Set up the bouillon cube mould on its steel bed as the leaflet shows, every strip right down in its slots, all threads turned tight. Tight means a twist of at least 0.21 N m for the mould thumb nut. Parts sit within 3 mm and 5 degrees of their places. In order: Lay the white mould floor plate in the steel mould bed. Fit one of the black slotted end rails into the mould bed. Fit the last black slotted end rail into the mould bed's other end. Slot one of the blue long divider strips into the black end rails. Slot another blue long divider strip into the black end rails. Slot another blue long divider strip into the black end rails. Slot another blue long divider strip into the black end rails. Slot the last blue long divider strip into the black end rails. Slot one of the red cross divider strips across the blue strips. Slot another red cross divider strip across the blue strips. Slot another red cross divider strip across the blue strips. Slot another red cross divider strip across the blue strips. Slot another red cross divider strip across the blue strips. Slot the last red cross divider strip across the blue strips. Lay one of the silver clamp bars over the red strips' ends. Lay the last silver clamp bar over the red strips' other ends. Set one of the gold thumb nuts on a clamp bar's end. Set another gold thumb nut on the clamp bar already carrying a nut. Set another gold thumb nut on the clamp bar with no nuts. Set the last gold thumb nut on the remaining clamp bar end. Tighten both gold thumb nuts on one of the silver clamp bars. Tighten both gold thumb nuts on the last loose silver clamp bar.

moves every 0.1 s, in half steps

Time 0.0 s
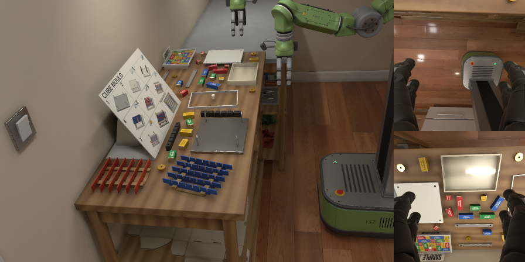C532 R534647698500600500480500402126t518426647i518574647m482574647r482426647e610600702 L569670607500600500520500598126t518574647i518426647m482426647r482574647e644625608

R504498501 L502498501
B502502500
B506508500
B511517500
B517527499
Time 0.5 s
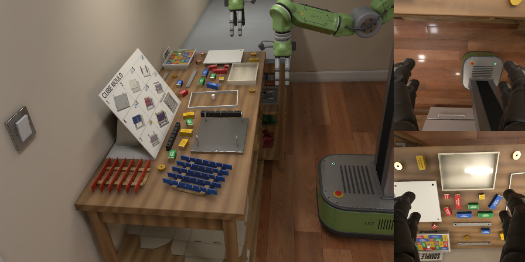C532 R531647696500600500480499402126t518426647i518574647m482574647r482426647e607600699 L566669605500600499520501598126t518574647i518426647m482426647r482574647e641625605

B522535499
B528542499
B531548499
B535553499
B537557499
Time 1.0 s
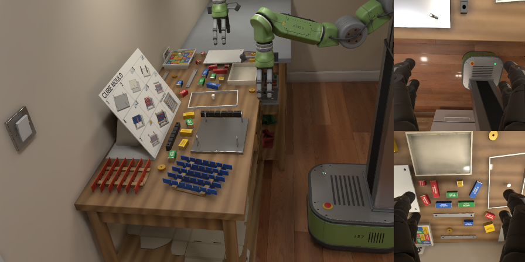C532 R513647677500600500479500402126t518426647i518574647m482574647r482426647e589600681 L547670586500600500521500598126t518574647i518426647m482426647r482574647e622625587

B539559499
B539560499
B539559499
B538558499
B536555499
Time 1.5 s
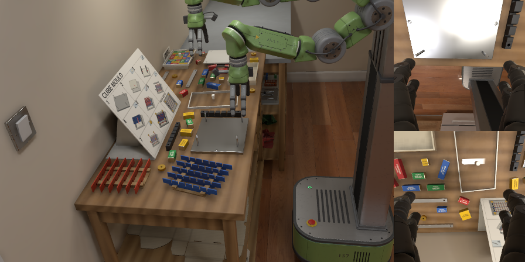C532 R485647649500600500479500402126t518426647i518574647m482574647r482426647e563600655 L518670558500600500521500598126t518574647i518426647m482426647r482574647e597625561

B532550499
B529544499
B524538499
B520530499
B514522499
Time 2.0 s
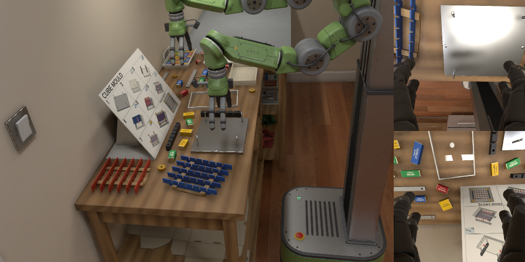C532 R469647634500600500479500402126t518426647i518574647m482574647r482426647e546600637 L502670543500600500521500598126t518574647i518426647m482426647r482574647e579625543

B508512500
hold
hold
hold
hold
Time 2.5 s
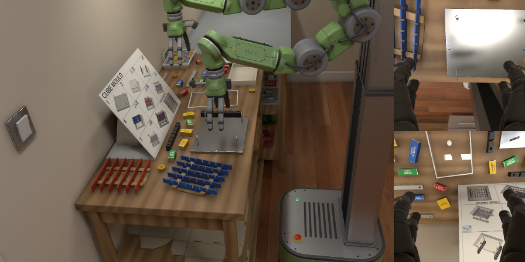C532 R467647632500600500479500402126t518426647i518574647m482574647r482426647e543600635 L501670541500600500522500598126t518574647i518426647m482426647r482574647e576625540

hold
hold
R499500498
hold
hold
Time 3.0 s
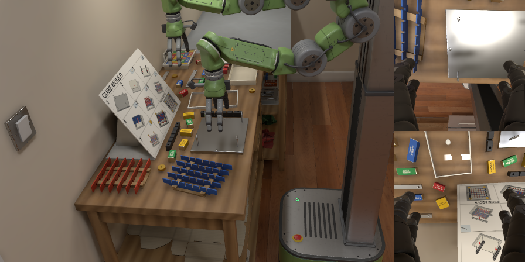C532 R466647631500600500479500402126t518426647i518574647m482574647r482426647e543600634 L500670540500600500521500598126t518574647i518426647m482426647r482574647e576625540

hold
hold
Rt500497498i500504498m500504498r500496498
Rt500488493i500512494m500512494r500488494
Rt500479486i500522487m500522487r500478487
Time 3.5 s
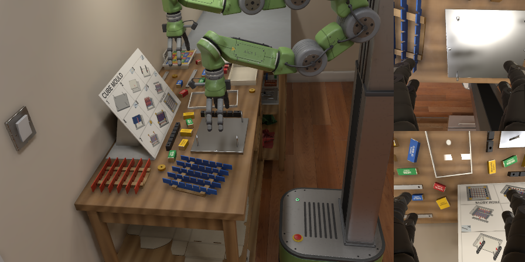C532 R467647632500600500479500402126t518422644i518577645m482577645r482422645e543600634 L500670541500600500521500598126t518574647i518426647m482426647r482574647e576625540

Rt500478483i500524484m500524484r500476484
Rt500484487i500518487m500518487r500482487
hold
hold
hold
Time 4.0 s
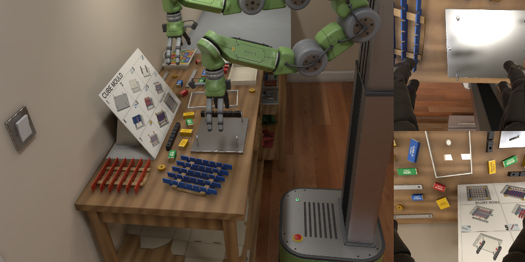C532 R467647632500600500479500402126t518399627i518602629m482602629r482398629e543600634 L500670541500600500521500598126t518574647i518426647m482426647r482574647e576625540

R510500515 L488498492t500498500i500502500m500502500r500498500
R518502537 L468494482t500493500i500507500m500507500r500493500
R532508568 L441490468t500488500i500512500m500512500r500488500
R544510592 L417488457t500489500i500511500m500511500r500489500
R551512609 L401486448499498502500t500491500i500511500m500511500r500489500
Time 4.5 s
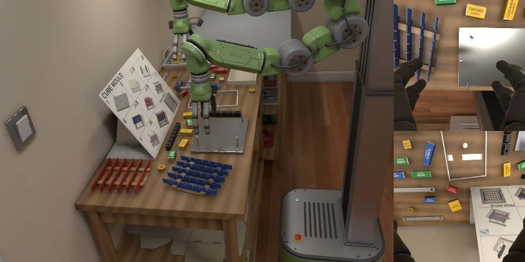C532 R472649644500600500479500402126t518399627i518602629m482602629r482398629e548604640 L489669534501600500521499598109t518563647i518437647m482437647r482563647e564623539

R553512616 L396486444t500494500i500511500m500511500r500489500
R555514616 L394484442t500495500i500511500m500511500r500489500
R557512617e519506528 L394484443t500495500i500511500m500511500r500489500e393470473
R557512617 L398484445499498504500t500494500i500511500m500511500r500489500
R557512617 L407484449t500492500i500511500m500511500r500489500
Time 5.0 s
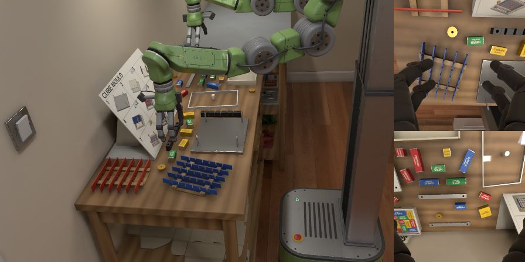C532 R487653677500600500479500402126t518399627i518602629m482602629r482398629e558608652 L459666518501600501520499598081t518552647i518455647m482455647r482545647e536615532

R555512616 L428486460t500491500i500512500m500512500r500488500
R557514617 L455490474t500491500i500512500m500512500r500488500
R557512617 L481494488t500491500i500512500m500512500r500488500
R557512617 Lt500492500i500512500m500512500r500488500
R555512616e512488551 L502498501t500489500i500511500m500511500r500489500
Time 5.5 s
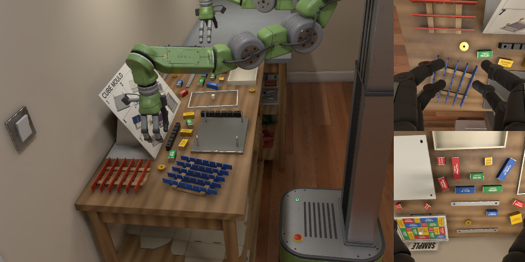C532 R499656704500600499479500402126t518399627i518602629m482602629r482398629e564609665 L450664513500600500520500598053t518539647i518470647m482470647r482529647e526608528

R555512616502498501500 Lt500488500i500506500m500506500r500494500
R554512614 Lt500488500i500504500m500504500r500496500
R554512614 Lt500496499i500506498m500506498r500494498
R551510611 Lt500487495i500521492m500521492r500479492
R549510602 Lt500496500i500500499m500500499r500501500
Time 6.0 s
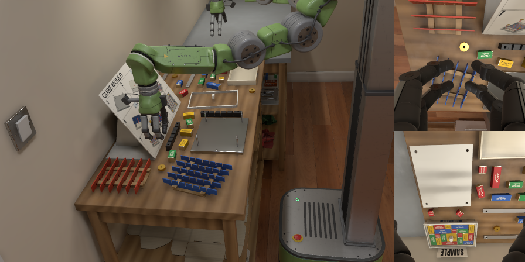C532 R513660736500600499480499402126t518399627i518602629m482602629r482398629e567605680 L450664513500600500520500598017t518521644i518488643m482488643r482512643e526608528

R538508576 Lt500492499i500507498m500507498r500493498
R527502550 Lt500502502i500489504m500489504r500511504
R512500522
hold
hold
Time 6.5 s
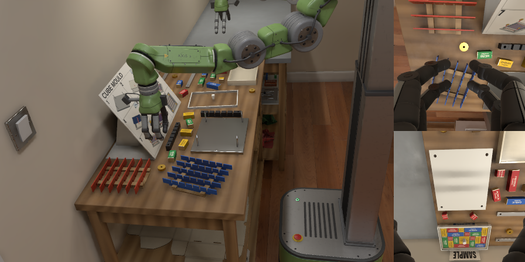C532 R518661746500600500480500402126t518399627i518602629m482602629r482398629e568603687 L450664514500600500520500598027t518522646i518479646m482479646r482521647e526608528

R501496496 Lr500501500
R502496499500500500500
R502498499
L504498499
hold
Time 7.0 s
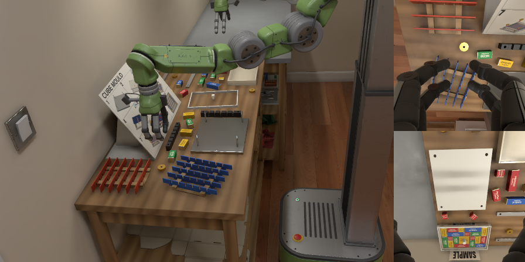C532 R518661746500600500480500402126t518399627i518602629m482602629r482398629e568603687 L450664514500600500520500598027t518522646i518478647m482478647r482522647e526608528

L505498497
hold
hold
hold
R502502499 L502504501e496506501
R502516499e498512501 L502516501e494520500
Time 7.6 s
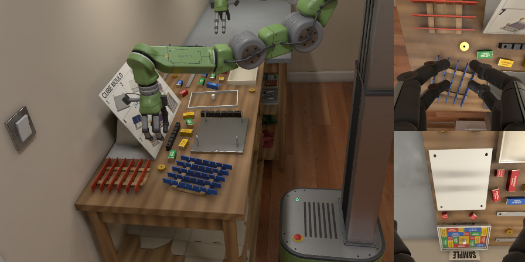C532 R518661746500600500480500402126t518399627i518602629m482602629r482398629e568603687 L450664513499600500520500598027t518522646i518478647m482478647r482522647e526608528

R502534499e498530501 L502534499e496536501
R502546499e498544501 L502546499e496546501
R501552498e498552501 L502552499e496550501
R501548498e498548501 L502548501e496548501
R502538499e498542501 L502538499e496542501
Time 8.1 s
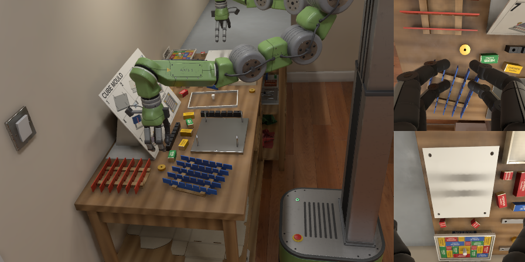C532 R518672746500600500480500402126t518399627i518602629m482602629r482398629e568614687 L450675513500600500520500598027t518522646i518478647m482478647r482522647e526620528

R502520499 L502522499e496524501
Le496506501
hold
hold
hold
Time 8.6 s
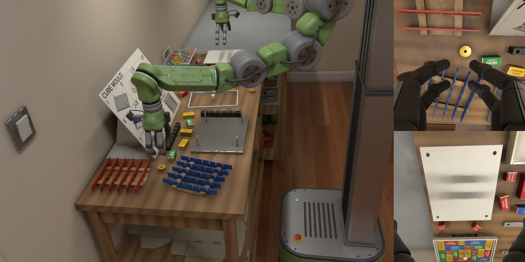C532 R518675746500600500480500402126t518399627i518602629m482602629r482398629e568617687 L450679513500600500520500598027t518522646i518478647m482478647r482522647e526623528

R502502499
R503512497
R503528497
R501552496
R499572496
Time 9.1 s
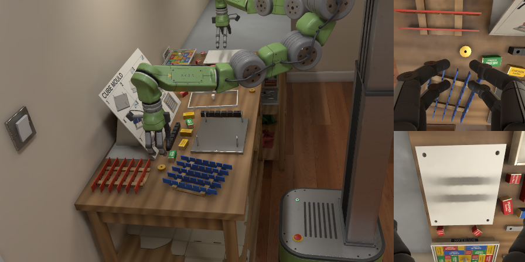C532 R518681746500600500480500402126t518399627i518602629m482602629r482398629e568620687 L450679513500600500520500598027t518522646i518478647m482478647r482522647e526623528

R502582494
R501580496
R501564496
R501548498
R502530499
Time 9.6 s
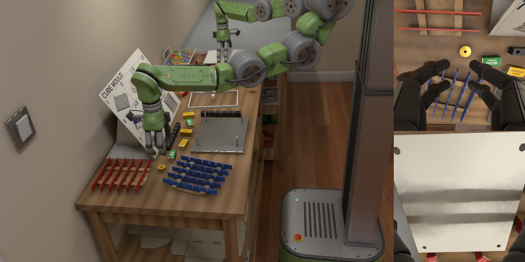C532 R517700745500600499480499402126t518399627i518602629m482602629r482398629e567626687 L450679513500600500520500598027t518522646i518478647m482478647r482522647e526623528

R502516499
R502506499
R503502497
hold
hold
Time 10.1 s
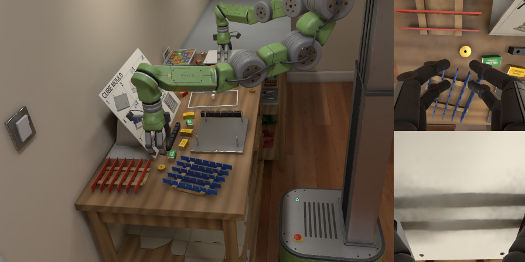C532 R517702745500600500480500402126t518399627i518602629m482602629r482398629e567627687 L450679513500600500520500598027t518522646i518478647m482478647r482522647e526623528

hold
hold
hold
R505496497
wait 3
Rt500506505i500493504m500493504r500507504
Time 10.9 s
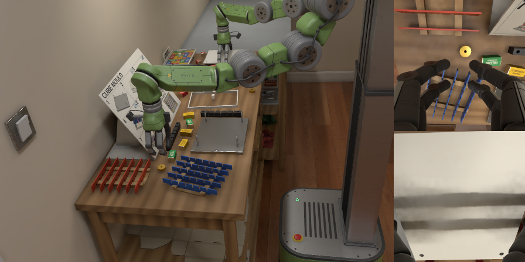C532 R518702745500600500480500402126t518399627i518602629m482602629r482398629e567627687 L450679513500600500520500598027t518522646i518478647m482478647r482522647e526623528

Rt500511509i500487508m500487508r500513508
Rt500511509i500487508m500487508r500513508
Rt500512509i500502499m500502499r500499500
Rt500503501i500495503m500495503r500505503
Rt500506502i500488507m500488507r500511506
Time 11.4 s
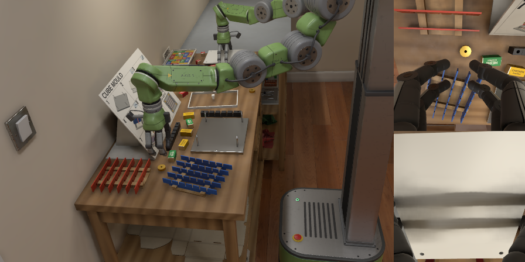C532 R518702745500600500480500402126t518407634i518596632m482596632r482405634e567627687 L450679513500600500520500598027t518522646i518478647m482478647r482522647e526623528

Rt500508503i500480511m500480511r500516509
Rt500509505i500482510m500482510
R502494499i500483509m500484509
R502484499i500484509r500516509
R500466487500498500500
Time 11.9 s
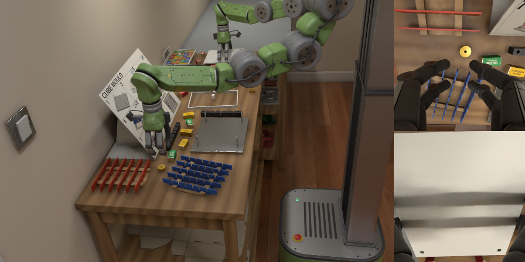C532 R518700745500600500480500402126t518407633i518594634m482594634r482406634e568627686 L450679513500600500520500598027t518522646i518478647m482478647r482522647e526623528

R497446468500492500500
R493440438500484500500 L505498497
R488442407500478500500
R483456382501472498500
R480474371501468498500
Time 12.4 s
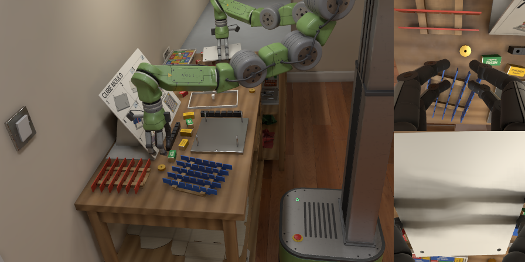C532 R514688724500600501497501400126t518407633i518594634m482594634r482406634e571631673 L450679513500600500520500598027t518522646i518478647m482478647r482522647e527623528

R480490365498468499500e516514425 Le496500501
R480496365496466499500
R480498365498466499500
R480500363498466499500
R480500363498466499500m500486507r500517509
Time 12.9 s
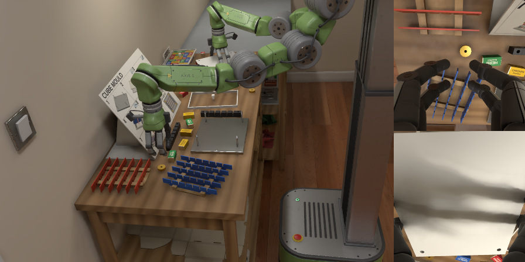C532 R509687690500600501527501404126t518407633i518594634m482594634r482406634e577635655 L450679513500600500520500598027t518522646i518478647m482478647r482522647e526623528

R480498363498466499500
R480498365498466499500
R482498365498468499500 L502498501
R484498364496468499500
R488498363496466499500
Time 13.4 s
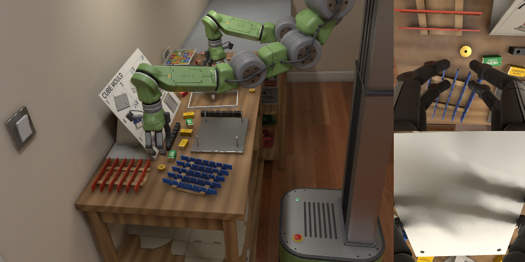C532 R504687655500600501553501416126t518407633i518594634m482593634r482406634e579637643 L450679513500600500520500598027t518522646i518478647m482478647r482522647e526623528

R492498364498466501500
R496500365498466501500
R499498364498466499500
R499498364498466499500
R499498364498466501500
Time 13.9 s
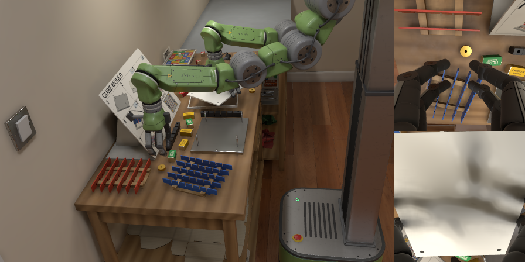C532 R503687620500600501576500435126t518407633i518594634m482593634r482406634e578637633 L450679513500600500520500598027t518522646i518478647m482478647r482522647e526623528

R499498364498466501500
R499496364498468501500
R500498365498468499500
R500498365498466499500
R499496364498466501500
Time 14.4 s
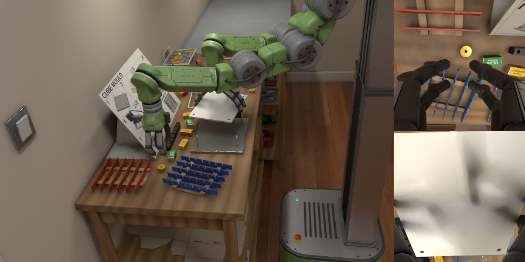C532 R502688585501600501592500460126t518407633i518594634m482593634r482406634e572635620 L450679513500600500520500598027t518522646i518478647m482478647r482522647e526623528

R499498370498468501500
R501500385498472501500
R502502415498478501500t500508505m500487508r500518510
R503502449
R502502478498494501500
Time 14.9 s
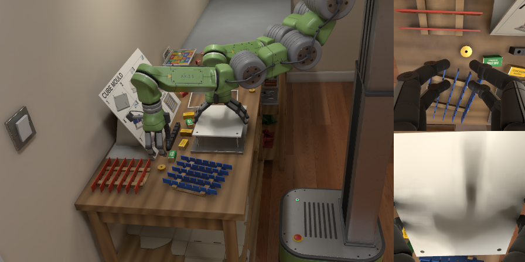C532 R502689562500600501598500478126t518407634i518594634m482594634r482406634e565631606 L450679513500600500520500598027t518522646i518478647m482478647r482522647e526623528

R502500494
hold
hold
hold
hold
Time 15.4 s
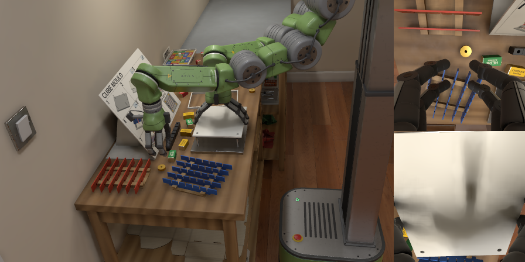C532 R502689562500600501598500479126t518407634i518594634m482594634r482407634e565631606 L450679513500600500520500598027t518522646i518478647m482478647r482522647e526623528

hold
R503498505
hold
hold
hold
R501496504496500501500
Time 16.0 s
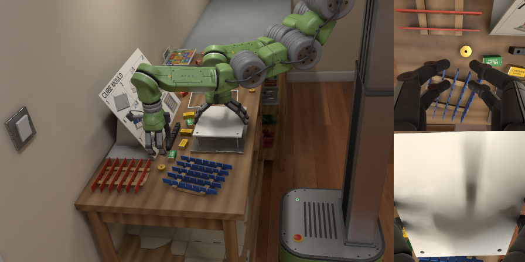C532 R502689562500600500598500479126t518407634i518594634m482594634r482407634e565631606 L450679513500600500520500598027t518522646i518478647m482478647r482522647e526623528

R499494504494500500500
R501496504
hold
Rt500507503i500484509
hold
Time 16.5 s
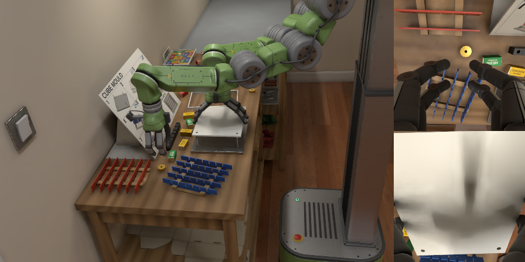C532 R501689563500600498598499479126t518407633i518594634m482594634r482407635e566632607 L450679513500600500520500598027t518522646i518478647m482478647r482522647e526623528

hold
R502496501498500501500
R502496501496500501500
R503496503496500501500
hold
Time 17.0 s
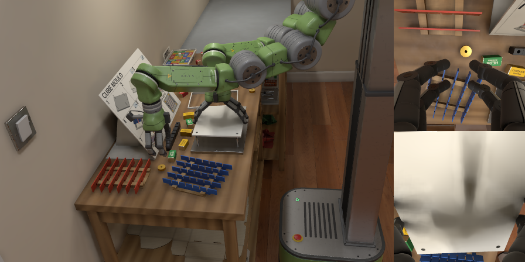C532 R501689562500600495598499479126t518408633i518594634m482593634r482407635e566632608 L450679513500600500520500598027t518522646i518478647m482478647r482522647e526623528

hold
hold
R502504501498500499500t500507504i500483509m500488506
R502508501496500499500
R501510502496500499500
R503508503496500501500
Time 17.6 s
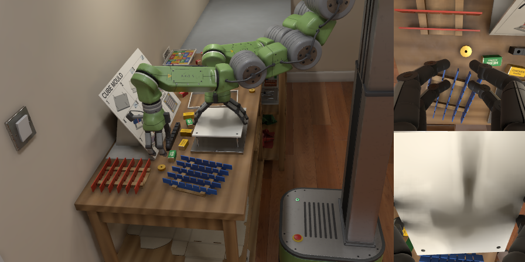C532 R501690562500600493598498479126t518408633i518594634m482594634r482407635e566633609 L450679513500600500520500598027t518522646i518478647m482478647r482522647e526623528

hold
R506504502498502499500t500507505m500487507r500518509
R510504501t500507505i500492503m500490504r500517507
Rt500510507i500491504m500488505r500519508
Rt500511507i500491504m500490505r500519509
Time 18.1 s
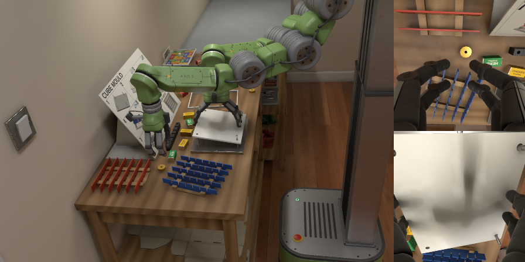C532 R500690562499600492598499479126t518412637i518576643m482577642r482413638e566634609 L450679513500600500520500598027t518522646i518478647m482478647r482522647e526624528

R515500500t500508504i500497501m500496502r500515507
R515496500t500505503i500504499m500504500r500511506
R513486500t500503502i500509497m500508497r500508504
R511474499t500502502i500510496m500509496r500506503
R509466498499500502500i500508496m500508496r500505502
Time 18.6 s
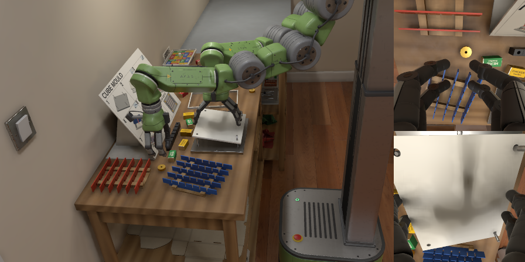C532 R500688562500600492598498478126t518413639i518577643m482577643r482414639e566632609 L450679513500600500520500598027t518522646i518478647m482478647r482522647e527624528

R506468500t500502501i500506497m500506497r500502501
R502476501t500507504i500498502m500498502r500504503
R498484501t500509505i500491505m500491505r500509505
Rt500501501i500502500m500502500r500498500
Ri500504499m500504499r500497499
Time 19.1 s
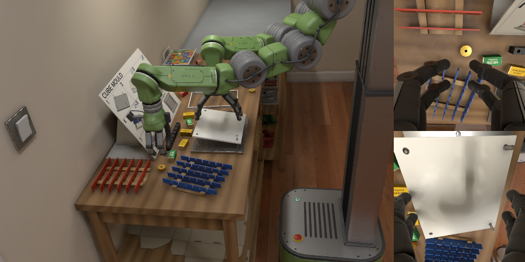C532 R500682562499600492598499479126t518422644i518577644m482577644r482423644e565631609 L450679513500600500520500598027t518522646i518478647m482478647r482522647e526623528

R501498502
Rm500502499
hold
R504498501
Ri500500499r500499499
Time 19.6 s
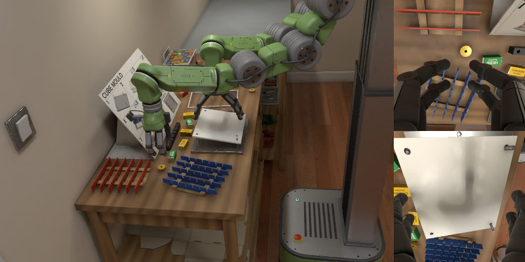C532 R500682562499600492598499479126t518417642i518583642m482583642r482418642e565631609 L450679513500600500520500598027t518522646i518478647m482478647r482522647e526623528

Rt500494496i500505496m500506496r500494496
Rt500489491i500511491m500512491r500488491
Rt500484487i500517488m500517488r500483488
Rt500487489i500515490m500515490r500485490
hold
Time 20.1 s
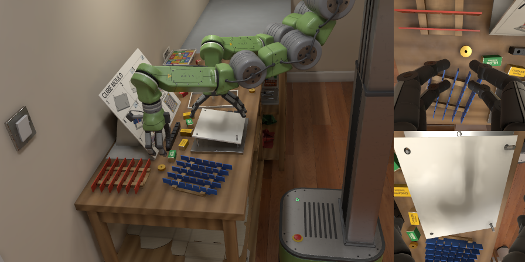C532 R500682562499600492598499479126t518404631i518595633m482596633r482405633e565631609 L450679513500600500520500598027t518522646i518478647m482478647r482522647e526623528

hold
hold
hold
R504504501503500503500
R504512499506500508500
R507524496510500515500
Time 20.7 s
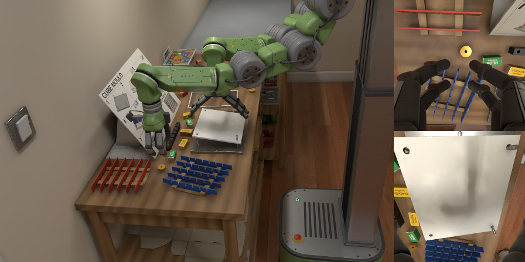C532 R500684562496600495598503479126t518399627i518601629m482602629r482398629e566631608 L450679513500600500520500598027t518522646i518478647m482478647r482522647e526623528

R511534493513500519500
R511536493513500519500
R507532496511500514500
R502528501506500508500
R499524502
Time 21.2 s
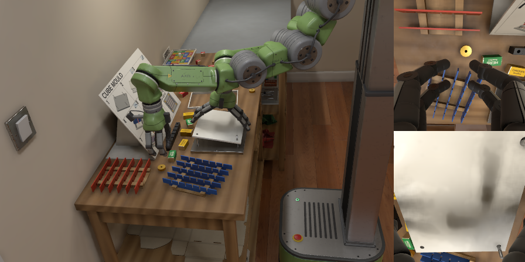C532 R501693561484599504597516480126t518399627i518601629m482602629r482398629e571636607 L450679513500600500520500598027t518522646i518478647m482478647r482522647e526623528

R499516504
R501510502
hold
hold
hold
R501498502
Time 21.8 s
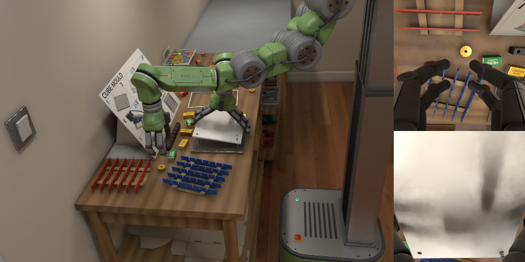C532 R501695561484599504597516480126t518399627i518601629m482602629r482398629e571637607 L450679513500600500520500598027t518522646i518478647m482478647r482522647e526623528

hold
hold
hold
Rt500505505i500494504m500494504r500506504
R503498503t500511509i500488507m500488507r500512507
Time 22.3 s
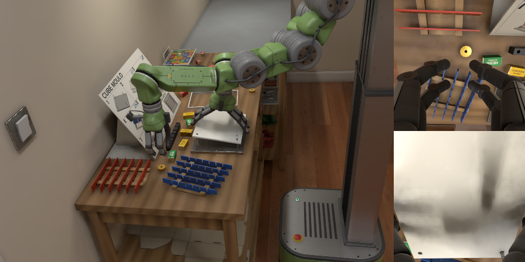C532 R500695561484599503597516480126t518402630i518598631m482599631r482401631e571637607 L450679513500600500520500598027t518522646i518478647m482478647r482522647e526623528

Rt500512509i500487508m500488507r500513508
Rt500508506i500501499m500502498r500499499
R501500502t500504502i500496503m500497502r500504503
Rt500507504i500489507m500491506r500510506
Rt500510505i500483510m500484509r500516509
Ri500483510m500485509
Rt500509505r500513508
R501502502499500498500
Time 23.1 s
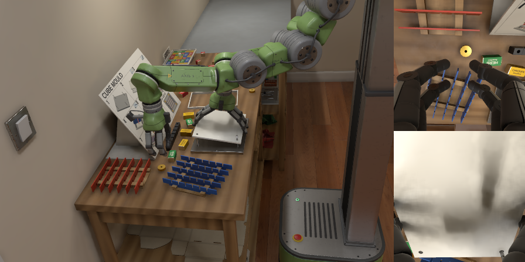C532 R500694561484599503597516480126t518407633i518595633m482595633r482406634e571637607 L450679513500600500520500598027t518522646i518478647m482478647r482522647e526623528

R501502502499500496500
R501502502498500493500
R501502502497500489500
R501502502498500487500
R501504502498500485500
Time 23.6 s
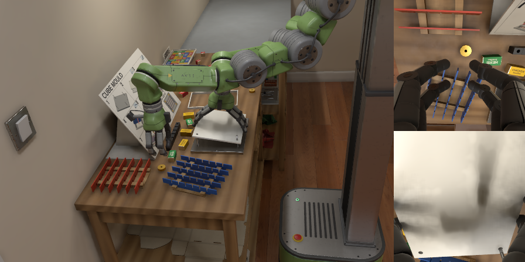C532 R500694561489599502597512479126t518407633i518594634m482594634r482405633e569636606 L450679513499600500520500598027t518522646i518478647m482478647r482522647e526623528

R501506502497500482500
R503508503496500484500i500488507m500490506r500515509
R503512503498500487500
R508518502499500489500t500505503i500492504m500494503r500511506
R510520503t500508505i500488506m500491505r500516508
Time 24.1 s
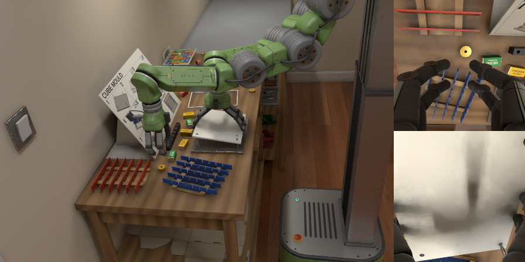C532 R500694561497600500598503479126t518410635i518591636m482591636r482408635e565633605 L450679513500600500520500598027t518522646i518478647m482478647r482522647e526623528

Rt500509505i500486506m500489505r500517508
hold
Rt500510506i500486507m500487506
hold
Ri500487506
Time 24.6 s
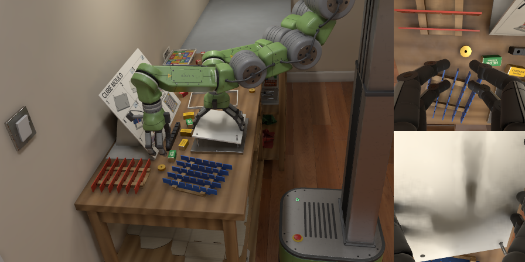C532 R499694561499600500598501479126t518412637i518587638m482587638r482411636e564632605 L450679513500600500520500598027t518522646i518478647m482478647r482522647e526623528

Rt500505502i500493503m500495503r500507504
Rt500501500i500499500m500501500r500500501
Rt500499499i500502499m500502499r500499500
Rt500499499i500503499m500502499r500499500
Rt500499499i500503499m500502499r500499500
Rt500498499i500503499m500503499r500499500
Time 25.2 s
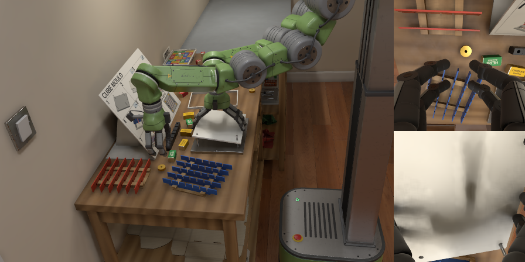C532 R500694561499600500598501479126t518409634i518591635m482590636r482405633e564633605 L450679513500600500520500598027t518522646i518478647m482478647r482522647e526623528

R510514503t500492494i500511493m500512493r500493496
Rt500491493i500512492m500513492r500493496
Rt500491493r500494496
Rt500496497i500503498m500502498
R506498502t500499499m500498501
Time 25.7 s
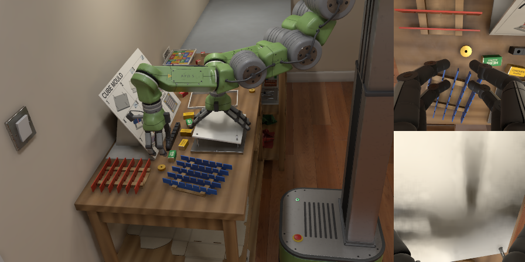C532 R501696561498600500598502479126t518399628i518604628m482604627r482393625e565633606 L450679513500600500520500598027t518522646i518478647m482478647r482522647e526623528

R504490501i500499501r500503502
R503478503r500504503
R499462502r500504503
R491454503499500498500
R472452509r500499499
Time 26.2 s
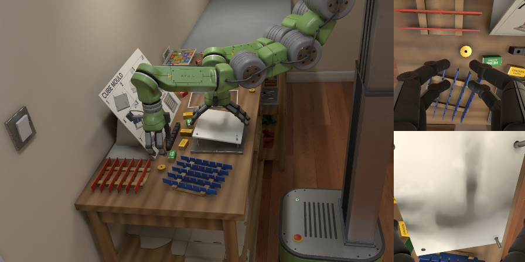C532 R500689561499600500598501479126t518400627i518603628m482602628r482399629e564631605 L450679513500600500520500598027t518522646i518478647m482478647r482522647e526623528

R454458514
R437466515
R437472517
R450478512
R472488509
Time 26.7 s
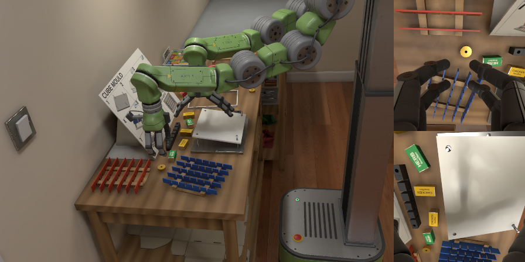C532 R487682564501600500598499479126t518400627i518603628m482602628r482399629e553621604 L450679513500600500520500598027t518522646i518478647m482478647r482522647e526623528

hold
R501496502
hold
hold
hold
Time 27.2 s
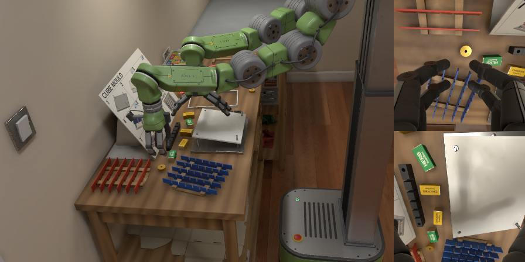C532 R484681564500600500598500479126t518400627i518603628m482602628r482399629e551620603 L450679513500600500520500598027t518522646i518478647m482478647r482522647e526623528

hold
hold
R506498502
hold
hold
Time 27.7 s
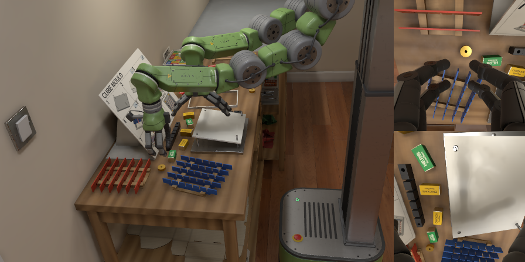C532 R484681564500600500598500479126t518400627i518603628m482602628r482399629e552620603 L450679513500600500520500598027t518522646i518478647m482478647r482522647e526623528

hold
Rt500503505i500495504m500496504r500505504
Rt500512512i500485512m500486511r500513510
Rt500525518i500481513m500481513r500519512
Rt500516511i500481512m500481512r500519511
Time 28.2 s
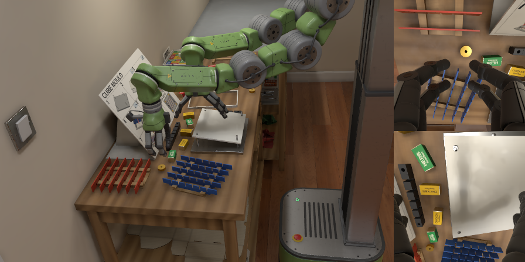C532 R484681564500600500598500479126t518416642i518588640m482588639r482413639e552620603 L450679513500600500520500598027t518522646i518478647m482478647r482522647e526623528

Rt500518510i500480510m500480510r500520510
Rt500533511i500479508m500479508r500521508
Rt500534511i500479508m500479508r500521507
Rt500535507i500478505m500479505r500521505
Rt500525502i500478504m500478504r500522503
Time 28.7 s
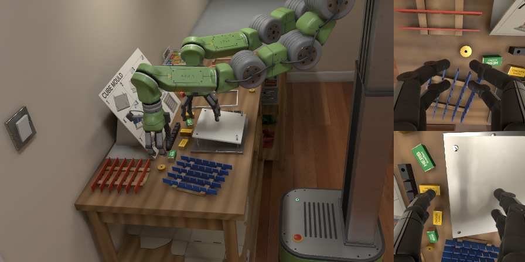C532 R484681564500600500598500479082t518460656i518557651m482558651r482443650e552620603 L450679513500600500520500598027t518522646i518478647m482478647r482522647e526623528

Rt500517500i500478503m500478503r500522502
Rt500512499i500478501m500478501r500522501
Rt500510497i500478499m500478499r500521498
Rt500511496i500478498m500478498r500521497
Rt500512495i500479496m500479496r500520496
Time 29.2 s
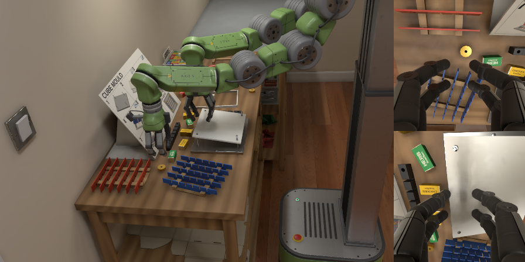C532 R484681564500600500598500479027t518481652i518524652m482525651r482476649e552620603 L450679513500600500520500598027t518522646i518478647m482478647r482522647e526623528

Rt500513493i500493497m500493497r500511496
Rt500509495i500487496m500486496r500513498
Ri500491497r500509499
hold
hold
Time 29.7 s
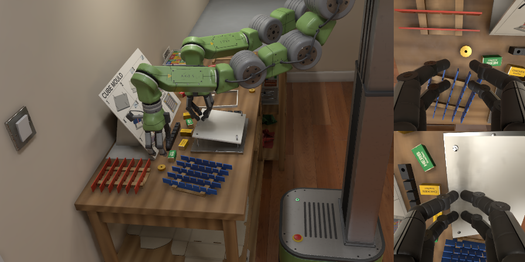C532 R484681564500600500598500479001t518492647i518509647m482509647r482491647e552620603 L450679513500600500520500598027t518522646i518478647m482478647r482522647e526623528

hold
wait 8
R503504503
R504512501
R504518501
R504520501
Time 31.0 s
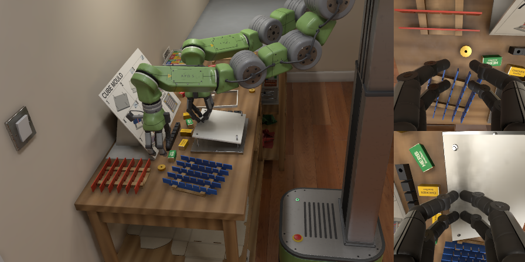C532 R484683564500600500598500479001t518492647i518508647m482508647r482492647e552621603 L450679513500600500520500598027t518522646i518478647m482478647r482522647e526623528

R503518503
R503514503
R505514504
R506514502t500497502r500498501
Rt500496503r500497501
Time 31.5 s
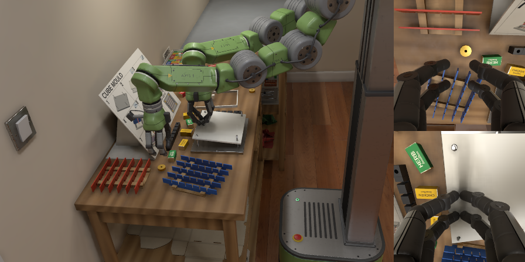C532 R485687564500600500598500479000t518492647i518508647m482508647r482492647e552622603 L450679513500600500520500598027t518522646i518478647m482478647r482522647e526623528

R502500501t500499501r500499500
Rt500501499
Rr500501500
Rt500501499r500501500
hold
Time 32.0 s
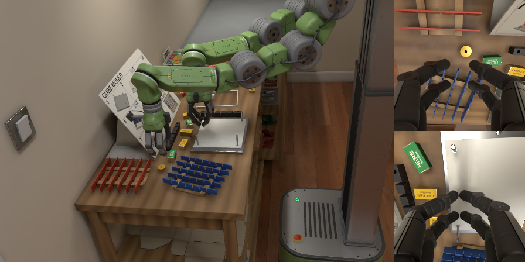C532 R484687564500600500598500479001t518492647i518508647m482508647r482491647e552622603 L450679513500600500520500598027t518522646i518478647m482478647r482522647e526624528

R501496502t500495500i500505500m500505500r500495500
R501488502t500489500i500511500m500511500r500489500
R503478503t500487500i500513500m500513500r500487500
R507468506500504500500
R512464516500518500500
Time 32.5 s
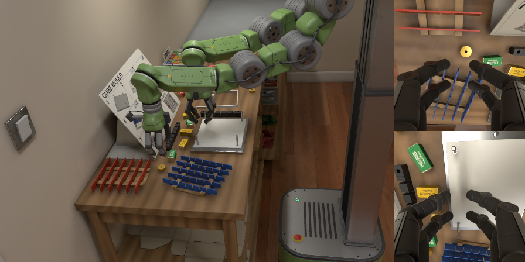C532 R484683565500600500598500478025t518479647i518520647m482520647r482480647e552621604 L450679513500600500520500598027t518522646i518478647m482478647r482522647e526623528

R522470532500540500500
R533482549500562500500
R543492565500582500500
R549500573501594498500
R551504575501600498500
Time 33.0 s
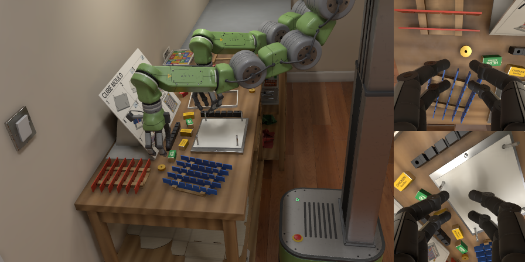C532 R493679577499600499570500429028t518478647i518522647m482522647r482478647e562630613 L450679513500600500520500598027t518522646i518478647m482478647r482522647e526623528

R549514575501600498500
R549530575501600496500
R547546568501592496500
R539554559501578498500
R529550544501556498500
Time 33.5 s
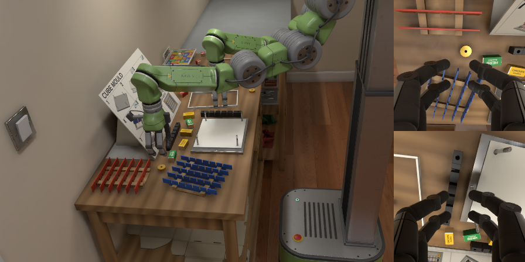C532 R504687595499600499495499400028t518478647i518522647m482522647r482478647e574643623 L450679513500600500520500598027t518522646i518478647m482478647r482522647e526623528

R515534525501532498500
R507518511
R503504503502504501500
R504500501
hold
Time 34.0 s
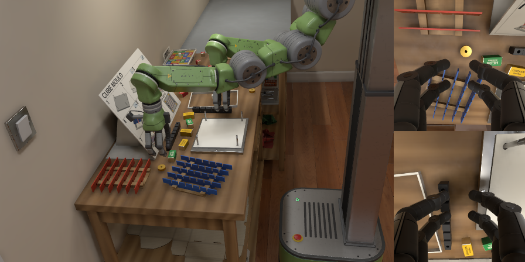C532 R505692598500600500480500402028t518478647i518522647m482522647r482478647e577646625 L450679513500600500520500598027t518522646i518478647m482478647r482522647e526623528

hold
R502488501e498488499 Le498500499
R501476502
R496458507
R491452516
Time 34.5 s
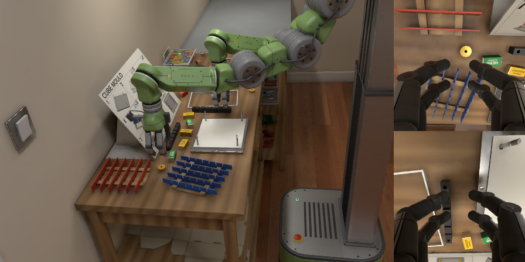C532 R505686599500600500480500402028t518478647i518522647m482522647r482478647e576643625 L450679513500600500520500598027t518522646i518478647m482478647r482522647e526624528

R477466527498502499500
R470498537498504499500
R471536535500504500500
R480564525
R490566514500502500500
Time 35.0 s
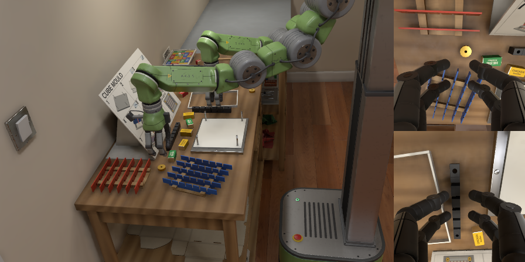C532 R498691606501600500478500402028t518478647i518522647m482522647r482478647e572643626 L450679513500600500520500598027t518522646i518478647m482478647r482522647e526624528

R498552506499502502500
R501532502
R504518501
R503506503
R504502501
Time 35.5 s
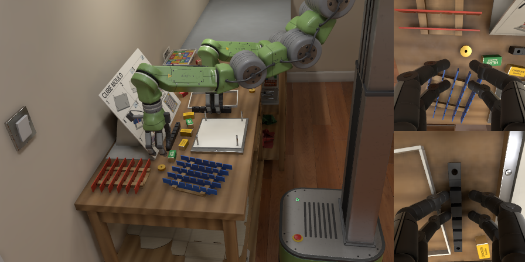C532 R498699606500600500477500403028t518478647i518522647m482522647r482478647e572646627 L450679513500600500520500598027t518522646i518478647m482478647r482522647e526624528

hold
hold
R501498502
R498498506
R496500507
R493500508
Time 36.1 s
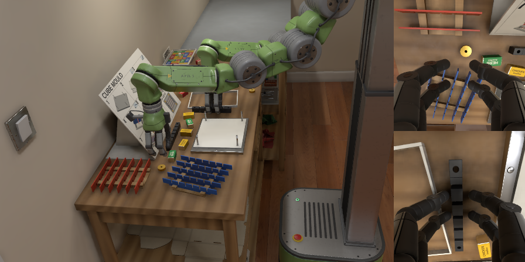C532 R497699607500600500477500403028t518478647i518522647m482522647r482478647e572646627 L450679513500600500520500598027t518522646i518478647m482478647r482522647e526624528

R496500507
R496498505
hold
R501498502r500499500
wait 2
Rt500505500i500494500m500494500r500505500
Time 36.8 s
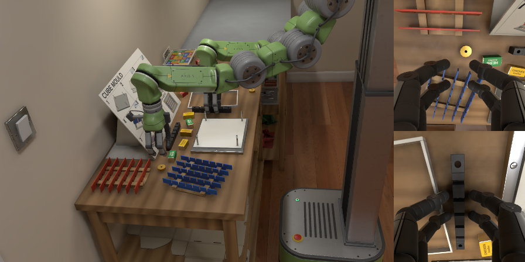C532 R496699608500600500477500403028t518478647i518522647m482521647r482479647e571645627 L450679513500600500520500598027t518522646i518478647m482478647r482522647e526624528

hold
Rt500505500m500494500r500505500
Rt500505500i500494500m500494500r500505500
Rt500505500i500494500m500494500r500505500
Rt500505500i500494500m500494500r500505500
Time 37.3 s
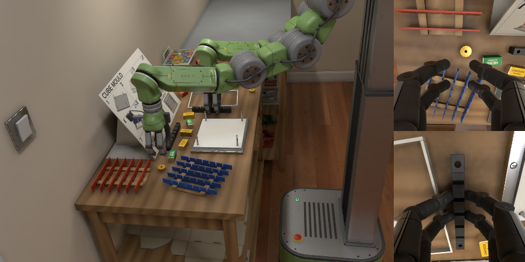C532 R496699608500600500477500403013t518485647i518514648m482514648r482485647e571645627 L450679513500600500520500598027t518522646i518478647m482478647r482522647e526624528

Rt500504499i500494498m500494498r500505498
Rt500510495i500485493m500485492r500515493
Rt500516492i500477488m500476487r500523488
Rt500517491i500475487m500475487r500525488
R502492501i500476488r500524488
R502484501
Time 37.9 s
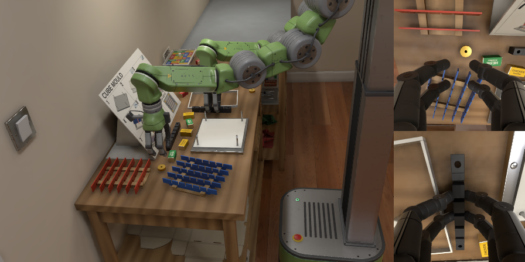C532 R496699608500600500477500403010t518486646i518513647m482513646r482486646e571645627 L450679513500600500520500598027t518522646i518478647m482478647r482522647e526624528

R505468497
R508448488
R514434473
R522428452500498500500
R530434434
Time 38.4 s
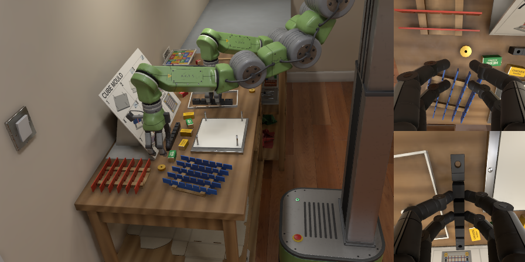C532 R498688604499600500477499403010t518487646i518513647m482513646r482486646e571641625 L450679513500600500520500598027t518522646i518478647m482478647r482522647e526624528

R536452419501498498500
R540476416501498498500
R536496421
R528506441
R516510467
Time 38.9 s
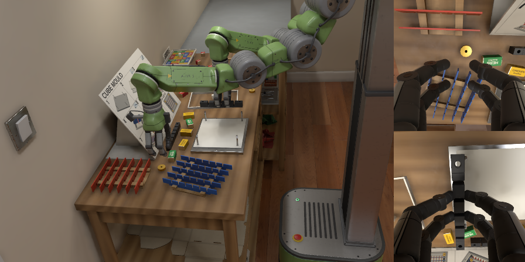C532 R507681582500600500479500402010t518487646i518513647m482513646r482486646e573640617 L450679513500600500520500598027t518522646i518478647m482478647r482522647e526624528

R508506488
hold
hold
hold
hold
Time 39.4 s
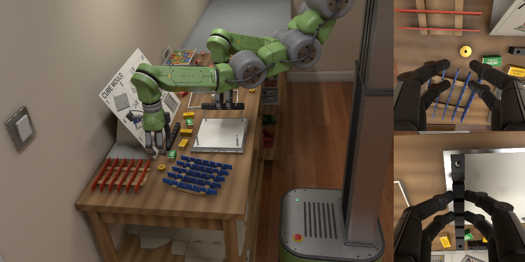C532 R507682581500600500479500402010t518487646i518513647m482513646r482486646e573640617 L450679513500600500520500598027t518522646i518478647m482478647r482522647e526624528

R502504499500498500500
R502508499
R502510499
R502508501
R503510503
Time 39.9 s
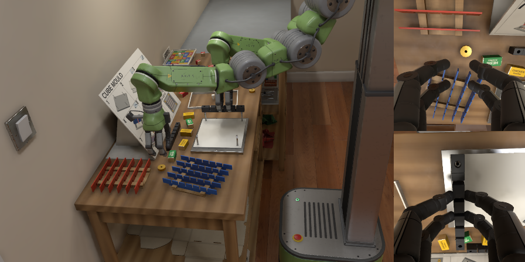C532 R507684580500600500480500402010t518487646i518513647m482513646r482486646e573641617 L450679513500600500520500598027t518522646i518478647m482478647r482522647e526624528

R503508503
hold
R502500501
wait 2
R503504503
R503510503
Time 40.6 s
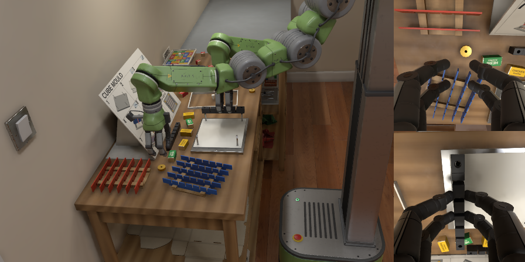C532 R507686580500600500480500402010t518487646i518513647m482513646r482486646e573642617 L450679513500600500520500598027t518522646i518478647m482478647r482522647e526624528

R501514502
R502512501
hold
hold
hold
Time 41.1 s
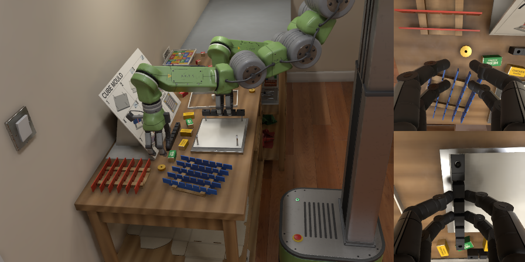C532 R507689580500600500480500402010t518487646i518513647m482513646r482486646e574643617 L450679513500600500520500598027t518522646i518478647m482478647r482522647e526624528

hold
R502504501e496512499
R502512501e498514499
R503522503499502502500
R503526503
R503526503498500501500
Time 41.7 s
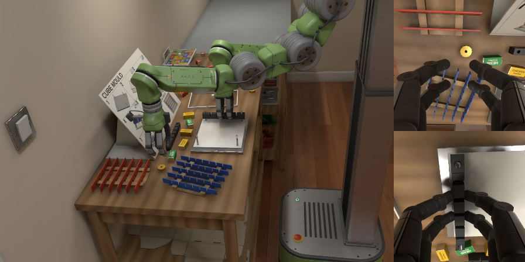C532 R507692580500600500479500402010t518486646i518513647m482513646r482487646e574646617 L450679513500600500520500598027t518522646i518478647m482478647r482522647e526625528

R502516501
hold
hold
hold
Rt500512495i500481491m500481492r500518492 L504498514500512500500
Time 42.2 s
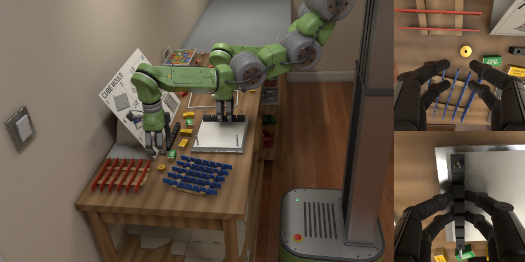C532 R507695580499600499479499402010t518487646i518513647m482513646r482487646e575647618 L450679513500600500520500598027t518522646i518478647m482478647r482522647e526625528

Rt500504499i500493498m500493498r500506498 L505498531501528498500
R503496503t500499500i500501500m500501500r500499500 L507498554499550498500
R503494503t500499500i500501500m500501500r500499500 L506496573499570496500
R503486503t500499500i500502500m500502500r500499500 L508498586499582496500
R500472506500498500500t500498499i500502499m500502499r500498499 L509500590502588494500
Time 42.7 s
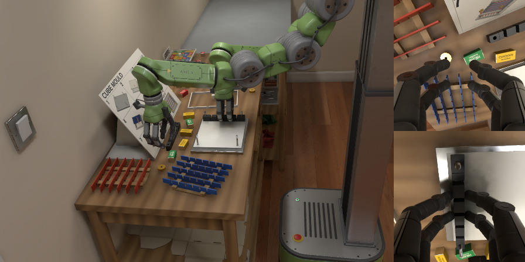C532 R507694580499600499479499402015t518484647i518515647m482515647r482484647e575647618 L451679527502600499563499578027t518522646i518478647m482478647r482522647e526626535

R494452521500488500500t500494499i500507499m500507499r500495499 L510502593504588495500
R485438544502478501500t500494500i500508499m500508499r500494500 L509504590504588493500
R472440575502462501500i500506500m500506500 L509520590504588493500e492510541
R460450601500450500500 L509536590504586493500e490518541
R455472618500440500500m500500501 L506546579504574495500
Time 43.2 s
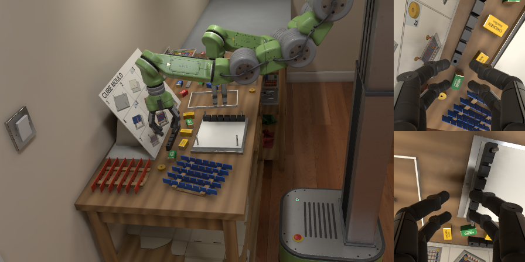C532 R502681594499600499505499400028t518478646i518522646m482522646r482479646e571640622 L453683550507600498599493510027t518522646i518478647m482478647r482522647e525628545

R452486626502436501500 L505548562505560497500
R451496629504434501500m500499500 L506538537504536499500
R449496629502434501500 L506522514502518499500
R450498627502432501500 L503506503
R452498628502432501500
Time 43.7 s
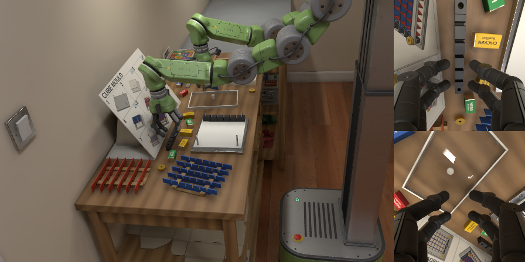C532 R488679627500600499559499419029t518478646i518523646m482522647r482478646e564634633 L453692559509600498597491479027t518522646i518478647m482478647r482522647e524630549

R451498629501434502500
R449498629501434502500i500499500
R450498625503436503500 L504498501
R456498614503440503500
R468498587501454502500
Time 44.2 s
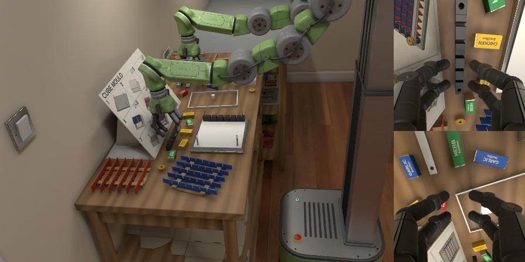C532 R475679659501600499593499464028t518478646i518522646m482522647r482478646e551624647 L453692559509600498597491479027t518522646i518478647m482478647r482522647e525630549

R479498556501470502500
R492498527501484502500
hold
hold
hold
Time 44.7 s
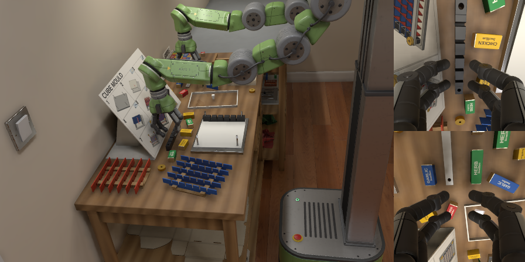C532 R472679667500600500598500478028t518478646i518522646m482522647r482478646e548621650 L453692559509600498597491479027t518522646i518478647m482478647r482522647e525631549

hold
hold
R501500498
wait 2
R502498499
hold
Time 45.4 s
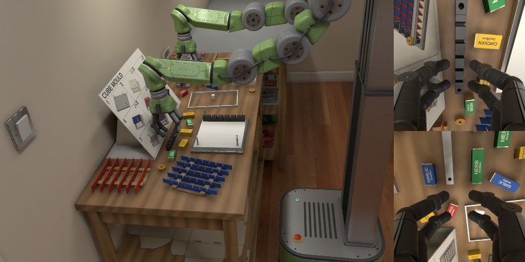C532 R472680666500600500598500478028t518478646i518522646m482522647r482478646e548621650 L453692559509600498597491479027t518522646i518478647m482478647r482522647e525630549

R502498499
L504502499501500504500t500499500i500503499m500503499r500497499
L506510500502500509500t500494498i500509497m500509497r500491497
L509520498502500513500t500499499i500503499m500503499r500497499
L509528498502500513500t500494499i500508498m500508498r500492498
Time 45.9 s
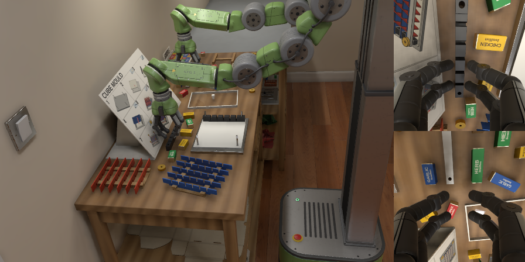C532 R472680666500600500598500478028t518478646i518522646m482522647r482478646e548621650 L454695559502600500598498479019t518519645i518483645m482483645r482517645e528635549

L507528498502500509500t500502502i500496502m500496502r500504502
L504522499
L502514499i500494502r500506502
hold
Lt500501500i500499500r500501500
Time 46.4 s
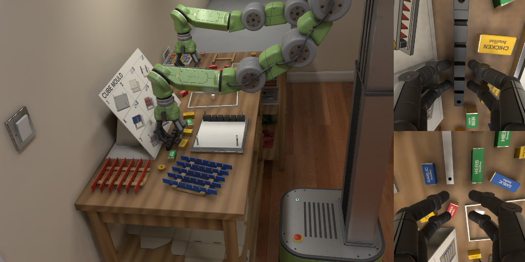C532 R472680666500600500598500478028t518478646i518522646m482522647r482478646e548621650 L454699559500600500598500479024t518520647i518480647m482480647r482521647e531638548

hold
hold
Lt500494500i500505500m500505500r500495500
hold
Lt500494500i500505500m500505500r500495500
L502498501t500494500i500505500m500505500r500495500
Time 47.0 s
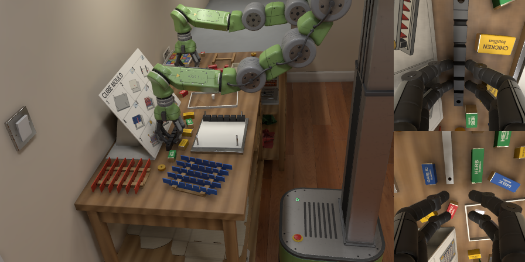C532 R472680666500600500598500478028t518478646i518522646m482522647r482478646e548621650 L454699559500600500598500479015t518515647i518484647m482484647r482516647e531638548

Lt500497500i500505500m500505500r500495500
Lt500500499i500501500m500501500r500495500
Lt500493496i500510496m500509496r500491496
Lt500486493i500518491m500518491r500483491
Lt500481491i500525487m500526487r500476487
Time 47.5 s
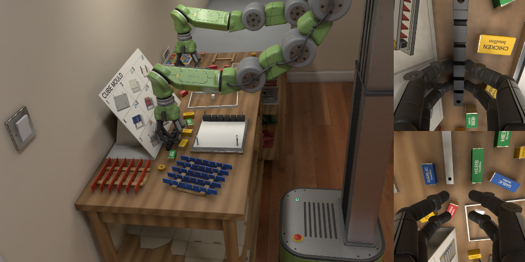C532 R472680666500600500598500478028t518478646i518522646m482522647r482478646e548621650 L454699559500600500598500479011t518513646i518486646m482486647r482513646e531638548

Lt500482492
L502490499r500477489
L502480499m500524488
L511462497500510500500
L524442490500526500500
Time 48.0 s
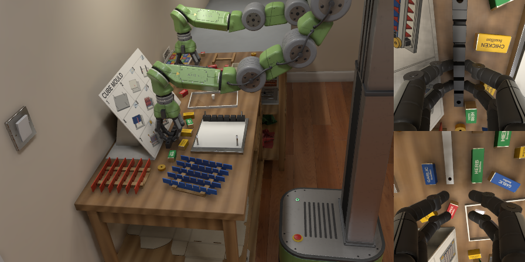C532 R472680666500600500598500478028t518478646i518522646m482522647r482478646e548621650 L454697559500600500598500479010t518512646i518486646m482487646r482513646e532638548

L544430480500550500500
L563426469500574500500
L578438463501592498500
L583456458499602498500
L585478459499604498500
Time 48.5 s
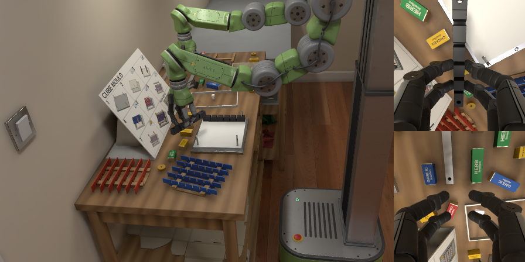C532 R472679666500600500598500478028t518478646i518522646m482522647r482478646e548621650 L470680552498600500563501422010t518512646i518486646m482487646r482513646e545642544

L585494459499604498500
L580504461499598498500
L571510465499588496500
L554512474499568496500
L534512483499542498500
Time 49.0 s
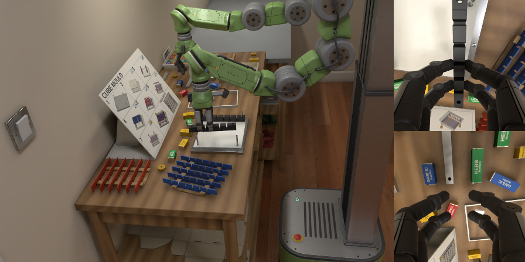C532 R472679666500600500598500478028t518478646i518522646m482522647r482478646e547621650 L489681543499600500488500401010t518512646i518486646m482487646r482513646e561647541

L517508492498518499500
L507504498499506498500
Le513456500
Le513458500
hold
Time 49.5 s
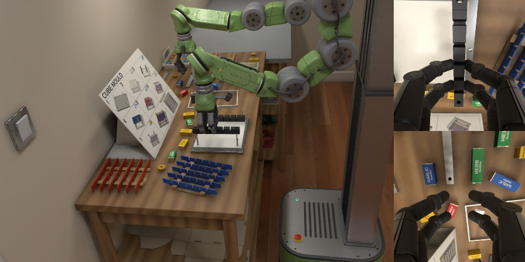C532 R472680666500600500598500478028t518478646i518522646m482522647r482478646e547621650 L491682542500600500479500402010t518512646i518486646m482487646r482513646e563647541

L502500499
L502504499500502500500
L502506501
L502508501e500504500
L502508501e502502501
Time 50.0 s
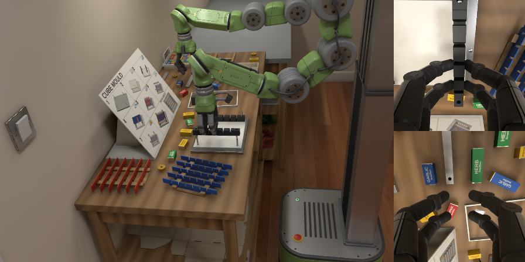C532 R472680666500600500598500478028t518478646i518522646m482522647r482478646e548621650 L491684542501600500478500402010t518512646i518486646m482487646r482513646e563648541

L502510501e502502499
L502506501e500502500
Le502498501
hold
hold
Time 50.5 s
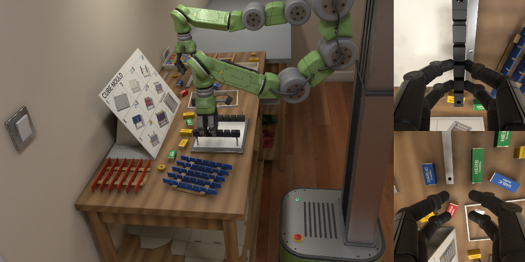C532 R472680666500600500598500478028t518478646i518522646m482522647r482478646e548621650 L491685542500600500478500402010t518512646i518486646m482487646r482513646e564648541

L502506501
L502512501502500501500
Re498500501 L502514499e502500499
L502512499502500501500e501500498
L502508501t500484493i500525488e498500499
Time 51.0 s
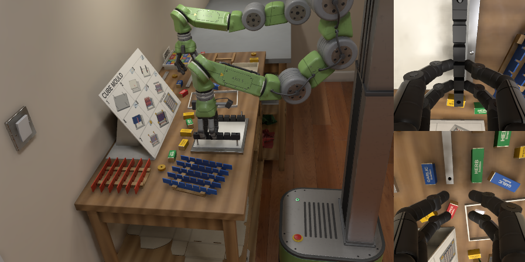C532 R472680666500600500598500478028t518478646i518522646m482522647r482478646e548621650 L491689541500600501478501402010t518512646i518486646m482487646r482513646e564649540

Le496502499
hold
hold
L504502501
L504510501
L502520501
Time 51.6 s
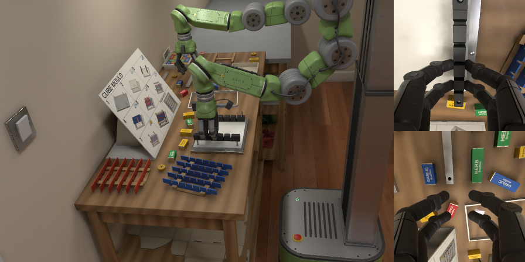C532 R472680666500600500598500478028t518478646i518522646m482522647r482478646e548621650 L491690542500600501478501402010t518512646i518486646m482487646r482513646e565650540

L502526501
L502522501
L502516501
hold
hold
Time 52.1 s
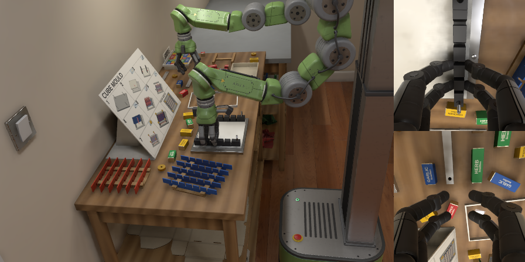C532 R472680666500600500598500478028t518478646i518522646m482522647r482478646e548621650 L491695542500600501478501402010t518512646i518486646m482487646r482513646e565652540

L504498501
hold
Lt500487495i500519492m500518492r500482492
Lt500496499i500507498m500507498r500494498
Lt500501500i500499500m500499500r500501500
L502496501t500501500i500499500m500499500r500501500
L502494499t500501500i500498500m500498500r500501500
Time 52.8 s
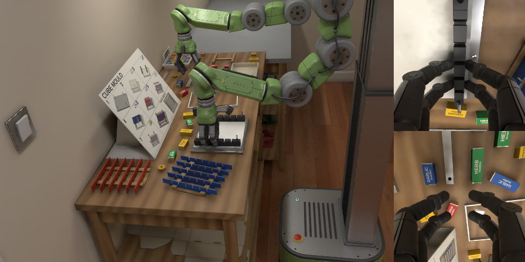C532 R472680666500600500598500478028t518478646i518522646m482522647r482478646e548621650 L491695542500600501478501402014t518515647i518484647m482485647r482515647e565652540

L502484499t500502499i500498499m500498499r500501499
L501472496500502500500t500506499i500495499m500495499r500505499
L497450480500506500500t500507500i500494500m500494500r500506500
L494438458500510500500
L486448427500518500500
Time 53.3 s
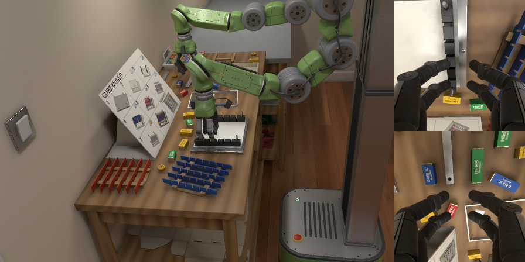C532 R472680666500600500598500478028t518478646i518522646m482522647r482478646e548621650 L490684536500600501473501404027t518522647i518478646m482479646r482521646e563647539

L481474403498524499500i500499500
L481508401498526501500
L485534416498522501500
L491536445498514501500
L497524474
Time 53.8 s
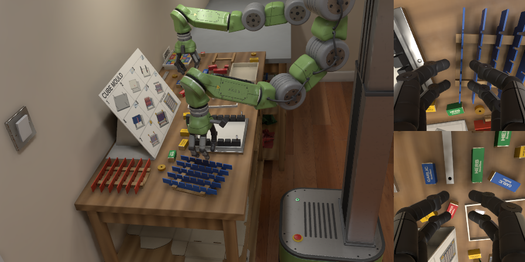C532 R472680666500600500598500478028t518478646i518522646m482522647r482478646e548622650 L486688516500600501457501410028t518522647i518478646m482478646r482521646e557649533

L502510492499502502500
hold
hold
hold
hold
hold
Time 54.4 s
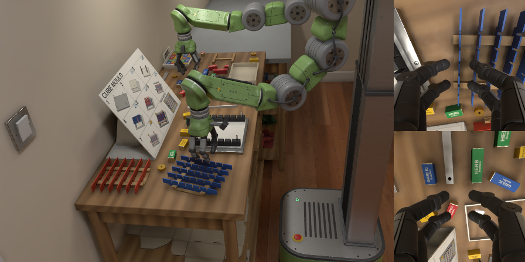C532 R472680666500600500598500478028t518478646i518522646m482522647r482478646e548621650 L486689515500600500456500410028t518522647i518478646m482478646r482521646e558650533

L499500502
hold
L501498502
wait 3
Lt500495500i500504500m500504500r500496500
hold
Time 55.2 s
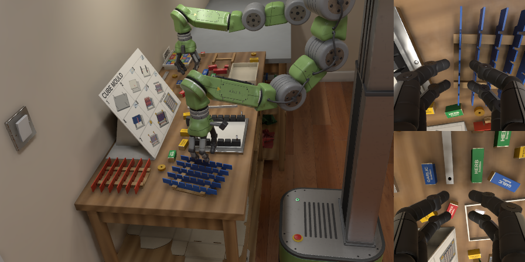C532 R472680666500600500598500478028t518478646i518522646m482522647r482478646e548621650 L485689515500600500456500410028t518522647i518478646m482478646r482521646e557650533

Lt500495500i500504500m500505500r500495500
Lt500496500i500504500m500505500r500496500
Lt500499500i500501500m500501500r500499500
Lt500494498i500508498m500507498r500493498
Lt500499500i500502500m500501500r500499500
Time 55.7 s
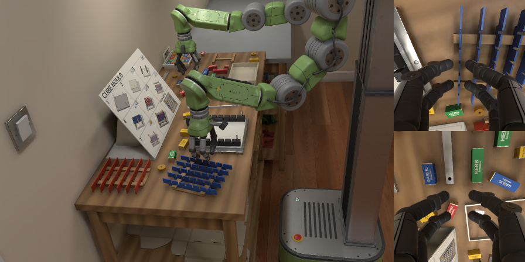C532 R472680666500600500598500478028t518478646i518522646m482522647r482478646e548621650 L485689515500600500456500410015t518515646i518484646m482485646r482515646e557650533

Lt500497499i500504499m500505499r500496499
L502502501t500502501i500499501m500499501r500502501
L502508501m500499501r500501501
L502516501
L504526501
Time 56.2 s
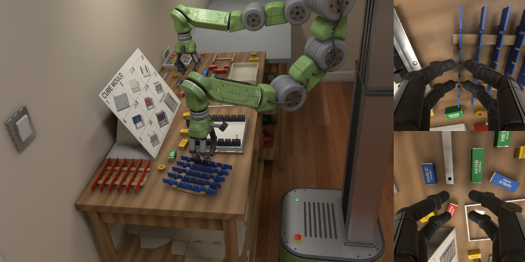C532 R472680666500600500598500478028t518478646i518522646m482522647r482478646e548621650 L485691515500600500456500410012t518514647i518486646m482486647r482514647e558651533

L504528499498500499500
L504522499
L502512501
hold
hold
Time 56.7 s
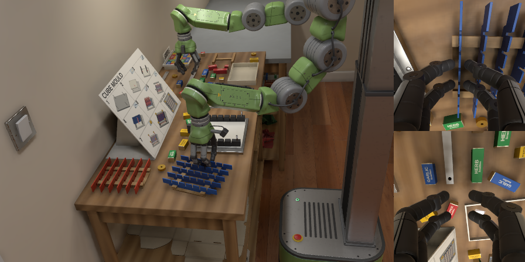C532 R472680666500600500598500478028t518478646i518522646m482522647r482478646e548621650 L485696515500600500456500410013t518514647i518486646m482486647r482514647e558652533

hold
hold
hold
Lt500495500i500504500m500505500r500495500
hold
Lt500495500i500505500m500505500r500495500
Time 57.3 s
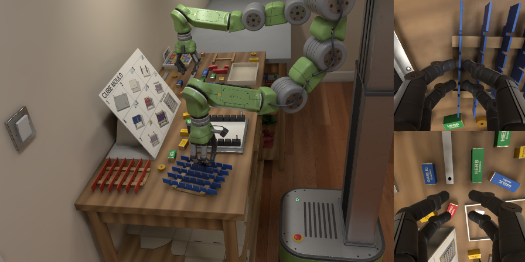C532 R472680666500600500598500478028t518478646i518522646m482522647r482478646e548621650 L485696515500600500456500410007t518511647i518488646m482489647r482511647e558652533

Lt500495500i500505500m500506500r500494500
Lt500495500i500505500m500505500r500495500
Lt500495500i500505500m500501500r500495500
Lt500497498i500504498m500506497r500495497
Lt500493496i500510495m500512494r500489494
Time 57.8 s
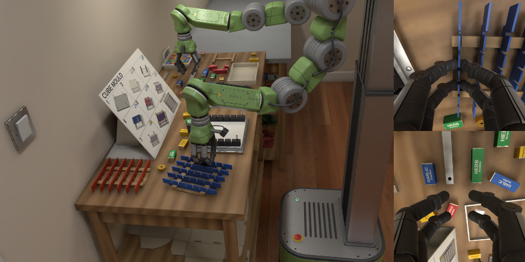C532 R472680666500600500598500478028t518478646i518522646m482522647r482478646e548621650 L485696515500600500456500410000t518507647i518491647m482491648r482507648e558652533

Lt500489494i500516491m500519490r500484491
Lt500489494i500516492r500483492
L502492501r500484492
L502480501m500517492
L500460506500504500500
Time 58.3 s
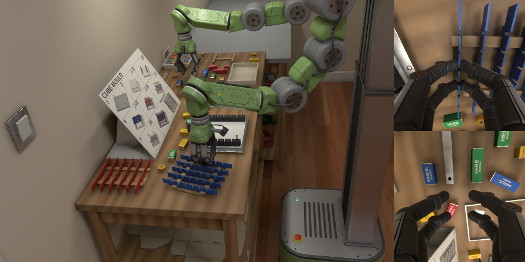C532 R472680666500600500598500478028t518478646i518522646m482522647r482478646e548621650 L485695515500600500456500410000t518506646i518493646m482493646r482507646e558652533

L495438517500514500500
L488428540500530500500
L483434566500550500500
L489454593501572498500
L503476611501588498500
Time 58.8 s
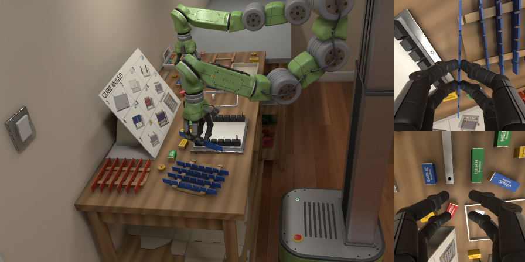C532 R472680666500600500598500478028t518478646i518522646m482522647r482478646e548621650 L482681525500600499434499425000t518506646i518493646m482493646r482507646e554645536

L516496622502596499500
L526508623502598501500
L529522613502592501500
L527536598502580499500
L520538573502560499500
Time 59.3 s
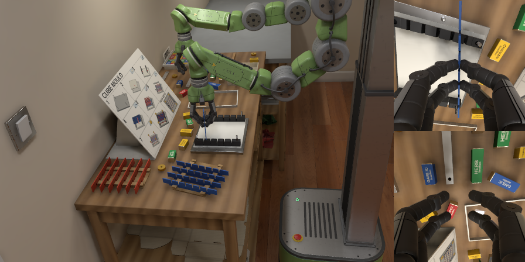C532 R472679666500600500598500478028t518478646i518522646m482522647r482478646e548621650 L487684557500600499400500505000t518506646i518493646m482493646r482507646e558649545

L512528543502536501500
L507516519502516501500
hold
hold
hold
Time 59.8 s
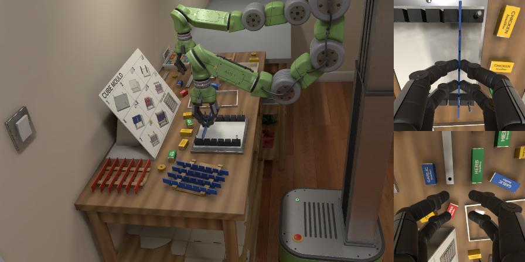C532 R472680666500600500598500478028t518478646i518522646m482522647r482478646e548622650 L489688563500600500402500522000t518506646i518493646m482493646r482507646e560652547

hold
L500500500
L500504500
L502510501
L502516499
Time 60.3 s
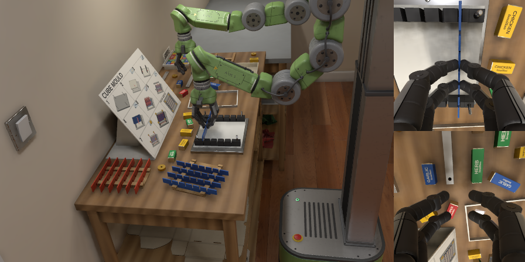C532 R472680666500600500598500478028t518478646i518522646m482522647r482478646e548621650 L489689563500600500402500522000t518506646i518493646m482493646r482507646e560653547

L502516499
L502516499
L502510501
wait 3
Lt500495498i500508497m500509497r500492497
L502496499t500501500i500501500m500501500r500499500
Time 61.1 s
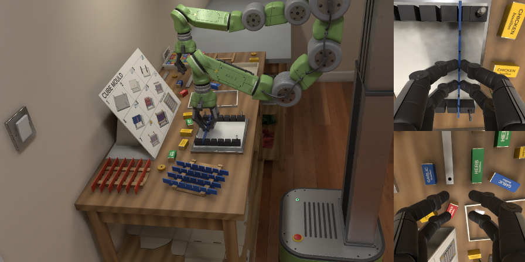C532 R472680666500600500598500478028t518478646i518522646m482522647r482478646e548622650 L488692563500600500402500522000t518506646i518492646m482493647r482507646e560654547

Li500499500m500499500r500501500
L502494499t500501500i500498500m500499500r500501500
L502486499t500501499i500498499m500498499r500502499
L501474496500496500500t500502499i500497499m500497499r500502499
L499458481500484500500t500505500i500495500m500495500r500505500
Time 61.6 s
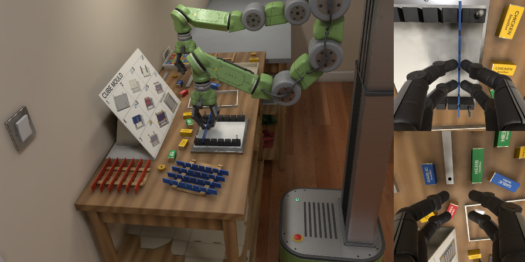C532 R472680666500600500598500478028t518478646i518522646m482522647r482478646e548621650 L488690563500600500402500521003t518509646i518490646m482490646r482510646e560653547

L496448457500470500500i500496501m500495500r500505500
L492450422500448500500t500504501
L490462393500426500500
L487478373498412499500
L485492366498408499500
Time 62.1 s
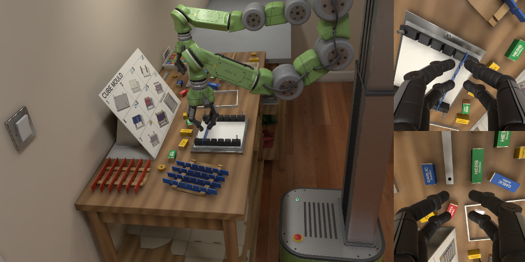C532 R472680666500600500598500478028t518478646i518522646m482522647r482478646e548621650 L486679542500600500405500470012t518514647i518486647m482485646r482514646e558645541

L483508366498408499500
L484524372498412499500
L487544390498424499500
L491556412498438501500
L496558443497460503500
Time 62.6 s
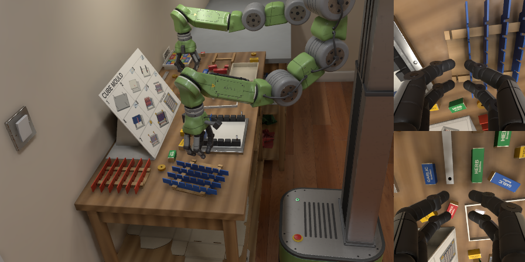C532 R472680666500600500598500478028t518478646i518522646m482522647r482478646e548622650 L482688512501600501448501414012t518514647i518486647m482485646r482515646e554645531

L500552473497480503500
L502538492
L502522501
L501508502
hold
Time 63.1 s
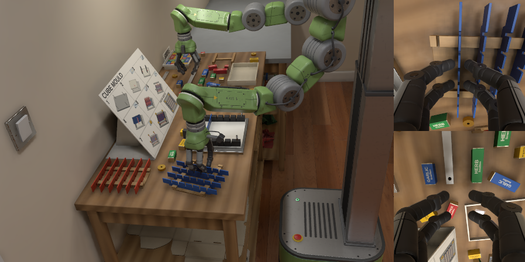C532 R472680666500600500598500478028t518478646i518522646m482522647r482478646e548622650 L482696508500600500456500410012t518514647i518486647m482485646r482515646e555649530

hold
hold
Lt500497500i500503500m500502500r500498500
Lt500495500i500506500m500505500r500495500
Lt500495500
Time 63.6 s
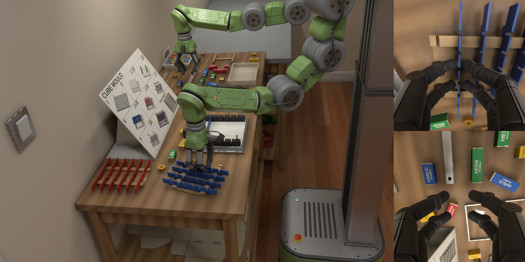C532 R472680666500600500598500478028t518478646i518522646m482522647r482478646e548621650 L482696508500600500456500410006t518511647i518489647m482488647r482512646e555649530

Lt500495500i500506500m500505500r500495500
Lt500495500i500506500m500505500r500495500
Lt500495500i500502500m500505500r500495500
Lt500499500i500503499m500503500r500497500
Lt500495497i500509496m500507497r500494497
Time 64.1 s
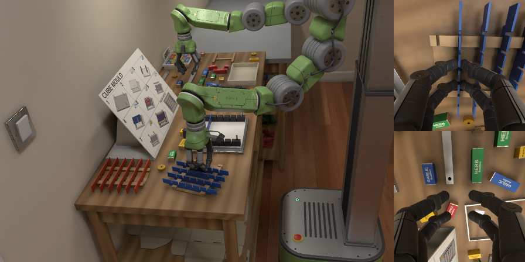C532 R472680666500600500598500478028t518478646i518522646m482522647r482478646e548621650 L482696508500600500456500410000t518508648i518492648m482492647r482508647e555649530

Lt500491495i500516492m500513493r500488494
Lt500487493i500519490m500517491r500484491
L502496501t500488494m500516492
L502486501m500515492
L503474505500502500500
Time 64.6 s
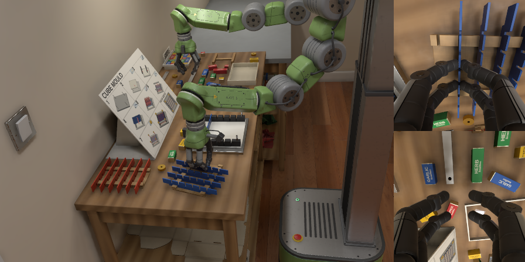C532 R472680666500600500598500478028t518478646i518522646m482522647r482478646e548621650 L482695508500600500456500410000t518507646i518493647m482493646r482507646e555648530

L506454521500514500500
L513438541500528500500
L521432571500550500500
L527440600501570498500
L531460620501584498500
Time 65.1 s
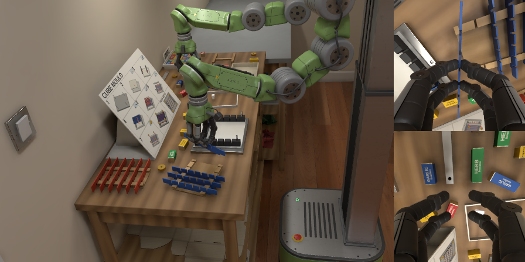C532 R472680666500600500598500478028t518478646i518522646m482522647r482478646e548621650 L486681525499600499424499435000t518507646i518493647m482493646r482507646e558644535

L533480627501590498500
L532500631501592498500
L531514626502590499500
L529528613502582499500
L527538593502568499500
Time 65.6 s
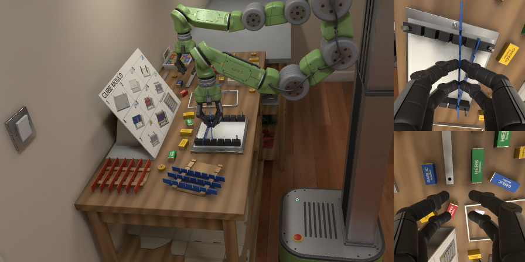C532 R472680666500600500598500478028t518478646i518522646m482522647r482478646e547621650 L493682553499600499400499500000t518507646i518493647m482493646r482507646e565647544

L517534561501544498500
L509524532501524498500
L505510512
L503502503
L504500499502500501500
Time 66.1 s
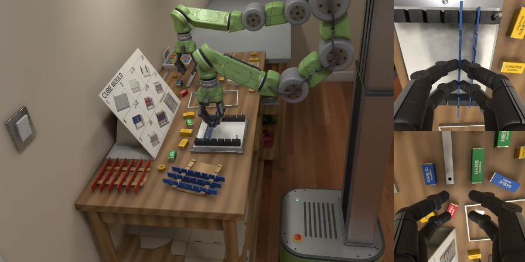C532 R472680666500600500598500478028t518478646i518522646m482522647r482478646e548621650 L495688562500600499402500521000t518507646i518493647m482493646r482507646e566651546

L502500499
hold
hold
L502502501
L502506501500498500500
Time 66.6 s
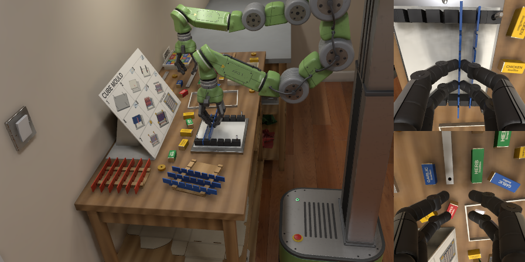C532 R472680666500600500598500478028t518478646i518522646m482522647r482478646e548621650 L495688562500600500402500521000t518507646i518493647m482493646r482507646e566651546

L502512501
L502514501e500504500
L502516501e502504499
L502516501e502504499
L502510499
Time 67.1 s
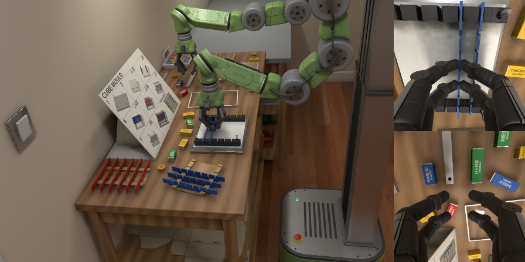C532 R472680666500600500598500478028t518478646i518522646m482522647r482478646e548621650 L495692562500600500402500521000t518507646i518493647m482493646r482507646e567652545

L502502499
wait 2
Lt500494498i500509496m500508497r500493497
Lt500501500i500501500m500501500r500499500
L502496501i500499500m500499500r500501500
L502494501t500501500i500499500m500498500r500501500
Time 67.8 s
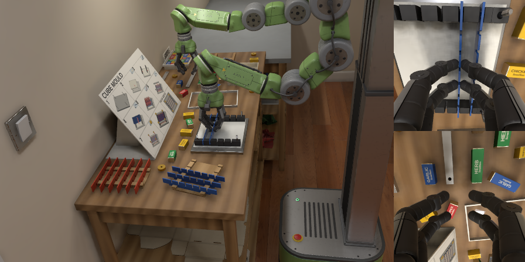C532 R472680666500600500598500478028t518478646i518522646m482522647r482478646e548621650 L495692562500600500402500521001t518509647i518492647m482492647r482508647e567652545

L502486499t500501499i500498499m500498499r500502499
L501474496500498500500t500503499i500497499m500498499r500502499
L497460482500490500500t500506500i500494500m500495500r500505500
L492450464500478500500t500505500i500495500
L484452433500458500500
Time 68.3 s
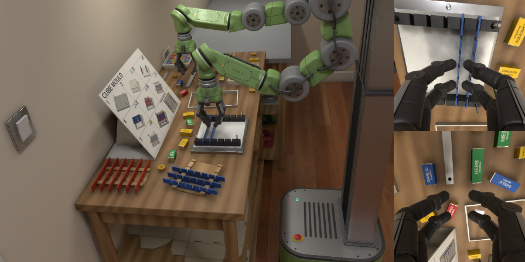C532 R472680666500600500598500478028t518478646i518522646m482522647r482478646e548621650 L494686560500600500401500516009t518513646i518487647m482488646r482512646e565648545

L476460405500442500500
L471476387500430500500
L467486378498426499500
L468496376498424499500
L468500376498422501500
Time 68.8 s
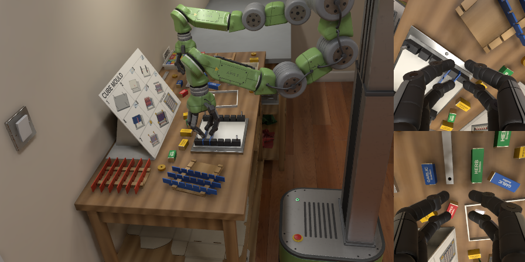C532 R472680666500600500598500478028t518478646i518522646m482522647r482478646e547621650 L487679534501600501408501461013t518515646i518485647m482486646r482514646e559641537

L469514380498424501500
L471528385498428501500
L476544403498440501500
L481556423497454503500
L488558455497472503500
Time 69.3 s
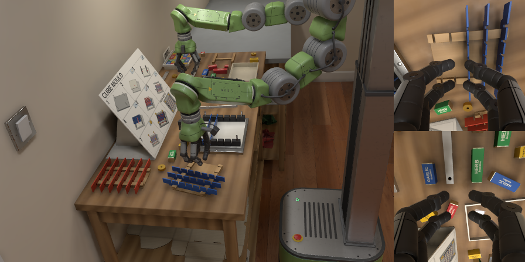C532 R472680666500600500598500478028t518478646i518522646m482522647r482478646e548622650 L479688504501600501450501413013t518515646i518485647m482486646r482514646e550641527

L496550480497486503500
L501534496
L502518501
L501506502499500502500
L501502502
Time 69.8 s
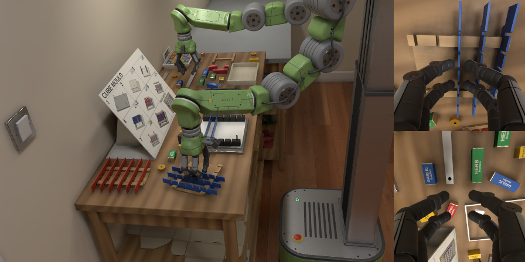C532 R472680666500600500598500478028t518478646i518522646m482522647r482478646e548622650 L478696501500600500456500410013t518515646i518485647m482486646r482514646e551644527

L502500501500500500500
hold
hold
hold
Lt500498500i500503500m500502500r500498500
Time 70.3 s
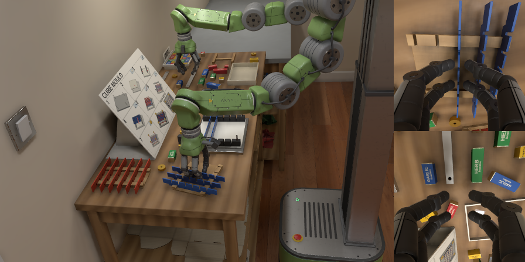C532 R472680666500600500598500478028t518478646i518522646m482522647r482478646e548621650 L478696501500600500456500410013t518515646i518485647m482486646r482514646e550644527

Lt500496500i500505500m500505500r500496500
Li500505500
Lt500496500i500505500m500505500r500496500
Lt500496500i500505500m500505500r500496500
Lt500496500i500505500m500505500r500496500
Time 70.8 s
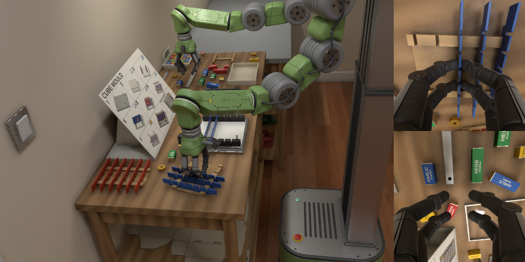C532 R472680666500600500598500478028t518478646i518522646m482522647r482478646e548622650 L478696501500600500456500410002t518509646i518491647m482491647r482509646e551644527

L504496501t500496500i500502500m500505500r500495500
L504488501t500498499i500505498m500505498r500496498
L503476503500502500500t500494497i500512494m500511494r500490495
L508454517500510500500t500490494i500518490m500517490r500484491
L514440536500522500500
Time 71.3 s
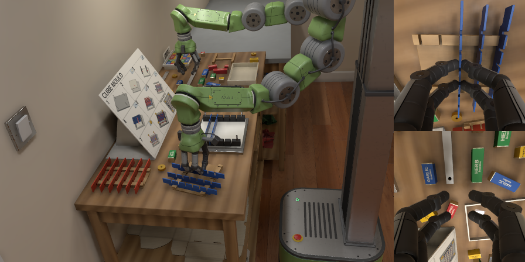C532 R472680666500600500598500478028t518478646i518522646m482522647r482478646e548621650 L479692502500600500454500411000t518508646i518494646m482494646r482508646e551643527

L525436564500538500500i500516492m500515492
L535440587500554500500i500515493
L542456604501566498500r500485493
L546474614501574498500
L548490621501576498500
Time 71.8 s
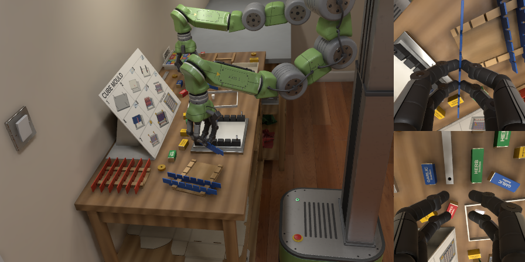C532 R472680666500600500598500478028t518478646i518522646m482522647r482478646e547621650 L487679524499600499418499443000t518508646i518494646m482494646r482507646e560641536

L547498622501578498500
L548508621501576496500
L545518616503574497500
L541532600502566499500
L534540581502554499500
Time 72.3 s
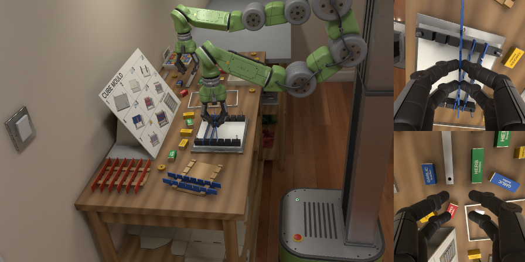C532 R472680666500600500598500478028t518478646i518522646m482522647r482478646e547621650 L497681551499600499400499499000t518508646i518494646m482494646r482507646e570645543

L524534553502536499500
L512522529502518499500
L507510511
L503502503500502500500
hold
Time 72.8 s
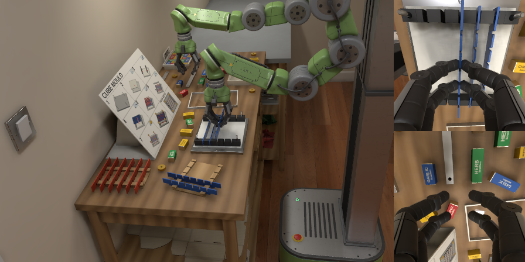C532 R472680666500600500598500478028t518478646i518522646m482522647r482478646e547621650 L501688561500600500402500521000t518508646i518494646m482494646r482507646e573649544

hold
L502504499502498501500
L502508499500496500500
L502512501
L502514501e500500500
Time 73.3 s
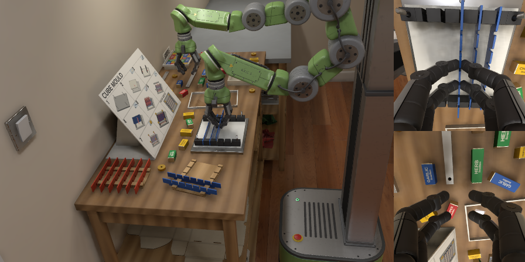C532 R472680666500600500598500478028t518478646i518522646m482522647r482478646e547621650 L501689561500600500402500520000t518508646i518494646m482494646r482507646e573649544

L502518501e502502499
L502516499e502504499
L502510499
hold
hold
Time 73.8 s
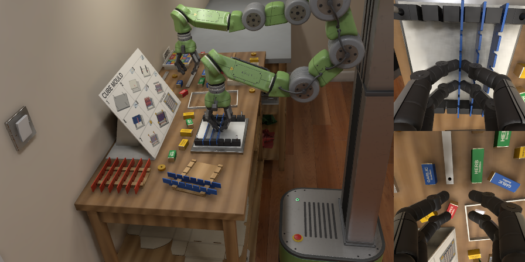C532 R472680666500600500598500478028t518478646i518522646m482522647r482478646e547621650 L501693561500600500402500520000t518508646i518494646m482494646r482507646e574650544

hold
Lt500495498i500508497m500508497r500492497
L502496501t500499500i500501500m500501500r500499500
Lt500501500i500499500m500499500r500501500
L502494499t500502500i500499500m500499500r500502500
L502486499t500502499i500498499m500498499r500502499
L501476498500498500500t500503499i500497499m500498499r500502499
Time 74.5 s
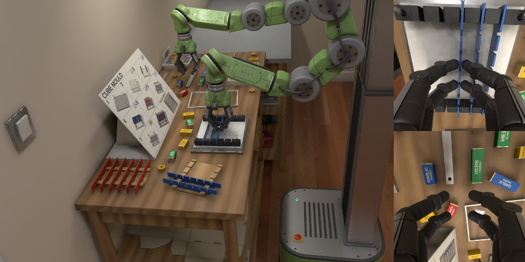C532 R472680666500600500598500478028t518478646i518522646m482522647r482478646e547621650 L501692561500600499402500520002t518510646i518492647m482491647r482510646e574649544

L496462486500492500500t500503500i500496500m500497500r500503500
L490452470500482500500i500495500m500496500r500503500
L478452439500466500500t500502501m500496501r500503501
L469460414500452500500
L462474395500442500500
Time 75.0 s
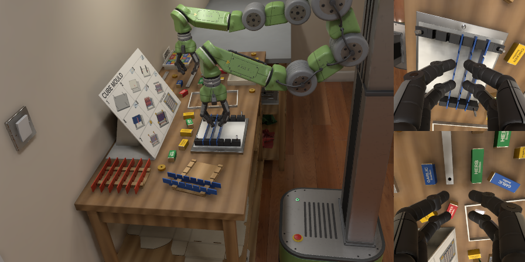C532 R472680666500600500598500478028t518478646i518522646m482522647r482478646e547621650 L497682552500600500400500502010t518513646i518487646m482487646r482513646e569643542

L458486389500438500500m500499500r500501500
L454494386499436502500
L455498384498436501500
L457500385498436501500
L457502385498436501500
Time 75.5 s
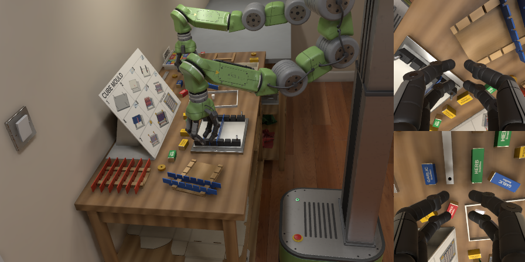C532 R472680666500600500598500478028t518478646i518522646m482522647r482478646e548621650 L485679520501600501417501444012t518514646i518486646m482486647r482514646e558638534

L460516388498436501500
L462530395498440501500
L467546413498450501500
L474556434497462503500
L486556463497478503500
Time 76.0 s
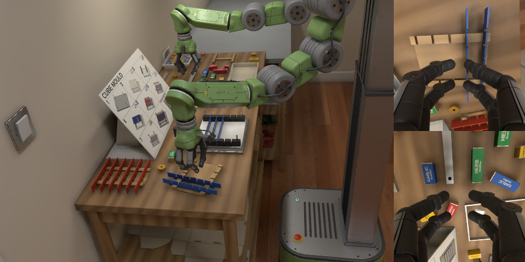C532 R472680666500600500598500478028t518478646i518522646m482522647r482478646e548621650 L476689496501600501452501412012t518514646i518486646m482486647r482514646e546637523

L496548484
L501532498497498503500
L501518502
L501506504499500502500
hold
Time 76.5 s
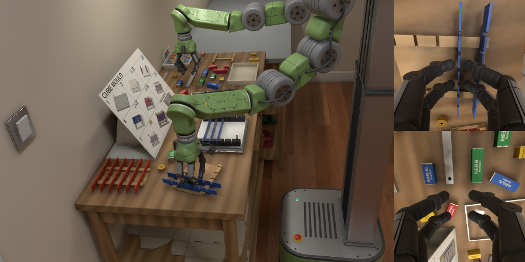C532 R472680666500600500598500478028t518478646i518522646m482522647r482478646e548621650 L475696493500600500456500410012t518514646i518486646m482486647r482514646e546639523

hold
hold
hold
hold
Lt500498500i500502500m500503500r500498500
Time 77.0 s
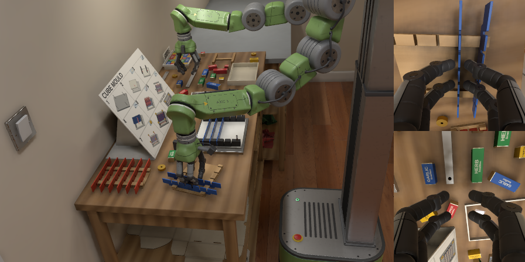C532 R472680666500600500598500478028t518478646i518522646m482522647r482478646e548621650 L475696493500600500456500410012t518514646i518486646m482486647r482514646e546639523

Lt500495500i500504500m500505500r500495500
Lm500505500
Lt500495500i500504500m500505500r500495500
Lt500495500i500504500m500505500r500495500
Lt500495500i500504500m500505500r500495500
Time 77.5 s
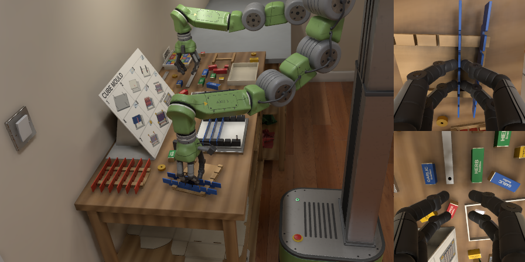C532 R472680666500600500598500478028t518478646i518522646m482522647r482478646e548621650 L475696494500600500456500410002t518508647i518490646m482491647r482509647e546639523

Lt500499500i500501500m500502499r500498500
Lt500496498i500506497m500508496r500494497
Lt500492495i500513493m500514492r500488493
Lt500488494i500516492m500518491r500484491
Lt500489494
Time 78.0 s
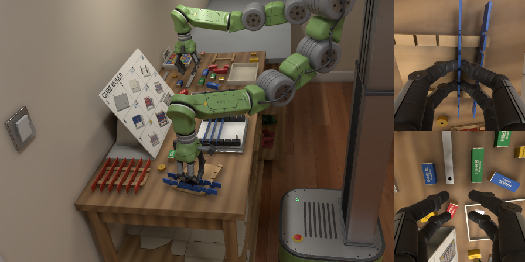C532 R472680666500600500598500478028t518478646i518522646m482522647r482478646e548621650 L475696494500600500456500410000t518507646i518492646m482493646r482507646e546640523

L504488501m500516492r500485493
L503474503500502500500
L503454518500508500500t500490495
L504440537500516500500
L506436564500530500500
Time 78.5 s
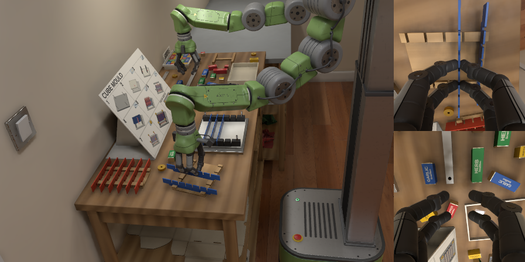C532 R472680666500600500598500478028t518478646i518522646m482522647r482478646e548621650 L475689497500600500451500413000t518506646i518492646m482493646r482507646e547637524

L509440590500542500500
L511456610501552498500
L510472620501556498500
L511488624501560498500
L513496627501562498500
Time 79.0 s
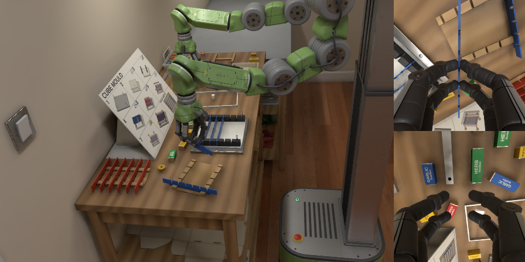C532 R472680666500600500598500478028t518478646i518522646m482522647r482478646e548621650 L477679521499600499422499438000t518506646i518492646m482493646r482507646e551636535

L514500627502562499500
L518500622502560499500
L538498605502556499500
L560500585502552499500
L589508558502548501500
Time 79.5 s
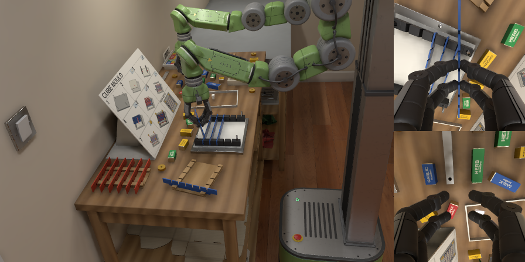C532 R471680666500600500598500478028t518478646i518522646m482522647r482478646e548621650 L484679552500600500400500490000t518506646i518492646m482493646r482507646e558638544

L606518538500542500500
Re496500501 L601532524501534498500e590514491
L585540517501528498500
L555536510501518498500
L527524506501510498500
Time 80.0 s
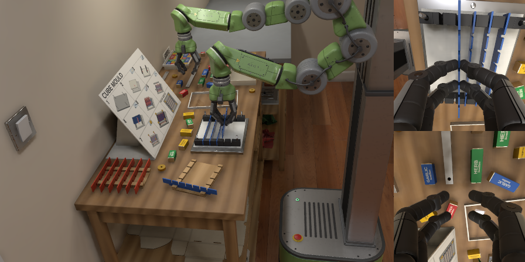C532 R472679666500600500598500478028t518478646i518522646m482522647r482478646e547622650 L505686559499600499402499518000t518506646i518492646m482493646r482507646e579643543

L510510503
hold
L502500499
hold
hold
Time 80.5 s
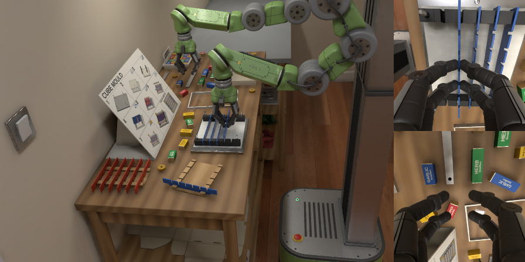C532 R472680666500600500598500478028t518478646i518522646m482522647r482478646e547622650 L507688560500600500402500521000t518506646i518492646m482493646r482507646e580644542

L502500501500502500500
L502504501
L500510500500502500500
L500516500
L502518499
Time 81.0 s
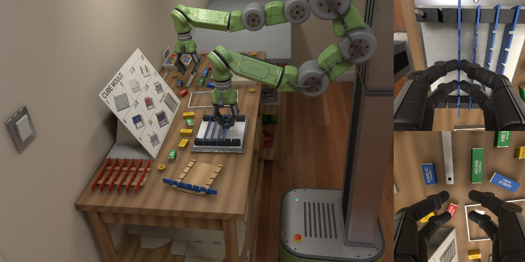C532 R472680666500600500598500478028t518478646i518522646m482522647r482478646e547622650 L507689560500600500402500522000t518506646i518492646m482493646r482507646e580645542

L504516499
L502510499
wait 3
Lt500495498i500507497m500508497r500492497
L502498501t500499500i500501500m500501500r500499500
L502496501t500501500i500499500m500499500r500501500
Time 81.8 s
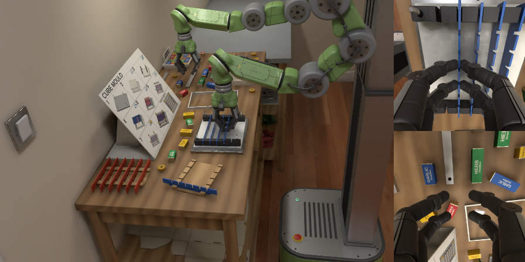C532 R472680666500600500598500478028t518478646i518522646m482522647r482478646e547622650 L507692560500600500402500522000t518507646i518492646m482492647r482507646e581646542

L502494501t500502500i500499500m500499500r500501500
L502486499t500502499i500498499m500498499r500502499
L501476498t500502499i500497499m500498499r500503499
L490458491500494500500t500505500i500495500m500495500r500505500
L474448482500486500500i500496501
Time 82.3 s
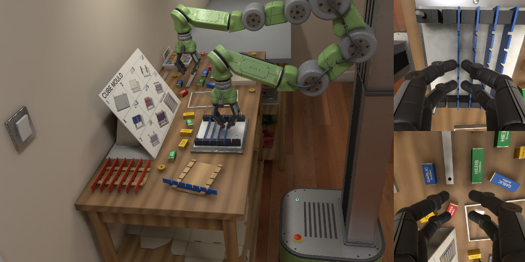C532 R472680666500600500598500478028t518478646i518522646m482522647r482478646e547622650 L507689559500600500402500522005t518510646i518489645m482490646r482510646e579644542

L448448466500474500500i500498501
L425460449500464500500t500502500
L418476432500454500500
L422490417500450500500r500501500
L440496399499446502500
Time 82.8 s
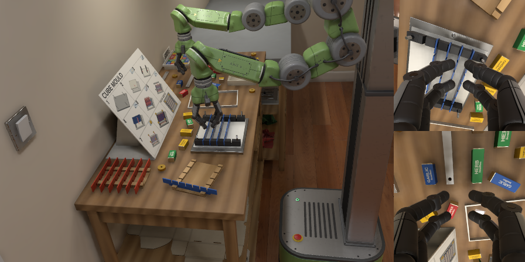C532 R472680666500600500598500478028t518478646i518522646m482522647r482478646e547622650 L488679545501600500401501487012t518514646i518486646m482486647r482514646e563636541

L456498387499442502500
L467498380499440502500
L470498376498442501500
L471500379498442501500
L471506379498442501500
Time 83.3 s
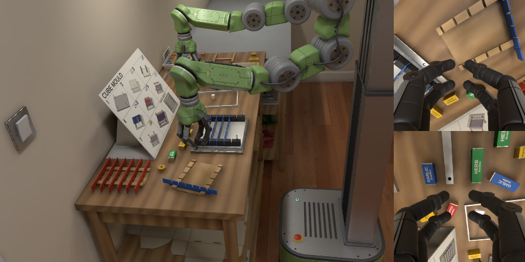C532 R472679666500600500598500478028t518478646i518522646m482522647r482478646e548622650 L479679518501600501417501444012t518515646i518486646m482486647r482514646e552632531

L470518383498444501500
Re496496501 L473532388498446501500e458502450
L480546406497454503500
L486556429497466503500
L492556458497480503500
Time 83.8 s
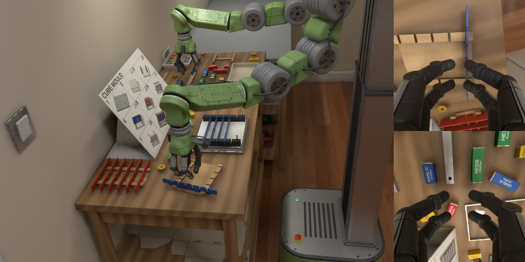C532 R471679666500600500598500478028t518478646i518522646m482522647r482478646e548621650 L472688489501600501452501412012t518515646i518486646m482486647r482514646e542632519

L497550482498490501500
L503534497
L504520501
hold
hold
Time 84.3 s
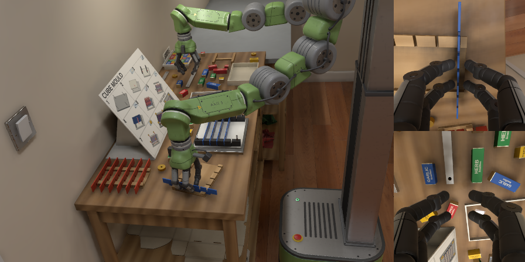C532 R472680666500600500598500478028t518478646i518522646m482522647r482478646e548621650 L471697486501600500456501410012t518515646i518486646m482486647r482514646e541634518

hold
L501498502
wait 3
L503498503t500496500i500504500m500505500r500496500
hold
Lt500496500i500504500m500505500r500496500
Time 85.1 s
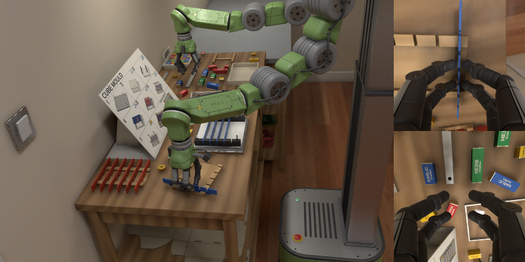C532 R472680666500600500598500478028t518478646i518522646m482522647r482478646e548621650 L471697486500600500456500410006t518511646i518489646m482490647r482512646e542634519

Lt500496500i500505500m500505500r500495500
Lt500496500m500505500
Lt500496500i500505500m500505500r500495500
L502490501t500499499i500502499m500504498r500498499
L501480502t500495497i500508496m500510495r500491496
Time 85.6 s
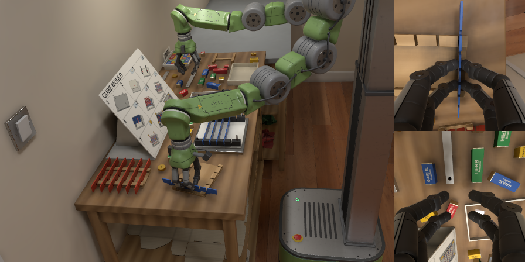C532 R472680666500600500598500478028t518478646i518522646m482522647r482478646e548621650 L471696486500600500456500410001t518509647i518492647m482493647r482509647e542634519

L502462513499504502500t500491495i500514492m500516491r500486492
L504444530500512500500t500489495i500515492m500517491r500484492
L503434559500524500500m500516492
L504434591500536500500
L506448614501544498500
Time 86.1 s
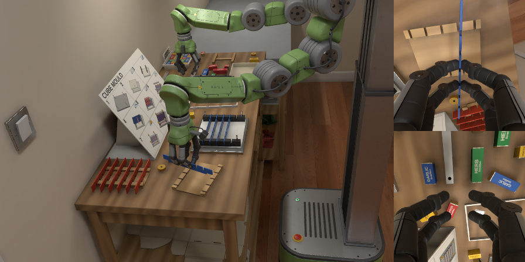C532 R472680666500600500598500478028t518478646i518522646m482522647r482478646e548621650 L471682500499600500440499420000t518507646i518494646m482494646r482508646e544632524

L506468629501550498500
L506486635501554498500
L505494639502556499500
L505498639502556499500
L505500639502556499500
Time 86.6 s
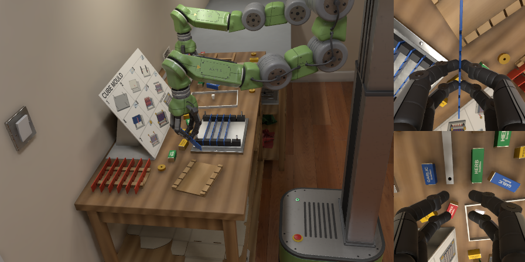C532 R472680666500600500598500478028t518478646i518522646m482522647r482478646e548621650 L472679535500600500410500457000t518507646i518494646m482494646r482508646e548632537

L513498631501554498500
L528498617502552501500
L555500589502548501500
L591500552502542499500e572524511
L617504522502536499500e597528495
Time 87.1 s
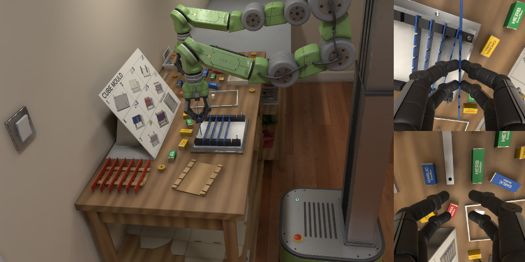C532 R471680667500600500598500478028t518478646i518522646m482522647r482478646e548621650 L485679558499600500400499498000t518507646i518494646m482494646r482508646e557635545

L630510505502532499500e612528487
L625524500501528498500e609526484
L609538499499524498500
L579542500499518496500
L546532499501512496500
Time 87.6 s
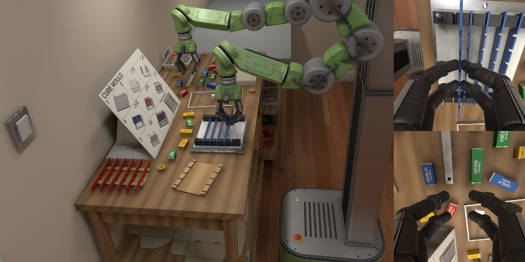C532 R472679666500600500598500478028t518478646i518522646m482522647r482478646e547621650 L512686558499600500402499519000t518507646i518494646m482494646r482508646e584643541

L521518498
hold
L504502499
hold
hold
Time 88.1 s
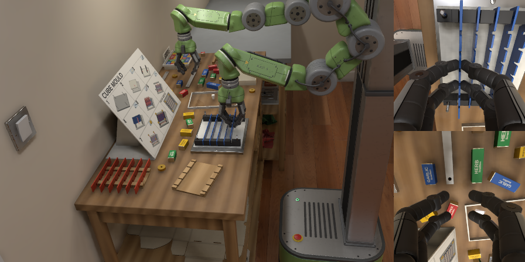C532 R472680666500600500598500478028t518478646i518522646m482522647r482478646e547622650 L513688558500600500402500521000t518507646i518494646m482494646r482508646e586644541

hold
hold
L501500496
hold
hold
hold
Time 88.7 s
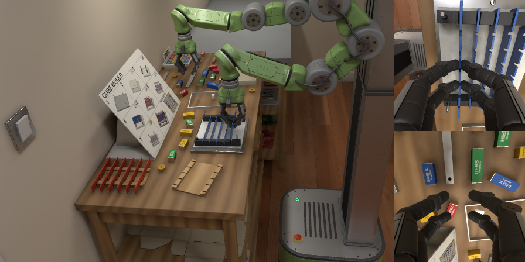C532 R472680666500600500598500478028t518478646i518522646m482522647r482478646e547622650 L513688558500600500402500521000t518507646i518494646m482494646r482508646e586644541

L504502501
L504506501
L504510499
L502514499
L502518501
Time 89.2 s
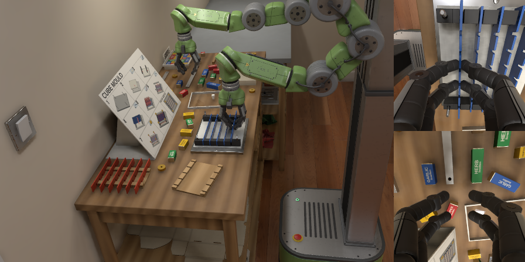C532 R472680666500600500598500478028t518478646i518522646m482522647r482478646e547622650 L513691558500600500402500521000t518507646i518494646m482494646r482508646e587645541

L502518501
L502510499i500513494r500484492
hold
hold
Lt500493497i500510496m500512495r500488495
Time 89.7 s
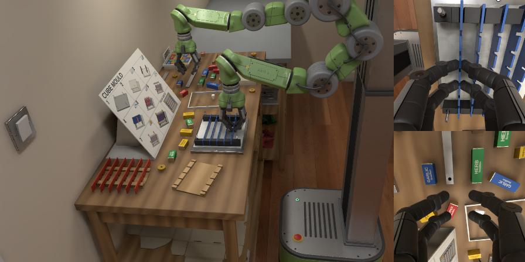C532 R472680666500600500598500478028t518478646i518522646m482522647r482478646e547622650 L513693558500600500402500521000t518507646i518493646m482494646r482507646e587646541

Lt500498499i500504499m500504499r500496499
Lt500501500i500499500m500499500r500501500
Lt500501500r500501500
Lt500502499i500498499m500498499r500502499
Lt500502499i500498499m500498499r500502499
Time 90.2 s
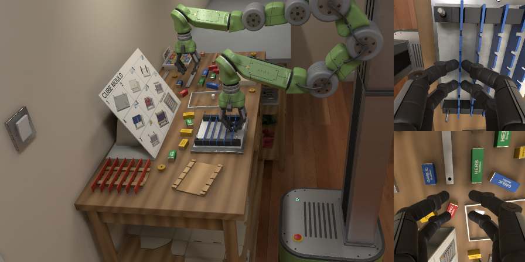C532 R472680666500600500598500478028t518478646i518522646m482522647r482478646e547622650 L513693558500600500402500521002t518510646i518491646m482491646r482510646e587646541

Lt500504500i500496500m500496500r500504500
Lt500502500m500496500
Lt500502501i500496501m500496501
L502490501
L502476501t500501501m500498500r500502500
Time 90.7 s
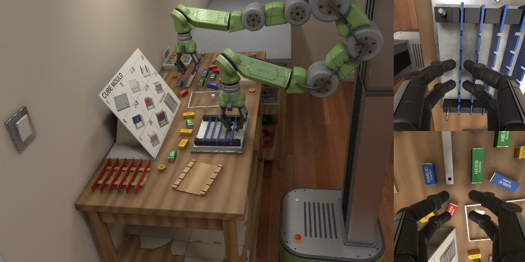C532 R472680666500600500598500478028t518478646i518522646m482522647r482478646e547622650 L513691558500600500402500521010t518513646i518487646m482487647r482513646e587646541

L502456501
L501442498t500501500r500501500
L501442498i500499500
L501456498
L502476499
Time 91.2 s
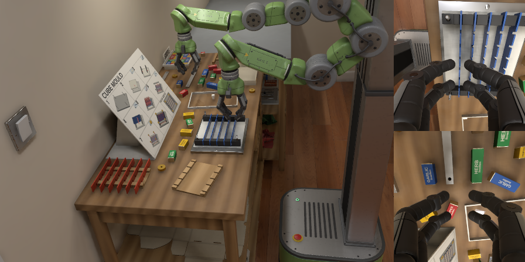C532 R472680666500600500598500478028t518478646i518522646m482522647r482478646e547622650 L513679558500600501402500521012t518514646i518486646m482486646r482514646e586639541

hold
hold
hold
B499502498
B497507493
B494515485
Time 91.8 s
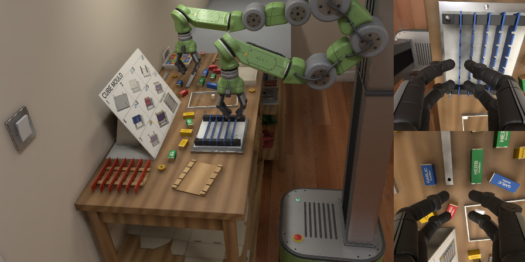C532 R472680667500600500598500478028t518478646i518522646m482522647r482478646e548622650 L513679558500600500402500521012t518514646i518486646m482486646r482514646e585638540

L502500494499500502500 B491524476
L502500492 B488532468
B486539461
B484546455
B482552448
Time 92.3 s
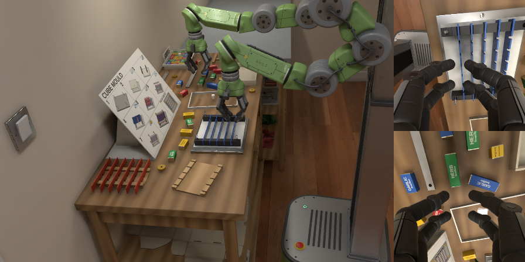C532 R484679665500600500595500468028t518478646i518522646m482522647r482478646e558622639 L513679553500600500405500531012t518514646i518486646m482486646r482514646e583639526

B480558443
B479562438
B478566435
B478568433
B477570432
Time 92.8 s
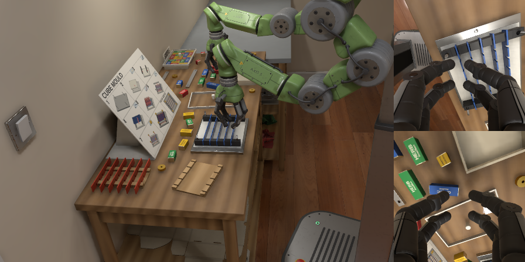C532 R509680659500600500584500446028t518478646i518522646m482522647r482478646e574622617 L511679542499600500415500553012t518514646i518486646m482486646r482514646e572639502

B477569431
B477569431
B478567434
B478564437
B480560440
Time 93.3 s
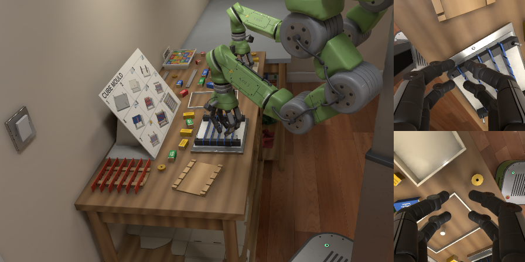C532 R531679646500600500569500428028t518478646i518522646m482522647r482478646e585621590 L505679532500600500430500572012t518514646i518486646m482486646r482514646e556639479

B481555445
B483550451
B484543458
B487536464
B490528472
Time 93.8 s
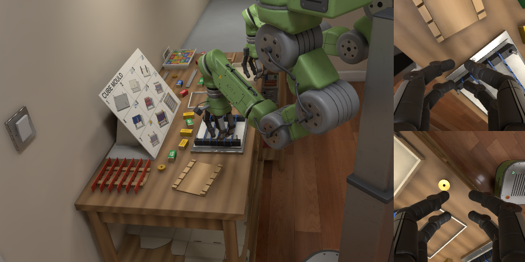C532 R544679633500600500556500417028t518478646i518522646m482522647r482478646e588621570 L500679526500600500443500582012t518514646i518486646m482486646r482514646e541639465

B493520480
B495511488
hold
hold
hold
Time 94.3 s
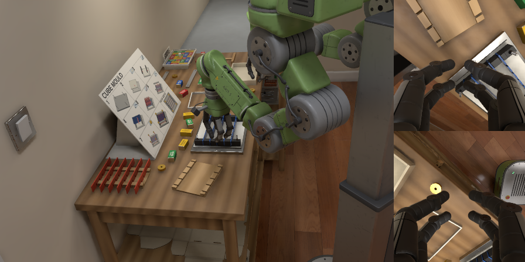C532 R548680631500600500552500415028t518478646i518522646m482522647r482478646e589621565 L499679526500600500447500585012t518514646i518486646m482486646r482514646e537639462

hold
hold
hold
L489498509500498500500
Re499500502 L475498528500494500500e480488534
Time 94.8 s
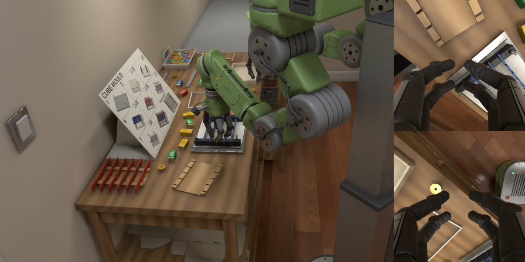C532 R548679631500600500552500415028t518478646i518522646m482522647r482478646e589622565 L498679526500600500446500584012t518514646i518486646m482486646r482514646e537639463

L452498555500490500500
L434500574502486501500
L420500587502482501500
L416498586502480501500
L414496564501478502500
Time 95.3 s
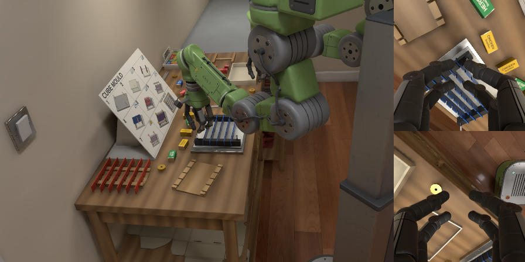C532 R548680631500600500552500415028t518478646i518522646m482522647r482478646e589622565 L481679545501600499436501577013t518514646i518486646m482486646r482514646e523635483

L418496532503476503500
L418496482503472503500
L420496441501468502500
L419496414501464502500
L418498403501464502500
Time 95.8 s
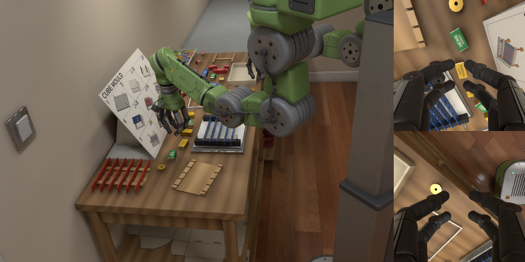C532 R548680631500600500552500415028t518478646i518522646m482522647r482478646e589622565 L460679539500600500418500558013t518514646i518486646m482486646r482514646e513632485

L419502401500466500500
L420504403500466500500
L423514406499466502500
L429528410499468502500
L439544424499472502500
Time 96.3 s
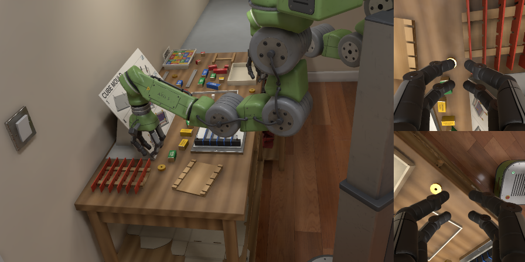C532 R548680631500600500552500415028t518478646i518522646m482522647r482478646e589622565 L439682514501600501405500531013t518514646i518486646m482486646r482514646e506633477

L453554440499478502500
L473554465498488501500
L490548485
L499534496
L502518499
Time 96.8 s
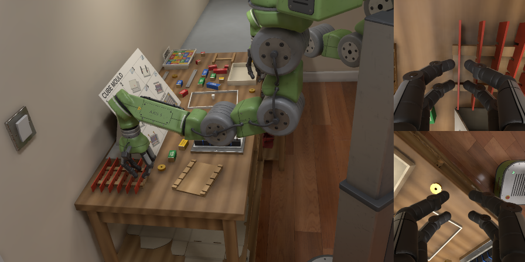C532 R548680631500600500552500415028t518478646i518522646m482522647r482478646e589622565 L432695506501600500402501521013t518514646i518486646m482486646r482514646e502638475

L504506501501500502500
hold
L502498499
hold
hold
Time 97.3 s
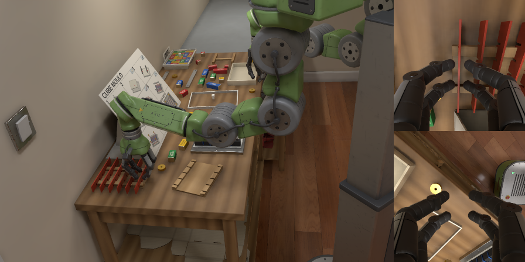C532 R548680631500600500552500415028t518478646i518522646m482522647r482478646e589622565 L432696506500600500402500521013t518514646i518486646m482486646r482514646e503639475

hold
hold
L504496501
hold
hold
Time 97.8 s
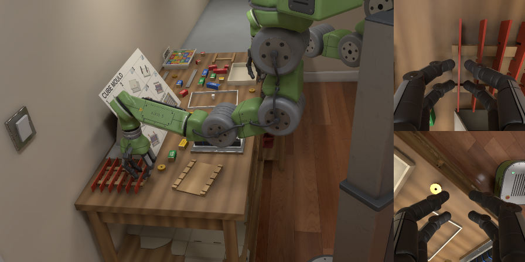C532 R548680631500600500552500415028t518478646i518522646m482522647r482478646e589622565 L432696506500600500402500521013t518514646i518486646m482486646r482514646e503639475

hold
hold
Lt500496500i500504500m500505500r500496500
hold
Lt500496500i500504500
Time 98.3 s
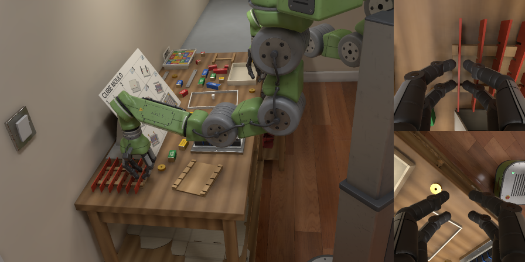C532 R548680631500600500552500415028t518478646i518522646m482522647r482478646e589622565 L432696506500600500402500521007t518511646i518488646m482489647r482512646e503639475

Lt500496500i500505500m500505500r500496500
Lt500496500m500505500r500496500
Lt500496500i500505500m500505500r500496500
Lt500499500i500501500m500501500r500500501
Lt500496498i500507497m500507496r500494497
L502500499t500492496i500513494m500513493r500488494
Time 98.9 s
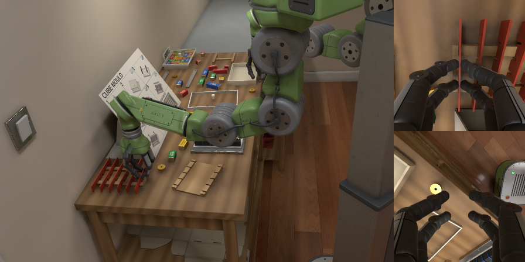C532 R548680631500600500552500415028t518478646i518522646m482522647r482478646e589622565 L432696506500600500402500521000t518508647i518492647m482493647r482509647e503639475

Lt500489494i500516491m500517491r500483491
L502492499i500515492r500485492
L502480499500498500500r500485493
L510462507500494500500
L525444520500486500500
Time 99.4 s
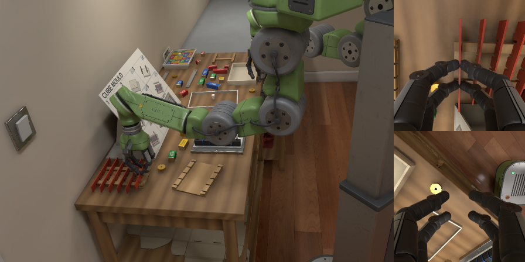C532 R548680631500600500552500415028t518478646i518522646m482522647r482478646e589622565 L433692507500600500402500519000t518507646i518493646m482494646r482507646e503637475

L544436540500474500500
L567438562500460500500
L585452579501448498500
L597470587499442498500
L600486592499440498500
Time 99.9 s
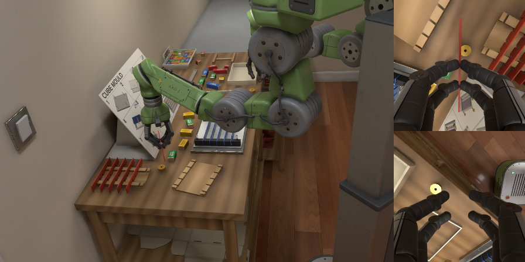C532 R548680631500600500552500415028t518478646i518522646m482522647r482478646e589622565 L452679525499600500403499477000t518507646i518493646m482494646r482507646e512630478

L601496595501438498500e534490525
L603500595501438498500
L603500595501438498500
L603498595502436499500
L603498595502436499500
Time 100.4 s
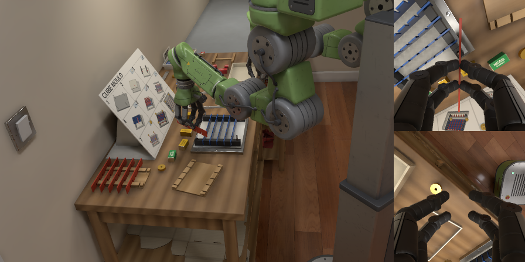C532 R548680631500600500552500415028t518478646i518522646m482522647r482478646e589622565 L478679550499600500429499429000t518507646i518493646m482494646r482507646e520626485

L601502595502438499500
L601506595501438498500
L595514587501442498500
L584524577502448499500
L565528557502462501500
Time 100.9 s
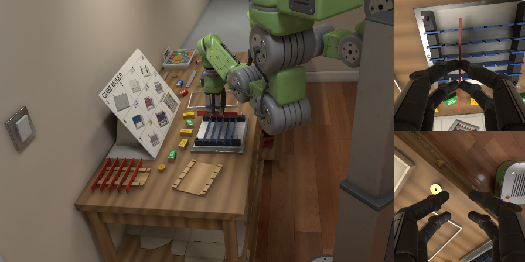C532 R548680631500600500552500415028t518478646i518522646m482522647r482478646e589622565 L499682571500600499468499405000t518507646i518493646m482494646r482507646e525622498

L538522532502478501500
L519512514502490499500
L505504504502496499500
hold
hold
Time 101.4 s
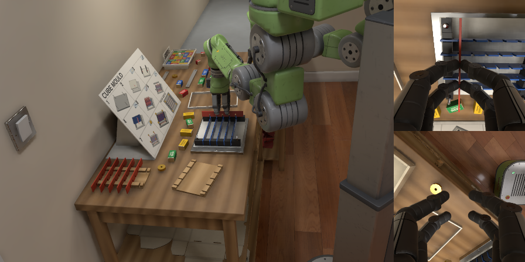C532 R548680631500600500552500415028t518478646i518522646m482522647r482478646e589622565 L504685576500600500479500402000t518507646i518493646m482494646r482507646e526622501

L501500496
hold
hold
L500502500
L500506500
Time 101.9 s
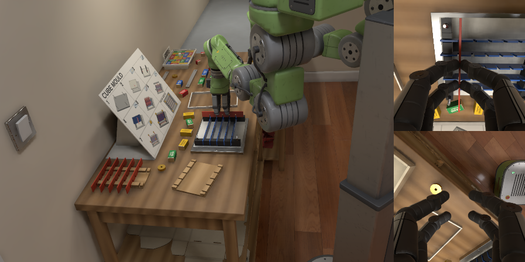C532 R548680631500600500552500415028t518478646i518522646m482522647r482478646e589622565 L504686576500600500478500402000t518507646i518493646m482494646r482507646e526622501

L501508498
L501510498
L501514496
L501516498
L501516496
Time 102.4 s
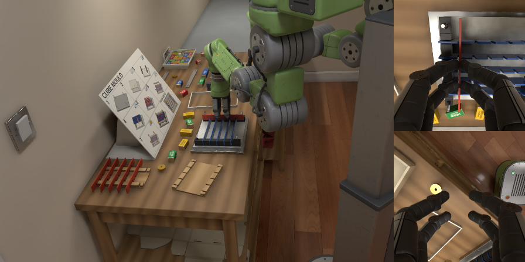C532 R548680631500600500552500415028t518478646i518522646m482522647r482478646e589622565 L505690576500600500478500402000t518507646i518493646m482494646r482507646e526623502

L501512498
hold
hold
hold
hold
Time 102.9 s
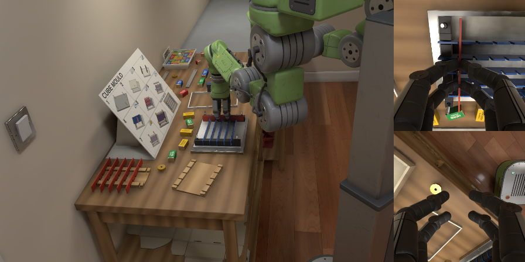C532 R548680631500600500552500415028t518478646i518522646m482522647r482478646e589622565 L504690576500600500478500402000t518507646i518493646m482494646r482507646e526624502

Lt500495498i500507497m500508497r500492497
Lt500499500i500501500m500501500r500499500
L501500496t500501500i500499500m500499500r500501500
L501498496t500502500i500499500m500499500r500502500
L501488496t500502499i500498499m500498499r500502499
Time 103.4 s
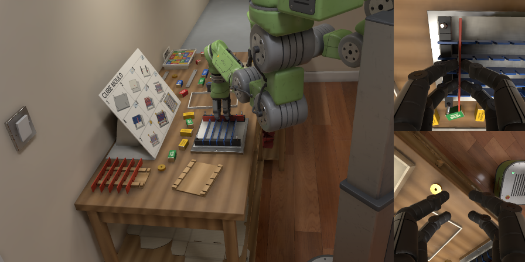C532 R548680631500600500552500415028t518478646i518522646m482522647r482478646e589622565 L505690576500600500478500402001t518509646i518492646m482492647r482509646e526624502

L499476496t500503500i500497500m500497500r500502500
L487460488500508500500t500503500i500496500m500496500r500503500
L473452473500516500500m500496500
L446456451500530500500t500502500i500497500m500497500r500503500
L424470432500542500500t500502500m500497500
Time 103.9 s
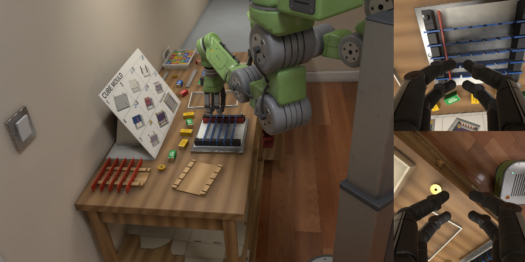C532 R548680631500600500552500415028t518478646i518522646m482522647r482478646e589622565 L499681571500600500467500405009t518512646i518487646m482487646r482513646e525621497

L409484421500550500500e474516461
L404492415498554499500t500501501i500499501
L401498412498556501500
L400498414499556502500
L402500415499556502500
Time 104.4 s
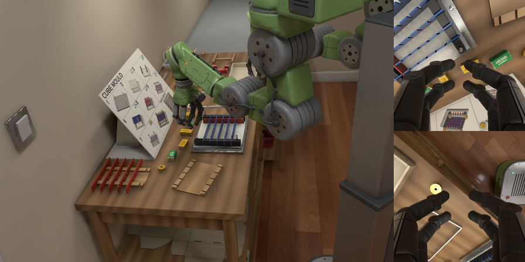C532 R548680631500600500552500415028t518478646i518522646m482522647r482478646e589622565 L472679548500600501424501435012t518514647i518486647m482485646r482514646e519625487

L402500415498556501500
L401500412498556501500
L403500413500556500500
L402500415499556502500
L402502415499554502500
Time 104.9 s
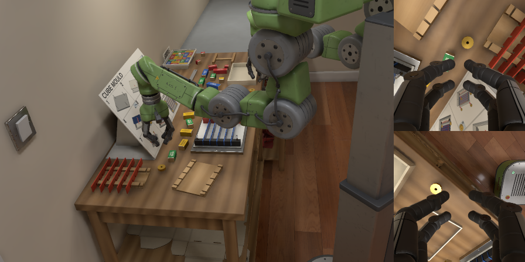C532 R548680631500600500552500415028t518478646i518522646m482522647r482478646e589623565 L446679526501600501402501479012t518514647i518486647m482485646r482514646e509629481

L405512418499554502500
L409526421499552502500
L424544434499544502500
L441554447499534502500
L464556466499520504500
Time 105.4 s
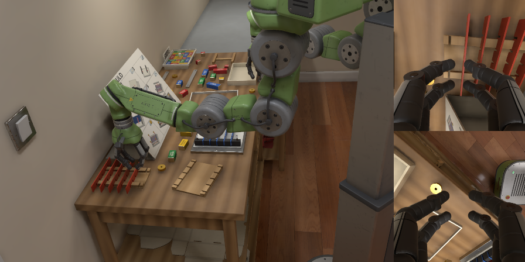C532 R548680631500600500552500415028t518478646i518522646m482522647r482478646e589623565 L426689508502600500402502518012t518514647i518486647m482485646r482514646e497633478

L484548485499510504500
L497534497
L502518501
L504508499
hold
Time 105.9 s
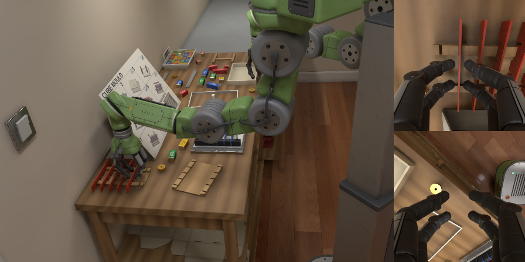C532 R548680631500600500552500415028t518478646i518522646m482522647r482478646e589623565 L425696507500600500402501520012t518514647i518486647m482485646r482514646e496636477

hold
hold
L502498501t500495500i500505500m500505500r500496501
hold
Lt500494500i500506500r500496500
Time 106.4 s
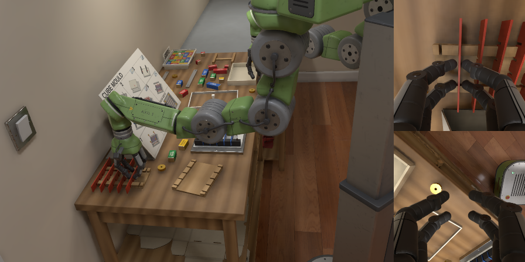C532 R548680631500600500552500415028t518478646i518522646m482522647r482478646e589622565 L425696508500600500402500520004t518510647i518489647m482489647r482511647e496636477

Lt500495500i500506500m500505500r500494500
Lt500495500i500506500m500505500r500494500
Lt500499500i500501500m500505500
Lt500496498i500505497m500503498r500496498
Lt500492496i500512494m500509495r500490495
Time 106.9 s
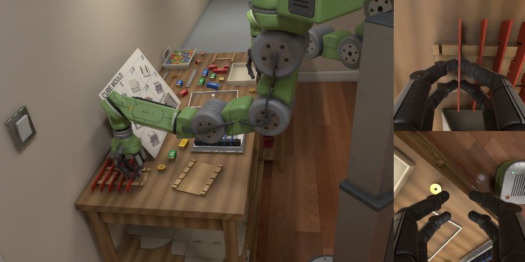C532 R548680631500600500552500415028t518478646i518522646m482522647r482478646e589622565 L425696508500600500402500520000t518507647i518492647m482492647r482508647e496636477

Lt500488494i500518491m500515492r500485491
Lt500487494i500519491m500517492r500484492
L502492499m500516492
L502482499t500488494
L510464501502496501500i500518491
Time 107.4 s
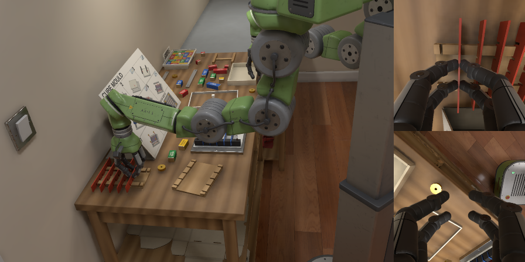C532 R548680631500600500552500415028t518478646i518522646m482522647r482478646e589622565 L425695507500600500402500520000t518506647i518493647m482493646r482506646e496636477

L521444508502492501500
L543432517500482500500e524484505
L569434529500470500500
L590450541500458500500
L602472551499450498500
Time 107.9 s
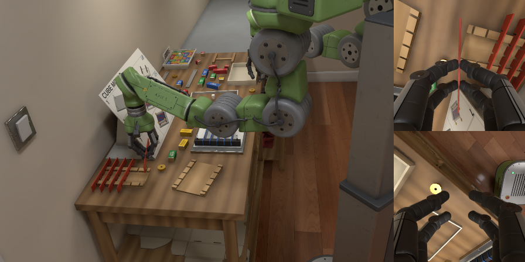C532 R548680631500600500552500415028t518478646i518522646m482522647r482478646e589622565 L437681513499600501400499500000t518506647i518493647m482493646r482506646e506632477

L605486560499446498500
L602494570501444498500
L600498578501444498500
L596500583501444496500
L596500585501444496500e524488524
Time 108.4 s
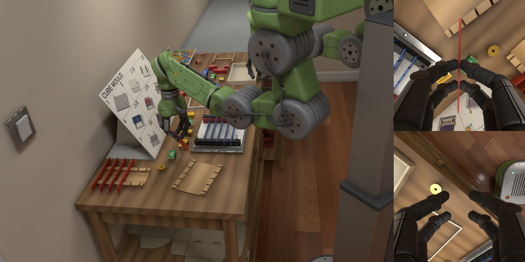C532 R548680631500600500552500415028t518478646i518522646m482522647r482478646e589622565 L465679534499600500414499449000t518506647i518493647m482493646r482506646e518629479

L594500584501444498500e521496529
L596500585501444498500e518496532
L596500585501442498500
L594500584502442499500
L594508584502444499500
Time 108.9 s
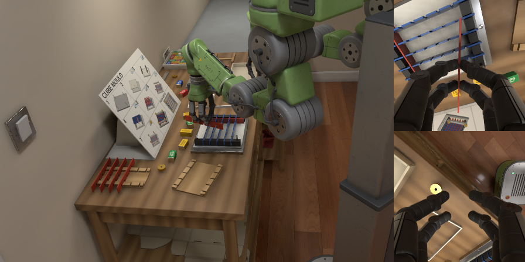C532 R548680631500600500552500415028t518478646i518522646m482522647r482478646e589622565 L486679554500600499446499416000t518506647i518493647m482493646r482506646e524626487

L586516577502448501500
L576524568502456499500
L556526550502468499500
L533520529502480499500
L516512511
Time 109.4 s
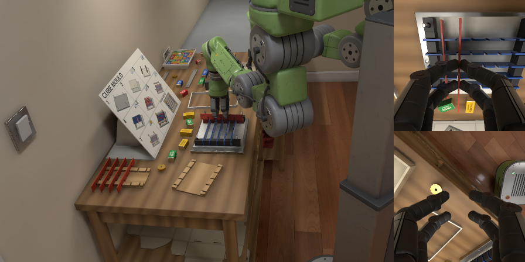C532 R548680631500600500552500415028t518478646i518522646m482522647r482478646e589622565 L503685569500600500477500403000t518506647i518493647m482493646r482506646e527625496

hold
hold
hold
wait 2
L501500498500498500500
L499500498
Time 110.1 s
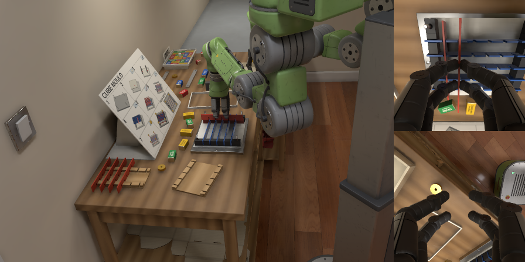C532 R548680631500600500552500415028t518478646i518522646m482522647r482478646e589622565 L503686570500600500478500402000t518506647i518493647m482493646r482506646e527625496

L499500496500500500500
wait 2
L501498498
hold
L501502498
L501504498500498500500
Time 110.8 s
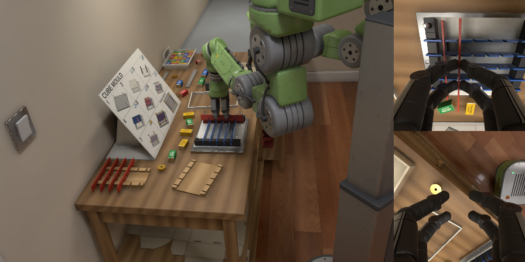C532 R548680631500600500552500415028t518478646i518522646m482522647r482478646e589622565 L503686570500600500478500402000t518506647i518493647m482493646r482506646e527625495

L501506498
L501510498
L501514498
L502518499
L501516498
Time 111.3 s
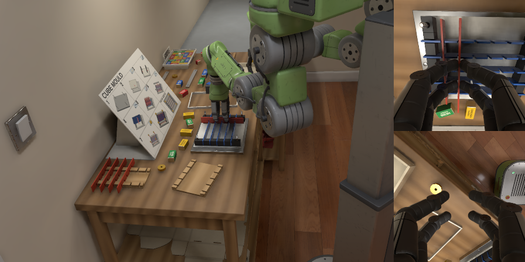C532 R548680631500600500552500415028t518478646i518522646m482522647r482478646e589622565 L503689570500600500479500402000t518506647i518493647m482493646r482506646e527627496

L501512498
hold
hold
hold
Lt500491496i500513494m500512495r500489495
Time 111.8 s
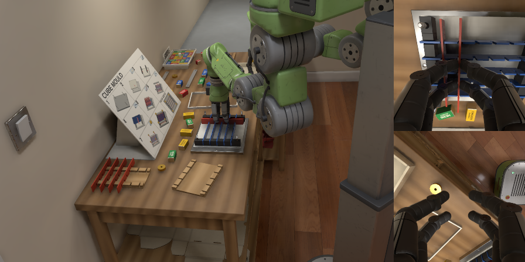C532 R548679631500600500552500415028t518478646i518522646m482522647r482478646e589622565 L503690570500600500479500402000t519506647i518493647m482493646r482506646e527627496

Lt500497498i500505498m500504498r500496498
L501504496t500501500i500499500m500499500r500501500
L501500496t500501500i500499500m500499500r500501500
L501492496t500502500i500498500m500498500r500501500
L499478496t500502500i500498500m500498500r500502500
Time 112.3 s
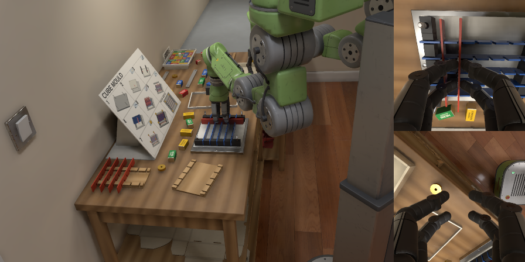C532 R548680631500600500552500415028t518478646i518522646m482522647r482478646e589622565 L503690570501600500479500402002t519509647i518491647m482491646r482509647e527627496

L487460488500508500500t500506500i500494500m500494500r500505500
L470452474500516500500i500495500r500505500
L442456456500530500500m500497500r500504500
L418468440500542500500
Re497496503 L400482429500552500500e472514475
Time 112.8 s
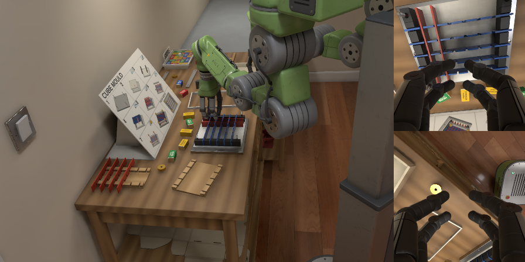C532 R548680631500600500552500415028t518478646i518522646m482522647r482478646e589622565 L492680562500600501460501408012t519514647i518486647m482486646r482514647e524624491

L395492425499554502500r500501500
L393496425498556501500
L396498423498556501500
L396498423499556502500
L396500423499556502500
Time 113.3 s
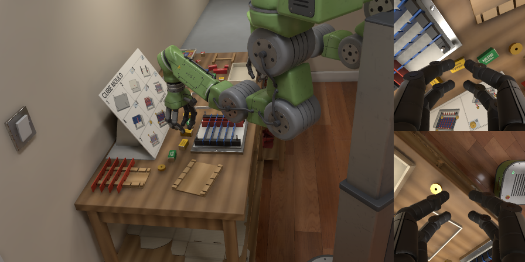C532 R548680631500600500552500415028t518478646i518522646m482522647r482478646e589622565 L468679544501600500424501435013t519514647i518485647m482486646r482514647e516628485

L393498425499556502500
L395500425499556502500
L395500425499556502500
L395502425499554502500
L397512426499554502500
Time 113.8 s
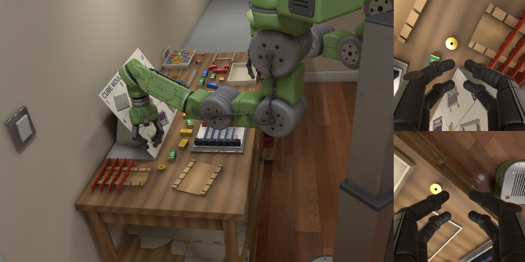C532 R548680631500600500552500415028t518478646i518522646m482522647r482478646e589622565 L440679525501600500402501479013t519514647i518485647m482486646r482515647e502630482

L402526429499552502500
L418542440499544504500
L436554454501534504500
L462556472501522504500
L483548487
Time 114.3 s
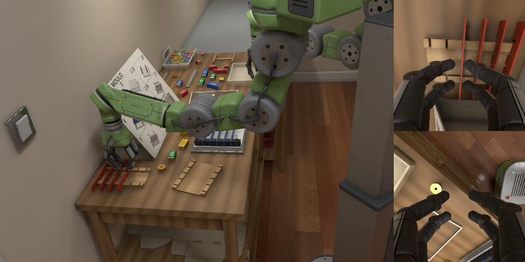C532 R548680631500600500552500415028t518478646i518522646m482522647r482478646e589622565 L418691509501600500402501519013t519515647i518485647m482486646r482515647e489633480

L497534497
L502520501499500502500
hold
hold
hold
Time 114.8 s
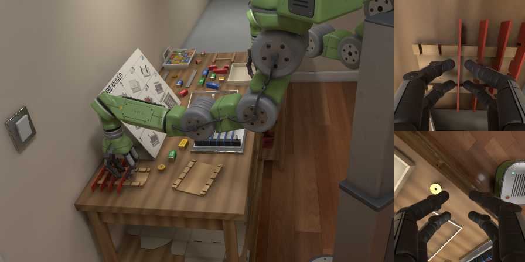C532 R548680631500600500552500415028t518478646i518522646m482522647r482478646e589622565 L417696509500600500402500520013t519515647i518485647m482486646r482515647e489635479

hold
hold
L504498501
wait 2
L504496499
hold
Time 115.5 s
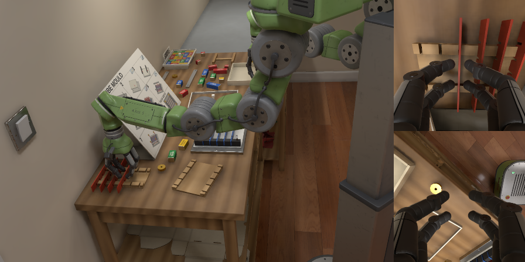C532 R548680631500600500552500415028t518478646i518522646m482522647r482478646e589622565 L418696509500600500402500520013t519515647i518485647m482486646r482514647e489635480

hold
hold
Lt500497500i500503500m500502500r500497500
Lt500495500i500505500m500504500r500495500
Lt500495500i500505500m500504500r500495500
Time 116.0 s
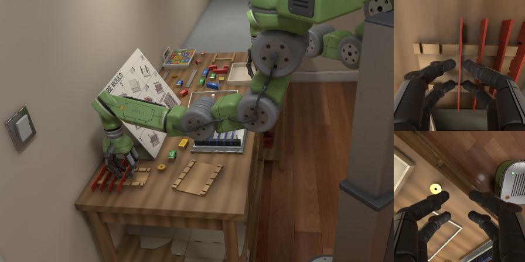C532 R548680631500600500552500415028t518478646i518522646m482522647r482478646e589622565 L418696509500600500402500520008t519512647i518487647m482487646r482512647e489635480

L502498499t500495500i500505500m500505500r500495500
Lt500495500i500505500m500505500r500495500
Lt500495500i500505500m500505500r500495500
Lt500499499i500502499m500501499r500498499
Lt500495497i500508496m500507497r500493496
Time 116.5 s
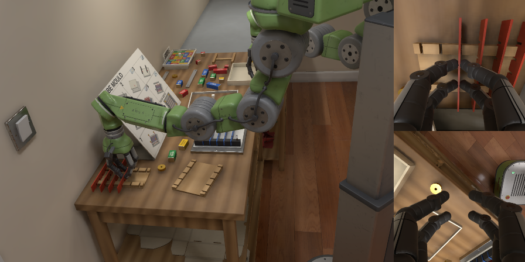C532 R548680631500600500552500415028t518478646i518522646m482522647r482478646e589622565 L418696509500600500402500520000t519507648i518491648m482491647r482508647e489635480

Lt500491495i500514493m500513494r500487493
Lt500488494i500517491m500517492r500484492
L502496499m500516492
L502486499
L506474500m500515493
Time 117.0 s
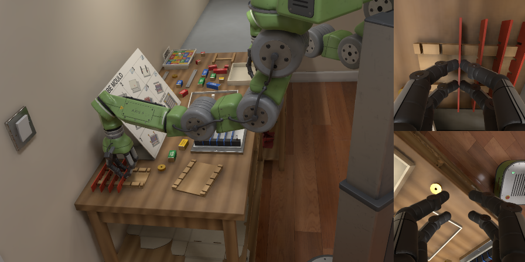C532 R548680631500600500552500415028t518478646i518522646m482522647r482478646e589622565 L418696509500600500402500520000t519507646i518493646m482493646r482507646e489635479

L518452501500494500500
L537438503500486500500
L565434505500474500500
L591442510500464500500e563500492
L610460516501456498500
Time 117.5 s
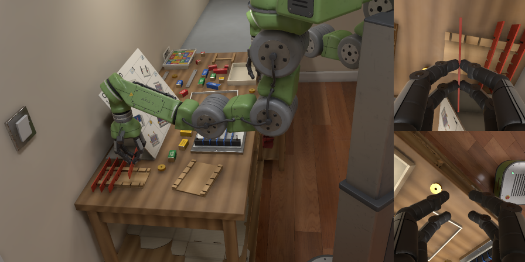C532 R548680631500600500552500415028t518478646i518522646m482522647r482478646e589622565 L429681511499600500400499503000t519507646i518493646m482493646r482507646e499633478

L618478524499452498500
L615494542499448496500
L609498561499444498500
L603502576501442498500
L601502582501442496500
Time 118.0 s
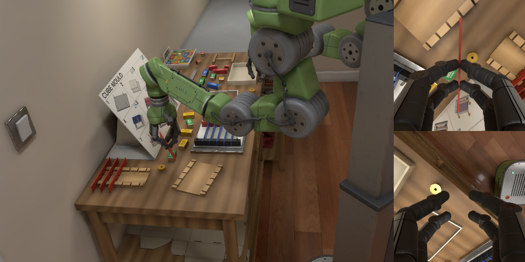C532 R548679631500600500552500415028t518478646i518522646m482522647r482478646e589621565 L455679521498600500407498463000t519507646i518493646m482493646r482507646e518632476

L598500585501444496500
L600500586501444498500e522490523
L600500586501442498500e519496528
L600500586502442499500e518496532
L598504585502442499500
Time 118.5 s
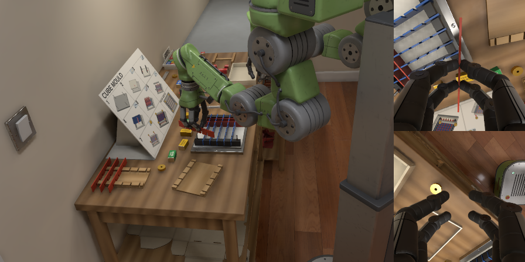C532 R548679631500600500552500415028t518478646i518522646m482522647r482478646e589621565 L482679545499600500441499419000t519507646i518493646m482493646r482507646e524629482

L595512582501444498500
L584520575501450498500
L572528561502460499500
L549526539502472499500
L526518518502484499500
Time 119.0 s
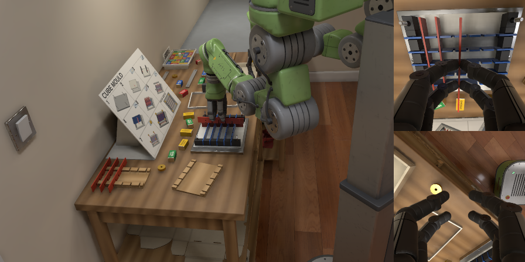C532 R548680631500600500552500415028t518478646i518522646m482522647r482478646e589621565 L501684563500600499476499403000t519507646i518493646m482493646r482507646e527628490

L510508507
hold
hold
hold
hold
hold
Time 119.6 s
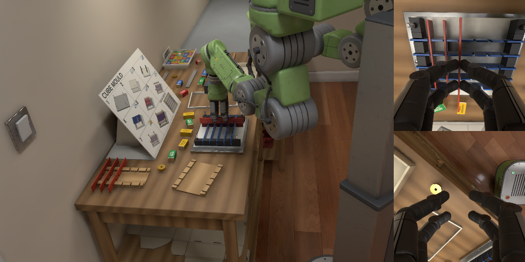C532 R548680631500600500552500415028t518478646i518522646m482522647r482478646e589621565 L502685564500600500479500402000t519507646i518493646m482493646r482507646e528628491

L499500496
hold
hold
hold
L501502498
L501504498
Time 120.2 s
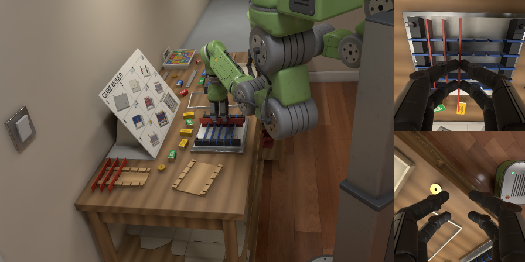C532 R548680631500600500552500415028t518478646i518522646m482522647r482478646e589621565 L502686564500600500479500402000t519507646i518493646m482493646r482507646e528628491

L499506498
L501510496
L501516496
L501520496
L501516498
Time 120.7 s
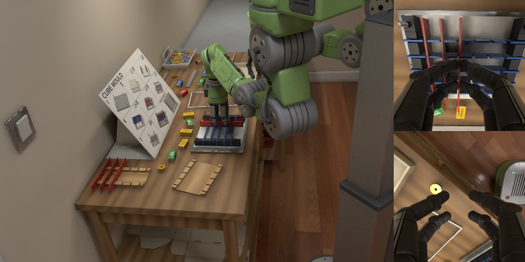C532 R548680631500600500552500415028t518478646i518522646m482522647r482478646e589621565 L502689563500600500479500402000t519507646i518493646m482493646r482507646e528630490

L501510498
L501506498
hold
hold
Li500515493m500515492
Lt500492496i500512495m500512494r500488494
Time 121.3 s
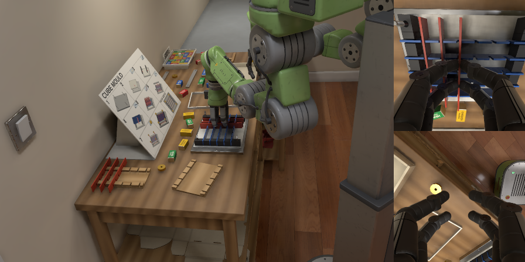C532 R548680631500600500552500415028t518478646i518522646m482522647r482478646e589621565 L502691564500600500479500402000t519506646i518493646m482493646r482507646e528630491

L501500498t500497499i500504499m500504499r500496499
L501498498t500501500i500499500m500499500r500501500
Lt500501500i500499500m500499500r500501500
L502496499t500502500i500498500m500498500r500502500
L502486499t500502500i500498500m500498500r500502500
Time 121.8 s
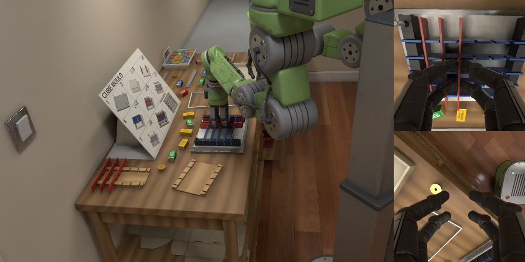C532 R548680631500600500552500415028t518478646i518522646m482522647r482478646e589621565 L502690564500600500479500402002t519509646i518490647m482490647r482509647e528630491

L499474496500498500500t500505500i500495500m500495500r500505500
L486460485500490500500
L467452471500482500500t500504500r500504500
Re499496504 L439456451500468500500e485496479
L418468432500456500500e481504473
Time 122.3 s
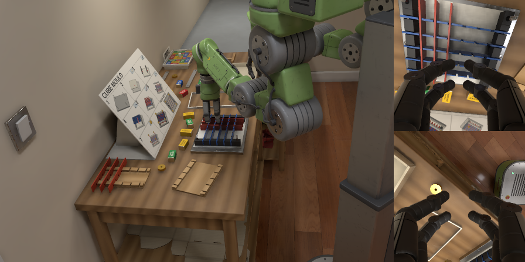C532 R548680631500600500552500415028t518478646i518522646m482522647r482478646e589621565 L493681557500600501496501400012t519514646i518486647m482486647r482514647e526627487

Re499494504 L403482419500448500500e477514470
L398492416500444500500e474508474
L396498413498442501500e473504477
L396498415498442501500e470498483
L396498415499442502500
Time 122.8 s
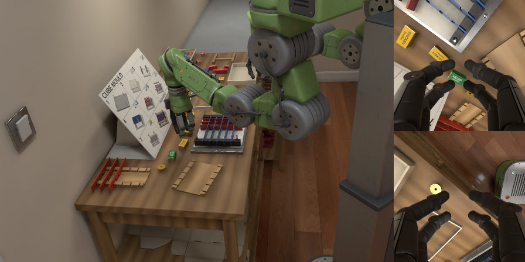C532 R548680631500600500552500415028t518478646i518522646m482522647r482478646e589621565 L469679537500600500540500408012t519514646i518486647m482486647r482514647e520629480

L396498415499442502500
L396500415498444501500
L393500418498444501500
L387500429499444502500
L382498446499444502500
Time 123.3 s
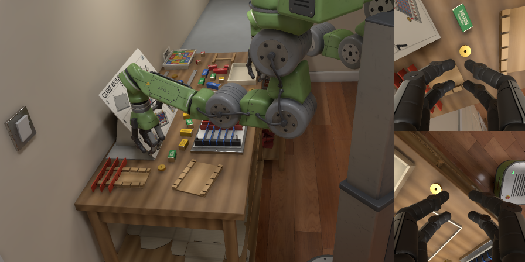C532 R548679631500600500552500415028t518478646i518522646m482522647r482478646e589621565 L441679516501600500579499439012t519514646i518486647m482486647r482514647e507626478

L379508466499446502500
L380520481499450504500
L395540490501460504500
L416554494501468504500
L451558496501480504500
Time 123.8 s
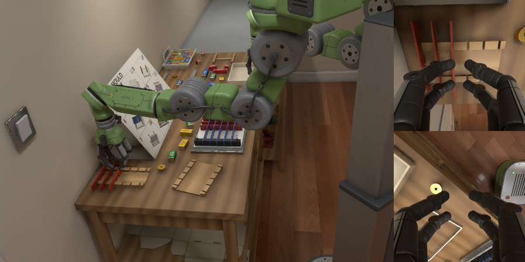C532 R548680631500600500552500415028t518478646i518522646m482522647r482478646e589621565 L412689511502600500597498478012t519515646i518486647m482486647r482514647e484620481

L477550500501490504500
Re497506503 L496536501e494508505
L501518502
L504508501
hold
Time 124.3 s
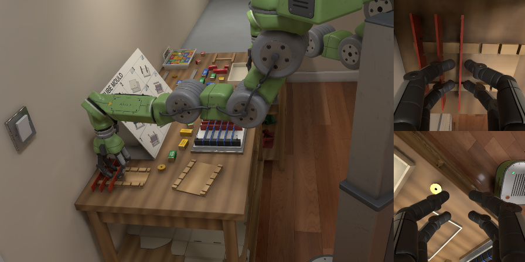C532 R548679631500600500552500415028t518478646i518522646m482522647r482478646e589622565 L410696511500600500598500480012t519515646i518486647m482486647r482514647e481622482

hold
hold
hold
hold
L506496500
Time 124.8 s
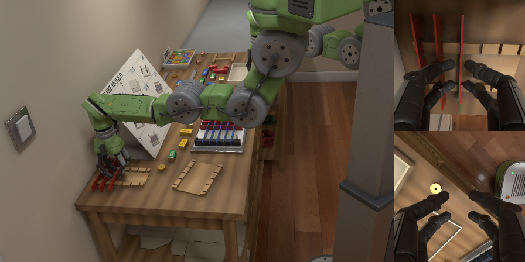C532 R548679631500600500552500415028t518478646i518522646m482522647r482478646e589622565 L410696511500600500598500480012t519515646i518486647m482486647r482514647e481622482

hold
L504496501
hold
hold
hold
Lt500495500i500505500m500505500r500495500
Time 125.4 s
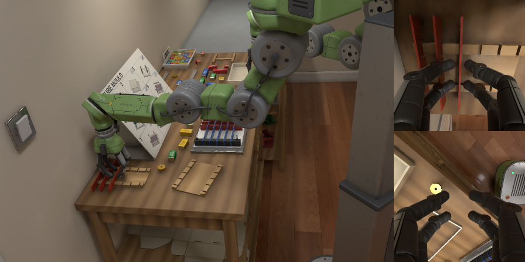C532 R548680631500600500552500415028t518478646i518522646m482522647r482478646e589622565 L410696511500600500598500480012t519514646i518486647m482486647r482514647e481622482

hold
Lt500495500i500505500m500505500r500495500
Lt500495500i500505500m500505500r500494500
Lt500495500i500505500m500505500r500494500
Lt500497500i500503500m500503500r500497500
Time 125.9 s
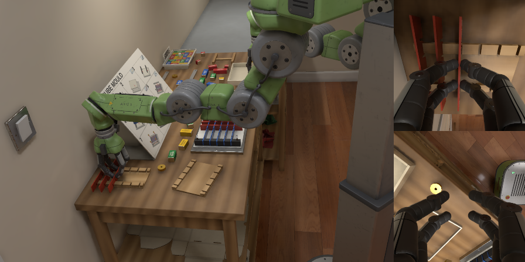C532 R548680631500600500552500415028t518478646i518522646m482522647r482478646e589622565 L410696511500600500598500480000t519508647i518491648m482491648r482508648e481622482

Lt500496497i500507496m500507496r500493496
Lt500492495i500514493m500513493r500487493
Lt500489494i500517491m500517491r500484491
Lm500516492
L504490499t500490495i500515492
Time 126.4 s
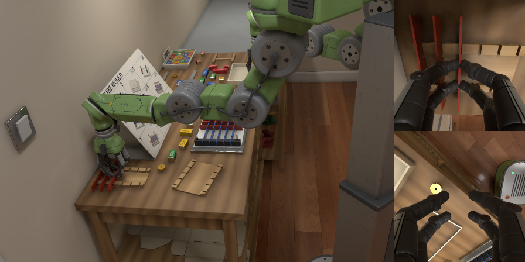C532 R548680631500600500552500415028t518478646i518522646m482522647r482478646e589622565 L410696511500600500598500480000t519507646i518493646m482493646r482507646e481622482

L504480499
L513462500499504502500
L528444498500510500500
L552434499500520500500
L579436500500530500500
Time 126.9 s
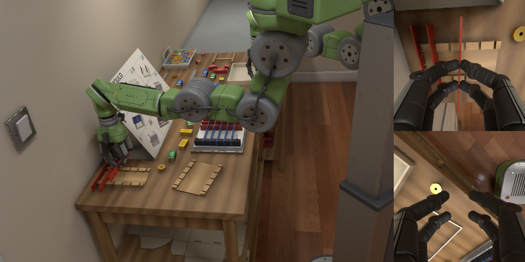C532 R548680631500600500552500415028t518478646i518522646m482522647r482478646e589622565 L417684511499600501595501470000t519507646i518493646m482493646r482507646e487620481

L603452503498540499500
L619472508499548498500
L623488522499552498500
L619496542499556496500
L612500558499556496500
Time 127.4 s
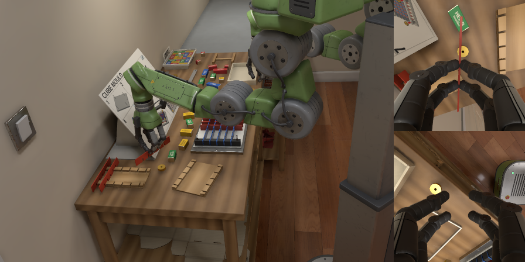C532 R548679631500600500552500415028t518478646i518522646m482522647r482478646e589621565 L443678516498600501577502436000t519507646i518493646m482493646r482507646e510624476

L609500570499558498500
L607500575499558498500
L606500577499558498500
L608500578501558498500
L609500576501558498500
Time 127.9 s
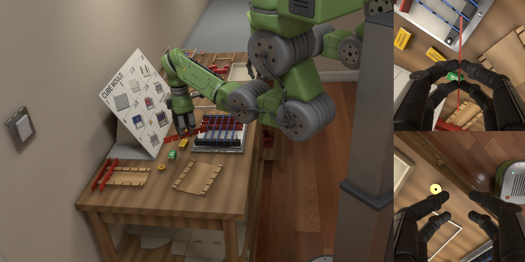C532 R548680631500600500552500415028t518478646i518522646m482522647r482478646e589622565 L473679537499600500531500405000t519507646i518493646m482493646r482507646e522625478

L607504575501558498500
L605508575501558498500
L598516571501554498500
L586526561501548498500
L564528544501534498500
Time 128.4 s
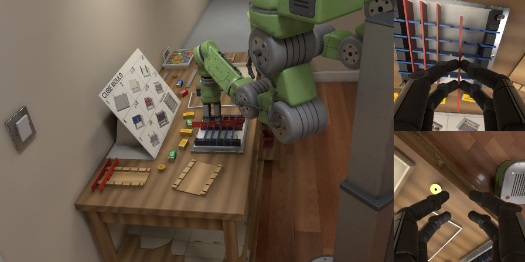C532 R548680631500600500552500415028t518478646i518522646m482522647r482478646e589622565 L495682554499600500488499401000t519507646i518493646m482493646r482507646e528626484

L539522524501520498500
L518512510501510498500
hold
hold
hold
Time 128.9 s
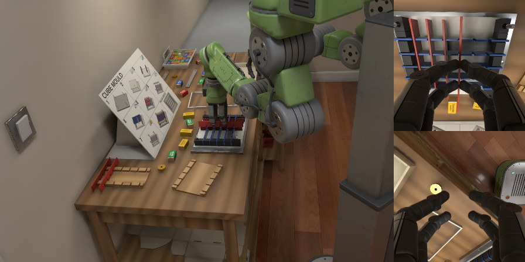C532 R548680631500600500552500415028t518478646i518522646m482522647r482478646e589622565 L500685558500600500479500402000t519507646i518493646m482493646r482507646e529628486

hold
L501500498502500501500
L499502498
hold
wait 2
L501500498500498500500
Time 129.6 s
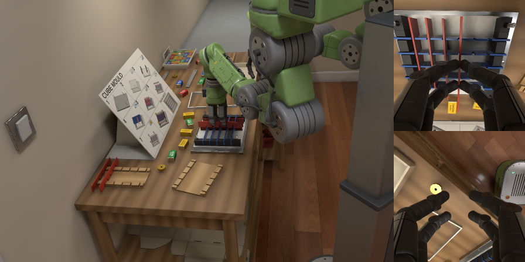C532 R548680631500600500552500415028t518478646i518522646m482522647r482478646e589622565 L500686558500600500479500402000t519507646i518493646m482493646r482507646e529628485

L499504498
Re499496504 L499508498500498500500e499514504
Re499494504 L501510496e499520504
L501514496
L501518498
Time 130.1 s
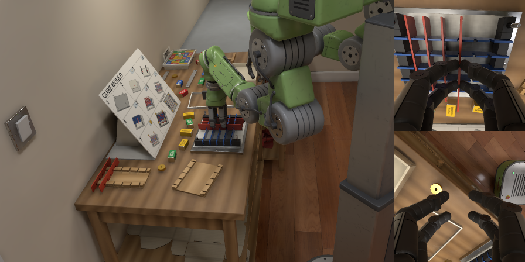C532 R548679631500600500552500415028t518478646i518522646m482522647r482478646e589621565 L500689557500600500480500402000t519507646i518493646m482493646r482507646e528631485

L501518498
L501512498
L502506499
hold
hold
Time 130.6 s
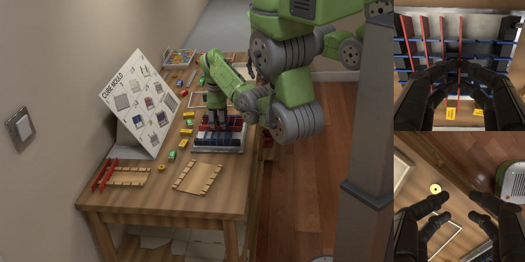C532 R548679631500600500552500415028t518478646i518522646m482522647r482478646e589621565 L500690558499600500480500402000t519507646i518493646m482493646r482507646e529632485

hold
Lt500495498i500508497m500508497r500492497
L501502496t500499500i500501500m500500501r500499500
L501500496t500501500i500499500m500499500r500501500
L501498498t500502500i500499500m500498500r500502500
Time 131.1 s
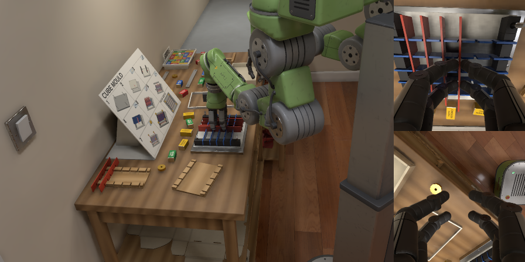C532 R548680631500600500552500415028t518478646i518522646m482522647r482478646e589621565 L500690558499600500480500402000t519508646i518492647m482492647r482508646e529632485

L501490498t500502499i500498499m500498499r500502499
L499478496500498500500t500503500i500497500m500497500r500502500
L487460486500492500500t500503500i500496500m500496500r500503500
L473452473500484500500t500503500i500496500r500504500
L446456451500472500500i500497500m500497500
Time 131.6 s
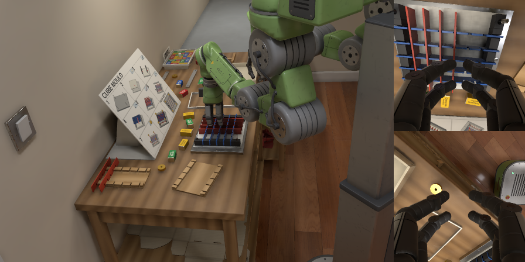C532 R548680631500600500552500415028t518478646i518522646m482522647r482478646e589621565 L496682554500600501488501401009t519513646i518487646m482487646r482512646e528629484

L424470432500460500500t500502500r500503500
L409482421500452500500
L404492417498448499500r500501501
L400496414498446499500
L400498414500446500500
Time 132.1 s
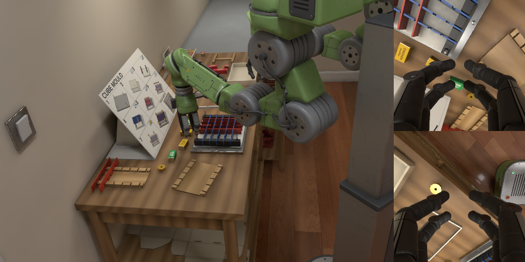C532 R548680631500600500552500415028t518478646i518522646m482522647r482478646e589621565 L472679534501600501532500405012t519514646i518486646m482486646r482515647e524626477

L402498415499448502500
L402500415498448501500
L402498415498446501500
L402498415499446502500
L399498424499448502500
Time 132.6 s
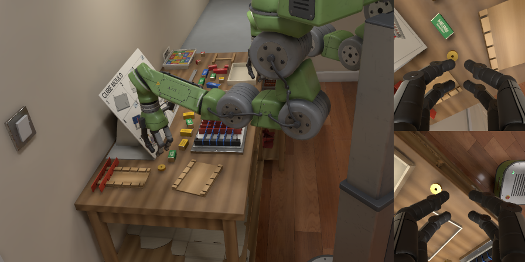C532 R548680631500600500552500415028t518478646i518522646m482522647r482478646e589621565 L447679512501600501571500430012t519514646i518486646m482486646r482515647e515625474

L395500438499450502500
L388500469499452502500
L384502497499454504500
L381510521499458504500
L385524529499462504500
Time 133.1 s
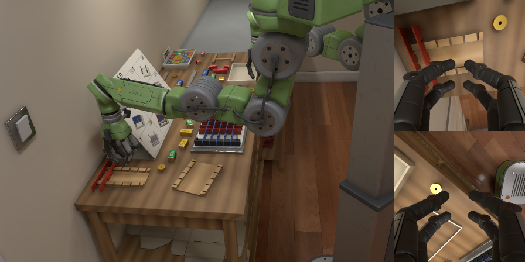C532 R548680631500600500552500415028t518478646i518522646m482522647r482478646e589621565 L417681508502600500593498464012t519514646i518486646m482486646r482514647e491619478

L402540529499468504500
L424552523501474504500
L456554514501484504500
L481546507
L497532503501498504500
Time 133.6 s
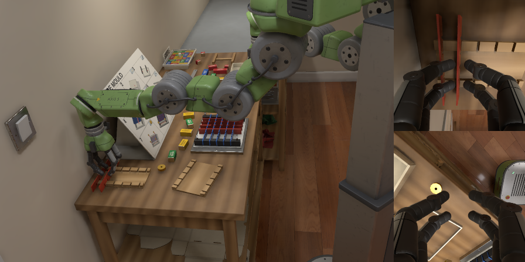C532 R548680631500600500552500415028t518478646i518522646m482522647r482478646e589621565 L403694512502600499598498480012t519514646i518486646m482486646r482514647e473615484

L501518502
hold
L504502501
hold
hold
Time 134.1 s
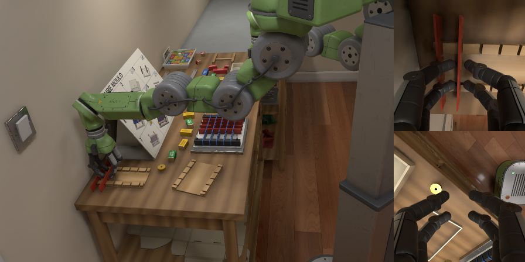C532 R548680631500600500552500415028t518478646i518522646m482522647r482478646e589621565 L403696512501600500598499480012t519514646i518486646m482486646r482514647e473616485

hold
hold
L504496499
L506494500
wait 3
Re498488501 L504488499
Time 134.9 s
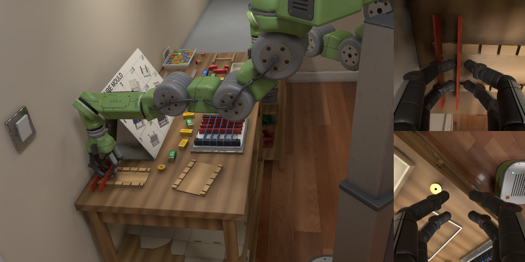C532 R548680631500600500552500415028t518478646i518522646m482522647r482478646e589621565 L403696512500600500598500480012t519514646i518486646m482486646r482514647e473616485

L504478499e502492501
L502460499e504498499
L505450497e507504498
Re497496503 L502436499e504498499
L504440499500500500500
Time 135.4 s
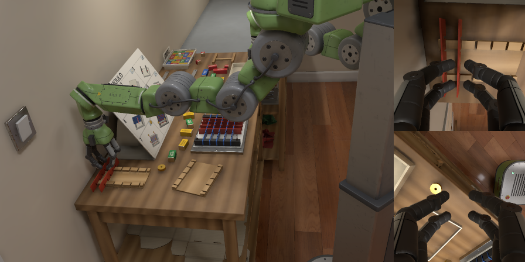C532 R548680631500600500552500415028t518478646i518522646m482522647r482478646e589620565 L403686512500600500598500480012t519514646i518486646m482486646r482514647e475616484

L504454501
L504470499
L504484499
hold
hold
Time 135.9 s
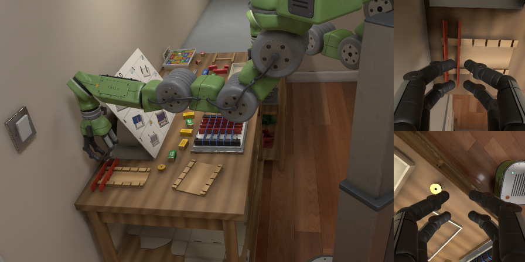C532 R548680631500600500552500415028t518478646i518522646m482522647r482478646e589620565 L403679512500600500598500480012t519514646i518486646m482486646r482514647e475614484

hold
L501510496
L500526494
L498546491
L498558491
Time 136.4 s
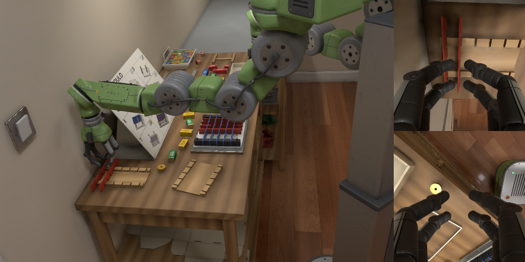C532 R548680631500600500552500415028t518478646i518522646m482522647r482478646e589620565 L402686511500600500598500480012t519514646i518486646m482486646r482514647e474616484

L500558494
L501546496
L502528499
L505518497
hold
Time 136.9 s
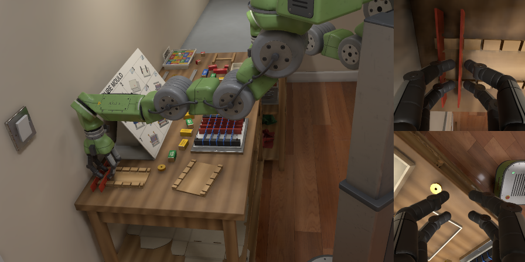C532 R548680631500600500552500415028t518478646i518522646m482522647r482478646e589620565 L402696511500600500598500480012t519514646i518486646m482486646r482514647e473619484

hold
hold
Lt500496500i500504500m500504500r500494499
hold
Lt500496500i500504500r500495500
Lt500496500i500505500m500504500r500496500
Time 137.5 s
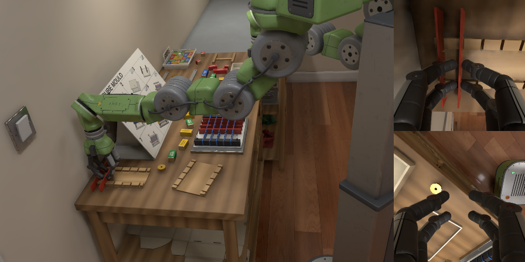C532 R548680631500600500552500415028t518478646i518522646m482522647r482478646e589620565 L402696511500600500598500480005t519510646i518489646m482489646r482510646e473619484

Lt500496500m500504500r500496500
Lt500496500i500505500m500504500r500499500
Lt500500499i500502499m500501499r500498499
Lt500496498i500508497m500507497r500492497
Lt500491495i500513493m500513493r500486493
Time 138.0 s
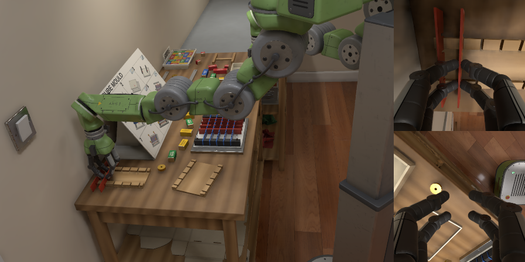C532 R548680631500600500552500415028t518478646i518522646m482522647r482478646e589620565 L402696511500600500598500480001t519509646i518492647m482491646r482508647e473619484

Lt500489495i500516492m500515493r500483492
L504492499
L504482499i500514493
L502464499
L502444499
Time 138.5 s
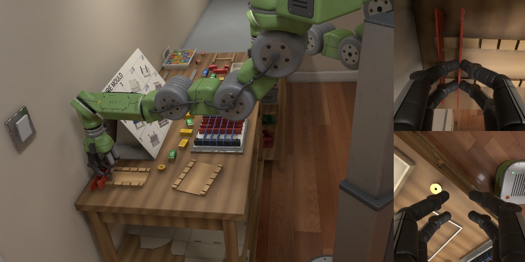C532 R548680631500600500552500415028t518478646i518522646m482522647r482478646e589620565 L402693511500600500598500480000t519507646i518493646m482493646r482507646e474618483

L510434501500504500500
L524436503500510500500
L550450507501520498500
L583470510501532498500e564530494
L608486517498544499500e583546493
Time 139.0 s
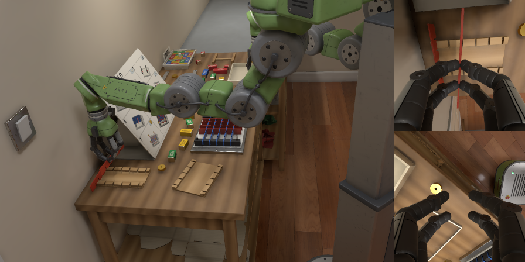C532 R548680631500600500552500415028t518478646i518522646m482522647r482478646e589620565 L411679512499600501594501467000t519507646i518493646m482493646r482507646e483619482

L622496524498550499500e590546493
Re497504503 L624498533499554498500
L623502543499554496500
L620502552499556496500
L617500556499556498500
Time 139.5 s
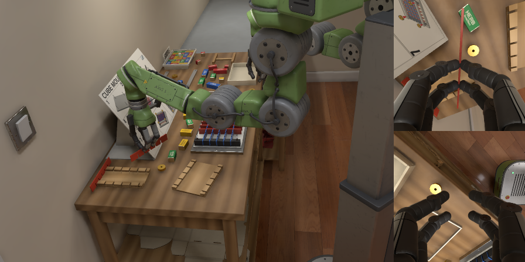C532 R548679631500600500552500415028t518478646i518522646m482522647r482478646e589620565 L441679522499600500570501428000t519507646i518493646m482493646r482507646e506628480

L617502556499556498500
L616500557501556498500
L616500557501556496500
L616500557499554496500
L616502557499554498500
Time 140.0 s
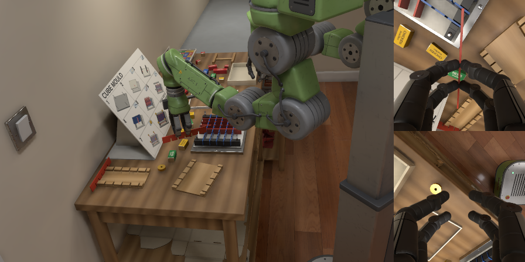C532 R548680631500600500552500415028t518478646i518522646m482522647r482478646e589620565 L470678536499600500528500404000t519507646i518493646m482493646r482507646e521631479

L616502557501556498500
Re499496502 L611504554501554498500e528512510
L602510549499548498500
L580518538501538498500
L550528523501524498500
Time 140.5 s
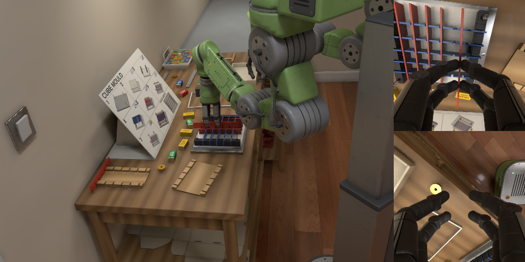C532 R548680631500600500552500415028t518478646i518522646m482522647r482478646e589620565 L495680549499600499487499401000t519507646i518493646m482493646r482507646e529633481

L524530509501512498500
L510522503
L504512499
L501504498
hold
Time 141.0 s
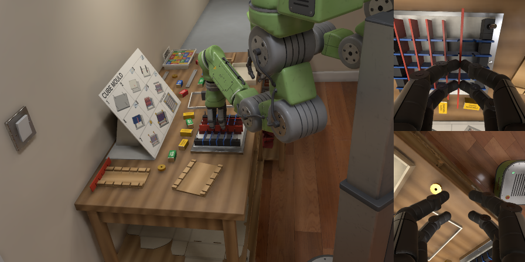C532 R548680631500600500552500415028t518478646i518522646m482522647r482478646e589620565 L499685551500600500479500402000t519507646i518493646m482493646r482507646e529635481

hold
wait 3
L499500498
hold
hold
hold
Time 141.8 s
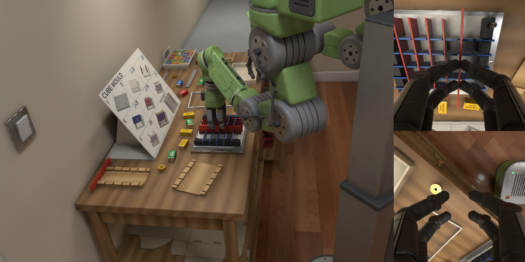C532 R548680631500600500552500415028t518478646i518522646m482522647r482478646e589620565 L499686551500600500479500402000t519507646i518493646m482493646r482507646e529635481

L502500499503498509500
L502502499506496516500
L503506497
L502508499501500504500
L501516498
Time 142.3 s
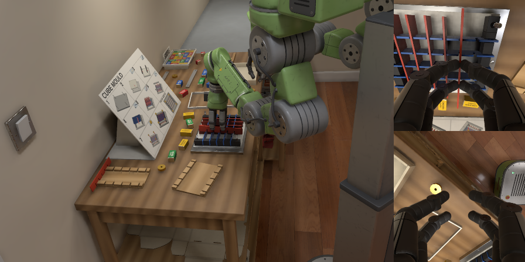C532 R548679631500600500552500415028t518478646i518522646m482522647r482478646e589620565 L499687552492600502481500402000t519507646i518493646m482493646r482507646e531638479

L501520498
L501516498
L501512498
hold
hold
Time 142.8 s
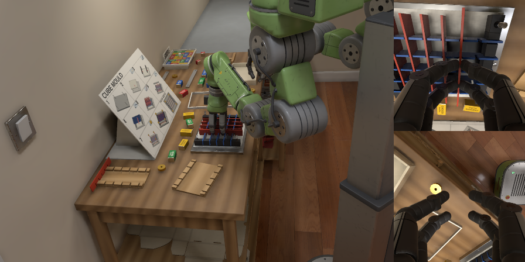C532 R548679631500600500552500415028t518478646i518522646m482522647r482478646e589620565 L499690552493600502481500402000t519507646i518494645m482492646r482506646e531639479

hold
L501500498
L501496498
L497496497
L494498498
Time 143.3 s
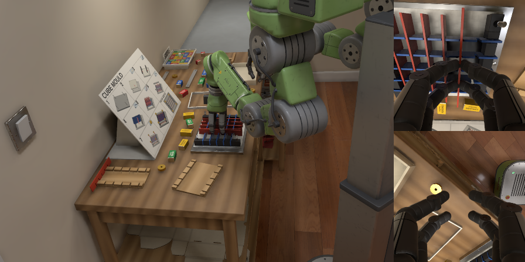C532 R548680631500600500552500415028t518478646i518522646m482522647r482478646e589620565 L498690552493600502481500402000t519507646i518494645m482493646r482506646e531639479

L492500500
L492500500
hold
hold
L501500498
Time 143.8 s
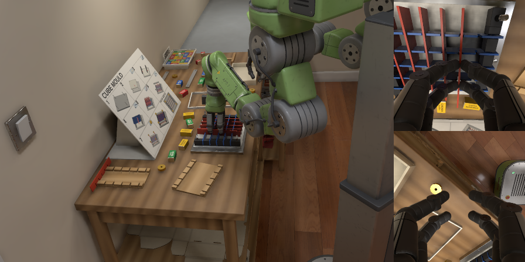C532 R548680631500600500552500415028t518478646i518522646m482522647r482478646e589620565 L497690552492600502481500402000t519507646i518493646m482493646r482506646e531639480

L501502498
L501504498
L501504498
hold
hold
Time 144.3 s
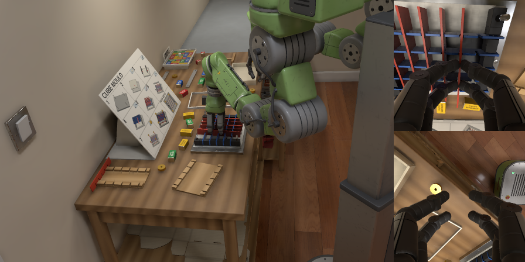C532 R548680631500600500552500415028t518478646i518522646m482522647r482478646e589620565 L497691552492600502481500402000t519507646i518493646m482492646r482506646e531639480

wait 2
Lt500491496i500511495m500512494r500487494
L501500498t500496499i500505498m500505498r500494498
L501498498t500501500i500499500m500499500r500501500
L501496498t500501500m500499500
Lt500502500i500499500m500499500r500502500
Lt500502500i500498500m500498500r500502500
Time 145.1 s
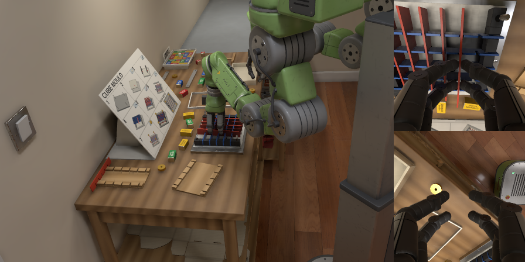C532 R548680631500600500552500415028t518478646i518522646m482522647r482478646e589620565 L497690552492600502481500402001t519509646i518492646m482491646r482508646e531639480

Lt500504500i500496500m500496500r500504500
Lm500497500
Li500497500m500497500r500504500
L501498498t500502500i500497500m500497500r500504500
L501488498t500504500i500495500m500496500r500505500
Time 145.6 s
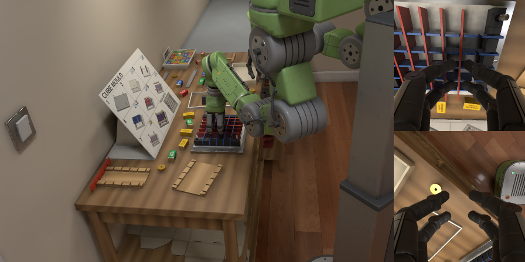C532 R548680631500600500552500415028t518478646i518522646m482522647r482478646e589620565 L497690552492600502481500402009t519513646i518488646m482487646r482513646e531639480

L499474496
L484460489501492498500
L467454478502484499500
L434458462502468501500
L408472446504456501500
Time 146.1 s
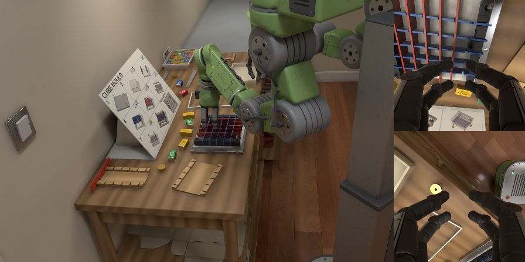C532 R548680631500600500552500415028t518478646i518522646m482522647r482478646e589620565 L490681548492600502492502400018t519517646i518483646m482483646r482517646e529635479

Re499496502 L390484436504448501500e471498493
L383492432504444501500
L381496431504444501500
L381500431506444502500
L381500431505444504500
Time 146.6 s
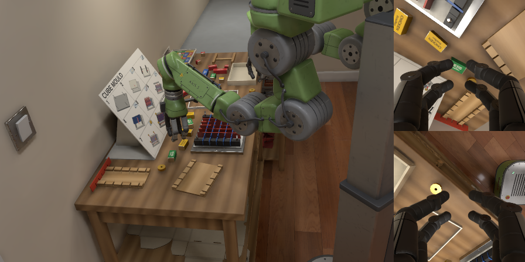C532 R548680631500600500552500415028t518478646i518522646m482522647r482478646e589619565 L463679533492600502535505406018t519517646i518483646m482483646r482517647e520633477

L383498432505442504500
L383498432506442502500
L379498435506444502500
L375498449505444504500
L373500464505446504500
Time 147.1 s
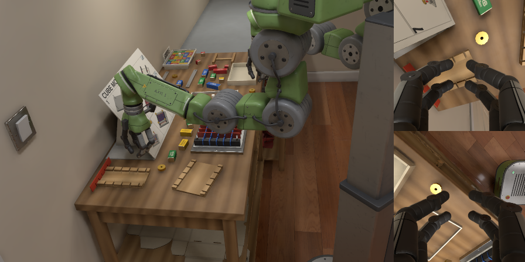C532 R548679631500600500552500415028t518478646i518522646m482522647r482478646e589619565 L429679514491600503579509440018t519517646i518483646m482483646r482517647e503629478

L373508485505448504500
L377520501505450504500
L393534508505458504500
L417540507505468506500
L451534504503482505500
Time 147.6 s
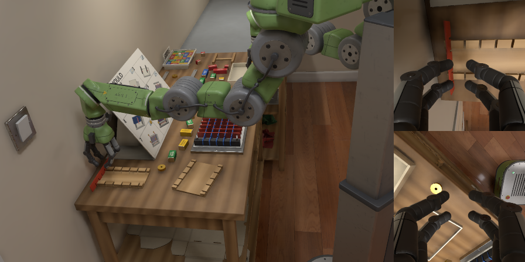C532 R548680631500600500552500415028t518478646i518522646m482522647r482478646e589619565 L399686513490599502596510476018t519517646i518483646m482483646r482517647e478619483

L479520502501492504500
L497508503501496504500
L503500503
L504498501
hold
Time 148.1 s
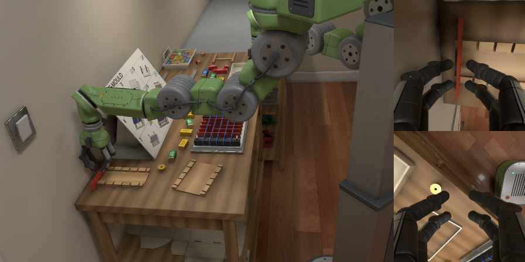C532 R548679631500600500552500415028t518478646i518522646m482522647r482478646e589619565 L396689513488599502597512480018t519517646i518483646m482483646r482517647e476619484

hold
hold
L504496501
hold
hold
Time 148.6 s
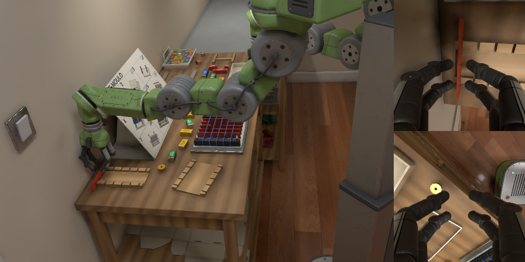C532 R548680631500600500552500415028t518478646i518522646m482522647r482478646e589619565 L396689514488599502597512480018t519517646i518483646m482483646r482517647e476619484

hold
L504504499
L504512499
L504522501500502500500
L504526501
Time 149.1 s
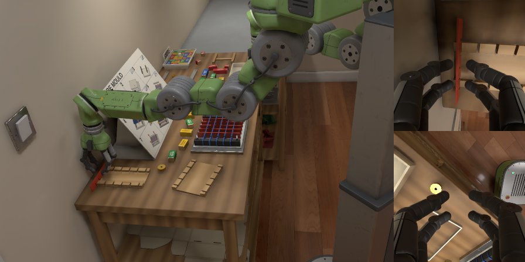C532 R548680631500600500552500415028t518478646i518522646m482522647r482478646e589619565 L396693514488599502597512479018t519517646i518483646m482483646r482517647e475619484

L504524501
L504516499
hold
L502500499
hold
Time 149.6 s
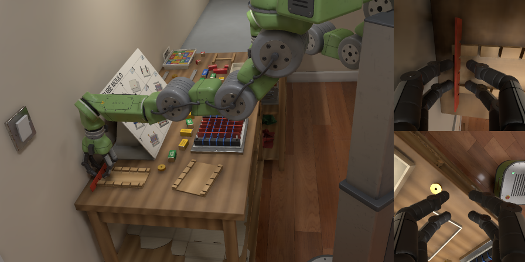C532 R548679631500600500552500415028t518478646i518522646m482522647r482478646e589619565 L396696514488599503597512479018t519517646i518483646m482483646r482517647e475620484

hold
Lt500498500i500502500m500502500r500497500
Lt500496500i500504500m500504500r500495500
Lt500496500
Lt500496500i500504500m500504500r500495500
Lt500496500i500504500m500504500r500495500
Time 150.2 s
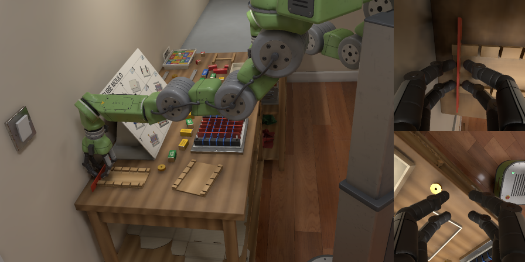C532 R548680631500600500552500415028t518478646i518522646m482522647r482478646e589619565 L396696514488599503597512479009t519512646i518487646m482488646r482512647e475620484

Lt500496500i500504500m500504500r500495500
Lt500496500i500504500m500504500r500495500
Lt500496500i500504500m500504500r500495500
Lt500496500i500504500m500504500
Lt500499500i500501500m500501500r500498499
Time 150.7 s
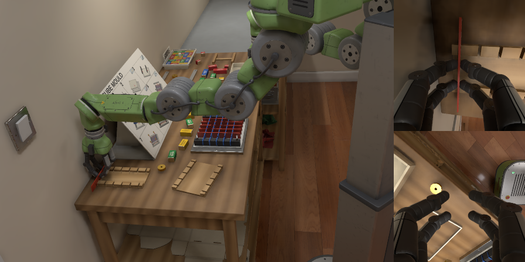C532 R548680631500600500552500415028t518478646i518522646m482522647r482478646e589619565 L396696514488599503597512479000t519507647i518491647m482491647r482507647e475620484

Lt500496498i500507497m500508497r500492496
Lt500492495i500513493m500514493r500486492
L504496499t500490494i500516491m500517491r500483491
L504484499i500515492
L504472499t500491496i500514493
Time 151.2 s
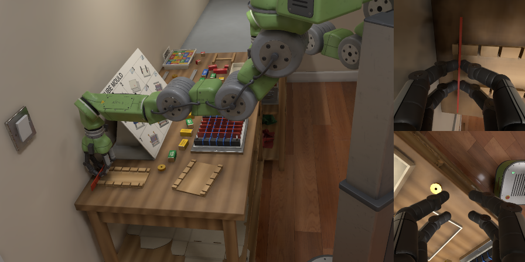C532 R548680631500600500552500415028t518478646i518522646m482522647r482478646e589619565 L396695514488599503597512479000t519506645i518493645m482492646r482506646e475620484

L503452497e502490501
L507436498500502500500e504490499
Re497504503 L518432497500506500500
L537442494498512499500
L570462489497526497500
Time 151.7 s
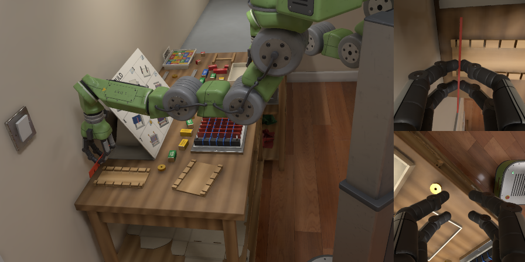C532 R548680631500600500552500415028t518478646i518522646m482522647r482478646e589620565 L401681513488599503595513473000t519507646i518493645m482492646r482506646e479620483

L600478486495538496500
L622492488493546496500
L629496494493550496500
L630500513493552494500
L624502531493552494500
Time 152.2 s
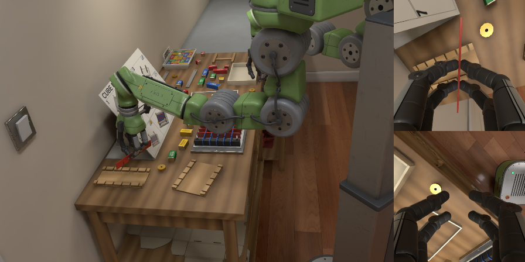C532 R548679631500600500552500415028t518478646i518522646m482522647r482478646e589620565 L431679514490599502576509436000t519507646i518493645m482492646r482506646e503629477

L622502546493554494500
L620502554493556494500e558512501
L621500557493556494500e552510501
L621500557496556493500e548508500
L621500555496556493500e544504500
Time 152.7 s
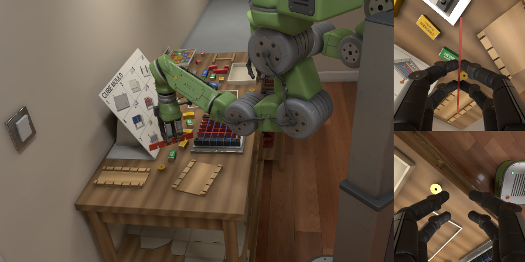C532 R548680631500600500552500415028t518478646i518522646m482522647r482478646e589620565 L462679528494600501537503407000t519507646i518493645m482492646r482506646e520633476

L621500555496556493500
L621502557498556493500
L619502556498554493500
L610508551497550495500
L597514545499544496500
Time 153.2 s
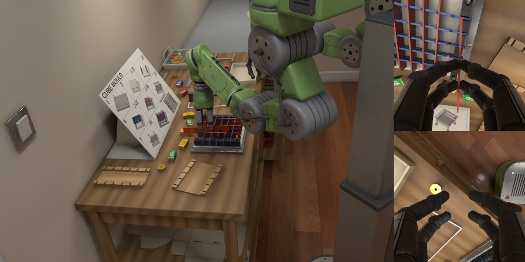C532 R548680631500600500552500415028t518478646i518522646m482522647r482478646e589620565 L491680542498600500492500400000t519507646i518493645m482492646r482506646e529633476

L568524531499532496500
L539530516501518496500
L517528505
L506518502501502498500
hold
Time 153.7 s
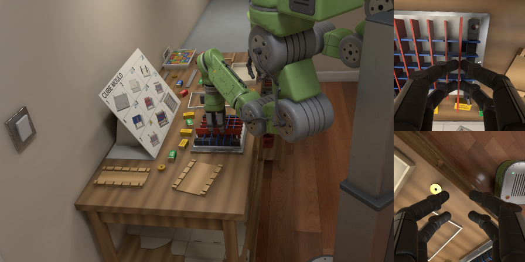C532 R548680631500600500552500415028t518478646i518522646m482522647r482478646e589620565 L498686545500600500480500402000t519507646i518493645m482492646r482506646e531635476

L501502498
hold
hold
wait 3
L499500496
hold
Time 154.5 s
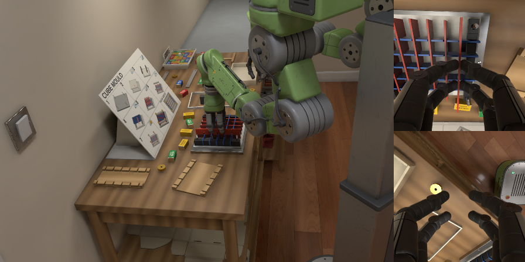C532 R548680631500600500552500415028t518478646i518522646m482522647r482478646e589620565 L498686545500600500480500402000t519507646i518493645m482492646r482506646e531636476

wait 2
L501500498i500513494r500484492
L500502500
L500506500
L501510498
L501516496
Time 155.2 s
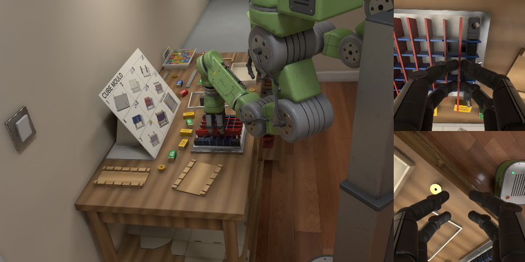C532 R548680631500600500552500415028t518478646i518522646m482522647r482478646e589620565 L498688545500600500480500402000t519507646i518493645m482492646r482506646e531636476

L501518498
L501516498
L501512498
hold
hold
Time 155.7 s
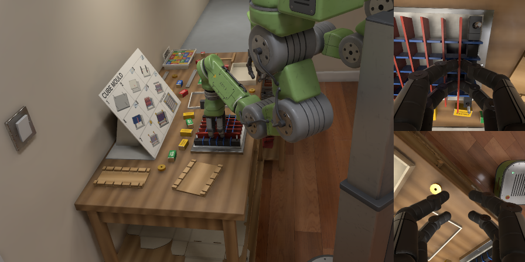C532 R548679631500600500552500415028t518478646i518522646m482522647r482478646e589620565 L498690545500600500480500402000t519506645i518493645m482492646r482506646e531637476

hold
Lt500493497i500510496m500512494r500488494
L501504498t500498499i500503499m500504498r500496498
L502502499t500501500i500499500m500499500r500501500
L502500499t500501500i500499500m500499500r500501500
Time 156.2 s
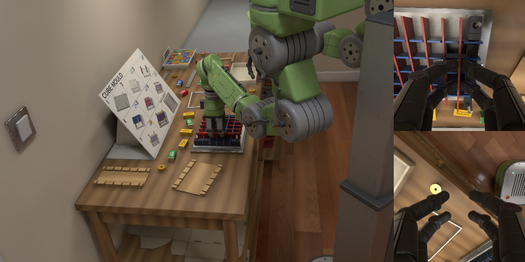C532 R548680631500600500552500415028t518478646i518522646m482522647r482478646e589620565 L498690545500600500480500402000t519507646i518492646m482491646r482507646e531637476

L501494496t500502500i500498500m500498500r500502500
L501484496t500503500i500498500m500498500r500502500
L500464492t500504500i500496500m500496500r500504500
L499450483m500497500r500505500e499486496
L495448467t500503501
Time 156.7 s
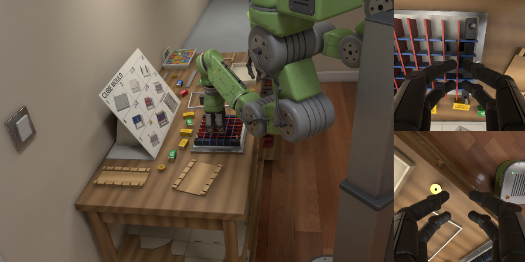C532 R548680631500600500552500415028t518478646i518522646m482522647r482478646e589620565 L497684544500600500480500402008t519512646i518488646m482487646r482511647e531635475

L490456455i500498501m500498500r500503500
Re499496502 L490472455t500502501e506500479
L494488463e505506483
L498498479t500501500e503504490
hold
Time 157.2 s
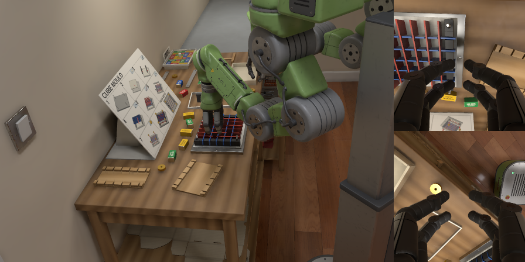C532 R548679631500600500552500415028t518478646i518522646m482522647r482478646e589619565 L496678535500600500480500402012t519514647i518486647m482486646r482514647e533635470

hold
hold
L501498498
B500497503
B500493509
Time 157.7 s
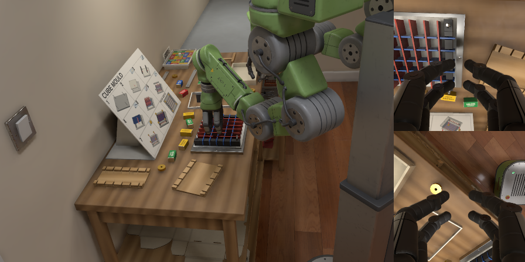C532 R548680631500600500552500415028t518478646i518522646m482522647r482478646e589619565 L496678535500600500480500402012t519514647i518486647m482486646r482514647e533634470

B500488516
B499482522
B499477529
B500472536
B500467542
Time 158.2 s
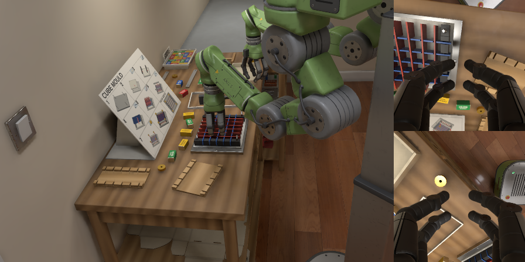C532 R542679631500600500560500420028t518478646i518522646m482522647r482478646e589619570 L498678531500600500489500401012t519514647i518486647m482486646r482514647e541634470

B500462547
B500458553
B501454559
B501451564
B501447568
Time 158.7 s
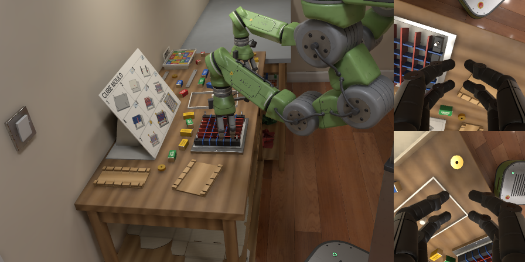C532 R529679631500600500574500433028t518478646i518522646m482522647r482478646e587619580 L506678524500600500509500400012t519514647i518486647m482486646r482514647e560634473

B501444572
B501440576
B502437580
B502435583
B503434585
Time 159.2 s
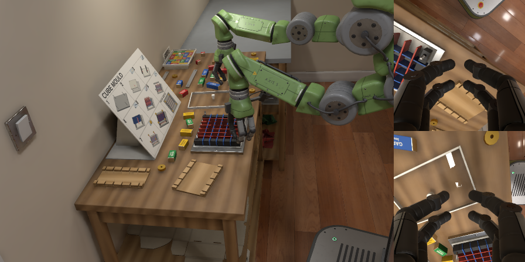C532 R514679628500600500588500453028t518478646i518522646m482522647r482478646e581619594 L517678518500600500533500405012t519514647i518486647m482486646r482514647e585634483

B503432587
B503431589
B502430590
B502430590
B503430590
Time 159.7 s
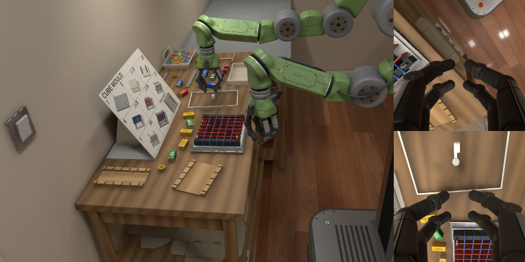C532 R494680616500600500599500486028t518478646i518522646m482522647r482478646e570619606 L535678515500600500563500422012t519514647i518486647m482486646r482514647e609634502

B503430589
B502431587
B502433586
B503435584
B502436582
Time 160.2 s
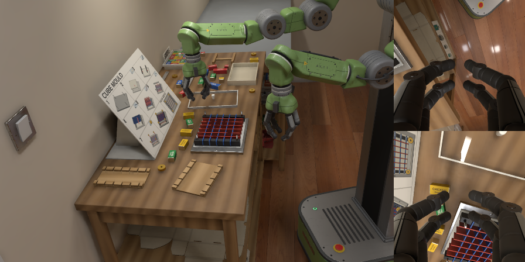C532 R480679601500600500598500518028t518478646i518522646m482522647r482478646e556619615 L551678517500600500584500446012t519514647i518486647m482486646r482514647e625634528

B502439578
B501442575
B501445570
B501448566
B501452561
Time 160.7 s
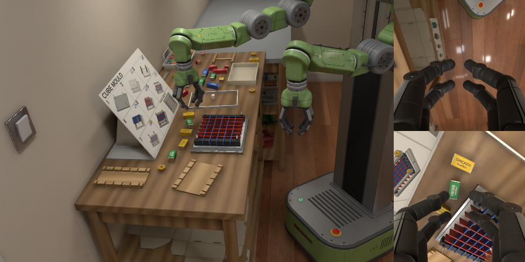C532 R473679585500600500590500543028t518478646i518522646m482522647r482478646e543619619 L563678523500600500595500470012t519514647i518486647m482486646r482514647e632634552

B500456556
B500460551
B500465545
B500470539
B500475533
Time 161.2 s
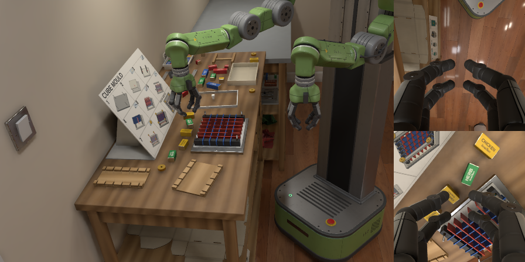C532 R471680575500600500582500557028t518478646i518522646m482522647r482478646e533619619 L569678528500600500599500486012t519514647i518486647m482486646r482514647e633634570

B500479526
B500485519
B499490513
hold
hold
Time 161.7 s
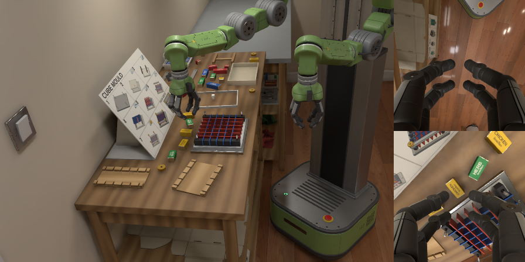C532 R470680569500600500577500563028t518478646i518522646m482522647r482478646e530619619 L572678530500600500600500493012t519514647i518486647m482486646r482514647e632634576

hold
hold
hold
hold
hold
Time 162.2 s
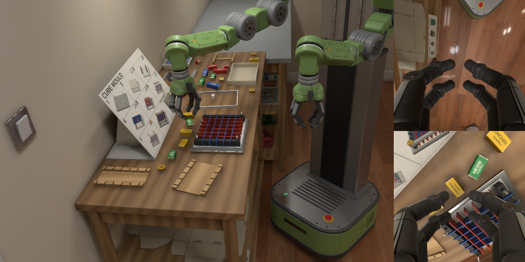C532 R471680569500600500578500563028t518478646i518522646m482522647r482478646e530619619 L573678530500600500600500493012t519514647i518486647m482486646r482514647e632634576

hold
hold
hold
R503498520500504500500 Lt500505500i500495500m500496500r500505500
R502498542500508500500 Lt500510500i500490500m500490500r500510500
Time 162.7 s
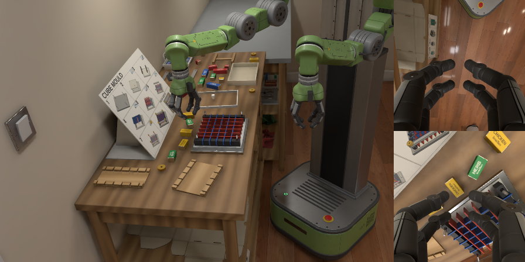C532 R471679570500600500578500562028t518478646i518522646m482522647r482478646e531620620 L573678530500600500600500493014t519515647i518485647m482485646r482515647e632634576

R503498576500514500500 Lt500514500i500486500m500486500r500514500
R505498604500520500500
R505498623500524500500
R506498629501526498500
R505500631502526499500
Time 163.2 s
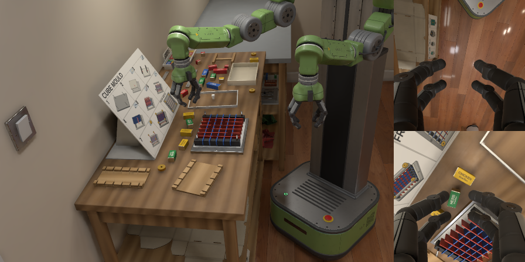C532 R471679596499600499588501548028t518478646i518522646m482522647r482478646e538627635 L573678530500600500600500493041t519529647i518471647m482471646r482529647e632634576

R504500628502526499500
R504500628502526499500
R503500630502528499500
R505500633502528499500
R505498631502526499500
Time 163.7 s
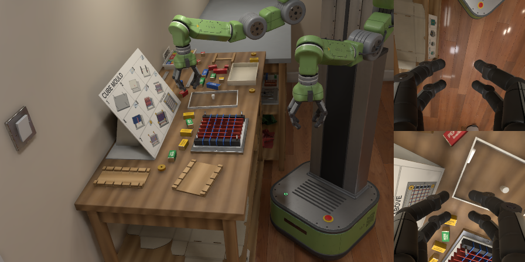C532 R472679629500600499597501525028t518478646i518522646m482522647r482478646e545630650 L573678530500600500600500493042t519529647i518471647m482471646r482529647e632634575

R505498631502526499500
R505498631501526498500
R503498630500526500500
R503498630502526501500
R506502629502526499500
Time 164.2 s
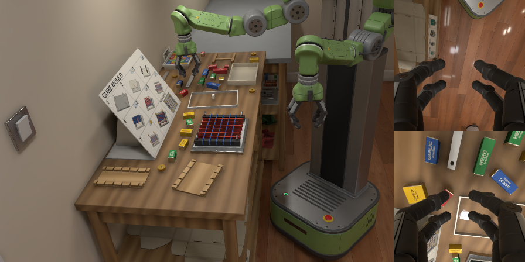C532 R472679663500600499600500502028t518478646i518522646m482522647r482478646e548631660 L573678530500600500600500493042t519529647i518471647m482471646r482529647e632634575

R504510626502526499500
R504528620502524501500e492504535
R503546609502522501500
R505562589502518501500
R505570568504514501500
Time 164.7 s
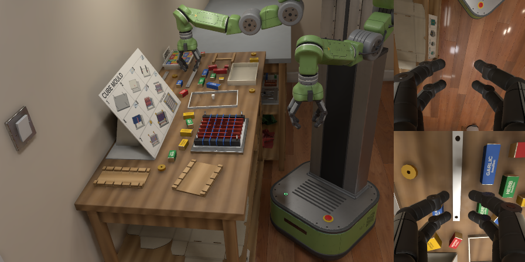C532 R473688692500600499598499482028t518478646i518522646m482522647r482478646e546633669 L573678530500600500600500493042t519529647i518471647m482471646r482529647e632634575

R503568540504508501500
R501554519501504502500
R503536505
R502518501
R502506499
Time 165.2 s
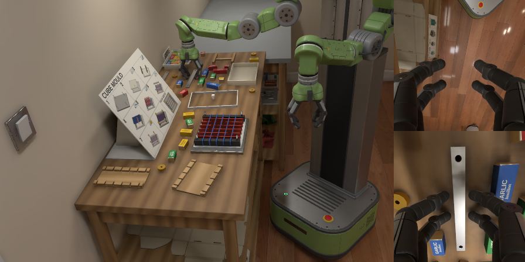C532 R473701697500600500598500478028t518478646i518522646m482522647r482478646e545638671 L572678530500600500600500493042t519529647i518471647m482471646r482529647e632634575

hold
hold
Ri500501500m500501500
hold
R502500499 L502500499
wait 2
Ri500501501
Rm500501501
Rt500502500i500499500m500499500r500502500
Rt500505500i500496500m500496500r500504500
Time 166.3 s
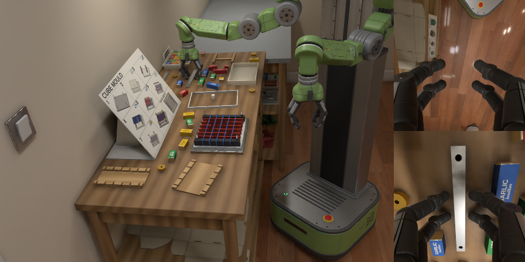C532 R473701697500600500598500478027t518478646i518521646m482522646r482479646e546638671 L573678530500600500600500493042t519529647i518471647m482471646r482529647e632634575

Rm500495500
Rt500505500i500496500r500504500
Rt500504500i500496500m500496500r500504500
Rt500504500i500496500m500495500r500504500
Rt500505500i500496500r500504500
Rt500499500i500501500m500501500r500504500
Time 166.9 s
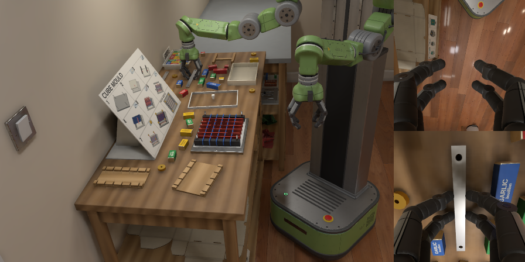C532 R473701697500600500598500478016t518485647i518517647m482517647r482485647e546638671 L573678530500600500600500493042t519529647i518471647m482471646r482529647e632634575

Rt500504498i500495498m500494498r500505498
Rt500510495i500485494m500485494r500514494
Rt500517492i500476489m500476489r500521489
Rt500517493i500476489m500475489r500523489
R502498501t500516493m500476489
R502488501
R503474497
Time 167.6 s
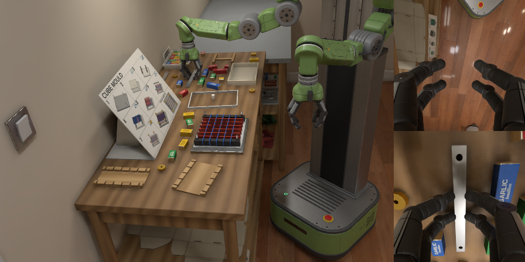C532 R473700697500600500598500478012t518487646i518515646m482515646r482487646e546638671 L572678530500600500600500493042t519529647i518471647m482471646r482529647e632634575

R503450484
R505432468
R506420443
R509422419
R511438399
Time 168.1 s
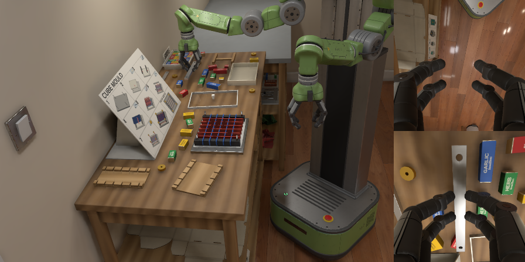C532 R474684686499600500598501478012t518487646i518515646m482515646r482487646e548633667 L573678530500600500600500493042t519529647i518471647m482471646r482529647e632634575

R511460386
R512480376499500498500
R513492372
R513498370
R513498370
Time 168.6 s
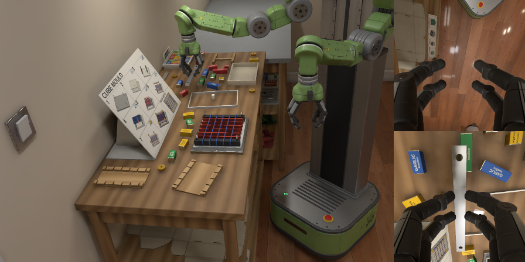C532 R476679659500600501598501478012t518487646i518515646m482515646r482487646e552633658 L572678530500600500600500493042t519529647i518471647m482471646r482529647e632634575

R513498370
R513498370498498499500e490500464
R513498370e489496461
R513498370
R511498370
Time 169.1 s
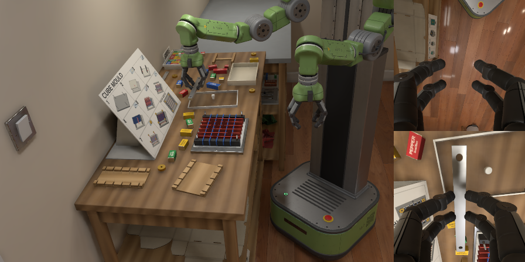C532 R479679622500600501598500479012t518487646i518515646m482515646r482487646e550633648 L573678530500600500600500493042t519529647i518471647m482471646r482529647e632634575

R511498370
R513498370
R513498370
R513500370
R512502374
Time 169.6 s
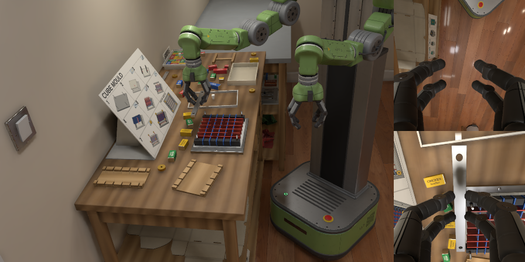C532 R482679592500600501598500479012t518487646i518515646m482515646r482487646e543632633 L573678530500600500600500493042t519529647i518471647m482471646r482529647e632634576

R511508386
R509514405
R506514437
R503510468
hold
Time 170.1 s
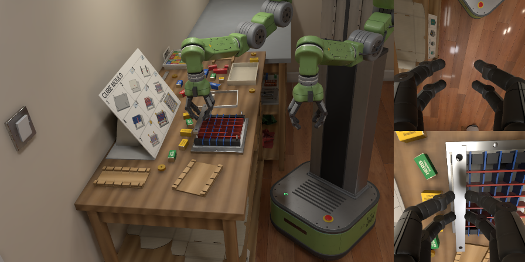C532 R484683568500600501598500479012t518487646i518515646m482515646r482487646e539630621 L573678530500600500600500493042t519529647i518471647m482471646r482529647e632634576

R502500501
hold
L502498501
hold
hold
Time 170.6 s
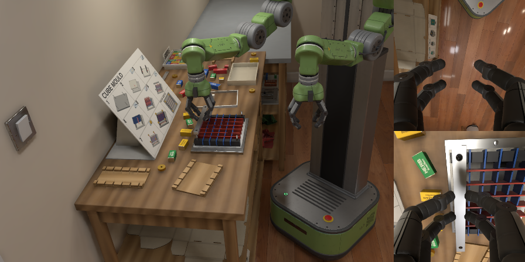C532 R484683567500600500598500479012t518487646i518515646m482515646r482487646e539630621 L573678530500600500600500493042t519529647i518471647m482471646r482529647e632634576

hold
hold
R501498504
hold
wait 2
R499500502500498500500
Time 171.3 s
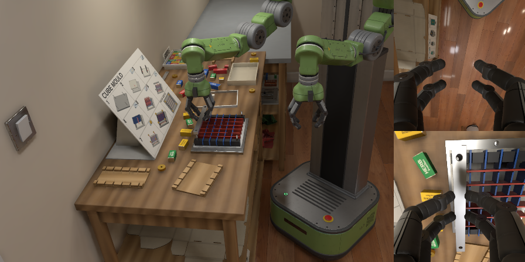C532 R484683568500600500598500479012t518487646i518515646m482515646r482487646e539630621 L573678530500600500600500493042t519529647i518471647m482471646r482529647e632634576

R498504501500496500500
hold
R501500502
R501502502
R501506502
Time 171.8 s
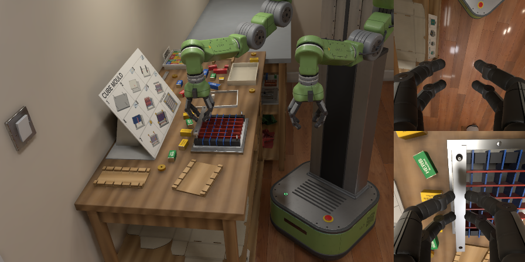C532 R483684568500600500598500481012t518487646i518515646m482515646r482487646e539631621 L573678530500600500600500493042t519529647i518471647m482471646r482529647e632634576

R502508501
R502508501
hold
hold
hold
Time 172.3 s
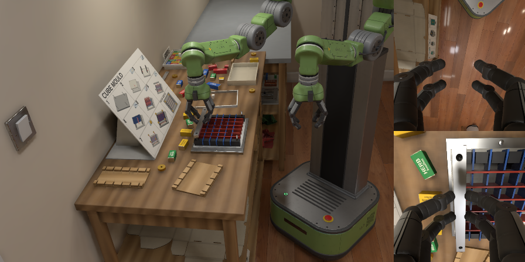C532 R484686568500600500598500481012t518487646i518515646m482515646r482487646e539631621 L573678530500600500600500493042t519529647i518471647m482471646r482529647e632634576

R501504502
R501510502
R501512502
R501512502
hold
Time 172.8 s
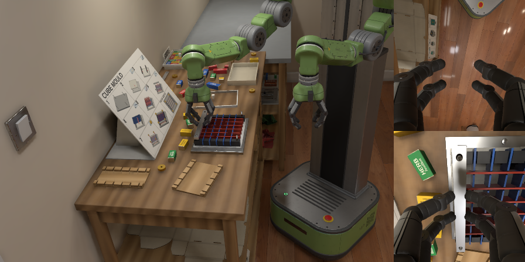C532 R483689568500600500598500481012t518487646i518515646m482515646r482487646e539632621 L573678530500600500600500493042t519529647i518471647m482471646r482529647e632634576

hold
R501504502
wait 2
R501504504
R500506506
R503506505
R505506504
R506506502
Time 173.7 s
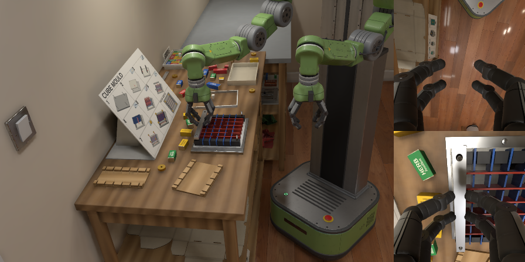C532 R483689568500600500598500481012t518487646i518515646m482515646r482487646e539632621 L573678530500600500600500493042t519529647i518471647m482471646r482529647e632634575

R504506501
R500506500
hold
R499504502
R503496503499502502500
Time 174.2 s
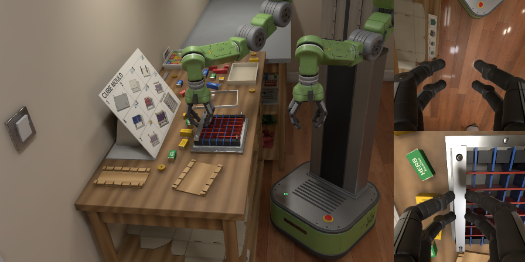C532 R483690568500600500598500481012t518487646i518515646m482515646r482487646e539633621 L573678530500600500600500493042t519529647i518471647m482471646r482529647e632634575

R507496506
R507496506500502500500
hold
R501500504
R499500504
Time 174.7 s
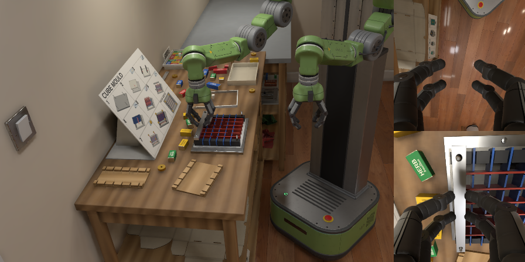C532 R484690568500600500598500480012t518487646i518515646m482515646r482487646e540633621 L573678530500600500600500493042t519529647i518471647m482471646r482529647e632634576

R499498502
R502498499
R504498499
R504498501
R501498504
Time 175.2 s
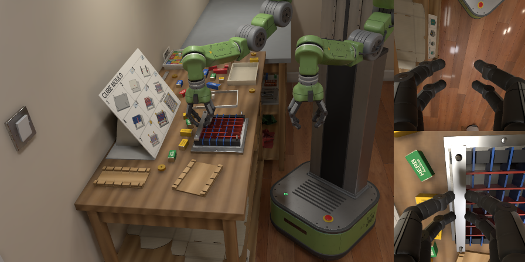C532 R484690568500600500598500479012t518487646i518515646m482515646r482487646e539633621 L573678530500600500600500493042t519529647i518471647m482471646r482529647e632634576

R501500504
R501502504
hold
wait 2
R501498502500498500500
hold
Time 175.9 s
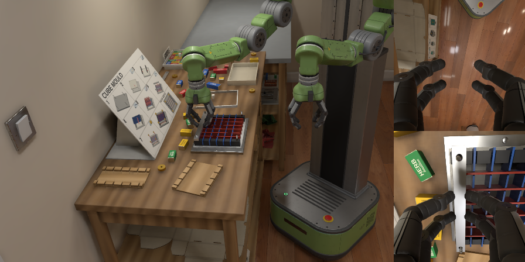C532 R484690568500600500598500480012t518487646i518515646m482515646r482487646e539633621 L573678530500600500600500493042t519529647i518471647m482471646r482529647e632634576

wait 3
Rt500508497i500488495m500488495r500512495
R503496503t500501500i500499500m500499500r500501500
Rt500499500i500501500m500501500r500499500
R501494502t500499500i500501500m500501500r500499500
R501484502t500498499i500502499m500502499r500499499
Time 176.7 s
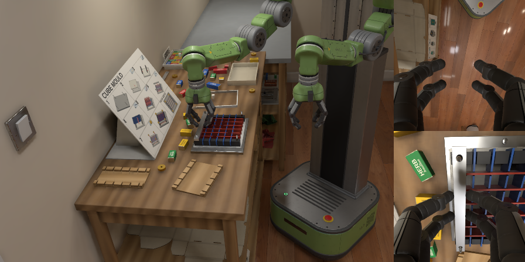C532 R484690568500600500598500480017t518485647i518517646m482517646r482484646e539633621 L573678530500600500600500493042t519529647i518471647m482471646r482529647e632634576

R500472506t500498500i500502500m500502500r500498500
R496462520t500495500i500504500m500504500r500495500
R490456541
R480462573t500496500r500496500
R472472602
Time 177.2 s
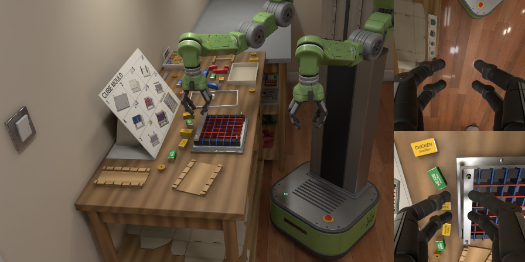C532 R480680579500600500598500480026t518479646i518521646m482521646r482480646e540631626 L573678530500600500600500493042t519529647i518471647m482471646r482529647e632634576

R468486622502500501500
R466492630501500502500
R466498630
R464500629
R464500629
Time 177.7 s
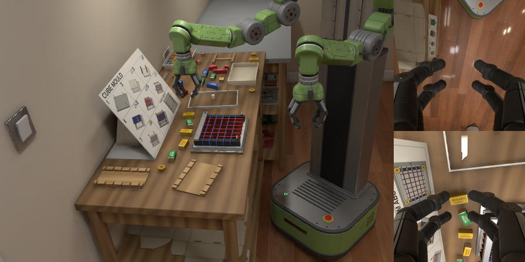C532 R471679611499600499598501480027t518479646i518521646m482521646r482479646e541633641 L573678530500600500600500493042t519529647i518471647m482471646r482529647e632634575

R463500631502500501500
R460500628503500503500
R454498626
R449498623e470478539 Le498502499
R445498621
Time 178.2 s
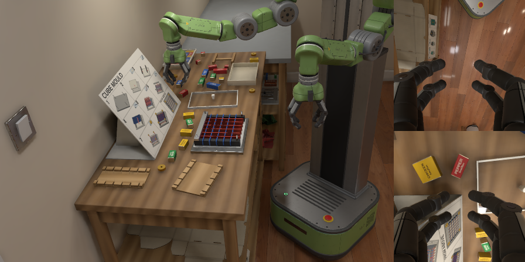C532 R460679640498600500598502480027t518479646i518521646m482521646r482479646e536631652 L573678530500600500600500493042t519529647i518471647m482471646r482529647e632635575

R443498621501500502500
R441500620
R442500618
R443504616
R447522609501500504500
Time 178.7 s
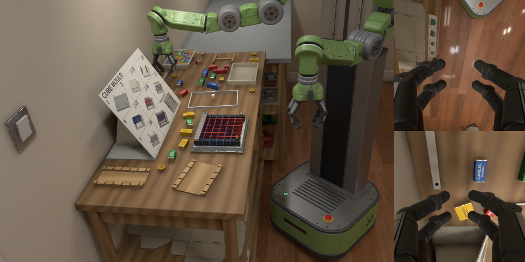C532 R443680674498600500598502480027t518479646i518521646m482521646r482479646e523624664 L573678530500600500600500493042t519529647i518471647m482471646r482529647e632635575

R452542600
R460562584
R468570566
R480568538
R491556516503502505500
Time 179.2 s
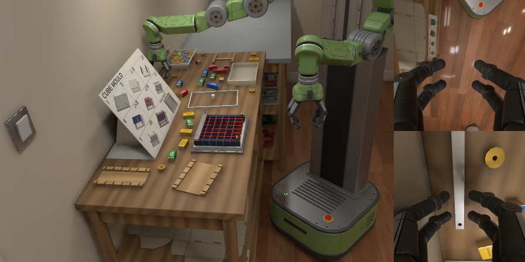C532 R434696691497600500598503480026t518480646i518521646m482521646r482479646e511621674 L572678530500600500600500493042t519529647i518471647m482471646r482529647e632635575

R499538502
R501522498501500502500r500500501
hold
R501502498t500499500
Rt500498501
Ri500500501m500501501
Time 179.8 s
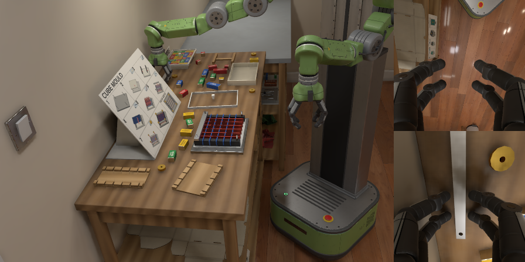C532 R434700691495600501598505480026t518480646i518521646m482521646r482479647e511623674 L573678530500600500600500493042t519529647i518471647m482471646r482529647e632635575

Rt500501501i500499501m500499501r500504500
Rt500506500i500496501m500496501r500506500
Ri500495500m500495500
Rt500506500i500494500m500494500r500506500
Rt500506500i500494500m500494500r500506500
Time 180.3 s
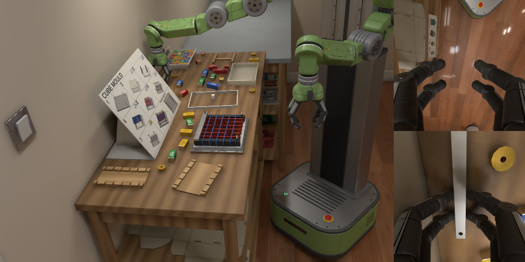C532 R434700692496600501598505480016t518485647i518517647m482517647r482485647e511622674 L573678530500600500600500493042t519529647i518471647m482471646r482529647e632635575

Rt500506500i500495500m500494500r500506500
Rt500504498i500494498m500494498r500506498
Rt500510495i500484493m500484493r500515493
Rt500516491i500476488m500476488r500524487
Rt500517491i500475487m500475487r500525486
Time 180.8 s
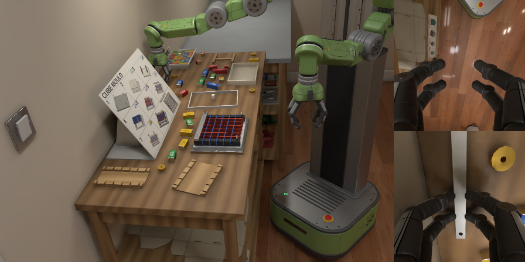C532 R434700692496600501598504480012t518487646i518516646m482515646r482487647e511622674 L573678530500600500600500493042t519529647i518471647m482471646r482529647e632635575

R502498499i500476488m500476488r500524487
R502488499i500476489
R503474497r500524488
R511448484
R522428469
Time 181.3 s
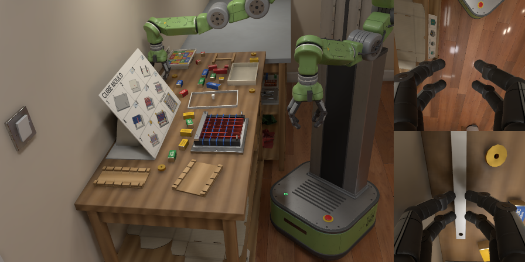C532 R435694690495600501598505480012t518487646i518515646m482515646r482487646e513623674 L572678530500600500600500493042t519529647i518471647m482471646r482529647e632635575

R535418446
R547422426 L504500499
R557440406
R562462395
R566482388
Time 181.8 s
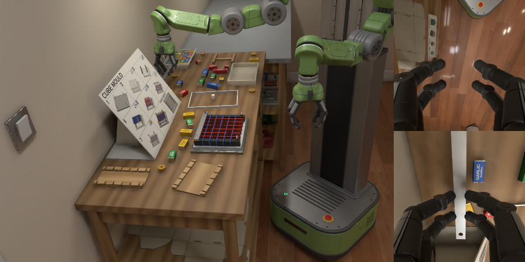C532 R448679668494600501598506480012t518487646i518515646m482515646r482487646e526628664 L573678530500600500600500493042t519529647i518471647m482471646r482529647e632635575

R570494385499500496500
R570498383
R570498383
R572500384
R572500384
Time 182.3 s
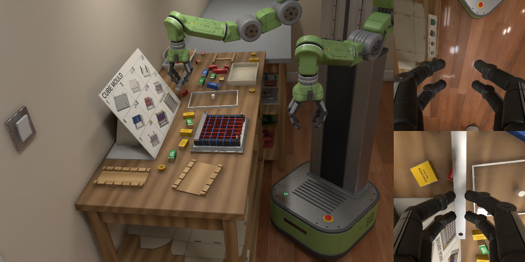C532 R465679639495600501598505480012t518487646i518515646m482515646r482487646e541633653 L573678530500600500600500493042t519529647i518471647m482471646r482529647e632635575

R570500383
R570498383499500498500
R570500383
R570500383
R570500383499500498500
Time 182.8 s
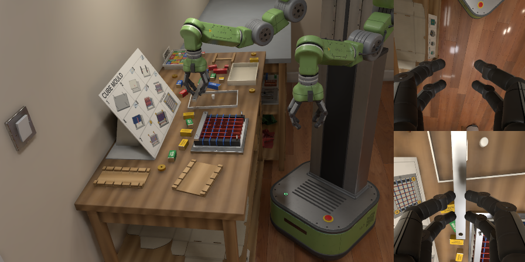C532 R483679609496600501598504480012t518487646i518515646m482515646r482487646e550636645 L573678530500600500600500493042t519529647i518471647m482471646r482529647e632635575

R572500384
R571500386
R570498385
R570498385
R570498385499500498500
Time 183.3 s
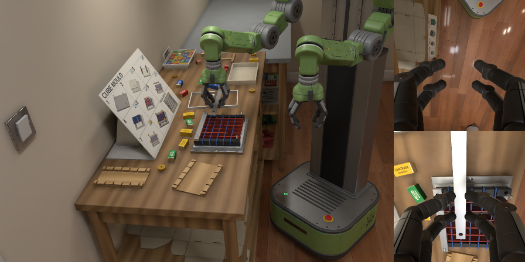C532 R501679579497600502598504480012t518487646i518515646m482515646r482487646e554637634 L573678530500600500600500493042t519529647i518471647m482471646r482529647e632635575

R570500385
R567504386
R562510397
R552514415
R535514444
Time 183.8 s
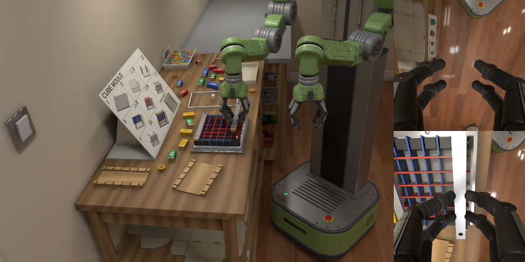C532 R515681555497600502598503480012t518487646i518515646m482515646r482487646e555636619 L573678530500600500600500493042t519529647i518471647m482471646r482529647e632635575

R519512472
R507506492
hold
hold
R499498502498500499500
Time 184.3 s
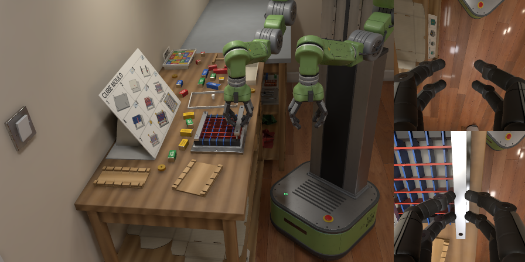C532 R517683551498600501598503480012t518487646i518515646m482515646r482487646e556636617 L573678530500600500600500493042t519529647i518471647m482471646r482529647e632635575

hold
R501498502
hold
R501500504
R499504504
R499508504
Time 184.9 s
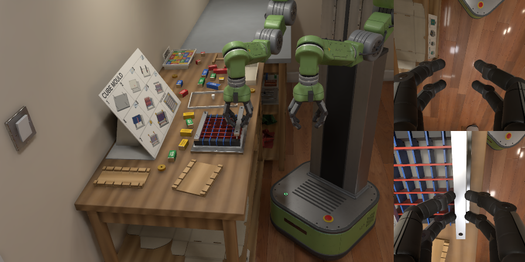C532 R517684551498600500598502480012t518487646i518515646m482515646r482487646e555637617 L573678530500600500600500493042t519529647i518471647m482471646r482529647e632635575

R499510502
R501510502
R501508502
hold
hold
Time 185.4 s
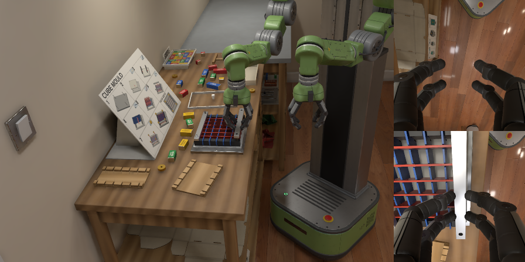C532 R517686551498600501598502480012t518487646i518515646m482515646r482487646e556638617 L573678530500600500600500493042t519529647i518471647m482471646r482529647e632635575

Rt500516493i500476488
hold
R502500501
R502506501
R499510502
R499512502
R499512502
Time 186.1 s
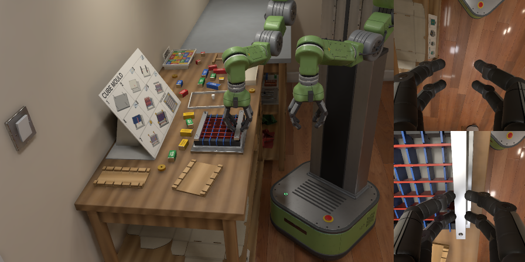C532 R517688551498600501598502480012t518487646i518515646m482515646r482487646e556639617 L573678530500600500600500493042t519529647i518471647m482471646r482529647e632635575

R501508502
hold
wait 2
R501500502
hold
R501500502
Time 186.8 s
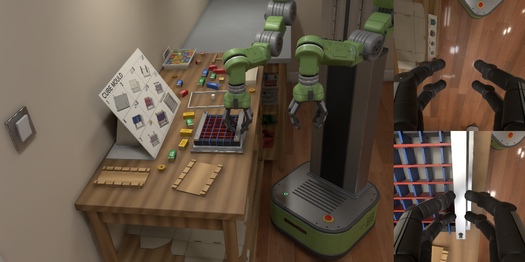C532 R517690551498600501598502480012t518487646i518515646m482515646r482487646e556639618 L573678530500600500600500493042t519529647i518471647m482471646r482529647e632635575

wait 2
Rt500508497i500487495m500487495r500513495
Rt500501500i500499500m500499500r500501500
Rt500499500i500501500m500501500r500499500
Rt500499500i500501500m500501500r500499500
R502500501t500498499i500501499m500501499r500498499
Rt500498499i500502499m500502499r500498499
Rt500492500i500507500m500507500r500491500
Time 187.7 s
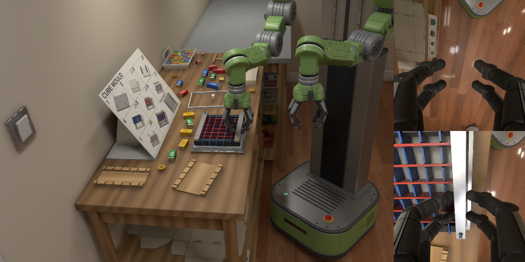C532 R517690551498600501598502480018t518484646i518518646m482518646r482484646e556639617 L573678530500600500600500493042t519529647i518471647m482471646r482529647e632635575

Rm500506500r500492500
Ri500503500m500503500r500494500
Rr500498500
R501494502
R501486502
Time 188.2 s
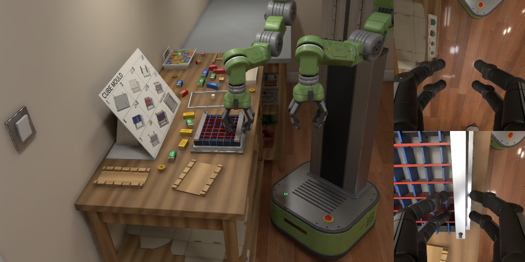C532 R517690551498600501598502480030t518477647i518523646m482523646r482477646e556639617 L573678530500600500600500493042t519529647i518471647m482471646r482529647e632635575

R501470502
R503456503
R506452500499500498500
R508460500499500496500
R506474502
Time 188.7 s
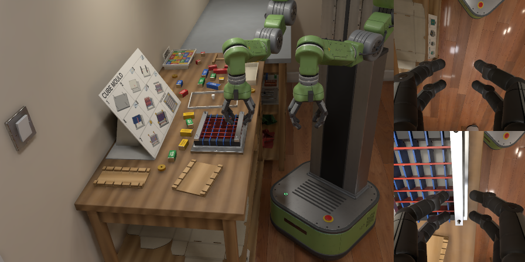C532 R518680551499600500598501480030t518477647i518523646m482523646r482477646e555636617 L573678530500600500600500493042t519529647i518471647m482471646r482529647e632635575

hold
hold
hold
hold
B501501497
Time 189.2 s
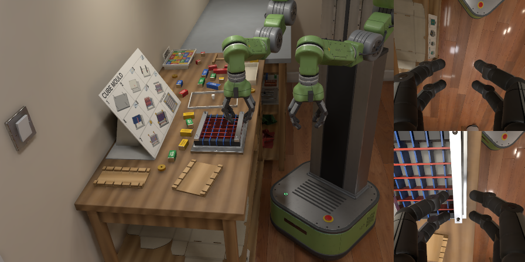C532 R518679551500600500598500480030t518477647i518523646m482523646r482477646e555635617 L573678530500600500600500493042t519529647i518471647m482471646r482529647e632635575

B504506487
B509512473
B514518458
B518522446
B522526436
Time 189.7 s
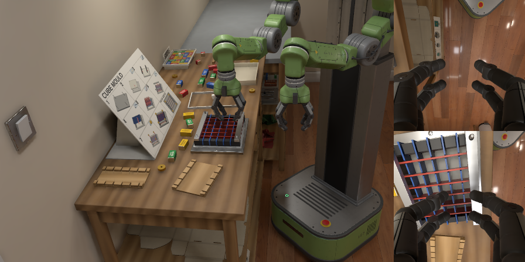C532 R510679555500600500595500469030t518477647i518523646m482523646r482477646e554635616 L562678528500600500598500482042t519529647i518471647m482471646r482529647e626635567

B524529428
R502498501 B526531424
B526532422
B526531424
B524529428
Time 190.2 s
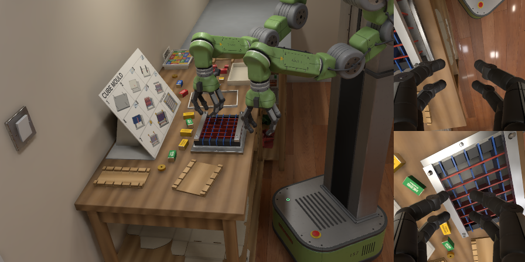C532 R492679568500600500584500445030t518477647i518523646m482523646r482477646e550635615 L535678528500600500590500457042t519529647i518471647m482471646r482529647e606635549

B522526436
B518522447
B514517459
B509512473
B504506487
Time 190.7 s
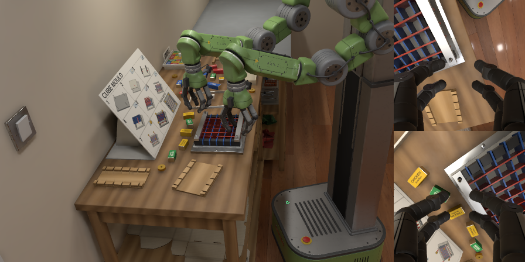C532 R481679579500600500573500431030t518477647i518523646m482523646r482477646e548635616 L516678532500600500581500442042t519529647i518471647m482471646r482529647e591635540

hold
hold
hold
hold
hold
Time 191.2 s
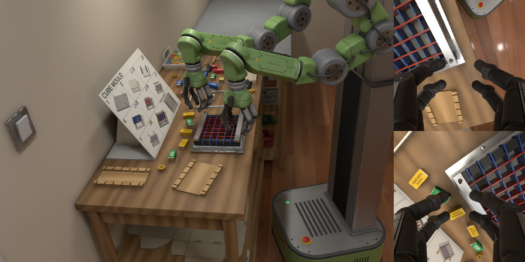C532 R482679580500600500572500431030t518477647i518523646m482523646r482477646e548635615 L517678533500600500581500441042t519529647i518471647m482471646r482529647e591635540

hold
hold
hold
hold
R498498520501492502500t500495500i500505500m500506500r500495500 L488498499499486502500
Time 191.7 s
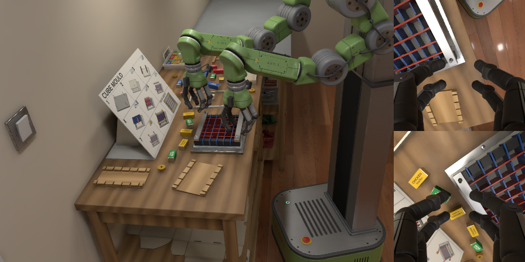C532 R482679580500600500573500431030t518477647i518523646m482523646r482477646e548635615 L516678533500600500581500442042t519529647i518471647m482471646r482529647e591635540

R492500541501482502500t500494500i500506500r500494500 L470500495498470506500
R482500576505468506500r500495500 L445500490499444510500
R474498603506458508500 L425500486500424515500
R470498623507450511500 L410498482503410520500
R470498629509446511500 L405498482504406522500
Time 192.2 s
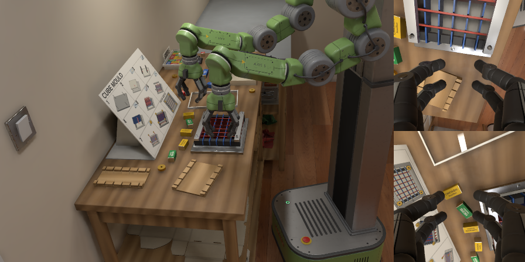C532 R475679603492600503591508460042t518471647i518529646m482529646r482471647e550636624 L498679529490600498600510498042t519529647i518471647m482471646r482529647e581633538

R470500629512444510500 L403498482508404523500
R470500629514444510500 L404498480509402526500
R470498629514446508500 L402498479513402527500e445496494
R470498629516446509500e500500523 L402500479517404526500e443498494
R470498629517446507500e501494540 L402500479519406527500
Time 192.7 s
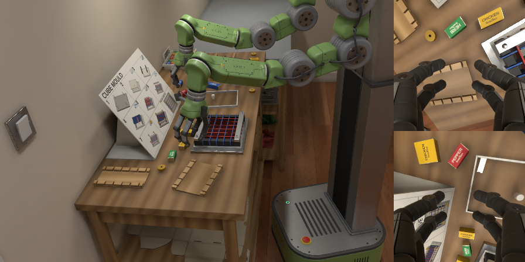C532 R466679637482598508598517509042t518471647i518529646m482529646r482471647e553637635 L472679523475597494563521575042t519529647i518471647m482471646r482529647e565631536

R470500631519446508500 L402502479523406528500
R470500631519446508500 L403514482525406528500
R470500629521448508500 L408530481527410529500
R468498628521448506500 L418544482526422526500
R470498629523448507500 L434552485522436523500
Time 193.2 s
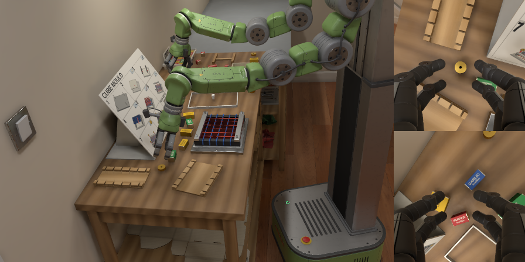C532 R457679670472595513581516556042t518471647i518529646m482529646r482471647e550636646 L448686518461592490489506599042t519529647i518471647m482471646r482529647e550627534

R470496629524448505500 L459542492514460517500
R471498627524448505500 L482524497507480511500
R470498623524450505500 L498508499
R475498613524454505500
R481496586520466504500
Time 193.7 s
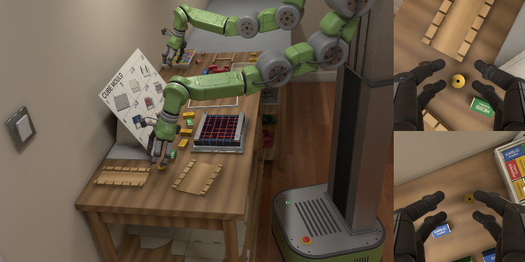C532 R449679702463591517549504587042t518471647i518529646m482529646r482471647e544632659 L444691517457590489475500597042t519529647i518471647m482471646r482529647e547628534

R487496557513478504500 L502500499
R493498525508488502500
R498498506
hold
hold
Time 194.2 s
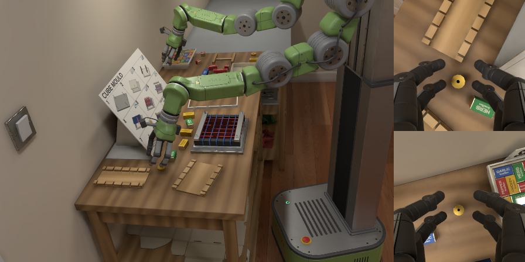C532 R448679707461590518542500591042t518471647i518529646m482529646r482471647e542630662 L444691517457590489475500597042t519529647i518471647m482471646r482529647e547628534

hold
hold
R503498497
hold
R503496497
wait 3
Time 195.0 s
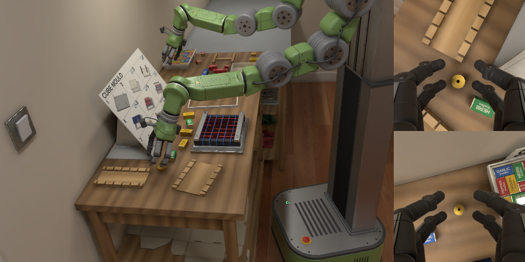C532 R448679707460590518542500591042t518471647i518529646m482529646r482471647e542631662 L444691517457590489475500597042t519529647i518471647m482471646r482529647e547628534

L502506499
L502514499
L501526498
L501530496
L503528497
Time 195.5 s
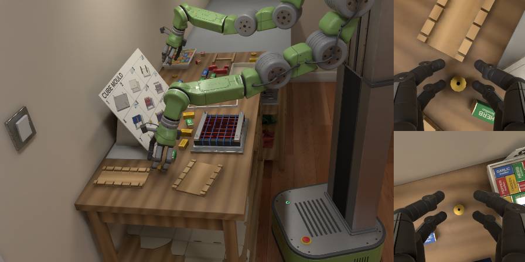C532 R448679707460590518542500591042t518471647i518529646m482529646r482471647e542631662 L443696517458590489475500597042t519529647i518471647m482471646r482529647e547629534

L503518497
L502510499
hold
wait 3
Lt500494500i500506500m500505500r500495500
Lt500489500i500511500m500511500r500489500
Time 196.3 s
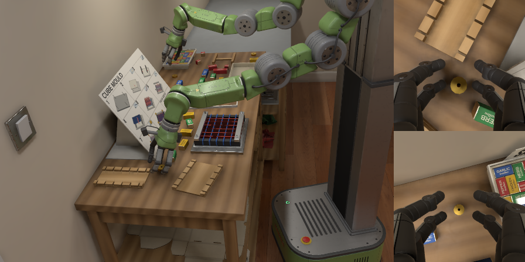C532 R448679707460590518542500591042t518471647i518529646m482529646r482471647e542631662 L443698517457590489475500597040t519528647i518472647m482472646r482528646e546630533

Lt500491500i500508500m500508500r500492500
Lt500496499i500506499m500506499r500493499
Lt500492497i500512496m500512496r500488496
Lt500489496i500517494m500517494r500482494
hold
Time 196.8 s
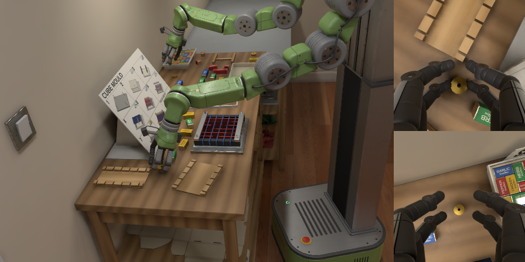C532 R448679707460590518542500591042t518471647i518529646m482529646r482471647e542631662 L443698517457590489475500597009t519514644i518489644m482481646r482519646e546630533

Li500508497
Li500502499
Lt499500500m500514495r500486495
L504492499t500501500i500499500r500487495
L504482499i500498501m500513496r500487496
L511462505t500501501m500512496r500488496
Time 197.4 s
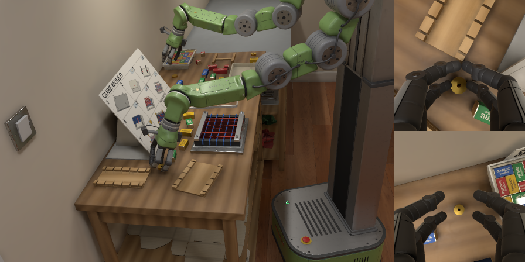C532 R448679707460590518542500591042t518471647i518529646m482529646r482471647e542631662 L444697517457590489475500597000t518510643i518494641m482481646r482519646e547630534

L522440517t500499500i500501500m500514495r500486495
L542428533m500515495r500485494
L566426551m500514496r500486495
L585440567t500507504i500489505m500502501r500498501
L596462576501502498500m500503501e581520528
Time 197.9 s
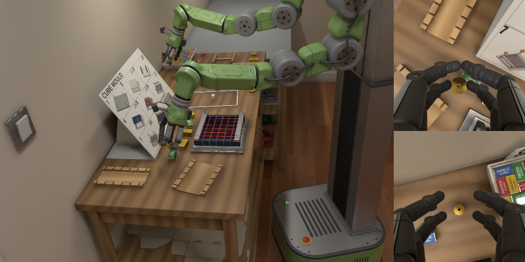C532 R448679707461590518542500591042t518471647i518529646m482529646r482471647e542631662 L456681527456589489475500597002t518511644i518493643m482481646r482519646e561631538

L596484576t500506503i500490504r500497501e581524524
L588500570501502498500r500495499
L568508553m500505499
R501498496 L541512531r500494498
L519508512m500506499r500494498
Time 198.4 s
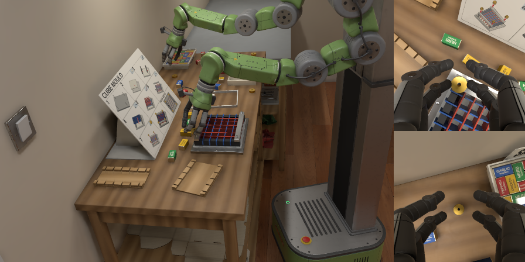C532 R448679707460590518542500591042t518471647i518529646m482529646r482471647e542630662 L475680543457589489476500597017t518517647i518483647m482480648r482520648e578636543

Lr500493498
L504500501m500507498
Lr500493497
Lm500508497r500492497
Lm500508497
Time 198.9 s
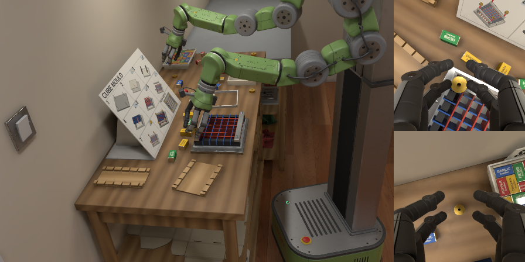C532 R448679707460590518542500591042t518471647i518529646m482529646r482471647e542630662 L475681544457590490477500597017t518517647i518483647m482481648r482519647e579636543

Lr500491497
Lm500509497
hold
L503502497r500490497
L504506495m500510496
L504510495r500489496
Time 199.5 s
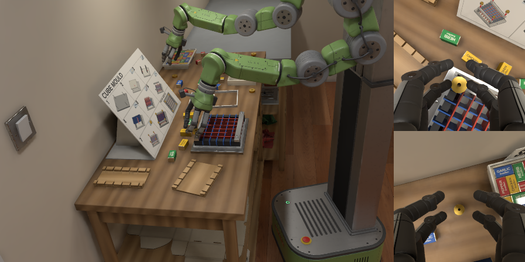C532 R448679707460590518542500591042t518471647i518529646m482529646r482471647e542630662 L476682543457590490476500597017t518517647i518483647m482481647r482519647e579636543

L503512497m500510496
L502512499m500511496
L502510501r500488496
L502506501
Lm500512496
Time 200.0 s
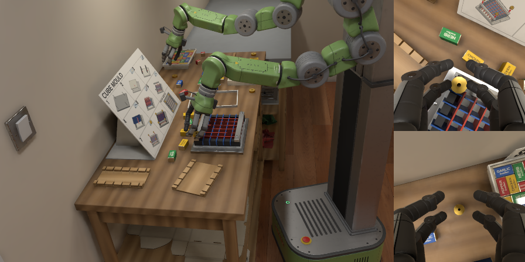C532 R448679707460590518542500591042t518471647i518529646m482529646r482471647e542630662 L475684543457590489476500597017t518517647i518483647m482481647r482519647e579637543

Lr500487496
hold
R502500499 Lt500503500i500497500m500510496r500490496
R502512499 Lt500508500i500491500m500504497r500496497
R501528498 L502498499t500510500i500490500m500501497r500499497
R501544496 L502496499m500500497r500501497
R503550497 L502494499m500499498r500502498
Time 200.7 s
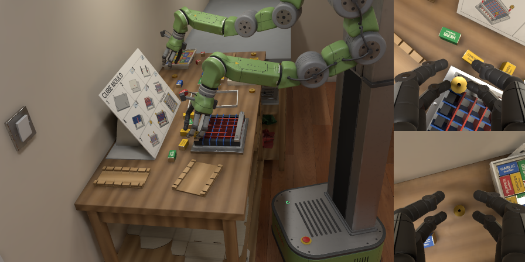C532 R448685707461590518542500591042t518471647i518529646m482529646r482471647e542632662 L476685543457590490477500597036t518526647i518474647m482479645r482520645e579637543

R502540499 L502490499m500498499r500503499
R502522499 L502486499m500497501r500504501
L505476497m500496502r500505503
R503500497 L510468495500504500500m500496503r500505503
L528468483501514496500m500497502
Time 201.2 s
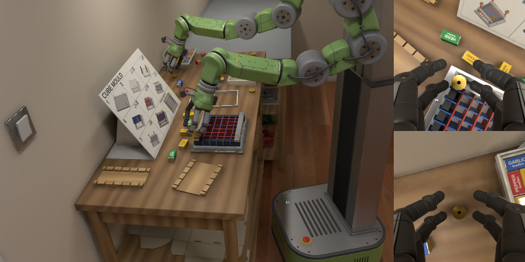C532 R448691707461590518542500591042t518471647i518529646m482529646r482471647e542634662 L476680543457590490477500597038t518527647i518473647m482475646r482526646e580636543

L550472473500524494500m500498501
L575484460500536492500
L586492455500544492500
L576498460500538492500
L552500472500526494500
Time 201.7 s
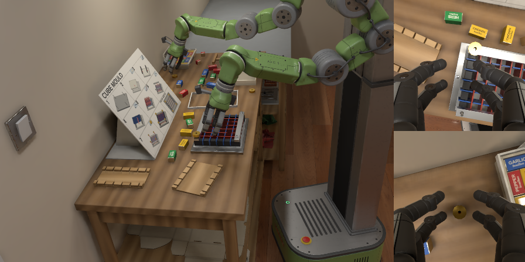C532 R448691707460590518542500591042t518471647i518529646m482529646r482471647e542634662 L492676536460592501504501600038t518527647i518473647m482473647r482527647e593635540

L525502485501514496500
hold
L502500499
hold
R502498499
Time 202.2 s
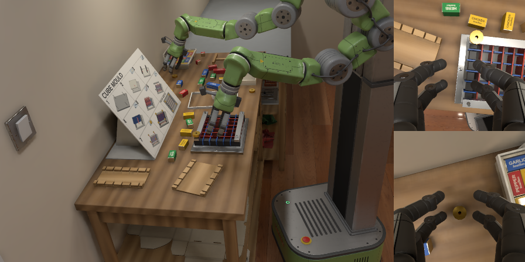C532 R447691707461590518542500591042t518471647i518529646m482529646r482471647e542634662 L496676533463593505513500599038t518527647i518473647m482473647r482527647e595635540

R502504499
R502512499
R502524499
R501530498
R501528498
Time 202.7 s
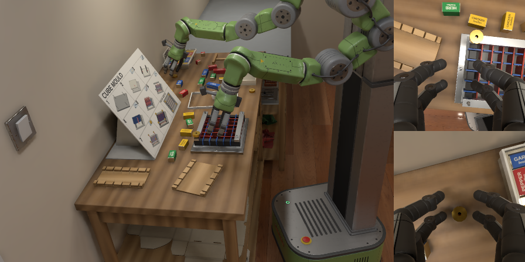C532 R448695707461590518542500591042t518471647i518529646m482529646r482471647e542635662 L496676533463593505513500599038t518527647i518473647m482473647r482527647e595635540

R502518499
R502506499
R502500499
hold
hold
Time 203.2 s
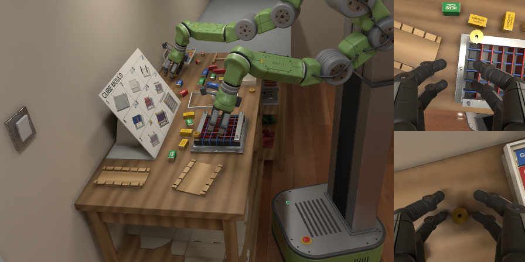C532 R447698707460590518542500591042t518471647i518529646m482529646r482471646e542635662 L496676533463593505513500599038t518527647i518473647m482473647r482527647e595635540

Rt500503500i500498500m500498500r500502500
Rt500509500i500492500m500492500r500508500
Rt500512500i500489500m500489500r500512500
Rt500502500i500498500m500498500r500503500
Rt500505498i500492498m500492498r500509498
Rt500509497i500487496m500486496r500514496
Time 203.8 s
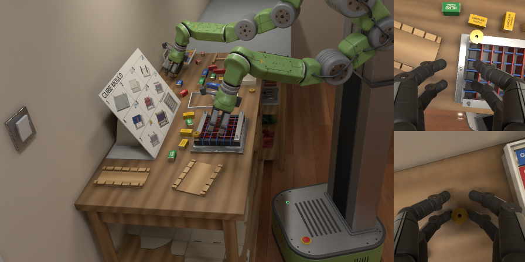C532 R447698706460590518542500591026t518480646i518521646m482522646r482479646e542635662 L496676533463593505513500599038t518527647i518473647m482473647r482527647e595635540

Rt500513496i500483494m500482494r500518494
Rt500509497i500488496m500484495
hold
Rt500501500i500499500m500485495r500515495
R502496499t500499500i500501501m500486495r500514495
R502486499t500491504i500511506m500497501r500503501
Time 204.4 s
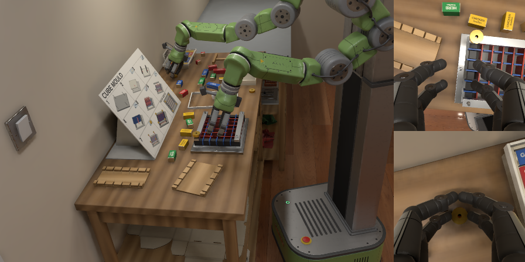C532 R447699706461590518542500591000t518491643i518506641m482519646r482480646e542636662 L496676533463593505513500599038t518527647i518473647m482473647r482527647e595635540

R503472497t500492504i500511505
R508450481m500496501r500504501
R513432462502502501500r500506499
R522426432m500494499
R529432409500504500500r500507498
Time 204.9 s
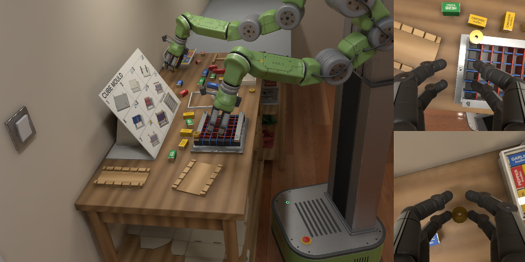C532 R450686699460590520543500590018t518483647i518517646m482520648r482480648e546636657 L496676533463593505513500599038t518527647i518473647m482473647r482527647e595635540

R534452387m500493498r500507498
R536472377499504498500m500492497r500508497
R541488370499504498500
R541496370498504499500m500491497r500509497
R541500368498504499500m500491497
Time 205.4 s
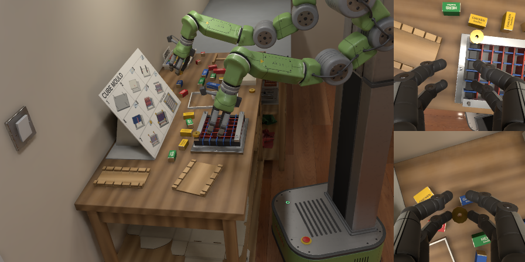C532 R459679669460590521546500589018t518483647i518517646m482520648r482480648e558640644 L496676533463593505513500599038t518527647i518473647m482473647r482527647e594635540

R541500368499504498500m500490496r500509497
R541498368501504498500r500510497
R541500368m500489496r500510496
R542500366498504499500m500489496r500511496
R541500368
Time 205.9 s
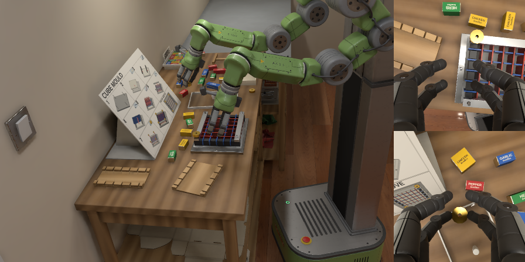C532 R469679635461590522549500587018t518483647i518517646m482520647r482480647e567642635 L496676533463593505513500599038t518527647i518473647m482473647r482527647e594635540

R541500368498504499500m500488496r500512496
R541500368498504499500
R541500368499504498500m500487496
R540500372499504498500m500487495r500513495
R537502384m500486495
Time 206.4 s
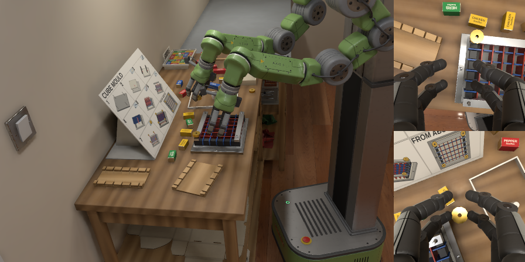C532 R480679602463590523552500585018t518483647i518517646m482519647r482481647e568641625 L496676533463593505513500599038t518527647i518473647m482473647r482527647e594635540

R533506401498502499500r500514495
R523508436
R514508467m500485495r500514495
R505504489r500515495
R502500499500500500500m500484494
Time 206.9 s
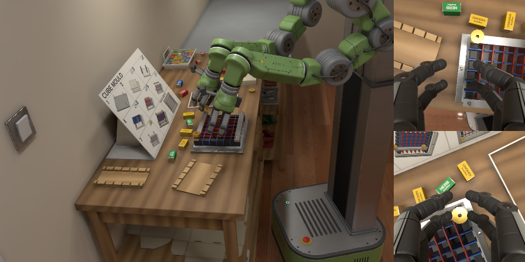C532 R485681586463590523553500585018t518483647i518517646m482519647r482481647e567640619 L496676533463593505513500599038t518527647i518473647m482473647r482527647e594635540

hold
Rr500516495
Rm500483494
hold
R501498502m500482494r500517494
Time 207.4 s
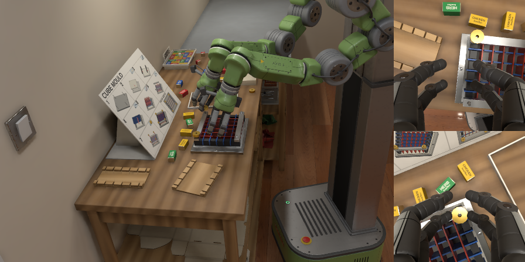C532 R485681586463590524553500585018t518483647i518517646m482519647r482481647e566640619 L496676533463593505513500599038t518527647i518473647m482473647r482527647e594635540

R501498504
Rm500482493
Rr500518493
Rm500481493
Rr500519493
R502502501
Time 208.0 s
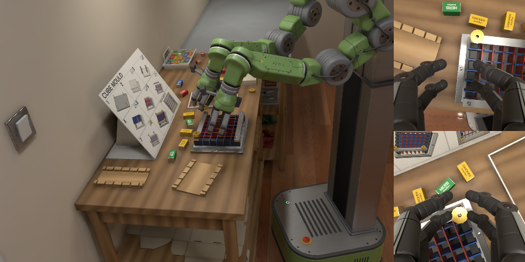C532 R484681587463590523553500585018t518483647i518517646m482519647r482481647e566640619 L496676533463593505513500599038t518527647i518473647m482473647r482527647e594635540

R502506501m500480492
R502508501r500520492
R504510501
R504512501r500521492
R502512501m500479492
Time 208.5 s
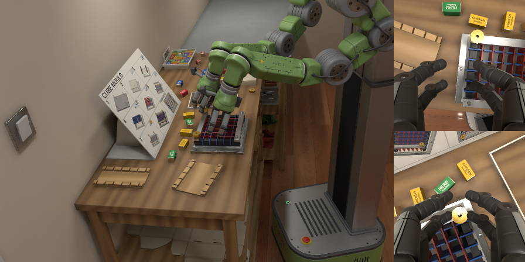C532 R485684586463590523553500585018t518483647i518517646m482519647r482481647e567641619 L496676533463593505513500599038t518527647i518473647m482473647r482527647e594635540

R502510501
Rm500479492r500522492
hold
Rm500479491r500522491
hold
Rt500494499i500505500m500484492r500517492 Lt500502500i500498500m500498500r500502500
R501498502t500490500i500510500m500490494r500512493
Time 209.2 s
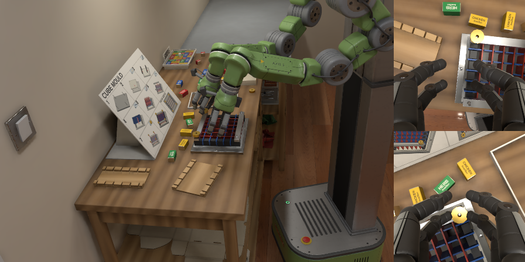C532 R485685586463590523553500585023t518480646i518519646m482518646r482481646e567642619 L496676533463593505513500599040t518528647i518472647m482473647r482527647e594635540

Rm500492494r500510493
R501496502m500493495r500509494
R501492502m500495496r500508496 L505498510500502500500
R504486501m500496498r500507497 L513498527500506500500
R503478503m500498499r500506498 L523500555500512500500e517506505
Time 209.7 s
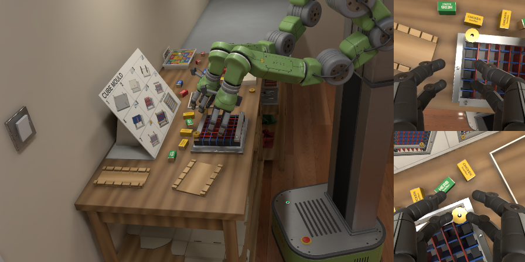C532 R484683586463590523553500584037t518473647i518527646m482516642r482483643e567641620 L498676536463593506516500599042t518529647i518471647m482471647r482529647e595635540

R504472507m500501500r500503499e499484502 L535500586501520498500e523518507
R498470529498504499500m500508503r500497502 L545502609499524498500e525516505
R494474557498508499500m500510504r500490504 L545500622501528498500
R490484589499512498500r500490503 L548504627502530499500
R489494616499514498500m500505502r500492502 L548502627502530499500
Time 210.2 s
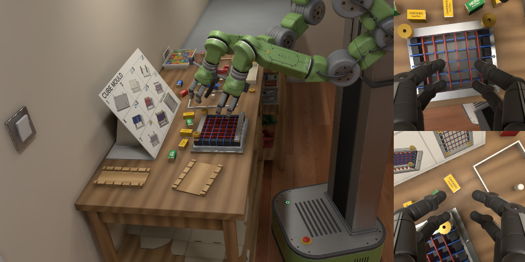C532 R483677600465591524558501581038t518473647i518527646m482525646r482476646e568639624 L509677565466593514538500593042t518529647i518471647m482471647r482529647e602637541

R487498630499516498500 L550502625502528499500
R487500634501516498500m500501500 L549502625502528499500
R491498635500518500500 L549502625504530501500
R500498635500518500500 L548502627504530501500
R508500634501518498500 L550502625504530501500
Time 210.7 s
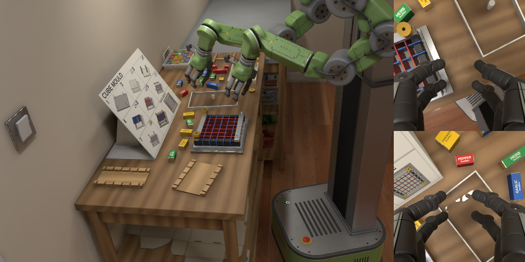C532 R481677635470592527570501572038t518473647i518527646m482527647r482473646e571641634 L521678598471593522560500580042t518529647i518471647m482471647r482529647e602637541

R515500634501520498500 L549500625506530502500
R519498633500520500500 L549502625506528502500e474508530
R523498632502520501500e506504514 L549504625505528504500e472510538
R529498627502520499500e513496520 L549512623505528504500
R540498626502520499500 L546522618505528504500
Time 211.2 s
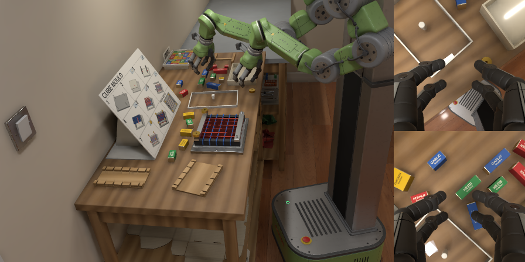C532 R485678666476592531580501560038t518473647i518527646m482527646r482473646e574641640 L532679627474592531576500565042t518529647i518471647m482471647r482529647e596638549

R547498624502520499500 L540538604505524504500
R554500622502520499500 L534552583505520504500
R558498620502520501500 L523548557505514504500
R566498615502520501500 L514534529
R572498609502520499500 L507516511504504501500
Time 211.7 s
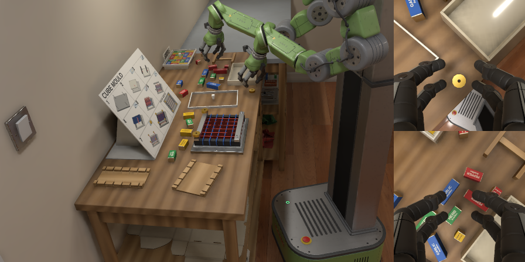C532 R501678701482592535590501544038t518473647i518527646m482527646r482473646e578641645 L539691646477590537585500553042t518529647i518471647m482471647r482529647e593641557

R579498605504520499500 L503504503502502501500
R586498603504520499500 L501500498
R589500599504520499500
R592500596504518499500
R596498591504518499500
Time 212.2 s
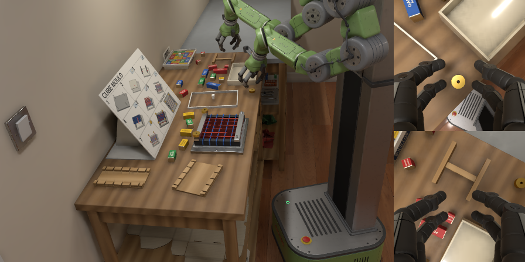C532 R523678727488591539596500528038t518473647i518527646m482527646r482473646e581642648 L539691646477590537585500552042t518529647i518471647m482471647r482529647e593641557

R602498586504518499500
R605500581504518501500
R607502575504518501500
R602506572504516499500
R584506560502514499500
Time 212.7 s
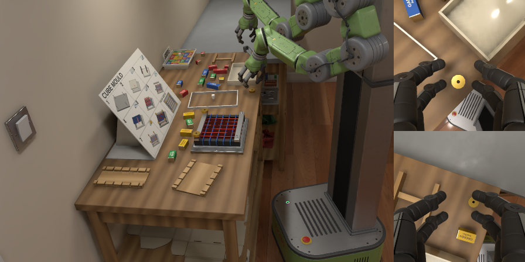C532 R549679748494590542599501514038t518473647i518527646m482527646r482473646e584642652 L539691646477590537585500552042t518529647i518471647m482471647r482529647e593641557

R558506542502510499500
R533504522
R513500506
hold
hold
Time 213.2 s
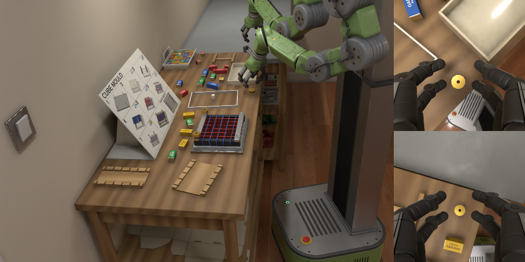C532 R555680752495590543599500510038t518473647i518527646m482527646r482473646e584643655 L539691646477590537585500552042t518529647i518471647m482471647r482529647e593641557

hold
hold
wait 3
Rt500498500i500502500m500502500r500498500 L501506498
L501514498
Rt500498500r500498500 L501524498
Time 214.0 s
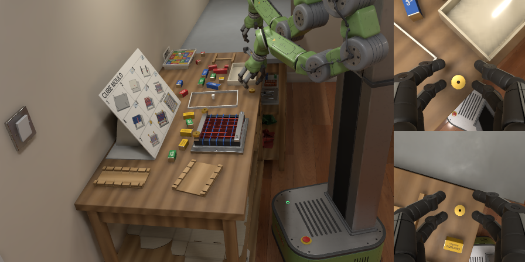C532 R555679752496590543599500510040t518472647i518528646m482528647r482472646e584643655 L539693646477590537585500552042t518529647i518471647m482471647r482529647e593642557

L501530498
L501528498
L501520498
L501508498
hold
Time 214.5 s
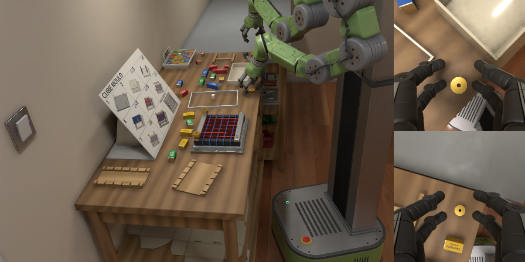C532 R555680752496590543599500510042t518471647i518529646m482529647r482471646e584643655 L539698647477590537585500552042t518529647i518471647m482471647r482529647e593643557

hold
Lt500494500i500506500m500506500r500494500
Lt500488500i500511500m500512500r500488500
Lt500496499i500505499m500505499r500495499
Lt500493498i500511497m500511497r500488497
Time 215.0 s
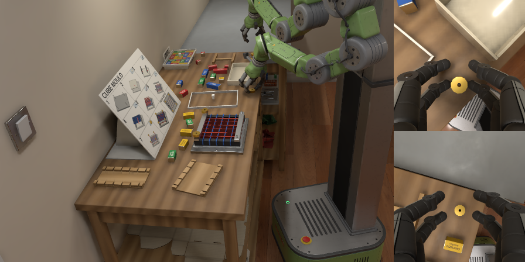C532 R555680752496590543599500510042t518471647i518529646m482529647r482471646e584643655 L539698646477590537585500552026t518521647i518479646m482479647r482521647e593643557

Lt500489496i500516495m500517494r500483494
Lt500487496i500517495m500518494r500482494
hold
Lt500497499i500505498
L502494499
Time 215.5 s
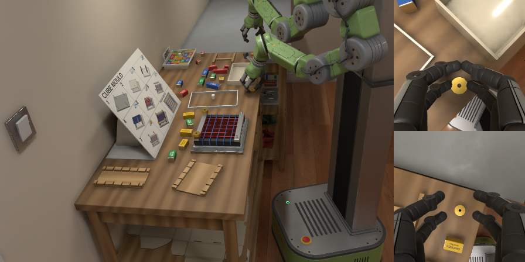C532 R555680752496590543599500510042t518471647i518529646m482529647r482471646e584643655 L539698646477590537585500552000t518509643i518495641m482482646r482519646e593643557

L501482498t500500501i500499500m500515495r500484495
L499464489500502500500t500501500m500514495r500485495
L495442474500504500500t500501500r500486495
L490430449498510499500t500507503i500489505m500502501r500497500
L483428422498516499500r500497501
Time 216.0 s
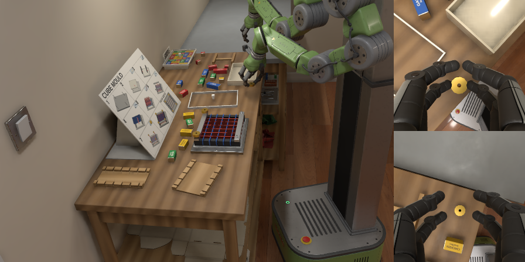C532 R555680752496590543599500510042t518471647i518529646m482529647r482471646e584643655 L537686639479590538588500548008t518513645i518489644m482480647r482520647e594641554

L478442400496520499500m500503501e515490456
L474462384497524497500r500495500e519494458
L470480374497526497500m500505500e522498461
R501498498 L469492372496526499500m500506498r500494498
L470500370496526499500r500494498
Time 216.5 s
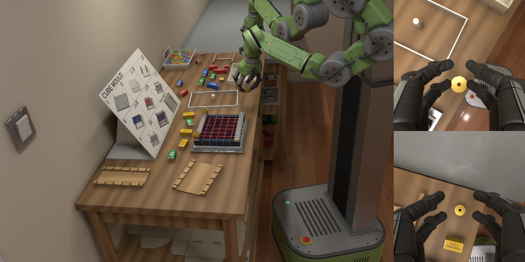C532 R555679752496590543599500510042t518471647i518529646m482529647r482471646e584643655 L530679609488591540596500528017t518516646i518483646m482480648r482520648e600639543

L470500368498528499500m500507497r500493497
L471498366498528499500
L470500368498528499500r500492497
L468502368498528499500m500508497
L469502366500526500500r500492497
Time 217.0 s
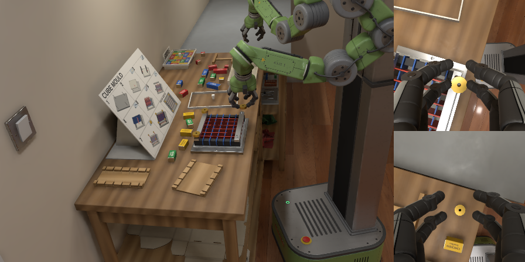C532 R555679752495590543599500510042t518471647i518529646m482529647r482471646e584643655 L523679576498591542600500504017t518516646i518483646m482481647r482519647e600637541

L469500366500526500500r500491497
L471500366501528498500m500509497e442486485
L472502375501526498500e437488479
L475506388500522500500r500490496
L481508415500518500500m500510497
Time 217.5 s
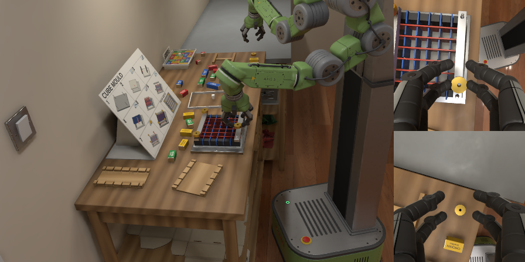C532 R555679752496590543599500510042t518471647i518529646m482529647r482471646e584642655 L516680545508590543598500482017t518516646i518483646m482481647r482519647e587634537

L491508447r500489496
L497504474499504502500m500511497
L500500492499502502500r500489496
Lr500488496
Lm500512496
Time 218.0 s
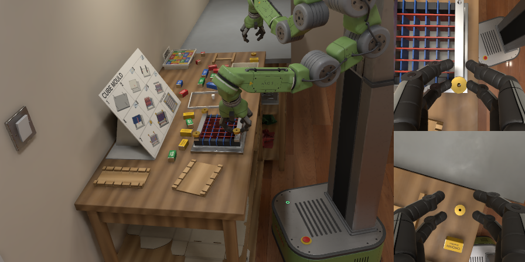C532 R555679752496590543599500510042t518471647i518529646m482529647r482471646e584642655 L515681540509590543598500479017t518516646i518483646m482481647r482519647e583633535

hold
Lm500513496r500487496
L503502497
L501506496
L501508496m500514495r500486496
L501510498
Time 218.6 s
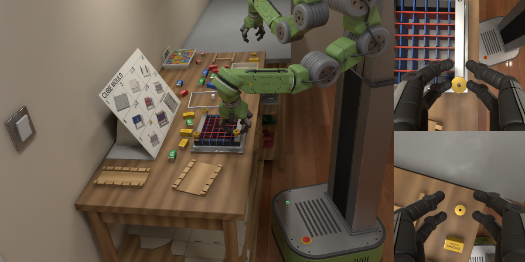C532 R555679752496590543599500510042t518471647i518529646m482529647r482471646e584642655 L515682540509590543598500479017t518516646i518483646m482481647r482519647e583634535

L502510499e502502501
L502512499m500514495r500485495e502502501
L502510499m500515495e502502501
hold
Lr500484494
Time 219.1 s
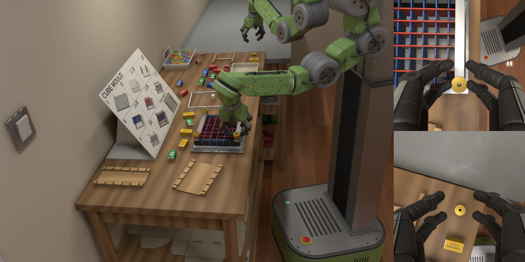C532 R555679752496590543599500510042t518471647i518529646m482529647r482471646e584642655 L515684540509590543598500479017t518516646i518483646m482481647r482519647e583634535

hold
Lm500516494
R502506499 L502500499t500507500i500494500m500510495r500490495
R502520499 Lt500511500i500490500m500504496r500495495
R503536497 L502498499m500503496r500497495
R503550497 L501496498i500494500m500502497r500498497
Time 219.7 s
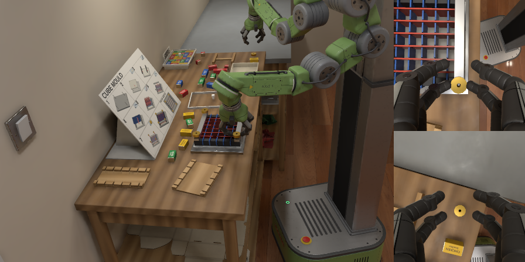C532 R555684752496590543599500510042t518471647i518529646m482529647r482471646e585644654 L515685540509590543598500479034t518526646i518476646m482480645r482519645e583634535

R503548497 L501492498m500501498r500500498
R502532499 L502488499m500500499r500501500
R502514501 L502482499498498499500m500498500r500502500
L500472500499496498500m500495502r500506502
L492468500496482493500m500494503r500506503
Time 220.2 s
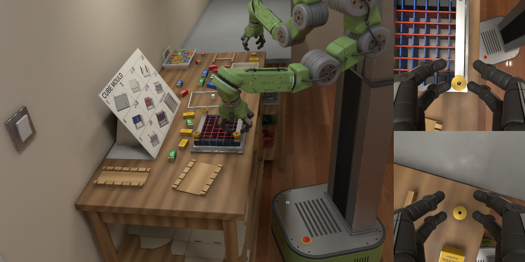C532 R555691752496590543599500510042t518471647i518529646m482529647r482471646e585646653 L515682540509590542598500479038t518527646i518473647m482479644r482520644e583632535

L481474501490462485500m500495502r500505502
L468482501482440476500e477486501
L458490502477420472500e470490504
L453496503476408470500e467490505
L451498502475404472500
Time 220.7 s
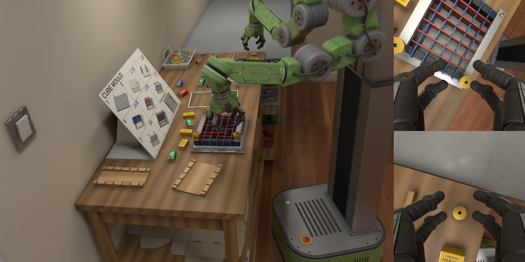C532 R555691752496590543599500510042t518471647i518529646m482529647r482471646e585646653 L507677540508594534594482529038t518527646i518473647m482474646r482526646e576627535

L451498502476402476500m500499500
L451498502475400480500
L453498503476400482500
L451498502477400487500e466482511
L451498502478400489500e466486511
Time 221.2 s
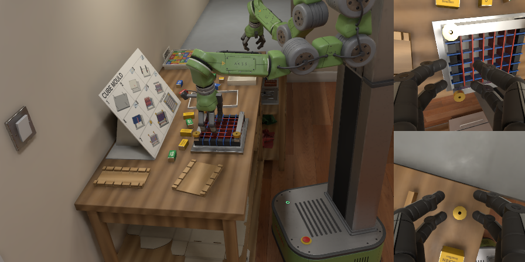C532 R555691752496590543599500510042t518471647i518529646m482529647r482471646e585646653 L493677541505598517524482596038t518527646i518473647m482473646r482526646e566621537

L451498502479398492500e465486513
L452498500480400496500
L454500501480404498500
L462500501483418501500
L474498503489440503500
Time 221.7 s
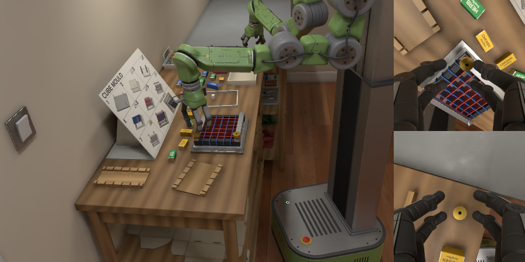C532 R555691752496590543599500510042t518471647i518529646m482529647r482471646e585646653 L480677541502600503443499582038t518527646i518473647m482473646r482526646e557616540

L487498500493466502500
Re500502500 L496498499498486501500e495464503
hold
hold
hold
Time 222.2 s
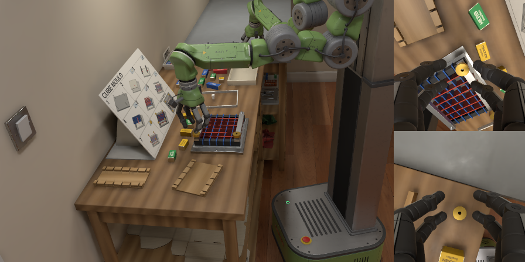C532 R555691752496590543599500510042t518471647i518529646m482529647r482471646e585646653 L478677541501600500430500572038t518527646i518473647m482473646r482526646e555611541

R501506498
R501514498
R503524497
R503530497
R503528497
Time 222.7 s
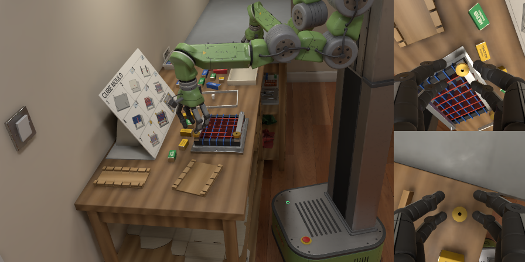C532 R555696752496590543599500510042t518471647i518529646m482529647r482471646e585647653 L478677541500600500431500572038t518527646i518473647m482473646r482526646e555611541

R502518499
R502508499
R502502499502502501500
hold
hold
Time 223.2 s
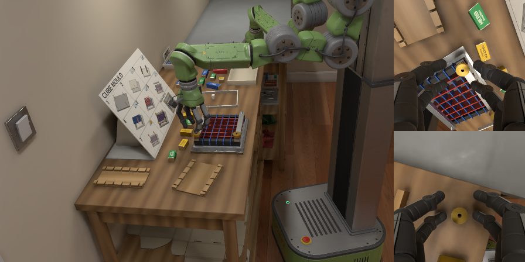C532 R555698752496590544600500510042t518471647i518529646m482529646r482471646e585648652 L478677541500600500431500572038t518527646i518473647m482473646r482526646e555611541

Rt500503500i500498500m500498500r500502500
Rt500509500i500492500m500492500r500508500
Rt500506500i500494500m500494500r500506500
Rt500505499i500493499m500493499r500507499
Rt500508497i500488496m500487496r500513496
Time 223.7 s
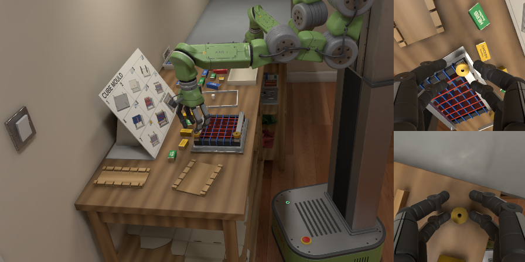C532 R555699751496590544600500510027t518479646i518521646m482522646r482478646e585648652 L478677541500600500431500572038t518527646i518473647m482473646r482526646e555611541

Rt500512495i500483494m500482494r500517494
hold
Rt500506499i500492498r500514496
Rt500502500m500486496
hold
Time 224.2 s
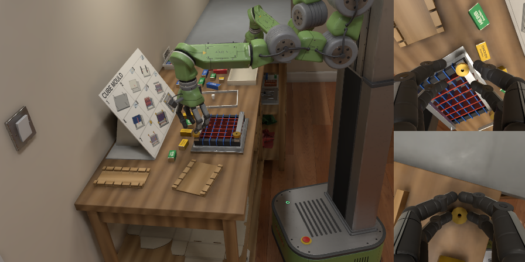C532 R555699752496590544600500510000t518490643i518506641m482518645r482481645e585648652 L478677541500600500431500572038t518527646i518473647m482473646r482526646e555611541

hold
Rm500486495
R501496498r500514495
R501488498
R499474498
R488452490500496500500
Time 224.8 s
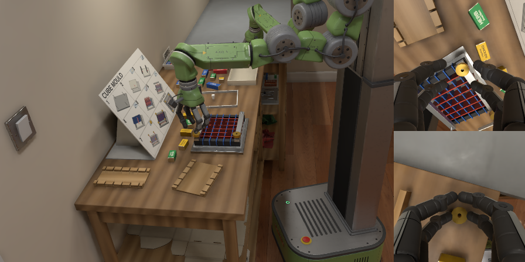C532 R555696752496590544600500509000t518490643i518506641m482518646r482481646e585648652 L478677541501600500431500572038t518527646i518473647m482473646r482526646e555611541

R473436479498494499500
R450428464498492499500
R429432452496488499500
R411450440496486499500
R401468433496484499500
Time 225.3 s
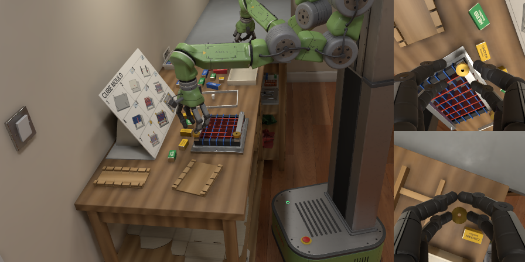C532 R541681742493590542598499518000t518490643i518506641m482518646r482481646e583643651 L478677541500600500431500572038t518527646i518473647m482473646r482526646e555611541

R396486429496484499500
R394492427496482501500
R397498424496482501500
R402498417496480501500
R408498408496478499500
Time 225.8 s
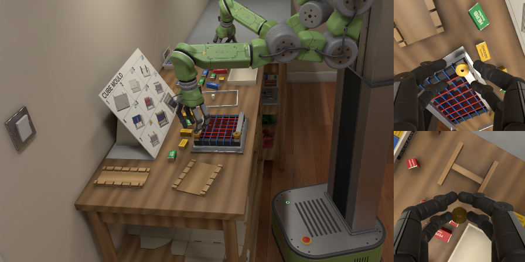C532 R516679725489591539595499531000t518490643i518506641m482518646r482481646e578642650 L478677541500600500431500572038t518527646i518473647m482473646r482526646e555611541

R416498402496478501500
R422498398496478501500
R422498396498478501500
R430498392498476501500
R441498389498476501500
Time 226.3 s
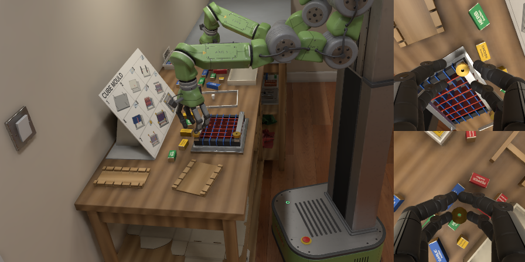C532 R493679696482592534586499550000t518490643i518506641m482518646r482481646e573642646 L478677541500600500431500572038t518527646i518473647m482473646r482526646e555611541

R456498383498474501500
R468498376498474501500
R477498372498476501500
R482498372498476501500
R494500373497476503500
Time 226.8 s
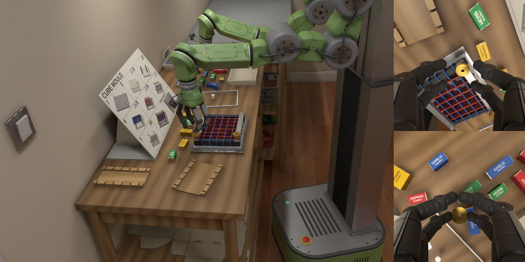C532 R484679665475592528573499568000t518490643i518506641m482518646r482481646e574642640 L478677541500600500431500572038t518527646i518473647m482473646r482526646e555611541

R508500373497476503500
R523500373499476502500
R531500374499476502500
R537500373499478502500
R541500376499478502500
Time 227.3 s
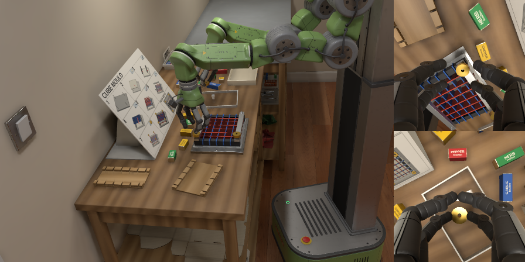C532 R489679632467592523558501581000t518490643i518506641m482518646r482481646e581643636 L478677541501600500431500572038t518527646i518473647m482473646r482526646e555611541

R550500381499478502500
R557500384499480502500
R567500386499482502500
R570498389499482502500
R574500392501482502500
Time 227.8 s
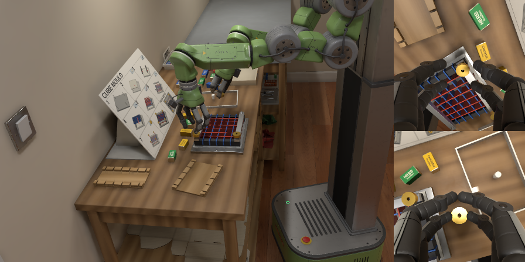C532 R504679602462591518543501590000t518490643i518506641m482518646r482481646e587643636 L478677541501600500431500572038t518527646i518473647m482473646r482526646e555611541

R571500394501482502500
R566504403502484501500
R556506416500486500500
R537508444
R519508470498496499500
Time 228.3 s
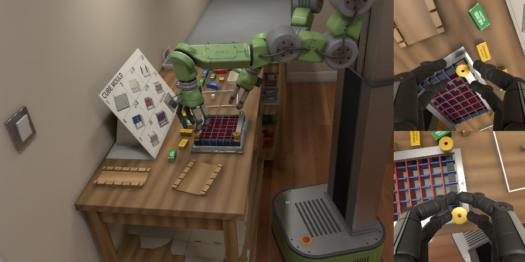C532 R518680579458590515532500595000t518490643i518506641m482518646r482481646e586643632 L478677541501600500431500572038t518527646i518473647m482473646r482526646e555611541

R509504492
hold
hold
R502500501
hold
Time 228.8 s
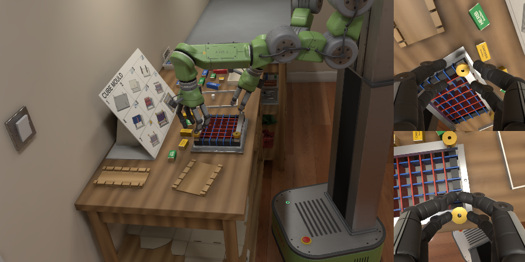C532 R519681578458590514531500595000t518490643i518506641m482518646r482481646e586644632 L478677541500600500431500572038t518527646i518473647m482473646r482526646e555611541

R502504501
R504506501
R504510501
R502510501
R502512501
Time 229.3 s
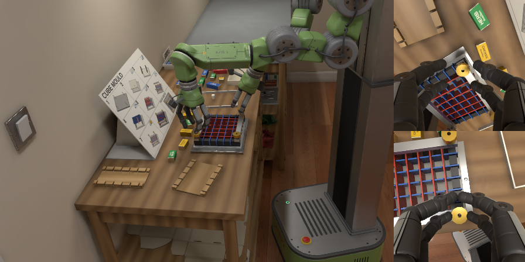C532 R519683578458590514531500595000t518490643i518506641m482518646r482481646e586644633 L478677541500600500431500572038t518527646i518473647m482473646r482526646e555611541

R502510501
R502506501
hold
hold
Rt500499501i500502501m500488496r500512496
Rt500492502i500509503m500496498r500504498
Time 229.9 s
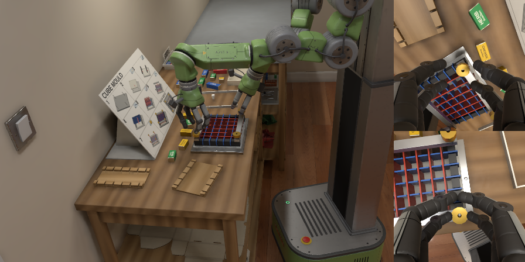C532 R519685578458590514531500595001t518490643i518507642m482519646r482481646e587645633 L478677541500600500431500572038t518527646i518473647m482473646r482526646e555611541

Rt500485504i500518505m500505501r500495501
Rt500485503i500519504m500508501r500492501
Rt500490502m500508501r500491501
Rr500494501
Rm500502500r500498500
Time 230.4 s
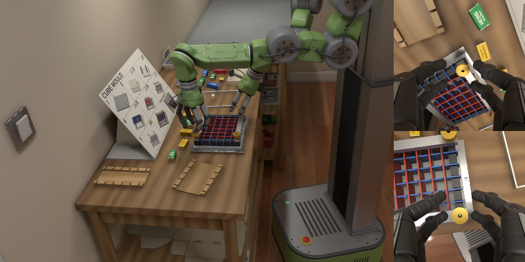C532 R519685578458590514531500595036t518474647i518526646m482527647r482473647e587645633 L478677541500600500431500572038t518527646i518473647m482473646r482526646e555611541

hold
R502494501
R502484501
R502476501
R501472502
R501478502
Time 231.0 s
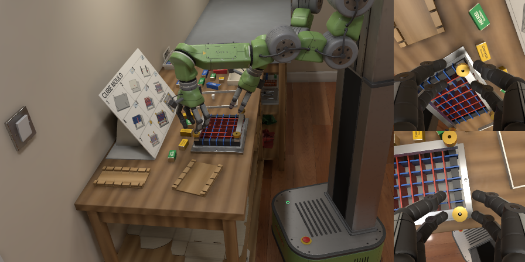C532 R519680578458590513531500595038t518473647i518527646m482527647r482473646e586644632 L478677541500600500431500572038t518527646i518473647m482473646r482526646e555611541

R502488501
R502496501
hold
Re503490505
hold
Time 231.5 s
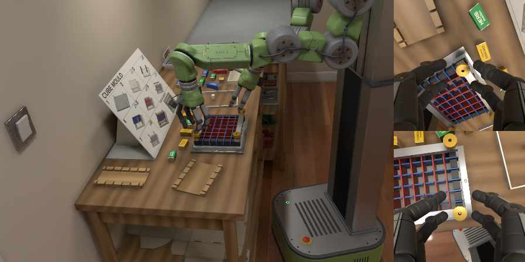C532 R519679578458590514531500595038t518473647i518527646m482527647r482473646e586643632 L478677541500600500431500572038t518527646i518473647m482473646r482526646e555611541

hold
hold
R489498503504488495500t500505500i500496500m500495500r500505500 Lt500496500i500505500m500504500r500496500
R473500507508472486500
R449500512512450474500t500505500i500496500m500495500 Lt500496500i500505500
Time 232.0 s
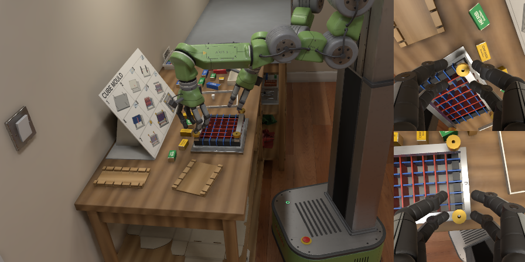C532 R517679579461591513522496597032t518477647i518524646m482524647r482476646e585642631 L478677541500600500431500572032t518524646i518476647m482475646r482524646e555611541

R428502516515430465500t500505500i500496500m500495500r500505500 Lt500496500i500505500m500504500r500496500
R413500518514414460500t500505500i500496500m500495500r500505500 Lt500496500i500505500m500504500
R409502519509408461500t500505500i500496500m500495500r500505500 L502500501500502500500t500496500i500505500r500496500
R413504518504410464500t500505500i500496500m500495500r500505500 L503502503500510500500t500496500i500505500m500504500r500496500
R422506518499416468500t500505500i500496500m500495500r500505500 L504506507500520500500t500496500i500505500m500504500e501522502
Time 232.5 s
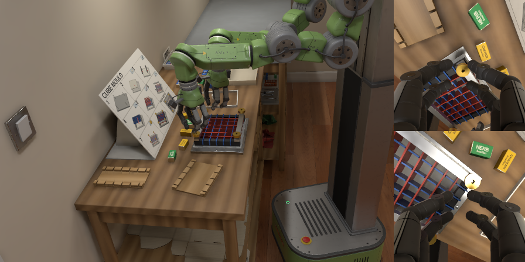C532 R496681583488599504450490586019t518484647i518519646m482517647r482483646e567632623 L478677541500600500433500574019t518519646i518483647m482480646r482519646e555611541

R442506514497436476500t500505500i500496500m500495500r500505500e425460484 L505514512500534500500t500496501i500505500r500496501e503538505
R464506510496458486500t500505500i500496500m500495500r500505500e462474493 L508522515500542500500t500496501i500505500m500504501e503542505
R484500504497480495500t500505500i500496500m500495500r500505500 L507518512500536500500t500496500i500505500m500504500r500496500
R498500501498492499500t500505500i500496500m500495500r500505500 L508516509500526500500t500494500i500505500m500504500r500495500
Rt500505500i500496500m500495500r500505500 Lt500494500i500505500m500505500r500495500
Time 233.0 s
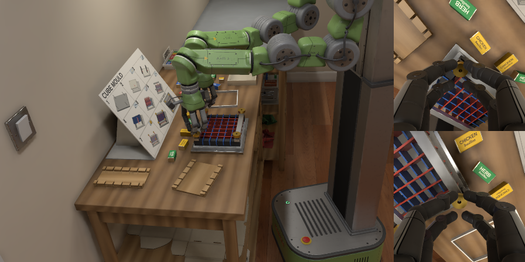C532 R487682584500600500423500564007t518491647i518514646m482511647r482489647e556626620 L479682543501600500455500589007t518513647i518489647m482485647r482515647e556619542

Rt500504500i500496500m500495500r500505500 Lt500495500i500505500m500505500r500495500
Ri500496500m500495500r500505500 Lt500494500i500505500m500505500r500495500
Ri500496500 Li500503500m500505500r500495500
Ri500495500 Lm500505500r500495500
Ri500495500 Li500504498m500502499r500498499
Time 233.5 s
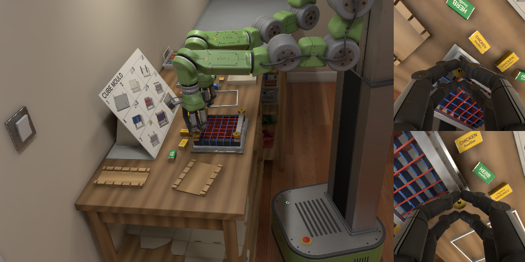C532 R487682584500600500423500564000t518495647i518509647m482507648r482493648e556627620 L479682544500600500458500591000t518506648i518493648m482493647r482507647e556619542

R504498501t500503499i500497499m500495498r500505498 L503498503t500495498i500508497m500505498r500495498
Rt500504498i500497498m500494497r500506497 Li500507497m500504498
R503500503 Lt500495497i500508497m500505498r500495498
Ri500496498m500494497 Li500507497m500504498
Rt500504498i500495498m500493497r500507497 Li500508497r500495498
R502498501i500494498 Li500507497
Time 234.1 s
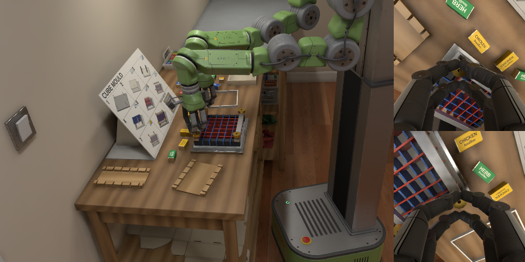C532 R487682585500600500423500564000t518496647i518509647m482506647r482494647e556627621 L479682544500600500458500591000t518506647i518494647m482493646r482506647e556619542

R504506501 L502506501
R504518499i500495498 L502520501
R504524499500528500500t500503498 L502524501500528500500t500496498i500506497
R502514501500574500500m500494497 L502512501500576500500
R501508502501610498500t500505498i500493497m500491496r500509496 L502506501500612500500t500494497i500509495m500509496r500491495
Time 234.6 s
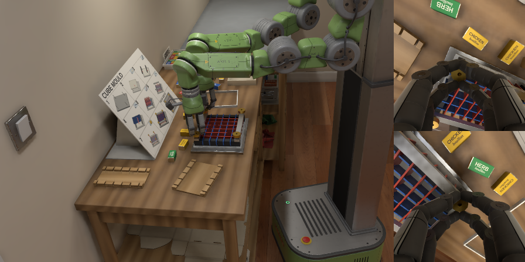C532 R487685584499600500448500585000t518496646i518508646m482506647r482494647e556629621 L479685544500600500490500600000t518504646i518495646m482493646r482506646e556621542

R501508502501624498500t500509496i500487494m500485493r500515493 L502504501500624500500t500490495i500516492m500515493r500485492
R501506502500628500500t500512495i500484492m500481491r500518491 L502504501500626500500t500489495i500517492m500516492r500484492
R502506501500628500500i500484492r500518491 L504504501500628500500
R502506501500628500500 L504504501501628498500
R501506502500628500500 L502504501501626498500i500518491
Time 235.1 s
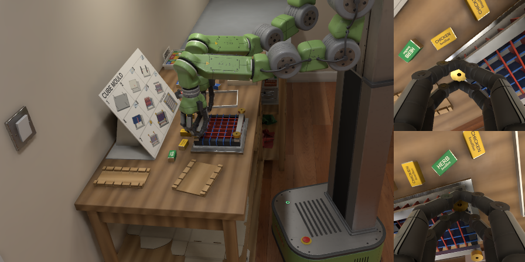C532 R487685584499600500554501584000t519497646i518507646m482506647r482495646e555634620 L479685544500600500585500552000t519503646i518495647m482494646r482505646e556626542

R503506503501628498500 L502504501501626498500
R503506503501628498500 L502502501500628500500t500489495i500519491
R501504502501626498500 L502504501500628500500i500518491
R501504502500626500500 L502504501500626500500t500490495
R501506502500628500500 L502504501498626499500
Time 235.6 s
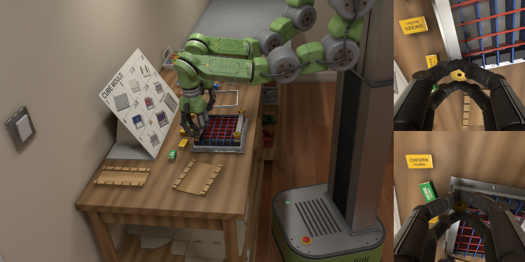C532 R487685584499600499599501488000t519497646i518507646m482506647r482495646e554639620 L479686544499600500584501446000t519503646i518495647m482495645r482506646e556629542

R503506503501628498500 L502504501498628499500
R503504503501628498500 L502504501499628498500
R503506503501628498500t500509495i500487494m500484492r500515493 L502502501501626498500
R503506503501628498500t500510495i500486494m500483492r500516493 L502502501500626500500
R504504501501626498500t500511495i500484493m500482491r500517492 L502504501500628500500
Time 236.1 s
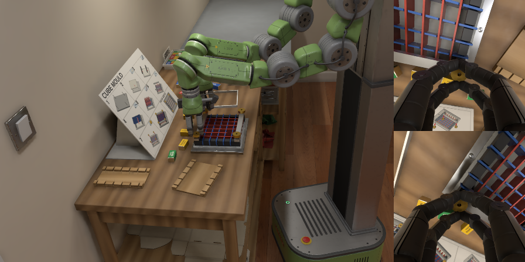C532 R487685584499600500532500405000t519497646i518508646m482506647r482495646e553644619 L479686544500600500489500401000t519503646i518495647m482495646r482505646e556633542

R504504501501626498500t500509496i500488495m500484493r500514494 L502504501500628500500
R504506501501628498500t500506498i500492497m500489496r500510496 L502504501500628500500
R504506501500628500500t500506497i500491496m500488495e498508499 L502504501500628500500
R504504501500628500500r500511495 L502504501500626500500
R504502501500628500500m500488495r500510496 L502502501500626500500
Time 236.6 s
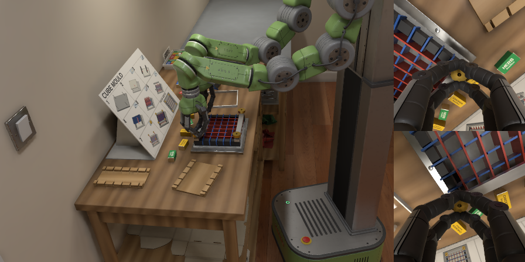C532 R487686585499600500428500430000t519497646i518505645m482504647r482498646e553646619 L479686544500600500406500467000t519503646i518495647m482495646r482505646e555637542

R502502501498628499500t499507497i500491496m500485493r500513494 L501504502500628500500
R502502501498626499500t499508496i500490495m500486493r500512494 L501504502500628500500
R502502501500626500500 L502502501500628500500t499489495i500519491
R502496501500600500500 L504496501500600500500
R502486501500552500500t499509495i500489495m500484492r500513493 L502486501500552500500i500519491
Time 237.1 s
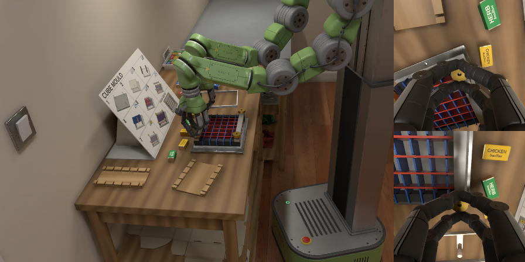C532 R487685585500600500402500521000t519496646i518505645m482505647r482498646e552649618 L479685544500600500421500561000t519503646i518495647m482495646r482505646e554640542

R502482501500490500500t499509496i500490496m500486493r500511495 L501482502500490500500
R504488501500428500500t500508496i500491496m500487493r500510495e501474502 L503488503500428500500t500493497i500513494m500510496r500489496e494504500
R504496501500390500500t500509496i500490496m500485493r500512495e505470504 L506496502500390500500t500492496i500515493m500511495r500488495e494512500
R504498501500376500500i500489495m500484492r500513494 L502498501499376502500i500516492
R502500501500374500500t500511495i500486494m500482491r500515493 L502500499500374500500r500488494
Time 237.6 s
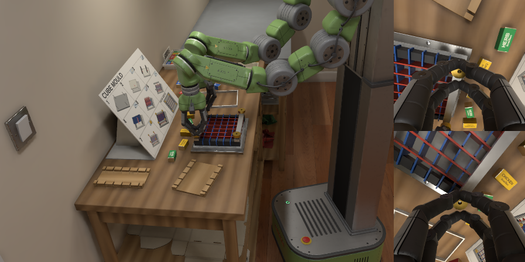C532 R488683585500600500414500448000t519496647i518507646m482507648r482496647e553644619 L479684544500600500400500491000t519504647i518494648m482494646r482505646e554641542

R502498501500374500500t500510495i500488494m500483491r500514493 L502500501500374500500t500490495m500512494r500487493
R502498501500374500500i500488495m500483492r500513493 L502498501500374500500i500517491m500513494
R502498501500374500500t500507496i500491496m500487493r500510495 L502498501500374500500t500492496i500514493m500510495r500490495
R502498501500376500500t500502498i500498499m500494497r500503498 L502496501500374500500t500498499i500506497m500502499r500498499
R501498502500376500500 L502498501500374500500t500498498
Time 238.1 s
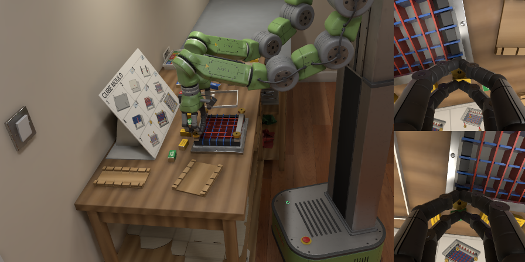C532 R487683584500600500509500400000t519495647i518507646m482507648r482495646e554641619 L479683544500600500465500406000t519505647i518493648m482493646r482506646e555636542

R502500501500374500500m500493497r500504498 L502498501500374500500
R502500501500374500500 L502500501500376500500
R502500501500374500500 L502498501500374500500i500506497r500496498
R502498501500374500500r500504498 L504498501500374500500
R504498501500374500500m500494497 L504498501500374500500
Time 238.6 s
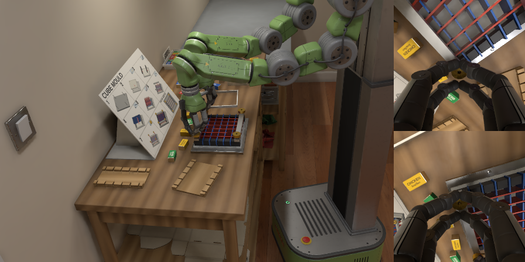C532 R487684585500600500594500465000t519495646i518507646m482507648r482495646e554637620 L479683544500600500570500428000t519506646i518493647m482493646r482506646e556631542

R504498501500376500500 L502498501499376502500t500497498
R501498502499376502500r500504498 L502498501500376500500
R502498501499374502500m500494497 L502500501500374500500i500505497
R502498501500374500500 L502498501500374500500
R502500501500374500500 L502498501500374500500
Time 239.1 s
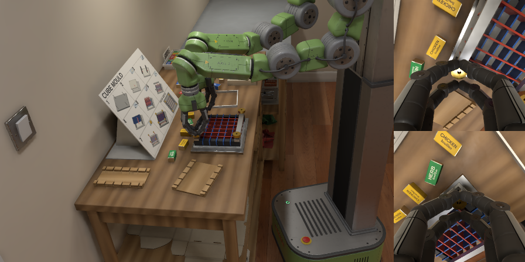C532 R487683585500600500580500561000t519495646i518507646m482507647r482495646e555632620 L479684544500600500598500520000t519506646i518493647m482493646r482506646e556626542

R502498501500374500500m500495497r500503498e500492500 L502498501499374502500t500498499i500505498e500486500
R502498501500376500500 L502500501499374502500
R502498501500376500500i500498499 L504500501500376500500r500497498
R502500501500374500500 L502498501500376500500
R502500501500374500500r500503499 L502496501500374500500
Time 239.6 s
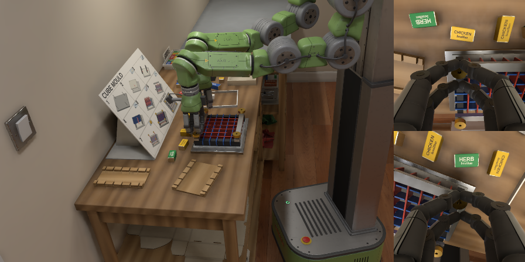C532 R487684584500600501469499595000t519495646i518508646m482507647r482495645e556629620 L479684544500600500514500599000t519506646i518493647m482493646r482506646e556621542

R504498501498374499500e498492499 L502498501500374500500e498490501
R501498502498402499500 L502498501500402500500e498506499
R501498502500450500500 L504500501500450500500
Li500504498
R502498499500498500500
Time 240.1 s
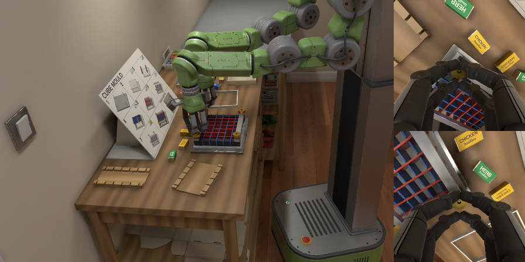C532 R487683585500600500423500564000t519495646i518508646m482507646r482494645e556627620 L479684544500600500459500591000t519506646i518493647m482493646r482506646e557621542

Re502460501
Rm500496498e502460501
Lt500498499
Rr500503499
R503504503 L502504501
R503516503 L502512501m500504498
R501518502500528500500 L502516501500526500500r500496499
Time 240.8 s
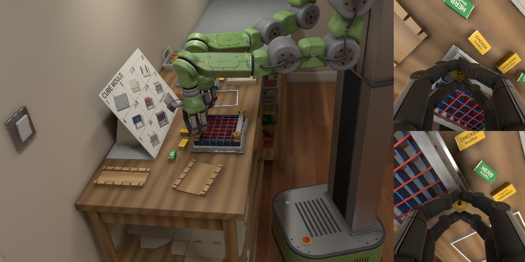C532 R488685585500600500424500565000t519495646i518508645m482507646r482494645e556628621 L479685544500600500460500592000t519506646i518493647m482493646r482506646e556621542

R500510500499574502500 L502508501500574500500
R501504502500610500500t499507497i500492497m500489495r500509496 L502504501500610500500t500496498i500507497m500506498r500493498
R503502503500624500500t499511494i500486493m500483491r500515492 L501500502500622500500t500491496i500514493m500512495r500487494
R501500502500626500500t499512494i500485493m500484492r500514493 L502500501500626500500t500489495i500518491m500515493r500483492
R502500501500626500500m500485493 L502500501500626500500t500489495
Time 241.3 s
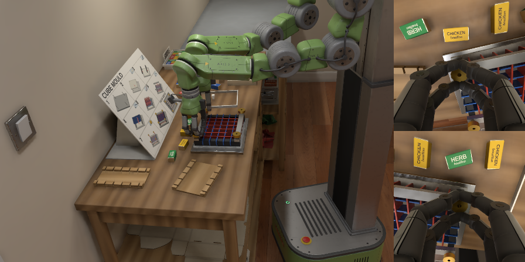C532 R487686585500600500513500599000t519495646i518506645m482504645r482497644e556633620 L479686544500600500555500584000t519504645i518493646m482495645r482506646e556625542

R502500501500626500500r500514494 L502500501500626500500t500489495i500519491
R501502502500626500500m500484493 L501500502500626500500
R503502503500626500500 L502500501500626500500i500520491
R503502503502626501500t500512495m500483492r500514494 L502500501500626500500t499489495
R503502503501626498500 L502500501500626500500
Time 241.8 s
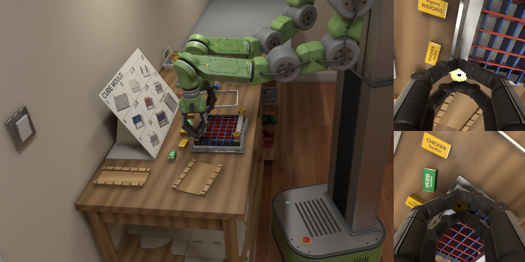C532 R487686584499600500591501542000t519495646i518506645m482505646r482498645e555638620 L479686544500600500600500498000t519504645i518493647m482495645r482506646e556629542

R503502503501626498500t500513494i500486494m500482491r500515493 L502502501500626500500t499488495
R503502503500626500500 L502502501500626500500
R503504503502626501500 L502500501500624500500
R503504503501626498500 L502502501498624499500
R503504503501624498500t499513494 L501502502498626499500i500520490
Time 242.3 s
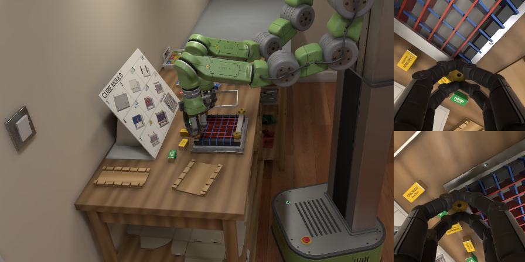C532 R487686585500600500569500428000t519495647i518506645m482505647r482498645e554642620 L479686544500600500532500405000t518500644i518494648m482495645r482506646e556633542

R503504503501624498500 L501502502500626500500
R504504501500626500500 L501502502501626498500
R504504501500626500500 L501502502500626500500t500493497m500514493
R504504501500626500500 L501502502500626500500
R504504501499626498500 L501502502500626500500
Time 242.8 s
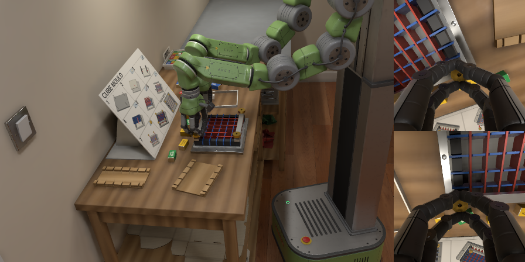C532 R487686585499600500465500406000t519495647i518506645m482506647r482499645e553646619 L479686544500600500428500430000t519499644i518493648m482495645r482506646e555636542

R504504501499626498500 L501502502500626500500i500521489
R502504501500626500500 L503502503500626500500
R502504501500626500500 L501502502500626500500
R502504501500626500500 L502502501500626500500
R502504501500624500500e496504499 L502502501500626500500e492532500
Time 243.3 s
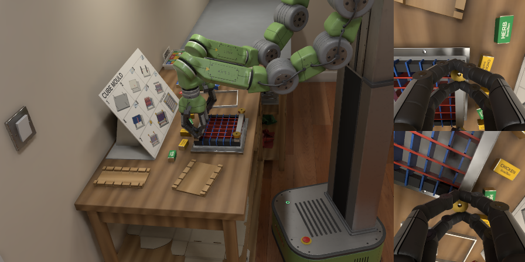C532 R487686585499600500400500491000t519495647i518506645m482506647r482499645e552649619 L479686544500600500406500534000t519499644i518493649m482495645r482506646e554639542

R502496501500598500500 L502496501500598500500
R501486502498552499500 L502484501500552500500
R501482502500488500500m500480490 L502480501500488500500
R504488501500426500500t500509496i500490496m500485493r500509496 L504486501500426500500t500494497i500520489m500513494r500485493
R504496501500388500500t500510495i500488494m500483491r500511495e504474501 L505496504500388500500e500492500
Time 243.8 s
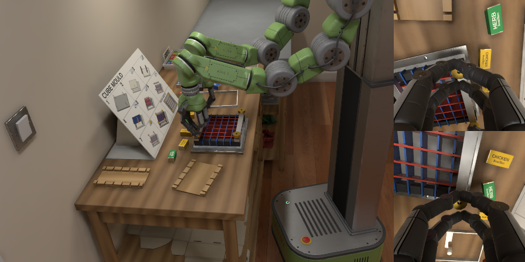C532 R487684585500600500400500491000t519496647i518507646m482508648r482498645e552647618 L479684544500600500406500535000t519499644i518491649m482495646r482506646e554641542

R504498501500376500500i500487494m500482490r500512494 L504498501500376500500
R502498501500374500500t500512494i500486493m500480489r500514493 L502498501500374500500i500522488m500514493r500484492
R502500501500374500500i500485493m500479489r500515493 L502502501500374500500i500523488m500515493
R500498500500374500500 L500498500500374500500
R502498501500376500500t500509495i500489495m500483491r500510495 L502498501500374500500t499500500i500513493m500505497r500493497
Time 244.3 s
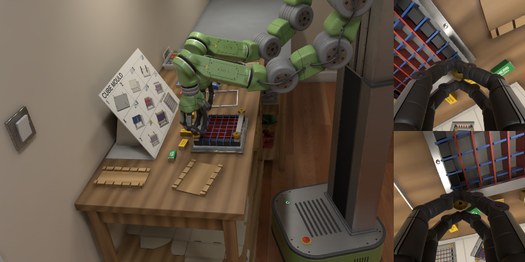C532 R487684585500600500455500411000t519496647i518506646m482508648r482498645e553642619 L479684544500600500421500439000t519499644i518491649m482495646r482506646e554638542

R502498501500376500500t500503498i500498499m500492496r500502499 L502498501500374500500t500502501i500510495m500502499r500496498
R502498501500374500500 L504500501500374500500t500503500i500509495r500497498
R502498501500374500500t500503498m500492496r500502499 L502498501500376500500t500502500
R502498501500374500500t500503498 L502498501500376500500
R502500501500374500500i500497499m500493497 L502498501500374500500i500508496
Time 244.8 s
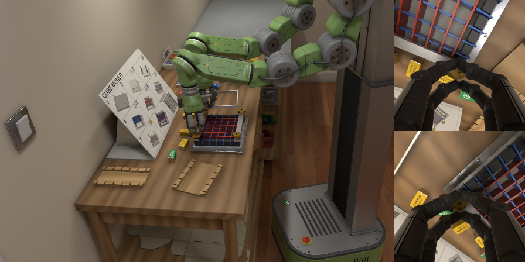C532 R487684585500600500569500428000t519495646i518508646m482508648r482496646e554638620 L479684544500600500531500405000t519502644i518491648m482493646r482506646e555633542

R502498501500374500500r500503499 L502500501500374500500t500501500
R504500501500376500500m500494497 L502498501500374500500
R504498501500376500500t500503499r500503498e500492500 L502498501500376500500i500507497e500488500
R501498502499374502500 L504498501500374500500t500501501
R502498501498374499500 L502498501500374500500
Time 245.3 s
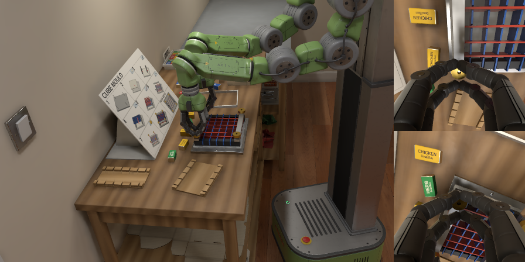C532 R487684585500600500595500531000t519495646i518508646m482507647r482495646e555635620 L479684544500600500599500487000t519503644i518492648m482493646r482506646e556629542

R502498501500374500500 L502498501499374502500
R502498501500374500500 L502498501498374501500i500506497
R502500501500374500500r500503499 L504498501500376500500t500501500
R502500501500376500500e498492499 L502498501500376500500e496484499
R502498501498376501500 L502500501500374500500
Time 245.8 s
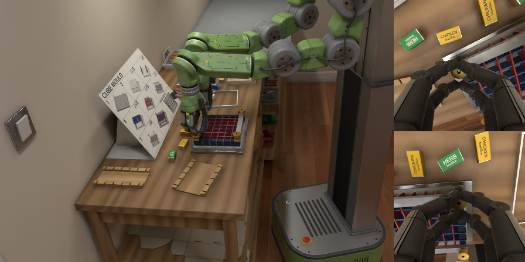C532 R487684585500600501514499599000t519495646i518508646m482507647r482495646e555631620 L479684544500600500555500583000t519504644i518492648m482493646r482506646e556624542

R502498501498374499500m500495498 L502498501499374502500
R501498502500374500500i500498499 L502498501499374502500
R504500501500374500500 L504498501500374500500
R504500501500402500500 L502498501500402500500t500501500
R502498501499450502500 L502498501500450500500i500505497
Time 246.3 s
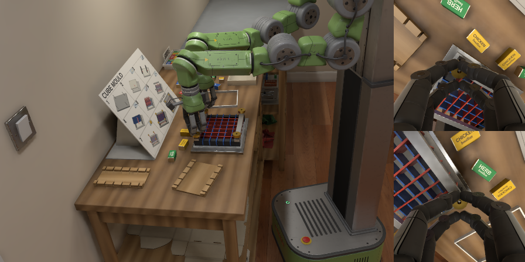C532 R487684585500600500428500569000t519495646i518508646m482507647r482495646e556627620 L479684544500600500464500593000t519504643i518492648m482493646r482506646e556619542

R502498501499486502500
R502498501500498500500m500496498 L502498501500498500500t500501501
Rr500502499
Ri500497499 Lt500507503i500499501m500501501r500499501
R502504501 L504506501t500506502
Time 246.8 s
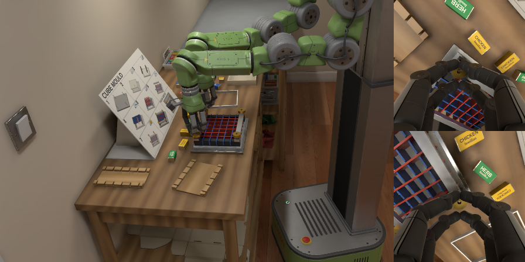C532 R487684585500600500423500564000t519495646i518508646m482507647r482494646e556627620 L479684544500600500458500591000t519506644i518492647m482493646r482507646e556618542

R502514501 L504516501
R502516501500528500500m500496498e498504499 L504518501500528500500i500501499e500522500
R502510501500574500500 L502508501500574500500i500502499m500502499
R501504502500610500500t500506497i500492497m500490495r500508496 L502502501500610500500t500499500r500498499
R501500502500624500500t499511495i500486494m500484492r500514493 L501498502500624500500t500500499i500507497m500507497r500493497
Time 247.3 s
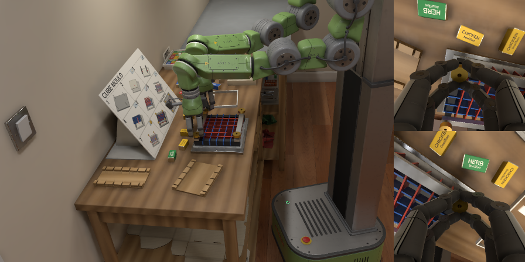C532 R487686585500600500469500595000t519495646i518507645m482507646r482495645e556629620 L479686544500600500512500599003t519511646i518491648m482493647r482508648e556622542

R501500502500626500500t499512494i500485493m500482491r500516492 L502500501500626500500t500496497i500514493m500513494r500486493
R502500501500626500500r500513494 L502500501500626500500t500492496i500519490m500518491r500481490
R501500502500626500500 L502498501500626500500
R501500502502626501500m500483492r500513494 L503498503500626500500
R503500503502626501500r500513494 L503496503500626500500
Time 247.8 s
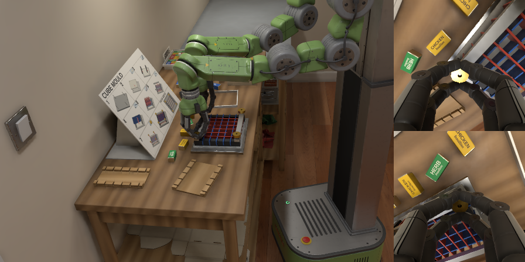C532 R487686584500600500572500569000t519495646i518506645m482505646r482498644e555634620 L479687544500600499595500532000t519507643i518495646m482498645r482504646e556627542

R503502503502626501500t500512494 L504496501500626500500t500494498i500516492
R503502503500626500500r500514494 L503496503500626500500
R503502503500626500500i500485493m500482491 L503496503501626498500r500485492
R503502503500626500500 L503496503501626498500
R503502503500626500500 L504498501500626500500
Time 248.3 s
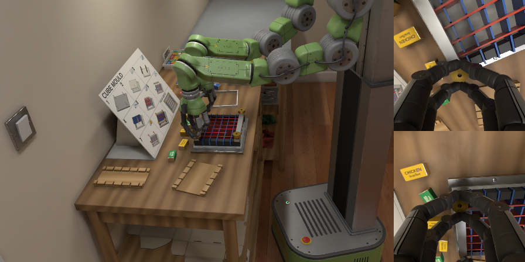C532 R487686584500600500597500476000t519495646i518506645m482506647r482499644e555639620 L479687544500600500577500437000t519507644i518495646m482498645r482504646e556630542

R504502501500626500500 L504498501500626500500
R504502501500626500500 L504498501500626500500
R504502501501624498500 L504498501500626500500r500484492
R504502501501626498500 L504498501500626500500
R504502501501626498500 L504498499500624500500
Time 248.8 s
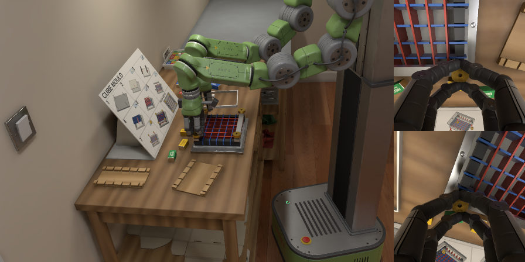C532 R487686585500600500509500400000t519495646i518506645m482506647r482499644e554644619 L479687544500600500465500406000t519507644i518496646m482499645r482505646e556634542

R504502501500626500500t499513494m500481490 L502498499500624500500
R504502501500624500500 L502498499500626500500
R502502501500626500500 L502498499498626499500
R502502501501626498500 L502498501500626500500
R502502501501626498500 L502498501500626500500i500516492
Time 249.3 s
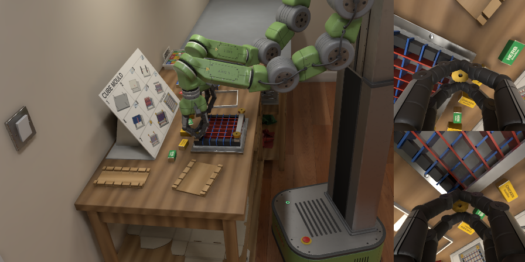C532 R487686585500600500414500448000t519495646i518506645m482506647r482499644e553647619 L479687544500600500401500490000t519505643i518498645m482499645r482505646e555638542

R502502501500626500500 L500498500500626500500
R502502501500626500500 L500498500500626500500
R502496501500598500500 L499490502500598500500i500514493
R502484501498550499500 L499480502499552502500
R502480501500488500500 L499476504499488502500t499497499i500511494m500511495r500485493e492506500
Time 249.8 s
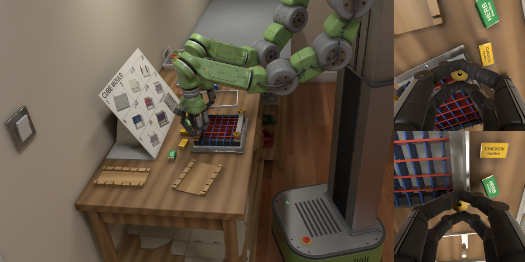C532 R487685584500600500403500523000t519496646i518506645m482506647r482499644e552649618 L479686544500600500422500563000t519505643i518498646m482498645r482505647e555640542

R501488502500428500500t500509496i500490496m500485493r500509496e500478500 L501484502500426500500t499496499i500514493m500513494r500484492e491508502
R502496501500388500500t500510496i500488495m500483492r500511496e500486500 L502494501500388500500t499494498i500515492m500515493r500482491e496492499
R502498501500376500500t500511495i500487494m500481491r500513494 L502500499500376500500m500515492
R502498499500374500500t500512494i500485493m500479489r500515493 L504502499500374500500t500493497m500516492r500481490
R502500501500374500500t500510495i500488494m500482491r500512494 L504498501500374500500
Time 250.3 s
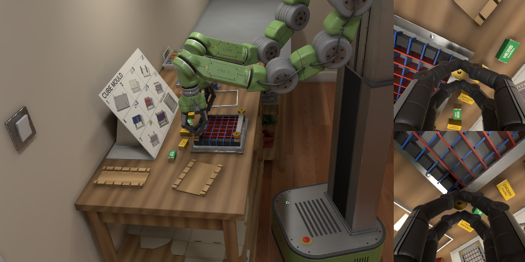C532 R487684584500600500428500431000t519496647i518507646m482508648r482498645e552646618 L479684544500600500405500469000t519507645i518497647m482496646r482507648e554638542

R502498501500374500500 L504498501500374500500
R504498501500374500500t500507496i500491496m500485493r500508496 L502498501500374500500t500496498i500512493m500512494r500485492
R504498501500374500500t500502498i500498499m500492496r500501499 L502498501499374502500t500502501i500504498m500504499r500493497
R501498502500376500500 L502498501500374500500i500503498m500503499
R502498501500376500500 L502500501500374500500m500503498r500493496
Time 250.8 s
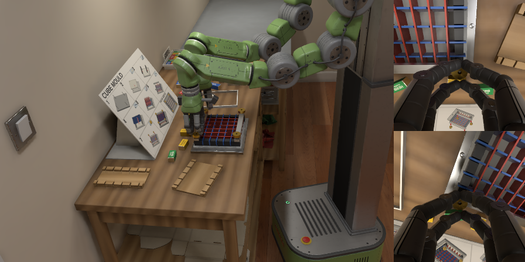C532 R487684585500600500520500402000t519495646i518508646m482508648r482496646e553643619 L479684544500600500476500403000t519509645i518496647m482496647r482507648e556634542

R502500501500374500500 L502498501500374500500
R502500501500374500500m500493497e500494500 L504498501500376500500e500488500
R502498501500374500500m500494497 L501498502500376500500i500504498m500504498r500494497
R502498501500374500500 L502500501500374500500
R502498501500374500500 L502498501500374500500
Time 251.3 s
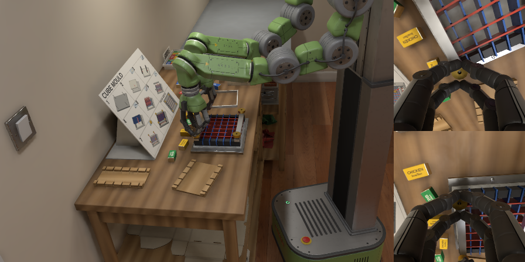C532 R487684585500600500599500487000t519495646i518508646m482507647r482495646e554640619 L479684544500600500584500445000t519510646i518496646m482495646r482507647e556630542

R502498501500376500500 L502498501500374500500m500503498
R502498501500376500500r500503498 L502498501499374502500
R502498501500374500500 L502498501499374502500r500495497
R503498503500374500500m500495497e500492500 L504498501500376500500e498486499
R502498501498374501500 L502498501500376500500
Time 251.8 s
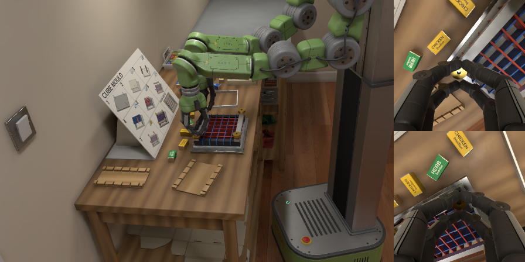C532 R487684585500600500555500583000t519495646i518508646m482507647r482495645e554636620 L479684544500600500586500551000t519510646i518496646m482495645r482507646e556625542

R502500501498374499500 L502498501500374500500r500495498
R502500501500376500500e498490499 L502498501500374500500t500499500m500503499e498488499
R501498502500376500500r500503499 L504498501500374500500i500505498
R502498501499374502500 L502498501499374502500
R502498501499374502500 L502498501499374502500
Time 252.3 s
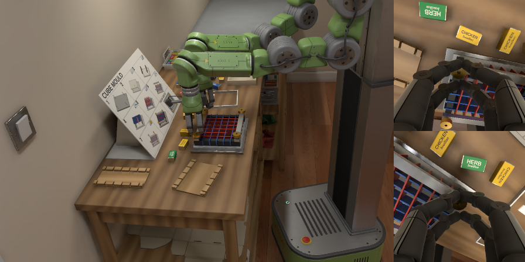C532 R487684584500600500449500586000t519495646i518508646m482507647r482495645e555633620 L479684544500600500491500600000t519510646i518497646m482495645r482507647e557621542

R504498501500400500500 L502498501500402500500
R504498501500448500500 L502498501500450500500
Re500446500 L502498501
R502500501 L504500501498498499500t500498499
Re498448499 L502498501
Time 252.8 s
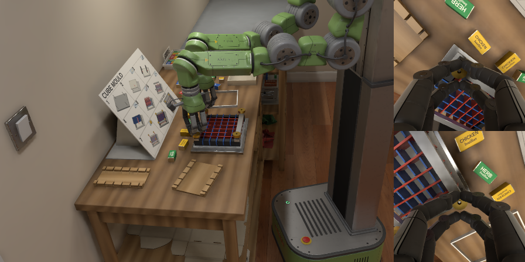C532 R487684585500600500423500564000t519495646i518508646m482507647r482495645e556631620 L479684544500600500458500591000t519510646i518497646m482495645r482507647e557618542

Rt500502499e498448499 L502498501r500496498
Rm500496498
R502504501r500502499 L504504501
R502514501 L502514501
R502516501500526500500e498504499 L502516501500528500500e498520499
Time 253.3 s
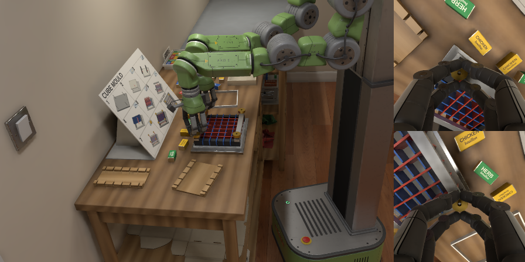C532 R487686585500600500423500564000t519495646i518508646m482507646r482494645e556632620 L479685544500600499458501591000t519509645i518497646m482495645r482507646e556619542

R502508501500574500500e498498499 L502510501502574501500e498524499
R502502501500610500500t500507497i500492497m500490496r500508497 L504508501500610500500i500504498m500502499
R501500502500624500500t500511494i500487493m500484492r500514493 L504508501501626498500
R501502502500626500500t499512494i500485493m500482491r500516493 L504506501501628498500t500499500
R501500502500628500500 L504506501501628498500
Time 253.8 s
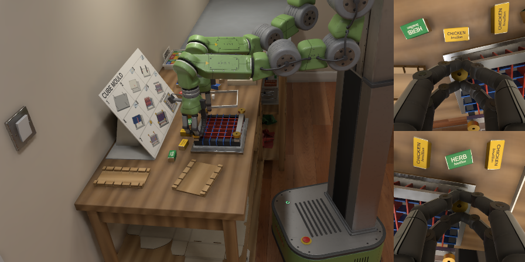C532 R487686585500600500513500599000t519495646i518506645m482504645r482497644e555634620 L479686544500600500554500584000t519510646i518497646m482495644r482508646e556623542

R502500501500626500500t499512495 L504506501500628500500
R501502502500626500500m500484493r500514494 L504506501500626500500
R502502501500626500500 L504506501501626498500m500501500
R501502502500626500500r500514493 L502506501501628498500
R501502502500626500500m500483491 L502506501501628498500r500496498
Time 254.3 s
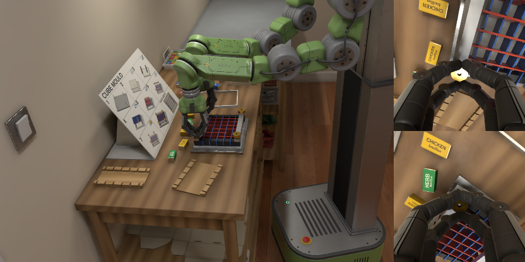C532 R487686584500600500595501531000t519495646i518506645m482505647r482498645e555639620 L479686544500600500599500488000t519510646i518497646m482495645r482508646e556628542

R503502503500626500500m500482491r500515493 L504506501500628500500
R504502501501626498500i500485493 L504504501498628499500
R504502501501626498500 L504502501498626499500
R504502501501626498500 L504502501500626500500t500498499i500505498
R504504501500626500500 L502502501500628500500
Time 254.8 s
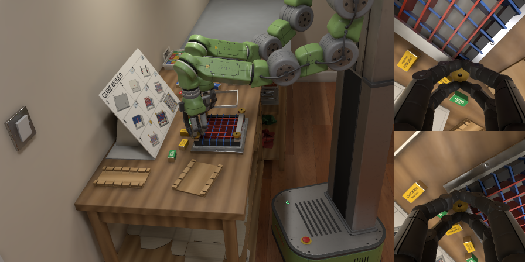C532 R487686585500600500569500428000t519495647i518506645m482505647r482498645e554643619 L479686544499600500533500405000t519509646i518496646m482495645r482508646e556632542

R504504501500624500500 L502502499500628500500
R504502501501624498500 L502502501499628498500
R504504501501626498500 L502502501498628499500t500495498i500511495m500508496r500489495
R502504501501626498500r500514493 L502502501500626500500t500491496i500517492m500515493r500482492
R504502501500626500500t500513494 L502500501500626500500m500515493
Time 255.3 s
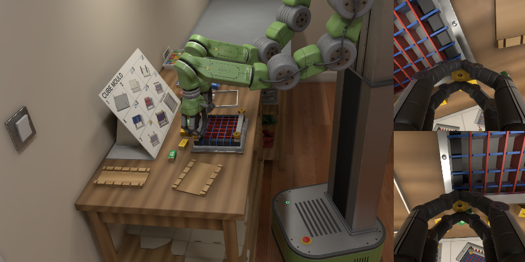C532 R487686585500600500466500406000t519495647i518506645m482506647r482499645e553647619 L479687544500600500429500430000t519508645i518497646m482498643r482505645e556636542

R502504501500626500500t500512494 L500500500500628500500i500516492m500514494r500483492
R502504499500626500500 L500502500500628500500
R502504501500626500500 L500502500500626500500r500483492
R502504501498626499500 L500502500500626500500m500513494
R502502501498626499500 L500502500500628500500
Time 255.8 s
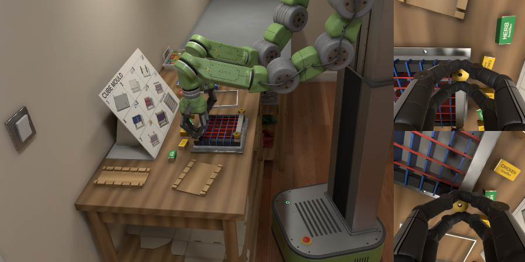C532 R487686585499600500400499490000t519496647i518506645m482506647r482499645e552650618 L479686544500600500406500533000t519508645i518497646m482498644r482505646e555639542

R502496501500600500500 L499496502500602500500m500513494
R500486500500552500500t499513494 L501486502500552500500
R500480500t499512494 L501480502500516500500m500514494r500482491
Rt499508496i500490496m500485493r500509496 Lr500481491
Rt500509496i500489495m500484492r500511495 Lm500515493
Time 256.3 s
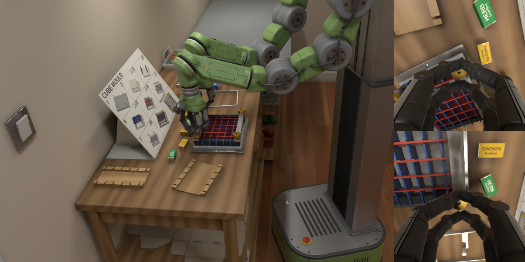C532 R487684585500600500403500524000t518496646i518507646m482507648r482498645e551650618 L479684544500600500423500564000t519508645i518498646m482497645r482507647e554639542

Rt500510495i500487494m500482491r500512494
Rt500511495i500486493m500480490r500514493
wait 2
Rt500510495i500488494m500482491r500512494 Lt500495498i500510495m500510496r500485493
Rt500504498i500495498m500489495r500505498 Lt499500500i500503498m500503499r500492496
Rt500502498i500498499m500493496r500501499 Lt500501500m500503499r500493496
Ri500498499 Li500503498m500503498
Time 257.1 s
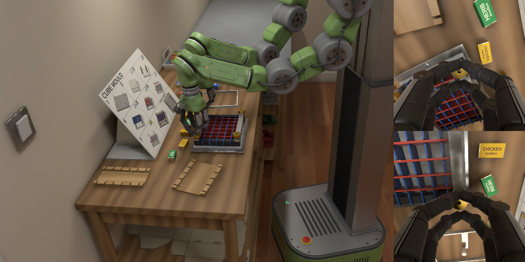C532 R487684585500600500403500524000t519495647i518508646m482508648r482497646e551650618 L479684544500600500423500564000t518510646i518497646m482496646r482508648e554639542

R502498501500496500500 L502498501500496500500m500503498
R501498502501460498500t500498499i500501499m500498498r500499499 L501498502500460500500t500502500i500498500m500499499r500498498
R503498505502412499500t500488500i500510500m500510499r500488500 L503498505502412501500t500509501i500487501m500488501r500510500
R500498506504384501500t500480501i500518501m500519500r500479501 L503500505502382499500t500514501i500478501m500479501r500519500
R501498504501376502500t500481500i500517501m500519500r500480500 L501498502502376499500t500513501i500479501m500480501r500519500
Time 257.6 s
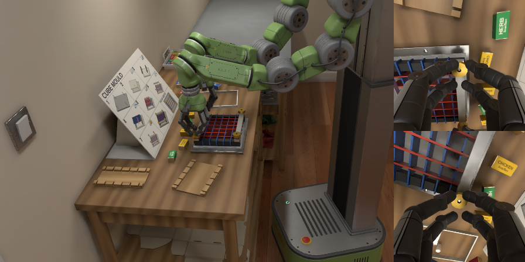C532 R487684585500600501404500473016t519484646i518516646m482514646r482486646e552648618 L479684545500600501401500517015t519519647i518487646m482486646r482515647e555637542

R499498502502374501500t500489500r500487500 L499498504502374501500
R498500501502374501500m500505500r500495500 L497498503501374502500i500494500r500505500
R496500499501374502500i500501500 L496498501501374502500m500499500
R497498497499374502500 L496498499501374502500
R497498495501376502500t500501500r500501500 L497498497501374502500t500499500r500499500
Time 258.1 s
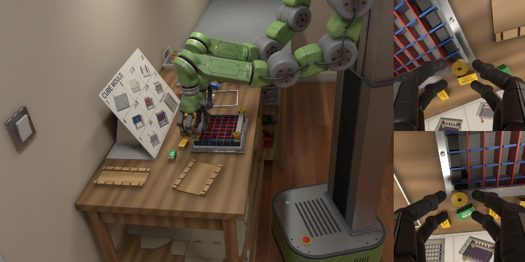C532 R486684585497600501472500404037t519473646i518526646m482527647r482473647e553646619 L478684545498600502433500426036t519526647i518474647m482473647r482527647e556633542

R500498494499376504500m500499500 L497498497501376502500
R502498492499374502500i500499500e505496504 L498498493501376502500i500501500m500501500e498492499
R504498493499374502500 L500498492499376502500
R507498492499376502500 L503498490499374502500
R509498492498376501500 L505498491499374502500
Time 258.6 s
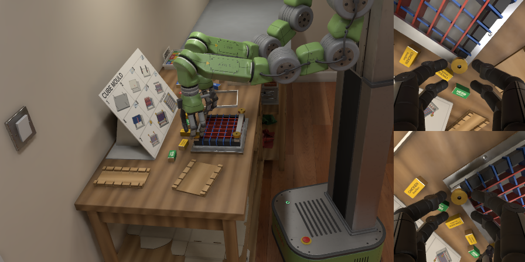C532 R486684583497600496581500441035t519474646i518525646m482526647r482474647e554644619 L477684543496600498548500412035t519525647i518475647m482474647r482526647e557630542

R511498493498374501500 L507498492497374503500
R514498496498374501500 L511498491498374501500
R515498500498376499500 L512498493498374501500
R516498503498376499500 L514498494498374501500
R515498505496374499500 L515498498498376501500
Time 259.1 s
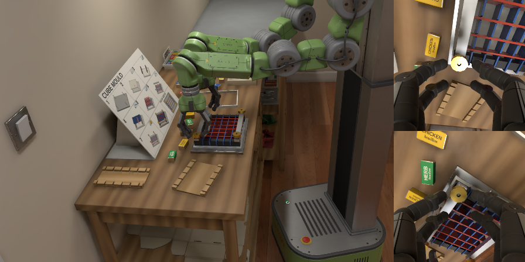C532 R489684582503600494588500547035t519474646i518525646m482526647r482474647e554639620 L479684541500600493600500505034t519525647i518475647m482474647r482526647e556623542

R514498508498374499500e498488501 L518498503498376499500e494478500
R513498512499374498500e496496499 L517498507498374499500e492490500
R511498514499374498500e493496496 L516498509498374499500e492500500
R506498516501374498500e492496498 L513498512498374499500e492500498
R501498517500374500500e493498496 L510498515500374500500e494498498
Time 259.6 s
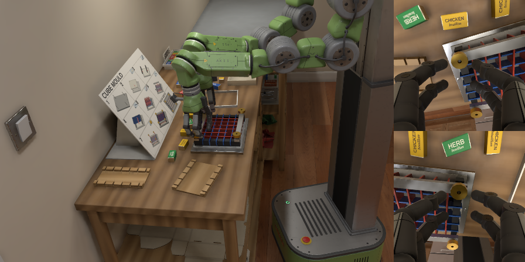C532 R492684584509600499507500600035t519474646i518525646m482526647r482474647e554637619 L483684542507600496549500587034t519525647i518475647m482474647r482526647e556621542

R497498518500374500500e497502497 L505498518500374500500e494494498
R495500517500378500500e498502499 L501498519500378500500e497498497
R497504512500414500500 L500504513500416500500e496502499
R499512504500462500500 L500512506500462500500
R502514501 L502514501
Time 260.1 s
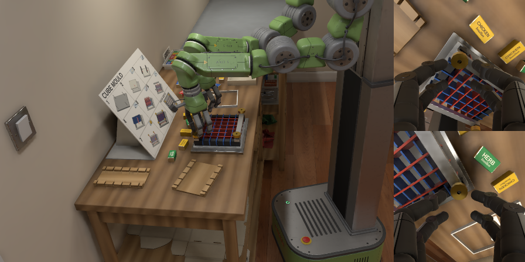C532 R490685588506600507423500564035t519474646i518525646m482526647r482474647e554637619 L483685546508600503458500591034t519525647i518475647m482474647r482526647e555621542

R502512501 L502512501
R502506501 L502506501
R502502501
hold
hold
Rt500504500i500496500m500495500r500504500 Lt500495500i500505500m500505500r500495500
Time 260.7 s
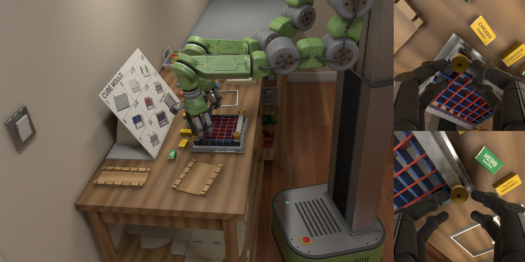C532 R490687588506600507423500564035t519474646i518525646m482526647r482474647e554638619 L483687546508600503458500591034t519525647i518475647m482475647r482526647e555622542

R502500501500502500500t500509500i500490500m500490500r500510500 L502500501500502500500t500489500i500511500m500510500r500489500
Rt500511500i500488500m500488500r500512500e498492499 Lt500487500i500513500m500512500r500487500e496502501
R502500501500502500500t500511500i500489500m500489500r500512500 L502498501500504500500t500497500i500506500m500506500r500494500
R504498501500502500500t500511495i500483493m500484493r500516493 Lt500487493i500520491m500517492r500483492
R504500501500510500500t500524486i500465479m500469480r500530481 L502500499500510500500t500474485i500538477m500531480r500469480
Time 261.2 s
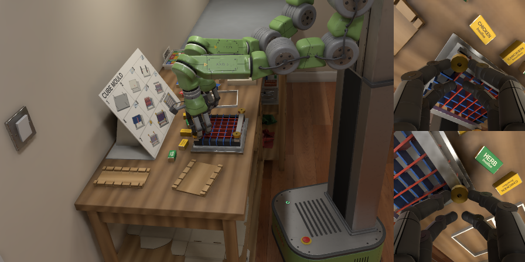C532 R490687588506600507425500566022t519482647i518519647m482507644r482493643e554637619 L483687546508600503461500592020t519518647i518482647m482492643r482508643e555622542

R506502495500546500500t500533479i500453466m500463470r500536471 L504500495500544500500t499466479i500546467m500538472r500462471
R509500490500584500500m500469476r500530477 L503498488502584501500t499466479m500530477r500470477
R510498488500604500500t500535480i500453467m500467476r500532477 L502498486502606501500t500464479i500548467m500532478r500468478
R506498487500610500500 L500498485500610500500i500548466
R502498486500610500500 L498498487499610502500
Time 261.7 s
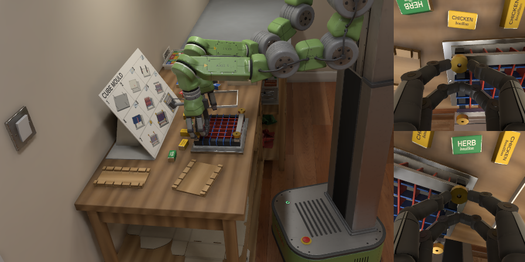C532 R492687585509600502483500599019t519483646i518518646m482504641r482495641e553640619 L483687543509600498528500596018t519517646i518482646m482495641r482505641e555625542

R500498485499610502500e496512499 L493498488499608502500e499528502
R498498487499610502500e501500502 L490498491500608500500e498528501
R495498488500610500500e501494502 L490496493500610500500e498526501
R493498489500610500500 L487496494500610500500
R490498493500610500500 L486498498500610500500
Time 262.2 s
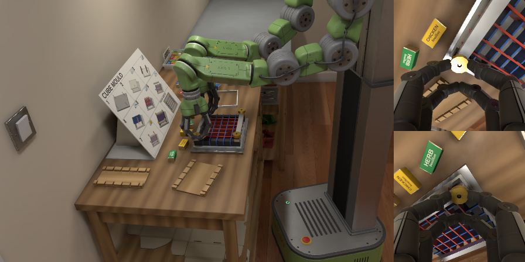C532 R490687581505600493579500562019t519483646i518518646m482504641r482495641e554642620 L480687540502600492598500522018t519517646i518482646m482496641r482505641e556632542

R489498495500610500500 L487498502500610500500
R488498497500604500500 L488498505500602500500
R494496500500566500500 L493498504500566500500
R499496502500526500500 L499496504500528500500
hold
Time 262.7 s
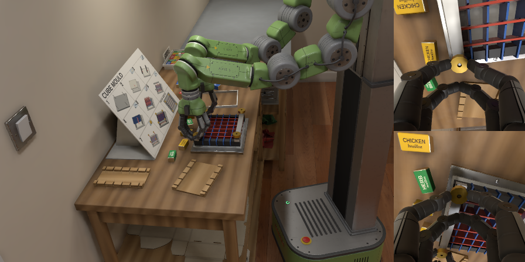C532 R488687580501600491600500507019t518483646i518518646m482504641r482495641e553646620 L477687540497600492593500463019t519517646i518482646m482496641r482505641e556635542

Re499508498
hold
hold
R497498503499550502500 L498498506500548500500
R491498503499590502500 L493498510500588500500
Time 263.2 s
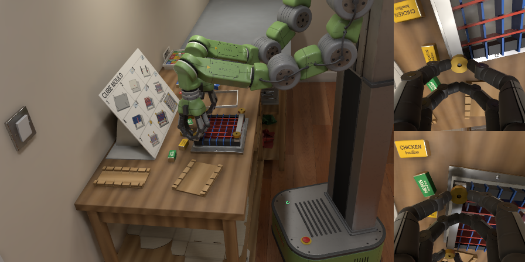C532 R487687580498600491599500486019t518483646i518518646m482504641r482495641e554647620 L476687540495600493583500445019t519517646i518482646m482496641r482505641e556635542

R493498504500572500500 L495498509500572500500
R499496504500530500500 L500498506500530500500
hold
L503496503500502500500
hold
R503498503500508500500 L503498503500506500500
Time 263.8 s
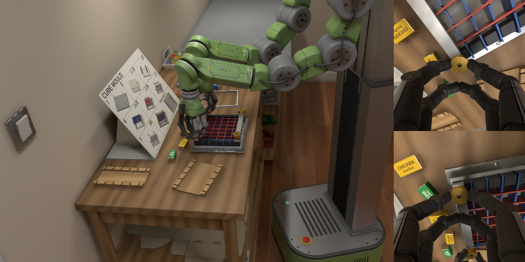C532 R486687580497600492594500465019t518483646i518518646m482504641r482495641e554648620 L476687541493600494569500428019t519517646i518482646m482496641r482505641e557637542

R498498506500550500500 L500498506500534500500
R493498508500586500500 L499498510501558498500
R496498507500570500500 L500496508501548498500
hold
hold
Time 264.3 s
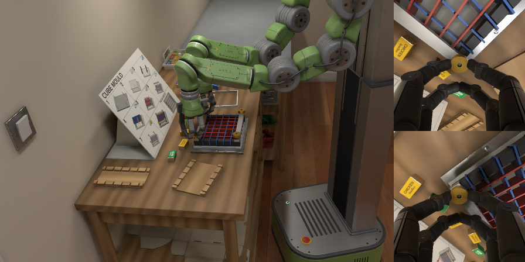C532 R484687581494600494570500429019t518483646i518518646m482504641r482495641e554649619 L475687542492600496545500411019t520517646i518482646m482496641r482505641e556637542

R504496501500502500500
hold
R503498503500508500500 L503498503500506500500
R500498508500548500500 L502496507500534500500
R497498512500586500500 L501496511500558500500
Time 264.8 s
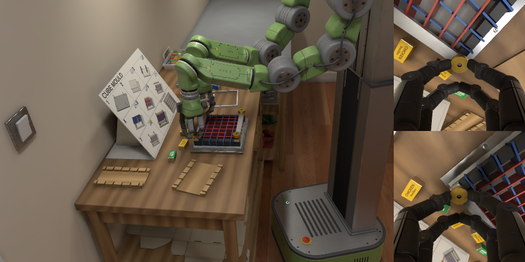C532 R484687582493600495560500420019t518483646i518518646m482504641r482495641e554649619 L475687542492600497537500407019t520517646i518482646m482496641r482505641e556638542

R499496510500570500500 L502498509500548500500
R503496505500530500500
hold
hold
R503498505500534500500e496496499 L505496506500526500500e496508501
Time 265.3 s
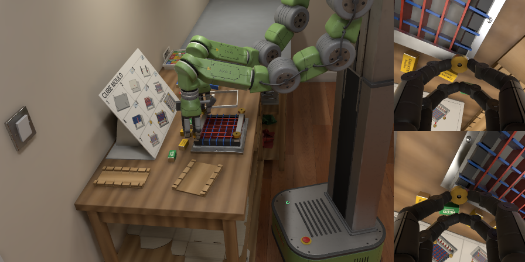C532 R483687583492600497533500406019t518482646i518518646m482504641r482495641e553650619 L474687543491600498517500402019t520517646i518482646m482496641r482505641e556638542

R502498509500562500500 L503496509500548500500t498465480i501548466m500532477r500468476
R502496509500550500500 L504498507500540500500i501548466
Li501548466
Ri499452467 Li501548466
R504498501500502500500i499452467 Li501548466
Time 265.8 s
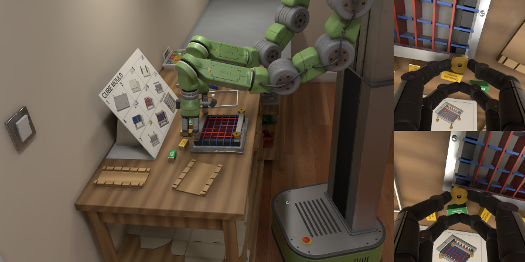C532 R483687584491600500505500400020t517482646i518518646m482504641r482495641e553650619 L474687544491600501495500400019t519517646i518482646m482496641r482505641e556640542

Ri499452467 Li502548466
Ri499452467 Li502548466
R504496501500506500500i498452467 L503496503500506500500i502548466
R503496505500528500500i498452467 L505496506500528500500i502548466
R504498507500546500500i498452467 L506498508500546500500i502548466
R505496506500538500500i498452467 L505498506500538500500i502548465
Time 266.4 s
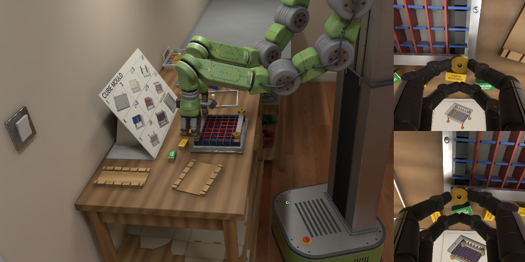C532 R483687585491600501485500401020t517482646i518518646m482504641r482495641e553650619 L475687545491600502476500403019t519517646i518482646m482496641r482505641e556640542

R503496503i498452467 Li502548466
Ri498452467 Li502548465
Ri498452467 Li502548465
R504498501500506500500i498452467 Lt499472486i502539477m500525484r500474483
R503498505500526500500i498452467 L504496501t500490497i501515495m500509496r500490496
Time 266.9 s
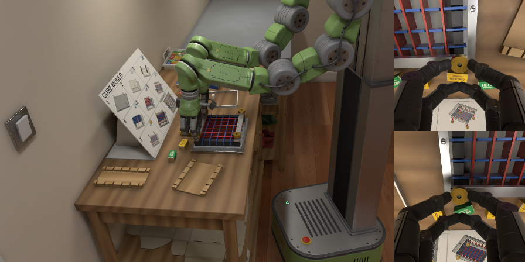C532 R483687585491600502481500402020t517482646i518518646m482504641r482495641e553650619 L475687545491600503473500404019t519517646i518482646m482495641r482505641e556640542

R504496507500546500500i498452467 Lt500501500i500500501m500500501r500500501
R505496506500538500500i497452467 Lt500501500i500499500m500499500r500501500
Ri497452466 L504498501t500501499i500499499m500499499r500501499
Rt502535480i497452466 Lt500501499i500499499m500499499r500501499
Ri497452466 Lt499505500i500495500m500493501r500508501
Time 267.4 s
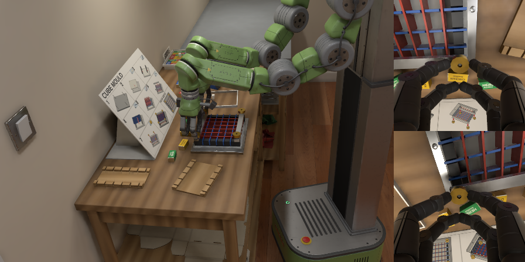C532 R483687586492600503461500408020t517482646i518518646m482504641r482495641e553650619 L475687545491600503472500404025t520521646i518479647m482493642r482507642e556640542

Ri497452466 Lt499507500i500493500m500487503r500513503
Ri497452466 Li500495500m500486504r500514504
Ri497452466 Lt499501500i500498500m500488503r500511503
R504496501i497452466
Ri497452466 Lm500496501r500504501
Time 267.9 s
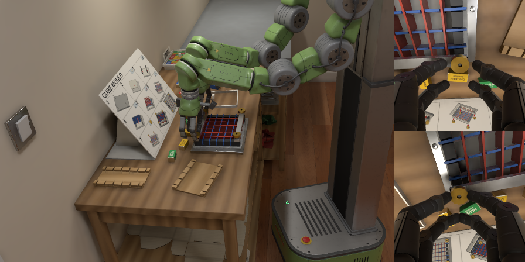C532 R483687586492600503461500408020t517482646i518518646m482504641r482495641e553650619 L475687545491600503472500404035t518526646i518474647m482476646r482524646e556640542

Ri496452466
Ri496452466
Ri496452466 Lm500499500r500501500
Rt501519492i497472487m500482490r500518490 L504492501
R504494501t500499500i500499500m500499500r500501500 L502484501
Ri500501500m500501500r500499500 L502476501
Rt500499500i500501500r500499500 L502474501
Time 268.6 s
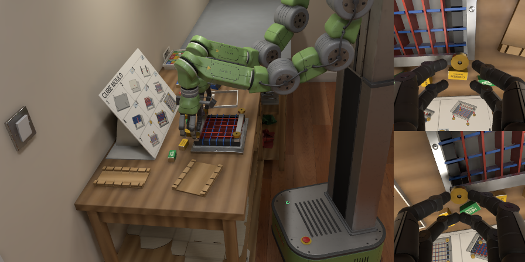C532 R483687586492600503461500408023t517481646i518520647m482506642r482494642e553650619 L475685545491600503472500404035t518526646i518474647m482475646r482525647e556639542

Rt500499499i500501499m500501499r500499499 L504480501
R502498501500502500500t500498500i500501500m500502500r500498500 L502490501
R502494501t501493500i500505499m500512502r500489502 L502496501
R502486501i500505500m500515504r500486504
R501478502t501497501i500503500m500514504r500487504
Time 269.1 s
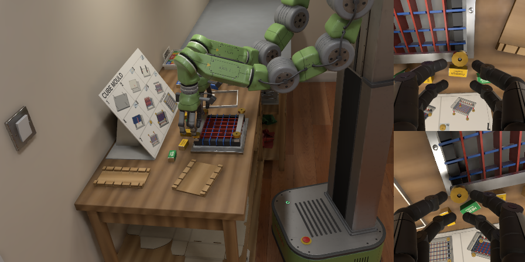C532 R484686586492600504459500409035t518474646i518525646m482515644r482484644e553649618 L475682545491600503472500404035t518526646i518474647m482475646r482525647e555638542

R502474501m500509502r500491502
R502478501m500505501r500495501
Rt500501500r500497501
hold
hold
hold
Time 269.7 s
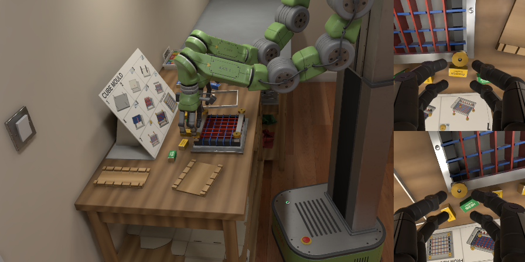C532 R483682586492600504459500409035t518475647i518525647m482525646r482475647e552648618 L475682545491600503472500404035t518526646i518474647m482475646r482525647e555638542

hold
R501500502
hold
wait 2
R502496501t500506500i500495500m500496501r500505500 Lt500495500i500506500m500505500r500495500
L502496501
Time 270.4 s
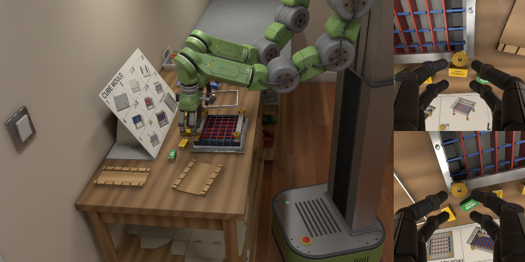C532 R483682586492600504459500409033t518476647i518525647m482524646r482476647e552648618 L475682545491600503472500404033t518525646i518475647m482475646r482525647e555638542

R504494501500496500500t500506500i500495500m500496500r500505500 L504494501500498500500i500506500r500495500
R506492500502490501500t500506500i500495500m500494500r500505500 L506492500500492500500t500496500i500506500m500505500r500495500
R511492499502470499500t500505500i500495500m500494500r500505500 L513494500502472499500t500496500i500506500m500504500r500495500
R518496497503448497500t500506500i500495500r500505500 L520494497503450497500t500496500i500506500m500505500r500495500
R525498495506424495500t500506500i500495500m500494500r500505500 L529496494505428497500t500496500i500506500m500505500r500495500
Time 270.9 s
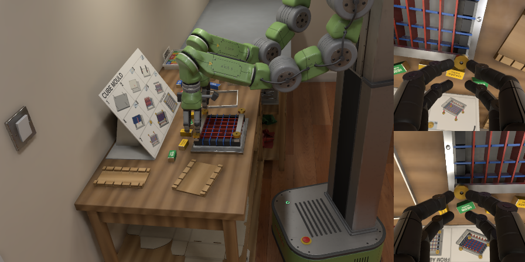C532 R485681586492600503479502402016t518485647i518517647m482516647r482483647e553647618 L477681545492600502491502400017t518517646i518484647m482483646r482517647e557637542

R531498495506410495500t500505500i500495500m500494500r500505500 L533498493506414495500t500496500i500506500m500505500r500495500
R533498495506402495500t500506500i500495500m500494500r500505500 L538500492506406495500t500496500i500506500m500505500r500495500
R531498495506402495500t500505500i500495500m500494500r500505500 L535498494506404495500t500496500i500506499m500505500r500494499e524502497
R529500494506400495500t500505500i500495500m500494500r500505500e510492503 L535500494506402495500t500496500i500506499m500505500r500494499e526500497
R529500494506400495500i500495500m500494500r500505500 L535500494506402495500t500496500i500505500m500505500r500495500
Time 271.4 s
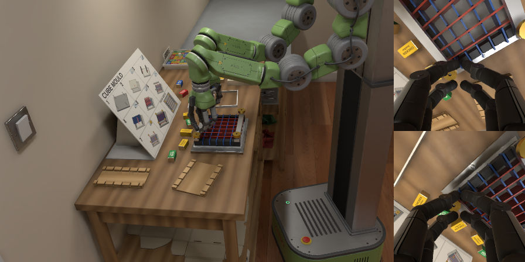C532 R492680584494600503560506420000t518494647i518510647m482508647r482490647e558645620 L485680543494600502567506426002t518511646i518493647m482490647r482509646e564637541

R531500495506400495500i500495500r500505500 L538500492506404495500t500496500m500505500r500496500
R533498493506402495500t500503498i500496498m500496498r500504498 L538498492505404497500t500496500m500505500r500496500
R531498493503400497500t500507497i500491496m500490495r500509496 L538498492503402497500t500495500r500497500
R531498495503400497500t500505498i500494497m500493497r500506497 L538500492503402497500t500497499i500506498m500505498r500495498
R531500495503400497500 L536498492503404497500t500496498i500507497m500507497r500493497
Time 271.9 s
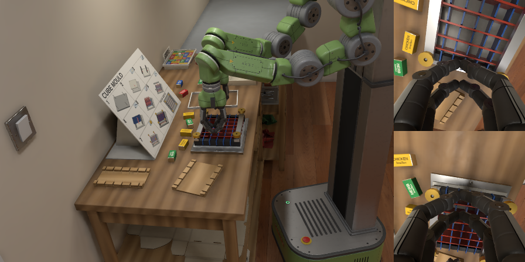C532 R501681582495600502600505506000t518496647i518508647m482505647r482493647e564643621 L496681541495600501599504512000t518507647i518495648m482494647r482506647e573634541

R531498495503402497500 L535498494503404497500t500496498m500507497r500492497
R531500495503400497500 L535498494503402497500
R531498495503400497500i500495498m500494497r500505498e511494505 L535500494503402497500e528494498
R531500495503400497500m500495497e506504502 L538500492503402497500r500493497e525504499
R531500493503400497500t500503498 L538500492501404496500i500506497r500494497e525512499
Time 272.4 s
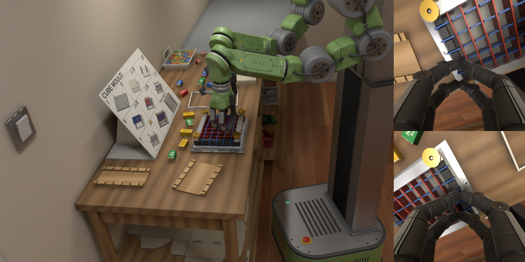C532 R508681581497600501558501581000t518496647i518508647m482505647r482493647e569641623 L505681539498600501555501584000t518507647i518495647m482494647r482506647e581632540

R531500493503400497500e510496503 L536500492501404496500m500506497e523512499
R531498495501402498500r500504498e506500502 L535502494501404498500e525508499
R531500495501400498500e508508502 L535506494501406498500t500496498e525508499
R531500495501400498500e508508502 L531504495499414498500i500505497r500495497e523500500
R531502495501400498500e506508502 L524504497499436498500t500497498e516496501
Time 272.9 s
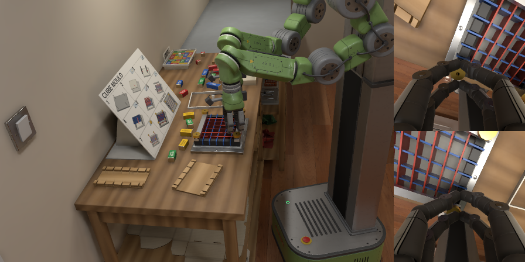C532 R515681579498600501482499598000t518495646i518508647m482505646r482493646e573642625 L512682537499600500484500599000t518507647i518495647m482494647r482506647e589634540

R531504495501400498500i500496498 L517504499501460498500m500505497
R531504495499404498500 L508502500501480498500r500495498
R526504495499414498500m500496498 Li500505498m500505498
R520504497501434498500r500504498 Lm500505498
R513502498501458498500
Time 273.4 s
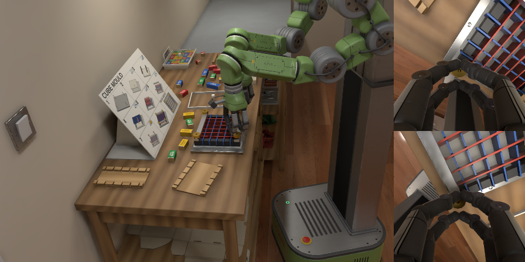C532 R522682577499600500416499554000t518495646i518508646m482506646r482493646e577641627 L514682537500600500465500594000t518507646i518495647m482494646r482506646e590633540

R506500500500480500500
Rt500502498
hold
L502498501t500498499i500504498m500504498
R502502501t500503499 L502500501r500496498
R502514501r500503498 L502514501
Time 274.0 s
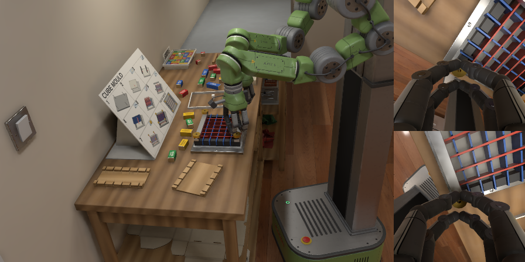C532 R523682577499600500413499549000t518495646i518508646m482506646r482493646e578641627 L514682537500600500466500594000t518508646i518495646m482493646r482506646e590633540

R502524501501508498500e503504503 L502524501499508502500
R502520501498550499500e505490506 L502520501499550502500
R502508501500596500500e503490503 L502508501500596500500t500495498i500507497m500507497r500493497
R503502503500620500500t500507497i500491496m500490495r500509496 L502504501500620500500t500491496i500513494m500513494r500486494
R502502501500626500500t500511495i500484493m500484492r500515493 L502502501500626500500t500489495i500517492m500517492r500483492
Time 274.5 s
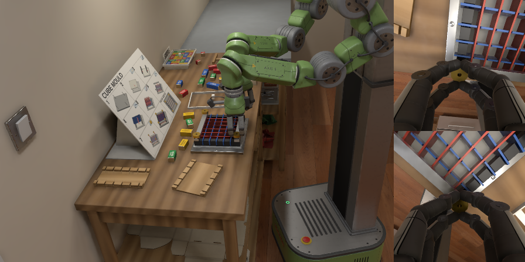C532 R523686577500600500452500588000t518495646i518507646m482505646r482493645e578641627 L514686537500600500520500598000t518507646i518495646m482494646r482506646e590638540

R502502501500626500500t500512495m500483492r500516493 L502502501500626500500t500489495r500483492
R504502501500626500500i500484492 L502502501501626498500
R504502501500626500500i500486493 L502502501501626498500
R504502501500626500500r500515493 L504502501500628500500m500514493r500484492
R502502501501626498500e498500499 L504502501500628500500t500491496i500516492m500515493r500483492e494528500
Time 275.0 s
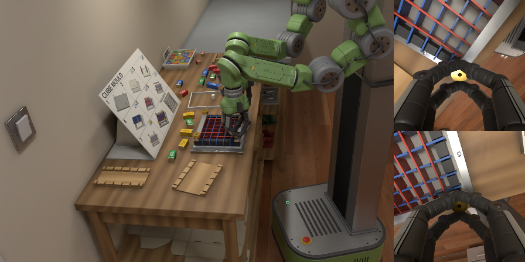C532 R523686577500600500558501581000t519496646i518504645m482505646r482494645e577646627 L514686537500600500597500524000t518504645i518497646m482497645r482505646e589642540

R502502501501626498500t499511495i500487494m500483492r500516493 L504502501500626500500
R504502501500628500500e500498500 L502502501500626500500e496512501
R502502501502628501500e500500500 L502504501498626499500e500502500
R502502501501626498500e500498500 L502504501498626499500e500498500
R502504501501626498500e500500500 L502502501499626498500
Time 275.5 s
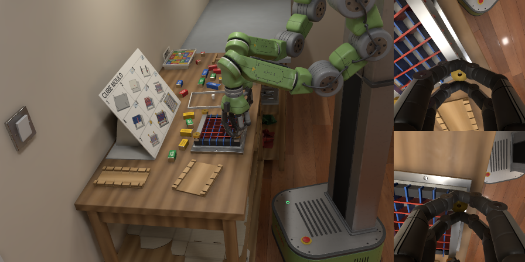C532 R523686577500600500598500483000t519496647i518504645m482504646r482496645e577646627 L514686537499600500564500423000t519504645i518496646m482497645r482505646e588645540

R502504501500626500500 L502502499501626498500e498500499
R502504501500626500500e502502501 L502504501500626500500e502500501
R502504501500626500500 L502504499500626500500e502496501
R502504501501626498500e500498500 L502504499498628499500
R502504501501626498500e502498501 L502504499498626499500e500504500
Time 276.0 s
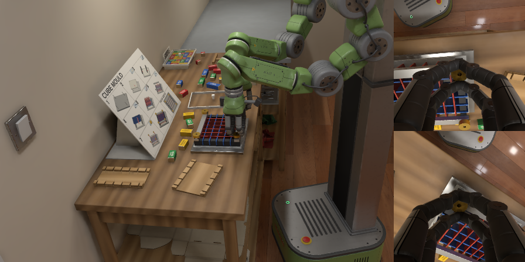C532 R523686577499600500538500407000t519495647i518504645m482504646r482497645e577646627 L514686537500600500469500405000t519504645i518496647m482498645r482505647e588645540

R503504503501626498500 L502504501500626500500e502498501
R504504501500626500500e502502501 L502504501501626498500
R504504501500626500500 L502504501500626500500e500502500
R504504501500626500500t500512494e502498501 L502504501500626500500i500521490
R502504501500626500500 L502504501500626500500i500519490
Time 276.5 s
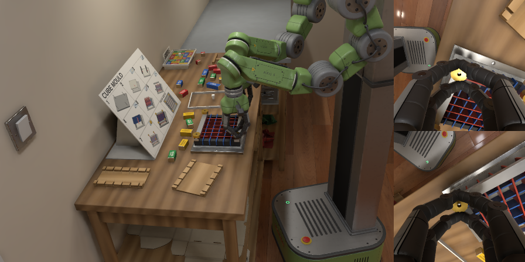C532 R523686577499600500425500433000t519495647i518504645m482505646r482497645e577646627 L514686537500600500400500497000t519505645i518494647m482498645r482505647e588645540

R502504501501626498500 L502504501500626500500i500521490
R502502501501618498500 L502502501500618500500i500519490
R502492501500576500500 L502492501500578500500i500521490
R502482501500522500500 L502482501500524500500
R504484501500456500500t499510495i500490495m500485492r500510495 L502484501500456500500t500491496i500520491m500513494r500482491
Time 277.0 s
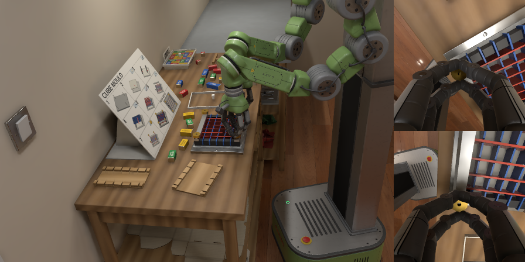C532 R522684577500600500400500504000t519496647i518504645m482506647r482496645e576648626 L514684537500600500427500568000t519505646i518495648m482497645r482507647e587647540

R504494501500406500500t499509496i500491496m500486494r500509496e502490501 L504492501500404500500i500518490m500514493e508470500
R504500501500380500500t499511495i500488495m500484492r500512495 L504500501500380500500t500490495r500480490
R502498501498374499500t500512494i500486494m500482491r500514494 L502500501500374500500t500489495
R501500502498374499500m500483491r500513494 L502500501500374500500i500518490
R500498500500374500500t500511494i500487494 L500498500500374500500m500515492
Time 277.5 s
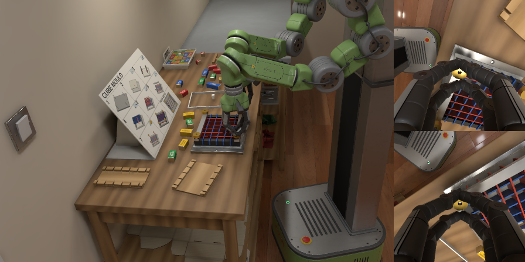C532 R523684577500600500441500419000t519495647i518505646m482506647r482496646e577644627 L514683537500600500403500476000t519505646i518495647m482497646r482507648e589640540

R500500500500374500500 L501498502500374500500t500490495i500518490r500481490
R502500501500376500500t499509495i500490495m500486493r500509495 L502498501498376499500t500497498i500508495m500505497r500490495
R501498502498376501500t500504498i500497499m500494497r500502499 L502498501498376499500t500499499i500505497m500502499r500493497
R501498502499374502500t500504498i500498499e505492506 L501500502499376502500t500499499i500505497m500502499r500494496e504486501
R502498501500374500500t500504498i500498499m500495497r500502499e502500501 L501500502499374502500e502498501
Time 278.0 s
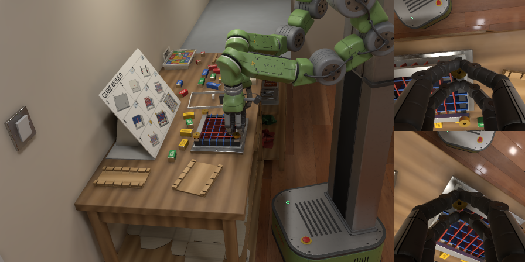C532 R523683577500600500547500412000t519494647i518506646m482506647r482494646e578640628 L514683537500600500479500402000t519507646i518494647m482495646r482507648e590634540

R502500501500374500500e497504497 L502498501500374500500e500504500
R502500501500374500500t500503498 L502498501500374500500t500498499i500505498
R502500501500374500500 L502500501500374500500m500503499e500500500
R502498501500376500500e502488501 L502500501500374500500m500503498e500506500
R502498501500376500500i500498499 L502498501499376502500r500495498
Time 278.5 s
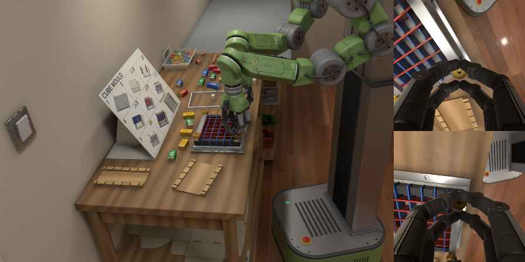C532 R523684577500600500600500504000t519494647i518506645m482506647r482493646e578638628 L514683537500600500579500439000t519507646i518494647m482495646r482507647e590635540

R502500501500374500500 L502498501499374502500t500499499m500503498e500498500
R502498501498374499500e502488501 L502498501500374500500e498504499
R501500502498374501500 L502498501500374500500e498504499
R501500502499374502500r500503498e505494506 L502500501500374500500i500504498e500500500
R502498501499374502500e502498501 L501498502499374502500e500500500
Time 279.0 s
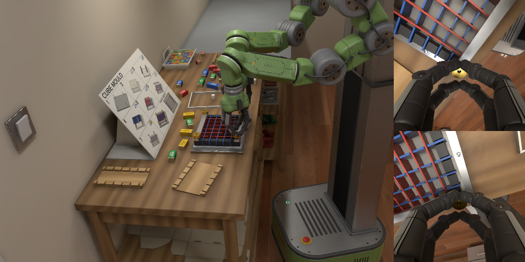C532 R522683577500600500539500592000t519494647i518507645m482506647r482493646e579635628 L514683536500600500589500545000t519508646i518495647m482494646r482507646e590634540

R504500501500376500500m500496498e500506500 L502500501499376502500e500502500
R502498501500376500500r500503499e500504500 L502498501499376502500e500500500
R502498501500374500500e498504499 L502500501500374500500i500504498e498502499
R502498501500374500500 L501500502500374500500
R502498501500382500500r500503499 L502498501500382500500m500503499e500498500
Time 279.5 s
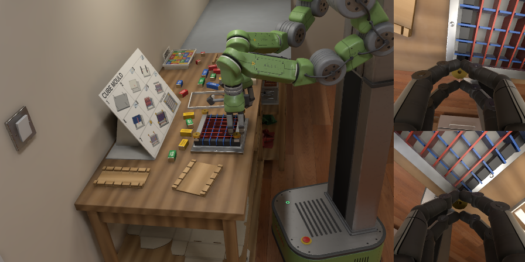C532 R523684577500600500434500576000t519494647i518507645m482506646r482493645e579635628 L514684537500600500499500600000t519508646i518495647m482494646r482507646e590634540

R502500501500424500500 L502498501500424500500
R502500501498470499500 L502498501499470502500
Lr500496498
L502498501500500500500
hold
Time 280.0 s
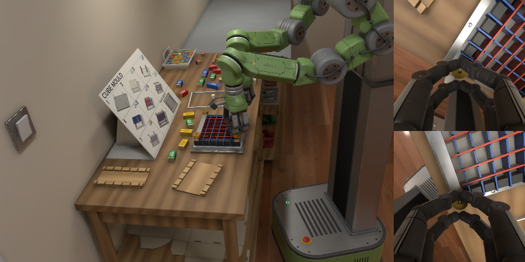C532 R523684577500600500413500549000t519494647i518507645m482506646r482493645e579634628 L514683537500600500466500594000t519508645i518495647m482494646r482507646e590634540

hold
R501508502 L501512502
R501518502500508500500 L503520503500508500500
R501514502500550500500 L503516503500550500500
R502506501502596501500t500505497i500496498m500493497r500505498e500508500 L502506501500596500500e498524499
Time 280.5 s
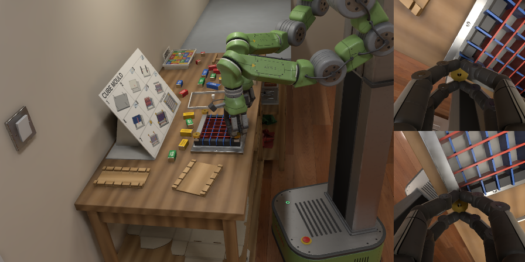C532 R523686577500600500420500561000t519494647i518507645m482506646r482493645e579635629 L514686537500600500478500598000t519507645i518494647m482494646r482507646e590636540

R502502501502620501500t499509495i500490496m500487494r500511495 L502502501500620500500t500494498i500510495m500509496r500490495
R502502501500624500500t499512494i500486493m500483491r500515493 L502500501500626500500t500490495i500517491m500515492r500483491
R502500501500626500500t499512494i500486494 L501500502500628500500t500489495m500515492r500482491
R502500501500626500500i500486494 L501500502500626500500t500490496i500518491m500515493
R502500501500626500500t500513494m500483491r500514493 L503500503500626500500r500483492
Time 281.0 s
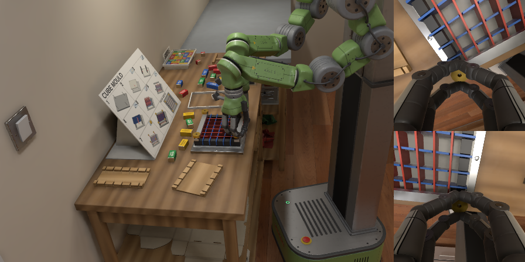C532 R523686577500600500517500598000t519494646i518505645m482506646r482495645e578640628 L514686537500600500577501564000t519502643i518496646m482498644r482505645e589641540

R502500501500626500500 L503500503500626500500r500484493
R501500502500626500500i500485494m500482492r500515494 L501502502501626498500m500513494
R501500502500626500500 L502502501501626498500
R502500501500626500500 L504502501500626500500
R502502501500626500500m500482491r500515493 L504502501500626500500t499494498i500518491m500513494r500482491e498504499
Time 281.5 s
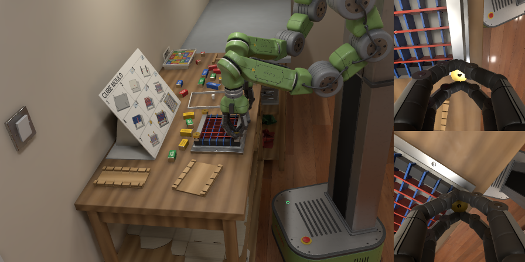C532 R523686577500600500596500527000t519494647i518505645m482506647r482495646e578645627 L514686537499600500591501458000t519501644i518495647m482498644r482506647e588645540

R502502501501626498500e497502497 L504502501499626498500
R502502501501624498500 L504502501499626498500e500494500
R501502502500626500500e500496500 L502504501500626500500
R501502502500626500500 L504502501500626500500e502500501
R502502501500626500500e500500500 L504502501500626500500i500520490e502496501
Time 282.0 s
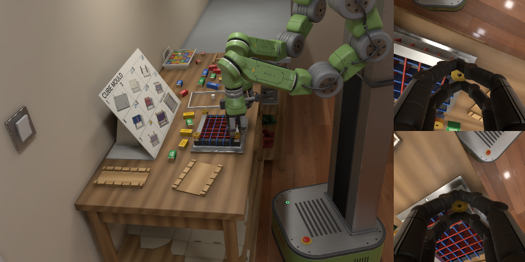C532 R523686577500600500574500433000t519494647i518505645m482506647r482495646e577647627 L514686537499600500513500401000t519501644i518495647m482499644r482506647e588645540

R502502501501626498500 L502504501498626499500i500521490
R501502502501624498500e500498500 L502504501498626499500e498506499
R501502502500624500500e502496501 L502504501500626500500
R502502501500626500500e501498502 L502504501501624498500e500502500
R502502501500626500500e502502501 L502504501500626500500e502498501
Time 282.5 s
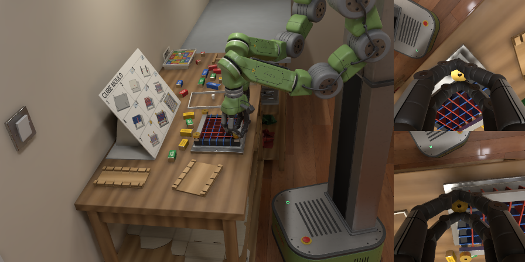C532 R522686577500600500461500408000t519494647i518505645m482506647r482495646e577646627 L514686537500600500411500455000t519501644i518495648m482499644r482506647e588646540

R501502502500626500500 L502504501498626499500e502494501
R502502501500626500500e500502500 L502504501500626500500
R502502501500626500500 L502504501500626500500
R502500501500616500500 L500502500500618500500
R502490501500576500500 L499492502500576500500
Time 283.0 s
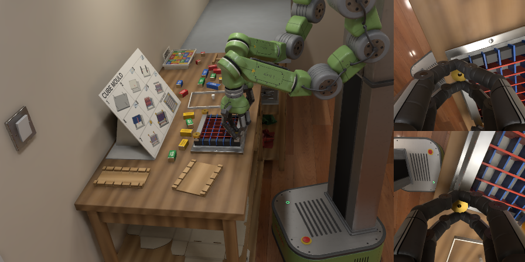C532 R522686577500600500400500493000t519494647i518505645m482506647r482495646e577648626 L514686537500600500419500559000t519501644i518495648m482499644r482507647e587648540

R502480501500522500500 L501482502500522500500
R502482501500456500500t499512495i500488494m500484492r500512494 L501484502500456500500
R504492501500404500500t499510496i500489495m500486493r500511495 L504492501500404500500i500519488m500513494
R503500503500380500500t500512495i500488494m500484492r500512494e501492502 L504498501500378500500t500494497i500520488r500480490e508468500
R501500502500374500500t500513494i500486493m500482491r500514493 L502500501500374500500
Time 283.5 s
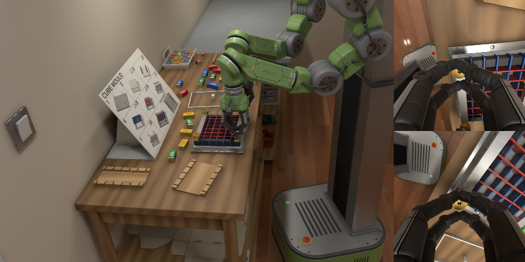C532 R523684577500600500412500453000t518495647i518505646m482506647r482495646e577646626 L514684537500600500402500520000t518501644i518492649m482498645r482508648e588643540

R502498501500374500500i500485493r500515493 L500500500500376500500
R502500501500374500500 L502500501500376500500r500479489
R500498500500374500500 L502498501499374502500t500497499i500517491m500509496r500483492
R501500502500374500500t500510495i500489495m500486493r500511495 L502498501499374502500t500503501i500508496m500501500r500492496
R502498501500374500500t500504498i500497499m500495498r500503499e503492503 L502498501500374500500e502484501
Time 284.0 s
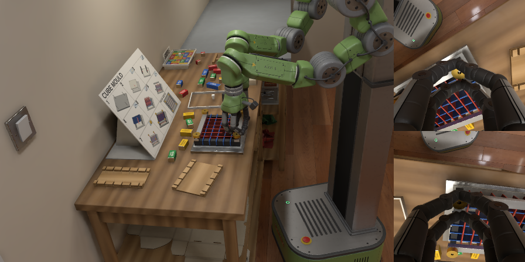C532 R522684577500600500505500400000t519495647i518506646m482506647r482495646e578641627 L514684537499600500439500421000t518502644i518492649m482498645r482508648e590636540

R502498501500376500500t500503498i500498499r500502499 L501498502500376500500t500503501i500508496m500501499r500493496
R502498501500376500500e500494500 L501500502500376500500i500507496e500492500
R502500501500374500500m500495497r500503498e500500500 L502500501500374500500e500500500
R502500501500374500500e500506500 L502500501500374500500t500501500e498502499
R502498501500374500500e498506499 L502498501500374500500t500501500m500503499e498500499
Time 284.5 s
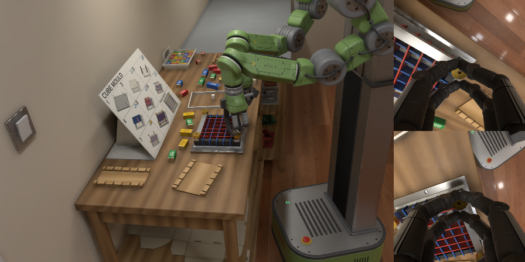C532 R523684577500600500587500451000t519494647i518507646m482506647r482493646e578641627 L514684537500600500534500406000t518504644i518493648m482495645r482507647e590635540

R502498501500374500500t500503498i500497499 L502498501500374500500t500501500i500506497e498502499
R502500501500374500500e502492501 L502498501500374500500r500495497e500502500
R502500501500376500500r500503499e500498500 L502498501499374502500e500498500
R501500502500376500500i500498499e500506500 L502500501500374500500e500502500
R501498502498374499500 L502498501500376500500m500503498
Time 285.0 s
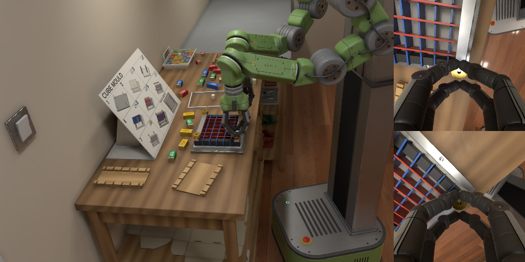C532 R523684577500600500582500557000t519494646i518507646m482506647r482493646e578640627 L514684537500600500600500490000t518506644i518493648m482495646r482507647e590635540

R502498501498374499500m500496498 L502500501500376500500e500498500
R502498501500374500500e501488502 L502498501499374502500i500505497e500504500
R502500501499374502500e500500500 L501498502499374502500m500503499e500506500
R502500501499374502500e500506500 L502500501500374500500e500502500
R502498501500374500500e500504500 L502500501500374500500t500501500e500502500
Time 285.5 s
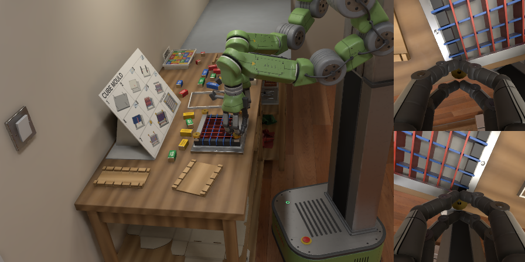C532 R522684577500600500484500599000t519494646i518507646m482506646r482493646e578638628 L514684537500600500552500585000t518506644i518493647m482494645r482507646e590635540

R502498501500374500500 L502498501500374500500m500503499
R502500501500384500500 L501498502499382502500e502498501
R503500503500426500500 L502498501499424502500
R503500503500470500500 L502498501500470500500t500506502i500499501m500496501r500502501
Lt500503502m500498501r500501501
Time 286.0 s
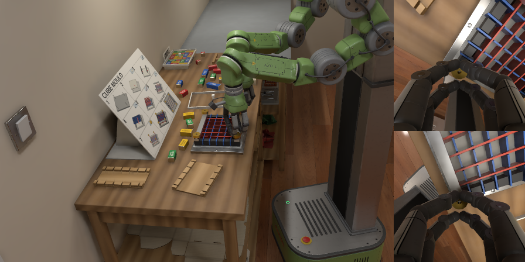C532 R523684577500600500413500549000t519494646i518507646m482506646r482493646e579636628 L514684537500600500466500594000t518508645i518494647m482494646r482507646e590634540

R500498500r500502499 Lt500502501
R500500500 L501500502i500501500m500501500r500499500
R502508501 L501510502t500498500m500502500r500498499
R502516501500508500500 L502518501499508502500
R502514499500550500500e502496501 L502514501499550502500i500501499m500498500r500500499
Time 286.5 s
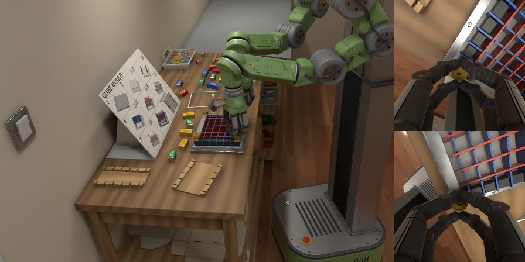C532 R522686577500600500414500551000t519494646i518507646m482506646r482493646e579637628 L514686537500600500467500595000t518509646i518494648m482493646r482507647e590635540

R502506501500594500500e500490500 L502504501500596500500t500497500e496524501
R502502501498620499500t500507497i500492497m500491496r500508497 L501500502500620500500i500502499
R502500501500626500500t500511494i500486493m500484492r500514493 L501500502500624500500t500497500i500502499r500501500
R502500501500626500500t500512494i500485493m500483491r500515493 L502500501500626500500t500500499i500506498m500503499r500497499
R502500501500626500500t499512494 L502500501500626500500t500496497i500513494m500509496r500490496
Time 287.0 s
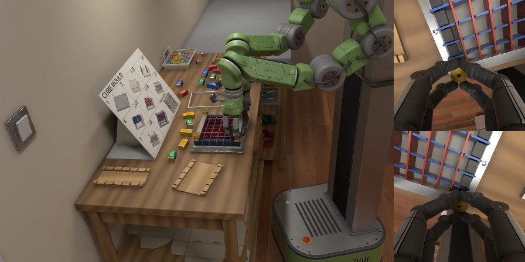C532 R523686577500600500495500600000t519495646i518506645m482506646r482495645e578639628 L514686537500600500561500579000t519507646i518492648m482492646r482508646e590640540

R502500501500626500500t499512495m500483492 L502500501500626500500t500491495i500519490m500515493r500484492
R502500501500626500500 L502500501500626500500i500519490m500515493r500484492
R502500501502626501500r500515494 L502498501500626500500
R502500501502626501500t500513494i500485493m500482491 L501498502498626499500i500517491
R502500501500626500500r500515493 L501498502498626499500
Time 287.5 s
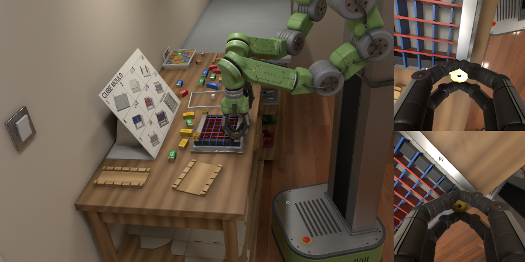C532 R522686577500600500588500548000t519495646i518506645m482506646r482495646e578645627 L514687537499600500598501479000t519506645i518495647m482495645r482506645e589645540

R502502501500626500500e497512497 L502498501500626500500e496504501
R502502501500624500500 L502498501501624498500
R502500501500626500500e499502498 L502498501500626500500e498498499
R502502501500626500500e500496500 L501498502500626500500
R502502501500626500500 L502500501500626500500e500496500
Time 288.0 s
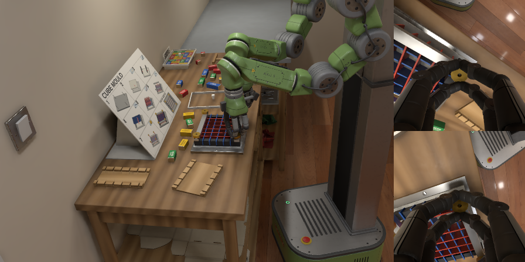C532 R522686577500600500581500441000t519495646i518506645m482506646r482495646e577646627 L514687537500600500524500403000t519506645i518495647m482498644r482505645e588646540

R502500501500626500500e498502499 L502500501500626500500
R502500501500626500500m500484492e498502499 L502500501498626499500e500496500
R502502501500624500500e500498500 L502500501498626499500
R502502501500624500500e500500500 L502500501500626500500e500500500
R502502501500626500500e500502500 L502500501500626500500e500498500
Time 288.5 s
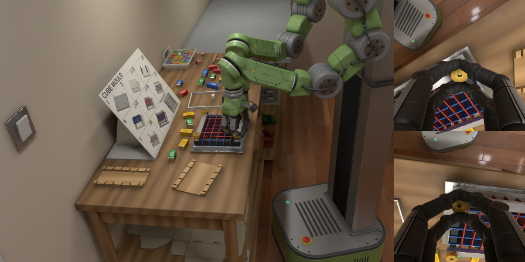C532 R522686577500600500483500401000t519495646i518506645m482504646r482497644e577647627 L514687537500600500423500436000t519506645i518495647m482498643r482505645e588646540

R502500501498626499500e500502500 L502500501500624500500e500496500
R502500501498626499500e500502500 L502500501500626500500e500500500
R502502501500626500500 L502500501500626500500
R502502501500626500500 L502500501500626500500
R502500501500618500500 L500498500500618500500
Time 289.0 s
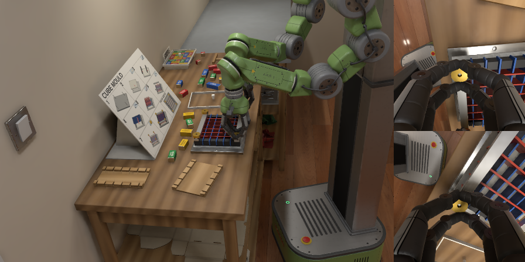C532 R522686577500600500404500473000t519495646i518506645m482504646r482498644e577648626 L514687537500600500409500542000t519506645i518495647m482498643r482505645e588647540

R502490501500576500500 L499488502500576500500
R502480499500522500500 L501478502499522502500
R502482501500456500500t499511495i500487494m500485492r500510495 L501480502499456502500
R502492501500404500500t499509496i500488495m500486493r500509496 L502492501500404500500m500510495r500486493
R501500502500380500500t500510495i500487494m500484492r500511495 L502500501500378500500
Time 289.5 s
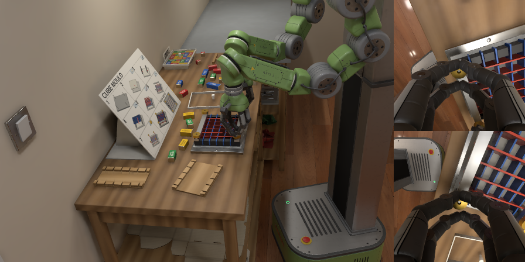C532 R523684577500600500404500473000t519495647i518506646m482506647r482496645e576647626 L514684537500600500409500542000t519506645i518495646m482497644r482506646e587645540

R502500501500374500500t500512494i500485493m500482491r500513494 L502500501500374500500
R502500501500374500500i500484493r500514494 L502498501500374500500
R502498501498374499500 L502498501500374500500
R502498501498376499500 L502500501500376500500
R501500502500376500500t500506497i500493497m500490495r500505498 L502500501500376500500t500499499i500507497m500502499r500495497
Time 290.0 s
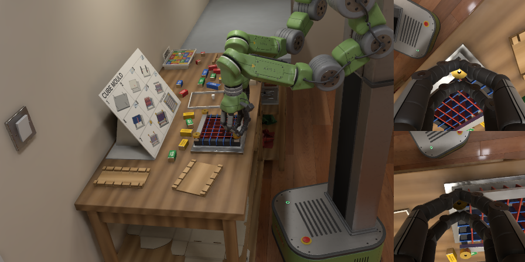C532 R523684577500600500482500402000t519496647i518506646m482506647r482496645e577642627 L514684537500600500423500436000t519506645i518495646m482496644r482507646e589639540

R501500502500374500500t500503498i500497498m500494497r500501499 L502498501500374500500t500501500i500504498m500498500r500498498
R502498501500374500500e502490501 L501498502500374500500e502484501
R502498501499374502500m500494497 L501498502500374500500
R500498500499376502500t500503498i500497499 L502498501500376500500i500503498m500501500r500498499e502494501
R502500501500374500500r500503499e501486502 L502498501500374500500e502500501
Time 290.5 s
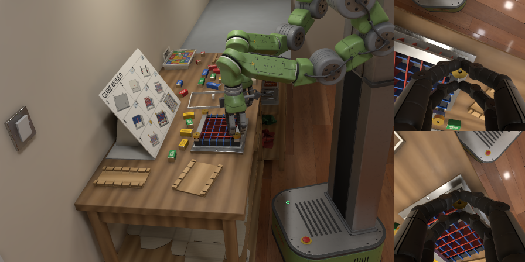C532 R522684577500600500581500441000t519495646i518507646m482506647r482494645e578638628 L514684537500600500524500403000t519508645i518495646m482493645r482507645e590635540

R502500501500374500500 L502500501500374500500
R502500501500374500500r500503499 L502500501500374500500r500498500e500502500
R502498501500376500500e502490501 L502498501500376500500m500502500e500506500
R504498501500376500500m500495498e500502500 L502498501499376502500i500504499r500497500e500504500
R502498501498374499500e500506500 L502500501500374500500m500503499r500497499e500500500
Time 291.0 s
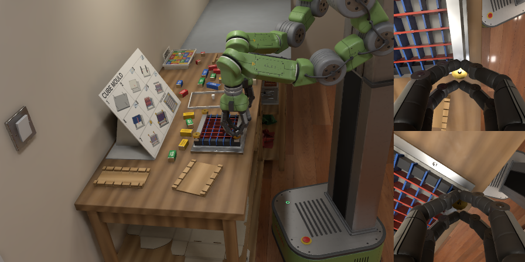C532 R523684577500600500588500547000t519495646i518507646m482506647r482494646e578636628 L514684537500600500598500479000t519508645i518495646m482493645r482507646e590635540

R502498501498374499500e500504500 L502500501500374500500m500503499e500500500
R501500502500374500500r500502499e500504500 L502498501500374500500i500504498e498498499
R501500502499374502500m500496498 L502498501500374500500r500497499e500500500
R502500501500374500500e503492503 L501498502500374500500e500502500
R502498501500376500500e500498500 L501498502500374500500e500500500
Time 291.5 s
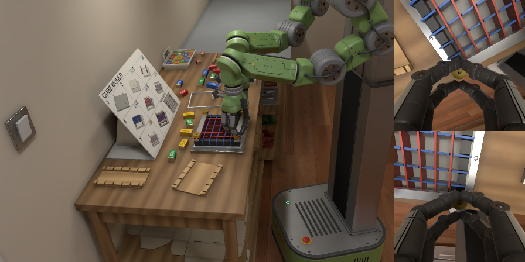C532 R523684577500600500495500600000t519495646i518507646m482506647r482493646e579635628 L514684537500600500561500579000t519508645i518495646m482493645r482506646e590635540

R502498501500376500500e498506499 L502500501500374500500e500502500
R502498501498374499500m500496498 L502498501499374502500m500503499
R502498501498382499500 L502500501498384499500e502500501
R502498501500424500500 L504498501500424500500
R501500502500470500500t500503499i500497499
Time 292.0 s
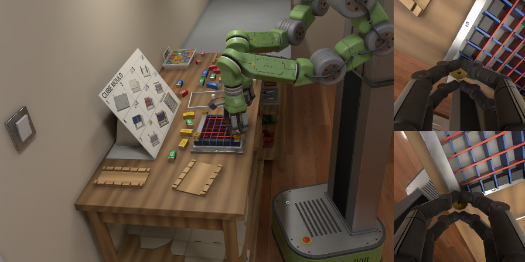C532 R523684577500600500414500551000t519495646i518507646m482506647r482493646e579634628 L514684537500600500468500595000t519508645i518495646m482493646r482506646e590634540

hold
hold
R502510501 L499510502
R502518501500508500500 L499518502500508500500
R502514501500550500500 L502514501500550500500
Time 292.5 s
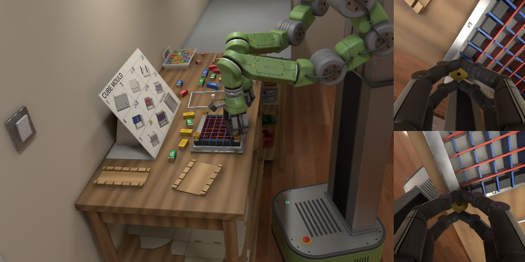C532 R523686577501600500414500551000t519494646i518507646m482506646r482493646e579635628 L514686537500600500468500595000t519508645i518495646m482493645r482506646e590635540

R502506501499596502500t500505498i500495498m500493497r500505498 L502506501500596500500
R502502501500620500500t500509496i500489495m500487494r500511495e502514501 L502504501500620500500e496526501
R502502501500624500500t499512494i500484493m500483491r500515493 L502502501500626500500t500494498i500510496m500508497r500491496
R502502501500626500500r500515493 L502502501500628500500t500490496i500516492m500514494r500485493
R502500501502626501500 L502500501500628500500i500517492
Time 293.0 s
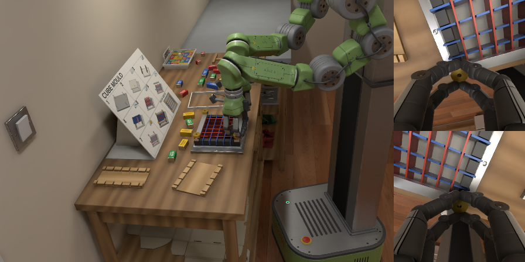C532 R522687577500600500495500600000t519495646i518506645m482506646r482495645e579639628 L514687537500600500561500580000t519507645i518495646m482494645r482506646e589640540

R502500501500626500500m500483492 L501500502500626500500t500491496m500513494
R502500501500626500500 L501500502500626500500
R502502501500626500500t500513495i500484493r500513495 L501502502500628500500r500487493
R502502501501626498500m500483492 L501502502500626500500
R502502501501626498500 L501502502501626498500
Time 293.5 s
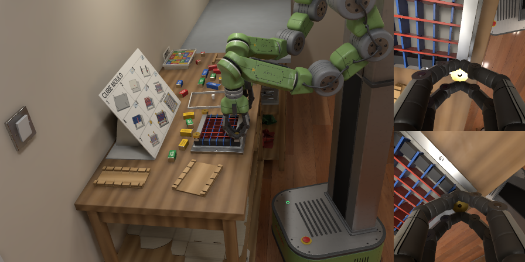C532 R522686577500600500588500548000t519497646i518504645m482505646r482497644e578644627 L514687537499600500598501480000t519506645i518495646m482498644r482505645e588645540

R502502501500626500500t499511494r500512494e495510496 L502502501501626498500e496506499
R502502501502626501500t499509495i500490495m500486493r500509495 L502502501500628500500
R502504501500624500500e498506499 L502502501500626500500e502502501
R502504501500626500500t499511494i500488494m500483491r500511494 L502502501500626500500
R502502501501626498500t499512494i500487493m500482491r500512494e500502500 L502502501500626500500e500498500
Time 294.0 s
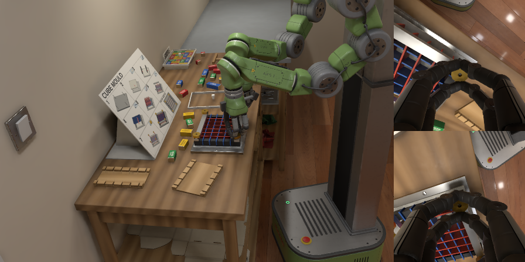C532 R522686577500600500581500442000t519496647i518503645m482505647r482497644e577647627 L514687537500600500525500403000t519506645i518495646m482498644r482506646e588646540

R502504501501626498500t499513494i500487494e500500500 L502502501500626500500
R502504501500626500500t499512494e500500500 L502502501498626499500e498502501
R502504501500626500500t499513494e500504500 L500502500498626499500e499498502
R502504501500626500500t499512494e500502500 L500500500500626500500e500496500
R502504501500626500500t499514493e502502501 L500502500500626500500e502500501
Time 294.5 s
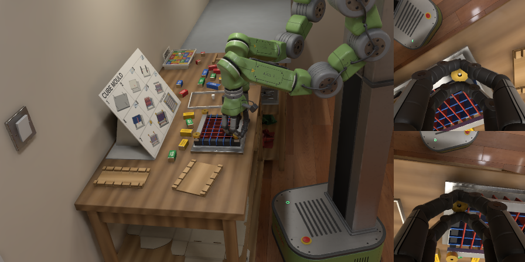C532 R522686577500600500483500402000t519495647i518503645m482505647r482497644e577647626 L514687537500600500423500436000t519506645i518495646m482498644r482505645e588646540

R502504501500626500500t499512494i500488494m500483491r500512495e502500501 L500502500500626500500
R502504501501624498500t499514493m500483491r500512494e502500501 L500502500500626500500e500502500
R502504501501624498500 L500502500500626500500
R502504501500626500500 L500502500500626500500
R502502501500618500500 L499500502500618500500
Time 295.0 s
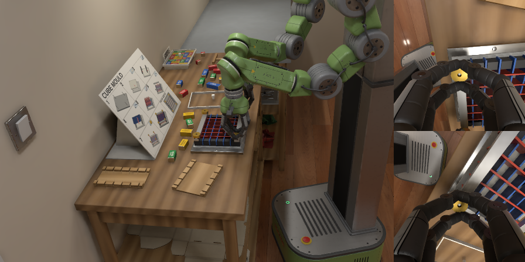C532 R523686577500600500408500462000t519496647i518503645m482505647r482498644e576648626 L514687537500600500405500531000t519506645i518495646m482498644r482505645e587648540

R502492501500576500500m500482491 L499490502500576500500
R502482501500530500500 L500480500500530500500
R502484501t500510494i500490495m500484492r500510496 L499480502
Rt500509495i500490496m500485493r500508497
Rt500511494i500488495m500483491r500511495 L504498501t500491496r500486493
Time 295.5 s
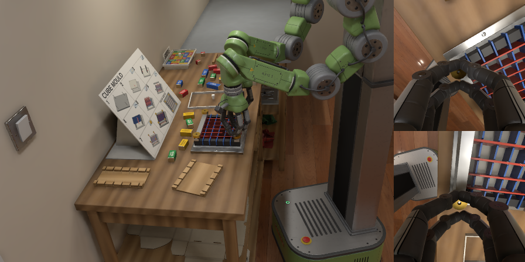C532 R523684577500600500400500506000t519494647i518505645m482507648r482496645e576649626 L514684537500600500428500569000t519506645i518496646m482496645r482506646e586647540

Rt500513494i500486494m500481490r500513494
R500498500500492500500 L502498501500492500500
R499498502500450500500t500506496i500494497m500490494r500505497 L503500503502450501500t500498498i500507495m500504497r500493496
R501498504502406501500t500491499i500509501m500506498r500490501 L503500505502404499500t500510500i500491499m500490500r500508499
R501500504502380501500t500482499i500520502m500517499r500480502 L503498505502380499500t500518501i500479501m500480502r500519501
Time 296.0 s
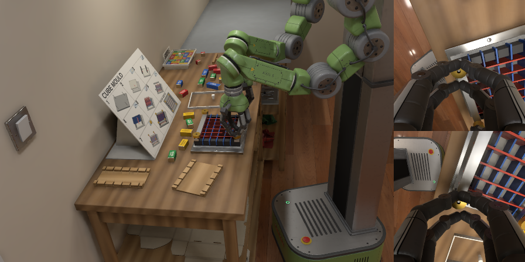C532 R522684577500600501404500473000t519492647i518505645m482507647r482495645e576647626 L514684537500600501409500542000t519509645i518495645m482494644r482507645e587645540

R499500504501374502500t500482500i500520502m500518500r500480502 L500498506502376501500t500517501i500479501m500480502r500519501
R498500501501374502500t500488500 L499498504502376501500t500511501i500485501
R496498499501376502500 L497498503502374501500t500503500i500494500m500494500r500505500
R497498497501376502500 L496498501502374501500
R497500495499376502500i500501500 L494500498501374502500
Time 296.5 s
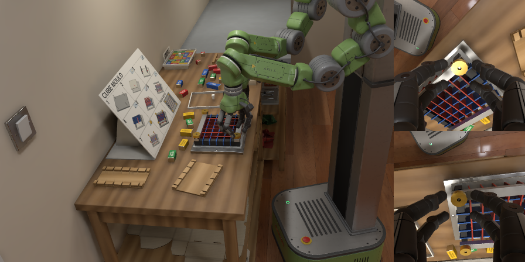C532 R521684577497600501482500402034t519474646i518525647m482525647r482475647e578643627 L513684538498600503423500436034t519525646i518475646m482474646r482525646e589639540

R500500494499374502500 L495498496499374502500
R502498494499374502500 L495498494499376502500
R504498493499374502500 L497498495501376504500
R506498493498376501500e502494501 L500500494501376504500e504490501
R509498492498376501500e500502500 L502498492499376502500e500498500
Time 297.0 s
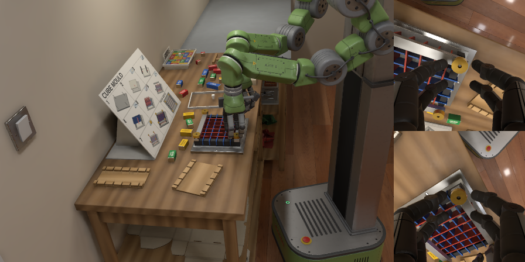C532 R521684575498600497574500433035t519474646i518525647m482525647r482475647e578640628 L512684536495600499513500401034t519525646i518475646m482474646r482525646e591635540

R508498494496374501500e500506500 L503498490499374502500e498502501
R511498497496374501500e496504499 L507498490498374501500e498502499
R513498500498374501500e500506500 L511498491498374501500e498498499
R516500503498374499500e500504500 L512498493498374501500e498498499
R515500505498374499500e495500496 L514498496498374501500e496498501
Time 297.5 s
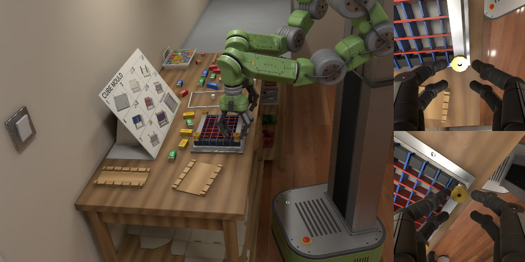C532 R524684574503600494588500548035t519474646i518525647m482525647r482475647e578641628 L513684534499600493598500479034t519525646i518475646m482474646r482525646e590635540

R514498508499376498500e499502498 L515498498498374501500e496498501
R512498510499374498500e495502496 L516498501498374499500e496496499
R511498514499374498500e495502496 L517500505498374499500e496494499
R506498516499374498500e497502497 L516498511498376499500e496496499
R501500517500374500500e499502498 L514498515500374500500e496498499
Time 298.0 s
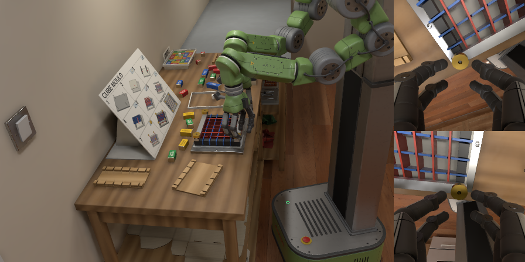C532 R527684577509600500507500600035t519474646i518525647m482525647r482475647e577641627 L517684534506600494570500572034t519525646i518475646m482474646r482525646e589634540

R497500518500374500500e499502498 L510498515500374500500e496494499
R493498517500374500500e499502498 L506500516500374500500e498494499
R492498512500382500500 L501500517500382500500
R496508507500424500500 L500506513500424500500
R499514504500470500500 L500512506500470500500
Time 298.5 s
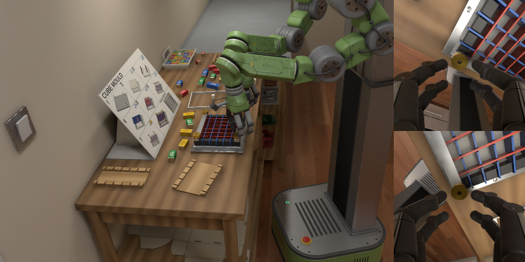C532 R525684581505600508414500551035t519474646i518525647m482525647r482475647e577640627 L518684538508600503468500595034t519525646i518475646m482474646r482525646e589632540

R499514502 L501516502
R502512501500500500500 L502512501
hold
L502500501
hold
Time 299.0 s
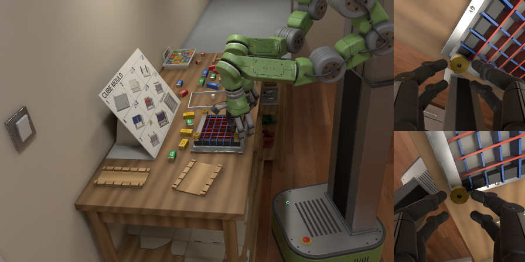C532 R525687581505600508413500549035t519474646i518525647m482525647r482475647e577641627 L518687538508600503466500594034t519525646i518475646m482474646r482525646e590633540

L502500501
Rt500502500i500497500m500496500r500503500 Lt500498500i500502500m500502500r500498500
Rt500508500i500491500m500491500r500508500 Lt500492500i500508500m500507500r500492500
R499500502500502500500t500512500i500488500m500487500r500512500 L502498501500502500500t500489500i500512500m500511500r500488500
Rt500512500i500488500m500488500r500512500e502494501 Lt500489500i500512500m500511500r500488500
R502498501500502500500t500499500i500501500m500494500r500505500 L502498501500502500500t500501500i500499500m500510500r500495500
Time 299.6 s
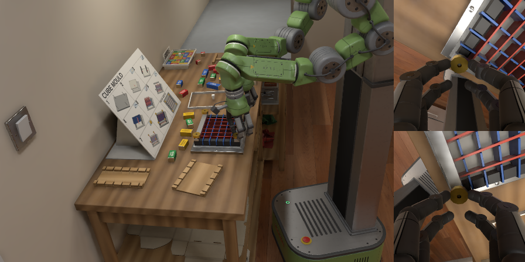C532 R525687581505600508413500550023t519480647i518519648m482516647r482483647e577641627 L518687538508600503467500594023t519519647i518480647m482481646r482517647e590633540

R502500501500504500500t500502499i500498499r500502500 L502500501500502500500i500499499m500504500r500495500
R502502501500510500500t500516493i500476490m500482491r500517492 L502502499500510500500t500496499i500505498m500499500r500499500
R507500498500544500500t500529486i500459478m500466479r500533480 L502500494500546500500t500482494i500525491m500517492r500481491
R511500493500584500500t500538477i500449464m500458466r500542467 L503500488500584500500t500469486i500542478m500534479r500465478
R512500489500606500500m500463470r500537471e496510499 L502500486500604500500t500462477i500551464m500542468r500458467e498528501
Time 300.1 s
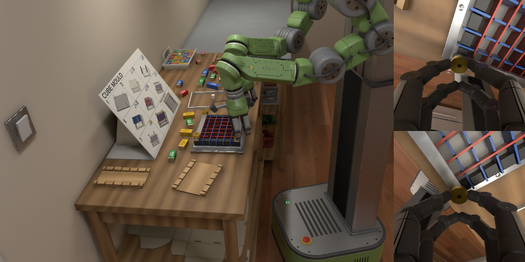C532 R526687580507600506433500574020t519482647i518518647m482504643r482494643e577642627 L518687537509600500497500600020t519518647i518482647m482494643r482504643e589634540

R508498488500610500500e503480503 L498500485500610500500m500537471r500464471e496534501
R506498487500610500500t500536479e503480505 L496498486500610500500i500549466m500536473r500465472
R504498487500610500500 L493498488500610500500t499464478
R500498485499610502500 L490498491500608500500m500535473
R498498487500610500500 L488498492500608500500
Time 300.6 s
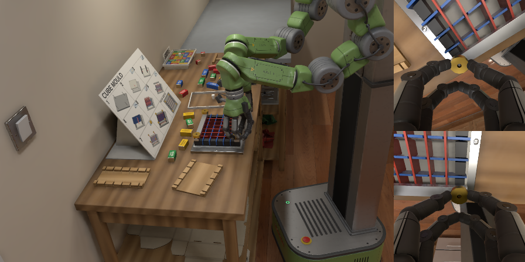C532 R527687576509600498524500597019t519483646i518518647m482504643r482494643e577643627 L517687533505600493581500558019t518517647i518482647m482494643r482504643e589642540

R495498488500610500500 L487498494500610500500
R493498489500610500500e499520498 L487498496500610500500e496512499
R490498491500610500500 L485498500500610500500
R490498493500602500500 L487498502499602502500
R495498496500566500500 L491498502499566502500
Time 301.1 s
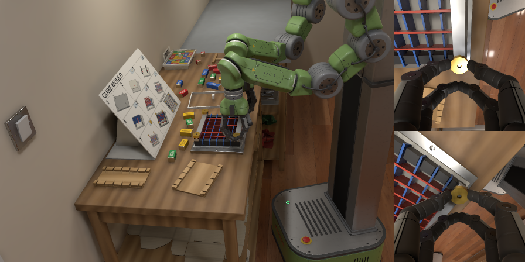C532 R524687573504600492593500536019t519483646i518518647m482504643r482494643e577649627 L513687533497600492594500467019t518517647i518482647m482494643r482503643e588647540

R500498500500526500500
R502498501 L500498500500504500500
hold
hold
R496498501502548501500 L494498505500546500500
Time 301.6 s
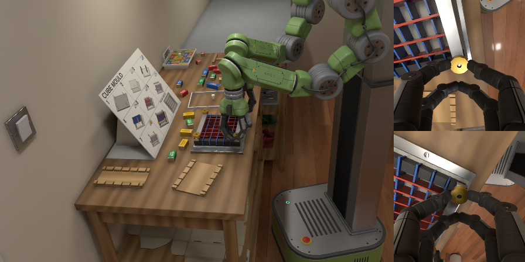C532 R523687573503600491597500525019t518483646i518518647m482504643r482494643e577650627 L512687533496600492589500455019t518517647i518482647m482494643r482503643e588648540

R490498499502590501500 L489498507500586500500
R492498500500574500500 L492498506500570500500
L497498503500530500500
hold
hold
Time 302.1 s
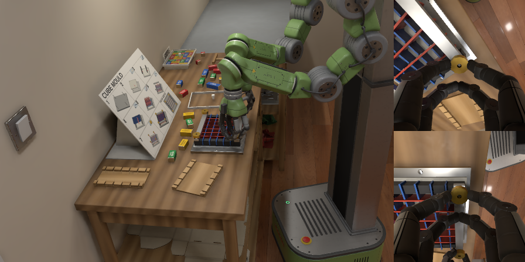C532 R522687573499600491598499482019t518483646i518518647m482504643r482494643e576652626 L511687534494600494563500422019t518517647i518482647m482494643r482503643e588650540

R497498503502550501500 L498498508499548502500
R490498505502590501500 L494498513500588500500
R493498504500572500500 L497498510500570500500
R499498502499530502500 L499498504500530500500
R502498501
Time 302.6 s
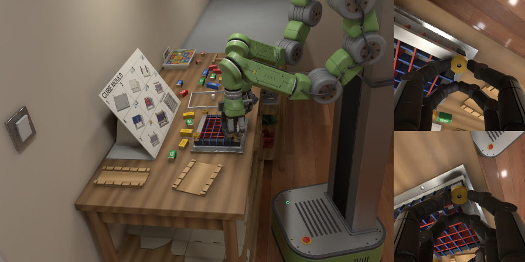C532 R520687574495600493582500442019t518483646i518518647m482504643r482494643e576654626 L510687535491600498524500403019t519517647i518482647m482494643r482503643e588651540

R502498501500502500500
R500498500500508500500 L501498502500506500500
R496498505500548500500 L500498508500546500500
R493498508500586500500e499502498 L500498513500584500500e492516500
R496498507500570500500e501496498 L501498511500570500500
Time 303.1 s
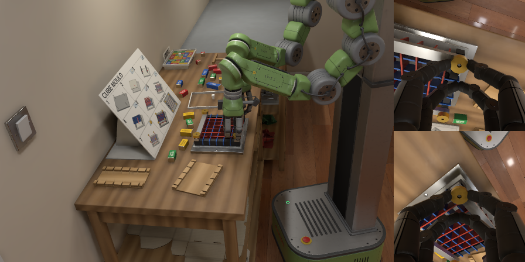C532 R519687575493600494560500420019t518483646i518518647m482504643r482494643e576655626 L510687537491600500494500400019t519517647i518482647m482494643r482503643e587653540

R499498504500530500500
hold
hold
R500498506502548501500 L502498507500534500500
R499498512500590500500e501494498 L503498509500562500500e500496500
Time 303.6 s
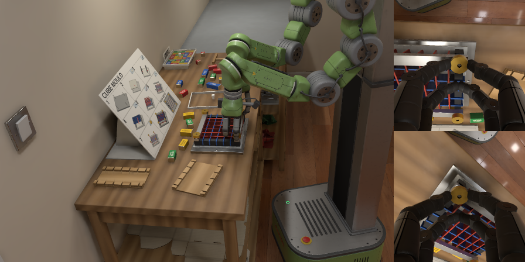C532 R519687576492600497539500408019t518483646i518518647m482504643r482494643e576654626 L510687538492600502474500404019t519517647i518482647m482494643r482503643e587654540

R499498510500574500500e500490500 L504498507500550500500e502492501
Re500492500 Le502496501
L501498502
hold
R500498500500508500500 L501498502500506500500
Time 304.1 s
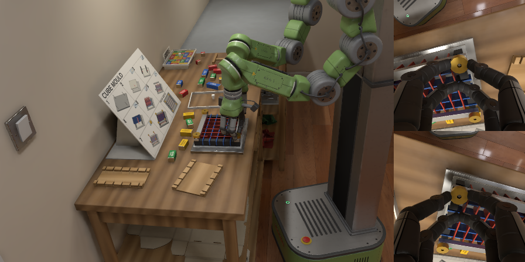C532 R518687577491600499509500400020t518483646i518518647m482504643r482494643e576653626 L510687539492600504454500411019t519517647i518482647m482494643r482503643e587653540

R501498504500536500500i499450463 L505498506500534500500
R502498509500560500500 L506498508500560500500
R502498507500548500500 L507498506500548500500
L503498503
hold
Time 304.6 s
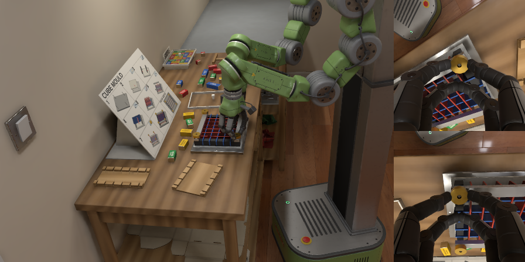C532 R518687578492600502480500402020t517482646i518518647m482504643r482494643e576654626 L511687540494600506430500429019t519517647i518482647m482494643r482503643e586653540

L502498501500502500500
R500498500t502536479i499450463
Ri499450463
R502498501500508500500i498450464 L501498502500506500500
R503498505500536500500i498450464e500492500 L505498504500528500500e502494501
R504498507500562500500i498450463 L507498506500546500500
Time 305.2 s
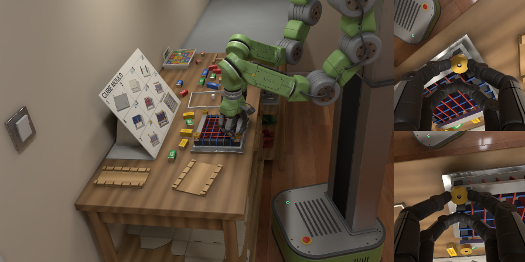C532 R519687579492600503465500406020t517482646i518518647m482504643r482494643e576653626 L511687540495600507422500437019t520517647i518482647m482494643r482503643e587653540

R504498507500550500500i498450463 L505498504500538500500
Ri498450463 L503498503
R502498501500506500500i498450463
Ri498450463
Rt501529486i498459476m500471480r500529481 L504498501499506502500
Rt500510497i499484495m500489495r500511495 L505498504499528502500
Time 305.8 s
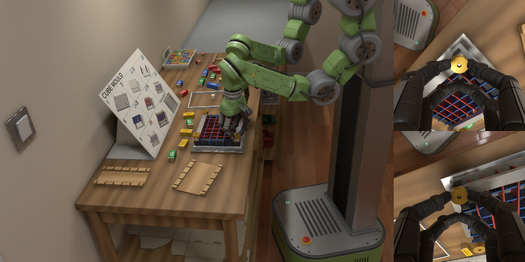C532 R519687579493600504452500412020t517482647i518518647m482504643r482494643e576653626 L512687540495600508415500447019t520517647i518482647m482494643r482503643e587652540

Rt500499500i500500501m500500501r500500501e498502499 L507498504498546499500e502486501
Ri500501500m500501500r500499500 L507498504498538499500e502486501
Rt500499499i500502499m500501499r500499499 Le502494501
Rt500499499i500502499m500501499r500499499
R501498502t500496499i500505499m500507500r500493500 L502498501
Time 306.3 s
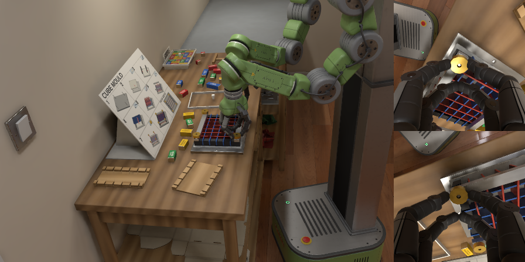C532 R519687579493600504451500413026t517479647i518521647m482506644r482492644e576653625 L513687541497600508406500467019t519517646i518482647m482494643r482503643e587651540

Rt501492500i500507500m500516502r500486502
Rt501494500i500505500m500516503r500486503
Rt501498500i500502500m500512502r500489502
Rt500502500m500507501 L504498501500508500500
L508498502500540500500
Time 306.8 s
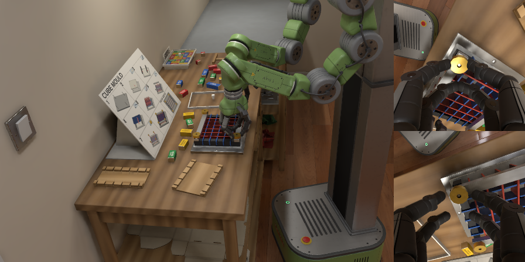C532 R519687579493600504451500413037t518473646i518526647m482523646r482476646e576653625 L513687541497600508405500468019t519517646i518482647m482494643r482503643e587651540

Rt500502500r500498500 L512498503500570500500
L510498503500556500500
L504498507502524501500
hold
hold
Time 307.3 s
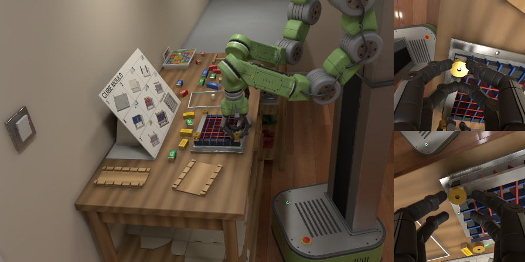C532 R519687579493600504451500413035t518475646i518526647m482525646r482475646e576653625 L514687539500600508400500501015t519515646i518483647m482494643r482503643e587651540

L502496513t499473486i501539477m500529481r500472481
L503496511502502501500t500490496i500515495m500511495r500489495
Lt500501500i500500501m500500501r500500501
L503496511i500499500m500499500r500501500e502494501
L503496511500502500500t499501499i500499499m500499499r500501499e502492501
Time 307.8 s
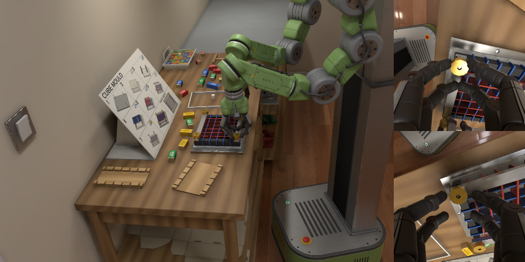C532 R519687579493600504451500413035t518475646i518526647m482525646r482474646e576653625 L514687540500600509400500502021t520518647i518481648m482492644r482506644e587650540

Re498500499 Lt499500499i500499499m500499499r500501499e502490501
Lt499503499i500496499m500493500r500507500
L502500501500494500500t499507500i500494499m500487502r500515502
L496498499500464500500t499508500m500487502r500515502
L492498498500432500500t499503500i500498500m500490502r500512502
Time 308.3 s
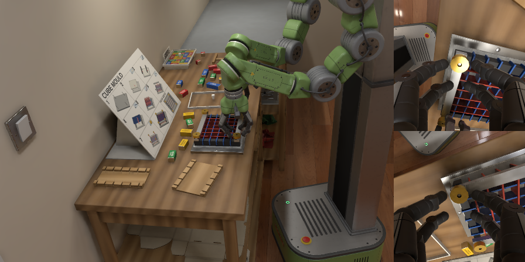C532 R519687579493600504451500413035t518475646i518526647m482525646r482474646e576653625 L514687541500600509400500499032t519524646i518476647m482484645r482515645e587649540

L490498497499414502500t500499500
L490498497499416502500i500501500m500497501
L494498498500446500500r500502501
L500500500
hold
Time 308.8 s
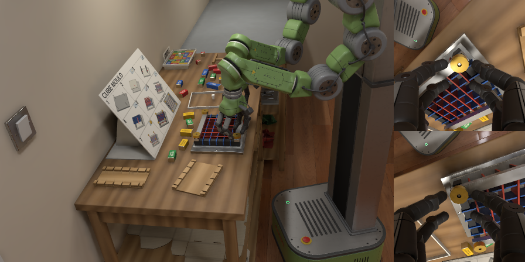C532 R519687579493600504451500413035t518475646i518526647m482525646r482474646e576653625 L512687540495600507418500443034t519525646i518475646m482476646r482524646e588648540

hold
hold
L501498502t500496500i500505500m500505500r500494500
Lt500490500i500511500m500511500r500489500
L501498502500502500500t500489501i500512500m500512500r500488500
Lt500490501i500510500m500506500r500495500
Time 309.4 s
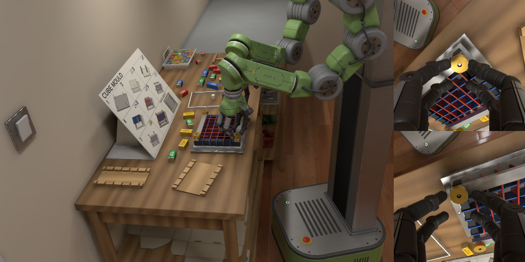C532 R519687579493600504451500413035t518475646i518526647m482525646r482474646e576653625 L512687540495600507418500443022t519519647i518481647m482484647r482516647e588648540

L502500501500504500500t500502500i500500499m500505500r500494500
L504502501500508500500t500486493i500522490m500517492r500483492
L507502504500532500500t500473485i500538478m500532480r500467480
L509500505499552502500t500465479i500547468m500539470r500461470
L507498504499542502500t499464479i500548467r500464472
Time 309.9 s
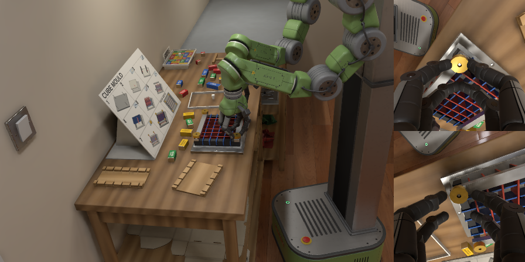C532 R519687579493600504451500413035t518475646i518526647m482525646r482474646e576653625 L512687541496600508410500456019t519517646i518482646m482495643r482505643e588648540

L504498501500518500500i500549466m500535473
Lt498465479
L502498501500502500500
R502498501t500497500i500503500m500503500r500497500 Lt498472486i500540478m500528482r500472481
R502490501t500491500i500508500m500509500r500491500 Lt499490496i500515495m500510495r500489495
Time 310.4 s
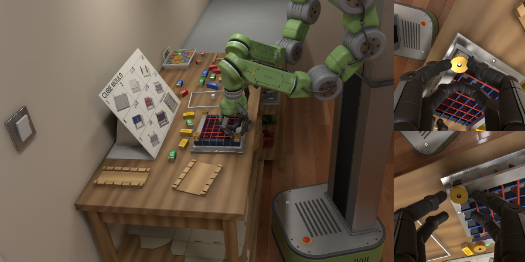C532 R519687579493600504451500413038t518473646i518527647m482526646r482473646e576653625 L513687541497600508405500468019t520517646i518482647m482495642r482505643e588648540

R501478502t500486500i500514500m500514500r500486500 Lt500501500i500500501m500500501r500500501
R497464516t500486500i500514500m500515500r500485500 Lt500501500i500499500m500499500r500501500
R492452535498500499500r500490500 Lt500502500i500499499m500499499r500501499
R485450566497500495500 Lt500502500i500499499m500499499r500501499
R479454592498500493500 L501496502t500505499i500496499m500493500r500507500
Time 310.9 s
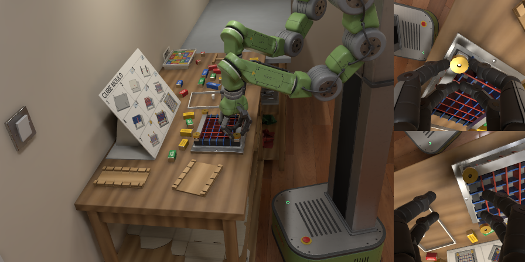C532 R516677589495600503451500413068t518458646i518542647m482542646r482458646e577645628 L513687541497600508405500469026t520521646i518478647m482492643r482508643e588648540

R475460605496500493500 L501488502t499511500i500489500m500482503r500518503
R473464605496500493500i500501500 L501476498t499515500i500485500m500476503r500524503
R479472584 L489462482498500499500t499517501i500483500m500474503r500526503
R488480555501500496500 L473452463496500499500t499514500i500486500m500479501r500521501
R495492525 L450450435494500498500t499508500i500492500
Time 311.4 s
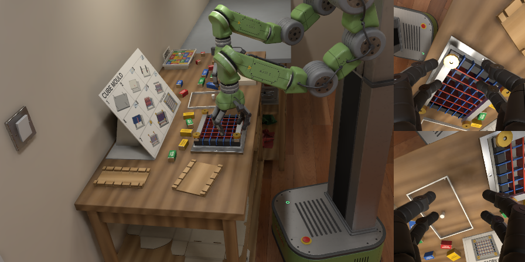C532 R511669609500600500451500413069t518458646i518543647m482543646r482458646e578635634 L509679536498600507405500469067t519542647i518459647m482462646r482538647e584644539

L432454413492500498500
R500500500 L423458402492500498500m500497500
L426462403492500498500
L445470425492500500500
L464478452
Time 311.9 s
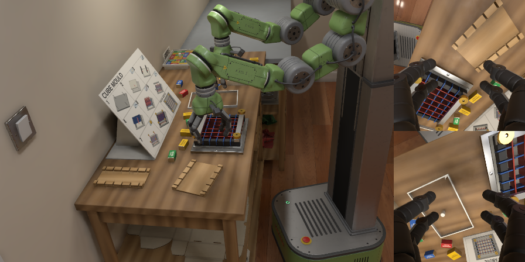C532 R510669609500600501451501413069t518458646i518543647m482543646r482458646e578634634 L492670515501600502405501469070t518543647i518457647m482457646r482542647e563634531

L486488477
L498494493498500501500
hold
hold
R501500502
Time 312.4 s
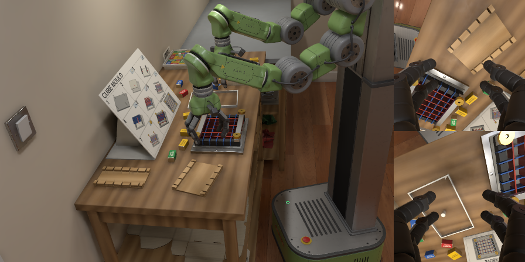C532 R511669609500600501451501413069t518458646i518543647m482543646r482458646e578634634 L490669512500600500405500469070t518543647i518457647m482457646r482542647e560633530

hold
hold
L502498501
hold
hold
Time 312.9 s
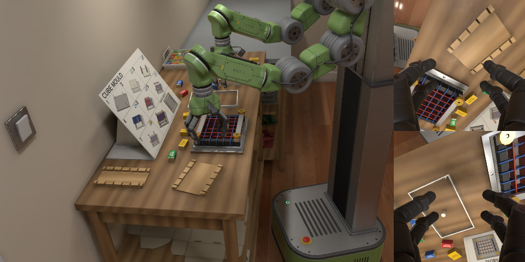C532 R511669610500600501451501413069t518458646i518543647m482543646r482458646e578634634 L490669511500600500405500469070t518543647i518457647m482457646r482542647e560633530

hold
hold
hold
hold
hold
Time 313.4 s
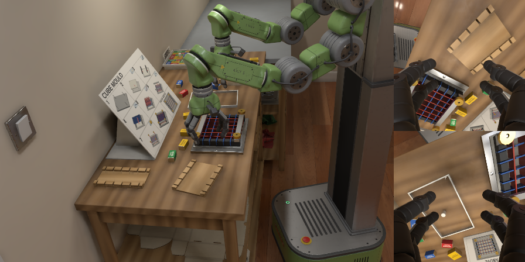C532 R511669610500600501451501413069t518458646i518543647m482543646r482458646e578634634 L490669511500600500405500469070t518543647i518457647m482457646r482542647e560633530

done
